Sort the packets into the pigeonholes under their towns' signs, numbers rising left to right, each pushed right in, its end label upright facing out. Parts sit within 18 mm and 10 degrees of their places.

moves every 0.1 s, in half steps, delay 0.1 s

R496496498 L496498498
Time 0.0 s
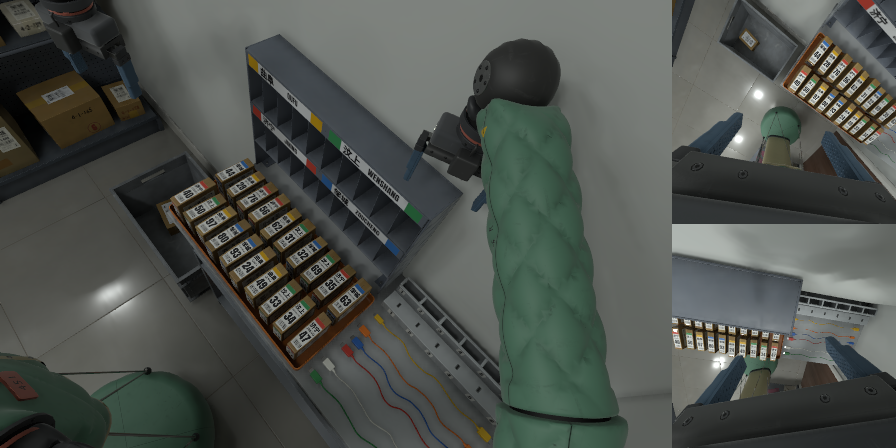C560 R560616335500600500590500457110e551595213 L411624388500600500590500457110e287592391

B498503495
B492513483
B485525467
B479538450
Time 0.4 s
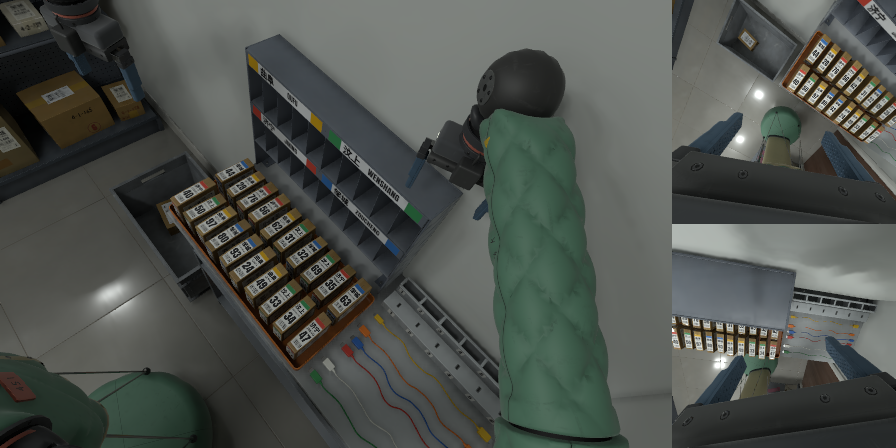C560 R560618325499600499588500453110e544595203 L414625385499600500588501453110e288592394

B475546439
L492496499 B471553430
B470555429
B471555429
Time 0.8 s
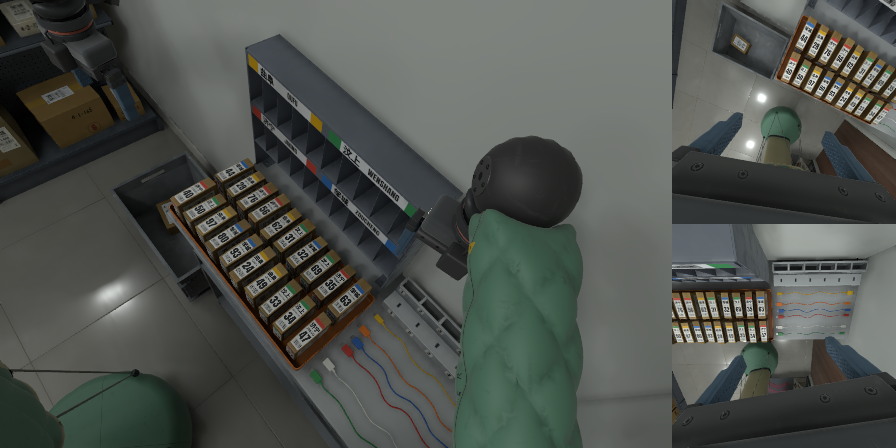C560 R548616287500600500578500437110e512595171 L416624373500600500578500437110e296592405

B474549436
B478539447
B483528462
B491515479
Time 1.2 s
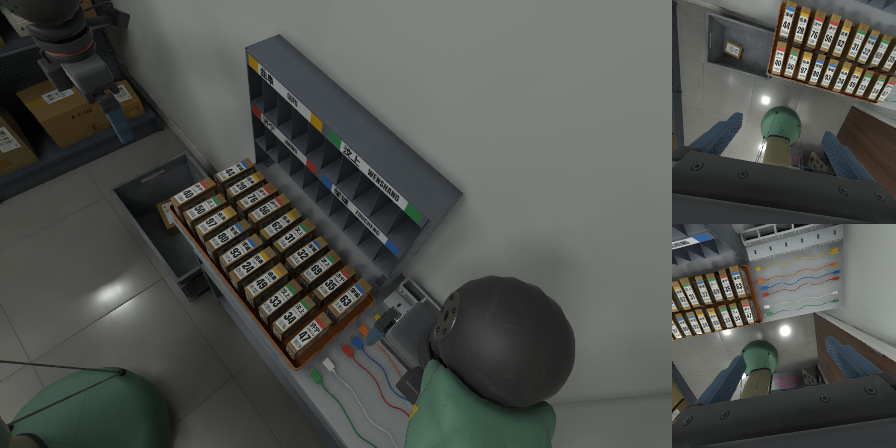C560 R535616258500600500567500426110e481596149 L418624364500600500567500426110e305592413

hold
hold
hold
hold
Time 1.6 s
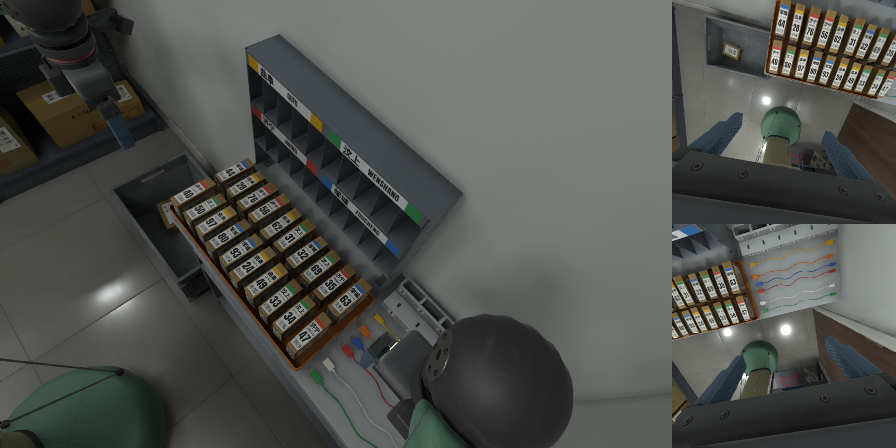C560 R536617256499600500566500425110e479596147 L420625363499600500566500425110e306592414

hold
hold
hold
hold
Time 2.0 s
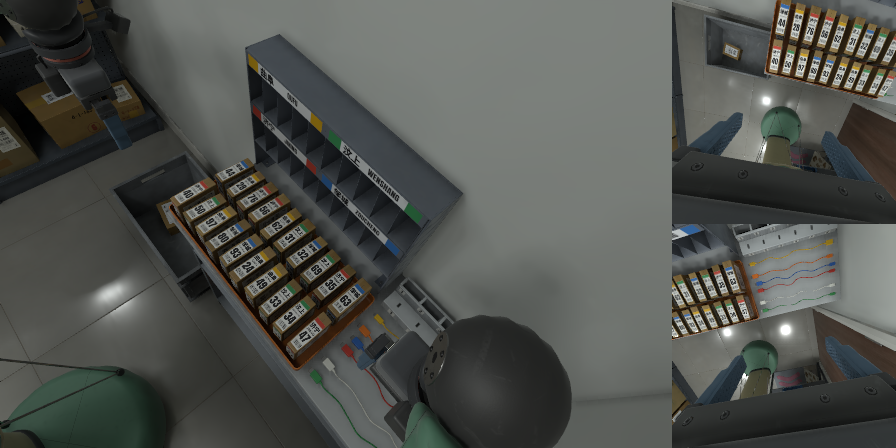C560 R534616256500600500566500425110e479595147 L418624363500600500566500425110e305592414

hold
hold
L497512501503500495497
L496530502509500489500
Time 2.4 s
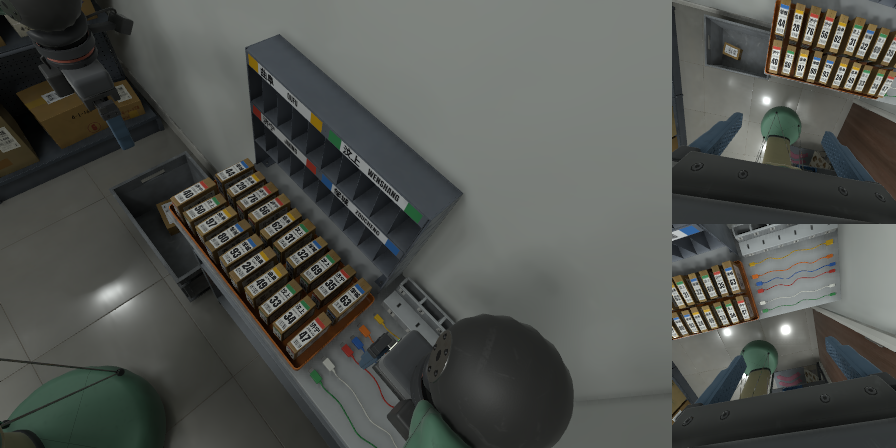C560 R535617256500600500566500425110e479595147 L420625363501600501566500425110e305592414

L497558508513500484500
L501582510518500480497e489530517
L502604511519500479497e490538520
L503610509520502477497e492540519
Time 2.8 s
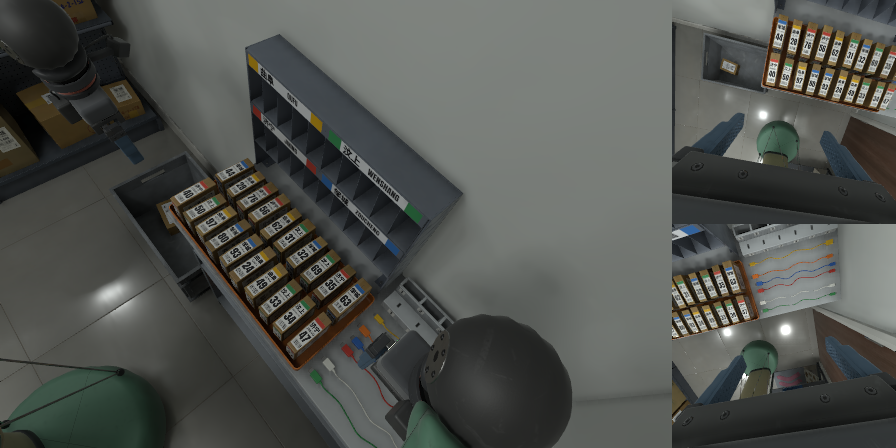C560 R535616256500600500566500425110e479595147 L420639364512599511566500425104e302596417

L505610510520502477497e499546521
L505610510520500477497e501546520
L505612510518500476497e507550519
L503608509517502478497e509552520
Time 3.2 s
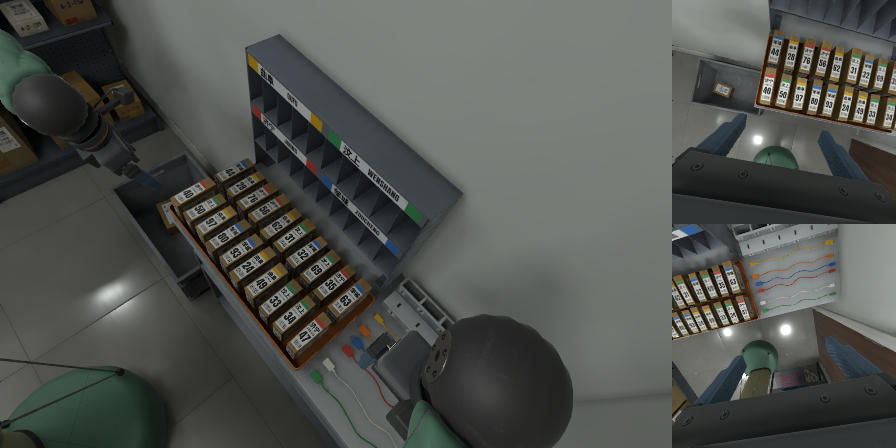C560 R535616256500600500566500425110e479596147 L422662367527593524566500425098e300604420

L503610509519502479497e516556520
L503612509520500477497e521560519
L505612510520500477497e527566517
L505610510520500477497e529572519
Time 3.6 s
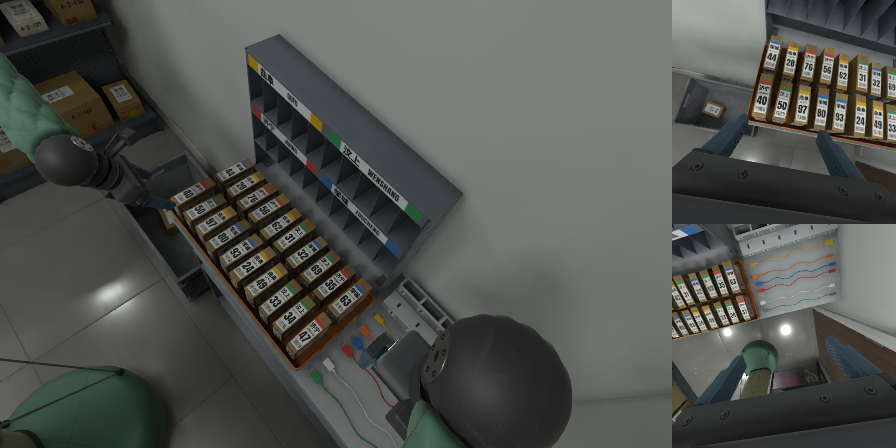C560 R535616256500600500566500425110e479596147 L423688369543582537566500424092e303617425

L503604509520502477497e531574515
L503596509520502477497e529574514
L500572507515500481497
L499544504511500486497
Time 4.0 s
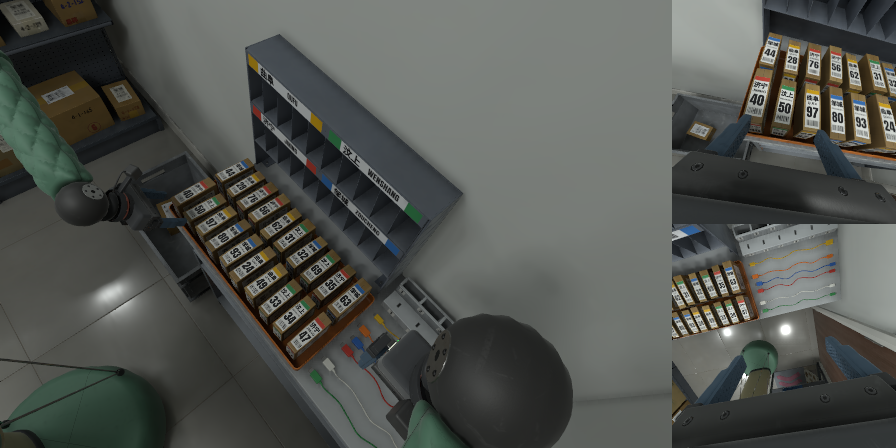C560 R535616256500600500566500425110e479596147 L425707371554571545565500424086e306628427

L499520502507500493497
L497504501502500497497
L497496501500500500497
L497496501500500500497
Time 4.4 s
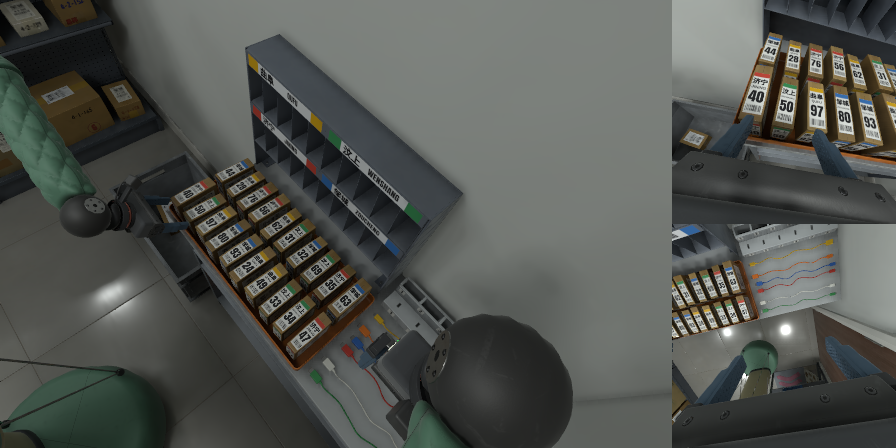C560 R535616256500600500566500425110e479596147 L425711371557567548565500424080e308634428

L497498501500500500497
L497498501500500500497
L496496502500500500497
L494496501500500500497
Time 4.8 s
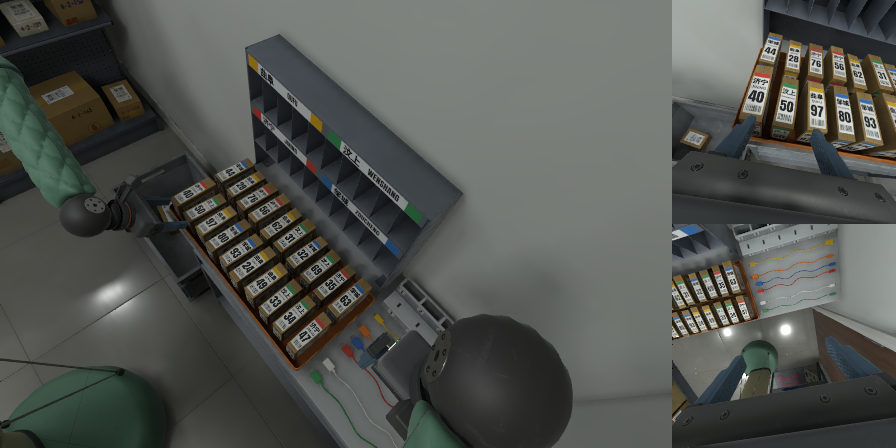C560 R535616256500600500566500425110e479596147 L425711371557567548565500424074e308634428

L494496501500500500497
L496496499500500500497
L498498499500500500497
L498498499500500500497
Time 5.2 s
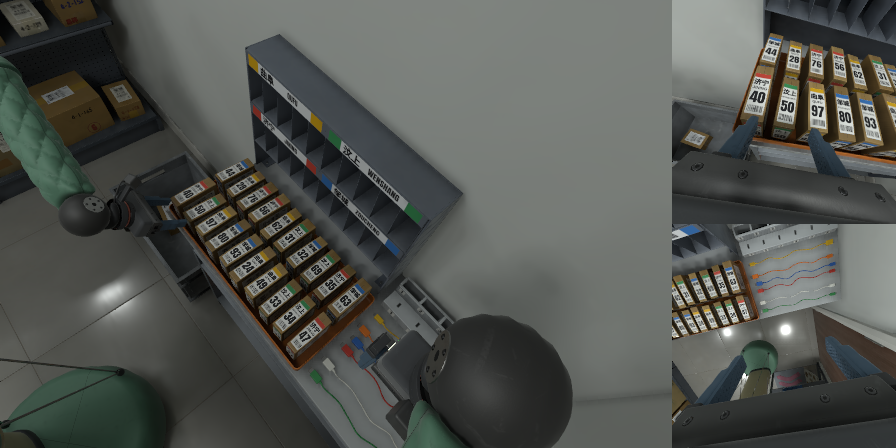C560 R535616256500600500566500425110e479596147 L424710371556567548565500424068e308634428

L497498501500500500497
L497496501500500500497
L497498501500500500497
L497498501500500500497
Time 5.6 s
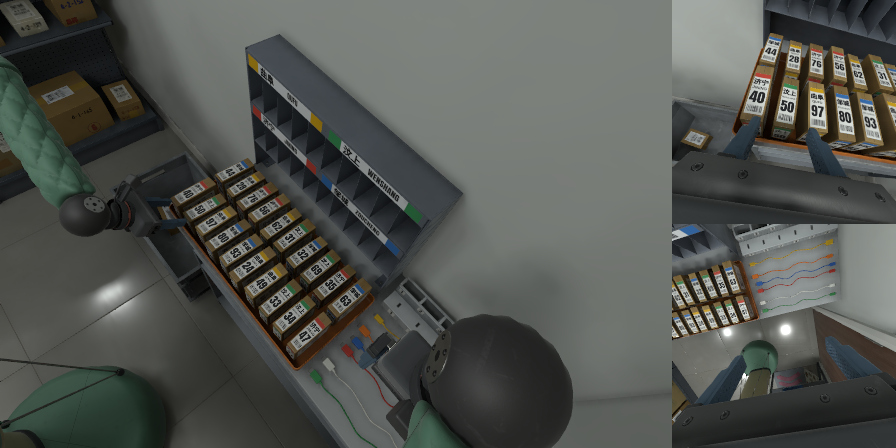C560 R535616256500600500566500425110e479596147 L425710371556567548565500424062e308634428

L497498501500500500497
L497498501501500498497
L498498499499500497497
L497498498498500499497
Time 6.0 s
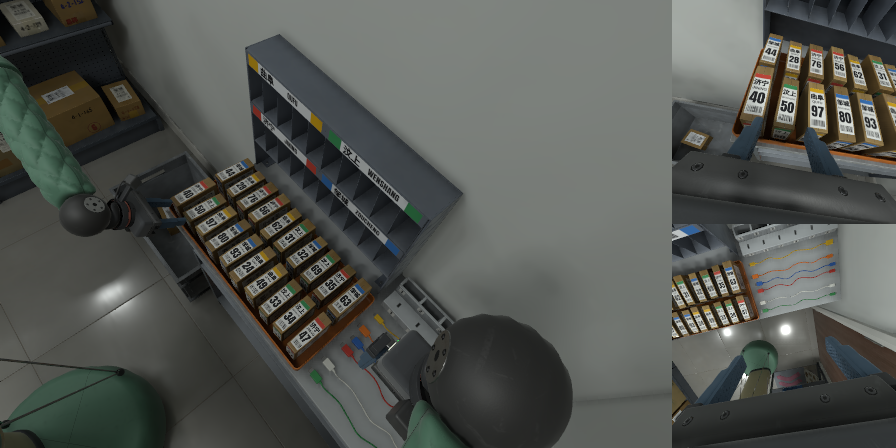C560 R535616256500600500566500425110e479596147 L425711371557567549565500424056e308634428

L496496499500500500497
L497496501500500500497
L497498501500500500497
L497498501500500500497
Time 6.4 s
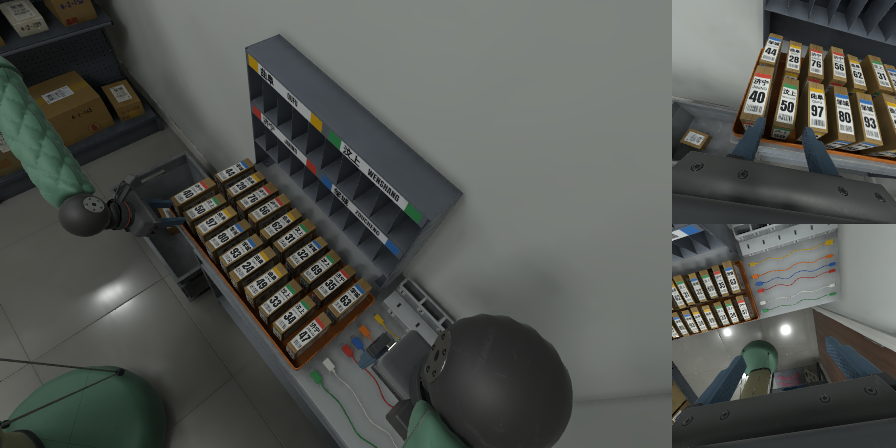C560 R535616256500600500566500425110e479596147 L425710371557567548565500424050e307634428

L498498499500500500497
L499500497500500500496
L502506497
L506514502
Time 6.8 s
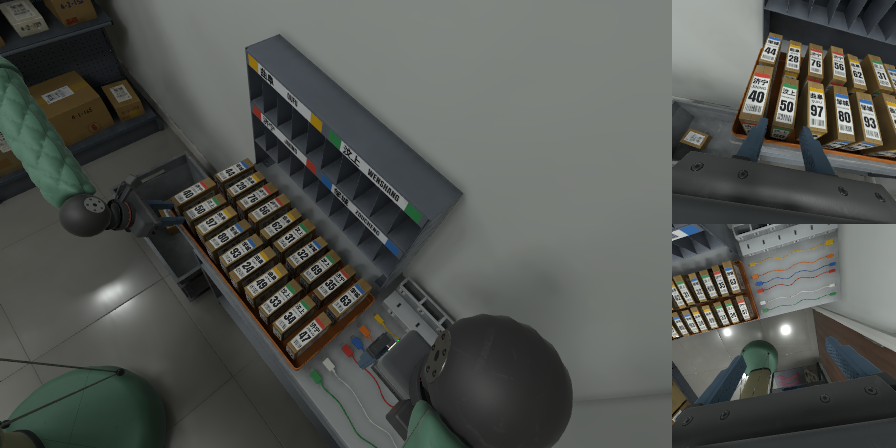C560 R535616256500600500566500425110e479596147 L425711371556567548565500424045e309634428

L507522507
L511530512
L514538516e519520500
L513534513
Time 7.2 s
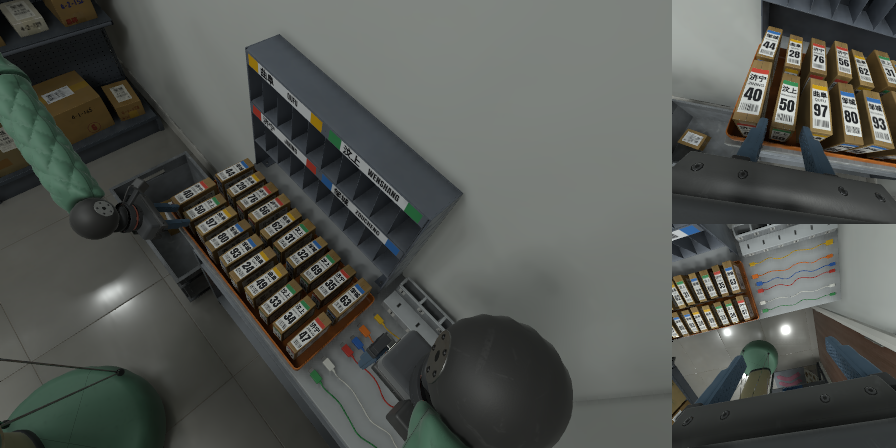C560 R535616256500600500566500425110e479595147 L428718373556567548565500424045e311638428

L511524509
L506520506
L504512505
L501506506
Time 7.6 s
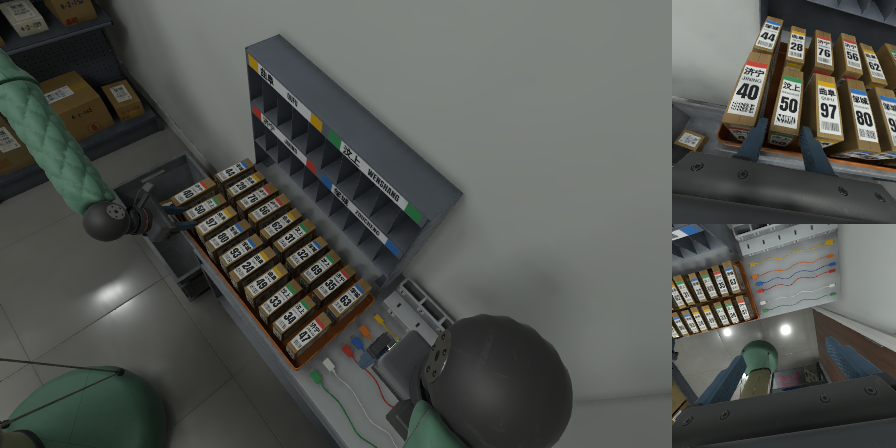C560 R535616256500600500566500425110e479595147 L430722375556567548565500424045e312640428

L499500502
hold
L497498501500500500497
hold
hold
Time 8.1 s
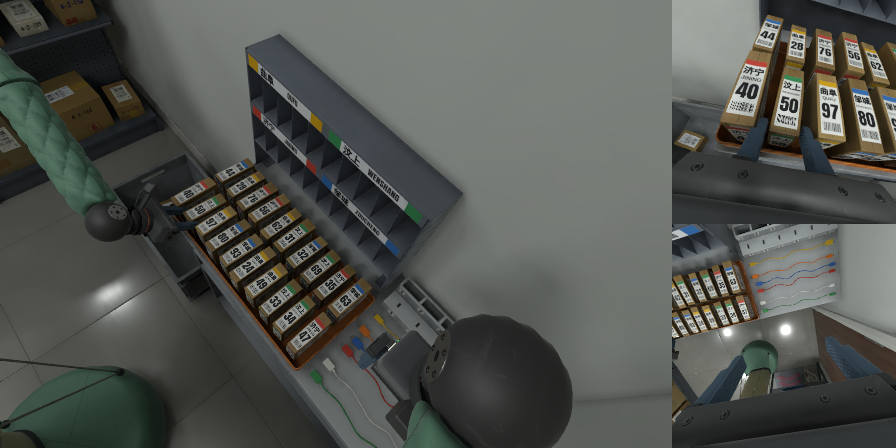C560 R535616256500600500566500425110e479595147 L430723375556567549565500424044e313640428

L497498501498500499497
hold
L497498501500500500497
hold
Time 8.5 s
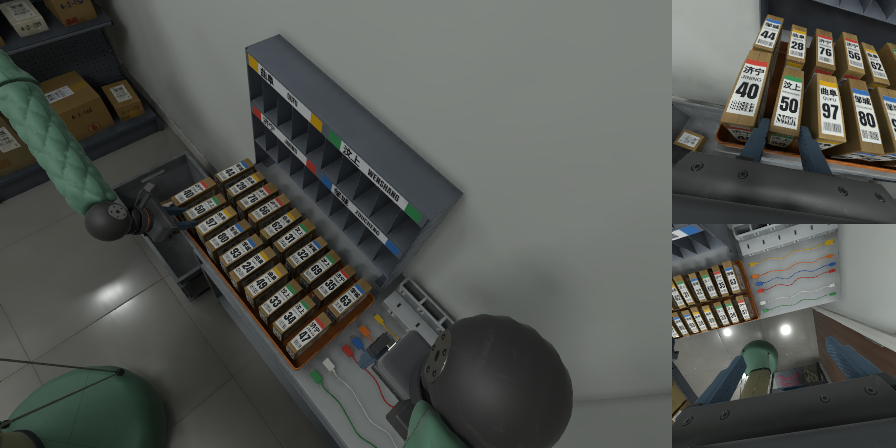C560 R535616256500600500566500425110e479595147 L430723375556567548565500424039e312641428

L497498501500500500497
L497496501
L497484501
L498466499
L498436499
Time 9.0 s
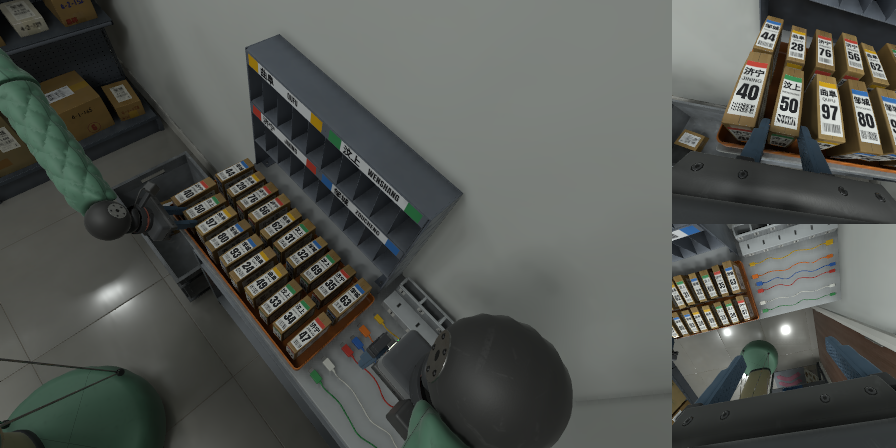C560 R535616256500600500566500425110e479595147 L430720375556567548565500424039e312639428

L498412499
L497392501e481440492
L499392497501498498500e490438489
L513400492e505444489
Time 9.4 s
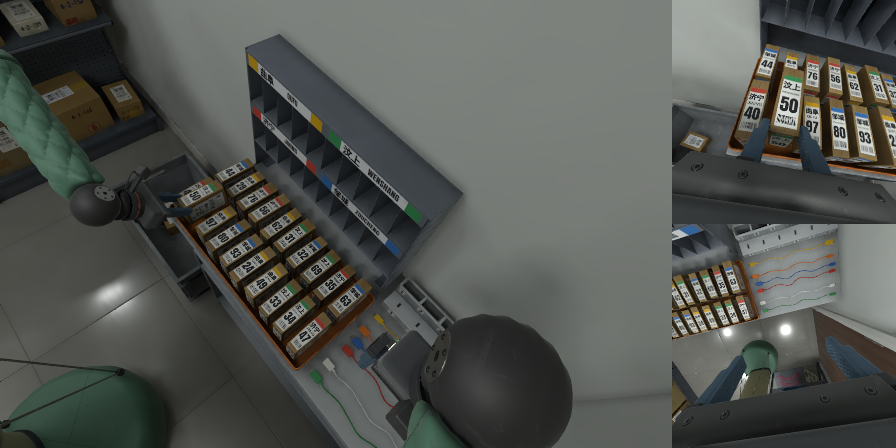C560 R535616256500600500566500425110e479596147 L430701375556567548565500424039e308627427

L528412482e529452485
L551428469e561460480
L570436458e587462473
L582444451e599466469
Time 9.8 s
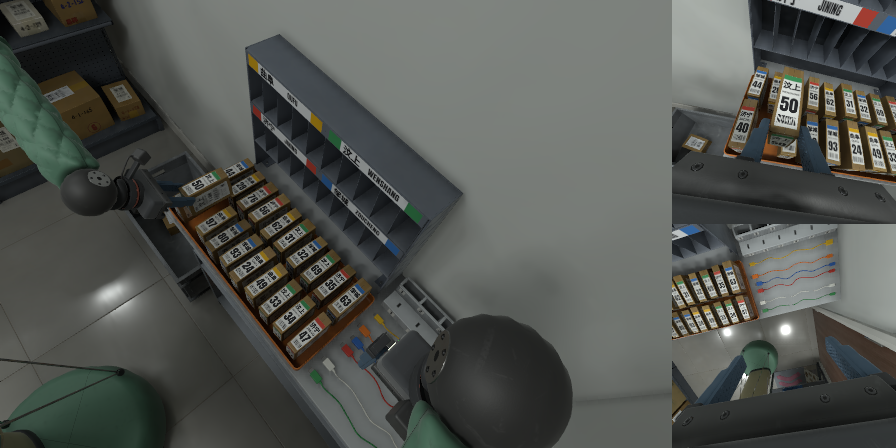C560 R535616256500600500566500425110e479596147 L440686369556567549566500425039e317617423

L584448447e601470465
L584454447e602476461
L585456446e602480457
L587456447e602484454
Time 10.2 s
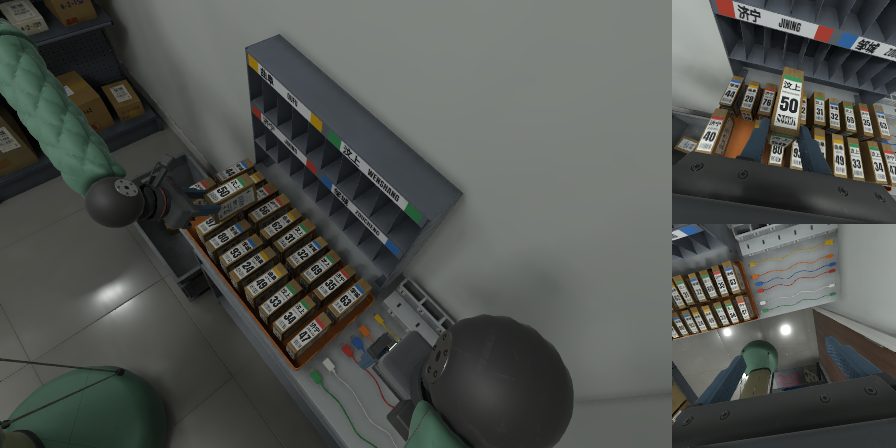C560 R535616256500600500566500425110e479596147 L458676358556567549566500425039e337611415

L587458447e599486450
L587458447e596488448
L588460445e594488444
L585458446
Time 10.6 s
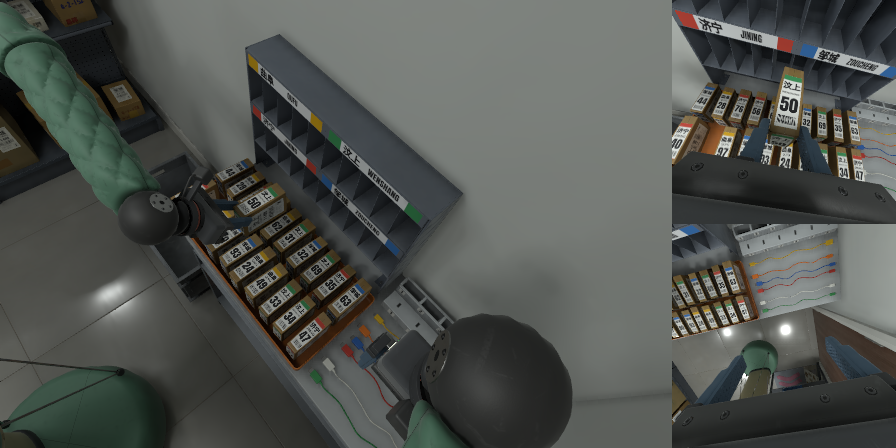C560 R535616256500600500566500425110e479595147 L477669347556567549566500425039e355606404

L584458447501498498500
L587458447
L587458447
L585460446
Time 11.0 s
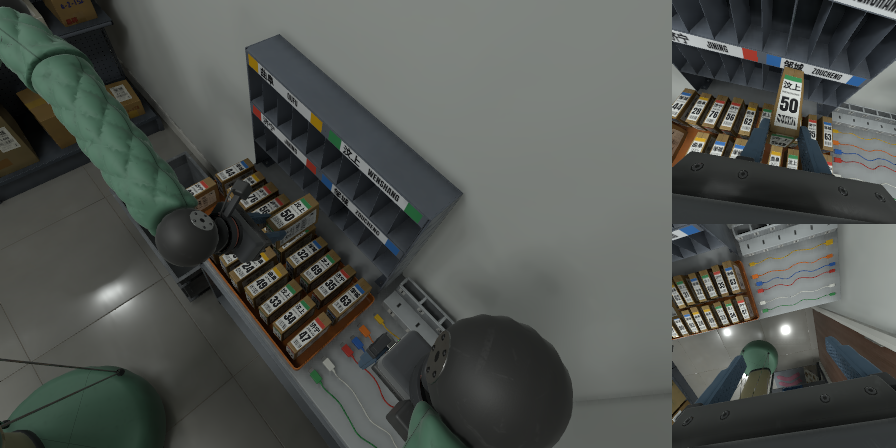C560 R535616256500600500566500425110e479595147 L493662338555567550567501425039e367604395

L585458446
L581460448
L575462454499500497500
L554472468
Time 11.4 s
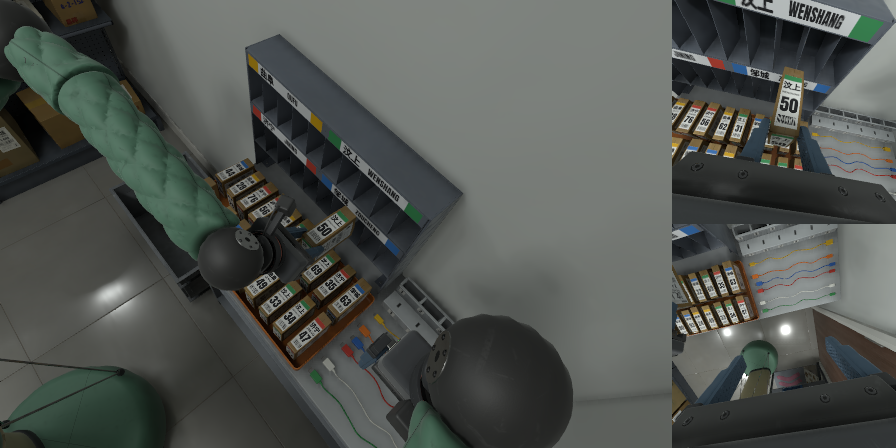C560 R535616256500600500566500425110e479595147 L513654326555567550567500426039e385602378

L532480480
L512488493
L501494496
hold
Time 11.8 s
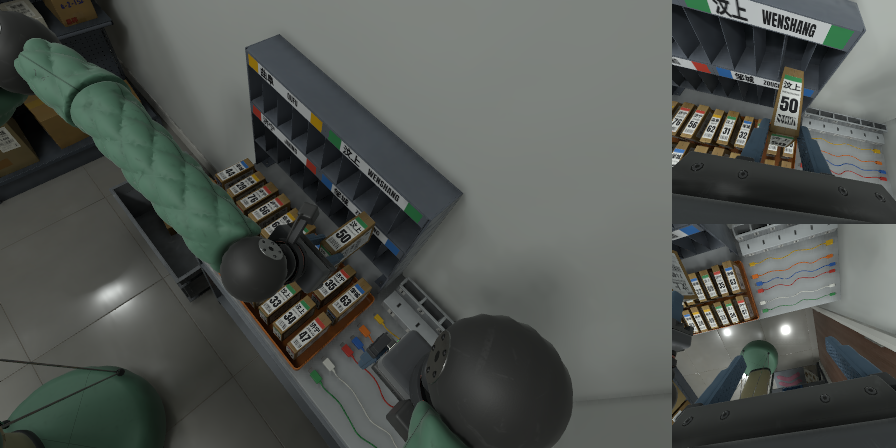C560 R535616256500600500566500425110e479595147 L518652323555567549567500426039e388602374

hold
L497496501
hold
hold
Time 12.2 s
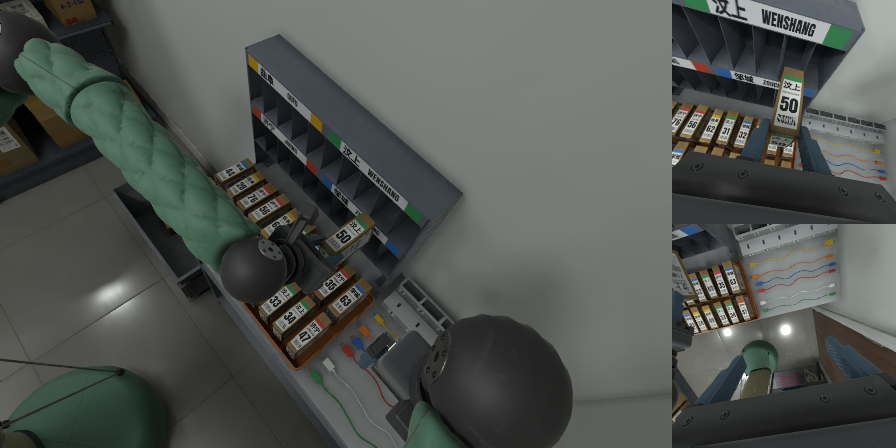C560 R535616256500600500566500425110e479595147 L518652323555567549567500425039e388602374

L496494500
hold
hold
hold
L506496509
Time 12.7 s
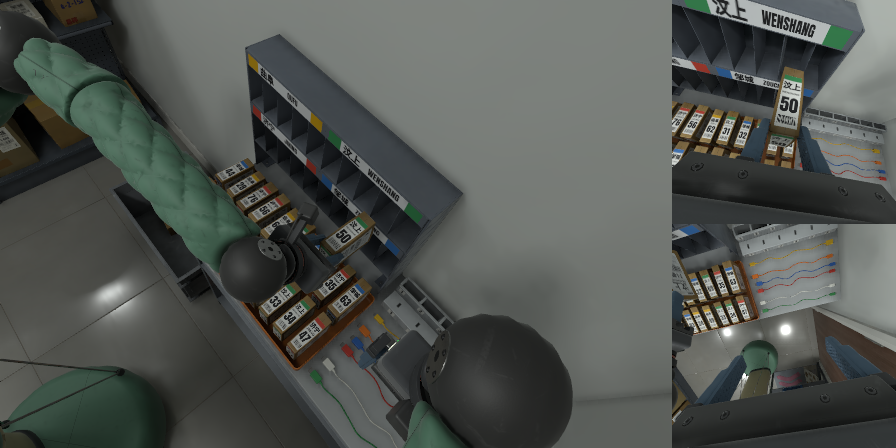C560 R535616256500600500566500425110e479595147 L518652323555567549567500425039e388602374

L520496520
L539498539
L554500552
L566502564
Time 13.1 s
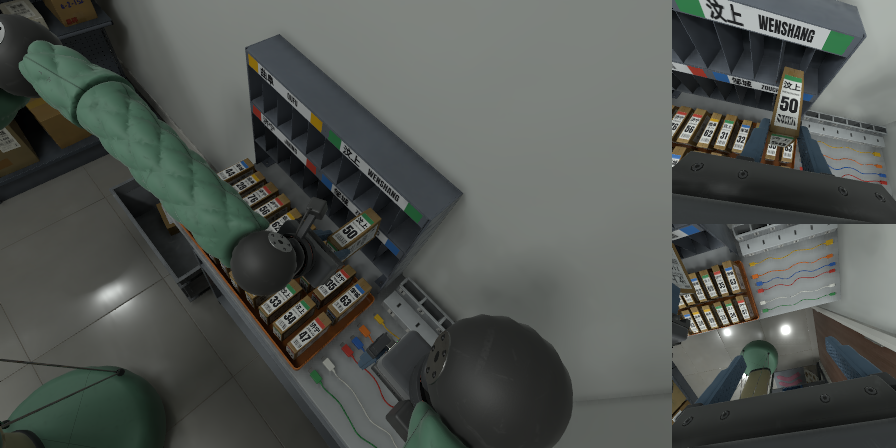C560 R535616256500600500566500425110e479595147 L524652328555567549567500425039e390605373

L566502564
L560502558
L551500550
L539500539
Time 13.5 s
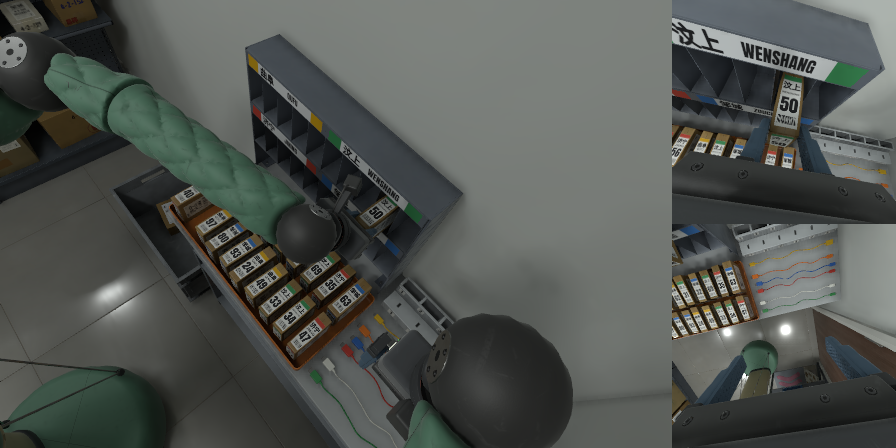C560 R535616256500600500566500425110e479595147 L538653340555567549567500425039e394610371

L526500529
L519500519
L511500512501500498505
L504498505
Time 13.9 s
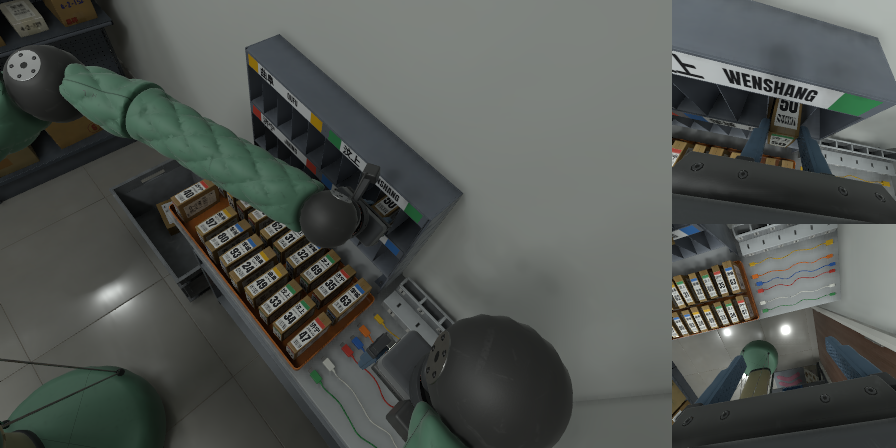C560 R535616256500600500566500425110e479595147 L544654346555567549567500425039e396612369

hold
L497496501500500500500
L494496498
L487496491
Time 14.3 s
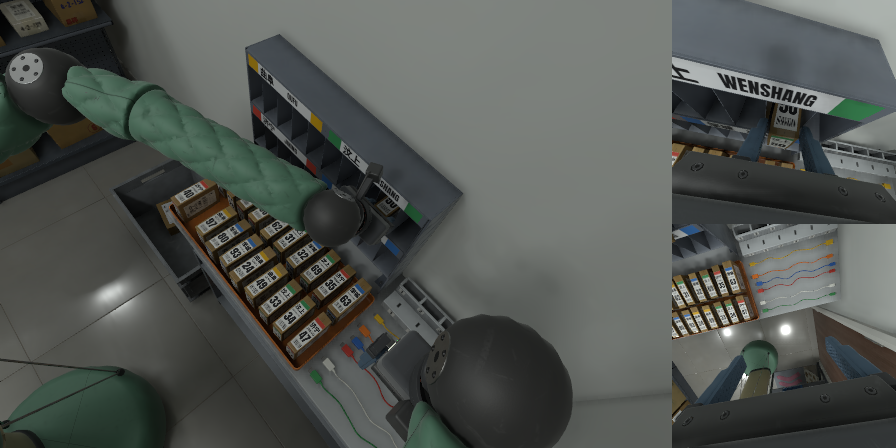C560 R535616256500600500566500425110e479595147 L545655346555567550567500426044e397612369

L473498480
L454500461
L437508443
L434526433
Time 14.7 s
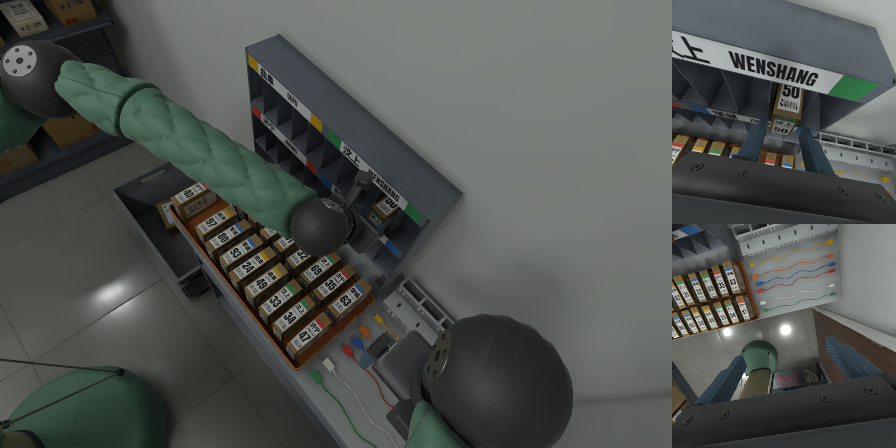C560 R535616256500600500566500425110e479595147 L537655339556567550567500425044e394609371

L436550430
L445564431
L449572431500500500503
L449574431
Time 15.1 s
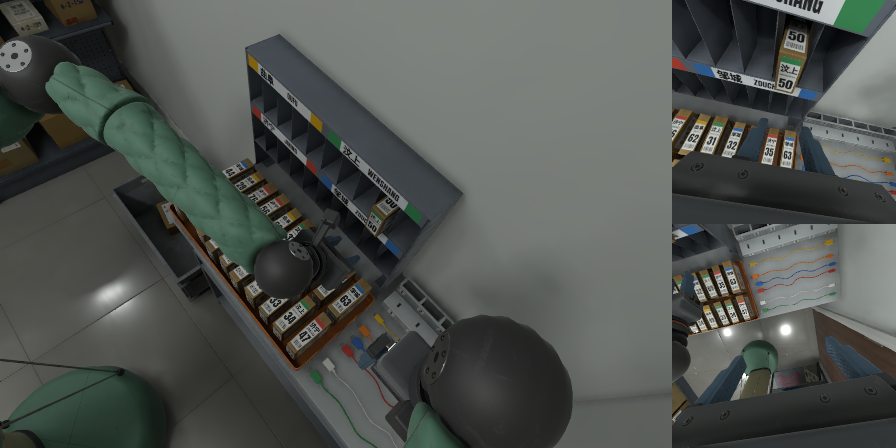C560 R535616256500600500566500425110e479595147 L526668325556566550567500425044e394611372

L449572431
L451570432
L449574431
L449574431
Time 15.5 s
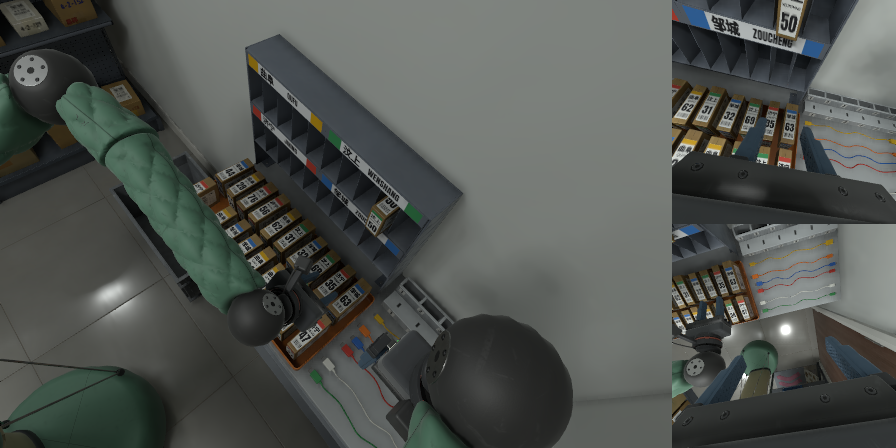C560 R535616256500600500566500425110e479595147 L516683311556566550567500425047e397615370

L449574431
L451574432
L453572433
L453570433499500502500
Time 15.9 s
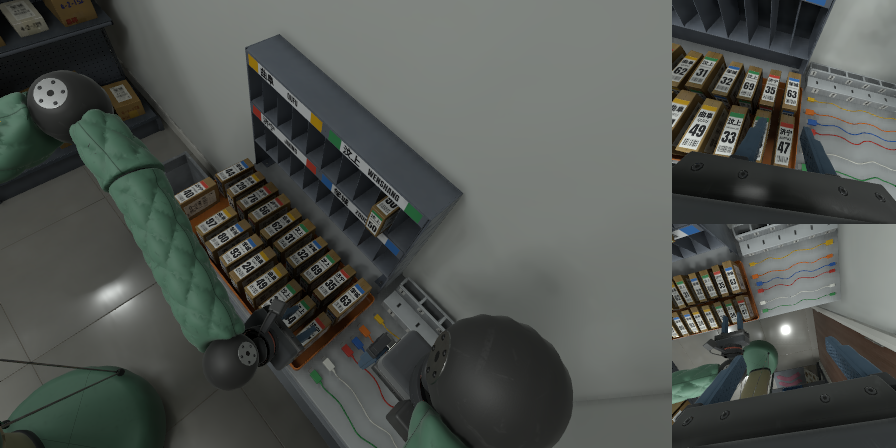C560 R535616256500600500566500425110e479595147 L508697299556566550567500425047e401620366

L457562438
L465546456e525544476
L476530470
L488512490
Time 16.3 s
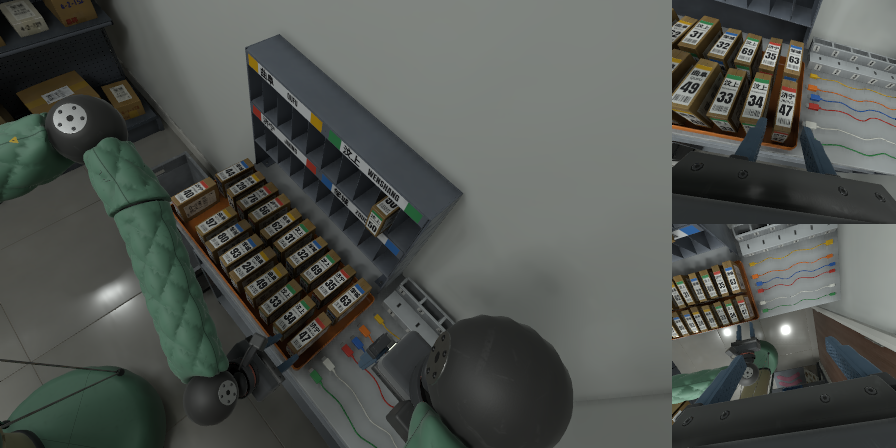C560 R535616256500600500566500425110e479595147 L500710287555567550567500425047e407628361

hold
L497496501
hold
hold
hold
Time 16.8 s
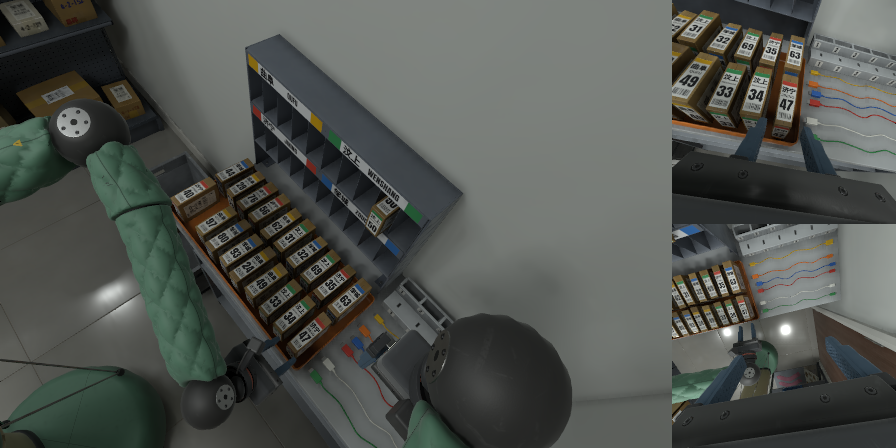C560 R535616256500600500566500425110e479595147 L500710287555567549567500425047e407628360

L502508504
L509520508
L513534513
L516540515
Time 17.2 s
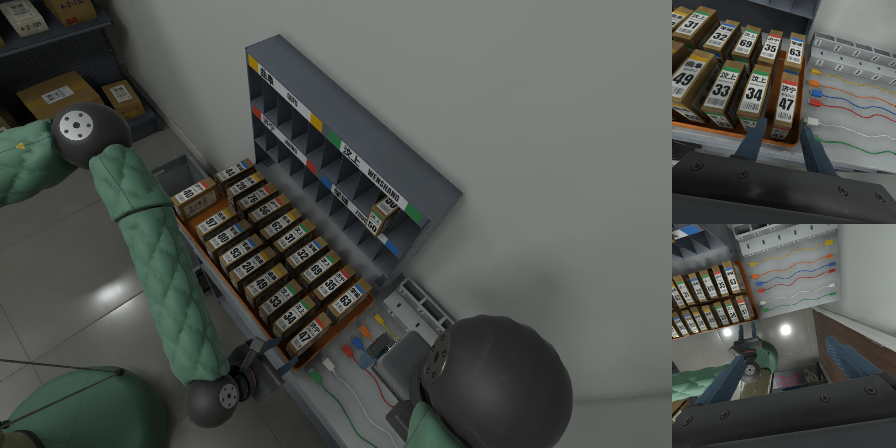C560 R535616256500600500566500425110e479595147 L501714288555567549567500425047e408631360

L515538514
L511530512
L508520510
L503512507500498500500
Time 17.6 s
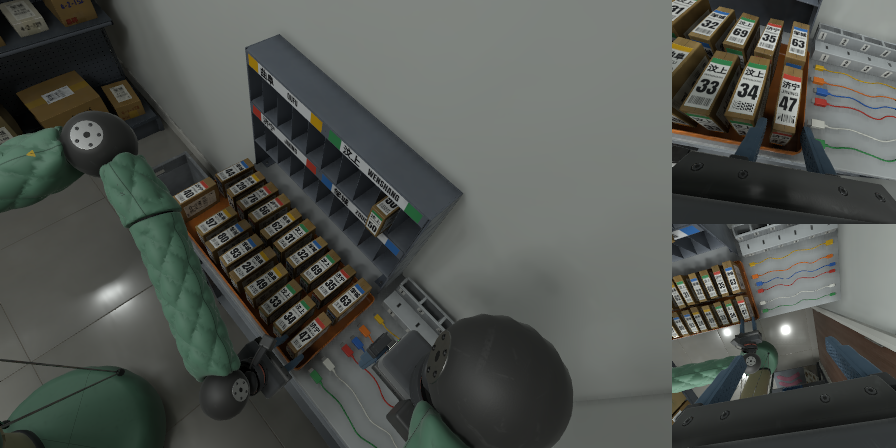C560 R535616256500600500566500425110e479595147 L505722291555567550567500426047e409635360

hold
hold
hold
L497498501501500498497
hold
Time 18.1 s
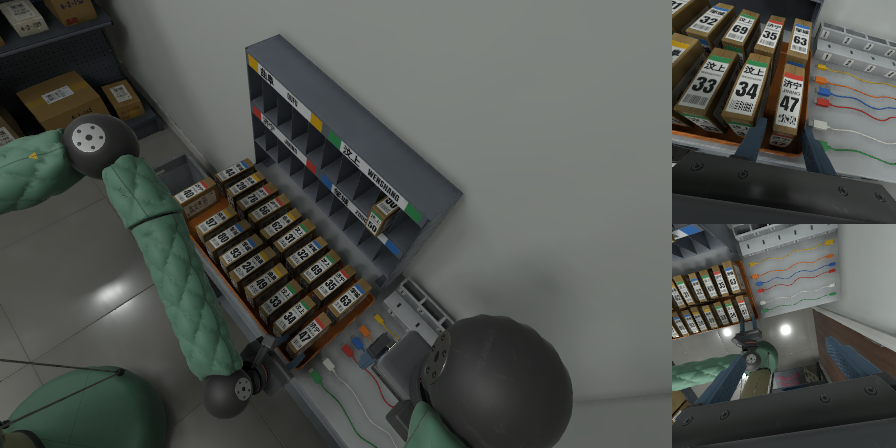C560 R535616256500600500566500425110e479595147 L505722291555567550567500426047e409636360

hold
L497496501500500500497
hold
L497496501500500500497
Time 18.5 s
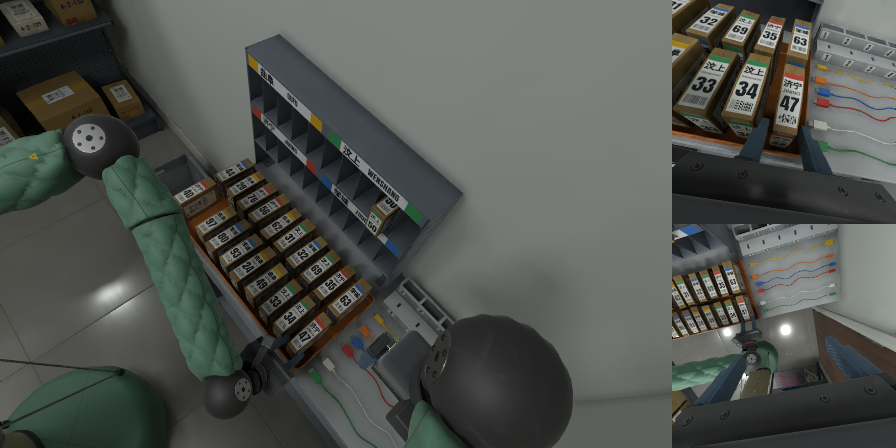C560 R535616256500600500566500425110e479595147 L505723291555567550567500426041e409636360

hold
L498496499500500500497
hold
L497496501500500500497
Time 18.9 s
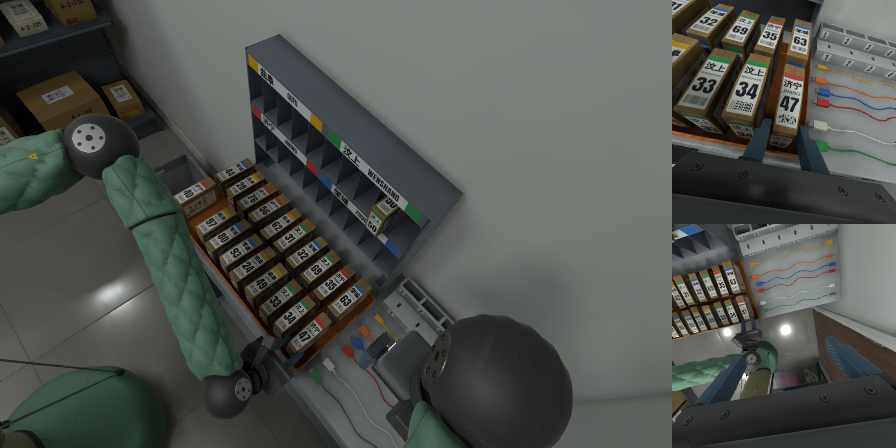C560 R535616256500600500566500425110e479595147 L505723291555567550567500426036e409636359

hold
L497496501500500500497
L496490499
L497476498
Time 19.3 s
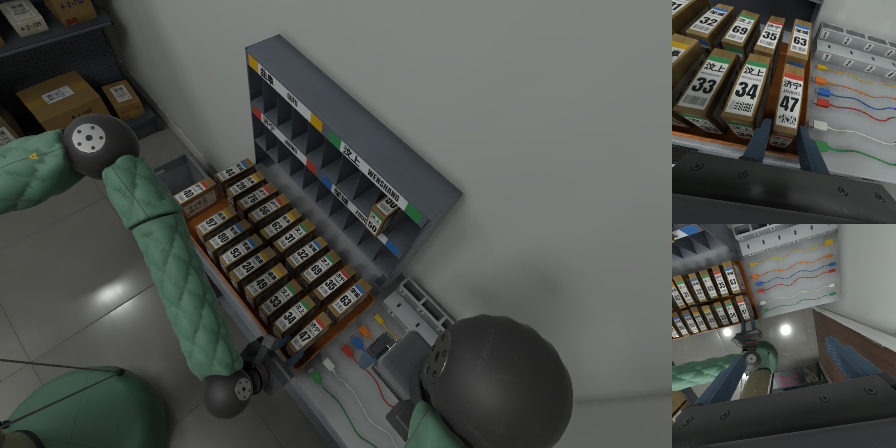C560 R535616256500600500566500425110e479595147 L505723291555567550567500426035e409635360

L497450501
L497424501
L497400501
L496392499
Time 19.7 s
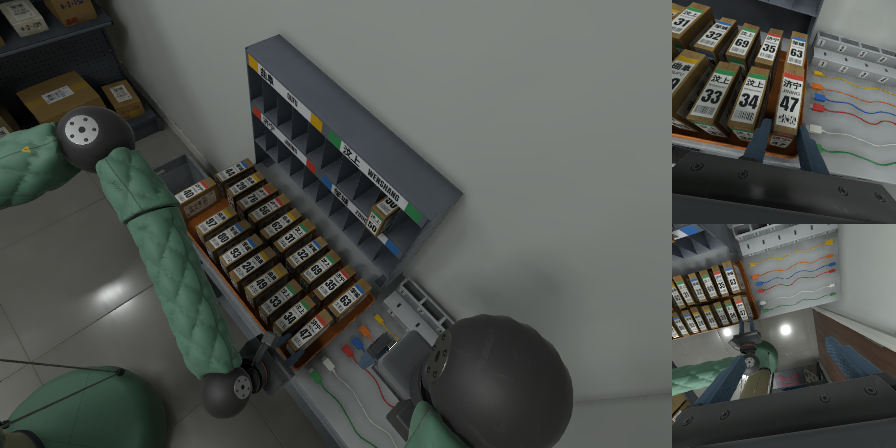C560 R535616256500600500566500425110e479595147 L505712291555567550567501426035e407627361

L495392504
L493404510
L485424531e475476527
L471444560e462484552
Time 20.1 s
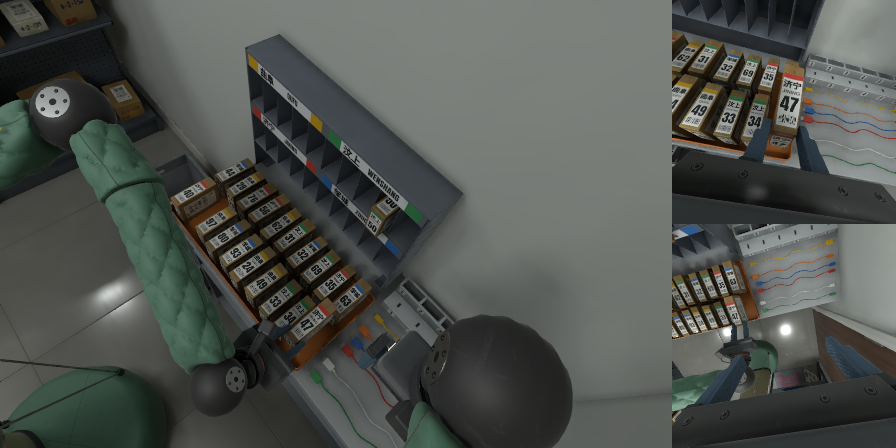C560 R535616256500600500566500425110e479595147 L504692292555567550567500426035e402617364

L459464585
L453476598
L450488599
L450494599
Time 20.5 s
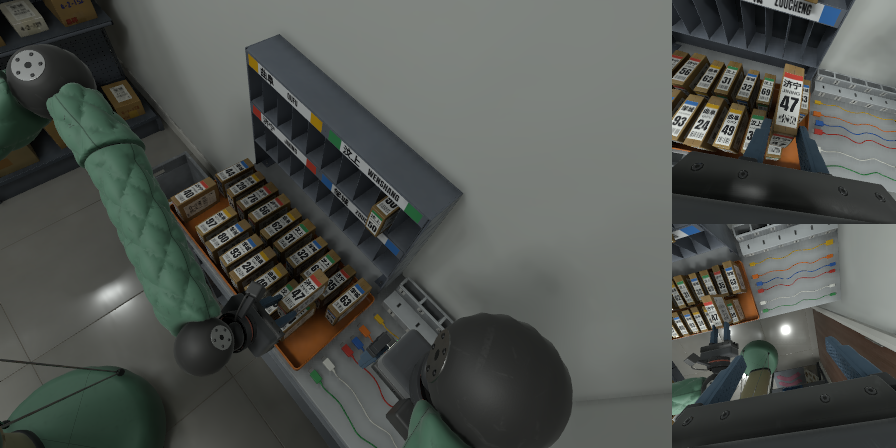C560 R535616256500600500566500425110e479595147 L496686310555567550567500426035e389613380

L451498597
L452502600500500500500
L451502602
L449502600
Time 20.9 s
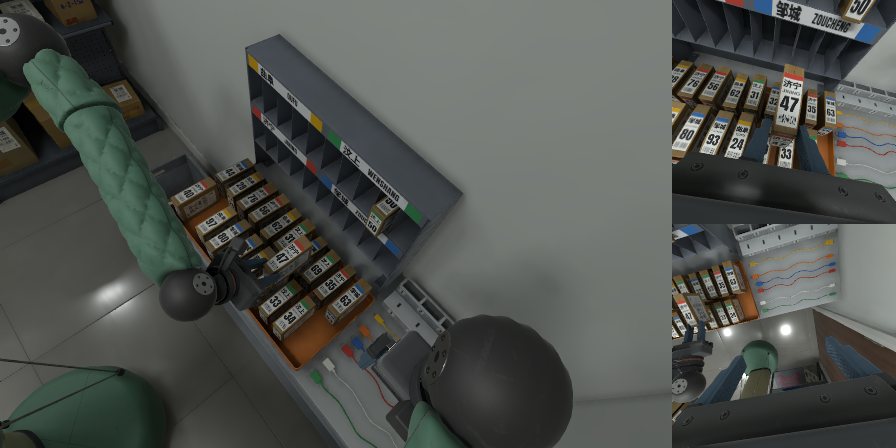C560 R535616256500600500566500425110e479595147 L487686330555567550567500426035e373613395

L449502600
L448502602
L451502602
L452502600
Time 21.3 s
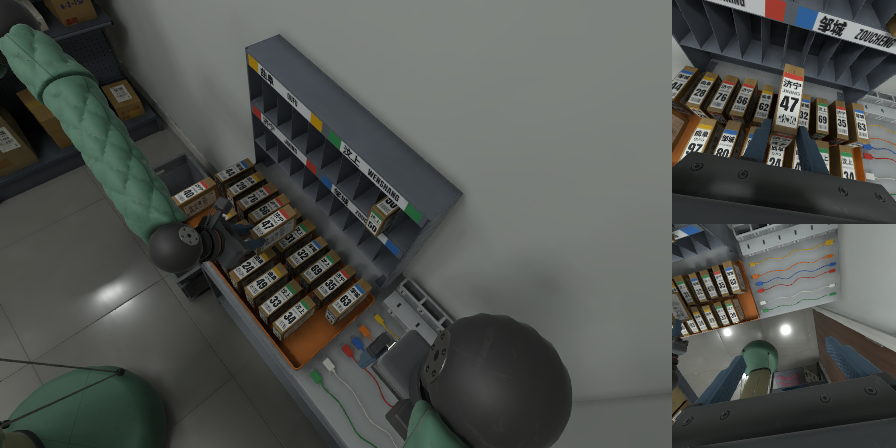C560 R535616256500600500566500425110e479595147 L477687351555567550567500426035e355614407

L451504602
L449502600
L451500597501500498500e417514539
L455502592e424512532
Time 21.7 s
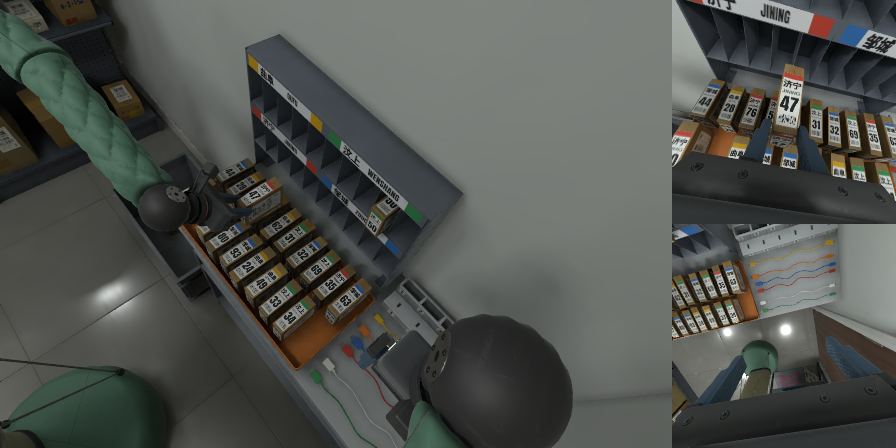C560 R535616256500600500566500425110e479595147 L468688371555567550567500426035e337617417

L462502578
L473500552
L484498528
hold
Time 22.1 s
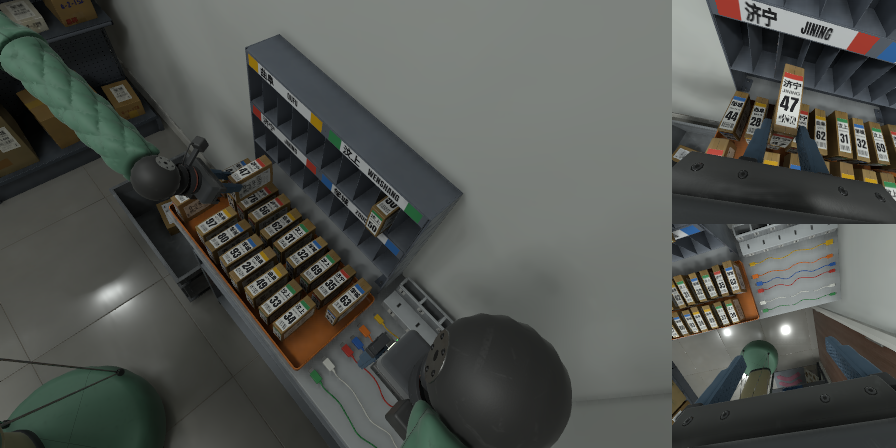C560 R535616256500600500566500425110e479595147 L461689385555567550567500426035e327618421

hold
L496496500
hold
hold
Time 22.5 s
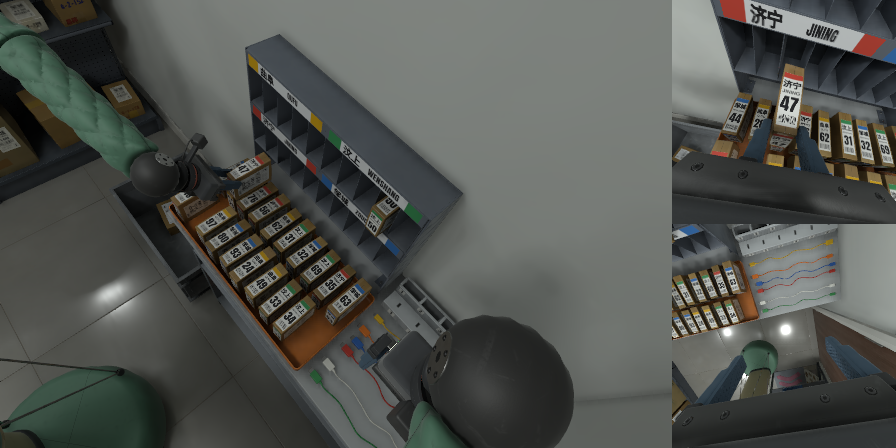C560 R535617256500600500566500425110e479595147 L461689386555567550567500426035e325618421

L506496509
L520498520
L542500539
L556500553
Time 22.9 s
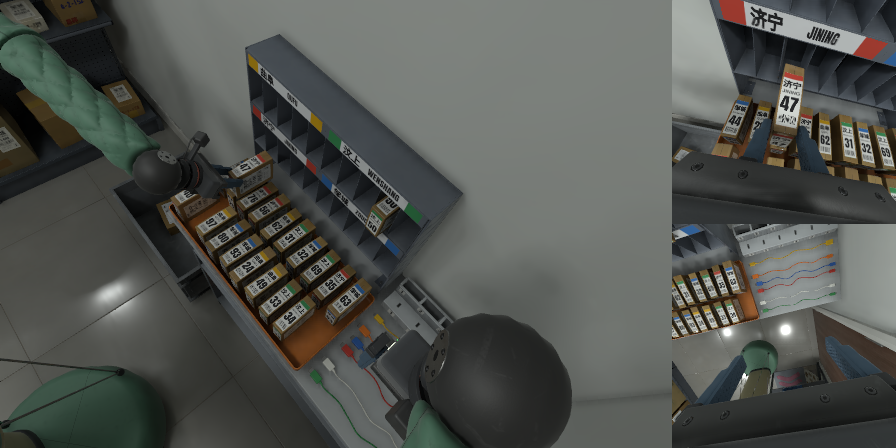C560 R535616256500600500566500425110e479595147 L464689389555567550567500426035e327619421

L565502561e541514491
L568502564e545514489
L561500556e545516489
L551500547e543516489
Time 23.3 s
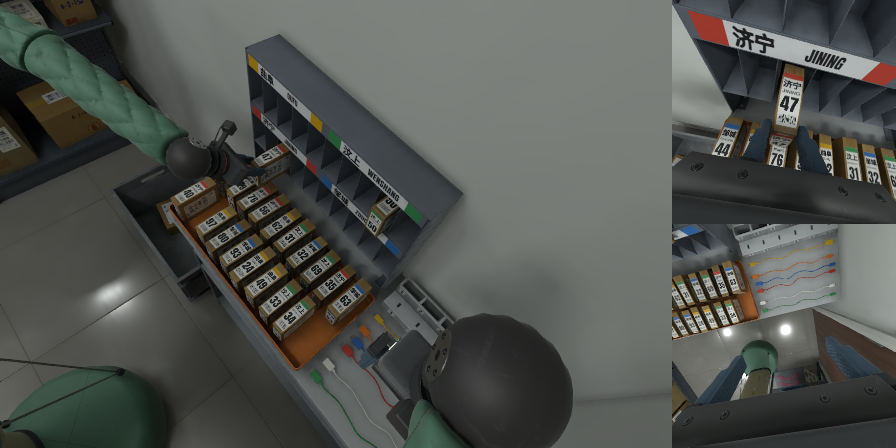C560 R535617256500600500566500425110e479596147 L478691401555567550567500426035e334621419

L538500537e536518492
L528502530e530518494
L520500520
L513500513500502500507
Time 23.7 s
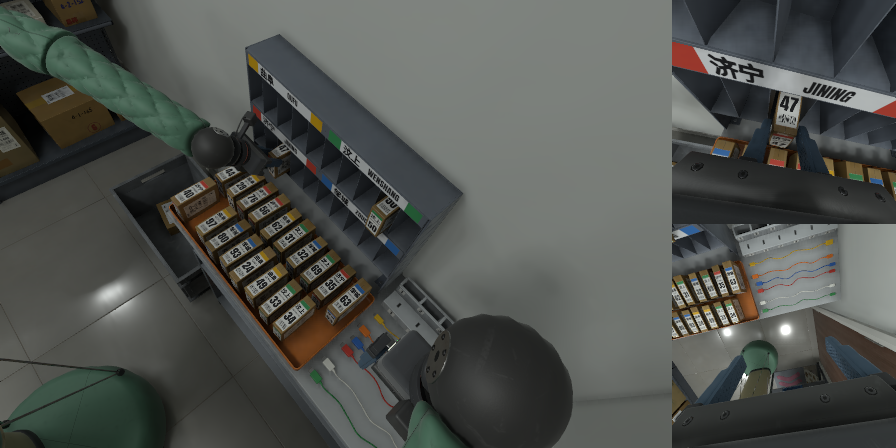C560 R535616256500600500566500425110e479595147 L485692408555567550567500426035e337623418

hold
L499498502
hold
R494498501501500498497 L494498498
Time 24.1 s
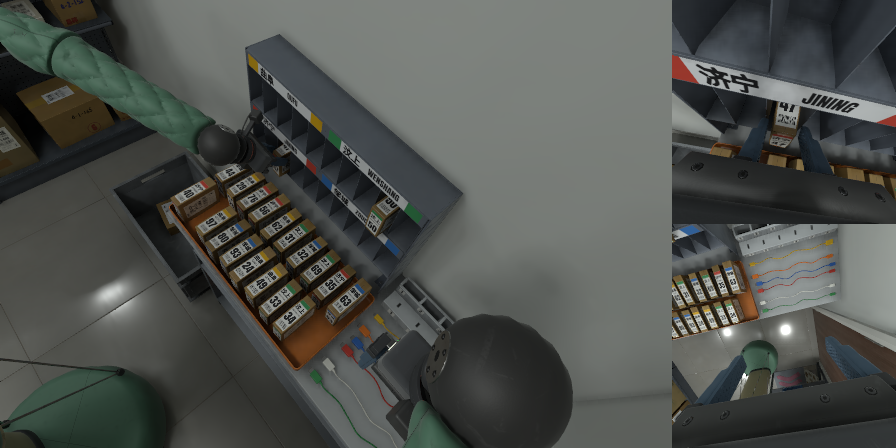C560 R535616256500600500566500425110e479595147 L488692410555567549566500425042e339623418

R491510506502500497500e513518509 L485498490
R482524512507500493500e521538501 L474498478
R471548522510500488497 L457500453
R462568530514500485497 L443502430
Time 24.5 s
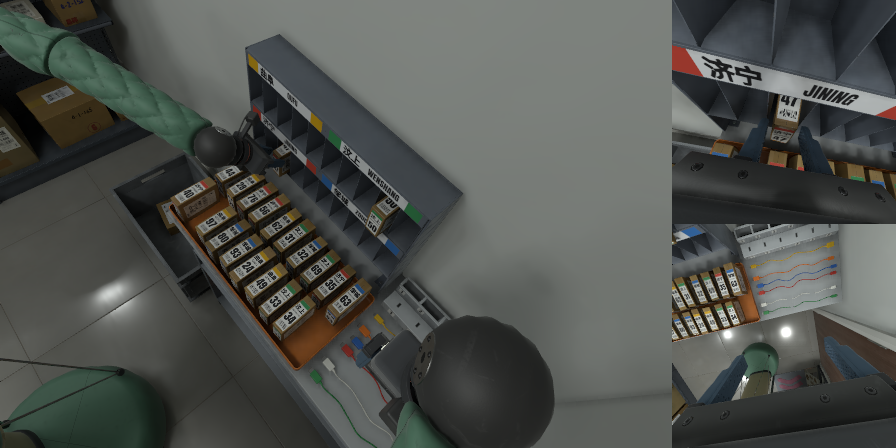C560 R533620258503600503566500425106e480602144 L484692407556567549566500425042e336623419

R453586539516498482497 L443508408
R451592542516498482497 L454516398
R453594543515498484497e517556489 L465524392e542506487
R453596543515498484497e515554491 L470528388500500500505e552506482
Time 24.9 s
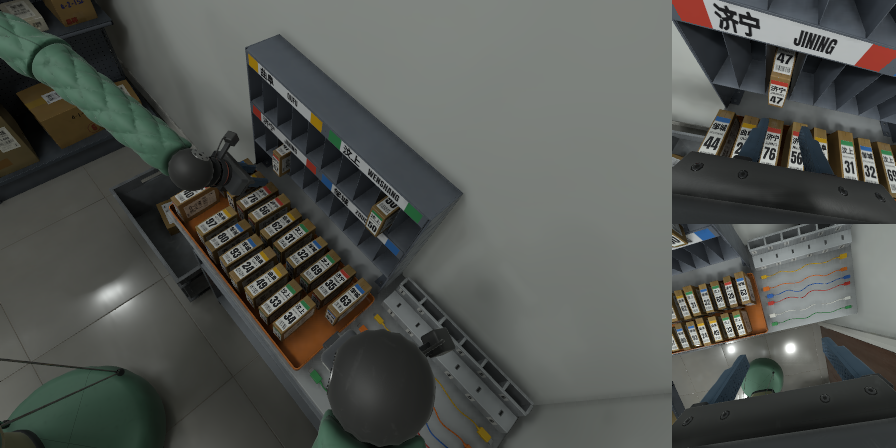C560 R526636264514598512567500425101e481610139 L475694391556567549566500425042e336622419

R453596543518500483497e512544493 L473526387e557508478
R451592542518500483497e508532495 L474524390e560512477
R448590543516498482497 L474524390e565514473
R448594543516498482497 L473526387
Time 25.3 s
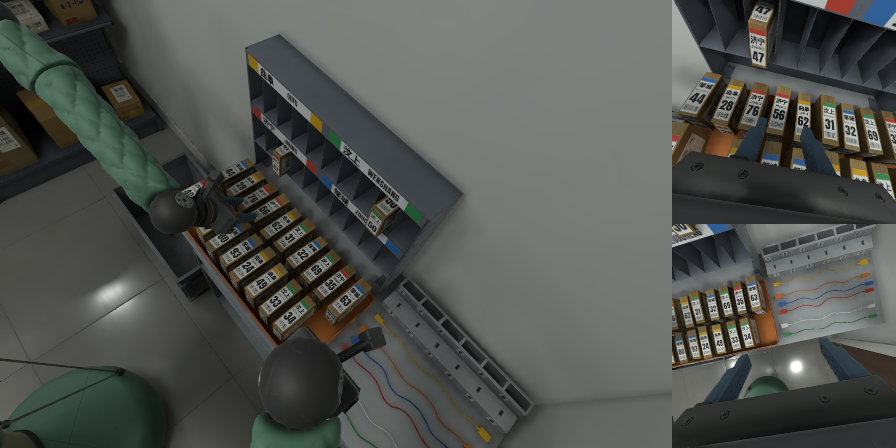C560 R515659274527593525567500426094e483621136 L469701365556567550566500425047e348623414

R451592542516498482497 L475526388
R453594543515500484497e520522518 L475526388
R450596544515500484497e522514529 L475526391
R451594542516498482497e523512534 L476522401
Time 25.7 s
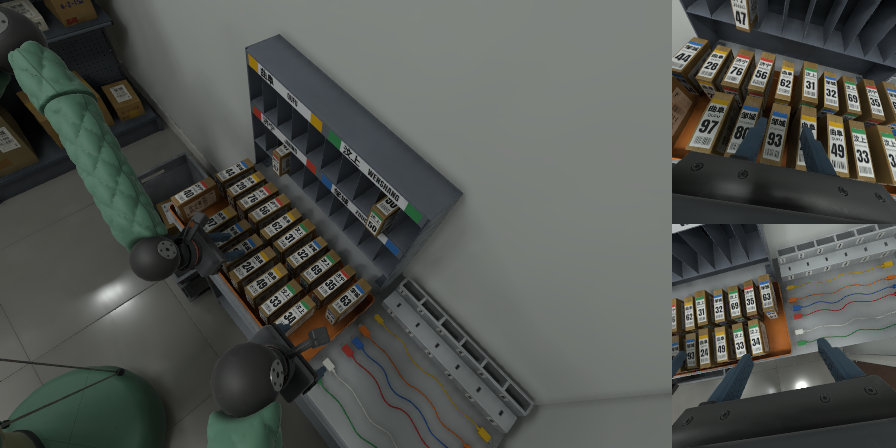C560 R506678283538586535567500426088e486625139 L464707342556567549566500425047e362626407

R448596543516498482497e528516542 L481516423
R451592542516498482497e532520550 L487508451
R452588541515498484497e534524558 L493504478
R457578537515498484497
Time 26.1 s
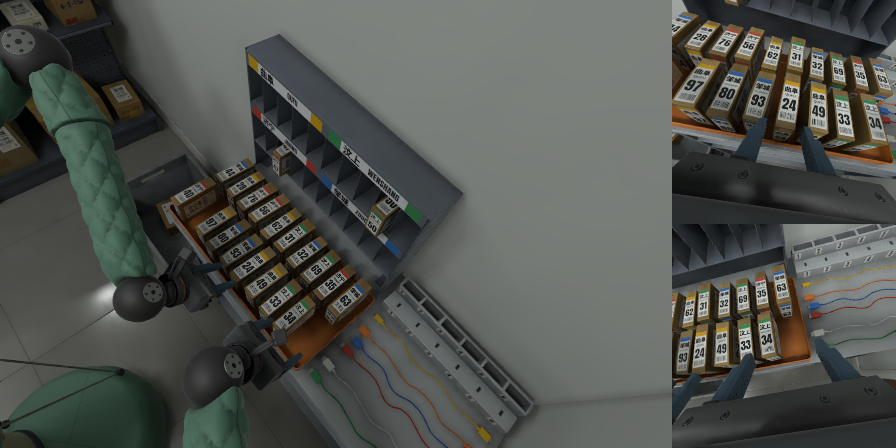C560 R497698291548576544568500427082e492629148 L461710328556567549566500425047e371628402

R467562529514500485497e529544547
R478538519511500490497e520550527
R487518508506500494497e512536515
R494502501502500497497
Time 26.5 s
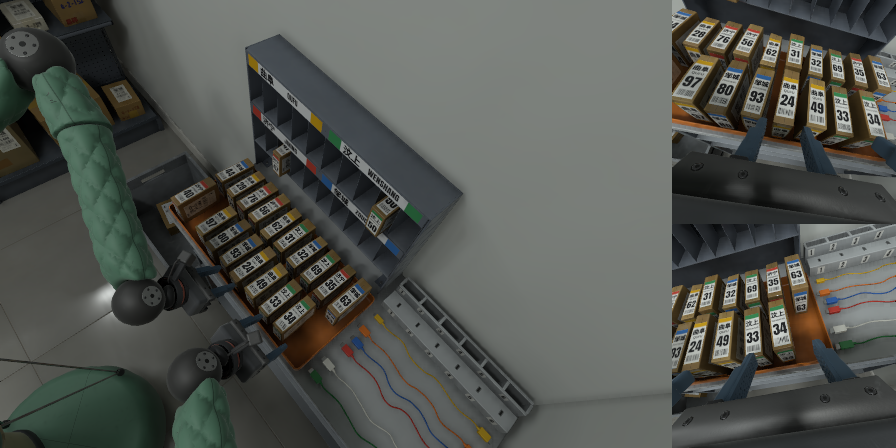C560 R491710297554568550568500427077e495635154 L461710328556567549566500425047e371628402

R496496500501500498497
R497496501500500500497
R497496501500500500497
R498496499500500500497
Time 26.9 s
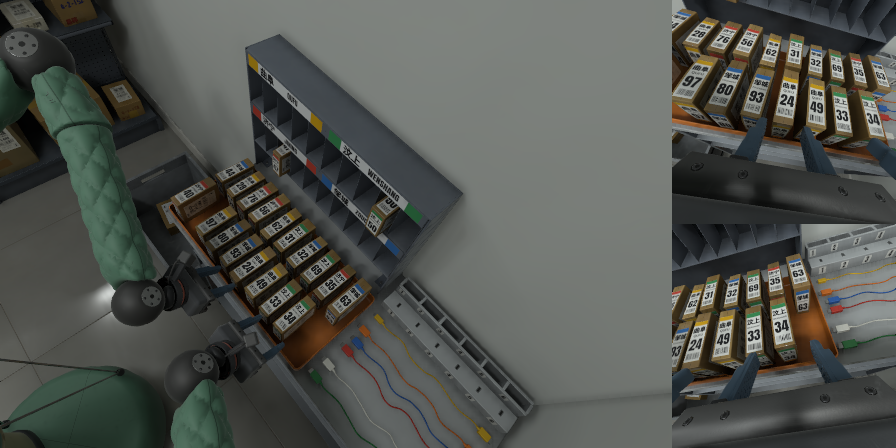C560 R491710297554567551568500427070e496637154 L461710328556567549566500425047e371628402

R498498499500500500497
R498498499500500500497
R497496501500498500497
R497496501500500500497
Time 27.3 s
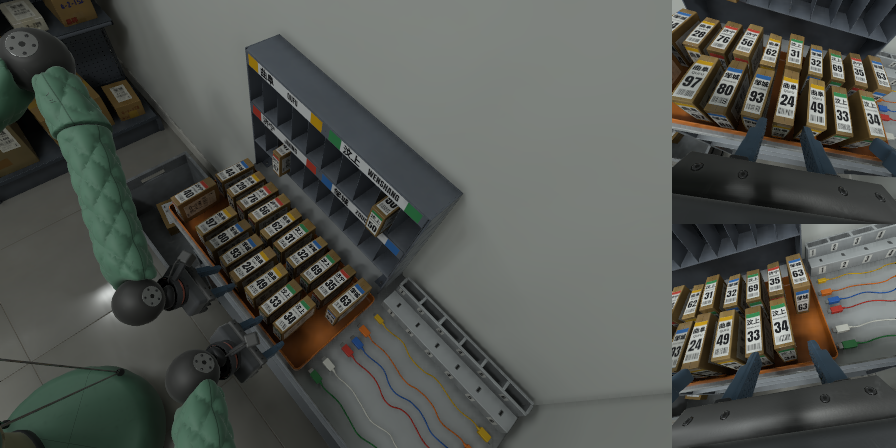C560 R491710297554567551568500427064e496637153 L461710328556567549566500425047e371628402

R497496501500500500497
R497498501498500499497
R497496501498500499497
R496496499500500500497
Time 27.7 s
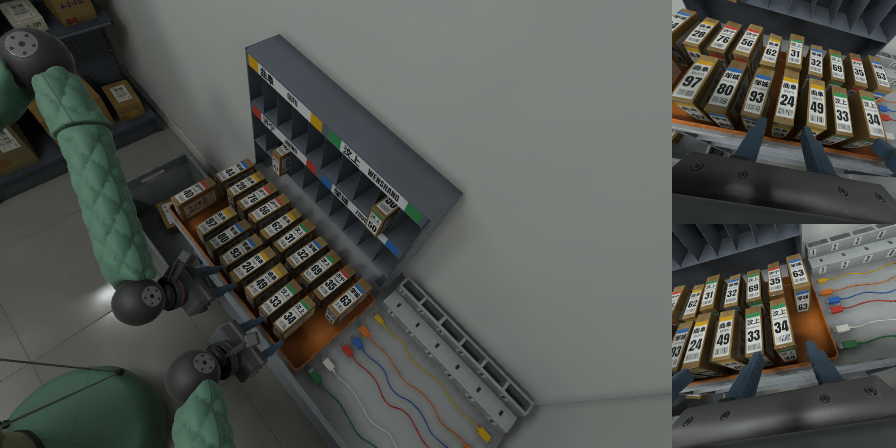C560 R491710297554567551568500427058e496637154 L461710328556567549566500425047e371628402

R496496499500500500497
R497498501500500500497
R497498501500500500497
R497498501500500500497
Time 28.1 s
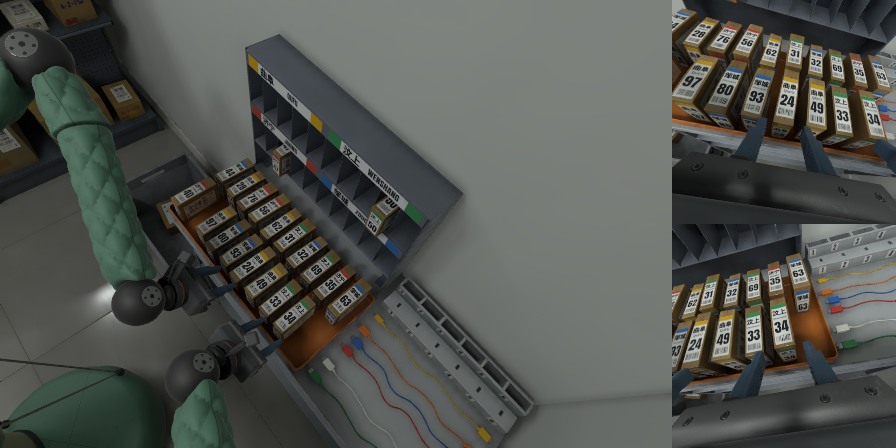C560 R491710297554567551568500427052e496637154 L461710328556567549566500425047e371628402

R497496501500500500497
R501504503500500500497 L501504503
R505514508e507516514 L506514506
R512526515e512532515 L511528512
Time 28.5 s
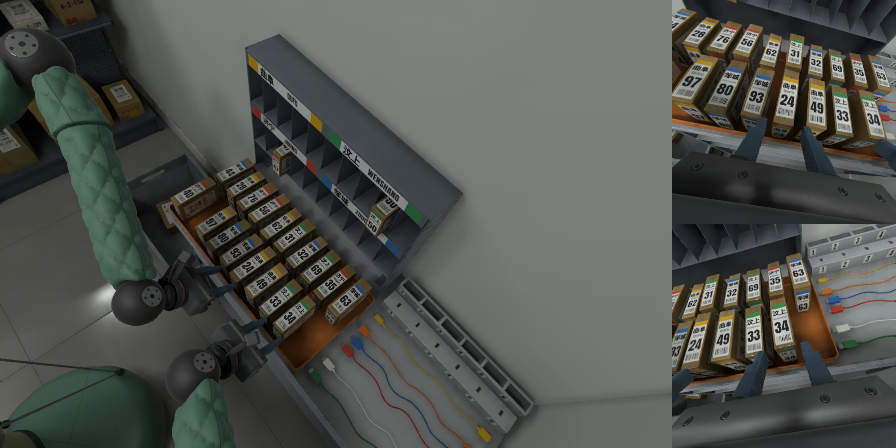C560 R491711297554567551568500427047e496638155 L462711328556567549566500425047e371629402

R517532518e512534522 L515534517
R515532517 L515532517
R510524514 L511524512
R506514509 L507516507
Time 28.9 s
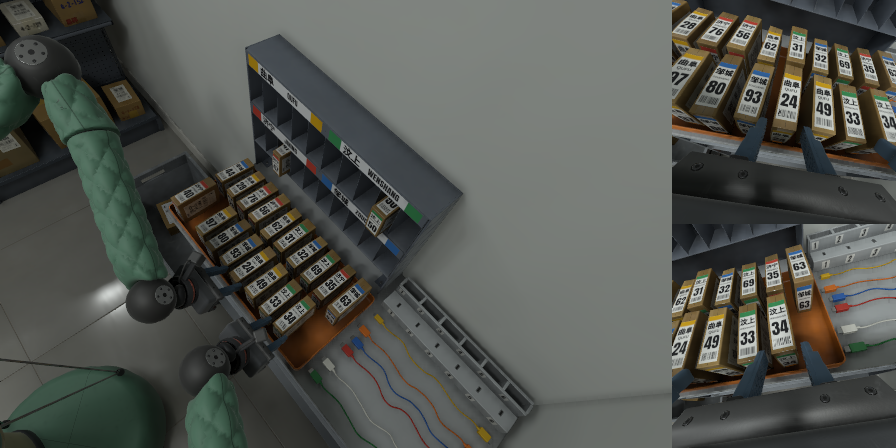C560 R494718300554567551568500427047e498643157 L465718331556567549566500425047e372632402

R504512505 L504512505
R501506503 L502506504
hold
hold
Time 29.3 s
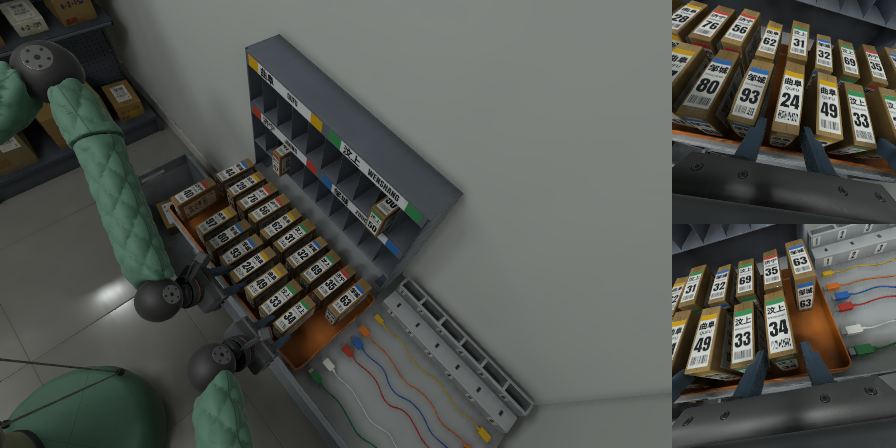C560 R496721302554567551568500427047e499644159 L467721332556567549566500425047e372635402

R497496501500500500497 L497496501500500500497
hold
hold
R497498501499500497497 L497498501498500499497
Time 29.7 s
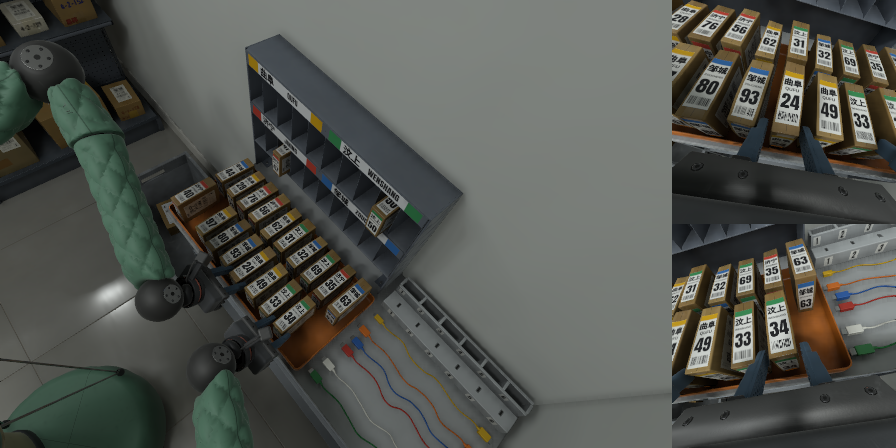C560 R496721302554567551568500427044e499644159 L467721332556567549566500425044e372634402

hold
R497498501500500500497 L496498499500500500497
hold
R498496499500500500497 L498496499500500500497
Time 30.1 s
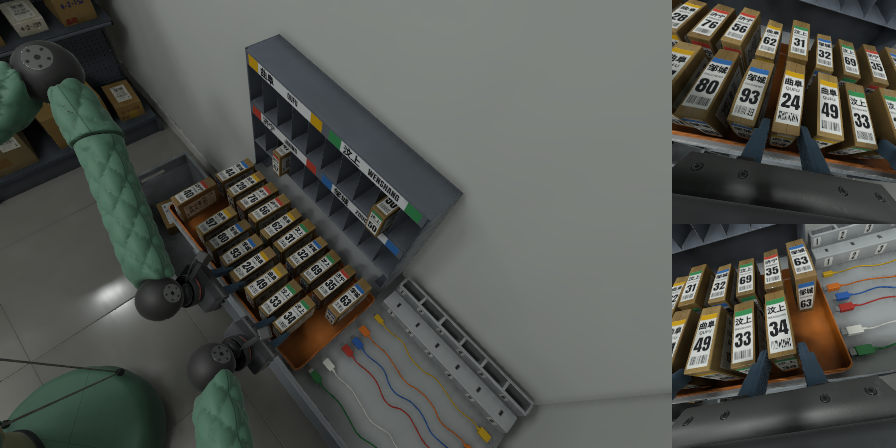C560 R496721302554567551568500427038e499644159 L467721332556567549566500425038e372635402

hold
R497496501500500500497 L497496501500500500497
R497496501
L497496501500500500497
R497496501500500500497
R496486499 L496486499
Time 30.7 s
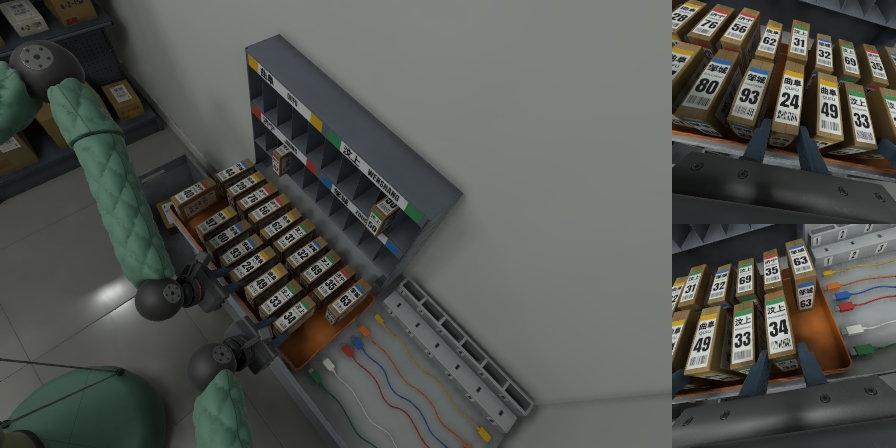C560 R496721302554567551568500427037e499644159 L467721332556567549566500425035e372635402

R495472497 L496472499
R493444496 L497442498
R491420496501502498500e494468491 L495416497
R492400502 L492398497
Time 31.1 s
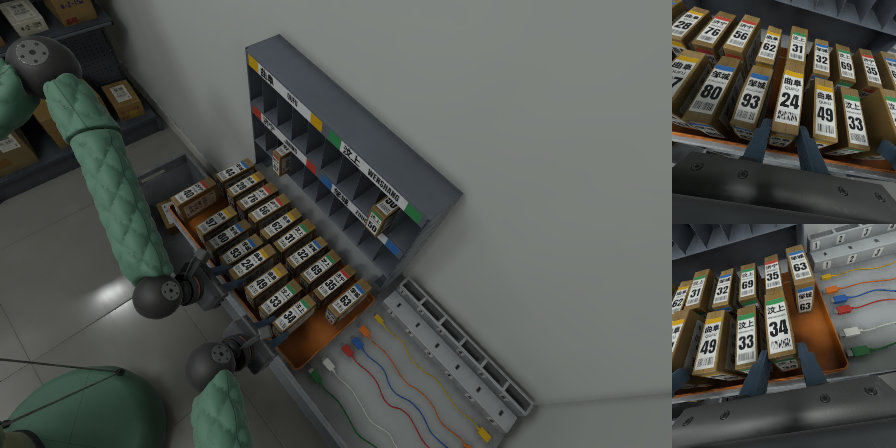C560 R496714301554567551568500427037e497640156 L467713332555567549566500425035e370628403

R497392512 L491392499501500498500
R507394526 L489398517
R514394540e502450530 L485404538
R518402550e504448545 L476422563
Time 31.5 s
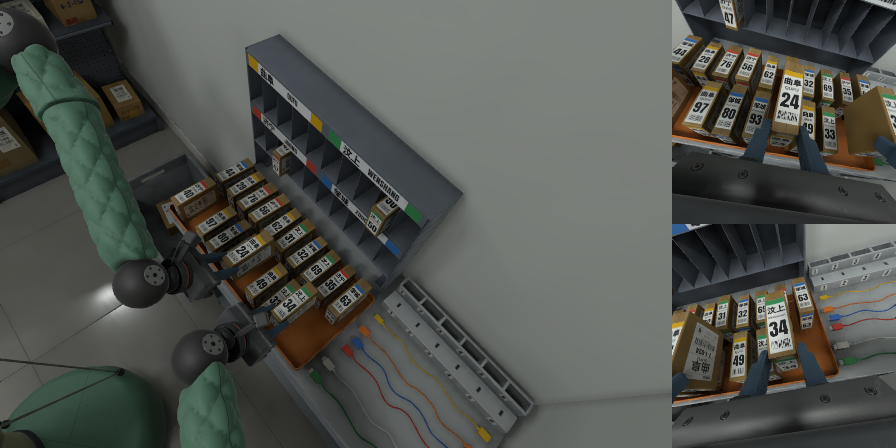C560 R496693304554567550568500426037e497631158 L465693334556567549566500425035e361616405

R519404555e504448548 L469434580
R521410556 L466442590
R524410559501502498500 L466444592
R526412560 L466448593501498498500
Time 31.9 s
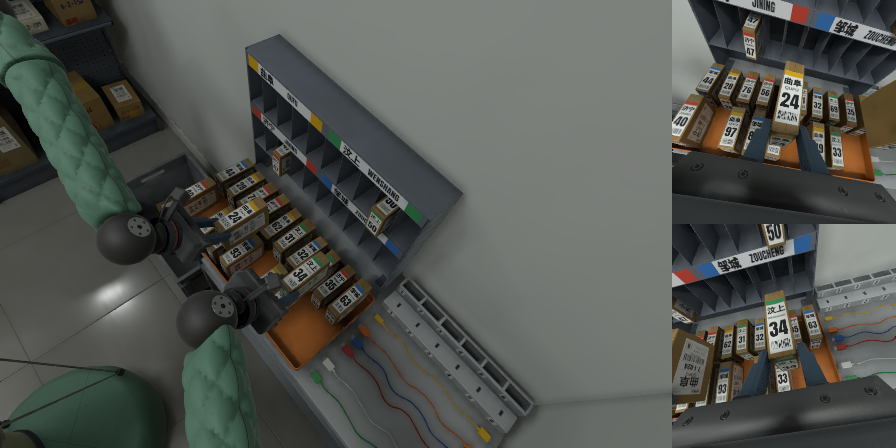C560 R501674316555567550568500426037e497620167 L459680351556567549566500425035e342611413

R526414562 L466448593
R526416562e502458563 L465448594e408494528
R524422558e500458562 L465448594e408494524
R517440544 L463448593
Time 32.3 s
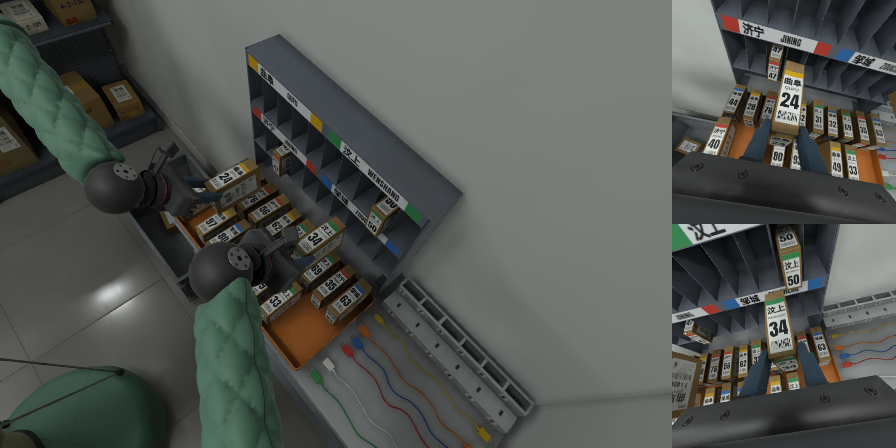C560 R506660327555567550567500426037e497614175 L454671367556567549566500425035e327610418

R510458528 L465446594
R504478512 L466448593
L466448593
L467450588e432506509
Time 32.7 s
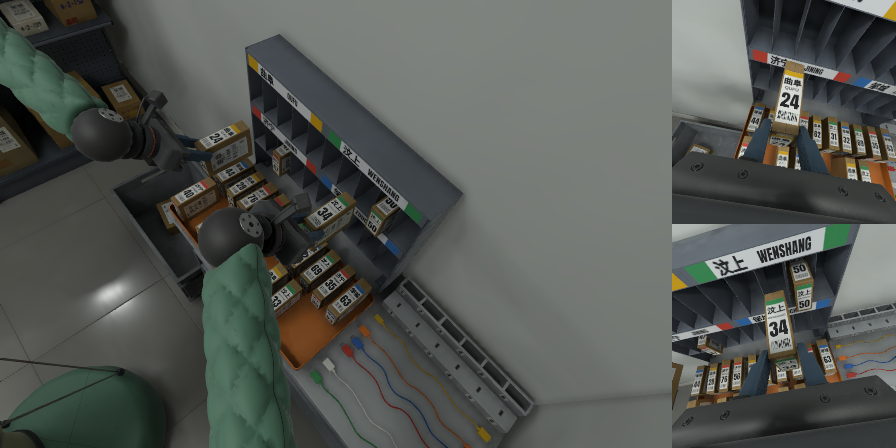C560 R509651334555567550567500426037e497609181 L447661387556567549567500425035e307610422

L470452583
L476464563
L483474544
L491486521
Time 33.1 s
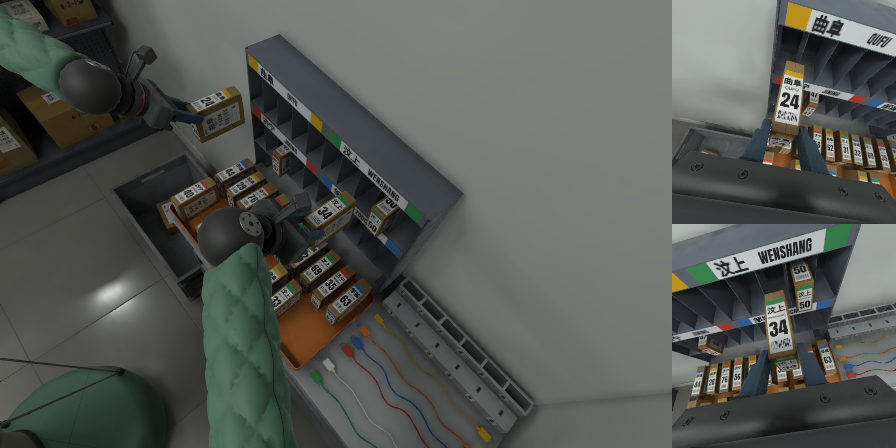C560 R509651334555567550567500426037e497609181 L441652405556567549567500425035e292611423

R498496499500502500500 L496492507
hold
R498496499
hold
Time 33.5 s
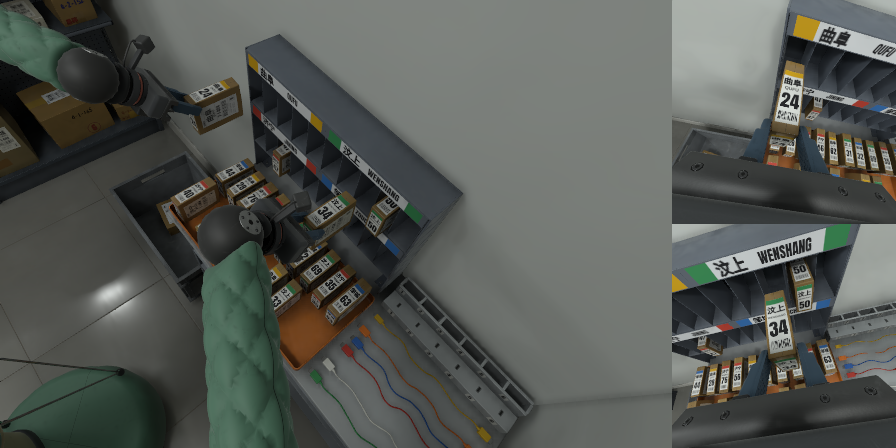C560 R509651334555567549567500425037e497609182 L440651407556567549567500425035e291611423

hold
R497494498 L498496496
R495494497 L499498494
hold
hold
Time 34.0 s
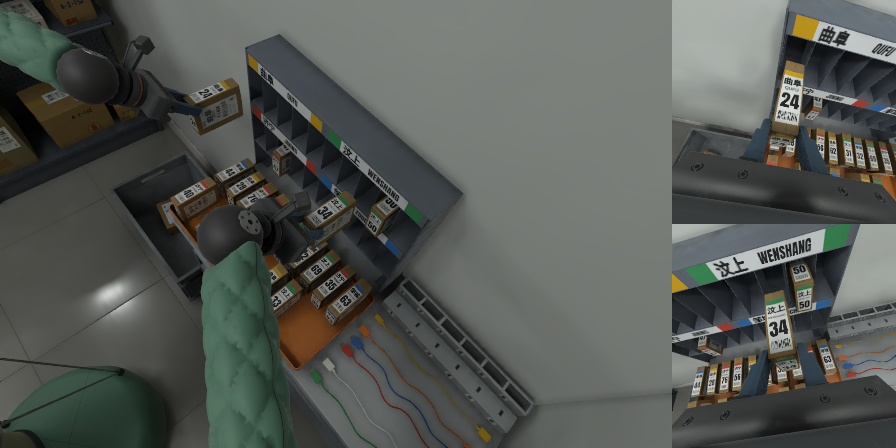C560 R509651334555567549567500425037e497609181 L440651406556567550567500425035e291611423

hold
R507496507 L507496507
R520496518 L520496518
R541498536 L541496536
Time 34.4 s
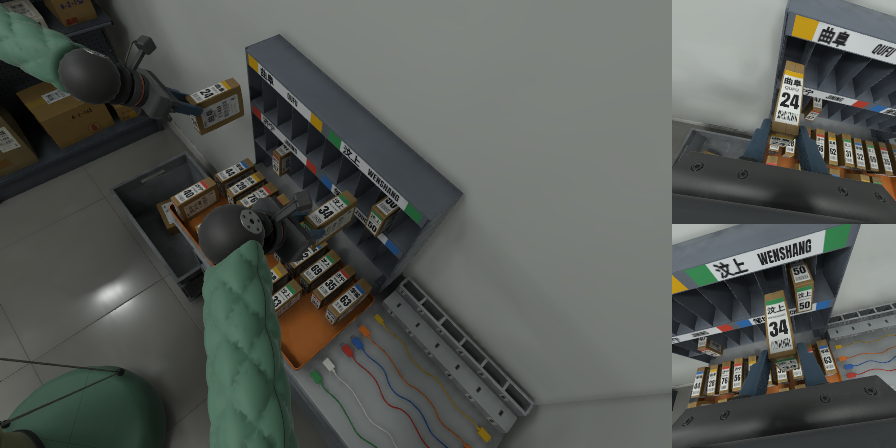C560 R511651335555567549567500425037e497609183 L442651408556567550567500426035e293611424

R559498553 L559498553e550504499
R567500562e509502568 L568500564e559504498
R568500564e508504569 L568500564
R559498555e507506566 L559498555
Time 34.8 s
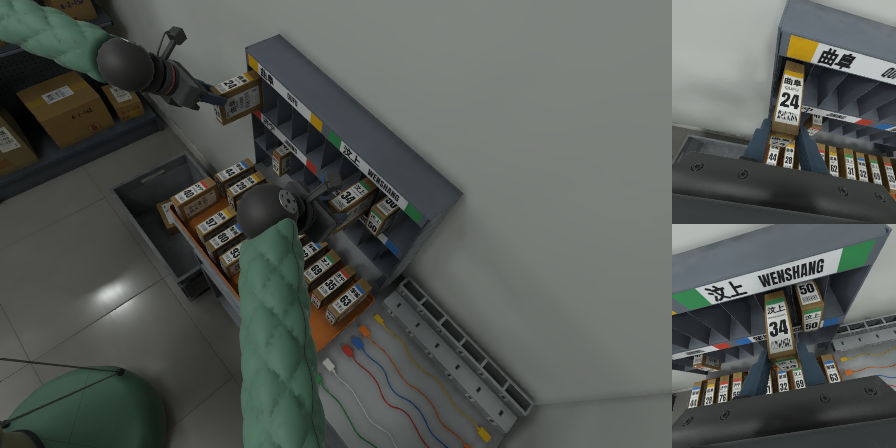C560 R524652348555567549567500425037e498609194 L456652420555567549567500425035e302611423

R550496544e507508559 L549496546
R539496535 L538496537
R530498527 L530498527
R520500518 L520500518
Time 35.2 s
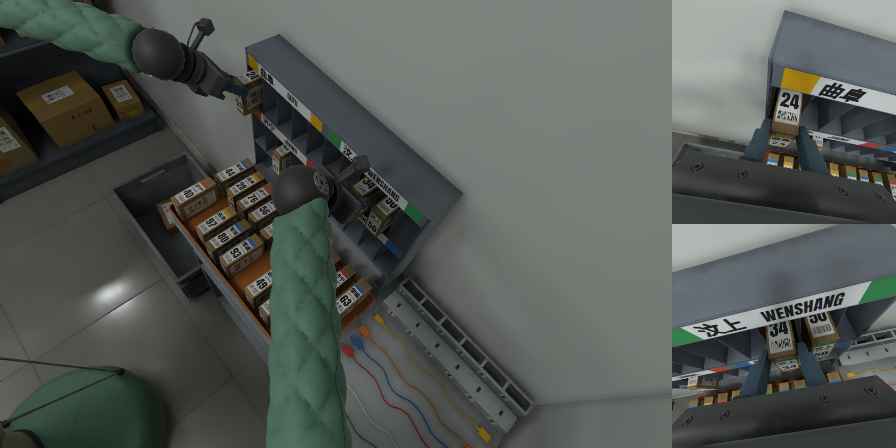C560 R534652356555567549567500425037e499609201 L465653428555567549567500425035e309612423

R511502512500500500507 L514500511500500500507
R506500506
hold
hold
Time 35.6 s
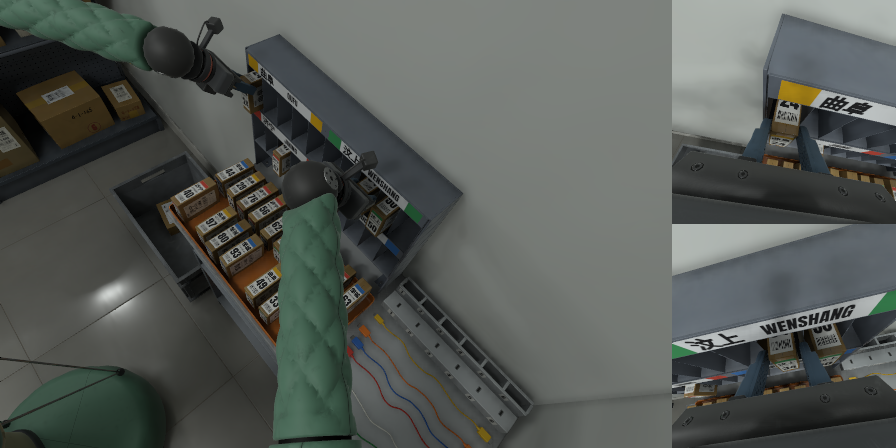C560 R536653358555567549567500425044e499610203 L467653430555567549567500425042e311613422

R495496497
R486498489 L488498490
R472498477 L475498479
R448502462 L456502462
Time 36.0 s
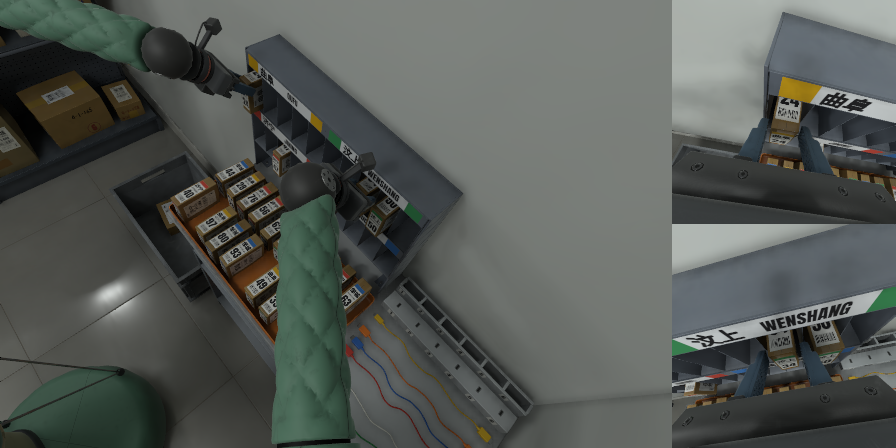C560 R534653356555567549567500425044e499610201 L465653428555567549567500425042e309613423

R426508452e500502471 L441508447
R410526458e500504481 L432528439
R401542476e503510502 L433550435
R401562491e507518522 L436568441
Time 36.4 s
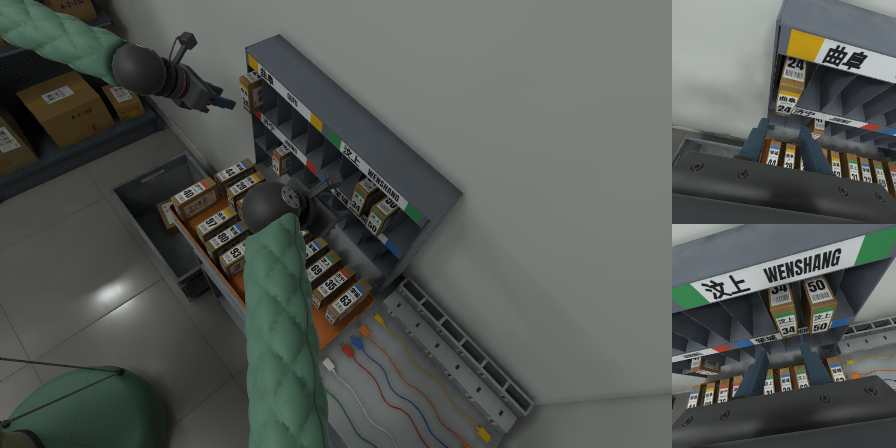C560 R516658348556567550567500425044e499610195 L452659416556567550567500426042e300615424

R405568500500498500503e508518536 L441574445500498500516
R403568502 L442576446
R400564500 L443576441e489530510
R398564498 L441576440e489534510
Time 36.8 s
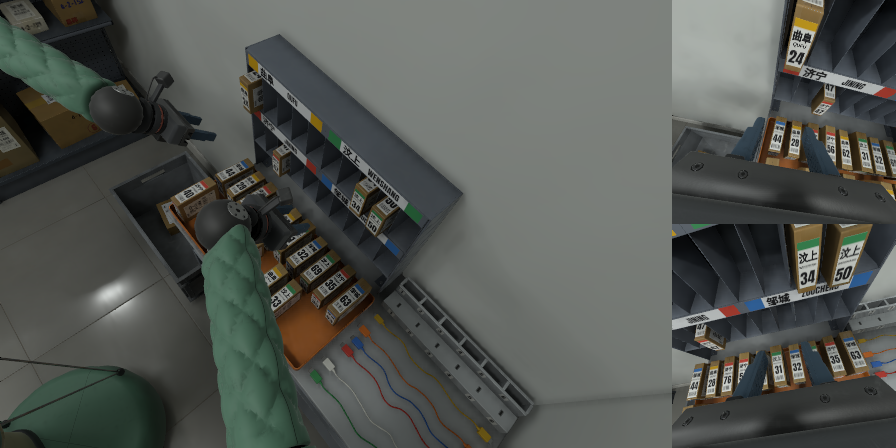C560 R500671348555567550567500426047e500612198 L442673407555566550567500426058e296619426

R401562498 L443574441e495534508
R403566499 L443576444499500502500e496538509
R402568501 L443578444e499540509
R403566502 L443578444e502540508
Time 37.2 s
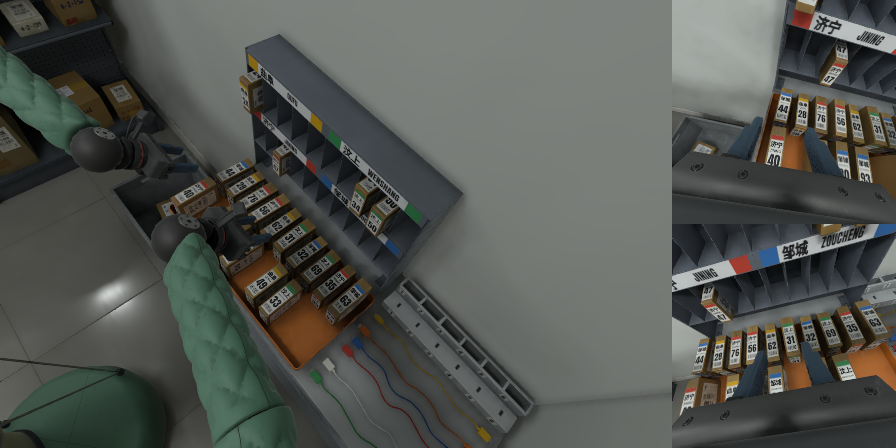C560 R477686348555567550567500426047e501616212 L429690394555567550567500426058e292627428

R401568498 L443578441
R404564497 L447570446
R404564497 L452564450
R407562499 L466548461
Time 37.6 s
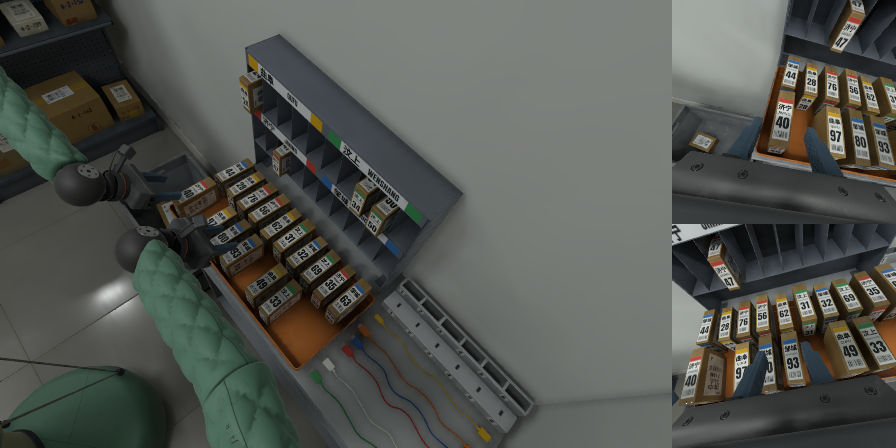C560 R457700348555567550567500426047e501622228 L418706383555567550567500426058e292635429

R415558499e489534586 L479530474
R437542497 L490512486
R459526497
R479512496 L499498494
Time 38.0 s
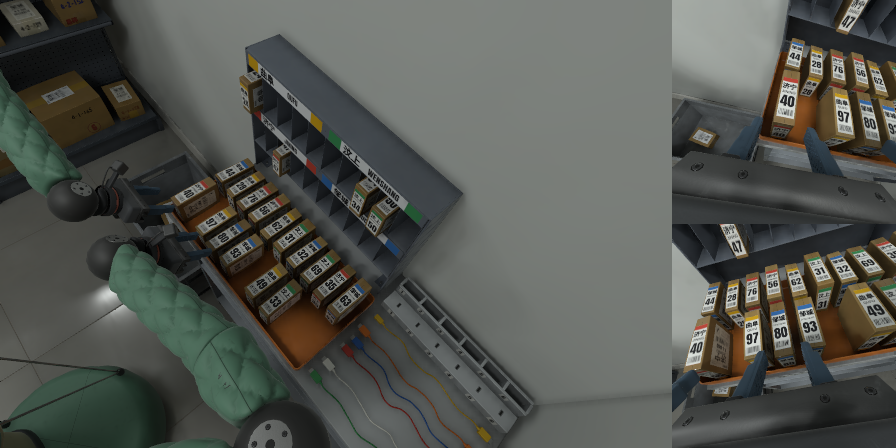C560 R443710349555567550567500426047e499627241 L415711380555567550567500426058e293638430

hold
hold
hold
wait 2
L501496498
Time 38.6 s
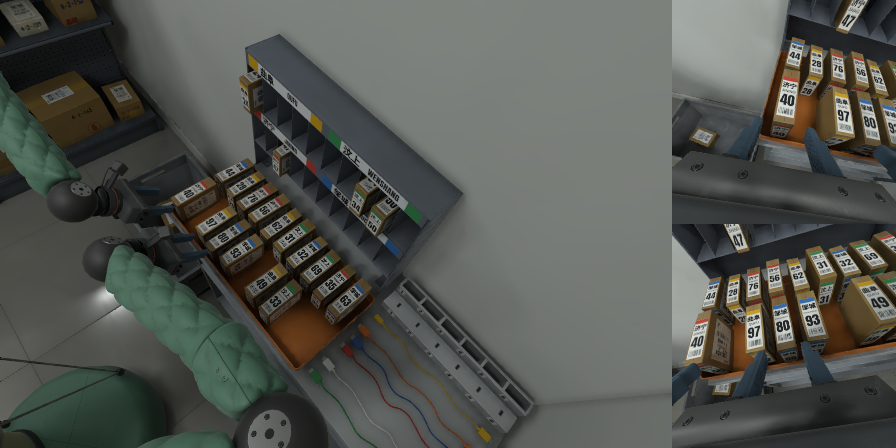C560 R442710349555567550567500426047e499628242 L415711380555567550567500426058e293638430

R502498497
hold
L501498496
R499496497
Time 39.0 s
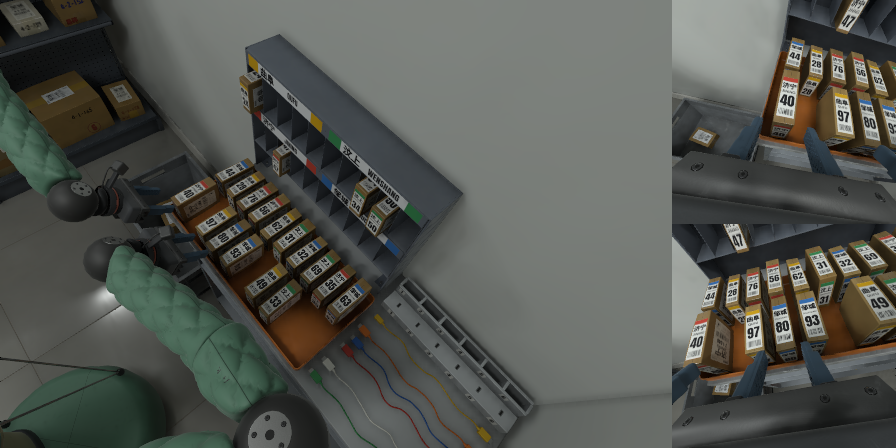C560 R443710348555567550567500426047e499628242 L415711380555567550567500426058e293638430

hold
R501502498500500500497 L503502499
R505514503 L507510504
R513528509 L513522509
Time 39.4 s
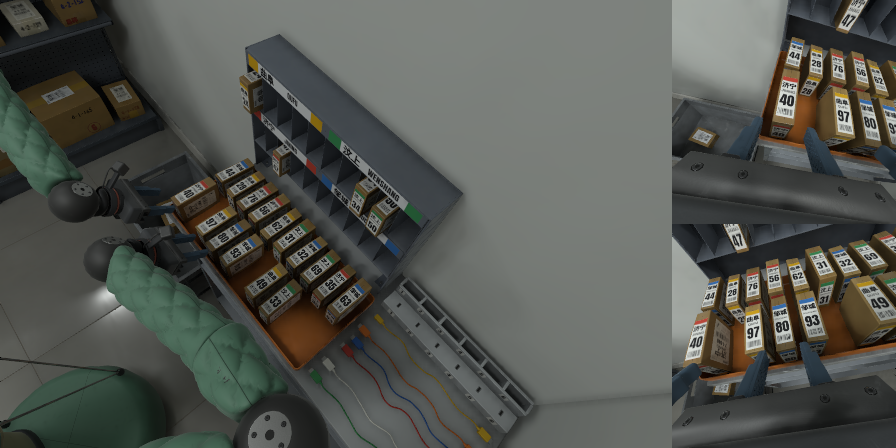C560 R443711349555567550567500426044e499628242 L416712380555567550567500426058e293639430

R517540514 L517532514500498500500
R519542515 L517534514e521516501
R514534511 L514528511
R510524507 L510518507
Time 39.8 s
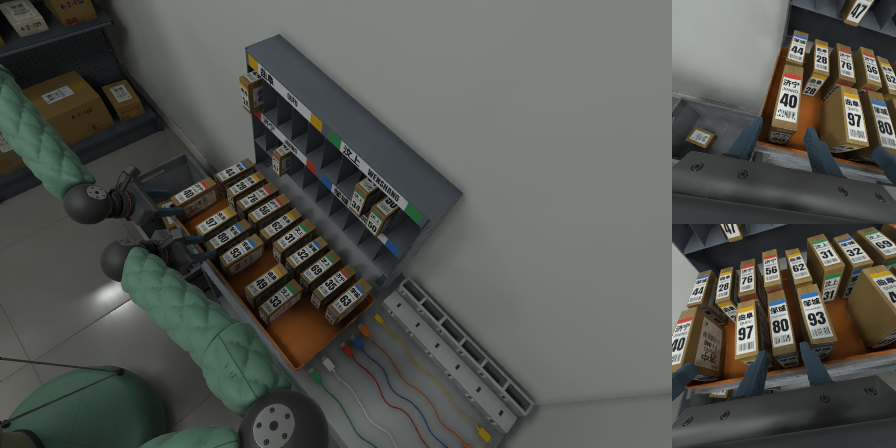C560 R447720352555567550567500426044e499634244 L420719384554567550568500427058e296642430

R507514504 L508510503
R503508502 L504506501
R501502498 L502502501
hold
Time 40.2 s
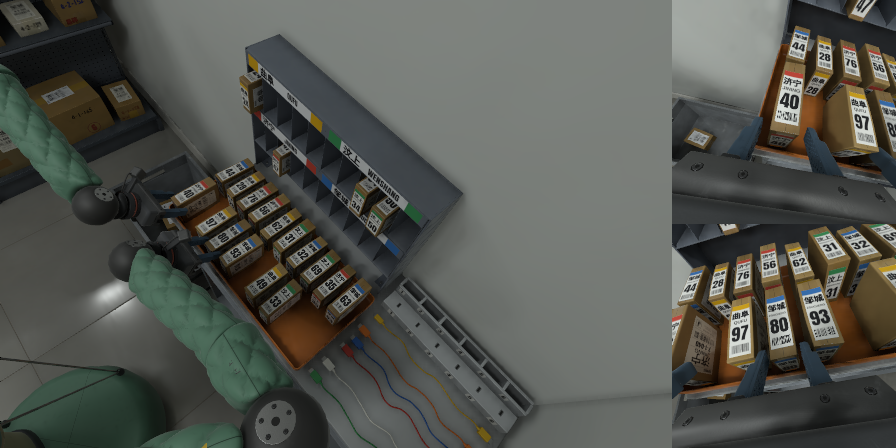C560 R448723353555567550567500426044e500636244 L421721385555567550568500427058e297643430

hold
R499498497500500500497 L499496497500500500497
hold
hold
R499496497500500500497 L499498497502500501497
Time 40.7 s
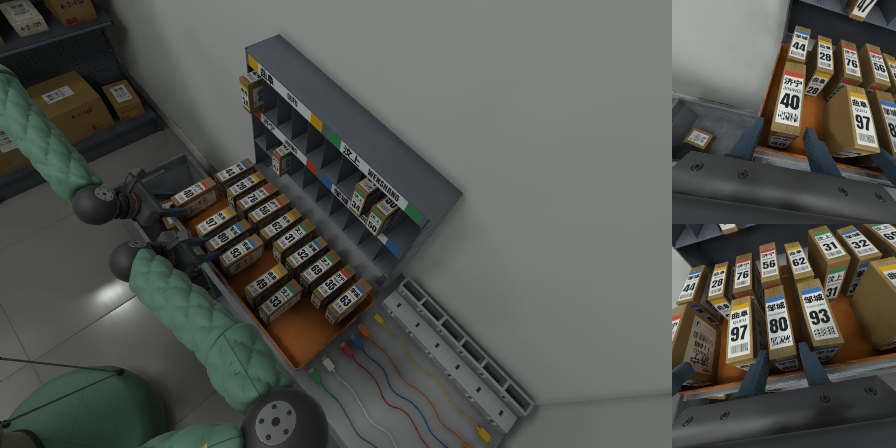C560 R448723353555567550567500426041e500636244 L421721385555567550568500427055e297643430

hold
R499496497500500500497 L501496496500500500497
R499498497
R499498497500500500497 L499496497501500498497
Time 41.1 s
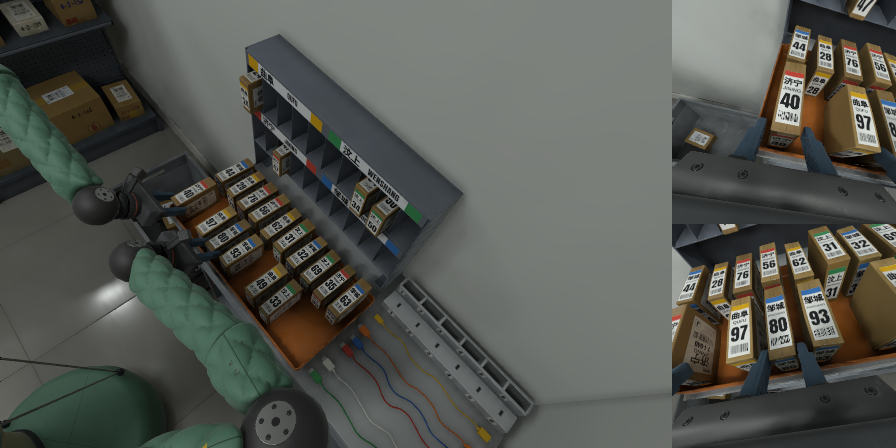C560 R448723353555567550567500426037e500636244 L421721385554567550568500427049e297643430

hold
L499498497500500500497
R499498497500500500497
L501498498500500500497
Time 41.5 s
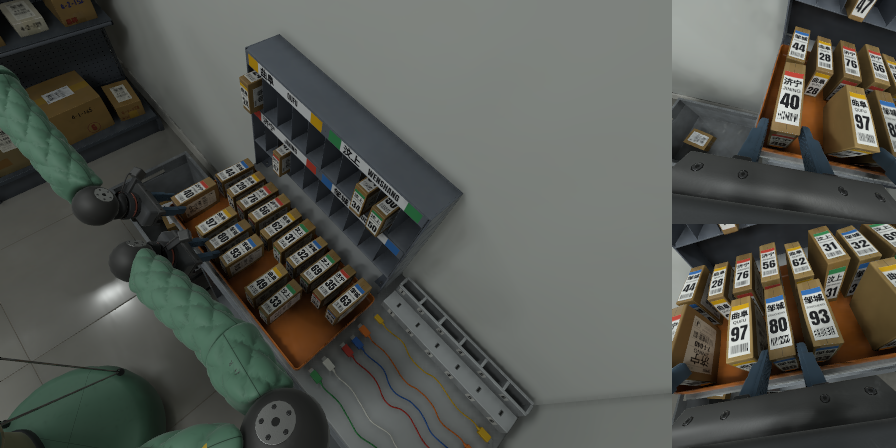C560 R448723353555567550567500426036e500636244 L421721385555567550568500427043e297643430

hold
L499496497500500500497
hold
L499496497500500500497
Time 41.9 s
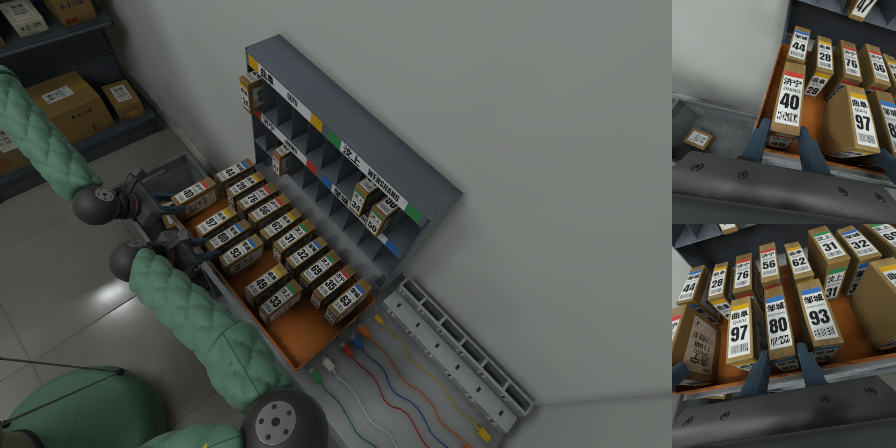C560 R448723353555567550567500426036e500636244 L421721385555567550568500427038e297643430

hold
L499498497502500501497
R499490497 L499490497
R499478497 L498476496500500500500
R498452496 L497450493
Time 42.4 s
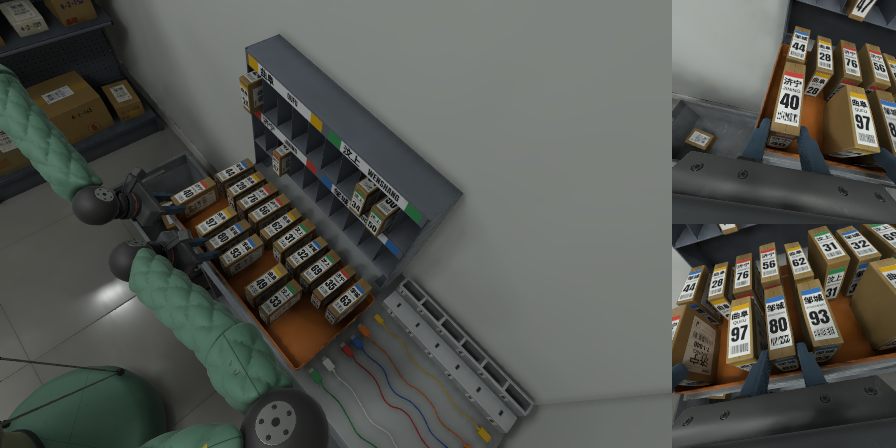C560 R448721353555567549567500426036e499635244 L421719385554567550568500427037e297642430

R496424495e497456486 L494420491
R496400495e493440481 L494400491
R499388494e492436476 L498388492e484442492
R509392489e496444462 L519398500e501448491
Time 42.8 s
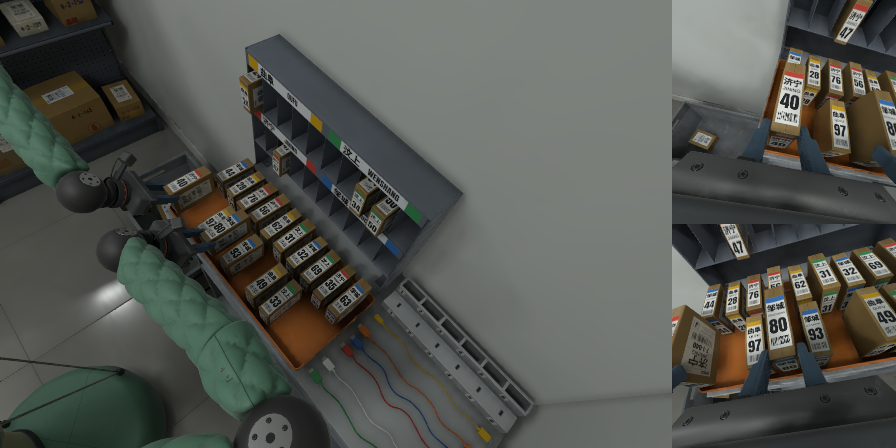C560 R447706353555567549567500426036e499626241 L420704384555567550568500427037e293636429

R529404481e503456444 L546416513e520458491
R556432472e510474423 L574446526501502498500e542474494
R582456462e514490404 L594468535
R596478455 L599484538
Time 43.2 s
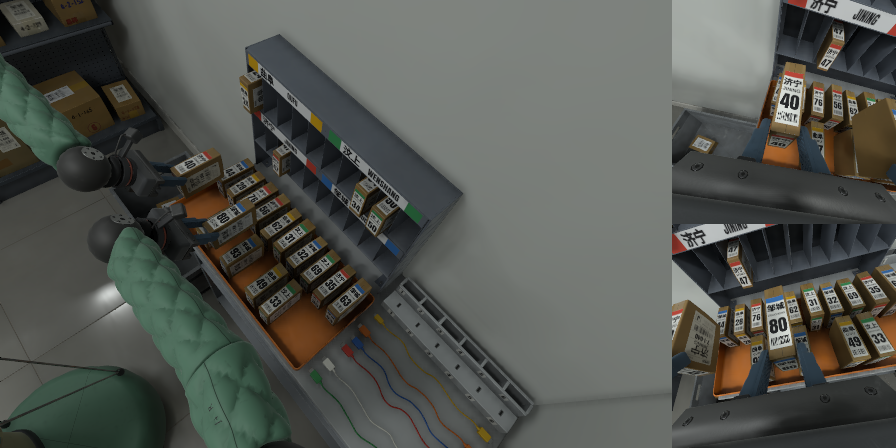C560 R458689348555567549567500426036e500615224 L433689389555567550567499426037e299625427

R601492451 L595492538
R601496451 L577492531
R598498452501502498500e510524404 L553494520
R595498452e505524412 L527494510
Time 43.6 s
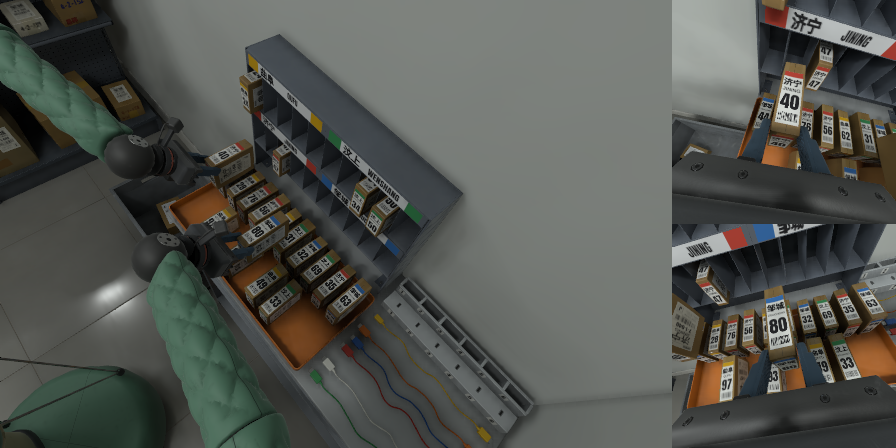C560 R478689338555567550567500426036e502619202 L449688396555567550567500426037e309625426

R598498452e502524413 L509496504
R600498453e500526416
R599498454e498526422
R595500457e496524433
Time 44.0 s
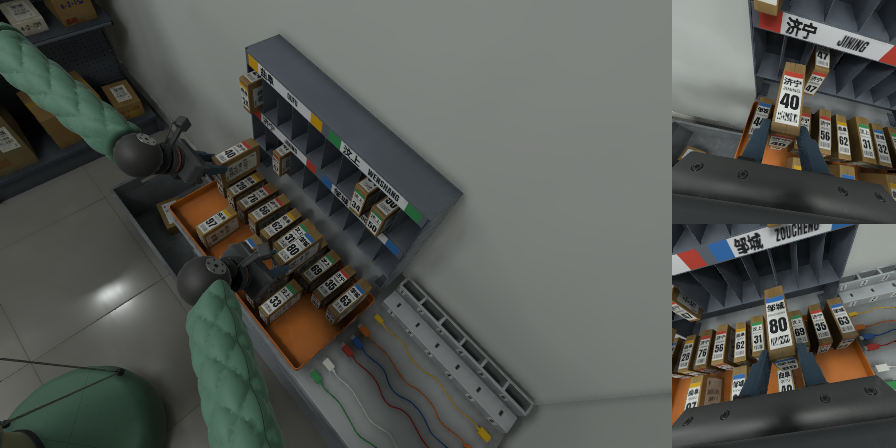C560 R497689330555567549567500426036e502622187 L451688396555567550567500426037e311625426

R589500458e495524442
R575498465e495516456
R549496477
R526494489
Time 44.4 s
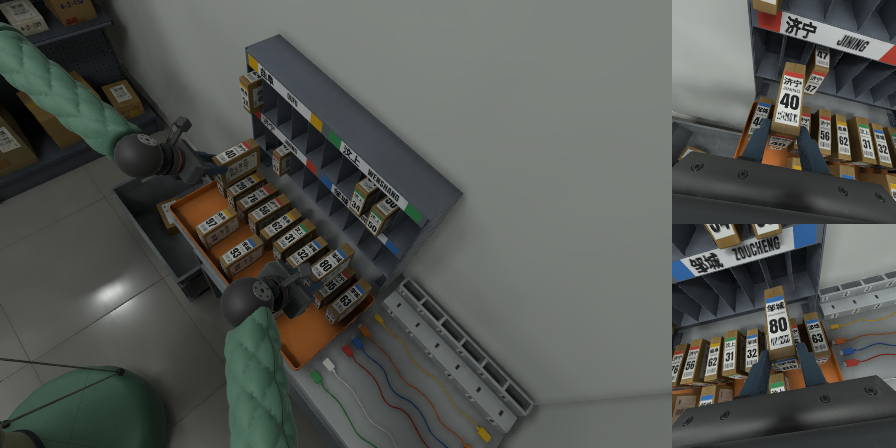C560 R515689321555567549567500425036e500627171 L451688396555567550567500426037e311625426

R508496495
hold
hold
hold
hold
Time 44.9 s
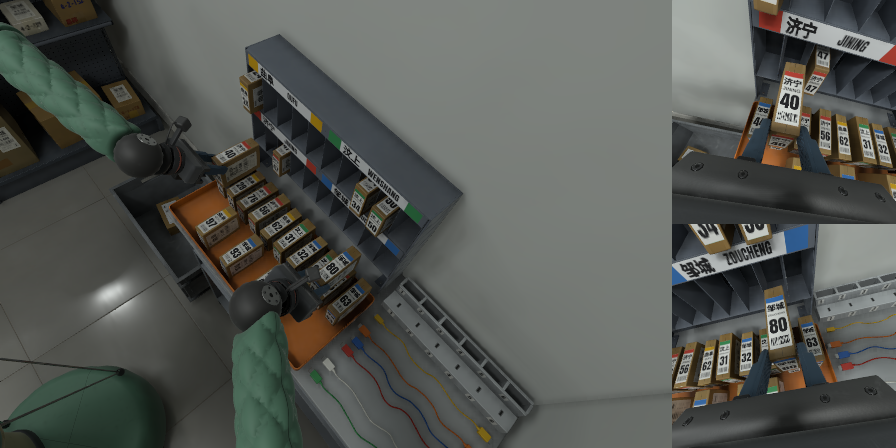C560 R517690321555567549567500425036e500627170 L451688396555567550567500426037e311625426

hold
R494494501 L494496501
L493496503
hold
hold
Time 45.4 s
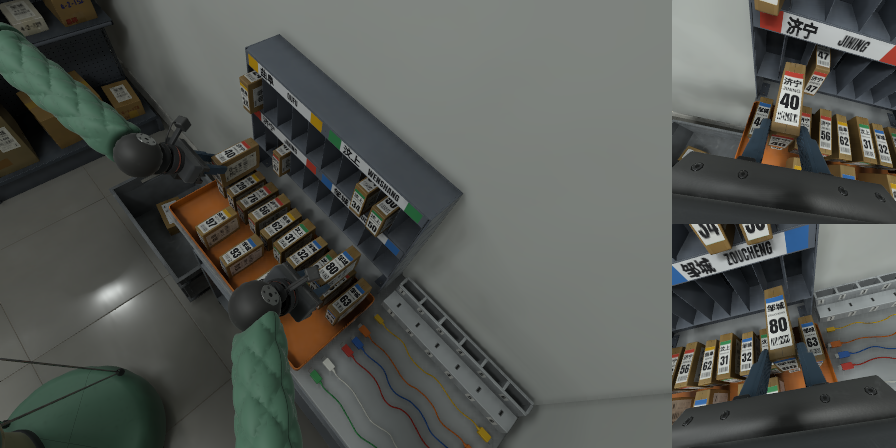C560 R516689321555567549567500425036e500627171 L451688396555567550567500426037e310625426

hold
R506494509506500494500 L509496508502502501500
R517494521508500491500 L520496520
R538496537507500493500 L540498538e531504496
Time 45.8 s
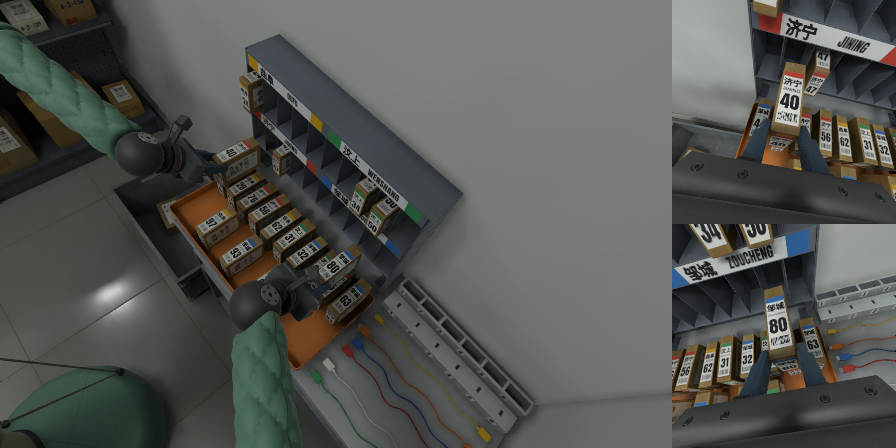C560 R518689323557564551566500425036e500628171 L453688398555567550566501425037e312625426

R554496552 L556500553e539506495
R563498560 L567500562e548510493
R565502561 L567500562e550514492
R558500554 L559498555e548514493
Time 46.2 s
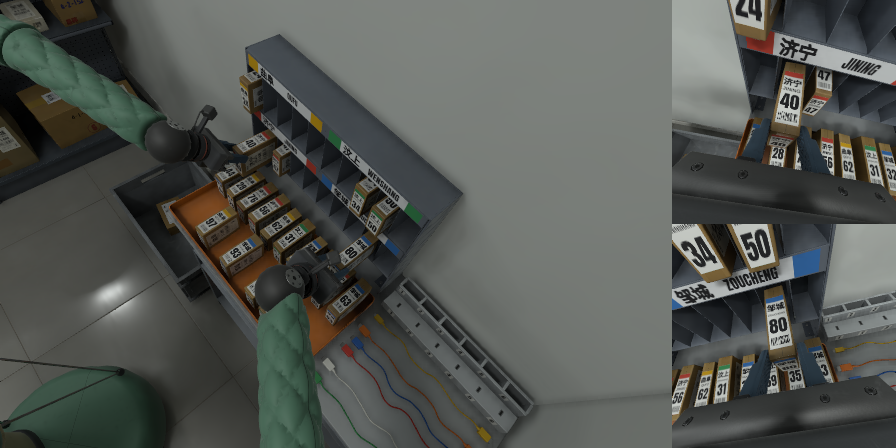C560 R531690335558563552567500425036e502628182 L466689410555567549567501425037e319626425

R549498546 L551496547e545516493
R536498536 L540498538e540512493
R526500526 L529498528e535512494
R517502518 L519500519
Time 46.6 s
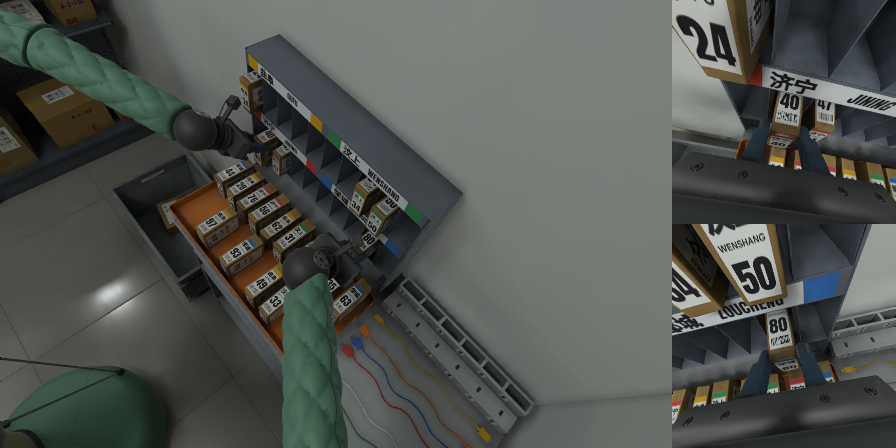C560 R540691342558563552567500425036e503627189 L475690418555567549566501425037e324626424

R511500512500500500507 L510502514500500500507
R506498506 L504500505
R499496502
L497496501
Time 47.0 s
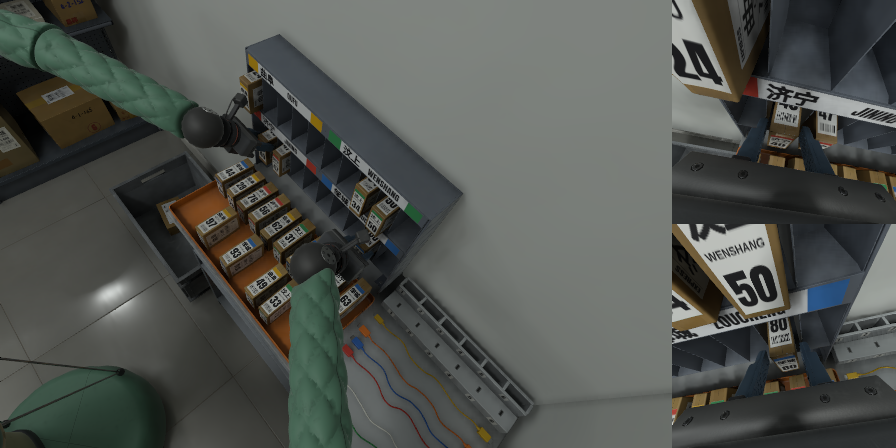C560 R542692344558563552567500425043e504628192 L478690420555567549566501425044e326627423

R495496497 L496498499
R488496490 L488498492
R471498479 L476498482
R445498464e499502480 L455498463
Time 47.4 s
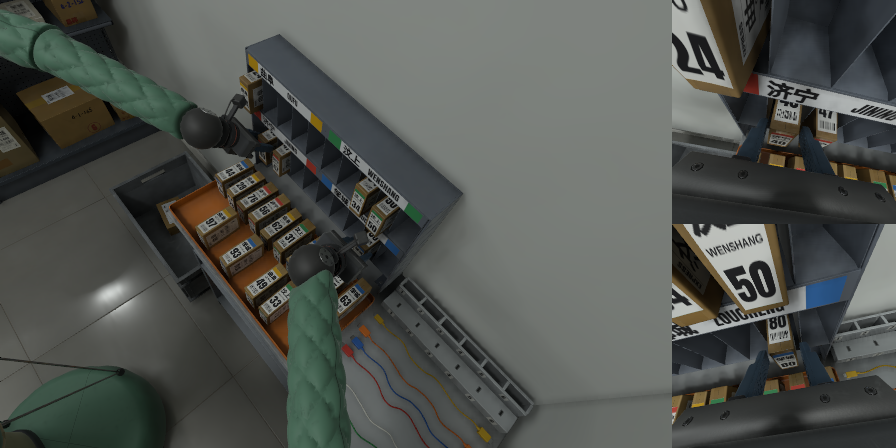C560 R540692342558563552567500425043e503628190 L476691419555567549566501425044e325627424

R421500453e497504475 L436504451
R404506464e499506490 L421520453499502497500
R393518481e503510509 L412540459
R393522500497500501500 L411556471500502500500
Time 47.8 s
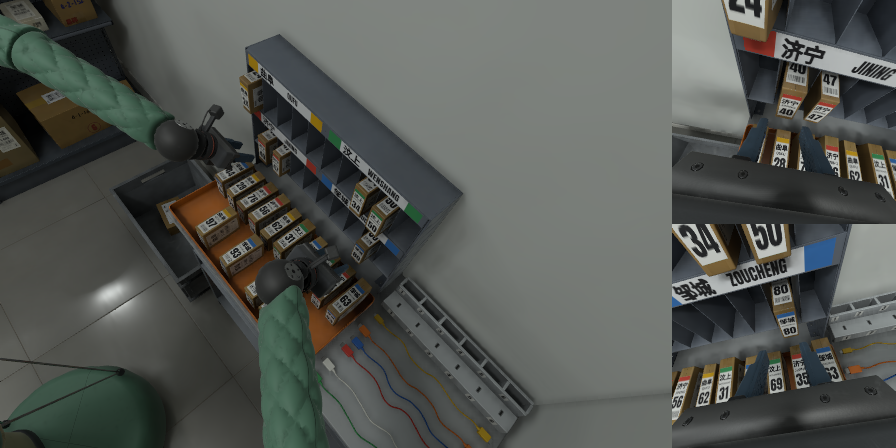C560 R522693335558562552567500425043e503628184 L461695409556566549566500425044e314629426

R393524507496500502515 L415562476499502502503
R395524508 L422560480
R393524507499500502500 L428552479
R392522504499500502500e506504561 L446536484e472522506
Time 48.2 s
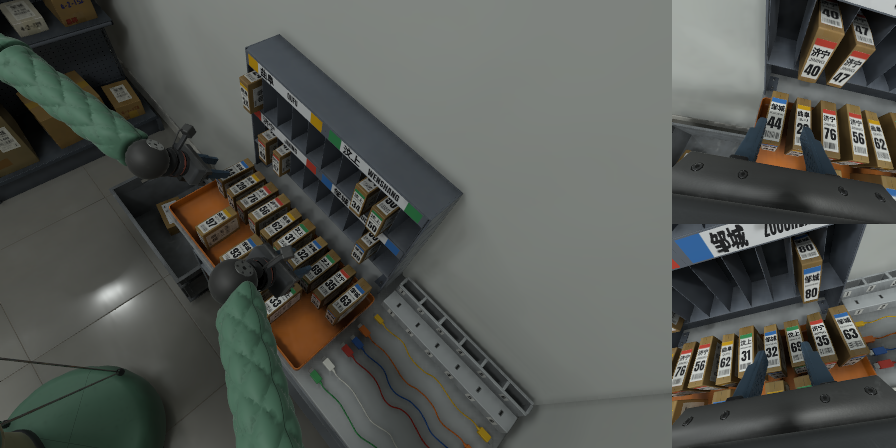C560 R501699336558564551566500425058e504629191 L445707405556567548565500424047e303636429

R392522504499500502500e504502567 L462524489e486512503
R393522507499500502500e505502570 L483510494
R394524505498500503500 L494502498
R391524506
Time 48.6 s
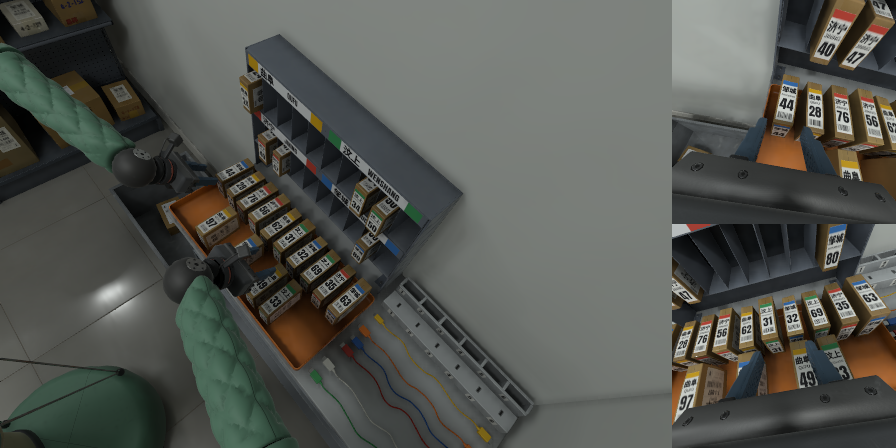C560 R481703337557565551566500425058e504629200 L440711403556567548565500424047e300637429

R394524505
R399522506499500502500
R410518503
R432514501499502502500e494508565
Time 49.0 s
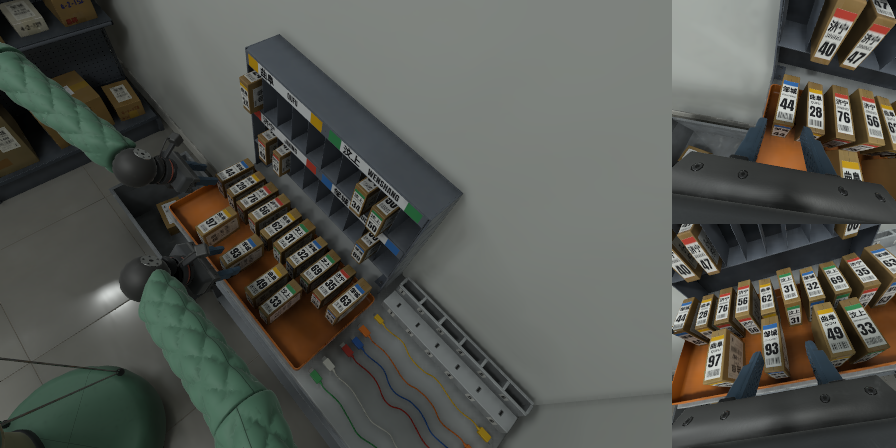C560 R458709339556566550566500425058e504632220 L440711404556567548565500424047e300637429

R457508501
R479502499499500502500
hold
hold
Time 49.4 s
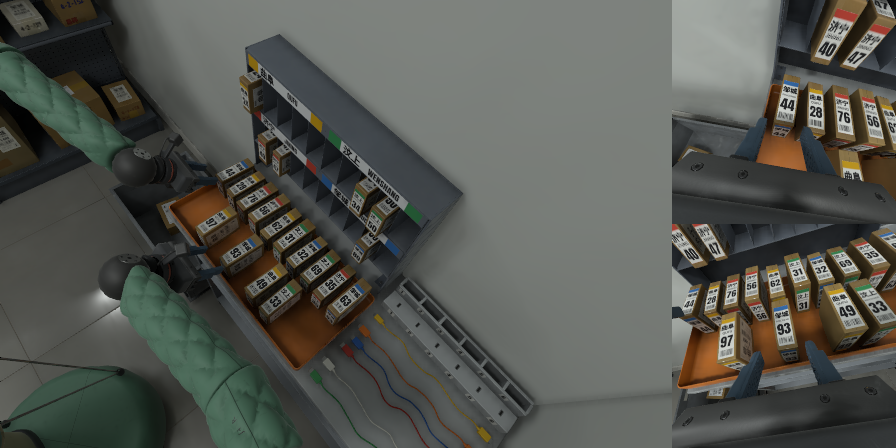C560 R452710339556567549566500425058e503632226 L440711404556567548565500424047e300637429

hold
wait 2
L501498496
R502498497
hold
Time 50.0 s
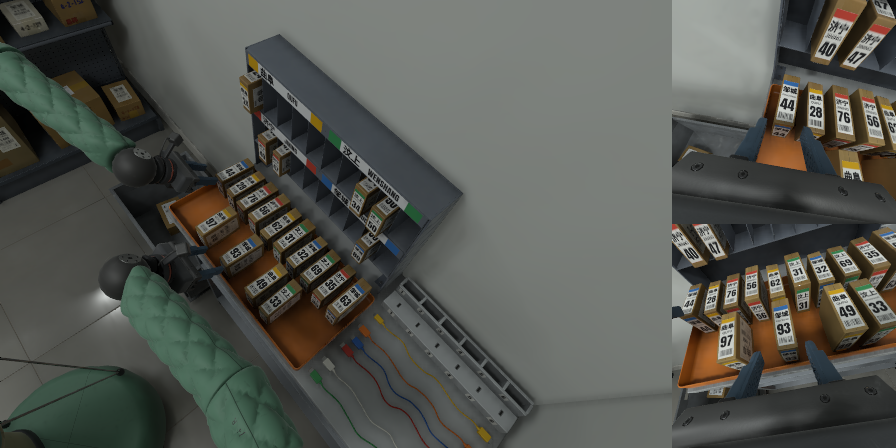C560 R452710339556567549566500425058e503632226 L440711404556567548565500424047e300637429

hold
hold
R503508502 L506508502
R508520505 L510520507
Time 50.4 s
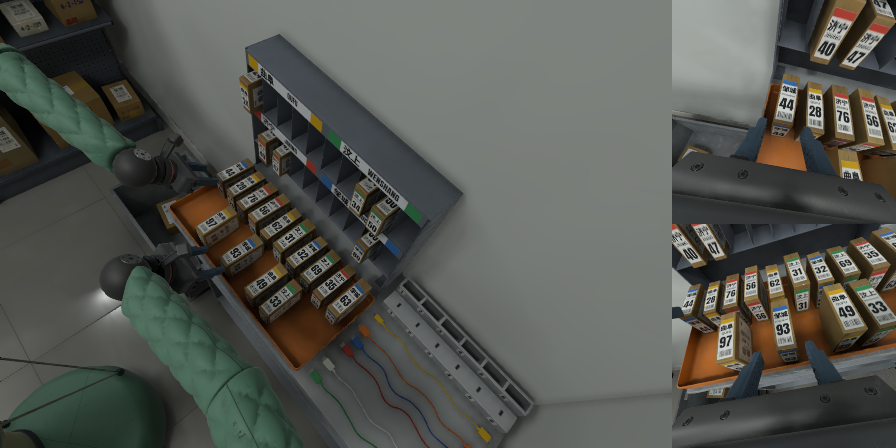C560 R453711339556567549566500425058e503632226 L441711404556567548565500424047e301638429

R517536511 L517534511
R520542513 L518538512
R516540513 L517536511502502501500
R512528510 L513526509
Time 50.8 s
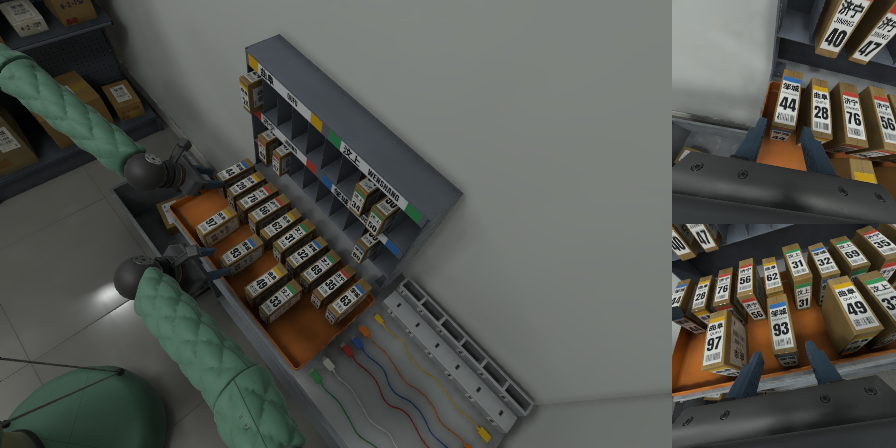C560 R457719342556567549566500425058e504638227 L444719407556567548565500424047e304642430

R507518504 L508518505
R506512502 L505512503
R503506499 L502504501
hold
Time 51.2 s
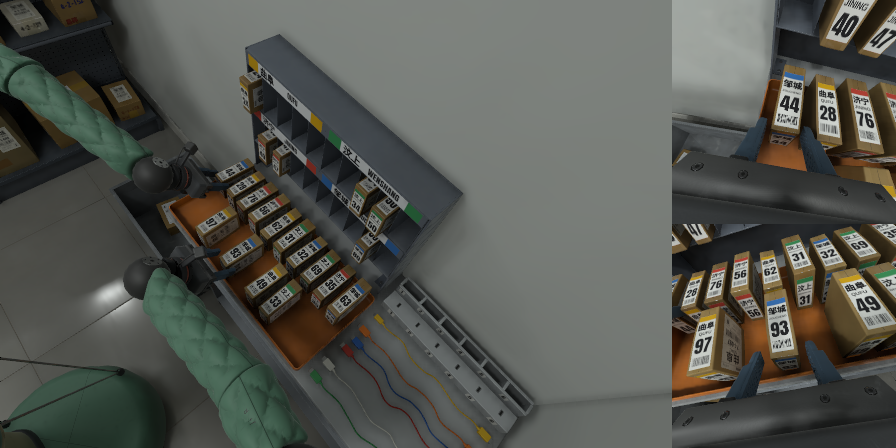C560 R458723344556567549566500425058e504640228 L446723408556567548565501424047e305644430

hold
R499498497500500500497 L499496497501500498497
hold
R498498499500500500497 L499498497500500500500
L499498497500500500497
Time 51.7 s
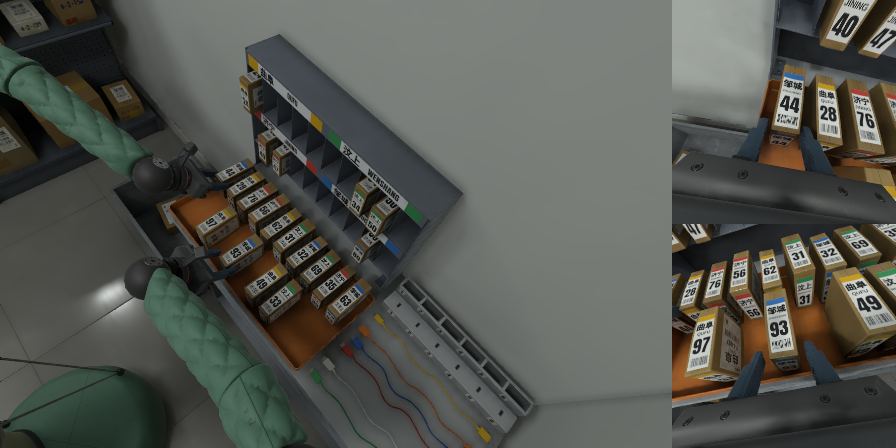C560 R458723344556567549566500425053e504640228 L446723408557567548564500424044e305644430

R499496497500500500497
L499496497500500500497
R499496497501500498497
L499496497500500500497
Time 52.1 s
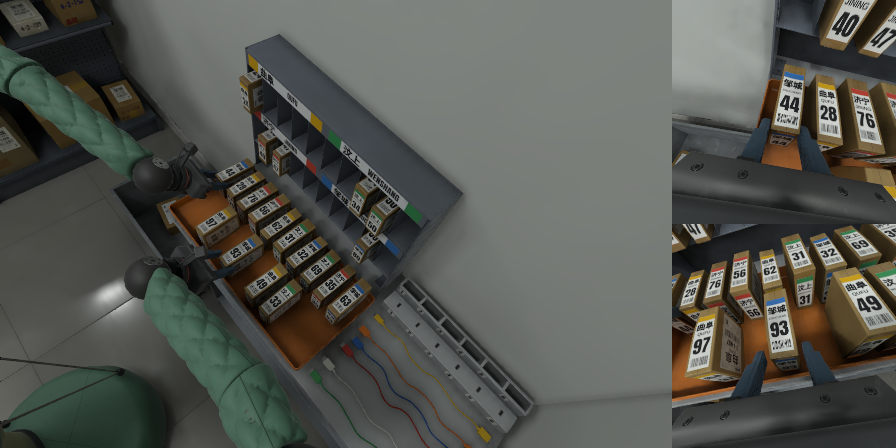C560 R458723344556567549566500425047e504640228 L446723408557567548564500424038e305644430

R499498497500500500497
L499496497500500500497
R499498497500500500497
hold
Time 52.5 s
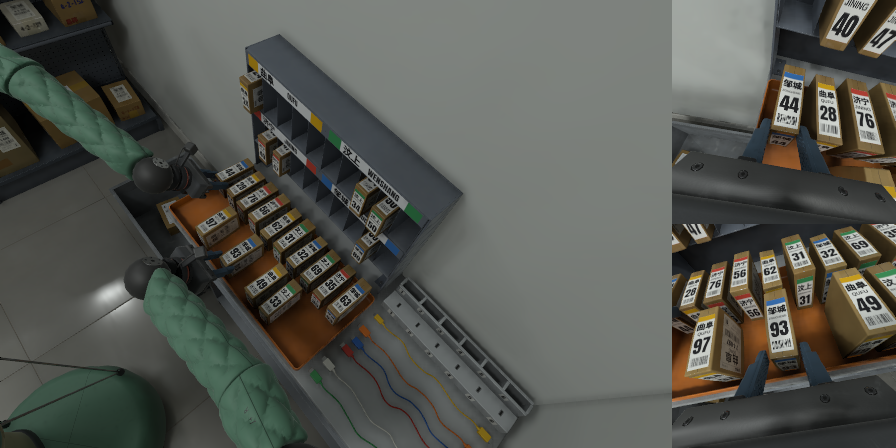C560 R458723344556567549566500425041e504640228 L446723408557567548564500424036e305644430

R498498499500500500497 L499498497500500500497
hold
R499496497500500500497
hold
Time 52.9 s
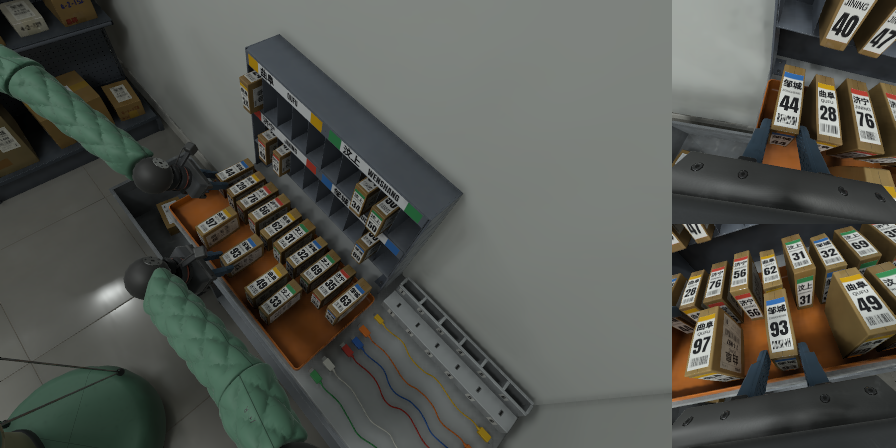C560 R458723344556567549566500425039e504640228 L446723408557567548564500424036e305644430

R499488497500500500497 L499488497
R498476496 L496474495
R497448491 L491448492e499472497
R498418484 L487420487
R507394478e496440459 L485394483500498500500
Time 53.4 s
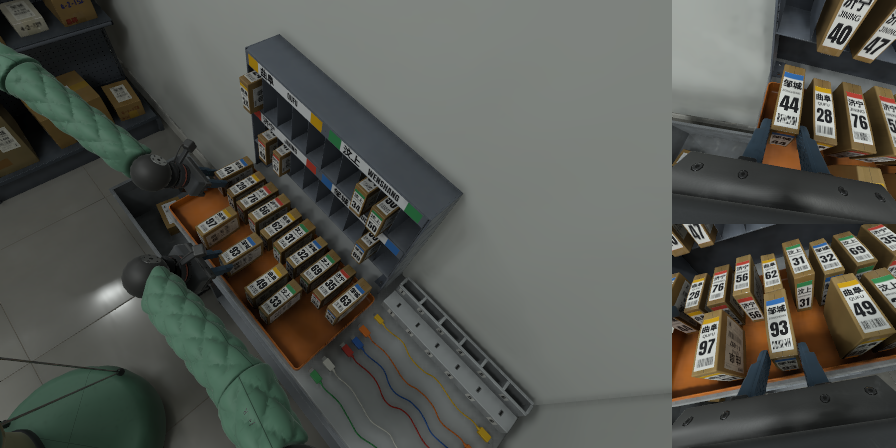C560 R458716343556567549566500425039e504634225 L445716407557567548565500424036e303638429

R519388471e495438442 L485388479
R540396468e498450422 L500402471
R560410463e499466406 L524424456
R582430458e500480390 L550448437
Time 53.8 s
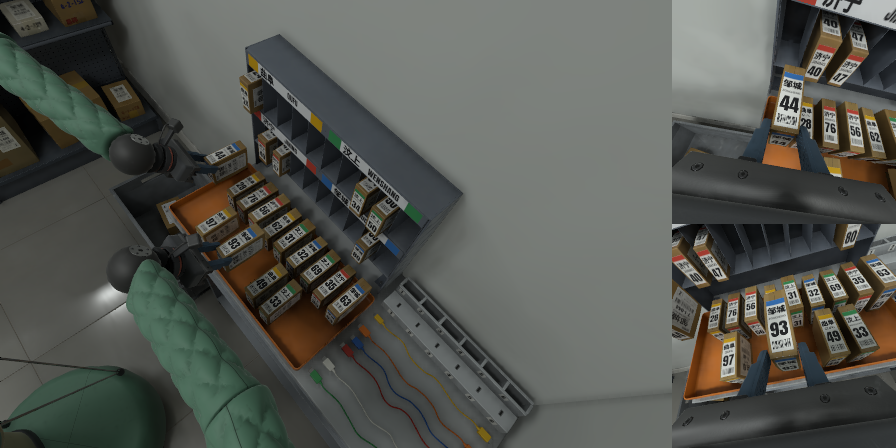C560 R461697338556567549566500425039e503624215 L443698404556567548565500424036e300631428

R597452453e498498389 L570472421
R606470454e499512392 L580486414
R608486455501500498500e497522402 L581492412501498498500
R608496455e495530413 L581492412
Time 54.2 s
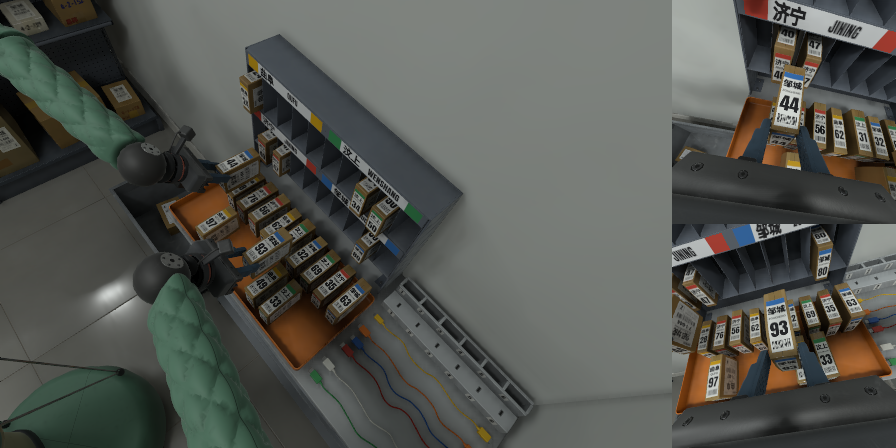C560 R483687329555567549566500425039e502623187 L458691387556567548565500424036e324624423

R607500457501500498500e492530424 L580494414
R605502459e491528432 L578494417
R607504460e491526437 L579494415
R604504460e491524444 L579492415
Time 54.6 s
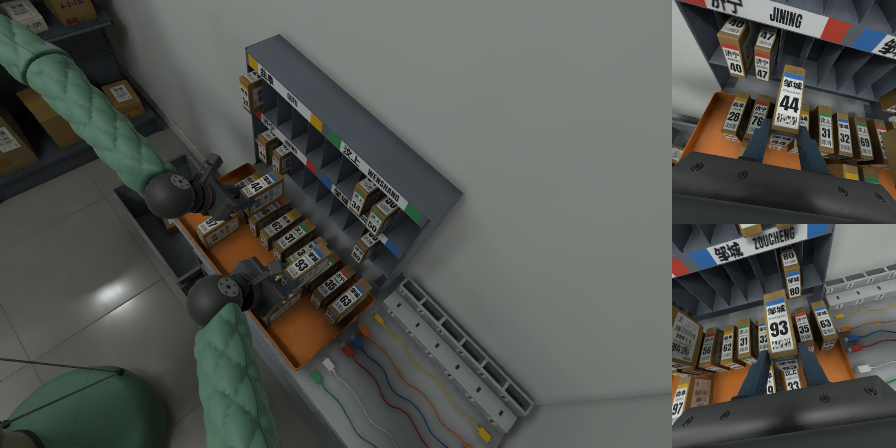C560 R506688320555567549566500425039e500628169 L475690370556567549566500425036e348623414

R599502462e492524454 L579494415
R580500469e494518470 L575494418
R555500478 L572494423
R531496489 L560492434501498498500
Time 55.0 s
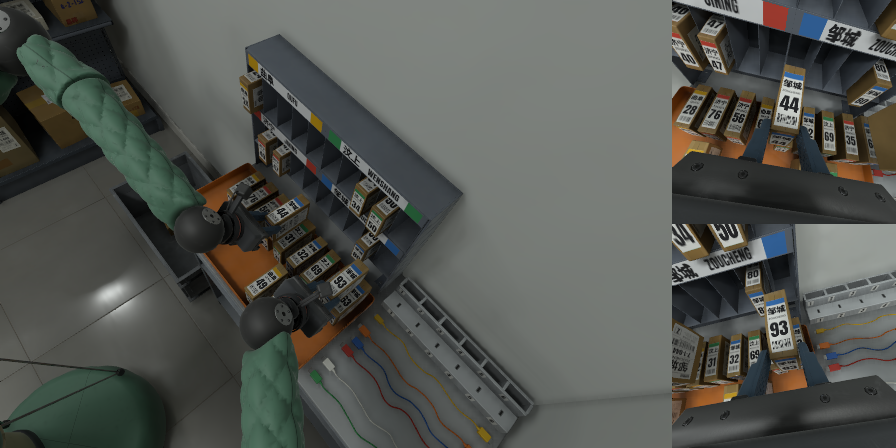C560 R525689313555567549566500425039e497632161 L491690352556567549566500425036e368623402

R509496497 L542494453
L522494474
L505496492
hold
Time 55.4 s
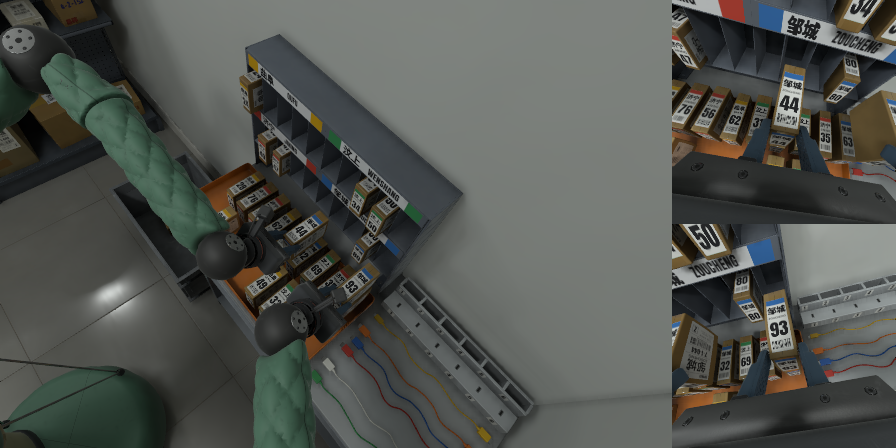C560 R528690312556567549566500425039e497632160 L500689344555567550567500426036e375623397

hold
hold
hold
hold
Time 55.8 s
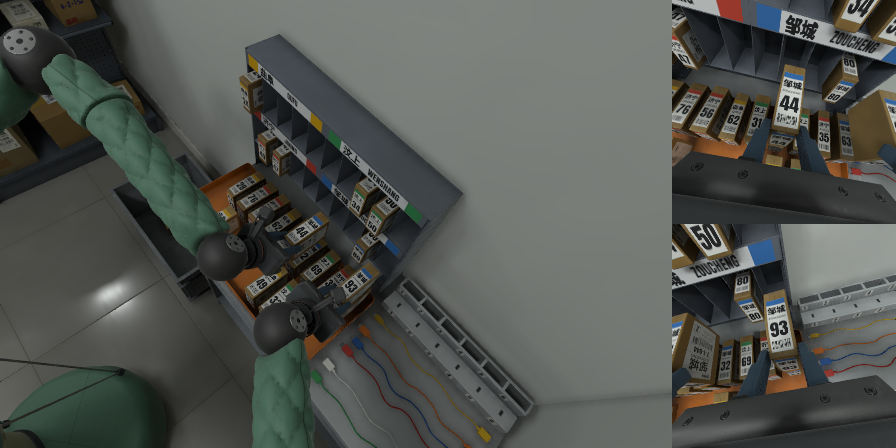C560 R528689312556567549566500425039e497632160 L500690344555567550567500425036e375623397

R494496501501498498500 L496496502
hold
hold
hold
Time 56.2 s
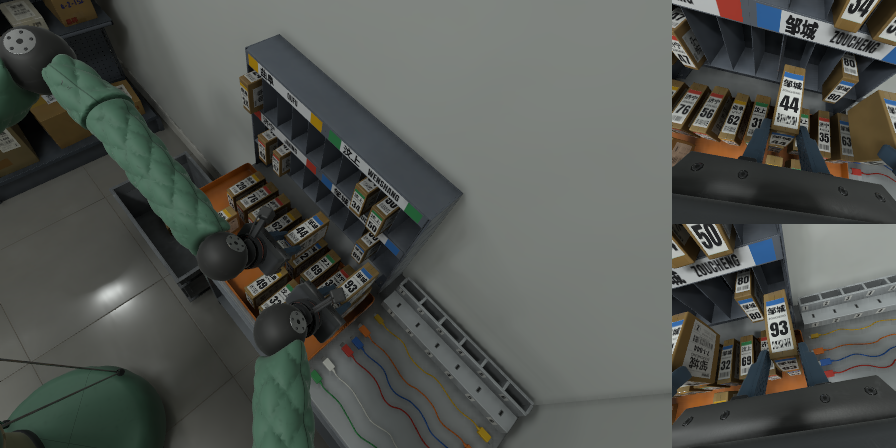C560 R528690312555567550567500426039e497632160 L500690344555567550567500425036e375623397

hold
R506494509 L506496509
R520494520 L519496519
R540498541 L539496539
R555500555500500500500e519490570 L555498555
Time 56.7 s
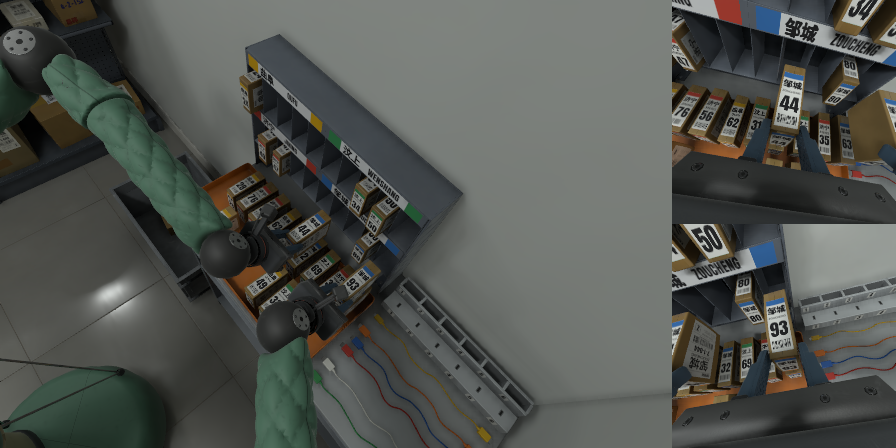C560 R531689315555567550567500426039e499632164 L502689346555567550567500425036e376624397

R567500562 L566502564
R568500564 L568502564
R561502556 L563500557
R552498548 L552498548
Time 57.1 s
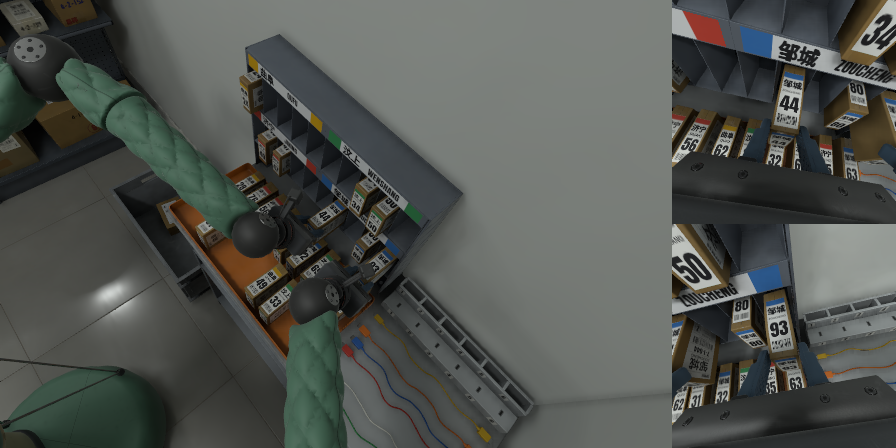C560 R545691327555567550567500426039e502630177 L517691359555567550567500426036e379628395

R538498537e510498559 L538500537
R528498527e508500550 L526500529
R516498520 L517500518
R511502512500500500508 L512498515500500500507
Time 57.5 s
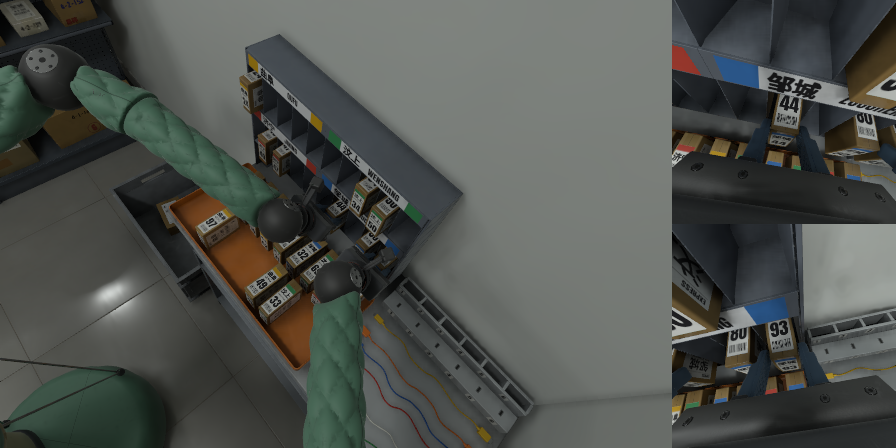C560 R553692334555567550567500426039e503629184 L524692366555567550567500425036e381630393

R505500508
hold
hold
hold
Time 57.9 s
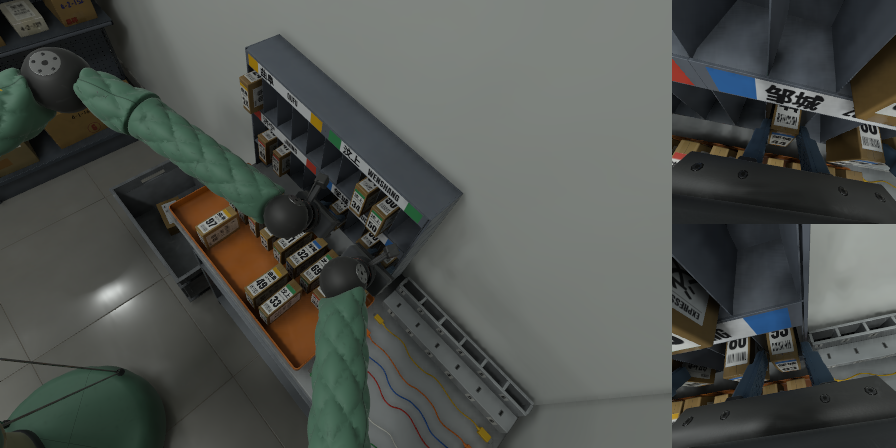C560 R555692336555567550567500426047e503629186 L526692368555567550567500425036e382630393

hold
hold
hold
R495496497 L497498498
R487496491 L488498490
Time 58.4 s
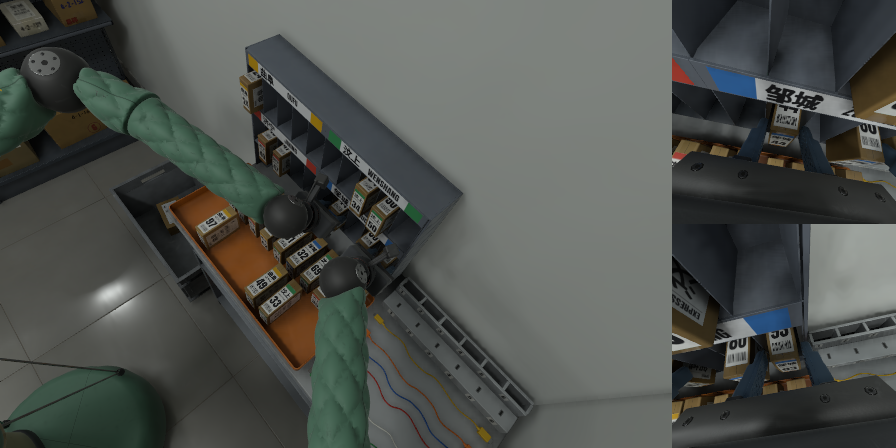C560 R554692336555567550567500426047e503629186 L526692368555567550567500425043e382630393

R476496482 L472498477
R458498466 L449498457
R440504449500502500500 L429502440
R430520438 L419510431
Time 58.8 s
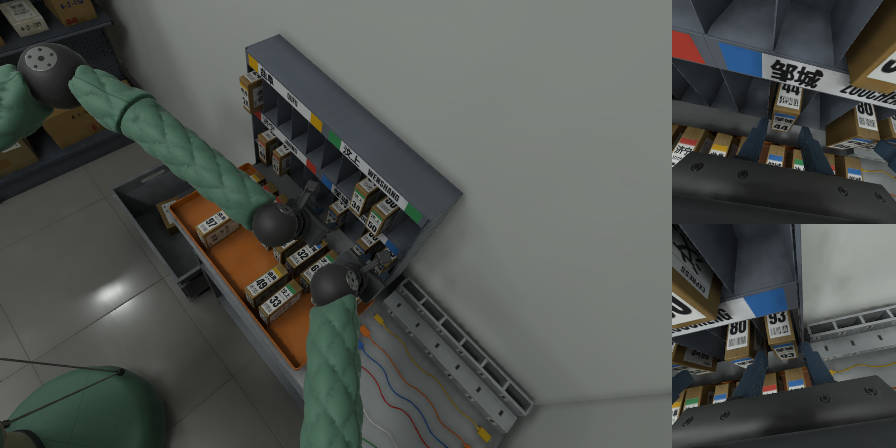C560 R547693329555567549567500425047e502631178 L518693360555567550566500425043e379628395

R429536437e494526453 L415520426
R430548438e493526455 L414530423
R432550444e493526462 L416532427500500500504
R433554445 L415534426
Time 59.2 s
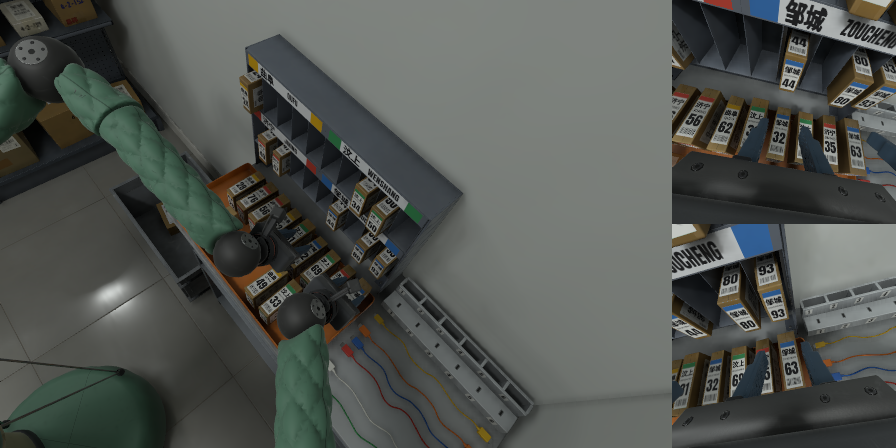C560 R533702317556567549566500425047e500635166 L500698344556567550566500425043e377628397

R443544451 L416530427
R456534464 L416532424
R470522476 L415534426
R485508490 L420532429
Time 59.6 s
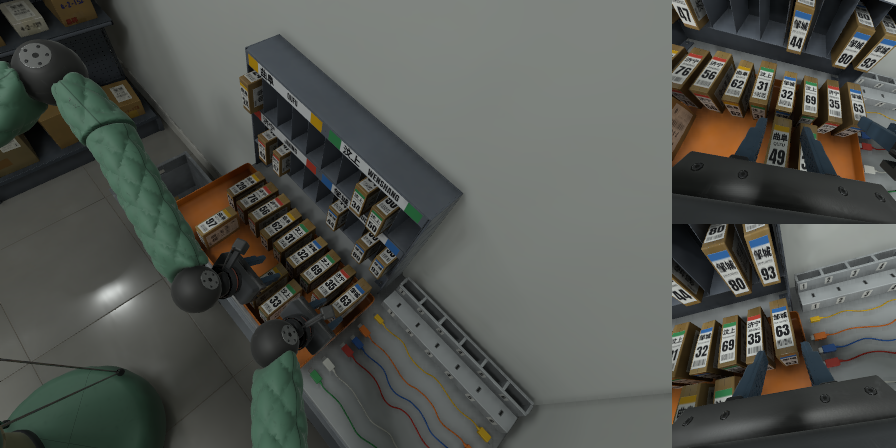C560 R524710309556567549566500425047e499640160 L484705329556566550566500425047e378630396

L424530434
R497498501 L443520449
L463512469
L481504485
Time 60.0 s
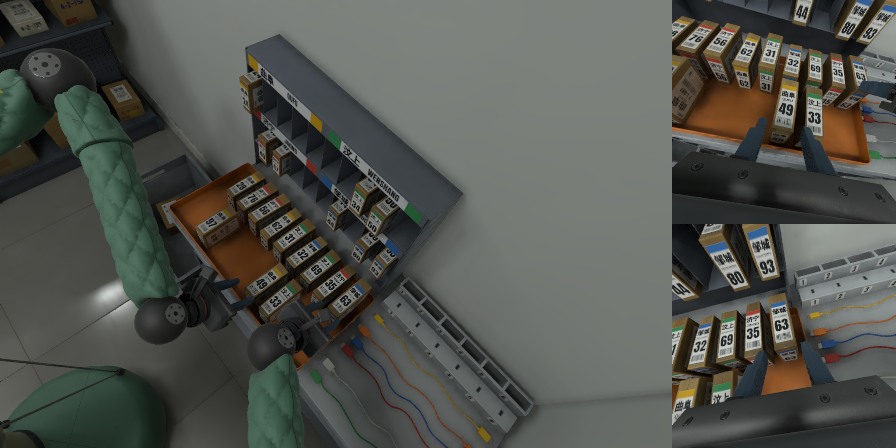C560 R524711308555567549566500425047e498641159 L472710319556567550566500425047e381633394

L492500495
hold
hold
R502506504 L504506505
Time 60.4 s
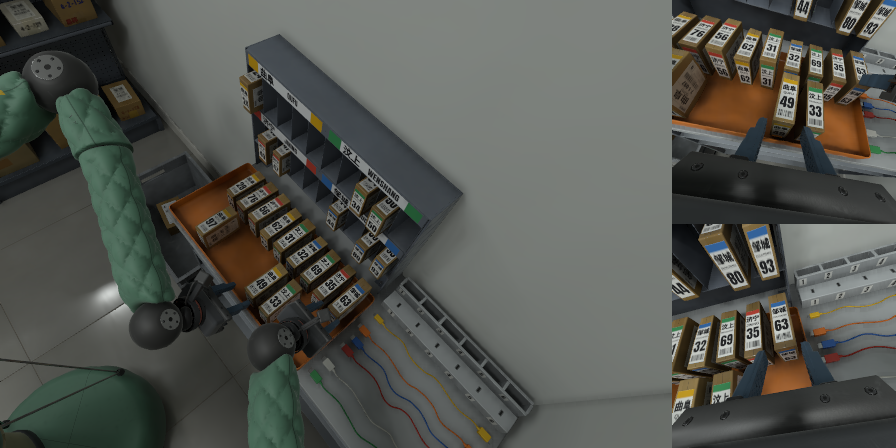C560 R524711308555567549566500425047e498641159 L471711318555567550566500425047e381633394

R506516509 L508516510
R513530513 L514528516
R517534518 L517534518
R514532516e512508534 L514534516
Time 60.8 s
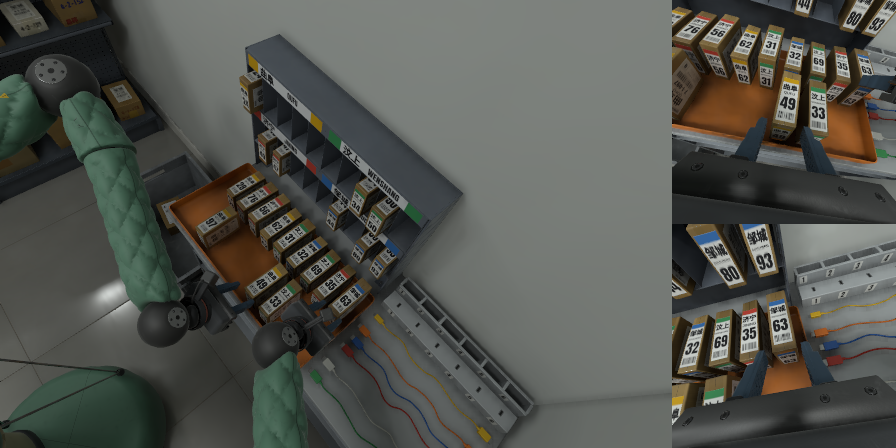C560 R526715310555567549566500425047e499642162 L474715320555567550567501425047e382635394

R511522512 L510524511
R506514506 L505516508498500499500
R504510505 L504512505
hold
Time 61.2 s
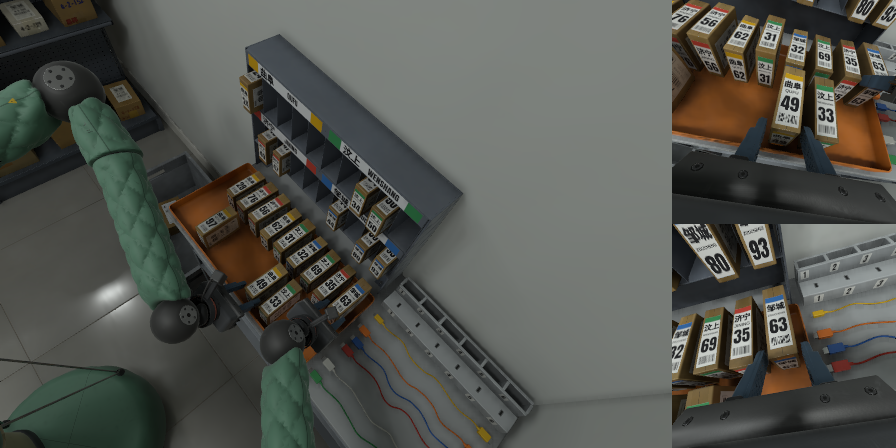C560 R529721313555567549566500425047e501643166 L477721323556567549567500425047e382639394

R498498503
hold
R497498501501500498497 L497498501500500500497
hold
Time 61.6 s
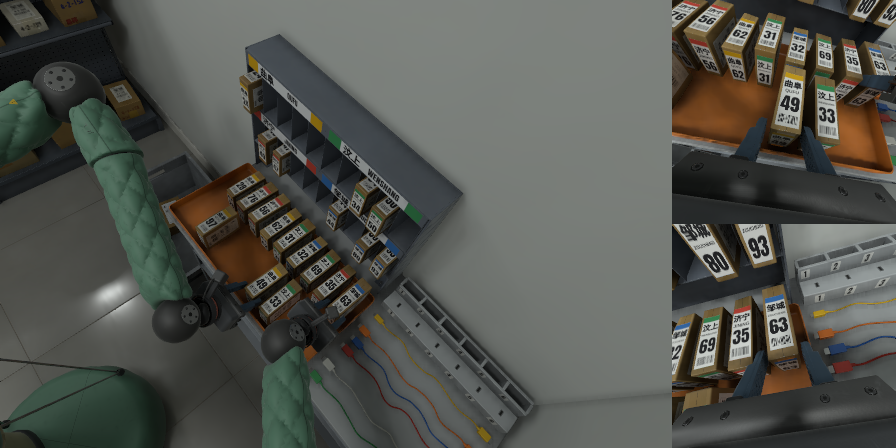C560 R529721313556567549566500425044e501644166 L477721323556567549566500425044e382639394

R497496501500500500497 L497496501500500500497
hold
R497496501500500500497 L497496501500500500497
hold
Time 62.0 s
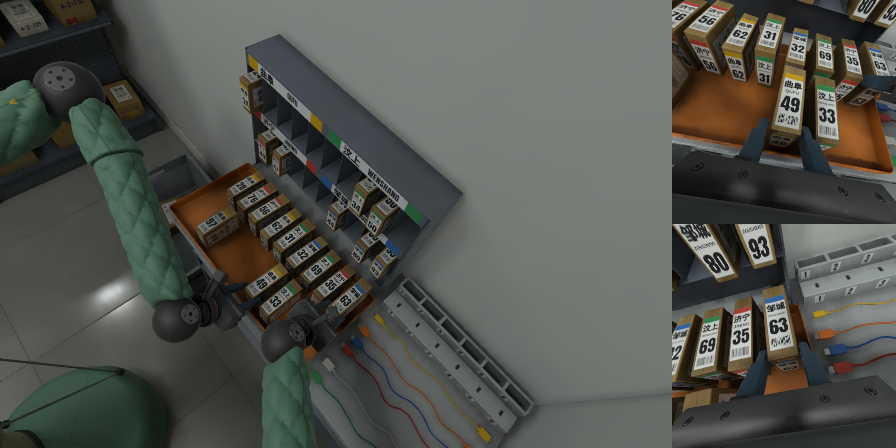C560 R529721313556567549566500425040e501644166 L477721323555567549566500425039e382639395

R497498498500500500497 L498498499500500500497
hold
R496490499 L496490499500500500497
R494476498500500500497 L492474497
R492450495 L489446498
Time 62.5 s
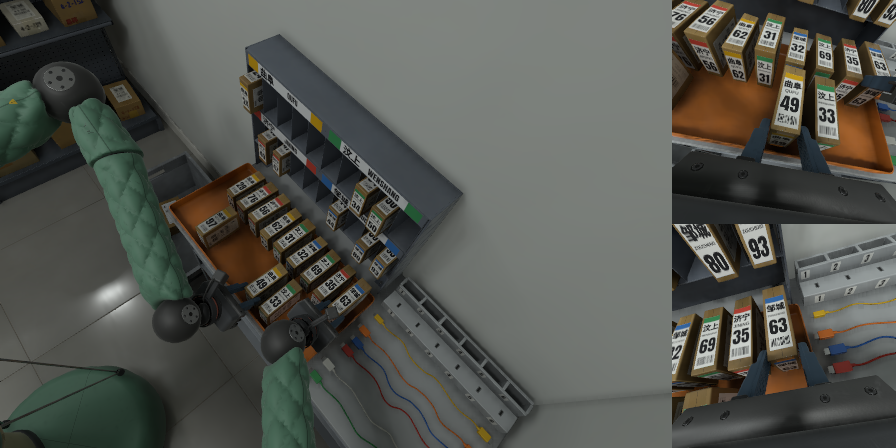C560 R529721313556567549566500425039e501644166 L477721323555567549566500425038e382639394

R487420491 L484416502
R484398487e490464482 L479392510501500498497
R482386488e489462483 L478384524
R479396496e492462495 L477390540
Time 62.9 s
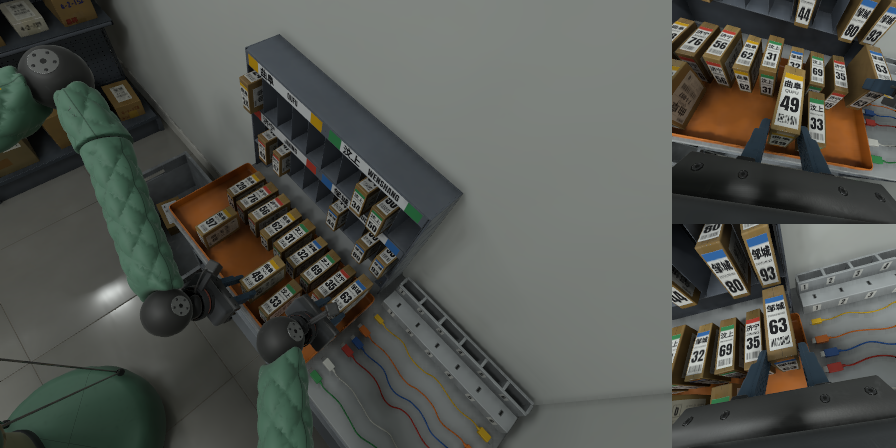C560 R527708311555567549566500425039e499639162 L474706323555567549566500425038e378630396

R473414509e498470511 L479394558
R461440534e508474539 L480402571
R445460562e519478574 L481410581
R435478577e522476595 L480422590
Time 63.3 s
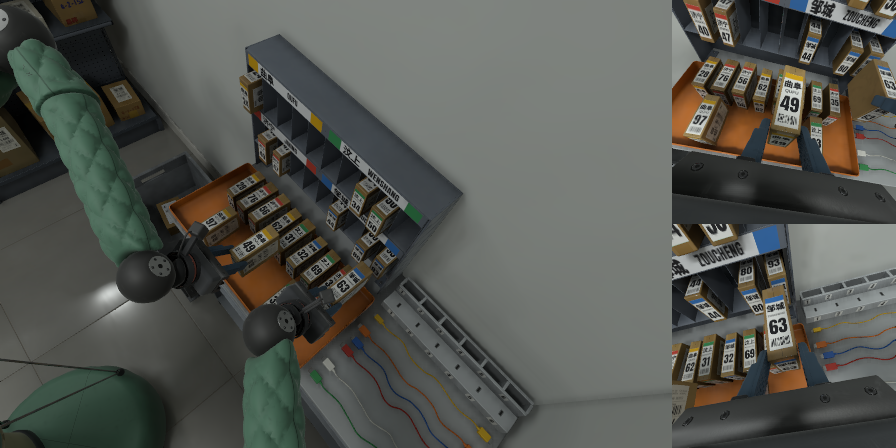C560 R521690315555567549566500425039e499630166 L470683336555567549566500425038e360615405

R433490581e521482600 L480428597
R444496568e516488589 L481432600
R460498548e511494567 L481434600
R478498524501498498500 L482438598
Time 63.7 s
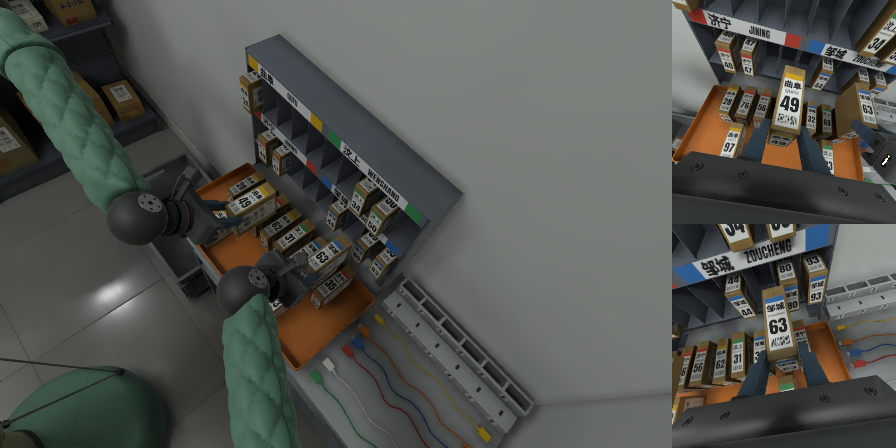C560 R509688330556567549566500425039e502626182 L467669356555567549566500425038e342611413

L482438598
L482440598
R497496501 L482440598
L484452583
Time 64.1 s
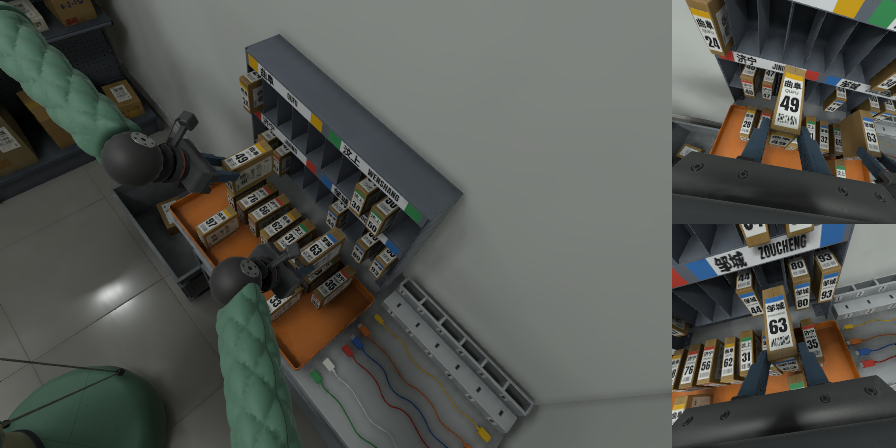C560 R507689332555567550567500426039e502626183 L463657376555567549566500425038e325610418

L488464559
L491478532
hold
L497494501
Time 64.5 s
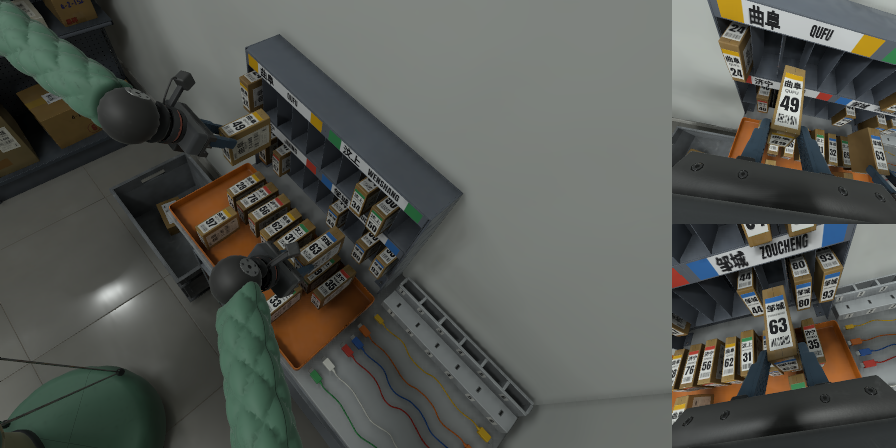C560 R507689332555567550567500426039e502626183 L462651387555567549566500425038e320610420

L498496499
hold
R501494506 L501498506
R510494514 L510496514
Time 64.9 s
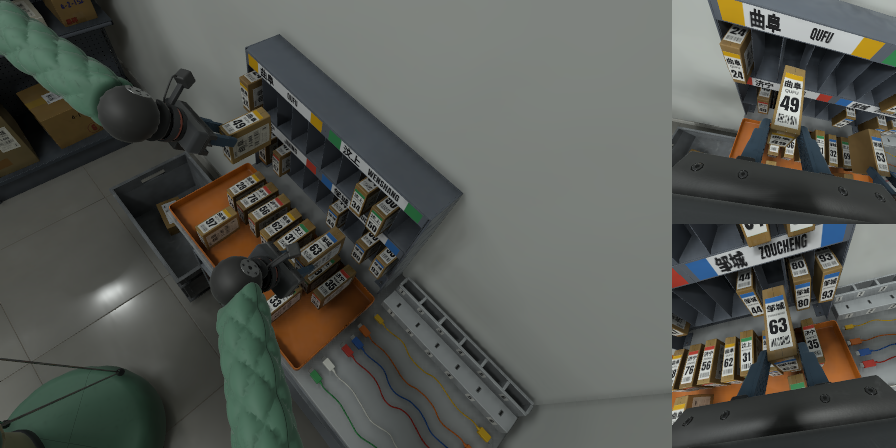C560 R507689332555567550567500426039e502626183 L462651387555567549566500425038e320610420

R529496528 L528498527
R549498546 L549500546
R565498559e508500565 L565502559e545516493
R570500565 L570502565e551514491
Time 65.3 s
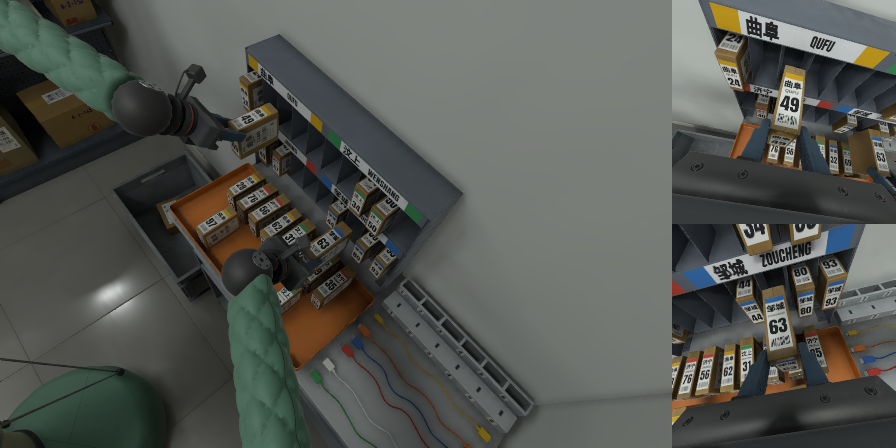C560 R515689339555567550567500426039e503626191 L470651394555567549567500425038e325612419

R563498560 L562498559
R556498550 L553496551
R545496541 L542496542
R533496533 L534498532
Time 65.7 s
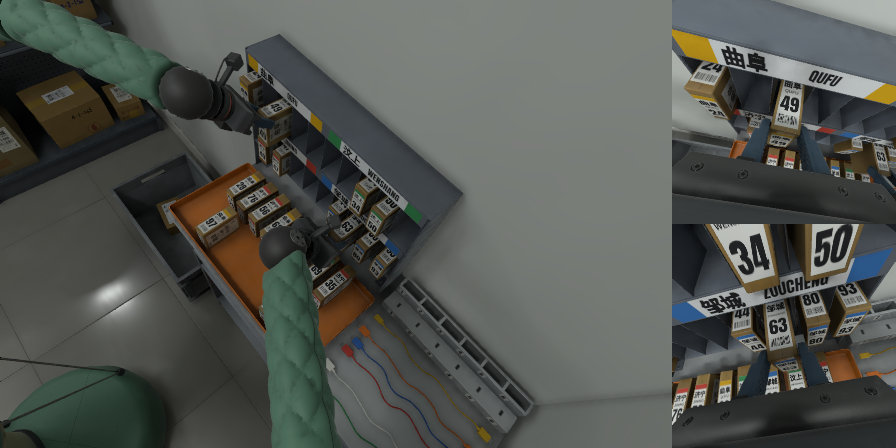C560 R529690351555567550567500426039e504626200 L483652406555567549567500425038e332613418

R522498524 L525500524
R514500516 L515500517
R508502510500502500507 L505500510500500500506
L499498504
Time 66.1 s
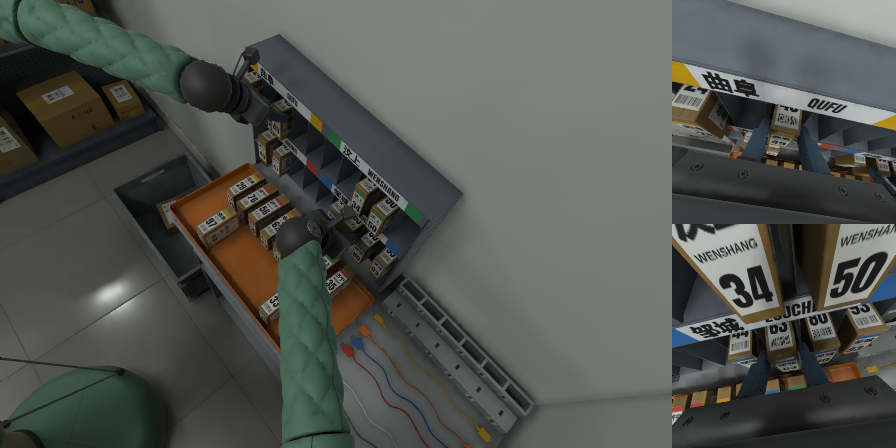C560 R534691356555567550567500426039e504627204 L488653410555567549566500425038e335614417

L497498501
hold
R493496493 L492498495
R482496484 L483498486
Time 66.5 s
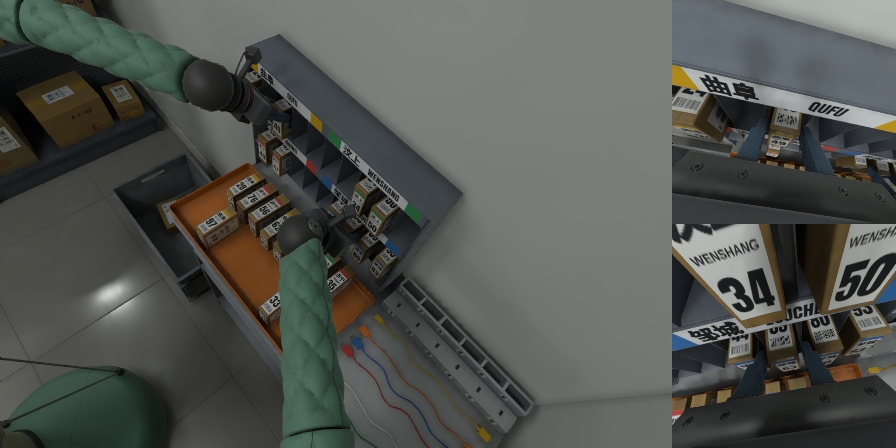C560 R534691356555567549566500425046e504627204 L488653411555567549566500425044e335615417

R463498469e500502488 L468498472
R441500452500498500500e500502471 L453502455
R424506437e500508460 L450520444
R418518428e501516455 L461546434
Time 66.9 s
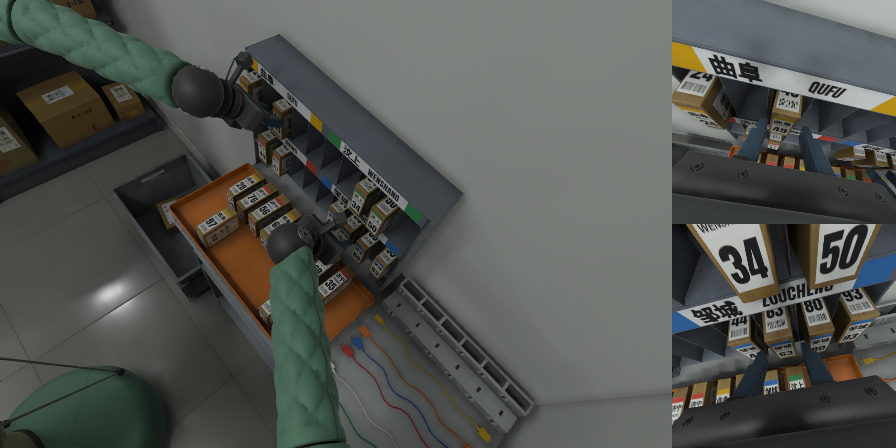C560 R526691348555567550567500426046e504627195 L482654404555567549567500425044e331614418

R418528428e501520455 L478568431
R423534428498498499500e499524461 L487582432
R421536427498498499512e498524458 L493590434500500500503
R418534428e498524463 L495588435
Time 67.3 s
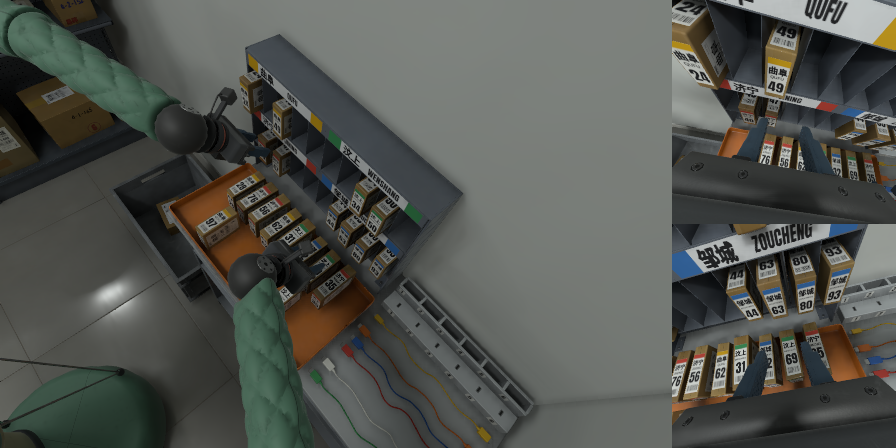C560 R510697333555567550567500426046e503631184 L478669390555567550567500425044e335619418

R414534427e499526461 L493590434
R416534427e499530461 L495586435
R421534430e498528466 L496586436
R427532433e498526470 L498586437
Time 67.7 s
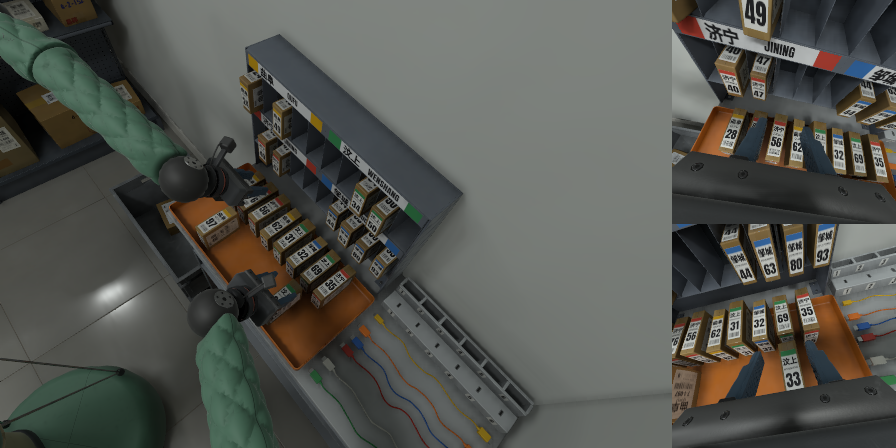C560 R493705318555567550568500426058e502636174 L477688376555567550567500425047e344627417

R439526446500498500500e497522475 L497586438
R454518461 L497584438
R474510478 L497568450
R487504491 L496548466
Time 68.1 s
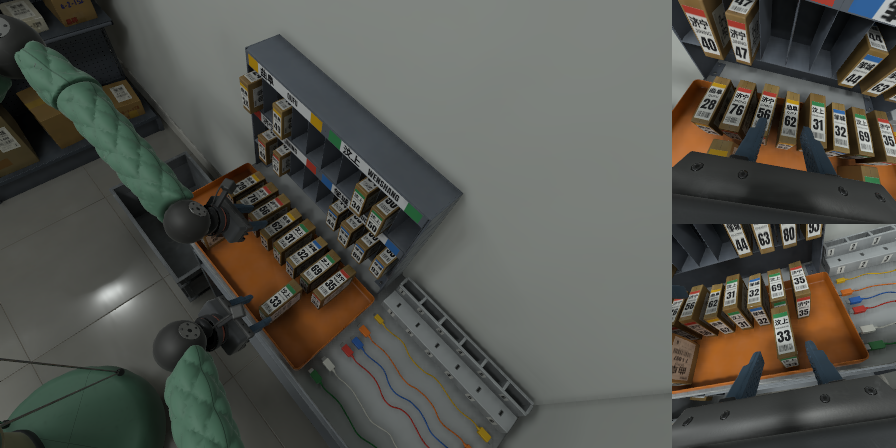C560 R482710308555566551568500427058e501639169 L477705364555567550567500425047e354636414

R493498500 L496524483
hold
L498498496
hold
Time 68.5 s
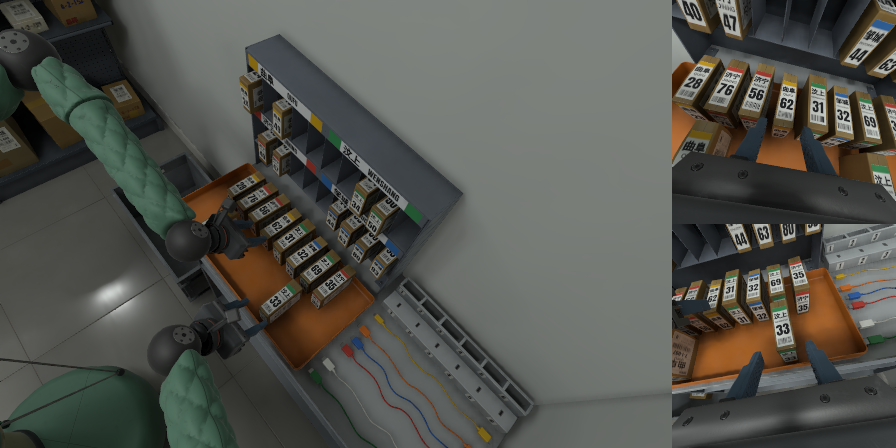C560 R481710307555567551568500427058e501639170 L477711361555567550567500425047e356638413

hold
hold
R502508504 L501508506
R508520510 L508520510
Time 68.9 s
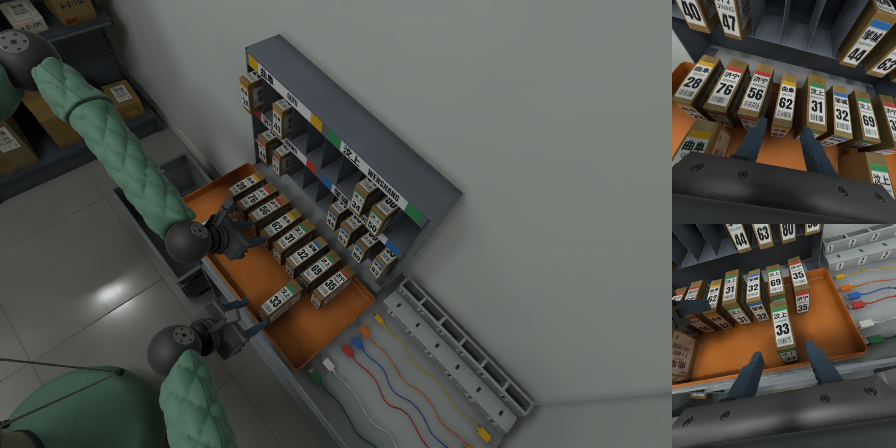C560 R481710307555567551568500427058e502640170 L477711360555567550567500425047e356639413

R512536515 L515534514
R515542517 L515542517498498499500
R516538515 L514540516
R511528512 L510528514
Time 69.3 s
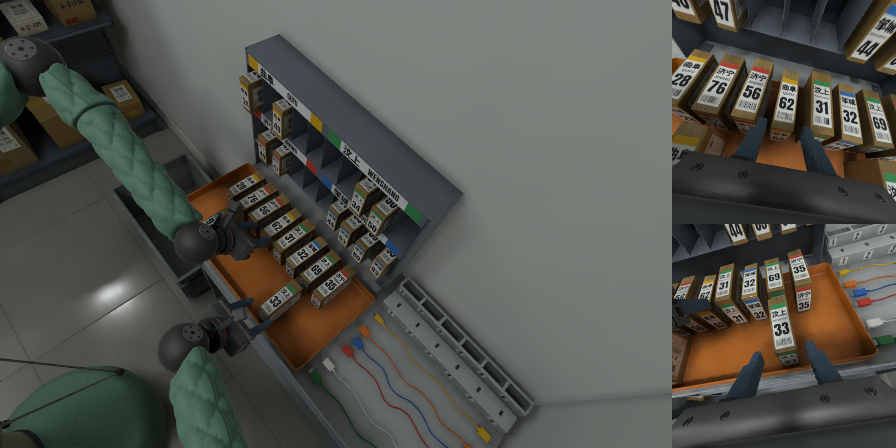C560 R485718310555567551568500427058e503644173 L481719363555567550567500426047e358644413

R506518509500500500500e505502518 L506516506
R501512506e505500515 L502512504
R498504503e503506509 L501506503
Re503504507
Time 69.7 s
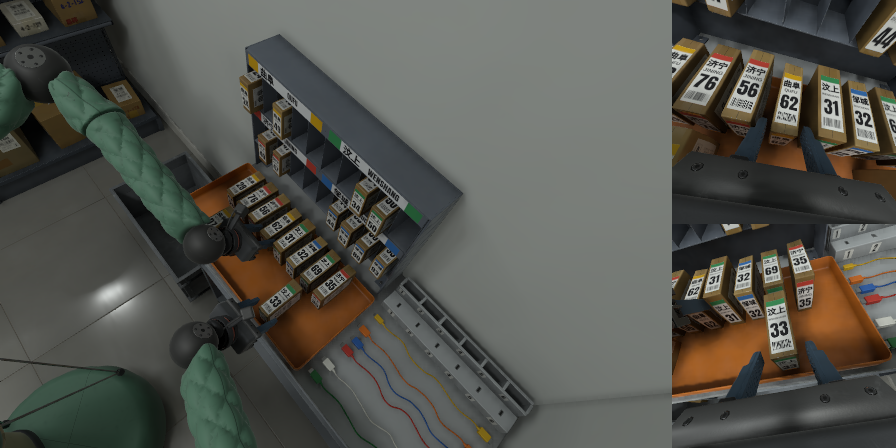C560 R486723312554567551568500427058e503644175 L482723365555567550567500426047e358646413

hold
R499496502500500500497 L497496501500500500497
hold
R498496499500500500497
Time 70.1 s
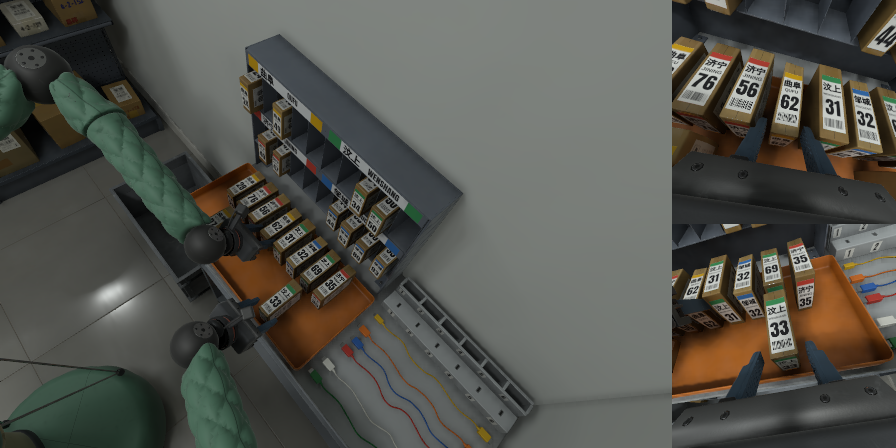C560 R486723312554567551568500427055e503644175 L482723365555567550567500426046e358646413

R497496498500500500497 L497496501500500500497
R497498501500500500497
R497498501500500500497 L498496499501500498497
R497498501500500500497
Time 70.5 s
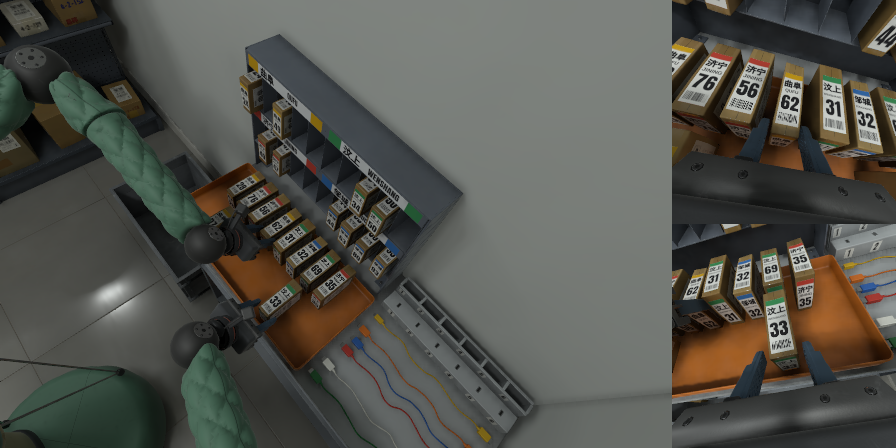C560 R486723312554567551568500427049e503644175 L483723365555567550567500426038e358646413

R497496501500500500497 L496498499500500500497
R497496501498500499497
R497496501498500499497 L497496501500500500497
R496496499500500500497
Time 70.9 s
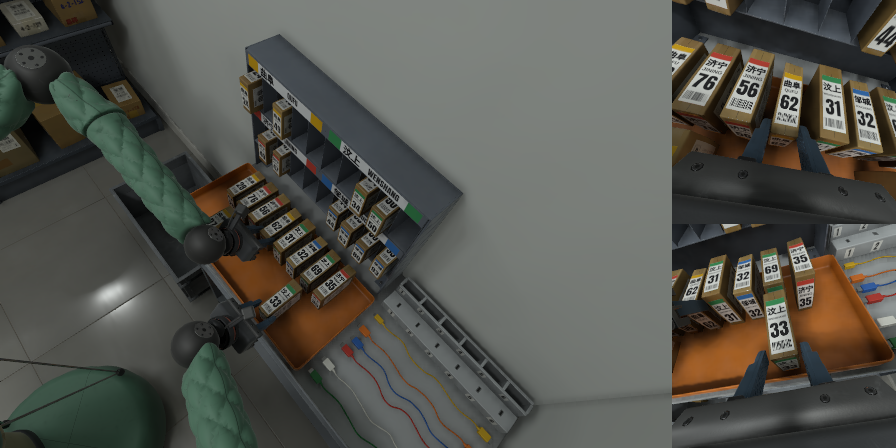C560 R486723312554567550568500427043e503644176 L482723365555567550567500426036e358646413

R498496499500500500497
R498498499500500500497 L497496498500500500497
R497498501500500500497
R496498499500500500497
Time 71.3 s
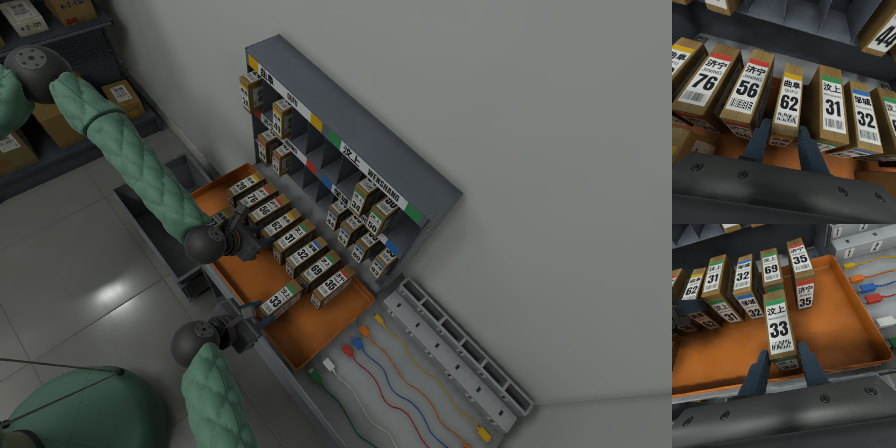C560 R487723312554567550568500427038e503644175 L482723365555567550567500426036e358646413

R496496499500500500497
hold
R497496501500500500497
R497494501 L497494501
R497484501 L497484501
R496468499 L496466499
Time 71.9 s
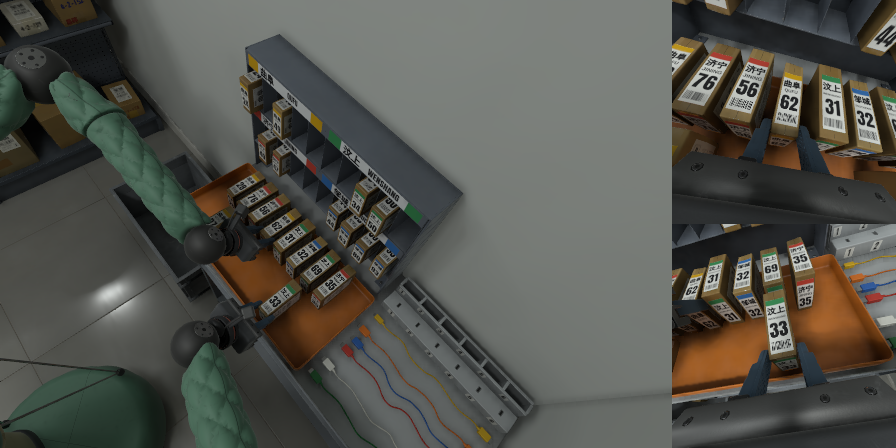C560 R486723312554567550568500427037e503644175 L482723365555567550567500426036e358645413

R496438499 L494436498e501464496
R494412498501500498500 L494410498e495450497
R496396502 L491392499
R500392512 L487388501
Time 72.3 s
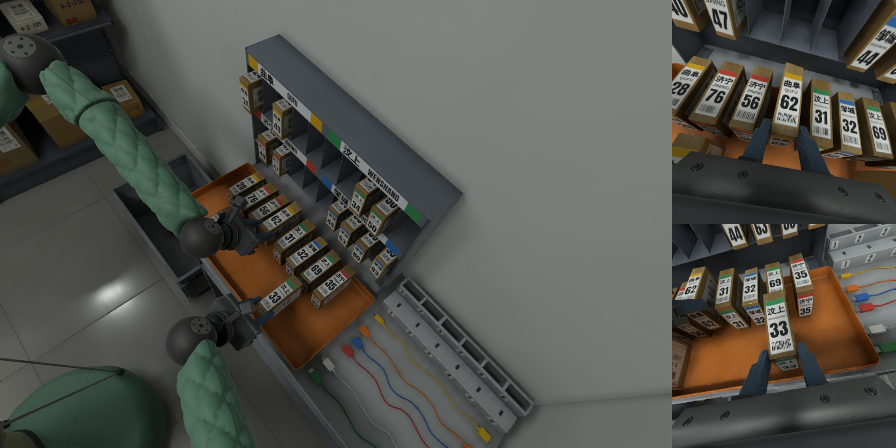C560 R486710312554567551568500427037e502637172 L482709365555567550567500426036e356635413

R508392529500502500500e495448518 L484384506
R513400542e498446532 L481390514
R518402552e499450542 L474388521
R522406555e499456542 L470390524
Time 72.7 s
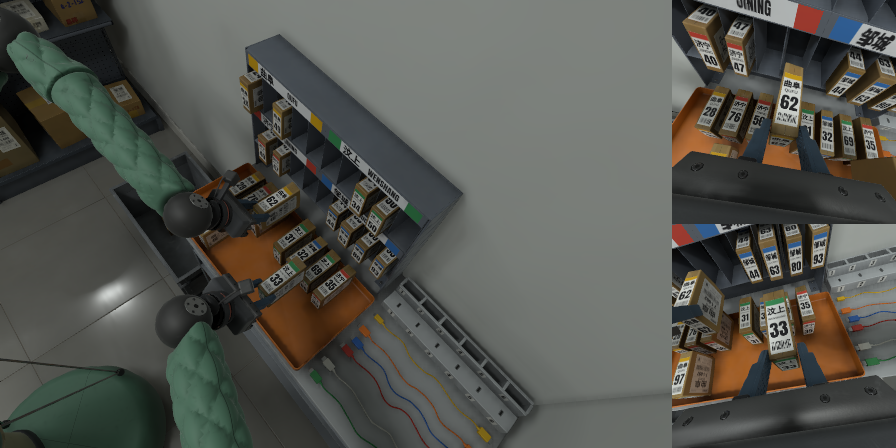C560 R488689318554568550568500426037e501626176 L479687367555567550567500426036e348623414

R522408557501502498500e499458549 L468390524
R521408559e498458554 L468392524
R522408562e497460556 L469396523
R524410563e496462557 L470404521
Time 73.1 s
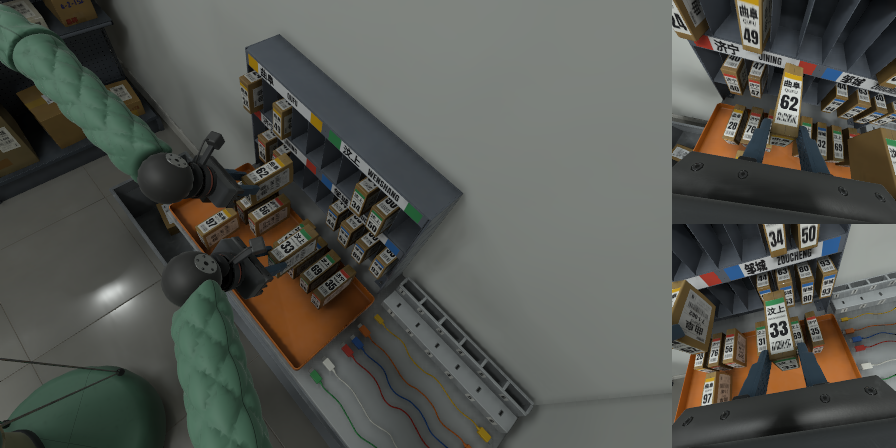C560 R493671330555567549567500426037e500616185 L473665371555567549567500426036e338613415

R523418560e496466554 L477428516
R522424555 L483452511
R516442541 L492476505
R508462524
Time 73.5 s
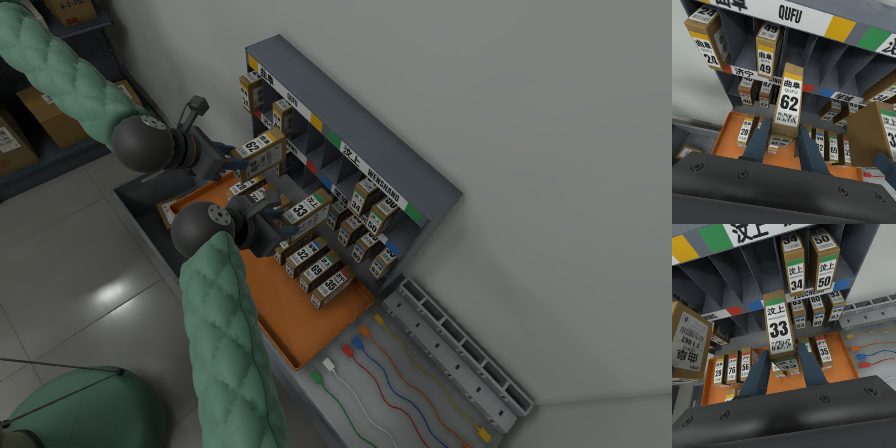C560 R498657341555568549567500426037e499610191 L469653374555567550567500426036e333609415

R502480511
hold
L496496500501502498500
hold
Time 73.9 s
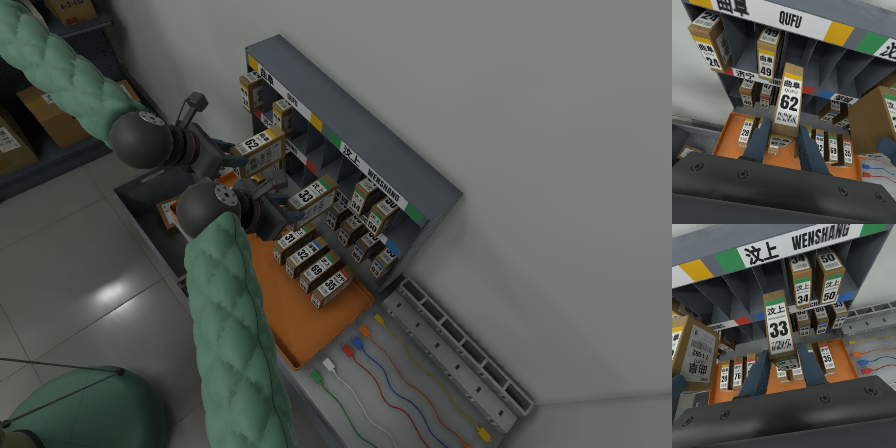C560 R500652344555567550567500426037e498608194 L469652374555567550567500426036e332608415

hold
hold
hold
R506496509 L507498507
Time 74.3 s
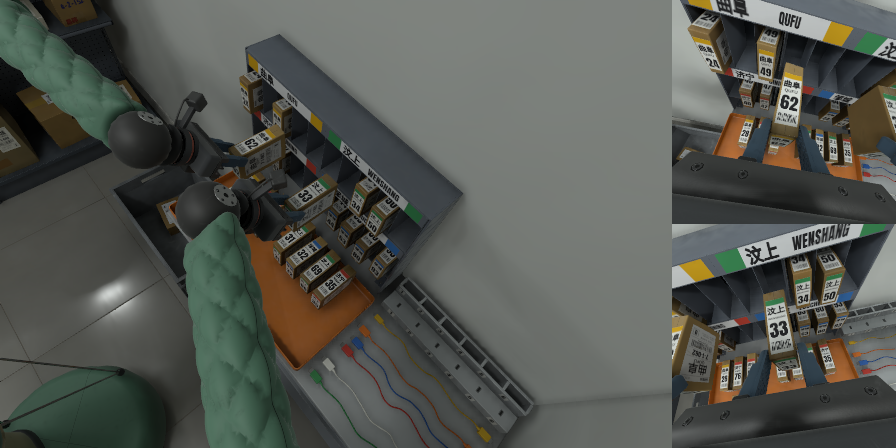C560 R500652344555567550567500426037e498608194 L469652375556567549566500425036e332608416

R517496521501502498500 L519498519
R539498539 L540500538
R556500553e506508554 L556500553
R568502564e505508563 L568502564
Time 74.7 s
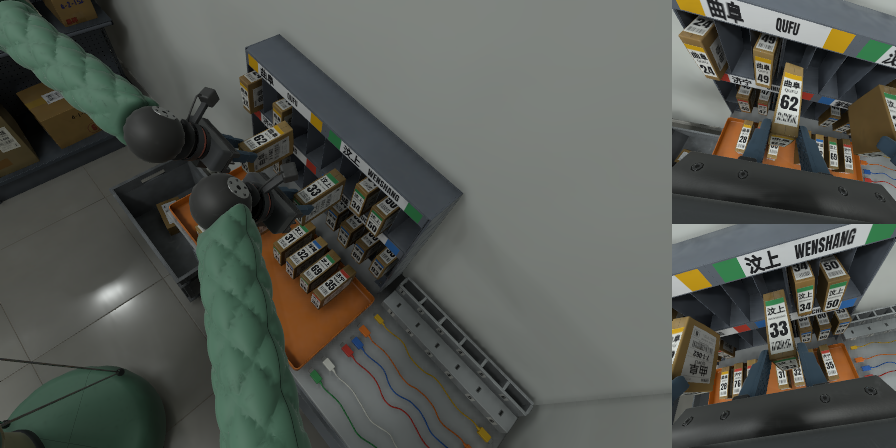C560 R507653351556567549566500425037e499609200 L477652381555567549567500425036e336610415

R568502564 L567502565
R561500556 L560502558
R552498548 L549500549
R537498538 L538500537
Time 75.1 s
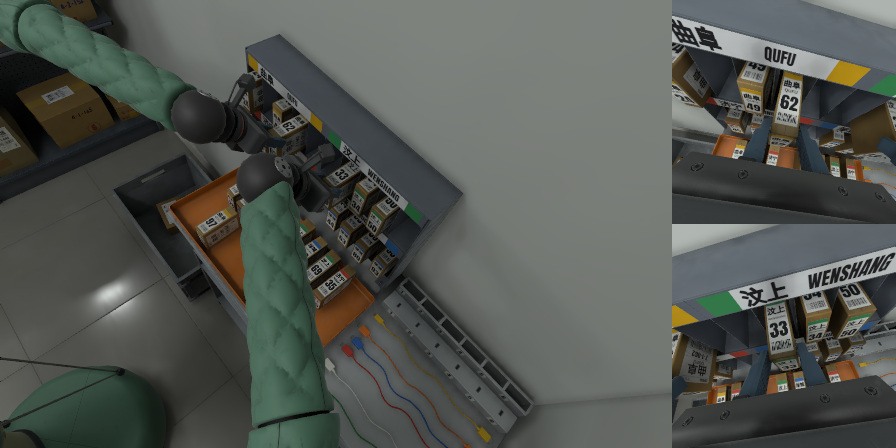C560 R521654363555567549566500425037e499610209 L490654393555567549567500425036e342613414

R529500528 L528500530
R517500521 L519502519
R510500514500500500507 L511502512500500500507
R503498507
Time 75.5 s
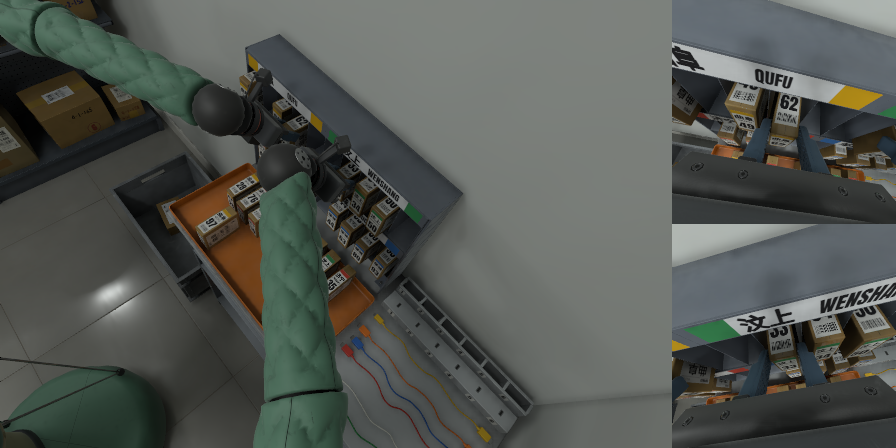C560 R526655368555567549566500425037e499611214 L495655398555567549566500425036e345615413

L501496503
hold
R495498497 L494496498
R488498490 L485498490
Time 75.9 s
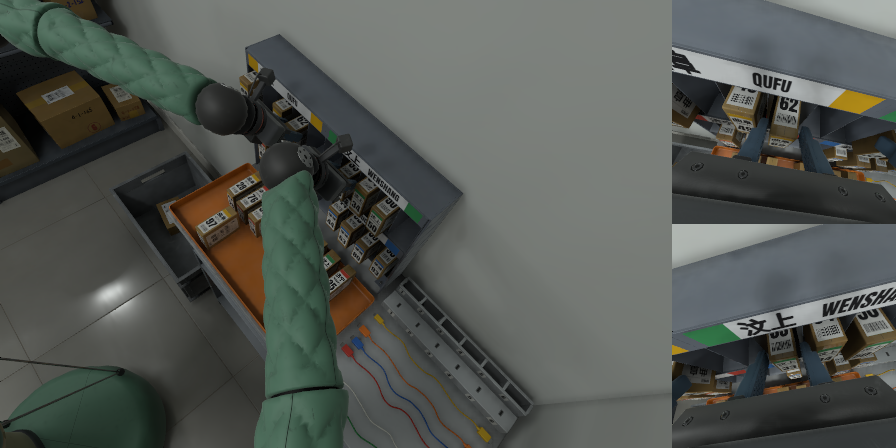C560 R526655368555567549566500425044e499612214 L496655398555567549567500425043e345615413

R474498478e501502496 L474498481
R457502463e500498481 L456500464501498498500
R444512450 L437508450
R448542440500498500500 L428528446e478508512
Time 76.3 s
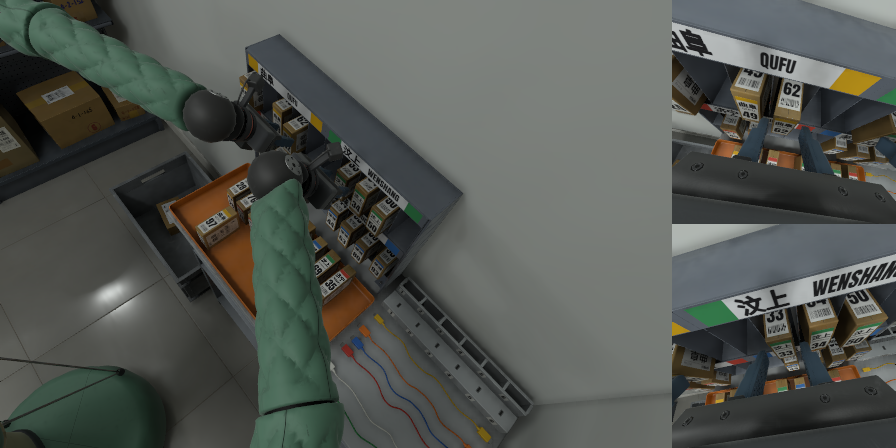C560 R519656361556567549566500425044e499610208 L488656392556566550567500426043e341614414

R457572438 L423550450
R470592443 L428564453
R475598446498500499503 L429570459499498502515
R478600445 L426576459
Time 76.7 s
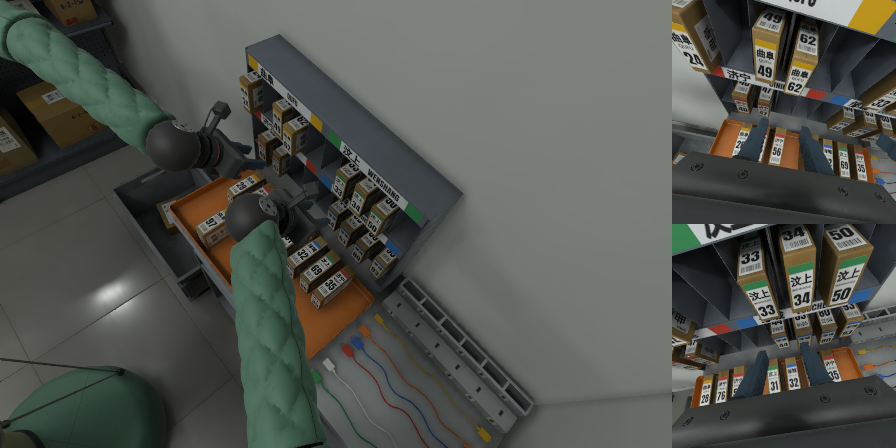C560 R513671350555567550567500426044e501616200 L475666383556566550567500426043e336616417

R478602445e512552470 L425574458
R478600445e510552473 L426572457
R480600446e509554475 L427574458
R481598449e509556475 L430574461
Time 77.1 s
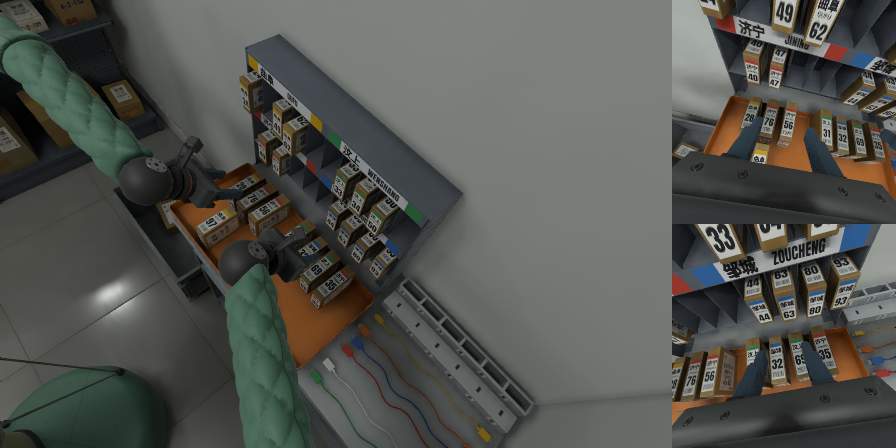C560 R509695338556567549567500426047e504629190 L458684373555567551568500426058e330624421

R483586456500498500500e507552478 L431574463
R487566465e504536486 L430574461
R489542476 L430574461
R492516490 L433570464500498500500
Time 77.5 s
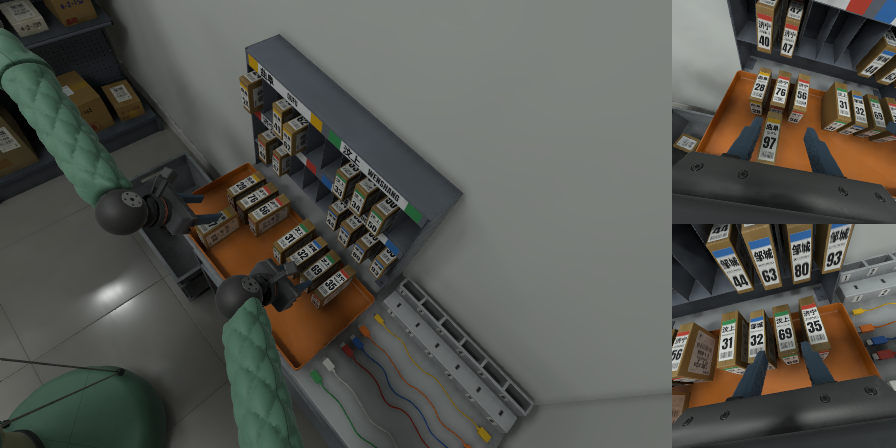C560 R506709331555567550567500426047e504636185 L447697366555567550568500426058e328630423

R495504497 L438564467e507538504
L454548472
L469530482
L484514492
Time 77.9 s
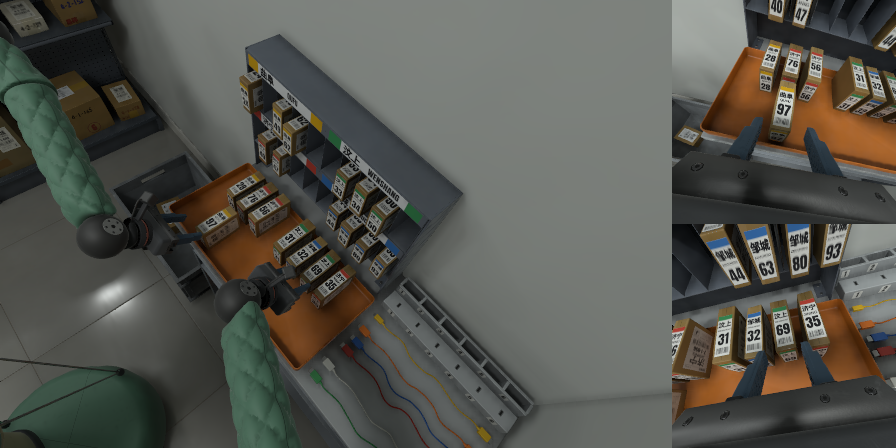C560 R506711330555567550567500426047e504637185 L435710360555566551568500427058e329638424

L492502497
hold
hold
R502508504 L502508504
R508520510 L508520510
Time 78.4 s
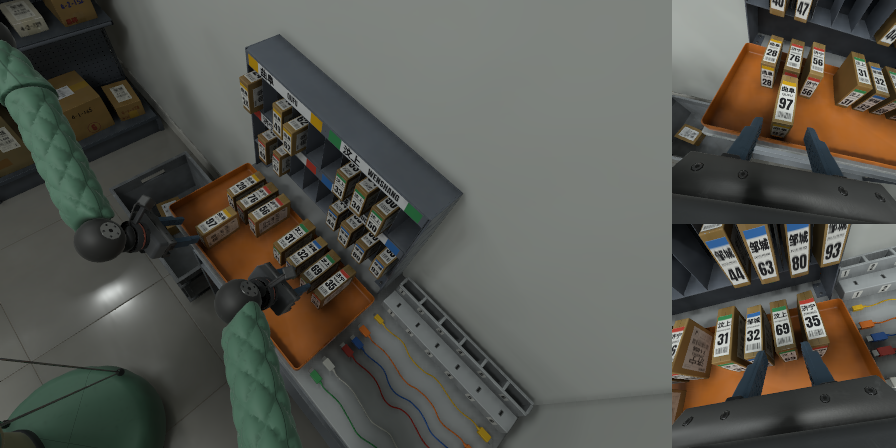C560 R506711330555567550567500426047e504637185 L435711359554567551568500427058e329638424

R514534516 L514534516
R517540518 L515540517
R514538516 L515538514
R510528511 L510528511
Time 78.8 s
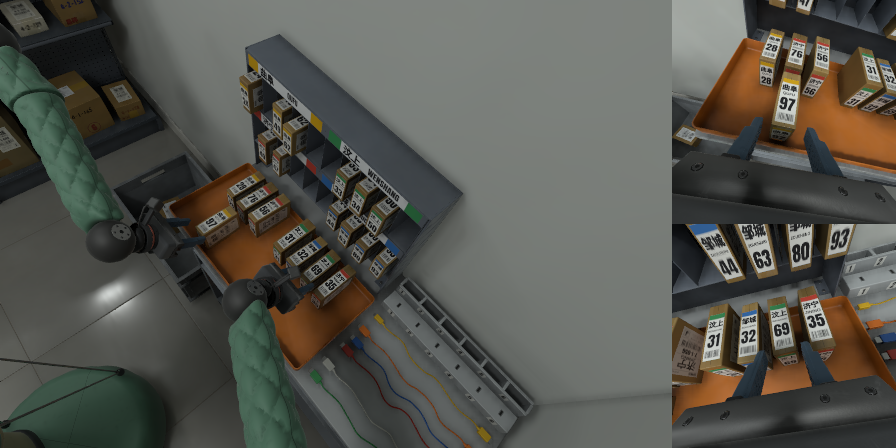C560 R509718333555567550567500426047e505641189 L438718362554567551568500427058e330643425

R505518508 L505520508
R504512505 L503512507
L502504504
R499500502
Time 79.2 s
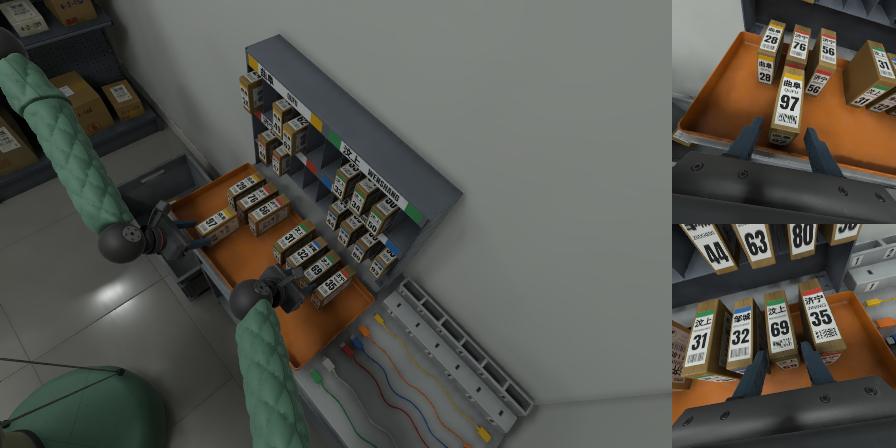C560 R511723334555567550567500426047e506643190 L440722364554567551568500427058e330645425

hold
R497498501500500500497 L497498498500500500497
hold
L497498501500500500497
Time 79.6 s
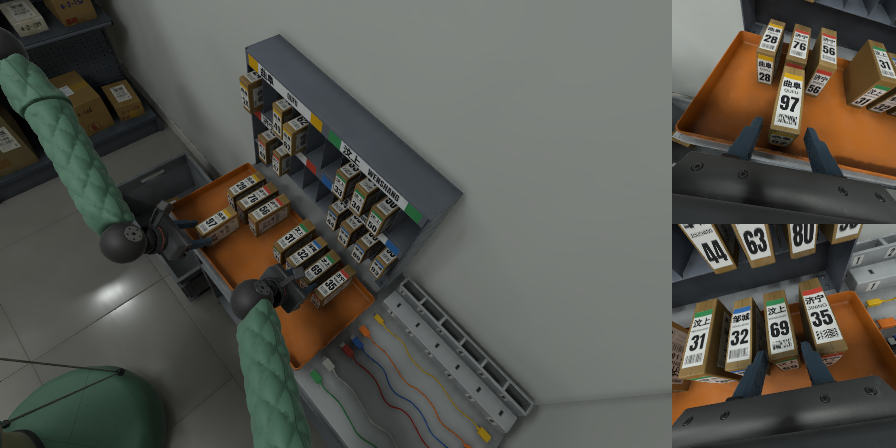C560 R511723335555567550567500426044e506643191 L440723364554567551568500427055e331646425

R496496499500500500497
L497496501498500499497
R497496501500500500497
L497498501500500500497
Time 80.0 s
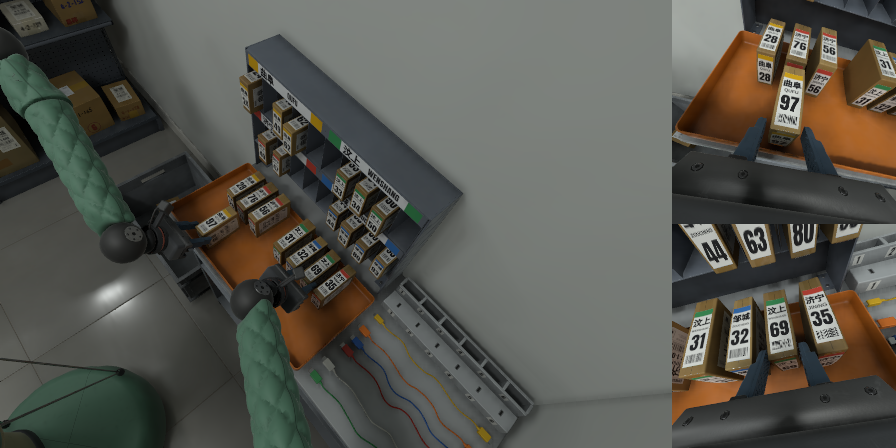C560 R511723335555567550567500426040e506643191 L440723364554567551568500427049e330646425

R498496499500500500497 L497498501
L498498499500500500497
hold
R497496501500500500497 L496496499500500500497
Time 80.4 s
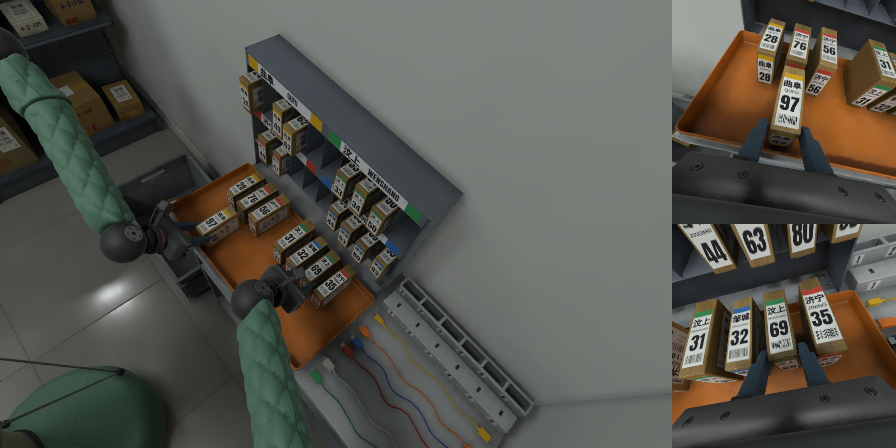C560 R511723334555567550567500426039e506643190 L440723364554567551568500427043e330646425

hold
L497498501500500500497
hold
L498498499500500500497
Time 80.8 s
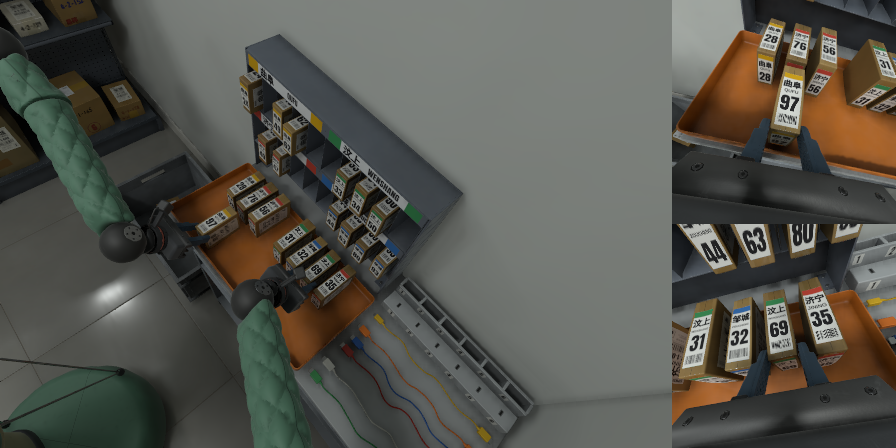C560 R511723335555567550567500426039e506643190 L440723364554567551568500427038e330645425

hold
R496494499 L498496499
R493484496 L496484499500500500497
R488470492 L496466499
R484444487 L493434496
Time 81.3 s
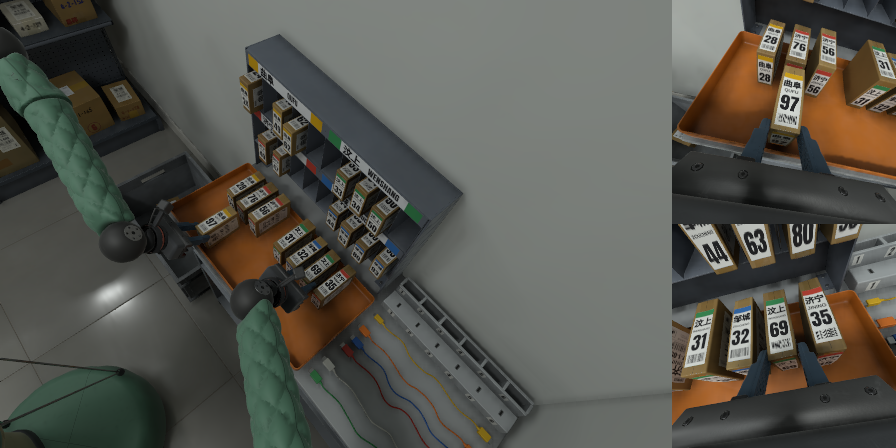C560 R511721334555567550567500426039e506642189 L440720364554567551568500427038e330644425

R483420486e494464491 L494408494
R484400487e493454488 L502392494e489438495
R489392488e492454487 L510388495e494436491
R498394484e490460482 L528390497e506442487
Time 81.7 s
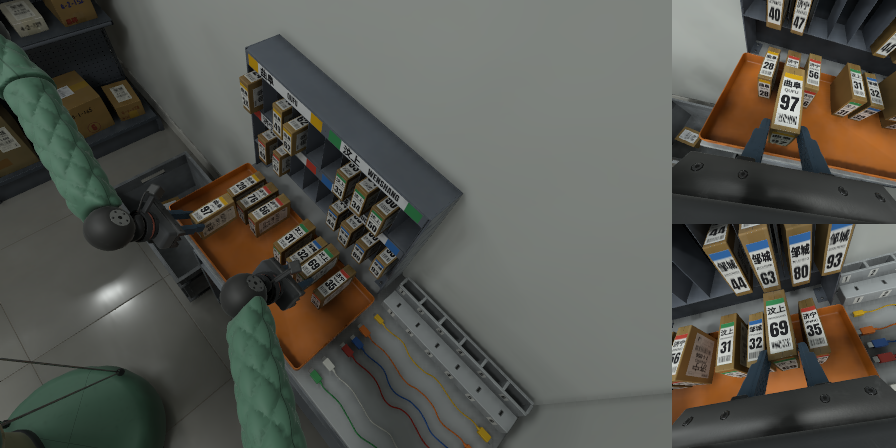C560 R508703331555567550567500426039e504633184 L440700363554567551568500427038e327631424

R510392480501502498500e489462474 L545394501500502500500e515448484
R522396474e487466468 L562402504e526454481
R530402469e486472462 L572410506e535462480
R537402465e483476456 L577414507e544466476
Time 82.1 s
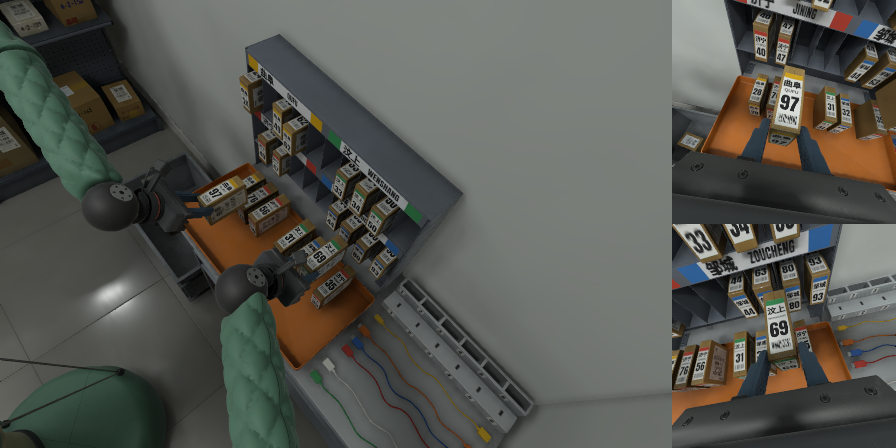C560 R512683326555567550567500425039e500626175 L452681363554568550568500426038e332621420

R539406461e485480457 L577416507e544468476
R542408461 L575416506e544472476
R542410461 L576416509e546472473
R538416463 L574420507501502498500
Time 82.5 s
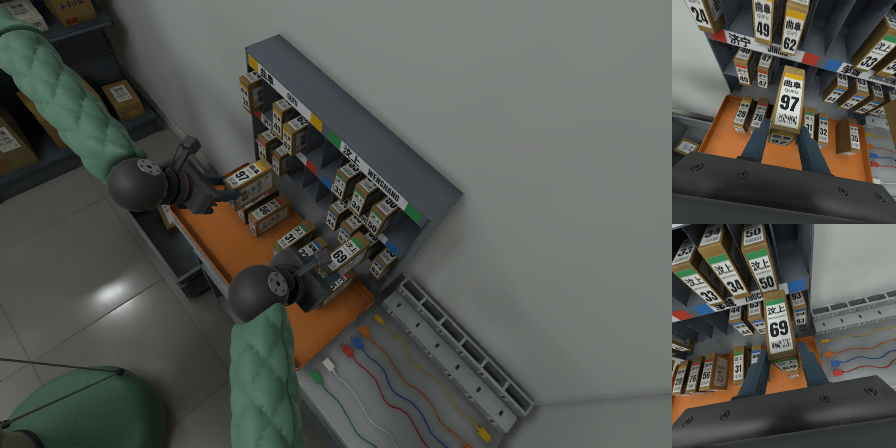C560 R520667319555567550567500426039e498622167 L467666364554568550568500426038e338614416

R536420466 L568424506
R525442476 L547444504
R515458484 L531460504
R504480493 L512482503
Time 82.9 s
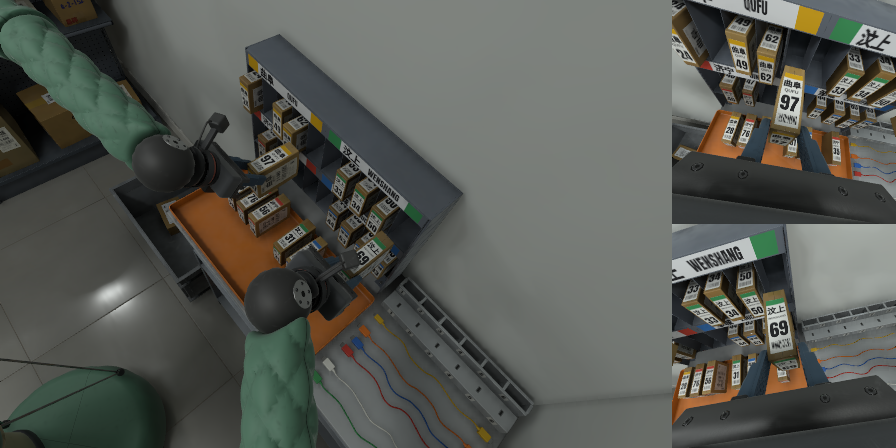C560 R527653312555567550567500426039e494621159 L480653366555568550567500426038e346608410

R498488499
hold
L496496499
hold
hold
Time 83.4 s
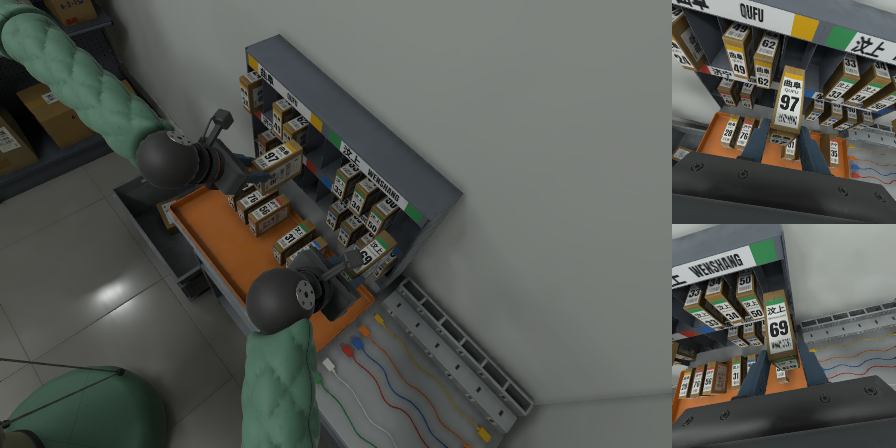C560 R528652312555567550567500426039e494621159 L481652366555567550567500426038e346608410

hold
L496496500
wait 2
R506496509 L505496508
R520496520 L519498519501500498500
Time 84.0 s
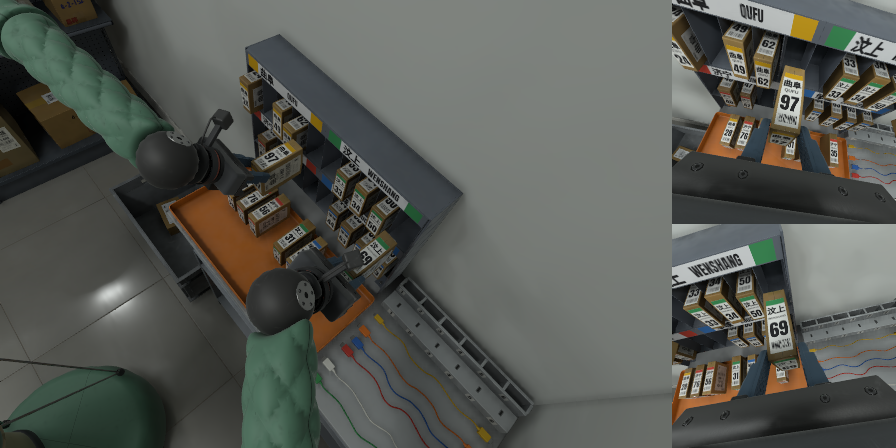C560 R528652312555567550567500426039e494621158 L481652366555567550567500426038e346608410

R540498538e514488552 L539500539
R555500555e517486566 L555502555
R566500564e519488577 L566502564
R567502562 L566502564
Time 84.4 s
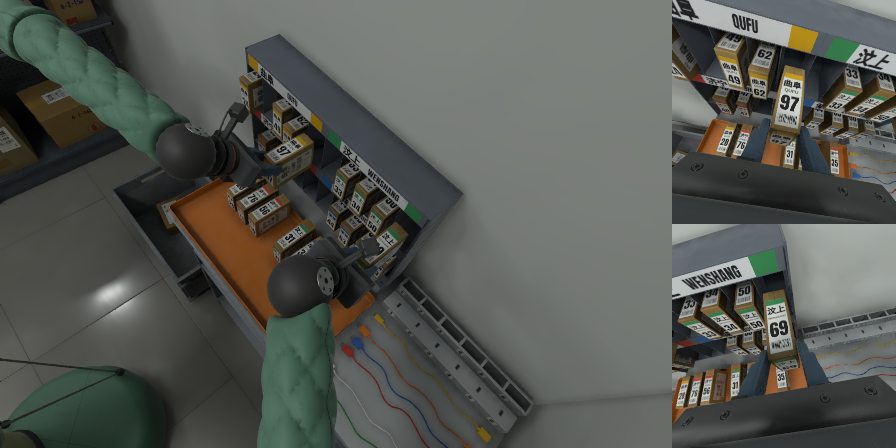C560 R537652321555567550567500426039e497618169 L490653374555567550567500426038e350611409

R563500557 L561498556
R551500547 L551498547
R538500537 L538498537
R528498527 L528500527
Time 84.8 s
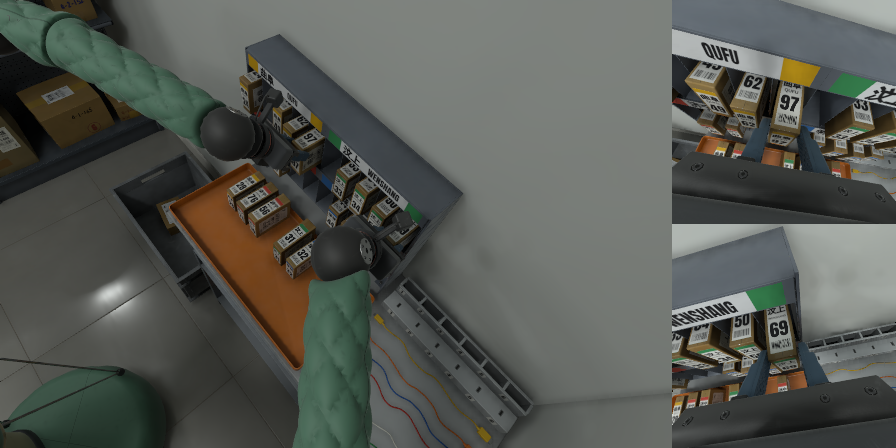C560 R550654332555567549567500425039e499618180 L503654386555567550567500426038e355614407

R517500521 L519500519
R512500515500500500506 L512500515499500497506
R505498508 L505500508
hold
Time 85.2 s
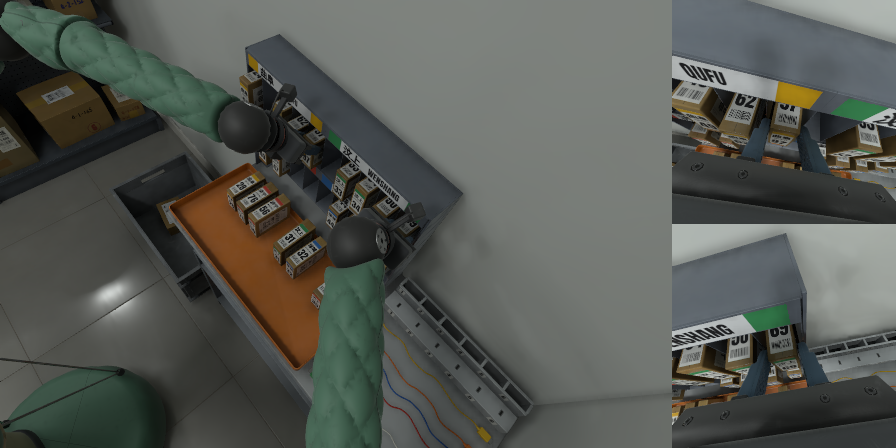C560 R555655336555567549567500426039e500618184 L507655389555567549567500426038e357615407

hold
R495496497 L494496498
R487496491e501500506 L485496490
R474498481e499500494 L473498480
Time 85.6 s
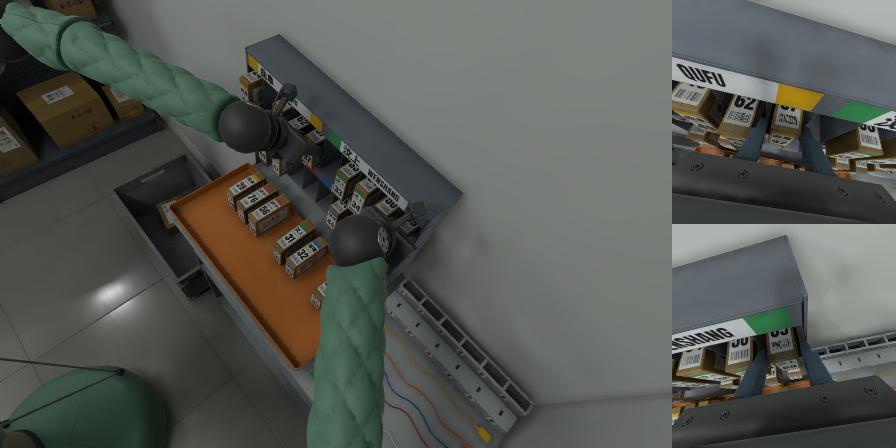C560 R554655336555567550567500426045e500618183 L507655389556567550567499426044e357615407

R453500470e498504482 L454502465
R439508462e499512473 L436510456
R425526475e502514487 L422532466
R416548498e506514506 L417556489
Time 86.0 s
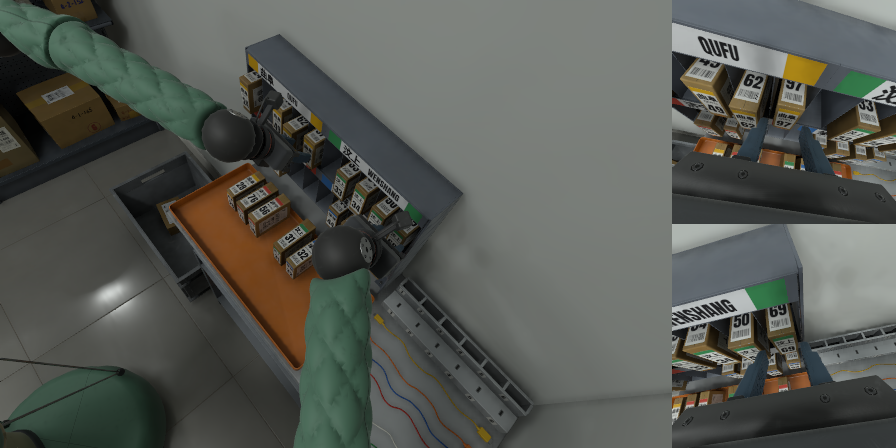C560 R545656330555567550567500426045e499618176 L497657382556566550567499426044e350615410

R414566518 L420580510499500502500
R418570528 L425586520499500502503
R419574529 L426588521
R419572529 L426584519e452544531
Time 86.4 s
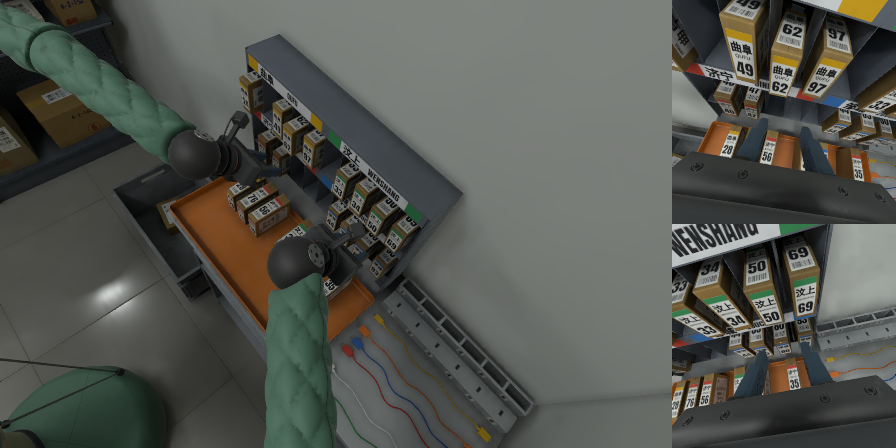C560 R528670333555567549567500425045e501621180 L481673384556567550567500426045e339623418

R418572530500498500500 L423584516
R420570531 L424582518
R419574533e514522571 L423586519
R422574533 L426586521
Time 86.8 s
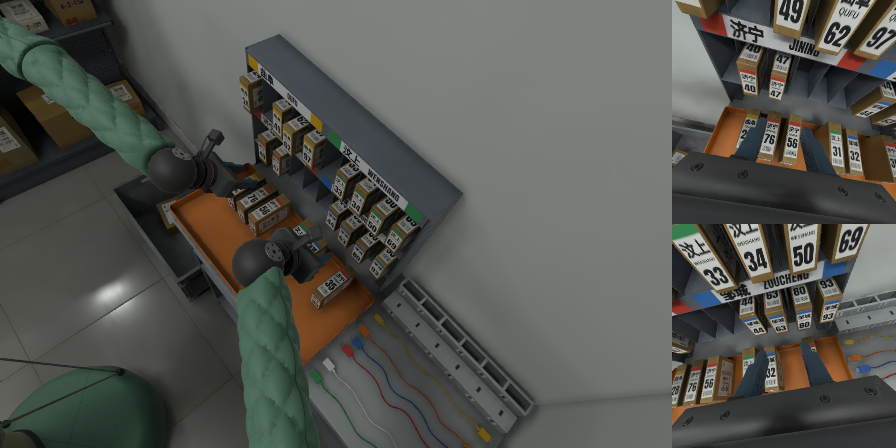C560 R512685339555567550567500426045e503626191 L466691387556567550567500426047e327631424

R419574533 L428582520
R420574532 L434576517
R425568530 L451554513
R432560527e505530573 L467532507
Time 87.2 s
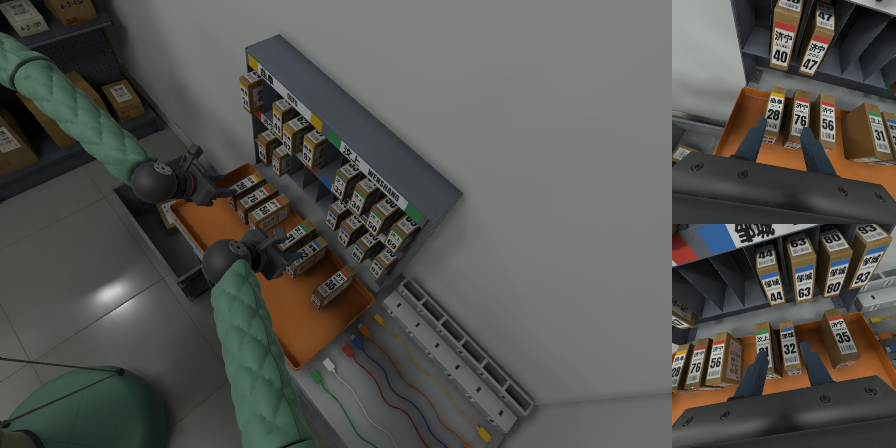C560 R496701346555567550567500426045e505632205 L453707392556567549567499426047e316640428

R448546518500498500500e501524560 L483516504
R464530512 L494504498
R483512504
hold
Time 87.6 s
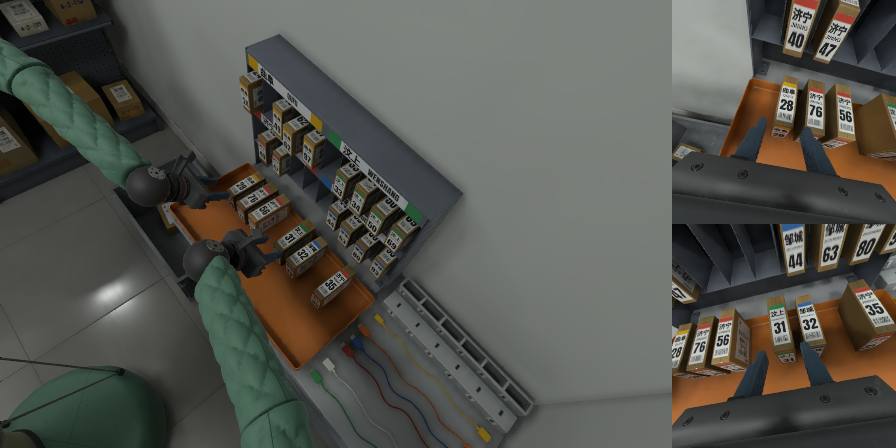C560 R487710350555567550568500426045e505634212 L450711393556567549567499426047e315642428

hold
hold
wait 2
L501498498
R501496498
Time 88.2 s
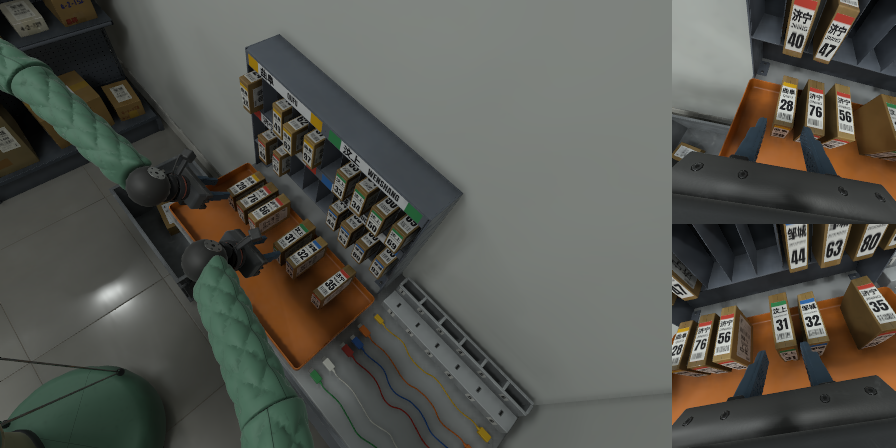C560 R487711350554567550568500427045e505635212 L450711393555567550567500426047e315642428

hold
hold
R497498498
R498500499 L498498499
R502508504 L503508502
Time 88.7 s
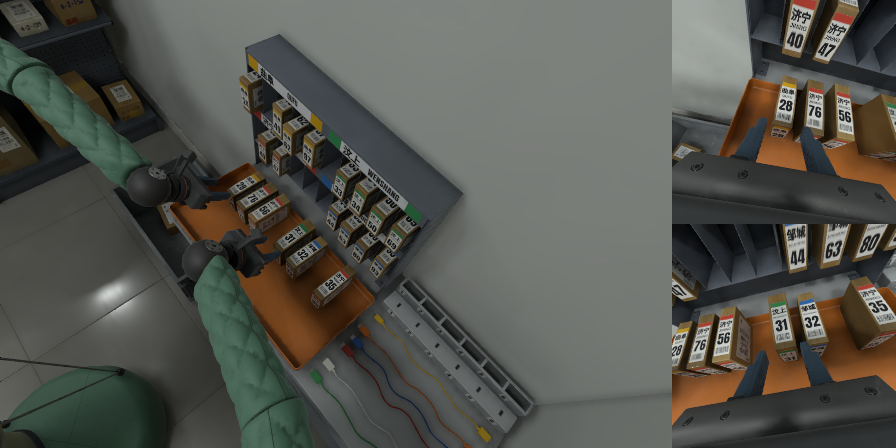C560 R487711350554567550568500427045e505635212 L450711392555567549567500426047e315642428

R507516507 L509520508
R511528512 L514532511e524518496
R516534515 L516540515
R516530513 L516536513
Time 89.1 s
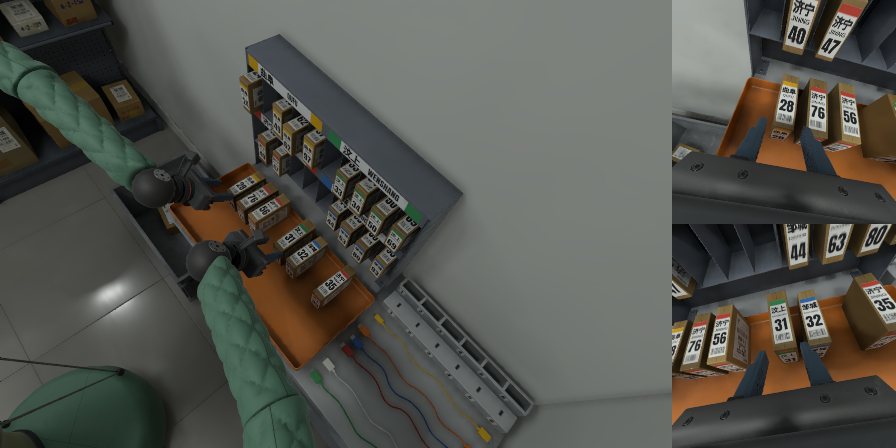C560 R489715352554567550568500427045e506638215 L452716394555567550567500426047e317644428

R511524509 L510530511
R507514507 L506518506
R506510506 L505514503
R502504501 L503506502
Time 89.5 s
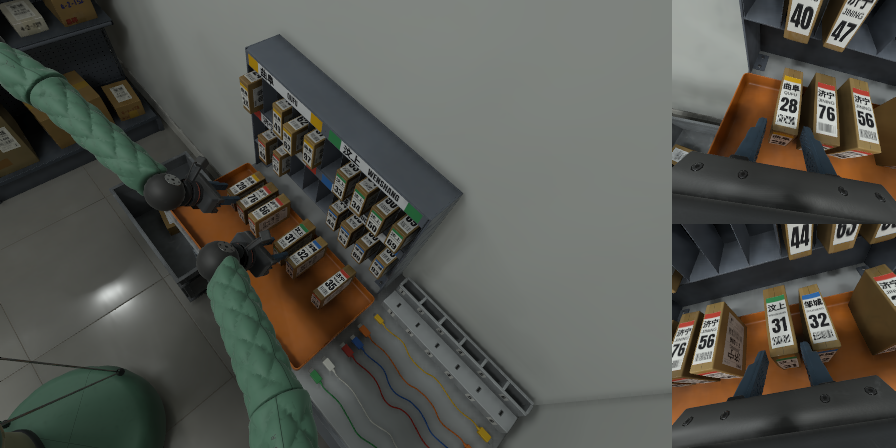C560 R492720354554567550568500427045e506640216 L455722397555567549567500426047e319647428

hold
hold
R498498499500500500497 L498496499500500500497
hold
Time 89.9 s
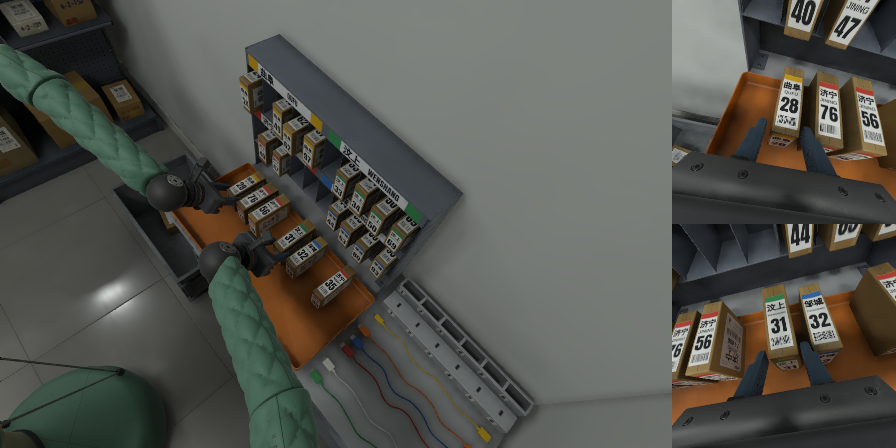C560 R492721355554567550568500427045e506641216 L455723397555567549567500426047e319648428

R498498499501500498497
R498496499 L498496499500500500497
R498496499500500500497
L498496499500500500497
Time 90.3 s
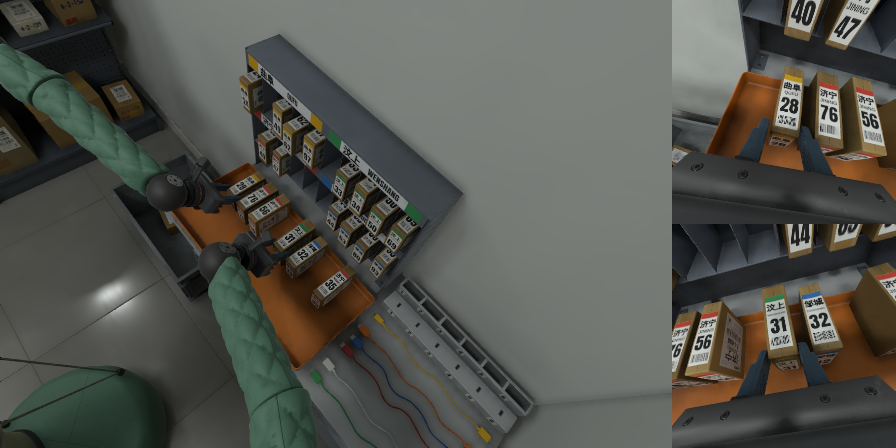C560 R492721355555567551568500426040e506641216 L455723397555567549567500426041e319648428

R498496499500500500497
L498498499502500501497
hold
L499498497500500500497
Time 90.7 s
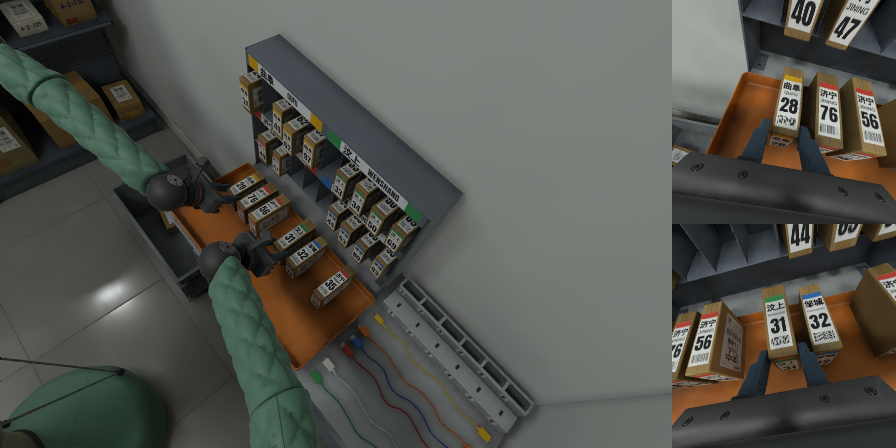C560 R492721355555567550568500426039e506641216 L455723397555567550567500426037e319647428

L498496496
R498484499500500500497 L496484495
R497468498 L495468497500500500497
R495438497e497470498 L492438495
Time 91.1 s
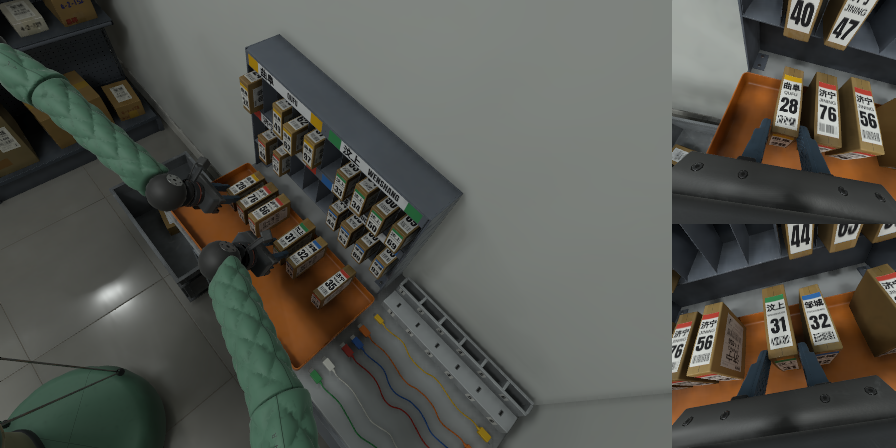C560 R492719355554567550568500426039e506639216 L455720397555567549567500426037e319646428

R493414496e494454494 L488416490
R493394496 L488394490
R493392496501502498500 L490390493e492448495
R493390496 L494388498e490444493
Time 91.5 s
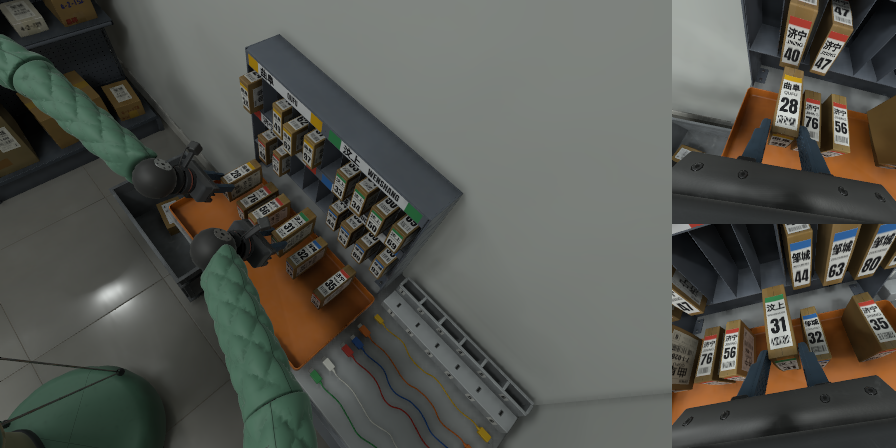C560 R491702354555567550568500426039e505631214 L453704395555567549567500426037e316639428

R495390497 L497390501e490450493
R494388498 L496390502e491452492
R492388497 L495388504
R491388496 L495386504501500498500
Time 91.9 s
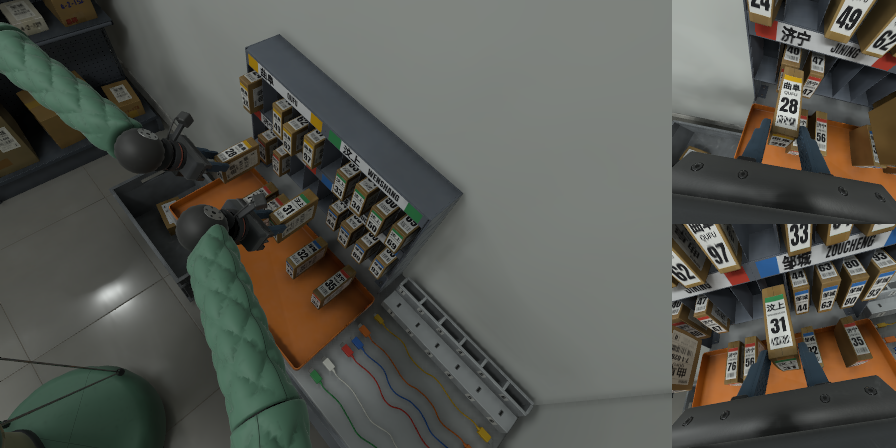C560 R490678354555567550567500426039e502617209 L452679396555567549567500426037e311624426

R492388497500502500500 L495388504
R491394499e484454502 L496392502
R494404498 L496402502
R494426498 L497424501
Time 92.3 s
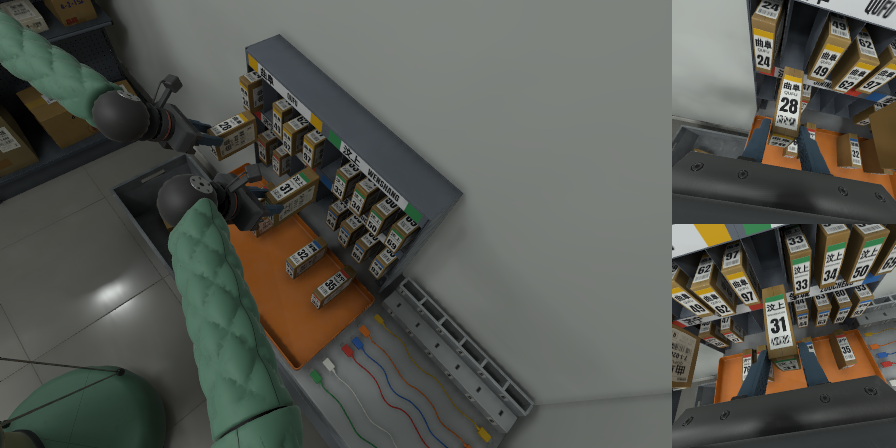C560 R488657353555567549567500425039e498607207 L452658397555567549567500426037e307616424

R497452498 L498452499e504480493
R498478499 L500478500e507492497
L500490500
R498496499501500498500 L498496499
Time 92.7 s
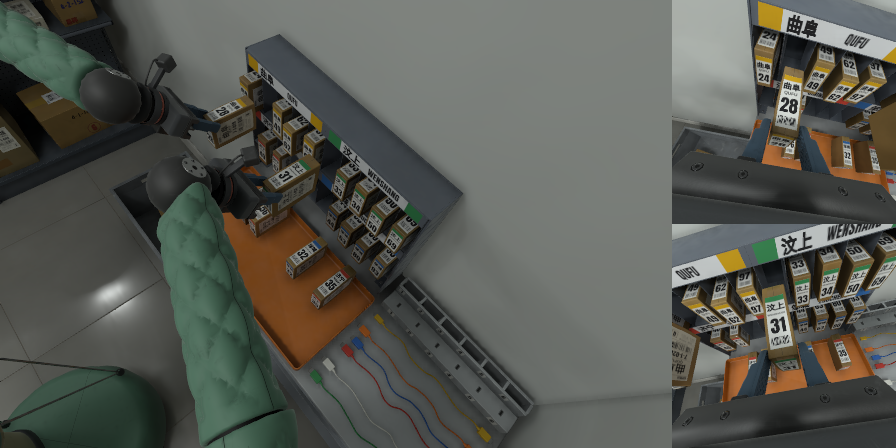C560 R488651353555567549567500425039e497605207 L452652397555567549567500426037e307612423

hold
hold
hold
R498496496
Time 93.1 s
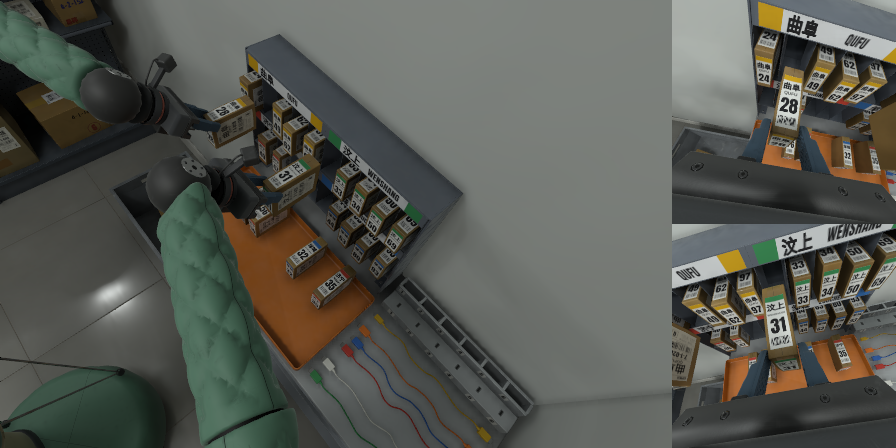C560 R488651353556567549567500425039e497605207 L452652397555567550567500426037e307612423

R498498496 L497496498
hold
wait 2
R507496507 L508496505
R520496518 L521496516
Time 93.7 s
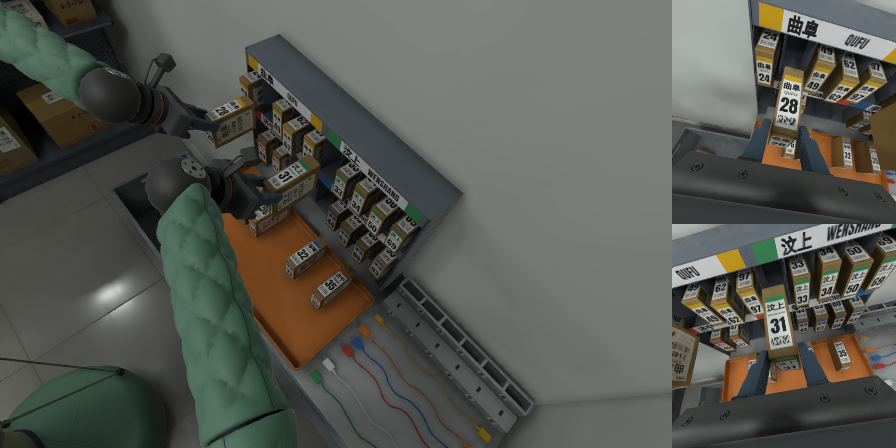C560 R488651353556567549567500425039e497605206 L451652397555567550567500426037e306612423

R541496536 L541500536
R559498553 L559502553
R570500562e501514553 L570504562
R570500562e500512555 L571504560
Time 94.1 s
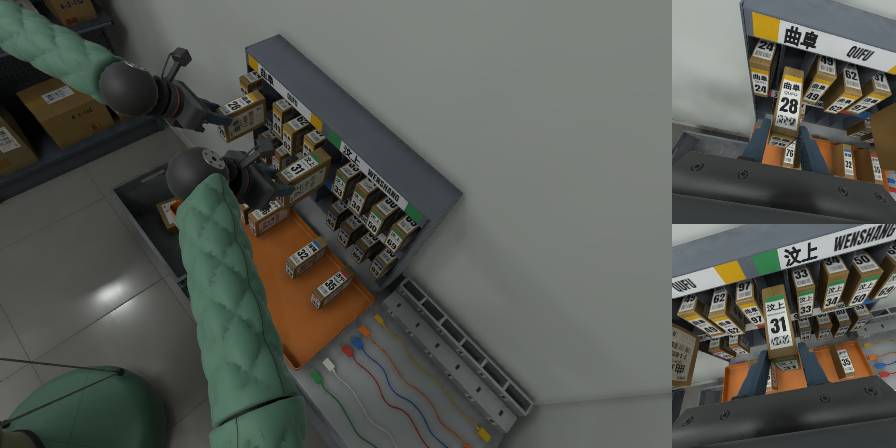C560 R498651362555567549567500425039e498607213 L461653406555567549567500426037e314615423

R563498553 L562500555
R553494546 L553498546
R541496536 L538500537
R529498528 L529500526e535508494
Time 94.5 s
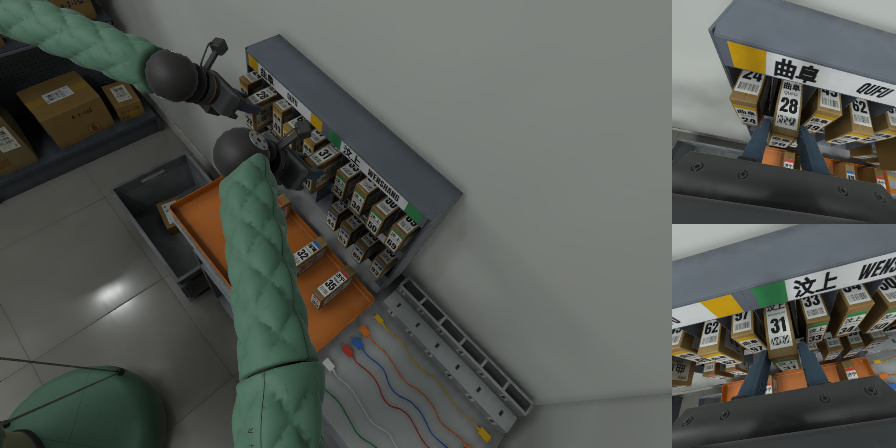C560 R509652372555567549567500425039e498608219 L473654416555567549567500426037e320616422

R520502518 L520500518
R513500509501500498507 L514500511501500498507
R507498504
hold
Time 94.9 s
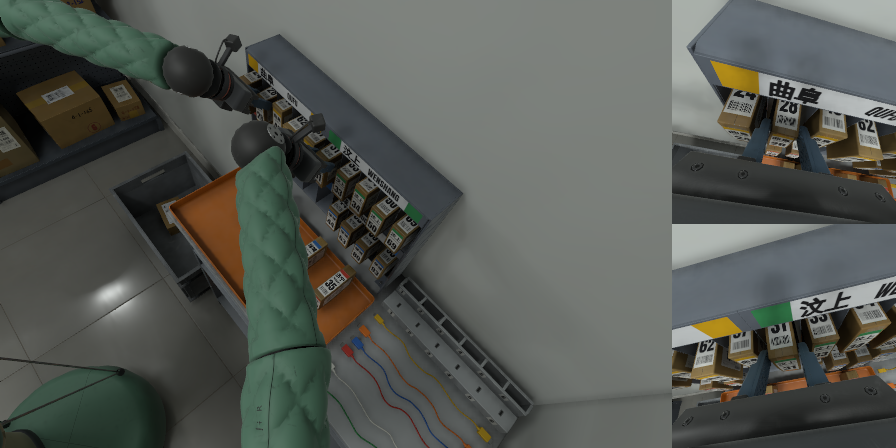C560 R515653377556567549567500425041e498610223 L478655421555567549567500426040e323616421

hold
R495498497
R487498487 L489498491
R475500476 L478500479
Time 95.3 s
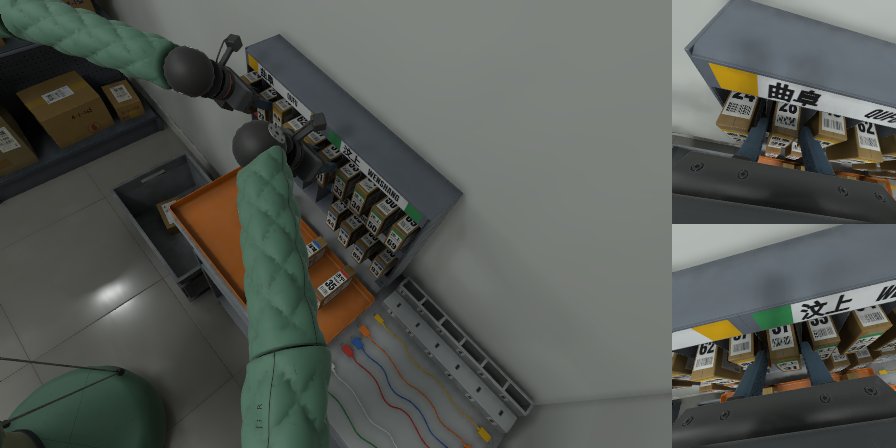C560 R515653377556567550567500425046e498610223 L478655421556567550567500426044e323616421

R460504459 L461500461
R447516446500502500500 L453506448
R451544440e509518472 L458530439
R463572440e514532471 L473556432502502501500
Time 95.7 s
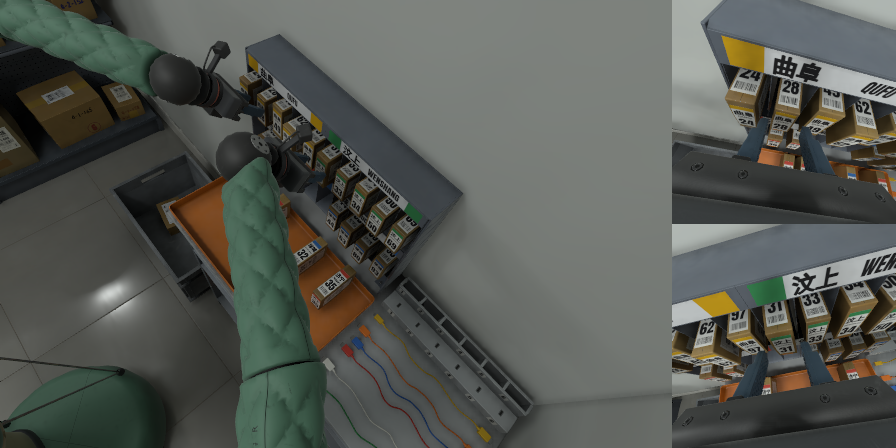C560 R506656368556566549566500425046e499610216 L470656412556566550567500426044e318617422

R473596442e517546473 L485578431
R481602445499500502512e518552476 L494582432499502502503
R482604448e517556478 L496586433
R483602446500502500500e516558479 L496584433
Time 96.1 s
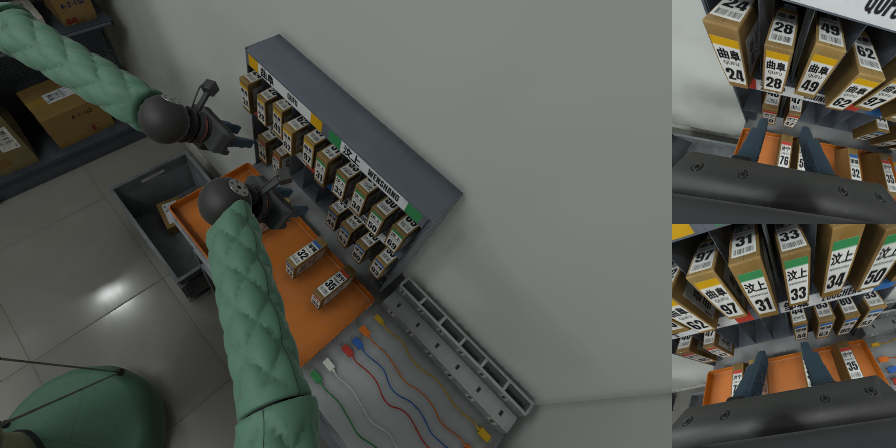C560 R501675357556567549566500425046e502619208 L468672399556567549566500425045e323622423

R480604446e516560479 L497588431
R483600449e514558483 L498586434
R484600451e511556486 L499586435
R484594454 L498586437
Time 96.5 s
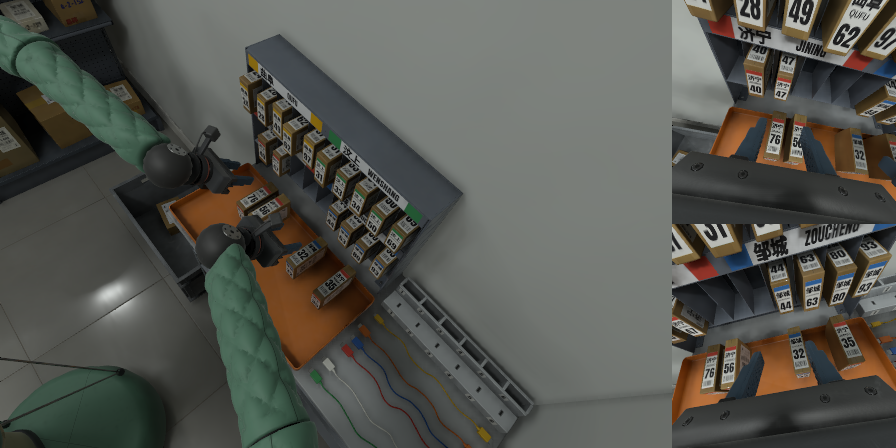C560 R498694348557566549565500424058e504627204 L468688387556567549566500425047e329628422

R487568468 L500580441
R490542479499502502500 L497574446500502500500
R495518490 L497556460
R495504497500500500500 L497534475
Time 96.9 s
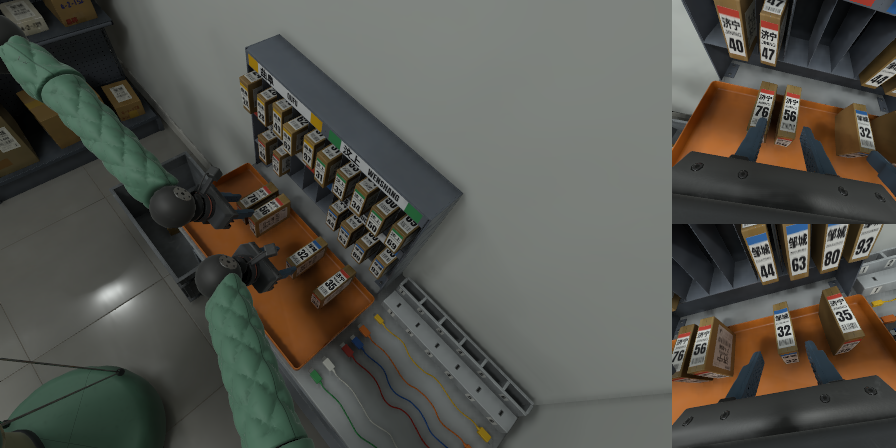C560 R496710340556567548565500424058e506636200 L468707373556567549565500424047e340638420

L497514486
hold
hold
hold
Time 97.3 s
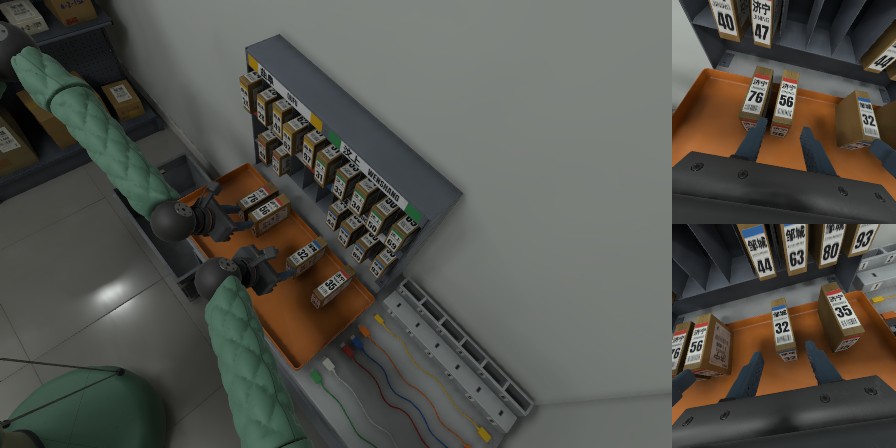C560 R496711340556567548565500424058e506636200 L468710371556567549565500424047e342640420

hold
hold
R498496503 L498498503
hold
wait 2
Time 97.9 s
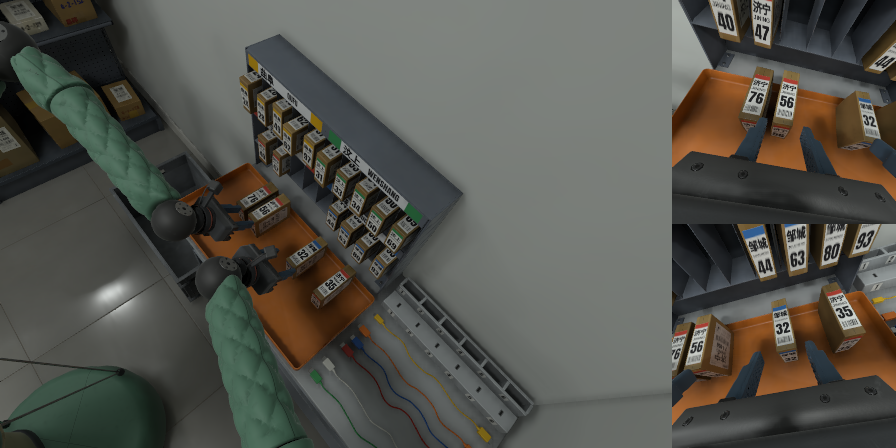C560 R496710340556567548565500424058e506636200 L468711372556567549565500424047e342640420

L502506504
L507518507
R497498501 L513532513
L514538516
L512534515e515520495
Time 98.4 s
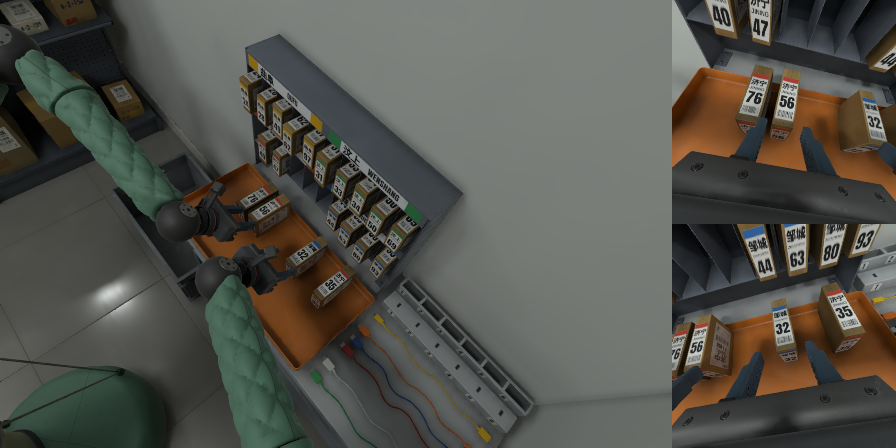C560 R496711340556567548565500424058e506636200 L470716373556567549565500424047e343644420

L510524511e511516498
L507514507
L504512505
L501508503
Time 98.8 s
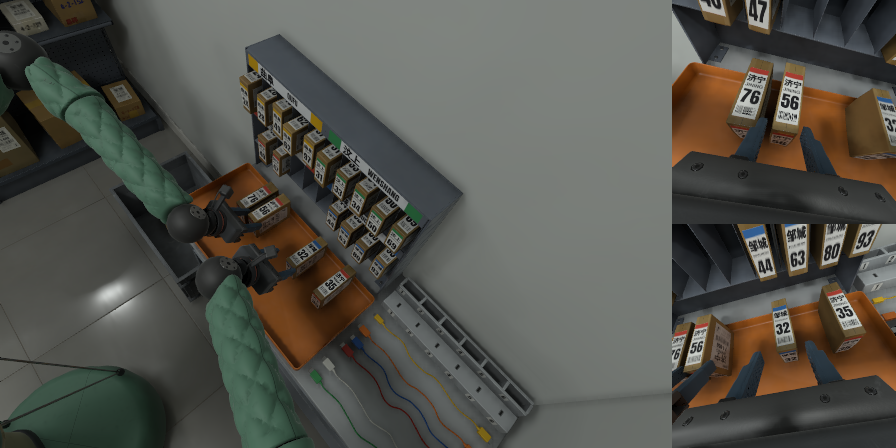C560 R496710340556567548565500424058e506636200 L473721376556567549565500424047e344645420

hold
hold
L498496499500500500497
hold
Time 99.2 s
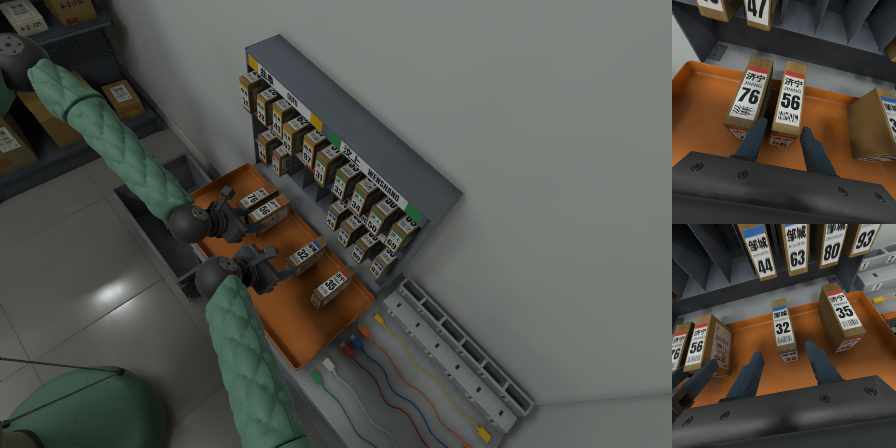C560 R496711340556567548565500424058e506636200 L473722376556567549565500424047e345646420

hold
L497496501501500498497
hold
L496498499498500499497
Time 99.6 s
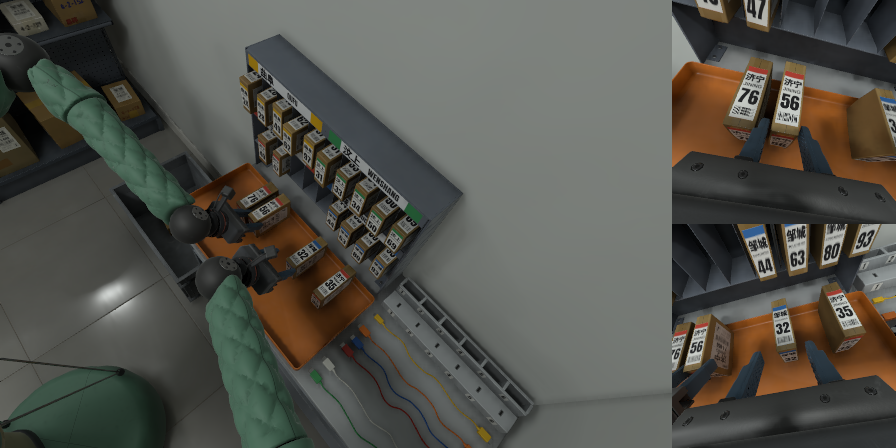C560 R496711340556567548565500424058e506636200 L473722376556566549565500424041e345646419

hold
L497498501500500500497
hold
L498496499500500500497
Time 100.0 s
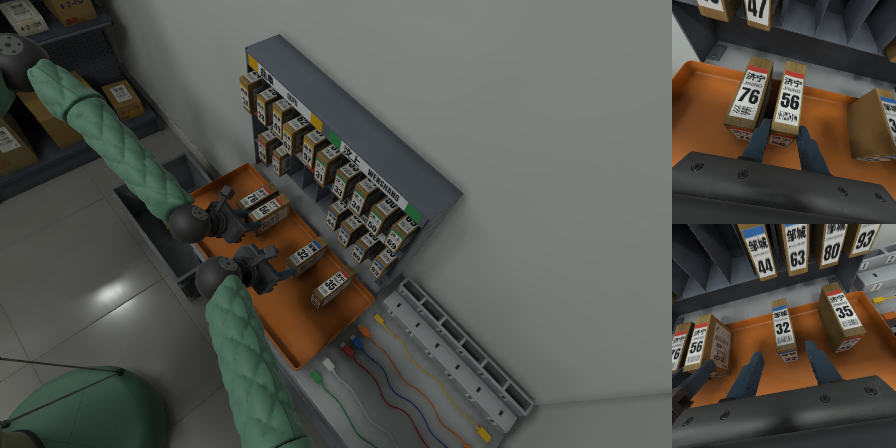C560 R496711340556567548565500424058e506636200 L473722376556567549565500424036e344646420

hold
hold
L497490501500500500497
L496480499
L494458498
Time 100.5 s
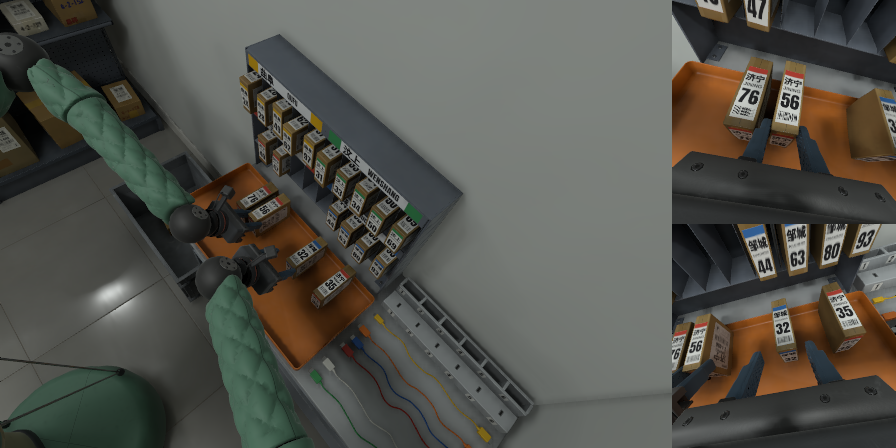C560 R496711340556567548565500424058e506636200 L473720376556567548565500424036e344645420

L492436497
L491414496501498498500
L488402497
L486400496
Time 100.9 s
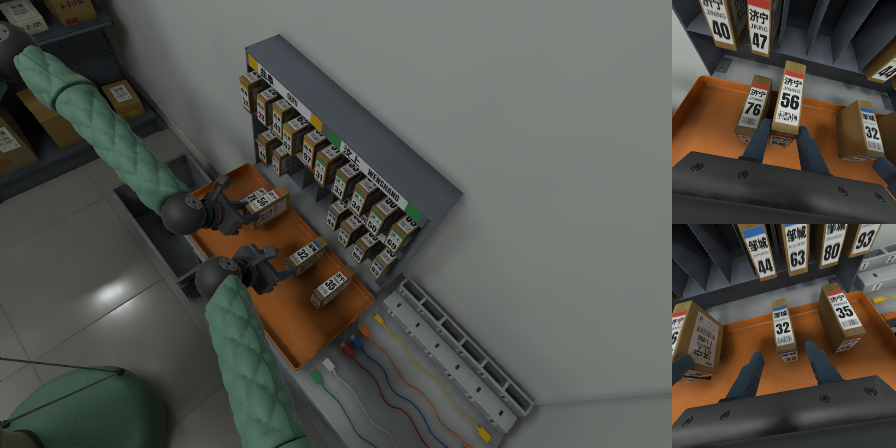C560 R496711340556567548565500424058e506636200 L472708375556567549566500425036e342640420

L487406498500498500500
L487426498
L489448498e495478497
L493472500e499490497
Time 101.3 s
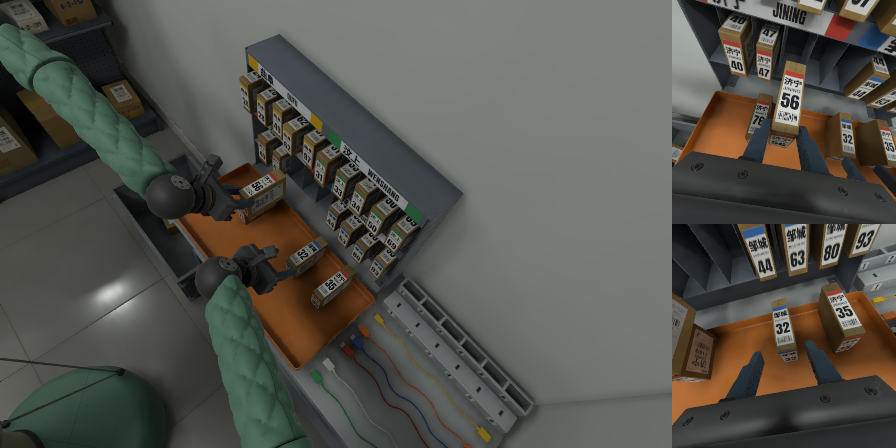C560 R496711340556567548565500424058e506636200 L470690375555567549566500425036e338629420

L496486500e504498498
hold
hold
L497496501
R497500501 L502496504
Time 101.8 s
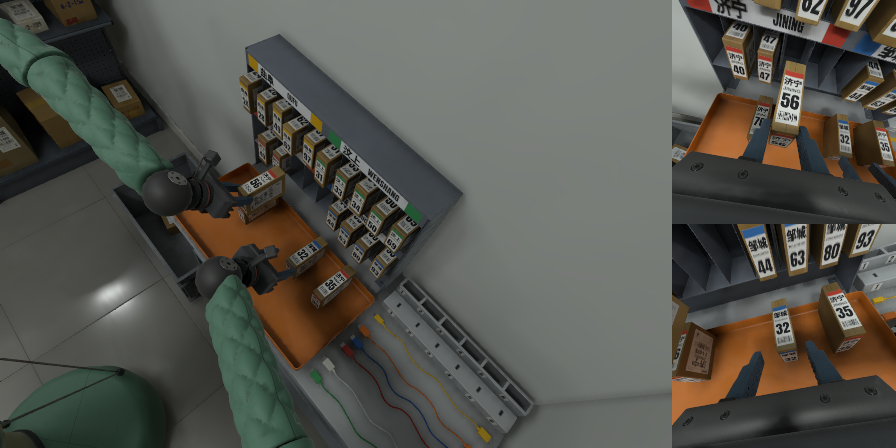C560 R496711340556567548565500424058e506636200 L469689375555567549566500425036e338627419

R501508503 L513496513
R506520509 L529498528
R511530512 L549498546
R515534514 L562500559
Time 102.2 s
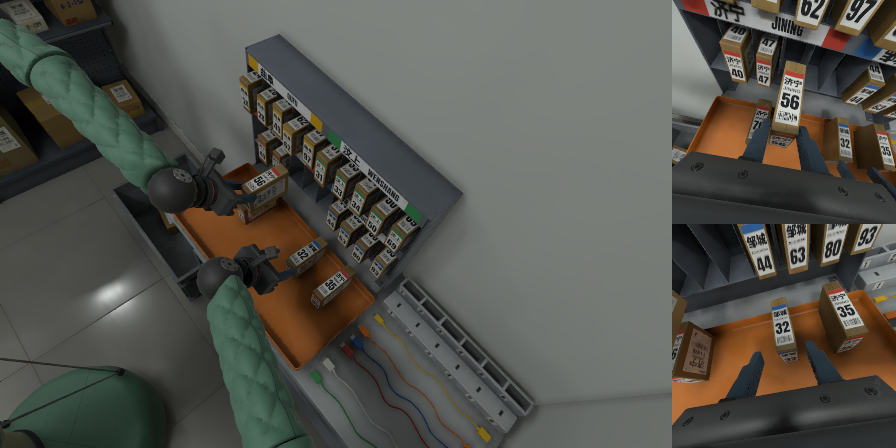C560 R497714341556567548565500424058e506638202 L474689379555567549566500425036e340628419

R513532513 L569502566
R510526511 L564500563
R505518508e501512520 L556500553
R504510505e501508517 L544498543
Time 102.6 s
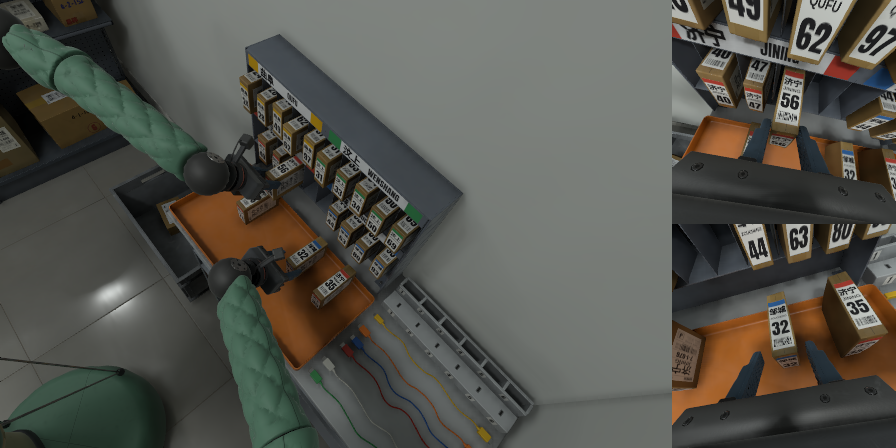C560 R500721344556567548565500424058e506641204 L488690391555567549567500425036e345631417

R502506504e500508519 L533498533
R501506503 L524500525
L516502515
L508500510
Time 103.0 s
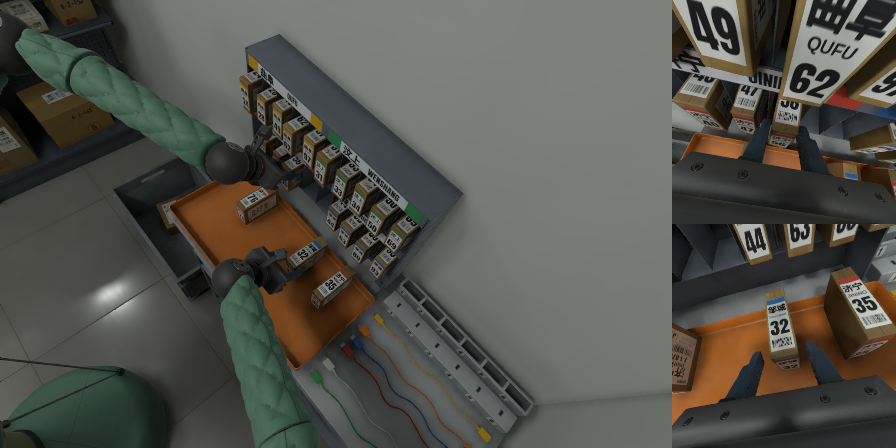C560 R501723345556567548565500424058e506642205 L495691398555567549567500425036e348632416

hold
hold
R497496501500500500497 L496496499501500498507
hold
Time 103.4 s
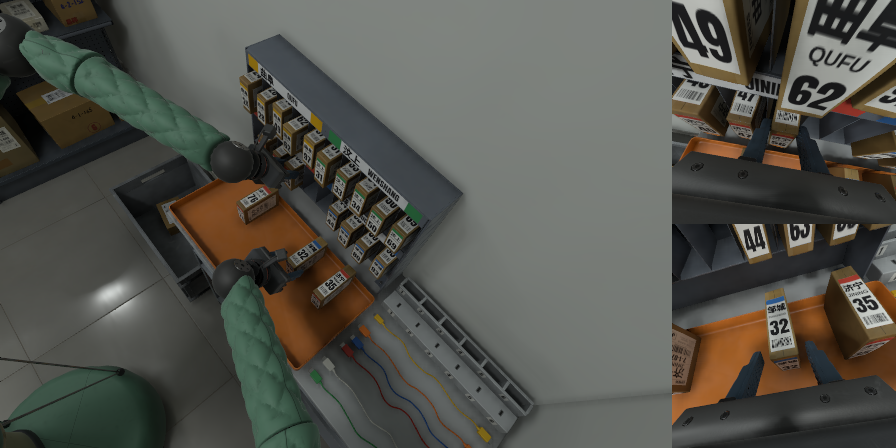C560 R501723345556567548565500424058e506642205 L496691399555567549566500425036e348632416

hold
R497498501500500500497
hold
R497496501500500500497
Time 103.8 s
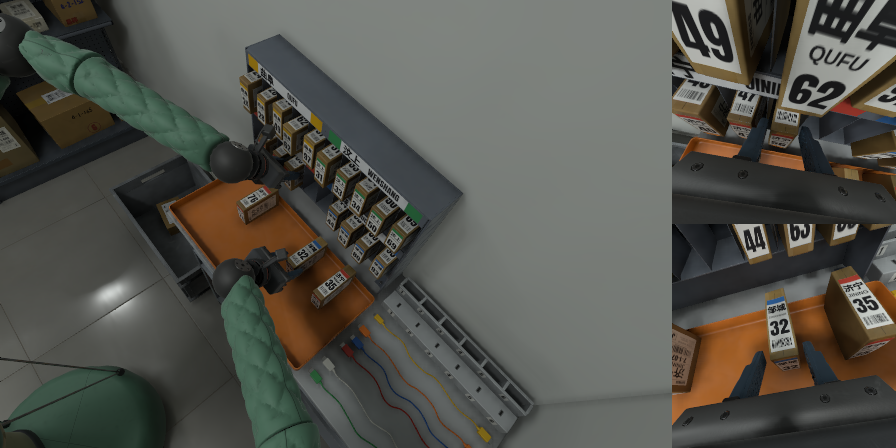C560 R501723345556567549565500424052e506642205 L496691399556567550566500425043e348633416

hold
R497496498500500500497
hold
R497496501500500500497
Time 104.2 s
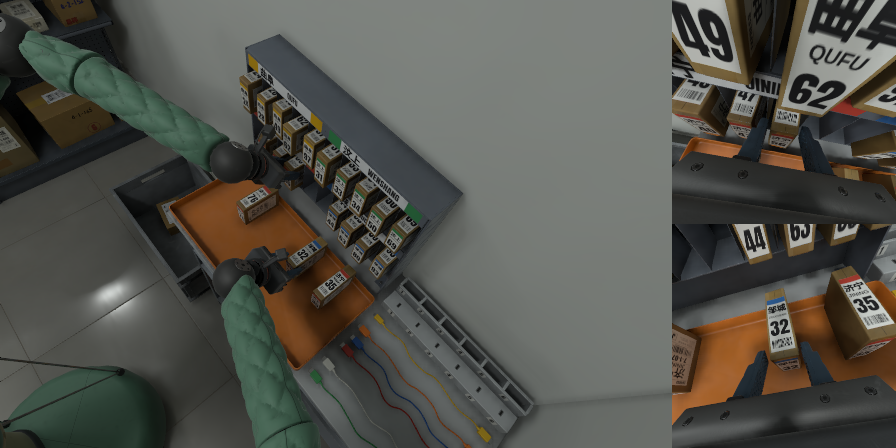C560 R501723345556567549565500424046e506642205 L496691399556566550566500425043e348633416

R497496501
R497496501501500498497
hold
R497498501498500499497
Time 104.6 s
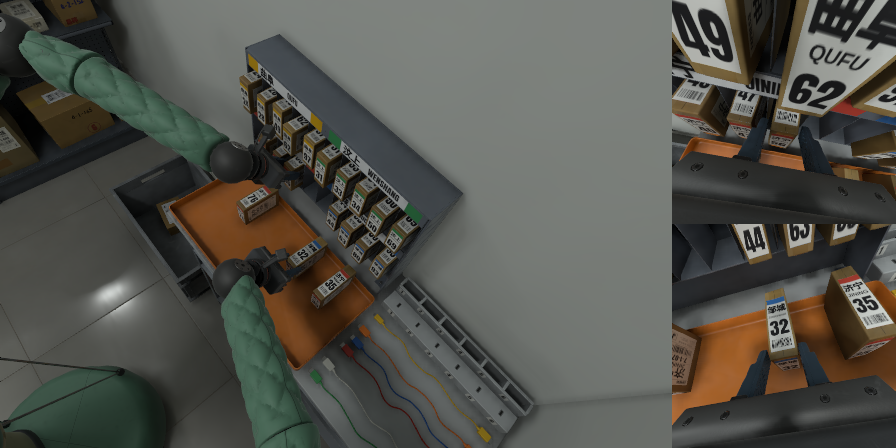C560 R501723345556567549565500424040e506642205 L496691399556566550566500425043e348633416

hold
R497496501500500500497
hold
R498496499500500500497
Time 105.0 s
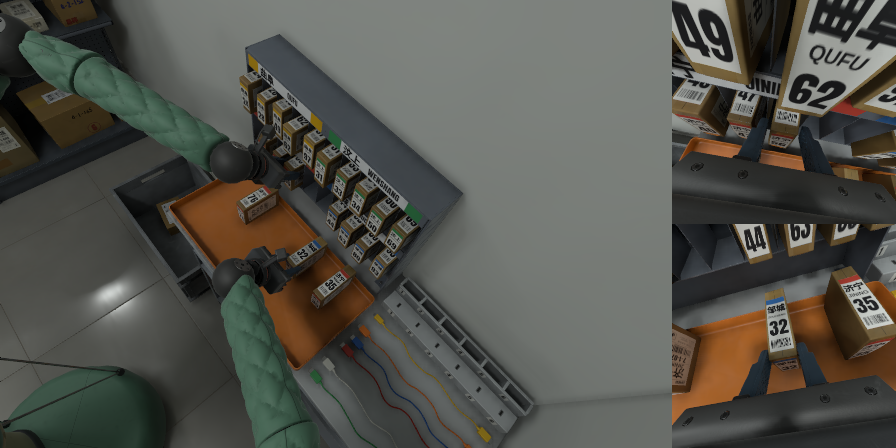C560 R501723345556567549565500424036e506642205 L496691399556566550566500425043e348633416

L497496498
R496488499 L487498491
R493476500500500500497 L476498482e503500499
R492454502 L455500466
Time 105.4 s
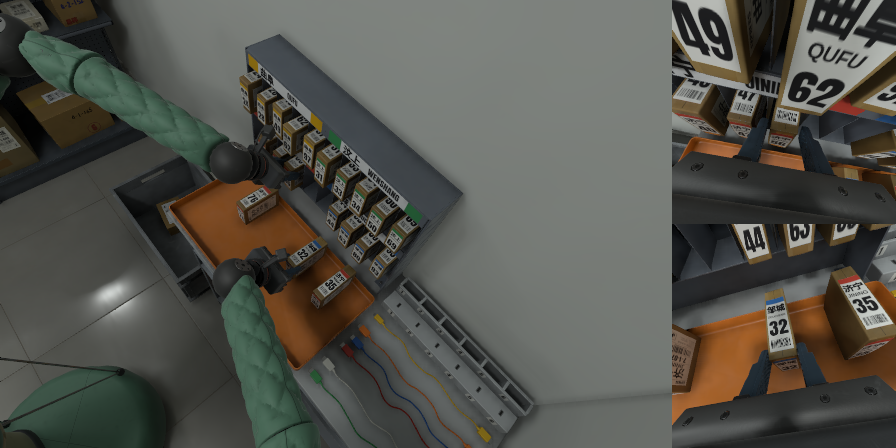C560 R501722345556567548565500424036e506641205 L495692398556567550567500425043e347632416

R488436504 L438504452
R480422509 L422522454
R473414516501498498500 L414538461
R468416524e494458524 L411550468
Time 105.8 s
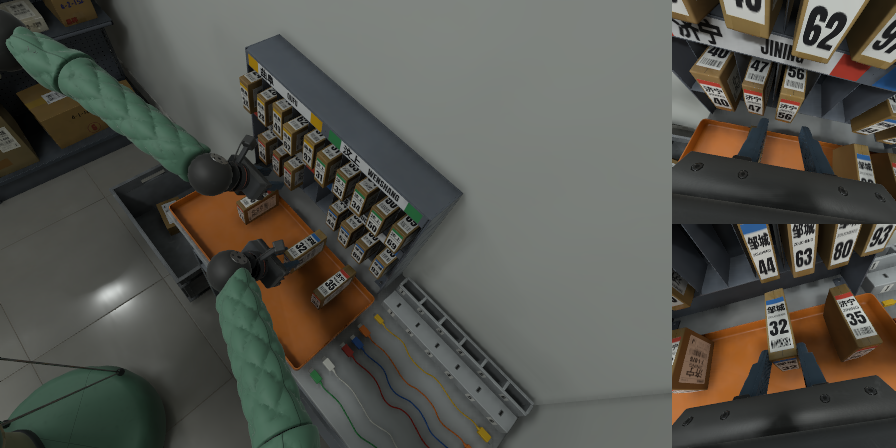C560 R499709346556567549565500424036e505634205 L482695389556566550566500425043e340633420

R464418529 L411556471499500502515
R463428528 L417554477
R465442528500498500500 L428548479
R474456521 L443536485
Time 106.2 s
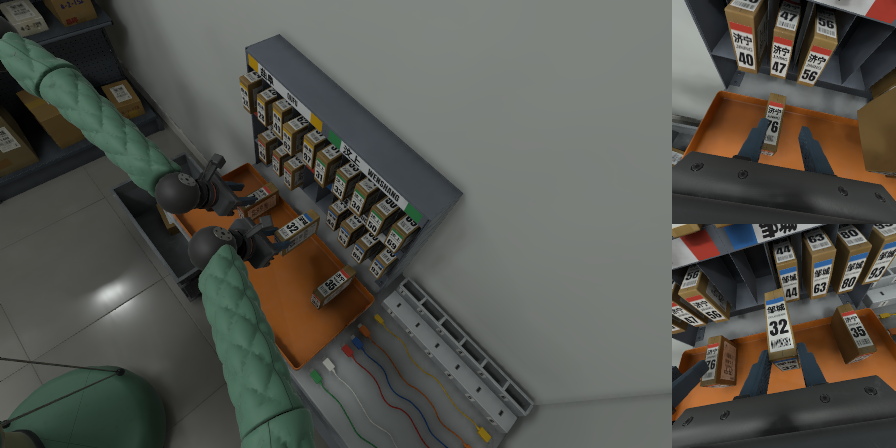C560 R492694351556567549566500425036e504626210 L465706384556567549566500425057e331638424

R482472512 L464522489
R491486503 L483512494
hold
R498498499 L498498499
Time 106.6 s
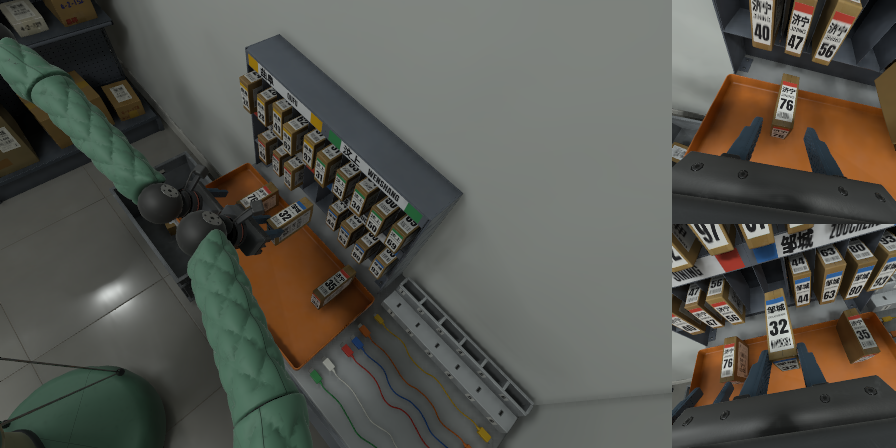C560 R489689354555567549567500425036e503624212 L459711382556567549566500425058e329640425

R498498499
hold
hold
L498496496
R499496497
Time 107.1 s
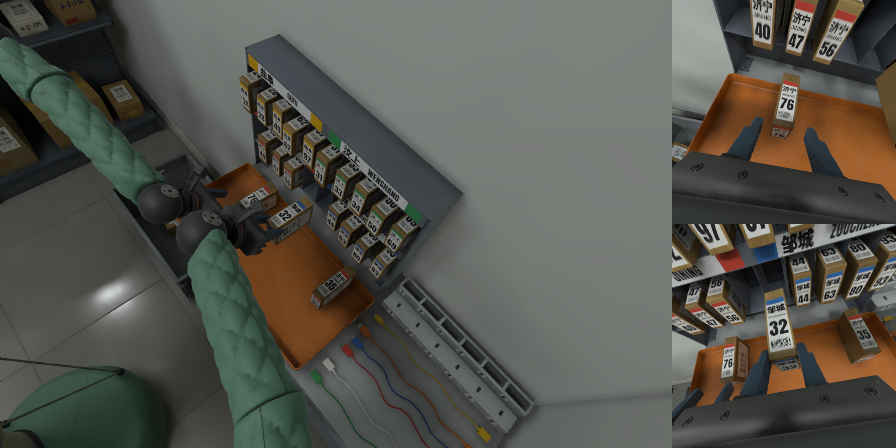C560 R489690354555567550567500425036e503624212 L459711382555567550566500425058e329640425

hold
hold
hold
R506496509 L502504501
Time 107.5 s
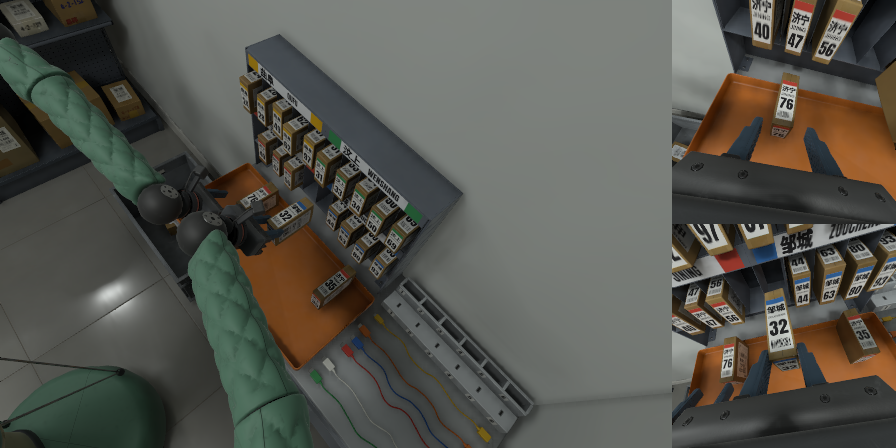C560 R489690354555567550567500425036e503624212 L459710382555567549566500425058e329640425

R519496519 L506514506
R540498538 L511526509e513516499
R557500551e498510544 L513534513
R566502560e497510548 L515534514
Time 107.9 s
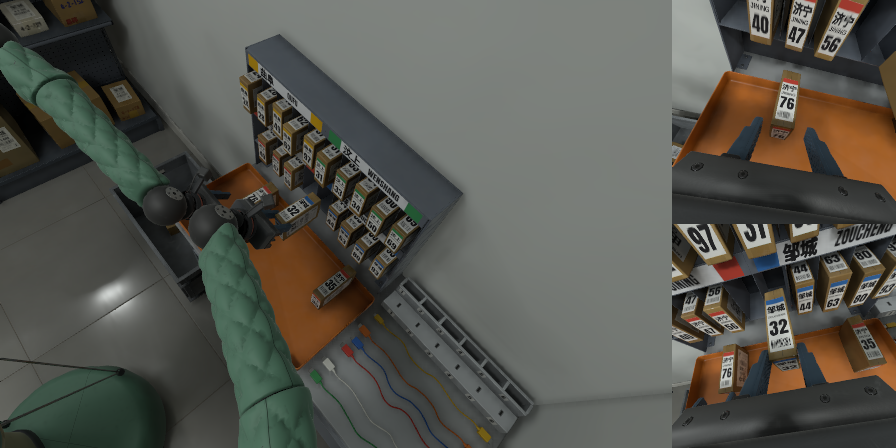C560 R497690361555567549567500425036e503625216 L461716383555567549566500425058e330642424

R567502562e497512553 L511530512
R563502557 L509524508
R552500548 L506514506
R541500536 L502510504
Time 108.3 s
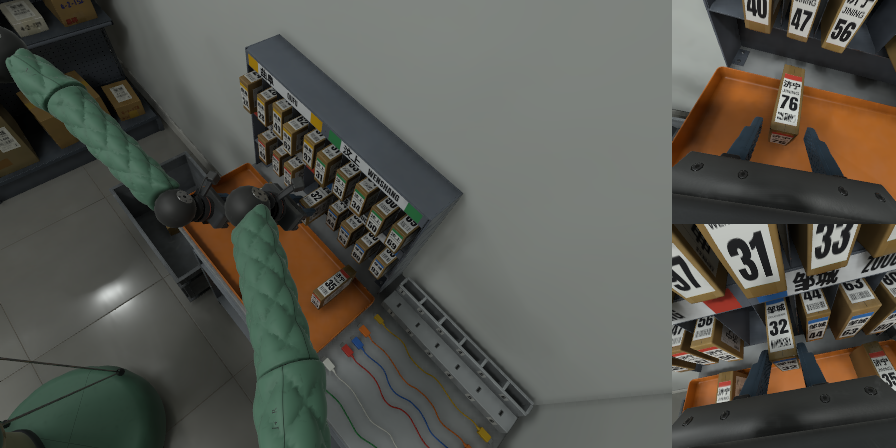C560 R510691373555567549566500425036e502626224 L463721386555567549566500425058e332646424

R530500527 L502508501
R520500518
R514500511 L500500500
R506500506
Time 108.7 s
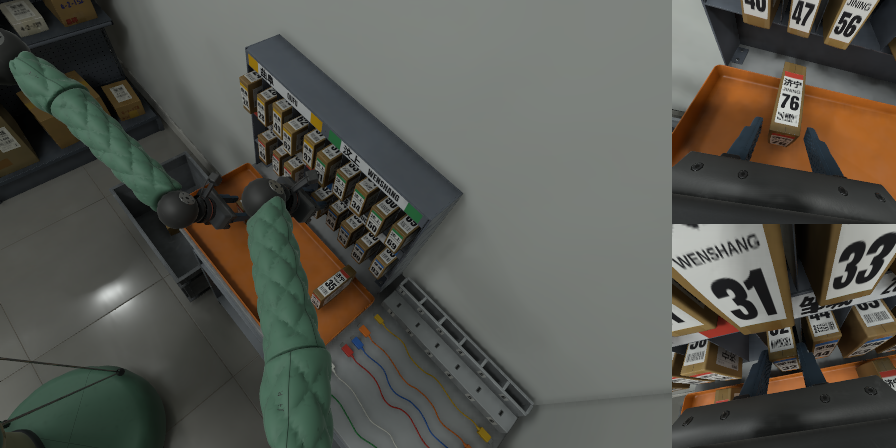C560 R515692377555567549567500425036e502627227 L464723386555567549566500425058e332646424

hold
hold
R497496498500500500507 L498496499498500499497
hold
R498496499 L498496499500500500497
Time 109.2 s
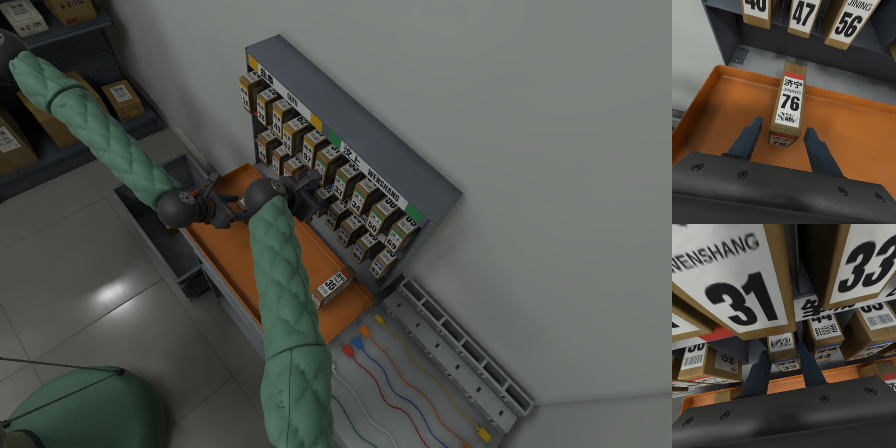C560 R516692378555567549567500425043e502627228 L464723386556567549566500425055e332647424

hold
L499498497500500500497
hold
L498498499501500498497
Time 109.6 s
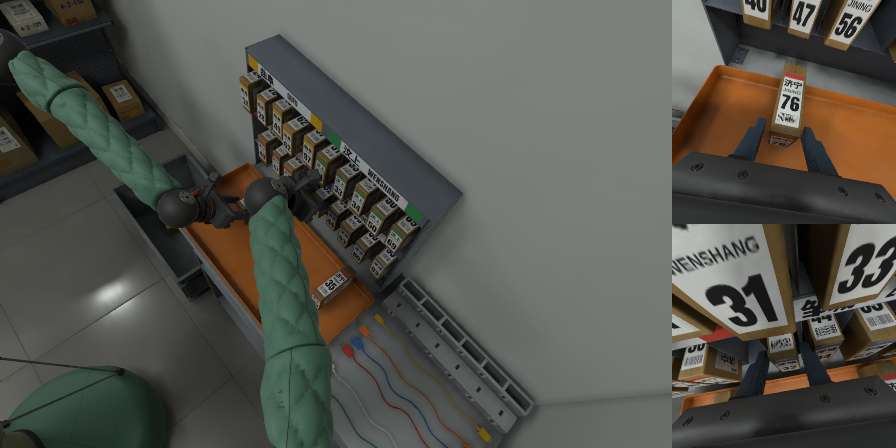C560 R516692378555567549567500425043e502627228 L464723386556567549566500425049e332647424

hold
L497496498500500500497
L498496499
L498496499500500500497
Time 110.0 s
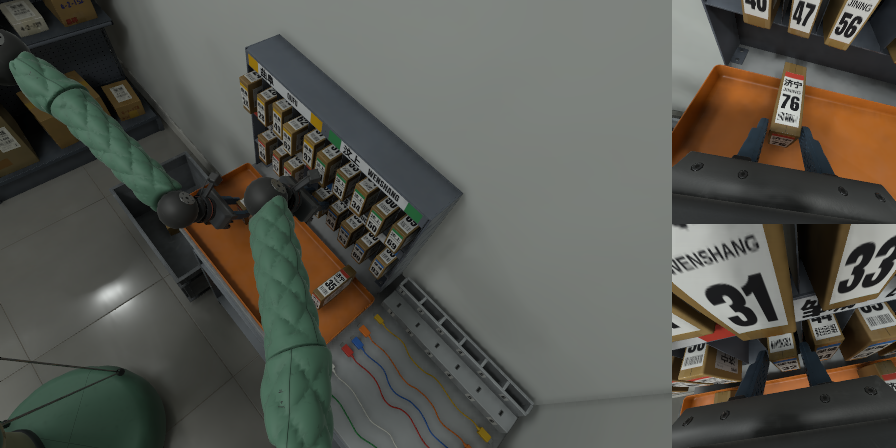C560 R516692378555567549567500425043e502627228 L464723386556567549566500425043e332647424

hold
L498498499500500500497
hold
L498498499500500500497
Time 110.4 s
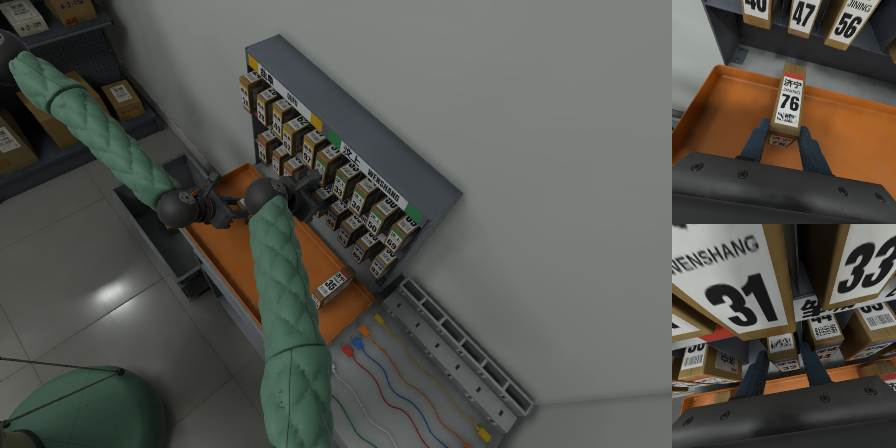C560 R516692378555567549567500425043e502627228 L464723386556567549566500425039e332647424

hold
R493496496 L497492498
R484496487 L495484497500500500497
R471496472 L491468492
R456498455 L488450485
R454504435 L492432476
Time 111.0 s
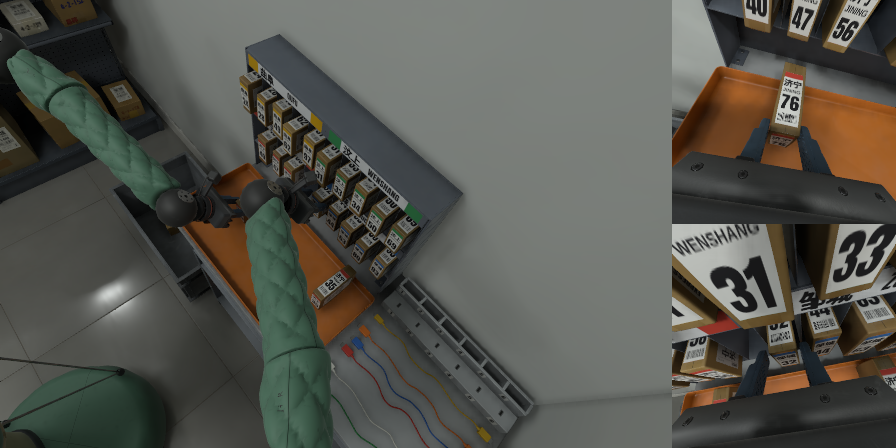C560 R512693374555567549567500425043e503627223 L463719385556567549566500425039e331644424

R468514417e508508448 L506424466
R490524405 L521424456
R505530401 L533428452
R515536400500502500515 L541434448
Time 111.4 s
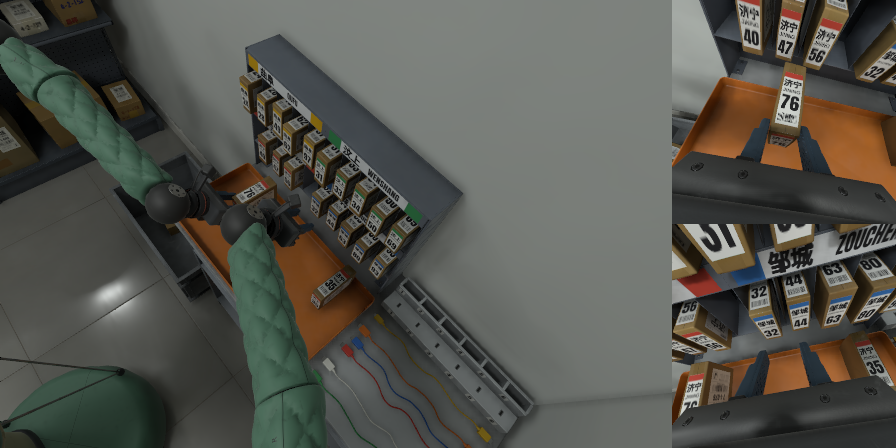C560 R507696357555567550567500425043e504629208 L465705378556567549566500425039e336636422

R518536402 L545438448e566470469
R518534402 L546444451e563472469
R517530404 L542452458501500498500
R513530406 L532464466
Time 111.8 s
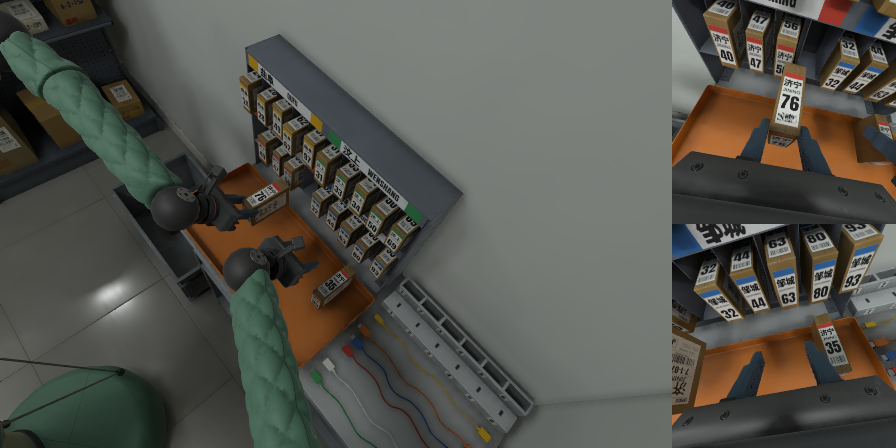C560 R510703340556567549566500425058e505633193 L473695369555567549566500425039e345630417

R513530413 L520476477
R511524428e490522441 L509486489
R507516452e493512462 L502492497
R502506475
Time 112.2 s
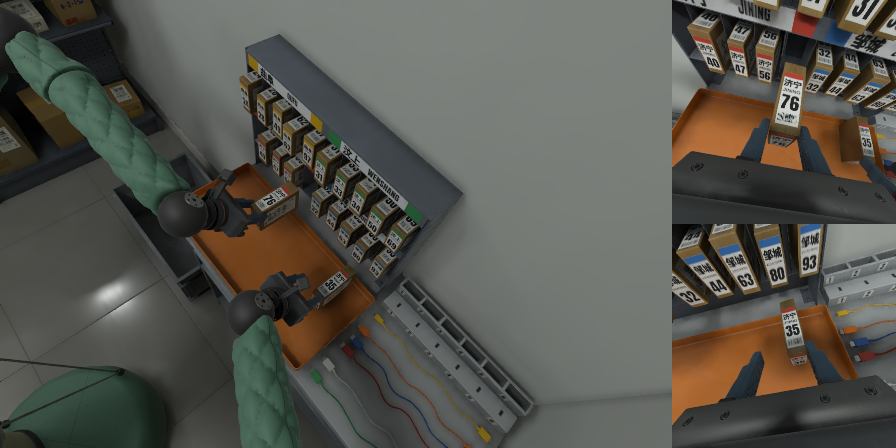C560 R514709322556567549566500425058e503638175 L479690364556567549566500425039e351628414

R499502490
hold
hold
hold
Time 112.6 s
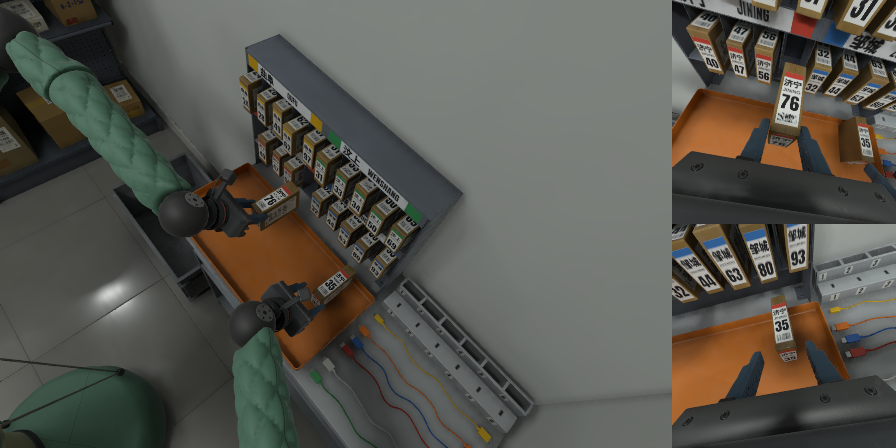C560 R514711319556567549566500425058e502639171 L479690364556567549566500425039e351628414

R501504503 L506496509
R503512507 L520496520
R508524513 L540498538
R512530515 L556500553
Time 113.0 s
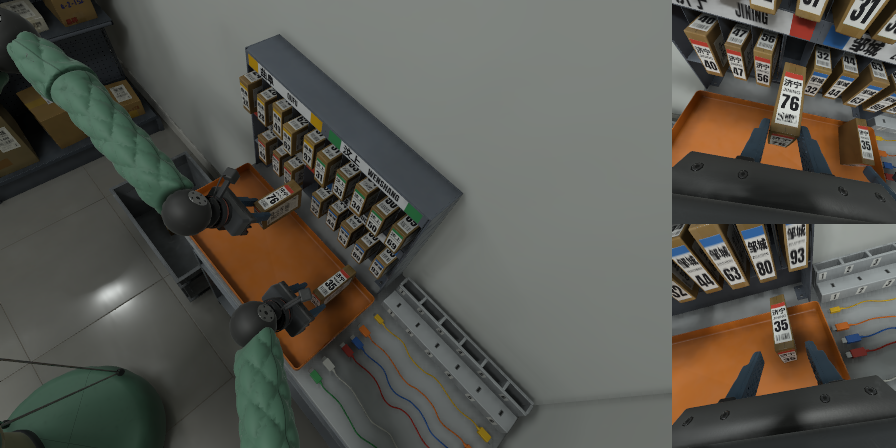C560 R515713319556567549566500425058e503640173 L482689367556567549566500425039e352629413

R513532513 L564502563
R511528512 L567502565
R506520509 L561500556
R506512506 L552498548
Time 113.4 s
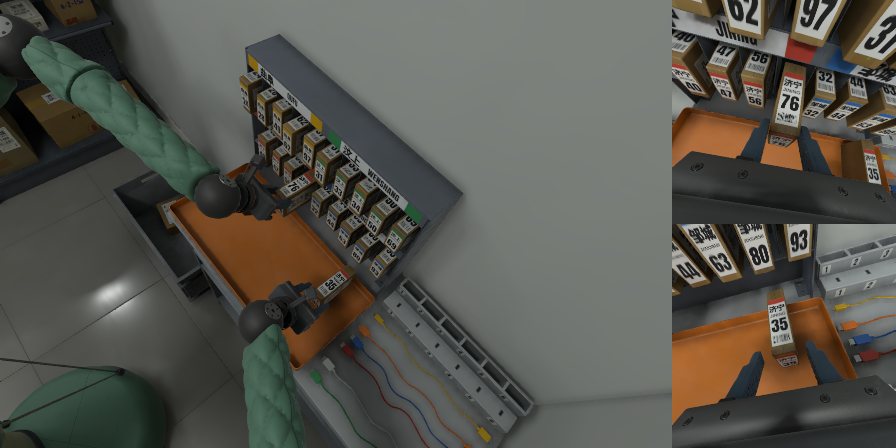C560 R518719322556567549566500425058e503643176 L494691378555567549566500425039e355631412

R502510504 L539500539
R502508504 L528500530
L519502519
R499498502 L511500512
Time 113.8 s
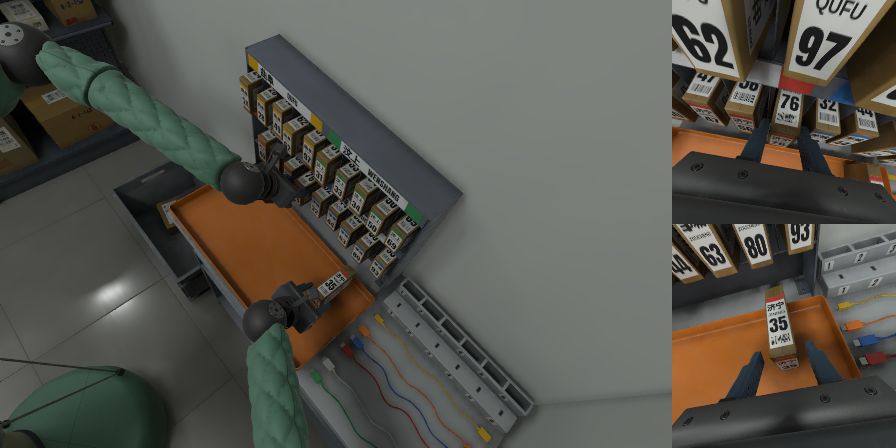C560 R519722323556567549566500425058e504644177 L504692386555567549566500425039e359633411

L506498506
hold
hold
R497496501500500500497 L496496499500498500505
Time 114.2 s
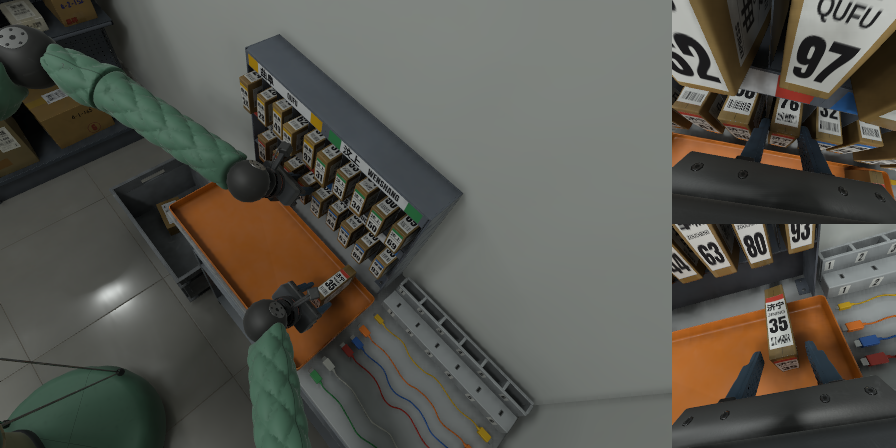C560 R520723323556567549566500425058e504644177 L506692388556567549566500425039e360634410

hold
hold
R497496498500500500497
hold
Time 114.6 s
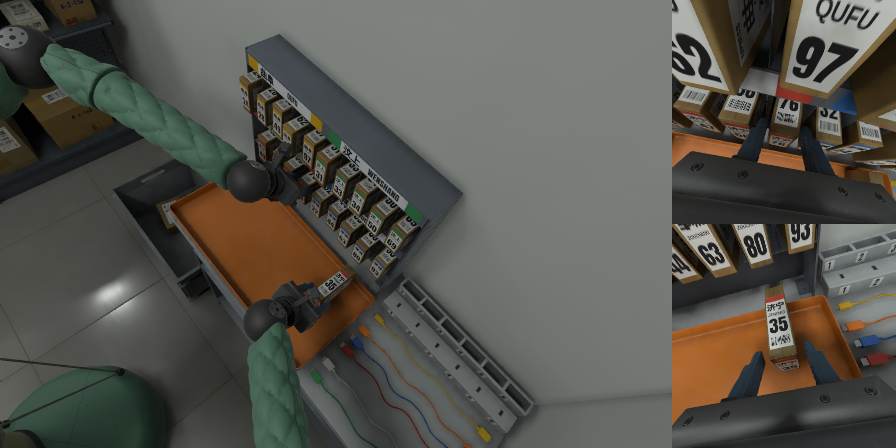C560 R520722323556567549566500425052e504644177 L506692388555567550567500426044e360633410

R497496501500500500497
hold
R497498501498500499497
hold
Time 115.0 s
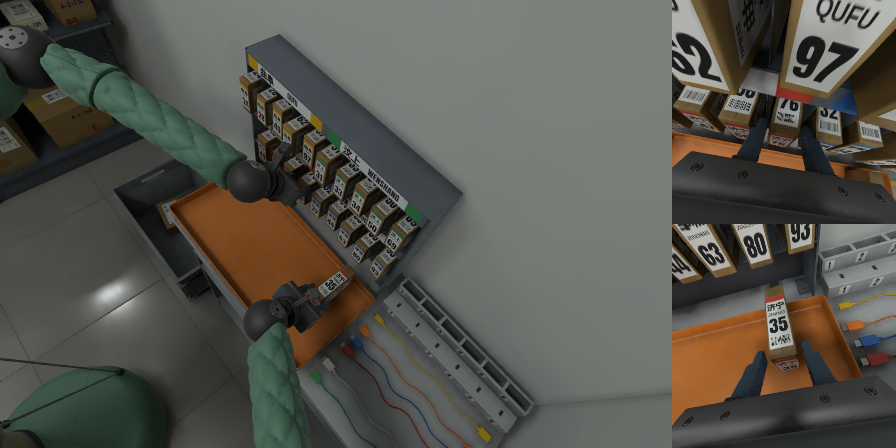C560 R520722323556567549566500425046e504644178 L506692388555567550567500426044e360633410

R497496501500500500497
hold
R498496499500500500497
Re502498511
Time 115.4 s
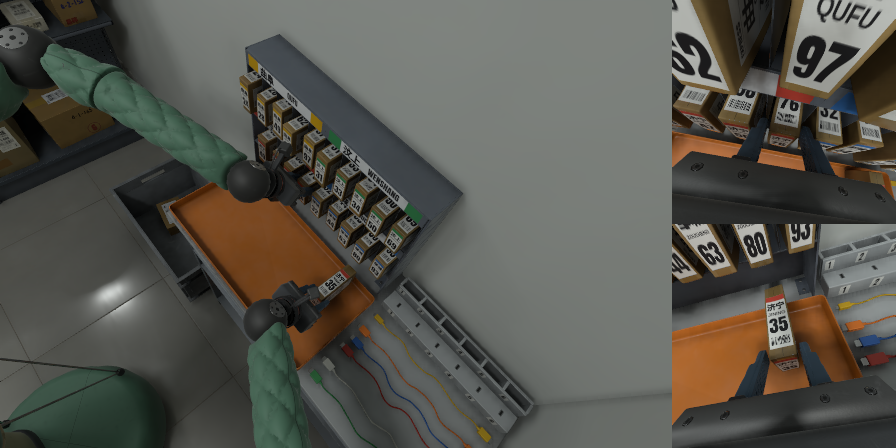C560 R520722323556567549566500425040e504644178 L506692388555567550567500426044e360633410

R497496501501500498497
hold
R496498499500500500497
hold
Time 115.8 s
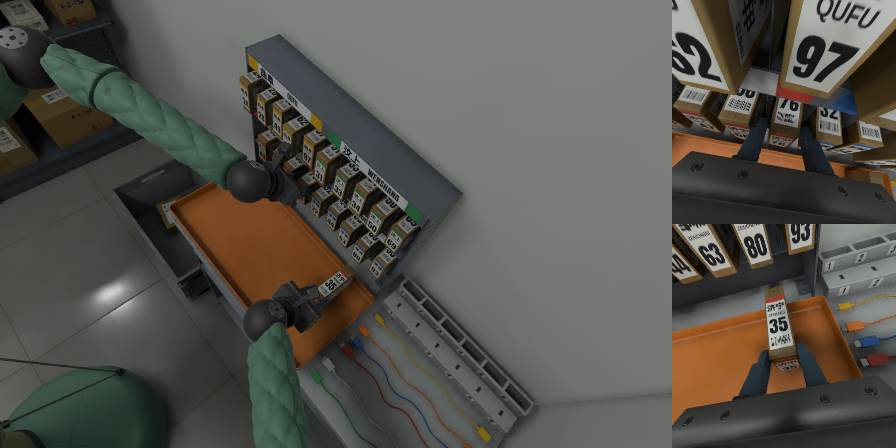C560 R520722323556567549566500425036e504644178 L506692388555567550567500426044e360634410

R496498499500500500497
hold
hold
R496494499500500500497 L496498499
R492484495 L487498491
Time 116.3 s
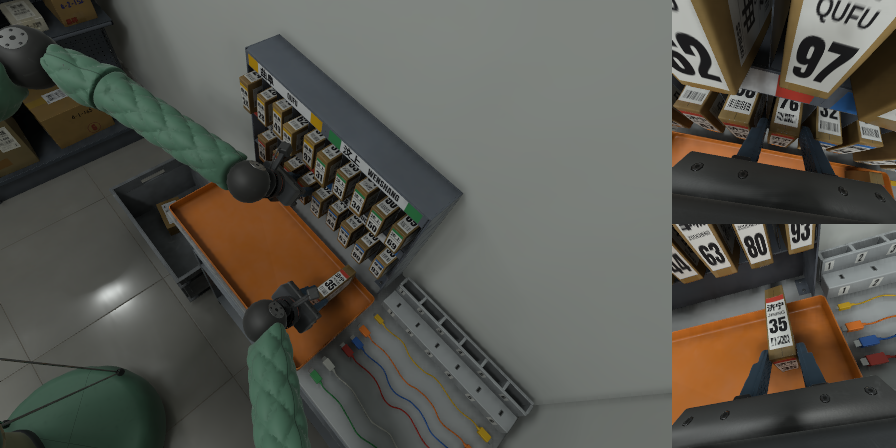C560 R519722323556567549566500425035e504644178 L506692388555567550567500426044e360634410

R484468492 L476496482
R464442496 L457494470
R443424506e500468519 L443494470
R427422531e504460548 L426494493
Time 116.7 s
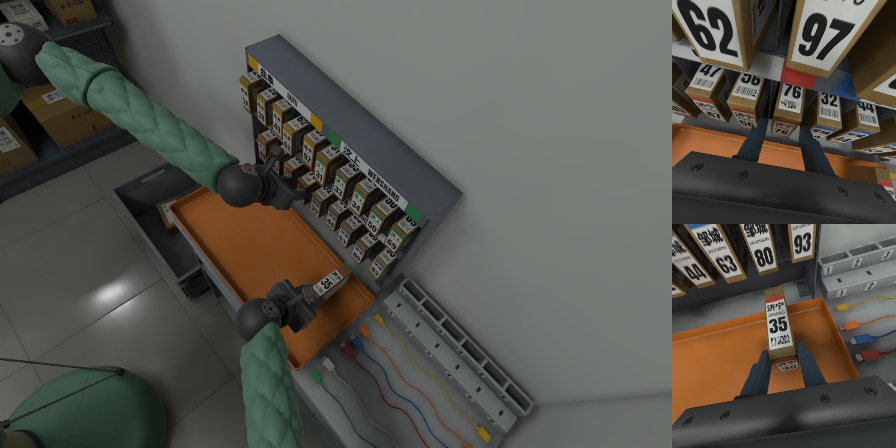C560 R513713323556567549566500425035e503640176 L499692383555567550567500426044e356632412

R419434555 L417494525
R416452574 L416496553
R420462582 L417494565500500500514
R419470588e504478622 L415490571e411500535
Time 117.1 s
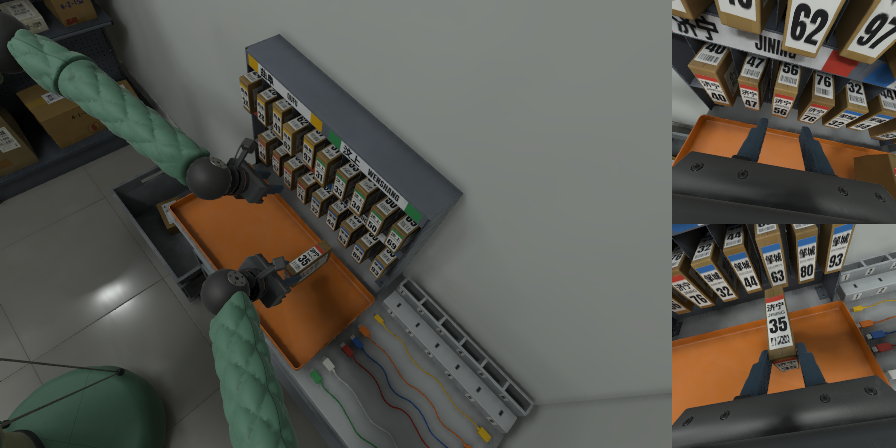C560 R499703334556567549566500425035e504634188 L484692389555567550567500426044e345632418

R422474587e498478625 L417488573e410500532
R423476589e495482625 L419488574e412504526
R424478591 L418490578
R423480593500498500500 L420492579
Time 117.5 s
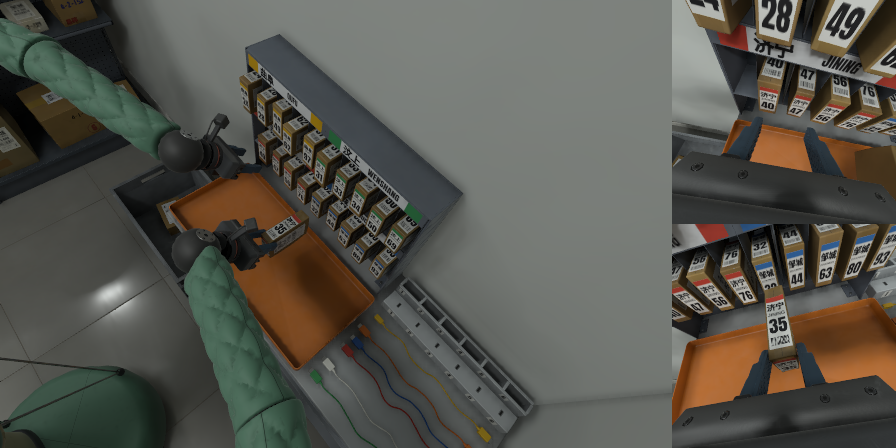C560 R482698354556567549566500425035e504628218 L466690407556567550567500426058e319631426

R424482591 L421492578
R425482590 L423490574
R424480591e467492624 L421488575e408508509
R426480588 L422490573e413506505
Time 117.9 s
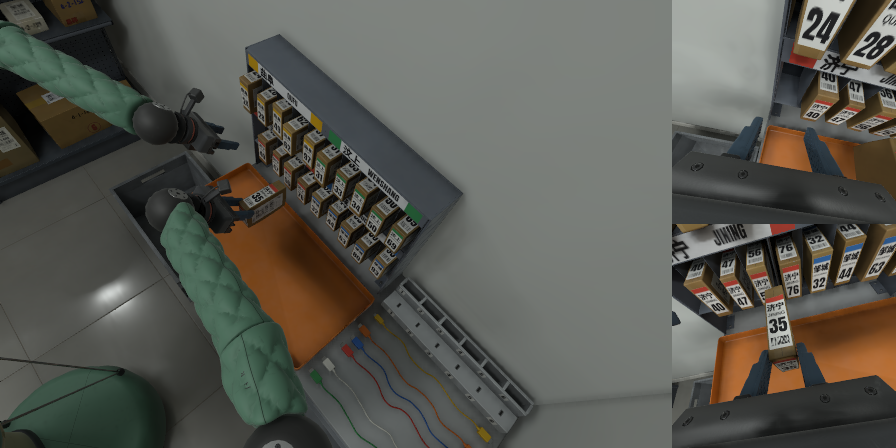C560 R468696371556567549566500425035e500627236 L452689421556567550567500426058e303633428

R426478588 L420490575
R427480586 L424490572
R429480587 L424488573500500500500
R431482584 L429490569
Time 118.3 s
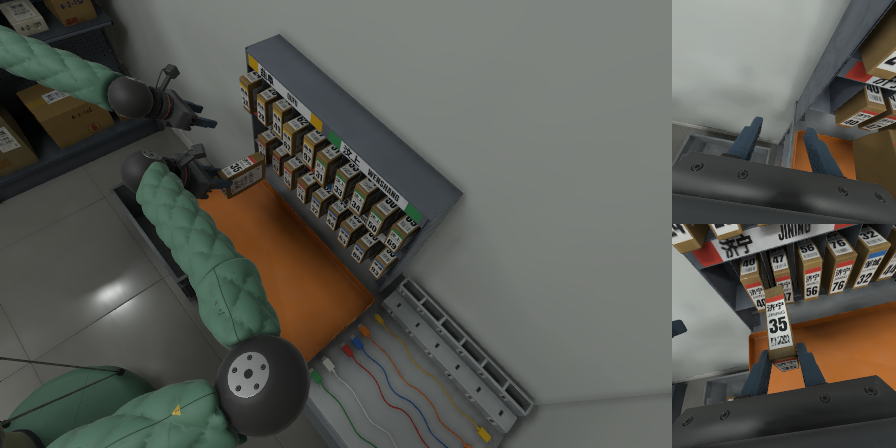C560 R452692393556567549566500425035e489624263 L434687439556567550567500426058e279635429

R434482579 L433490564e435510494
R451486557 L452492545
R468488534 L470492528
R487492513 L487496508
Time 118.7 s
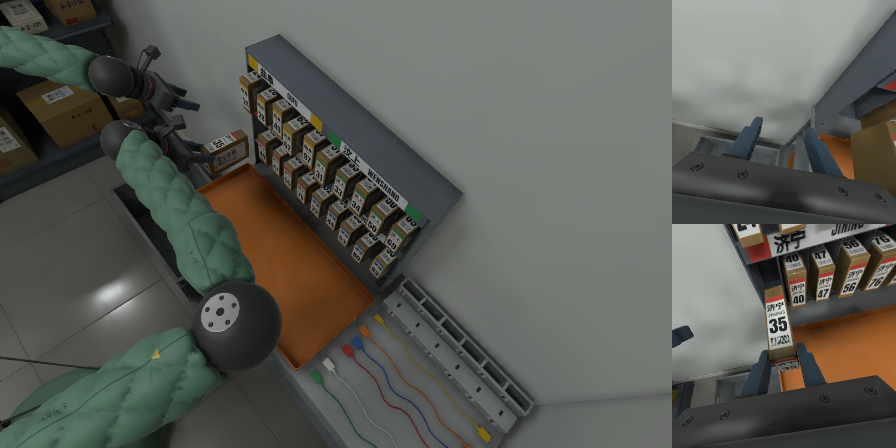C560 R441690406556567549566500425035e481623277 L423686450556567549567499425058e267637427

hold
hold
hold
R508498505 L498496499
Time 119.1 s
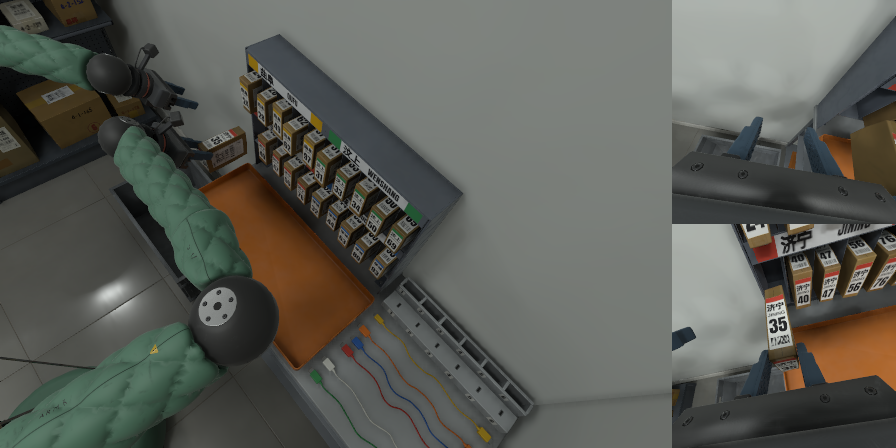C560 R440689407555567549566500425035e481623278 L422686450556567550567500426058e266637427

R520498518
R542498534
R559500548
R570502557
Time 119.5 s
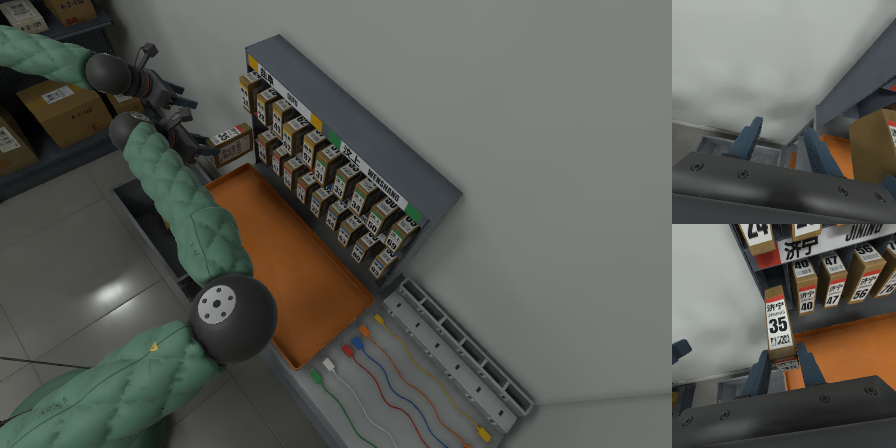C560 R448690414555567549566500425035e480625279 L422686450556567550567500426058e266637427

R569502559
R563500553
R556498546
R544500536
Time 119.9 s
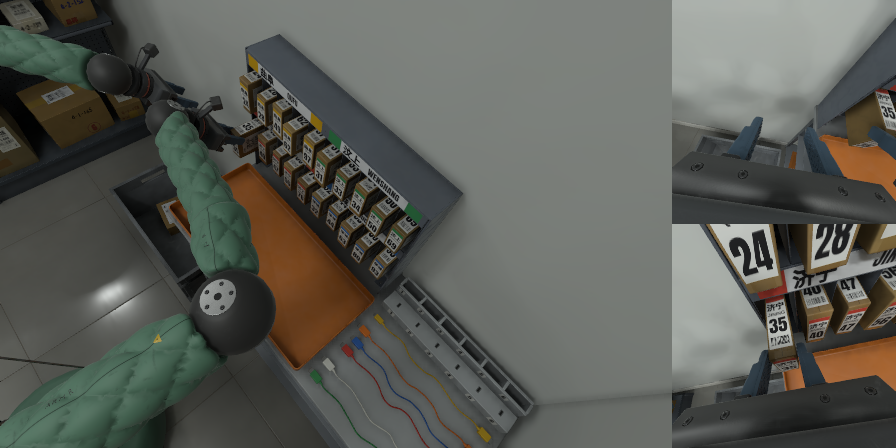C560 R462691425555567549566500425035e479629283 L422686450556567550567500426058e266637427

R531500525
R522500517
R517500511501500498507
hold
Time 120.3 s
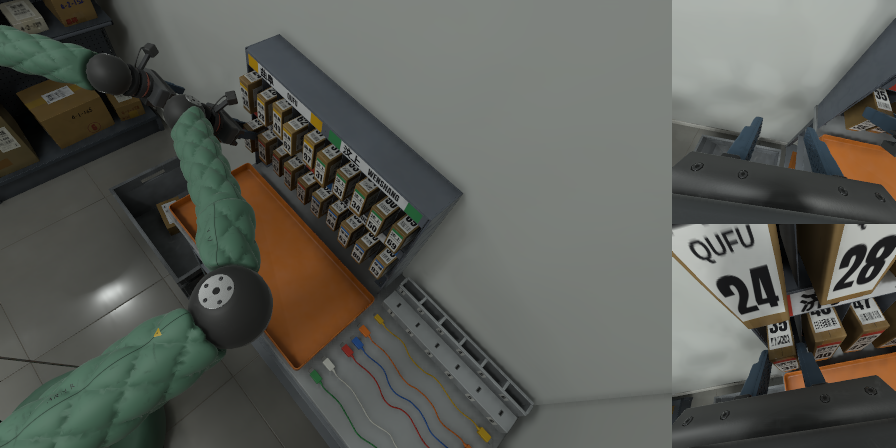C560 R467692430555567549566500425035e478630285 L422686450556567550567500426058e266637427

hold
hold
hold
R492496490
R480496480
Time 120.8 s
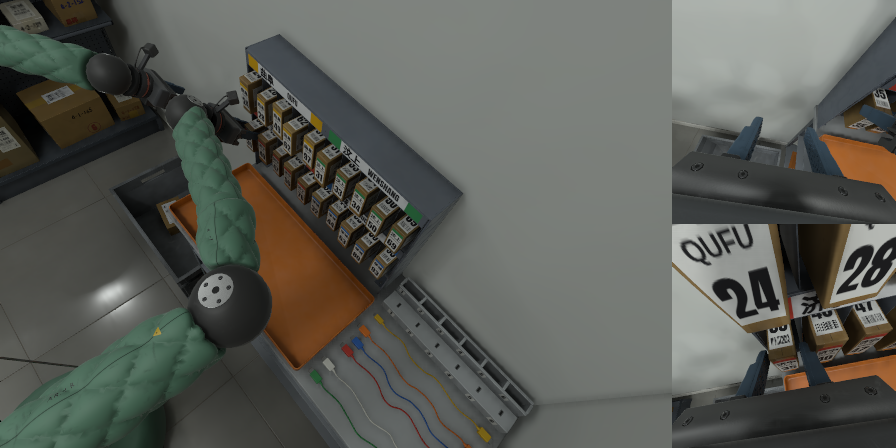C560 R467692430556567549566500425042e478630285 L422686450556567550567500426058e266637427

R462496463
R447494449
R433486438
R428478434500500500516
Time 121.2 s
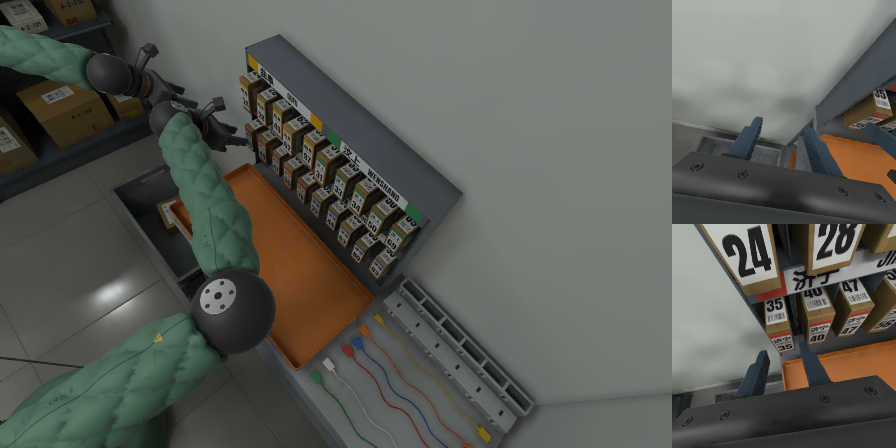C560 R457691421556566550567500425042e480627281 L422686450556567550567500426058e266637427

R432474436
R441474445499500502500
R455478459
R471486474
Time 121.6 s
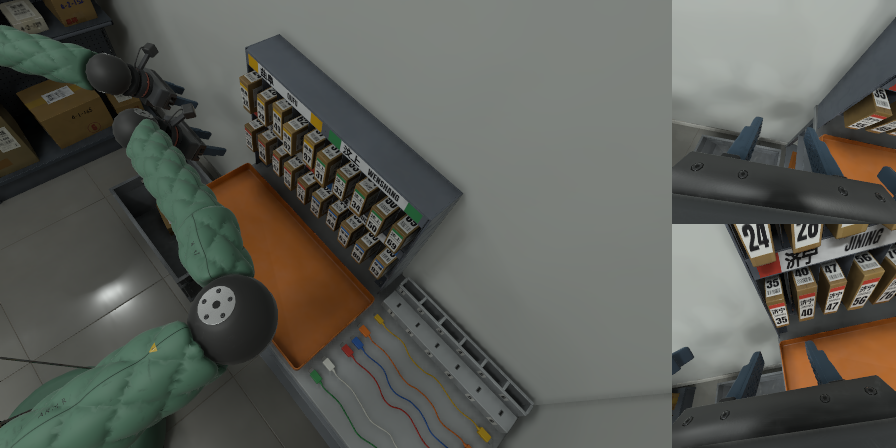C560 R444687410555567550567500425058e481623278 L422686450556567550567500426058e266637427

R487492487
hold
hold
hold
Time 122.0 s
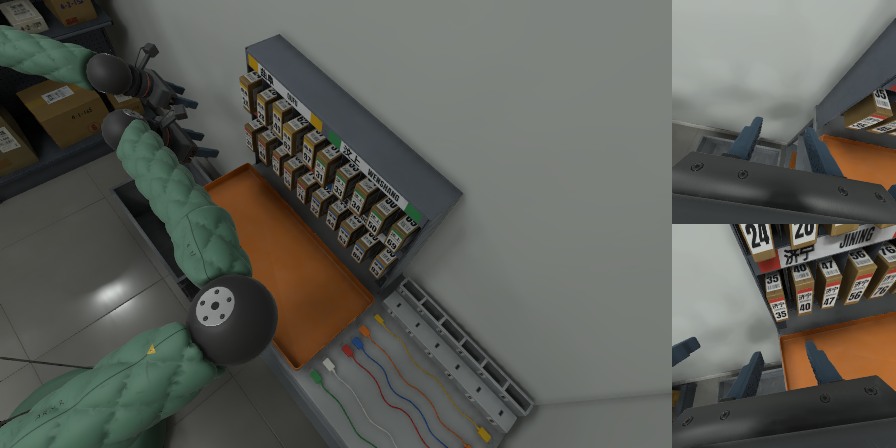C560 R443686409555567549567500425058e480622278 L422686450556567550567500426058e266637427

hold
hold
R501496496
hold
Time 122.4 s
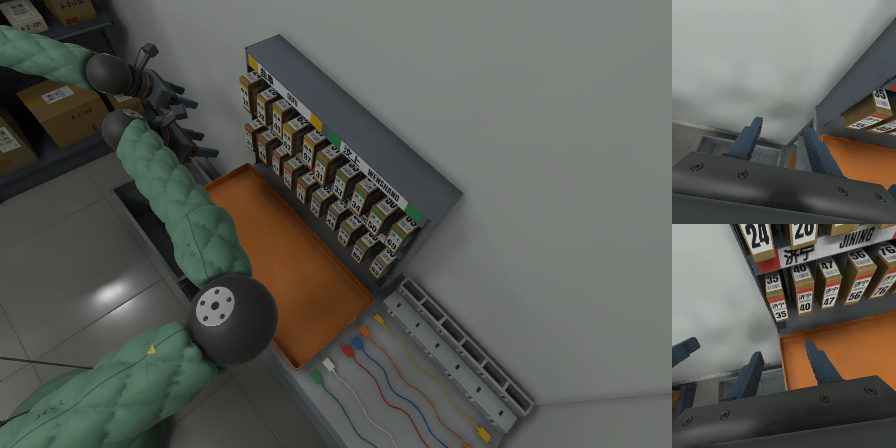C560 R443686409555567549567500425058e480622278 L422686450556567550567500426058e266637427

hold
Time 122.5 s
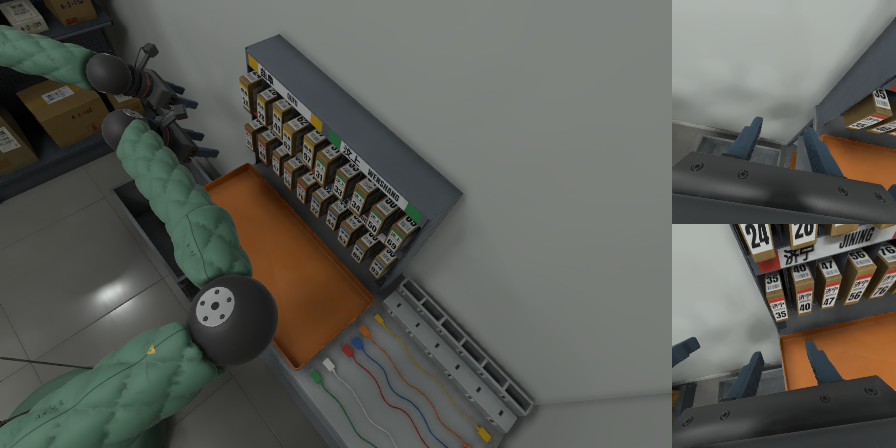C560 R443686409555567549567500425058e481622278 L422686450556567550567500426058e266637427

R501498496
hold
hold
hold
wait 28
done
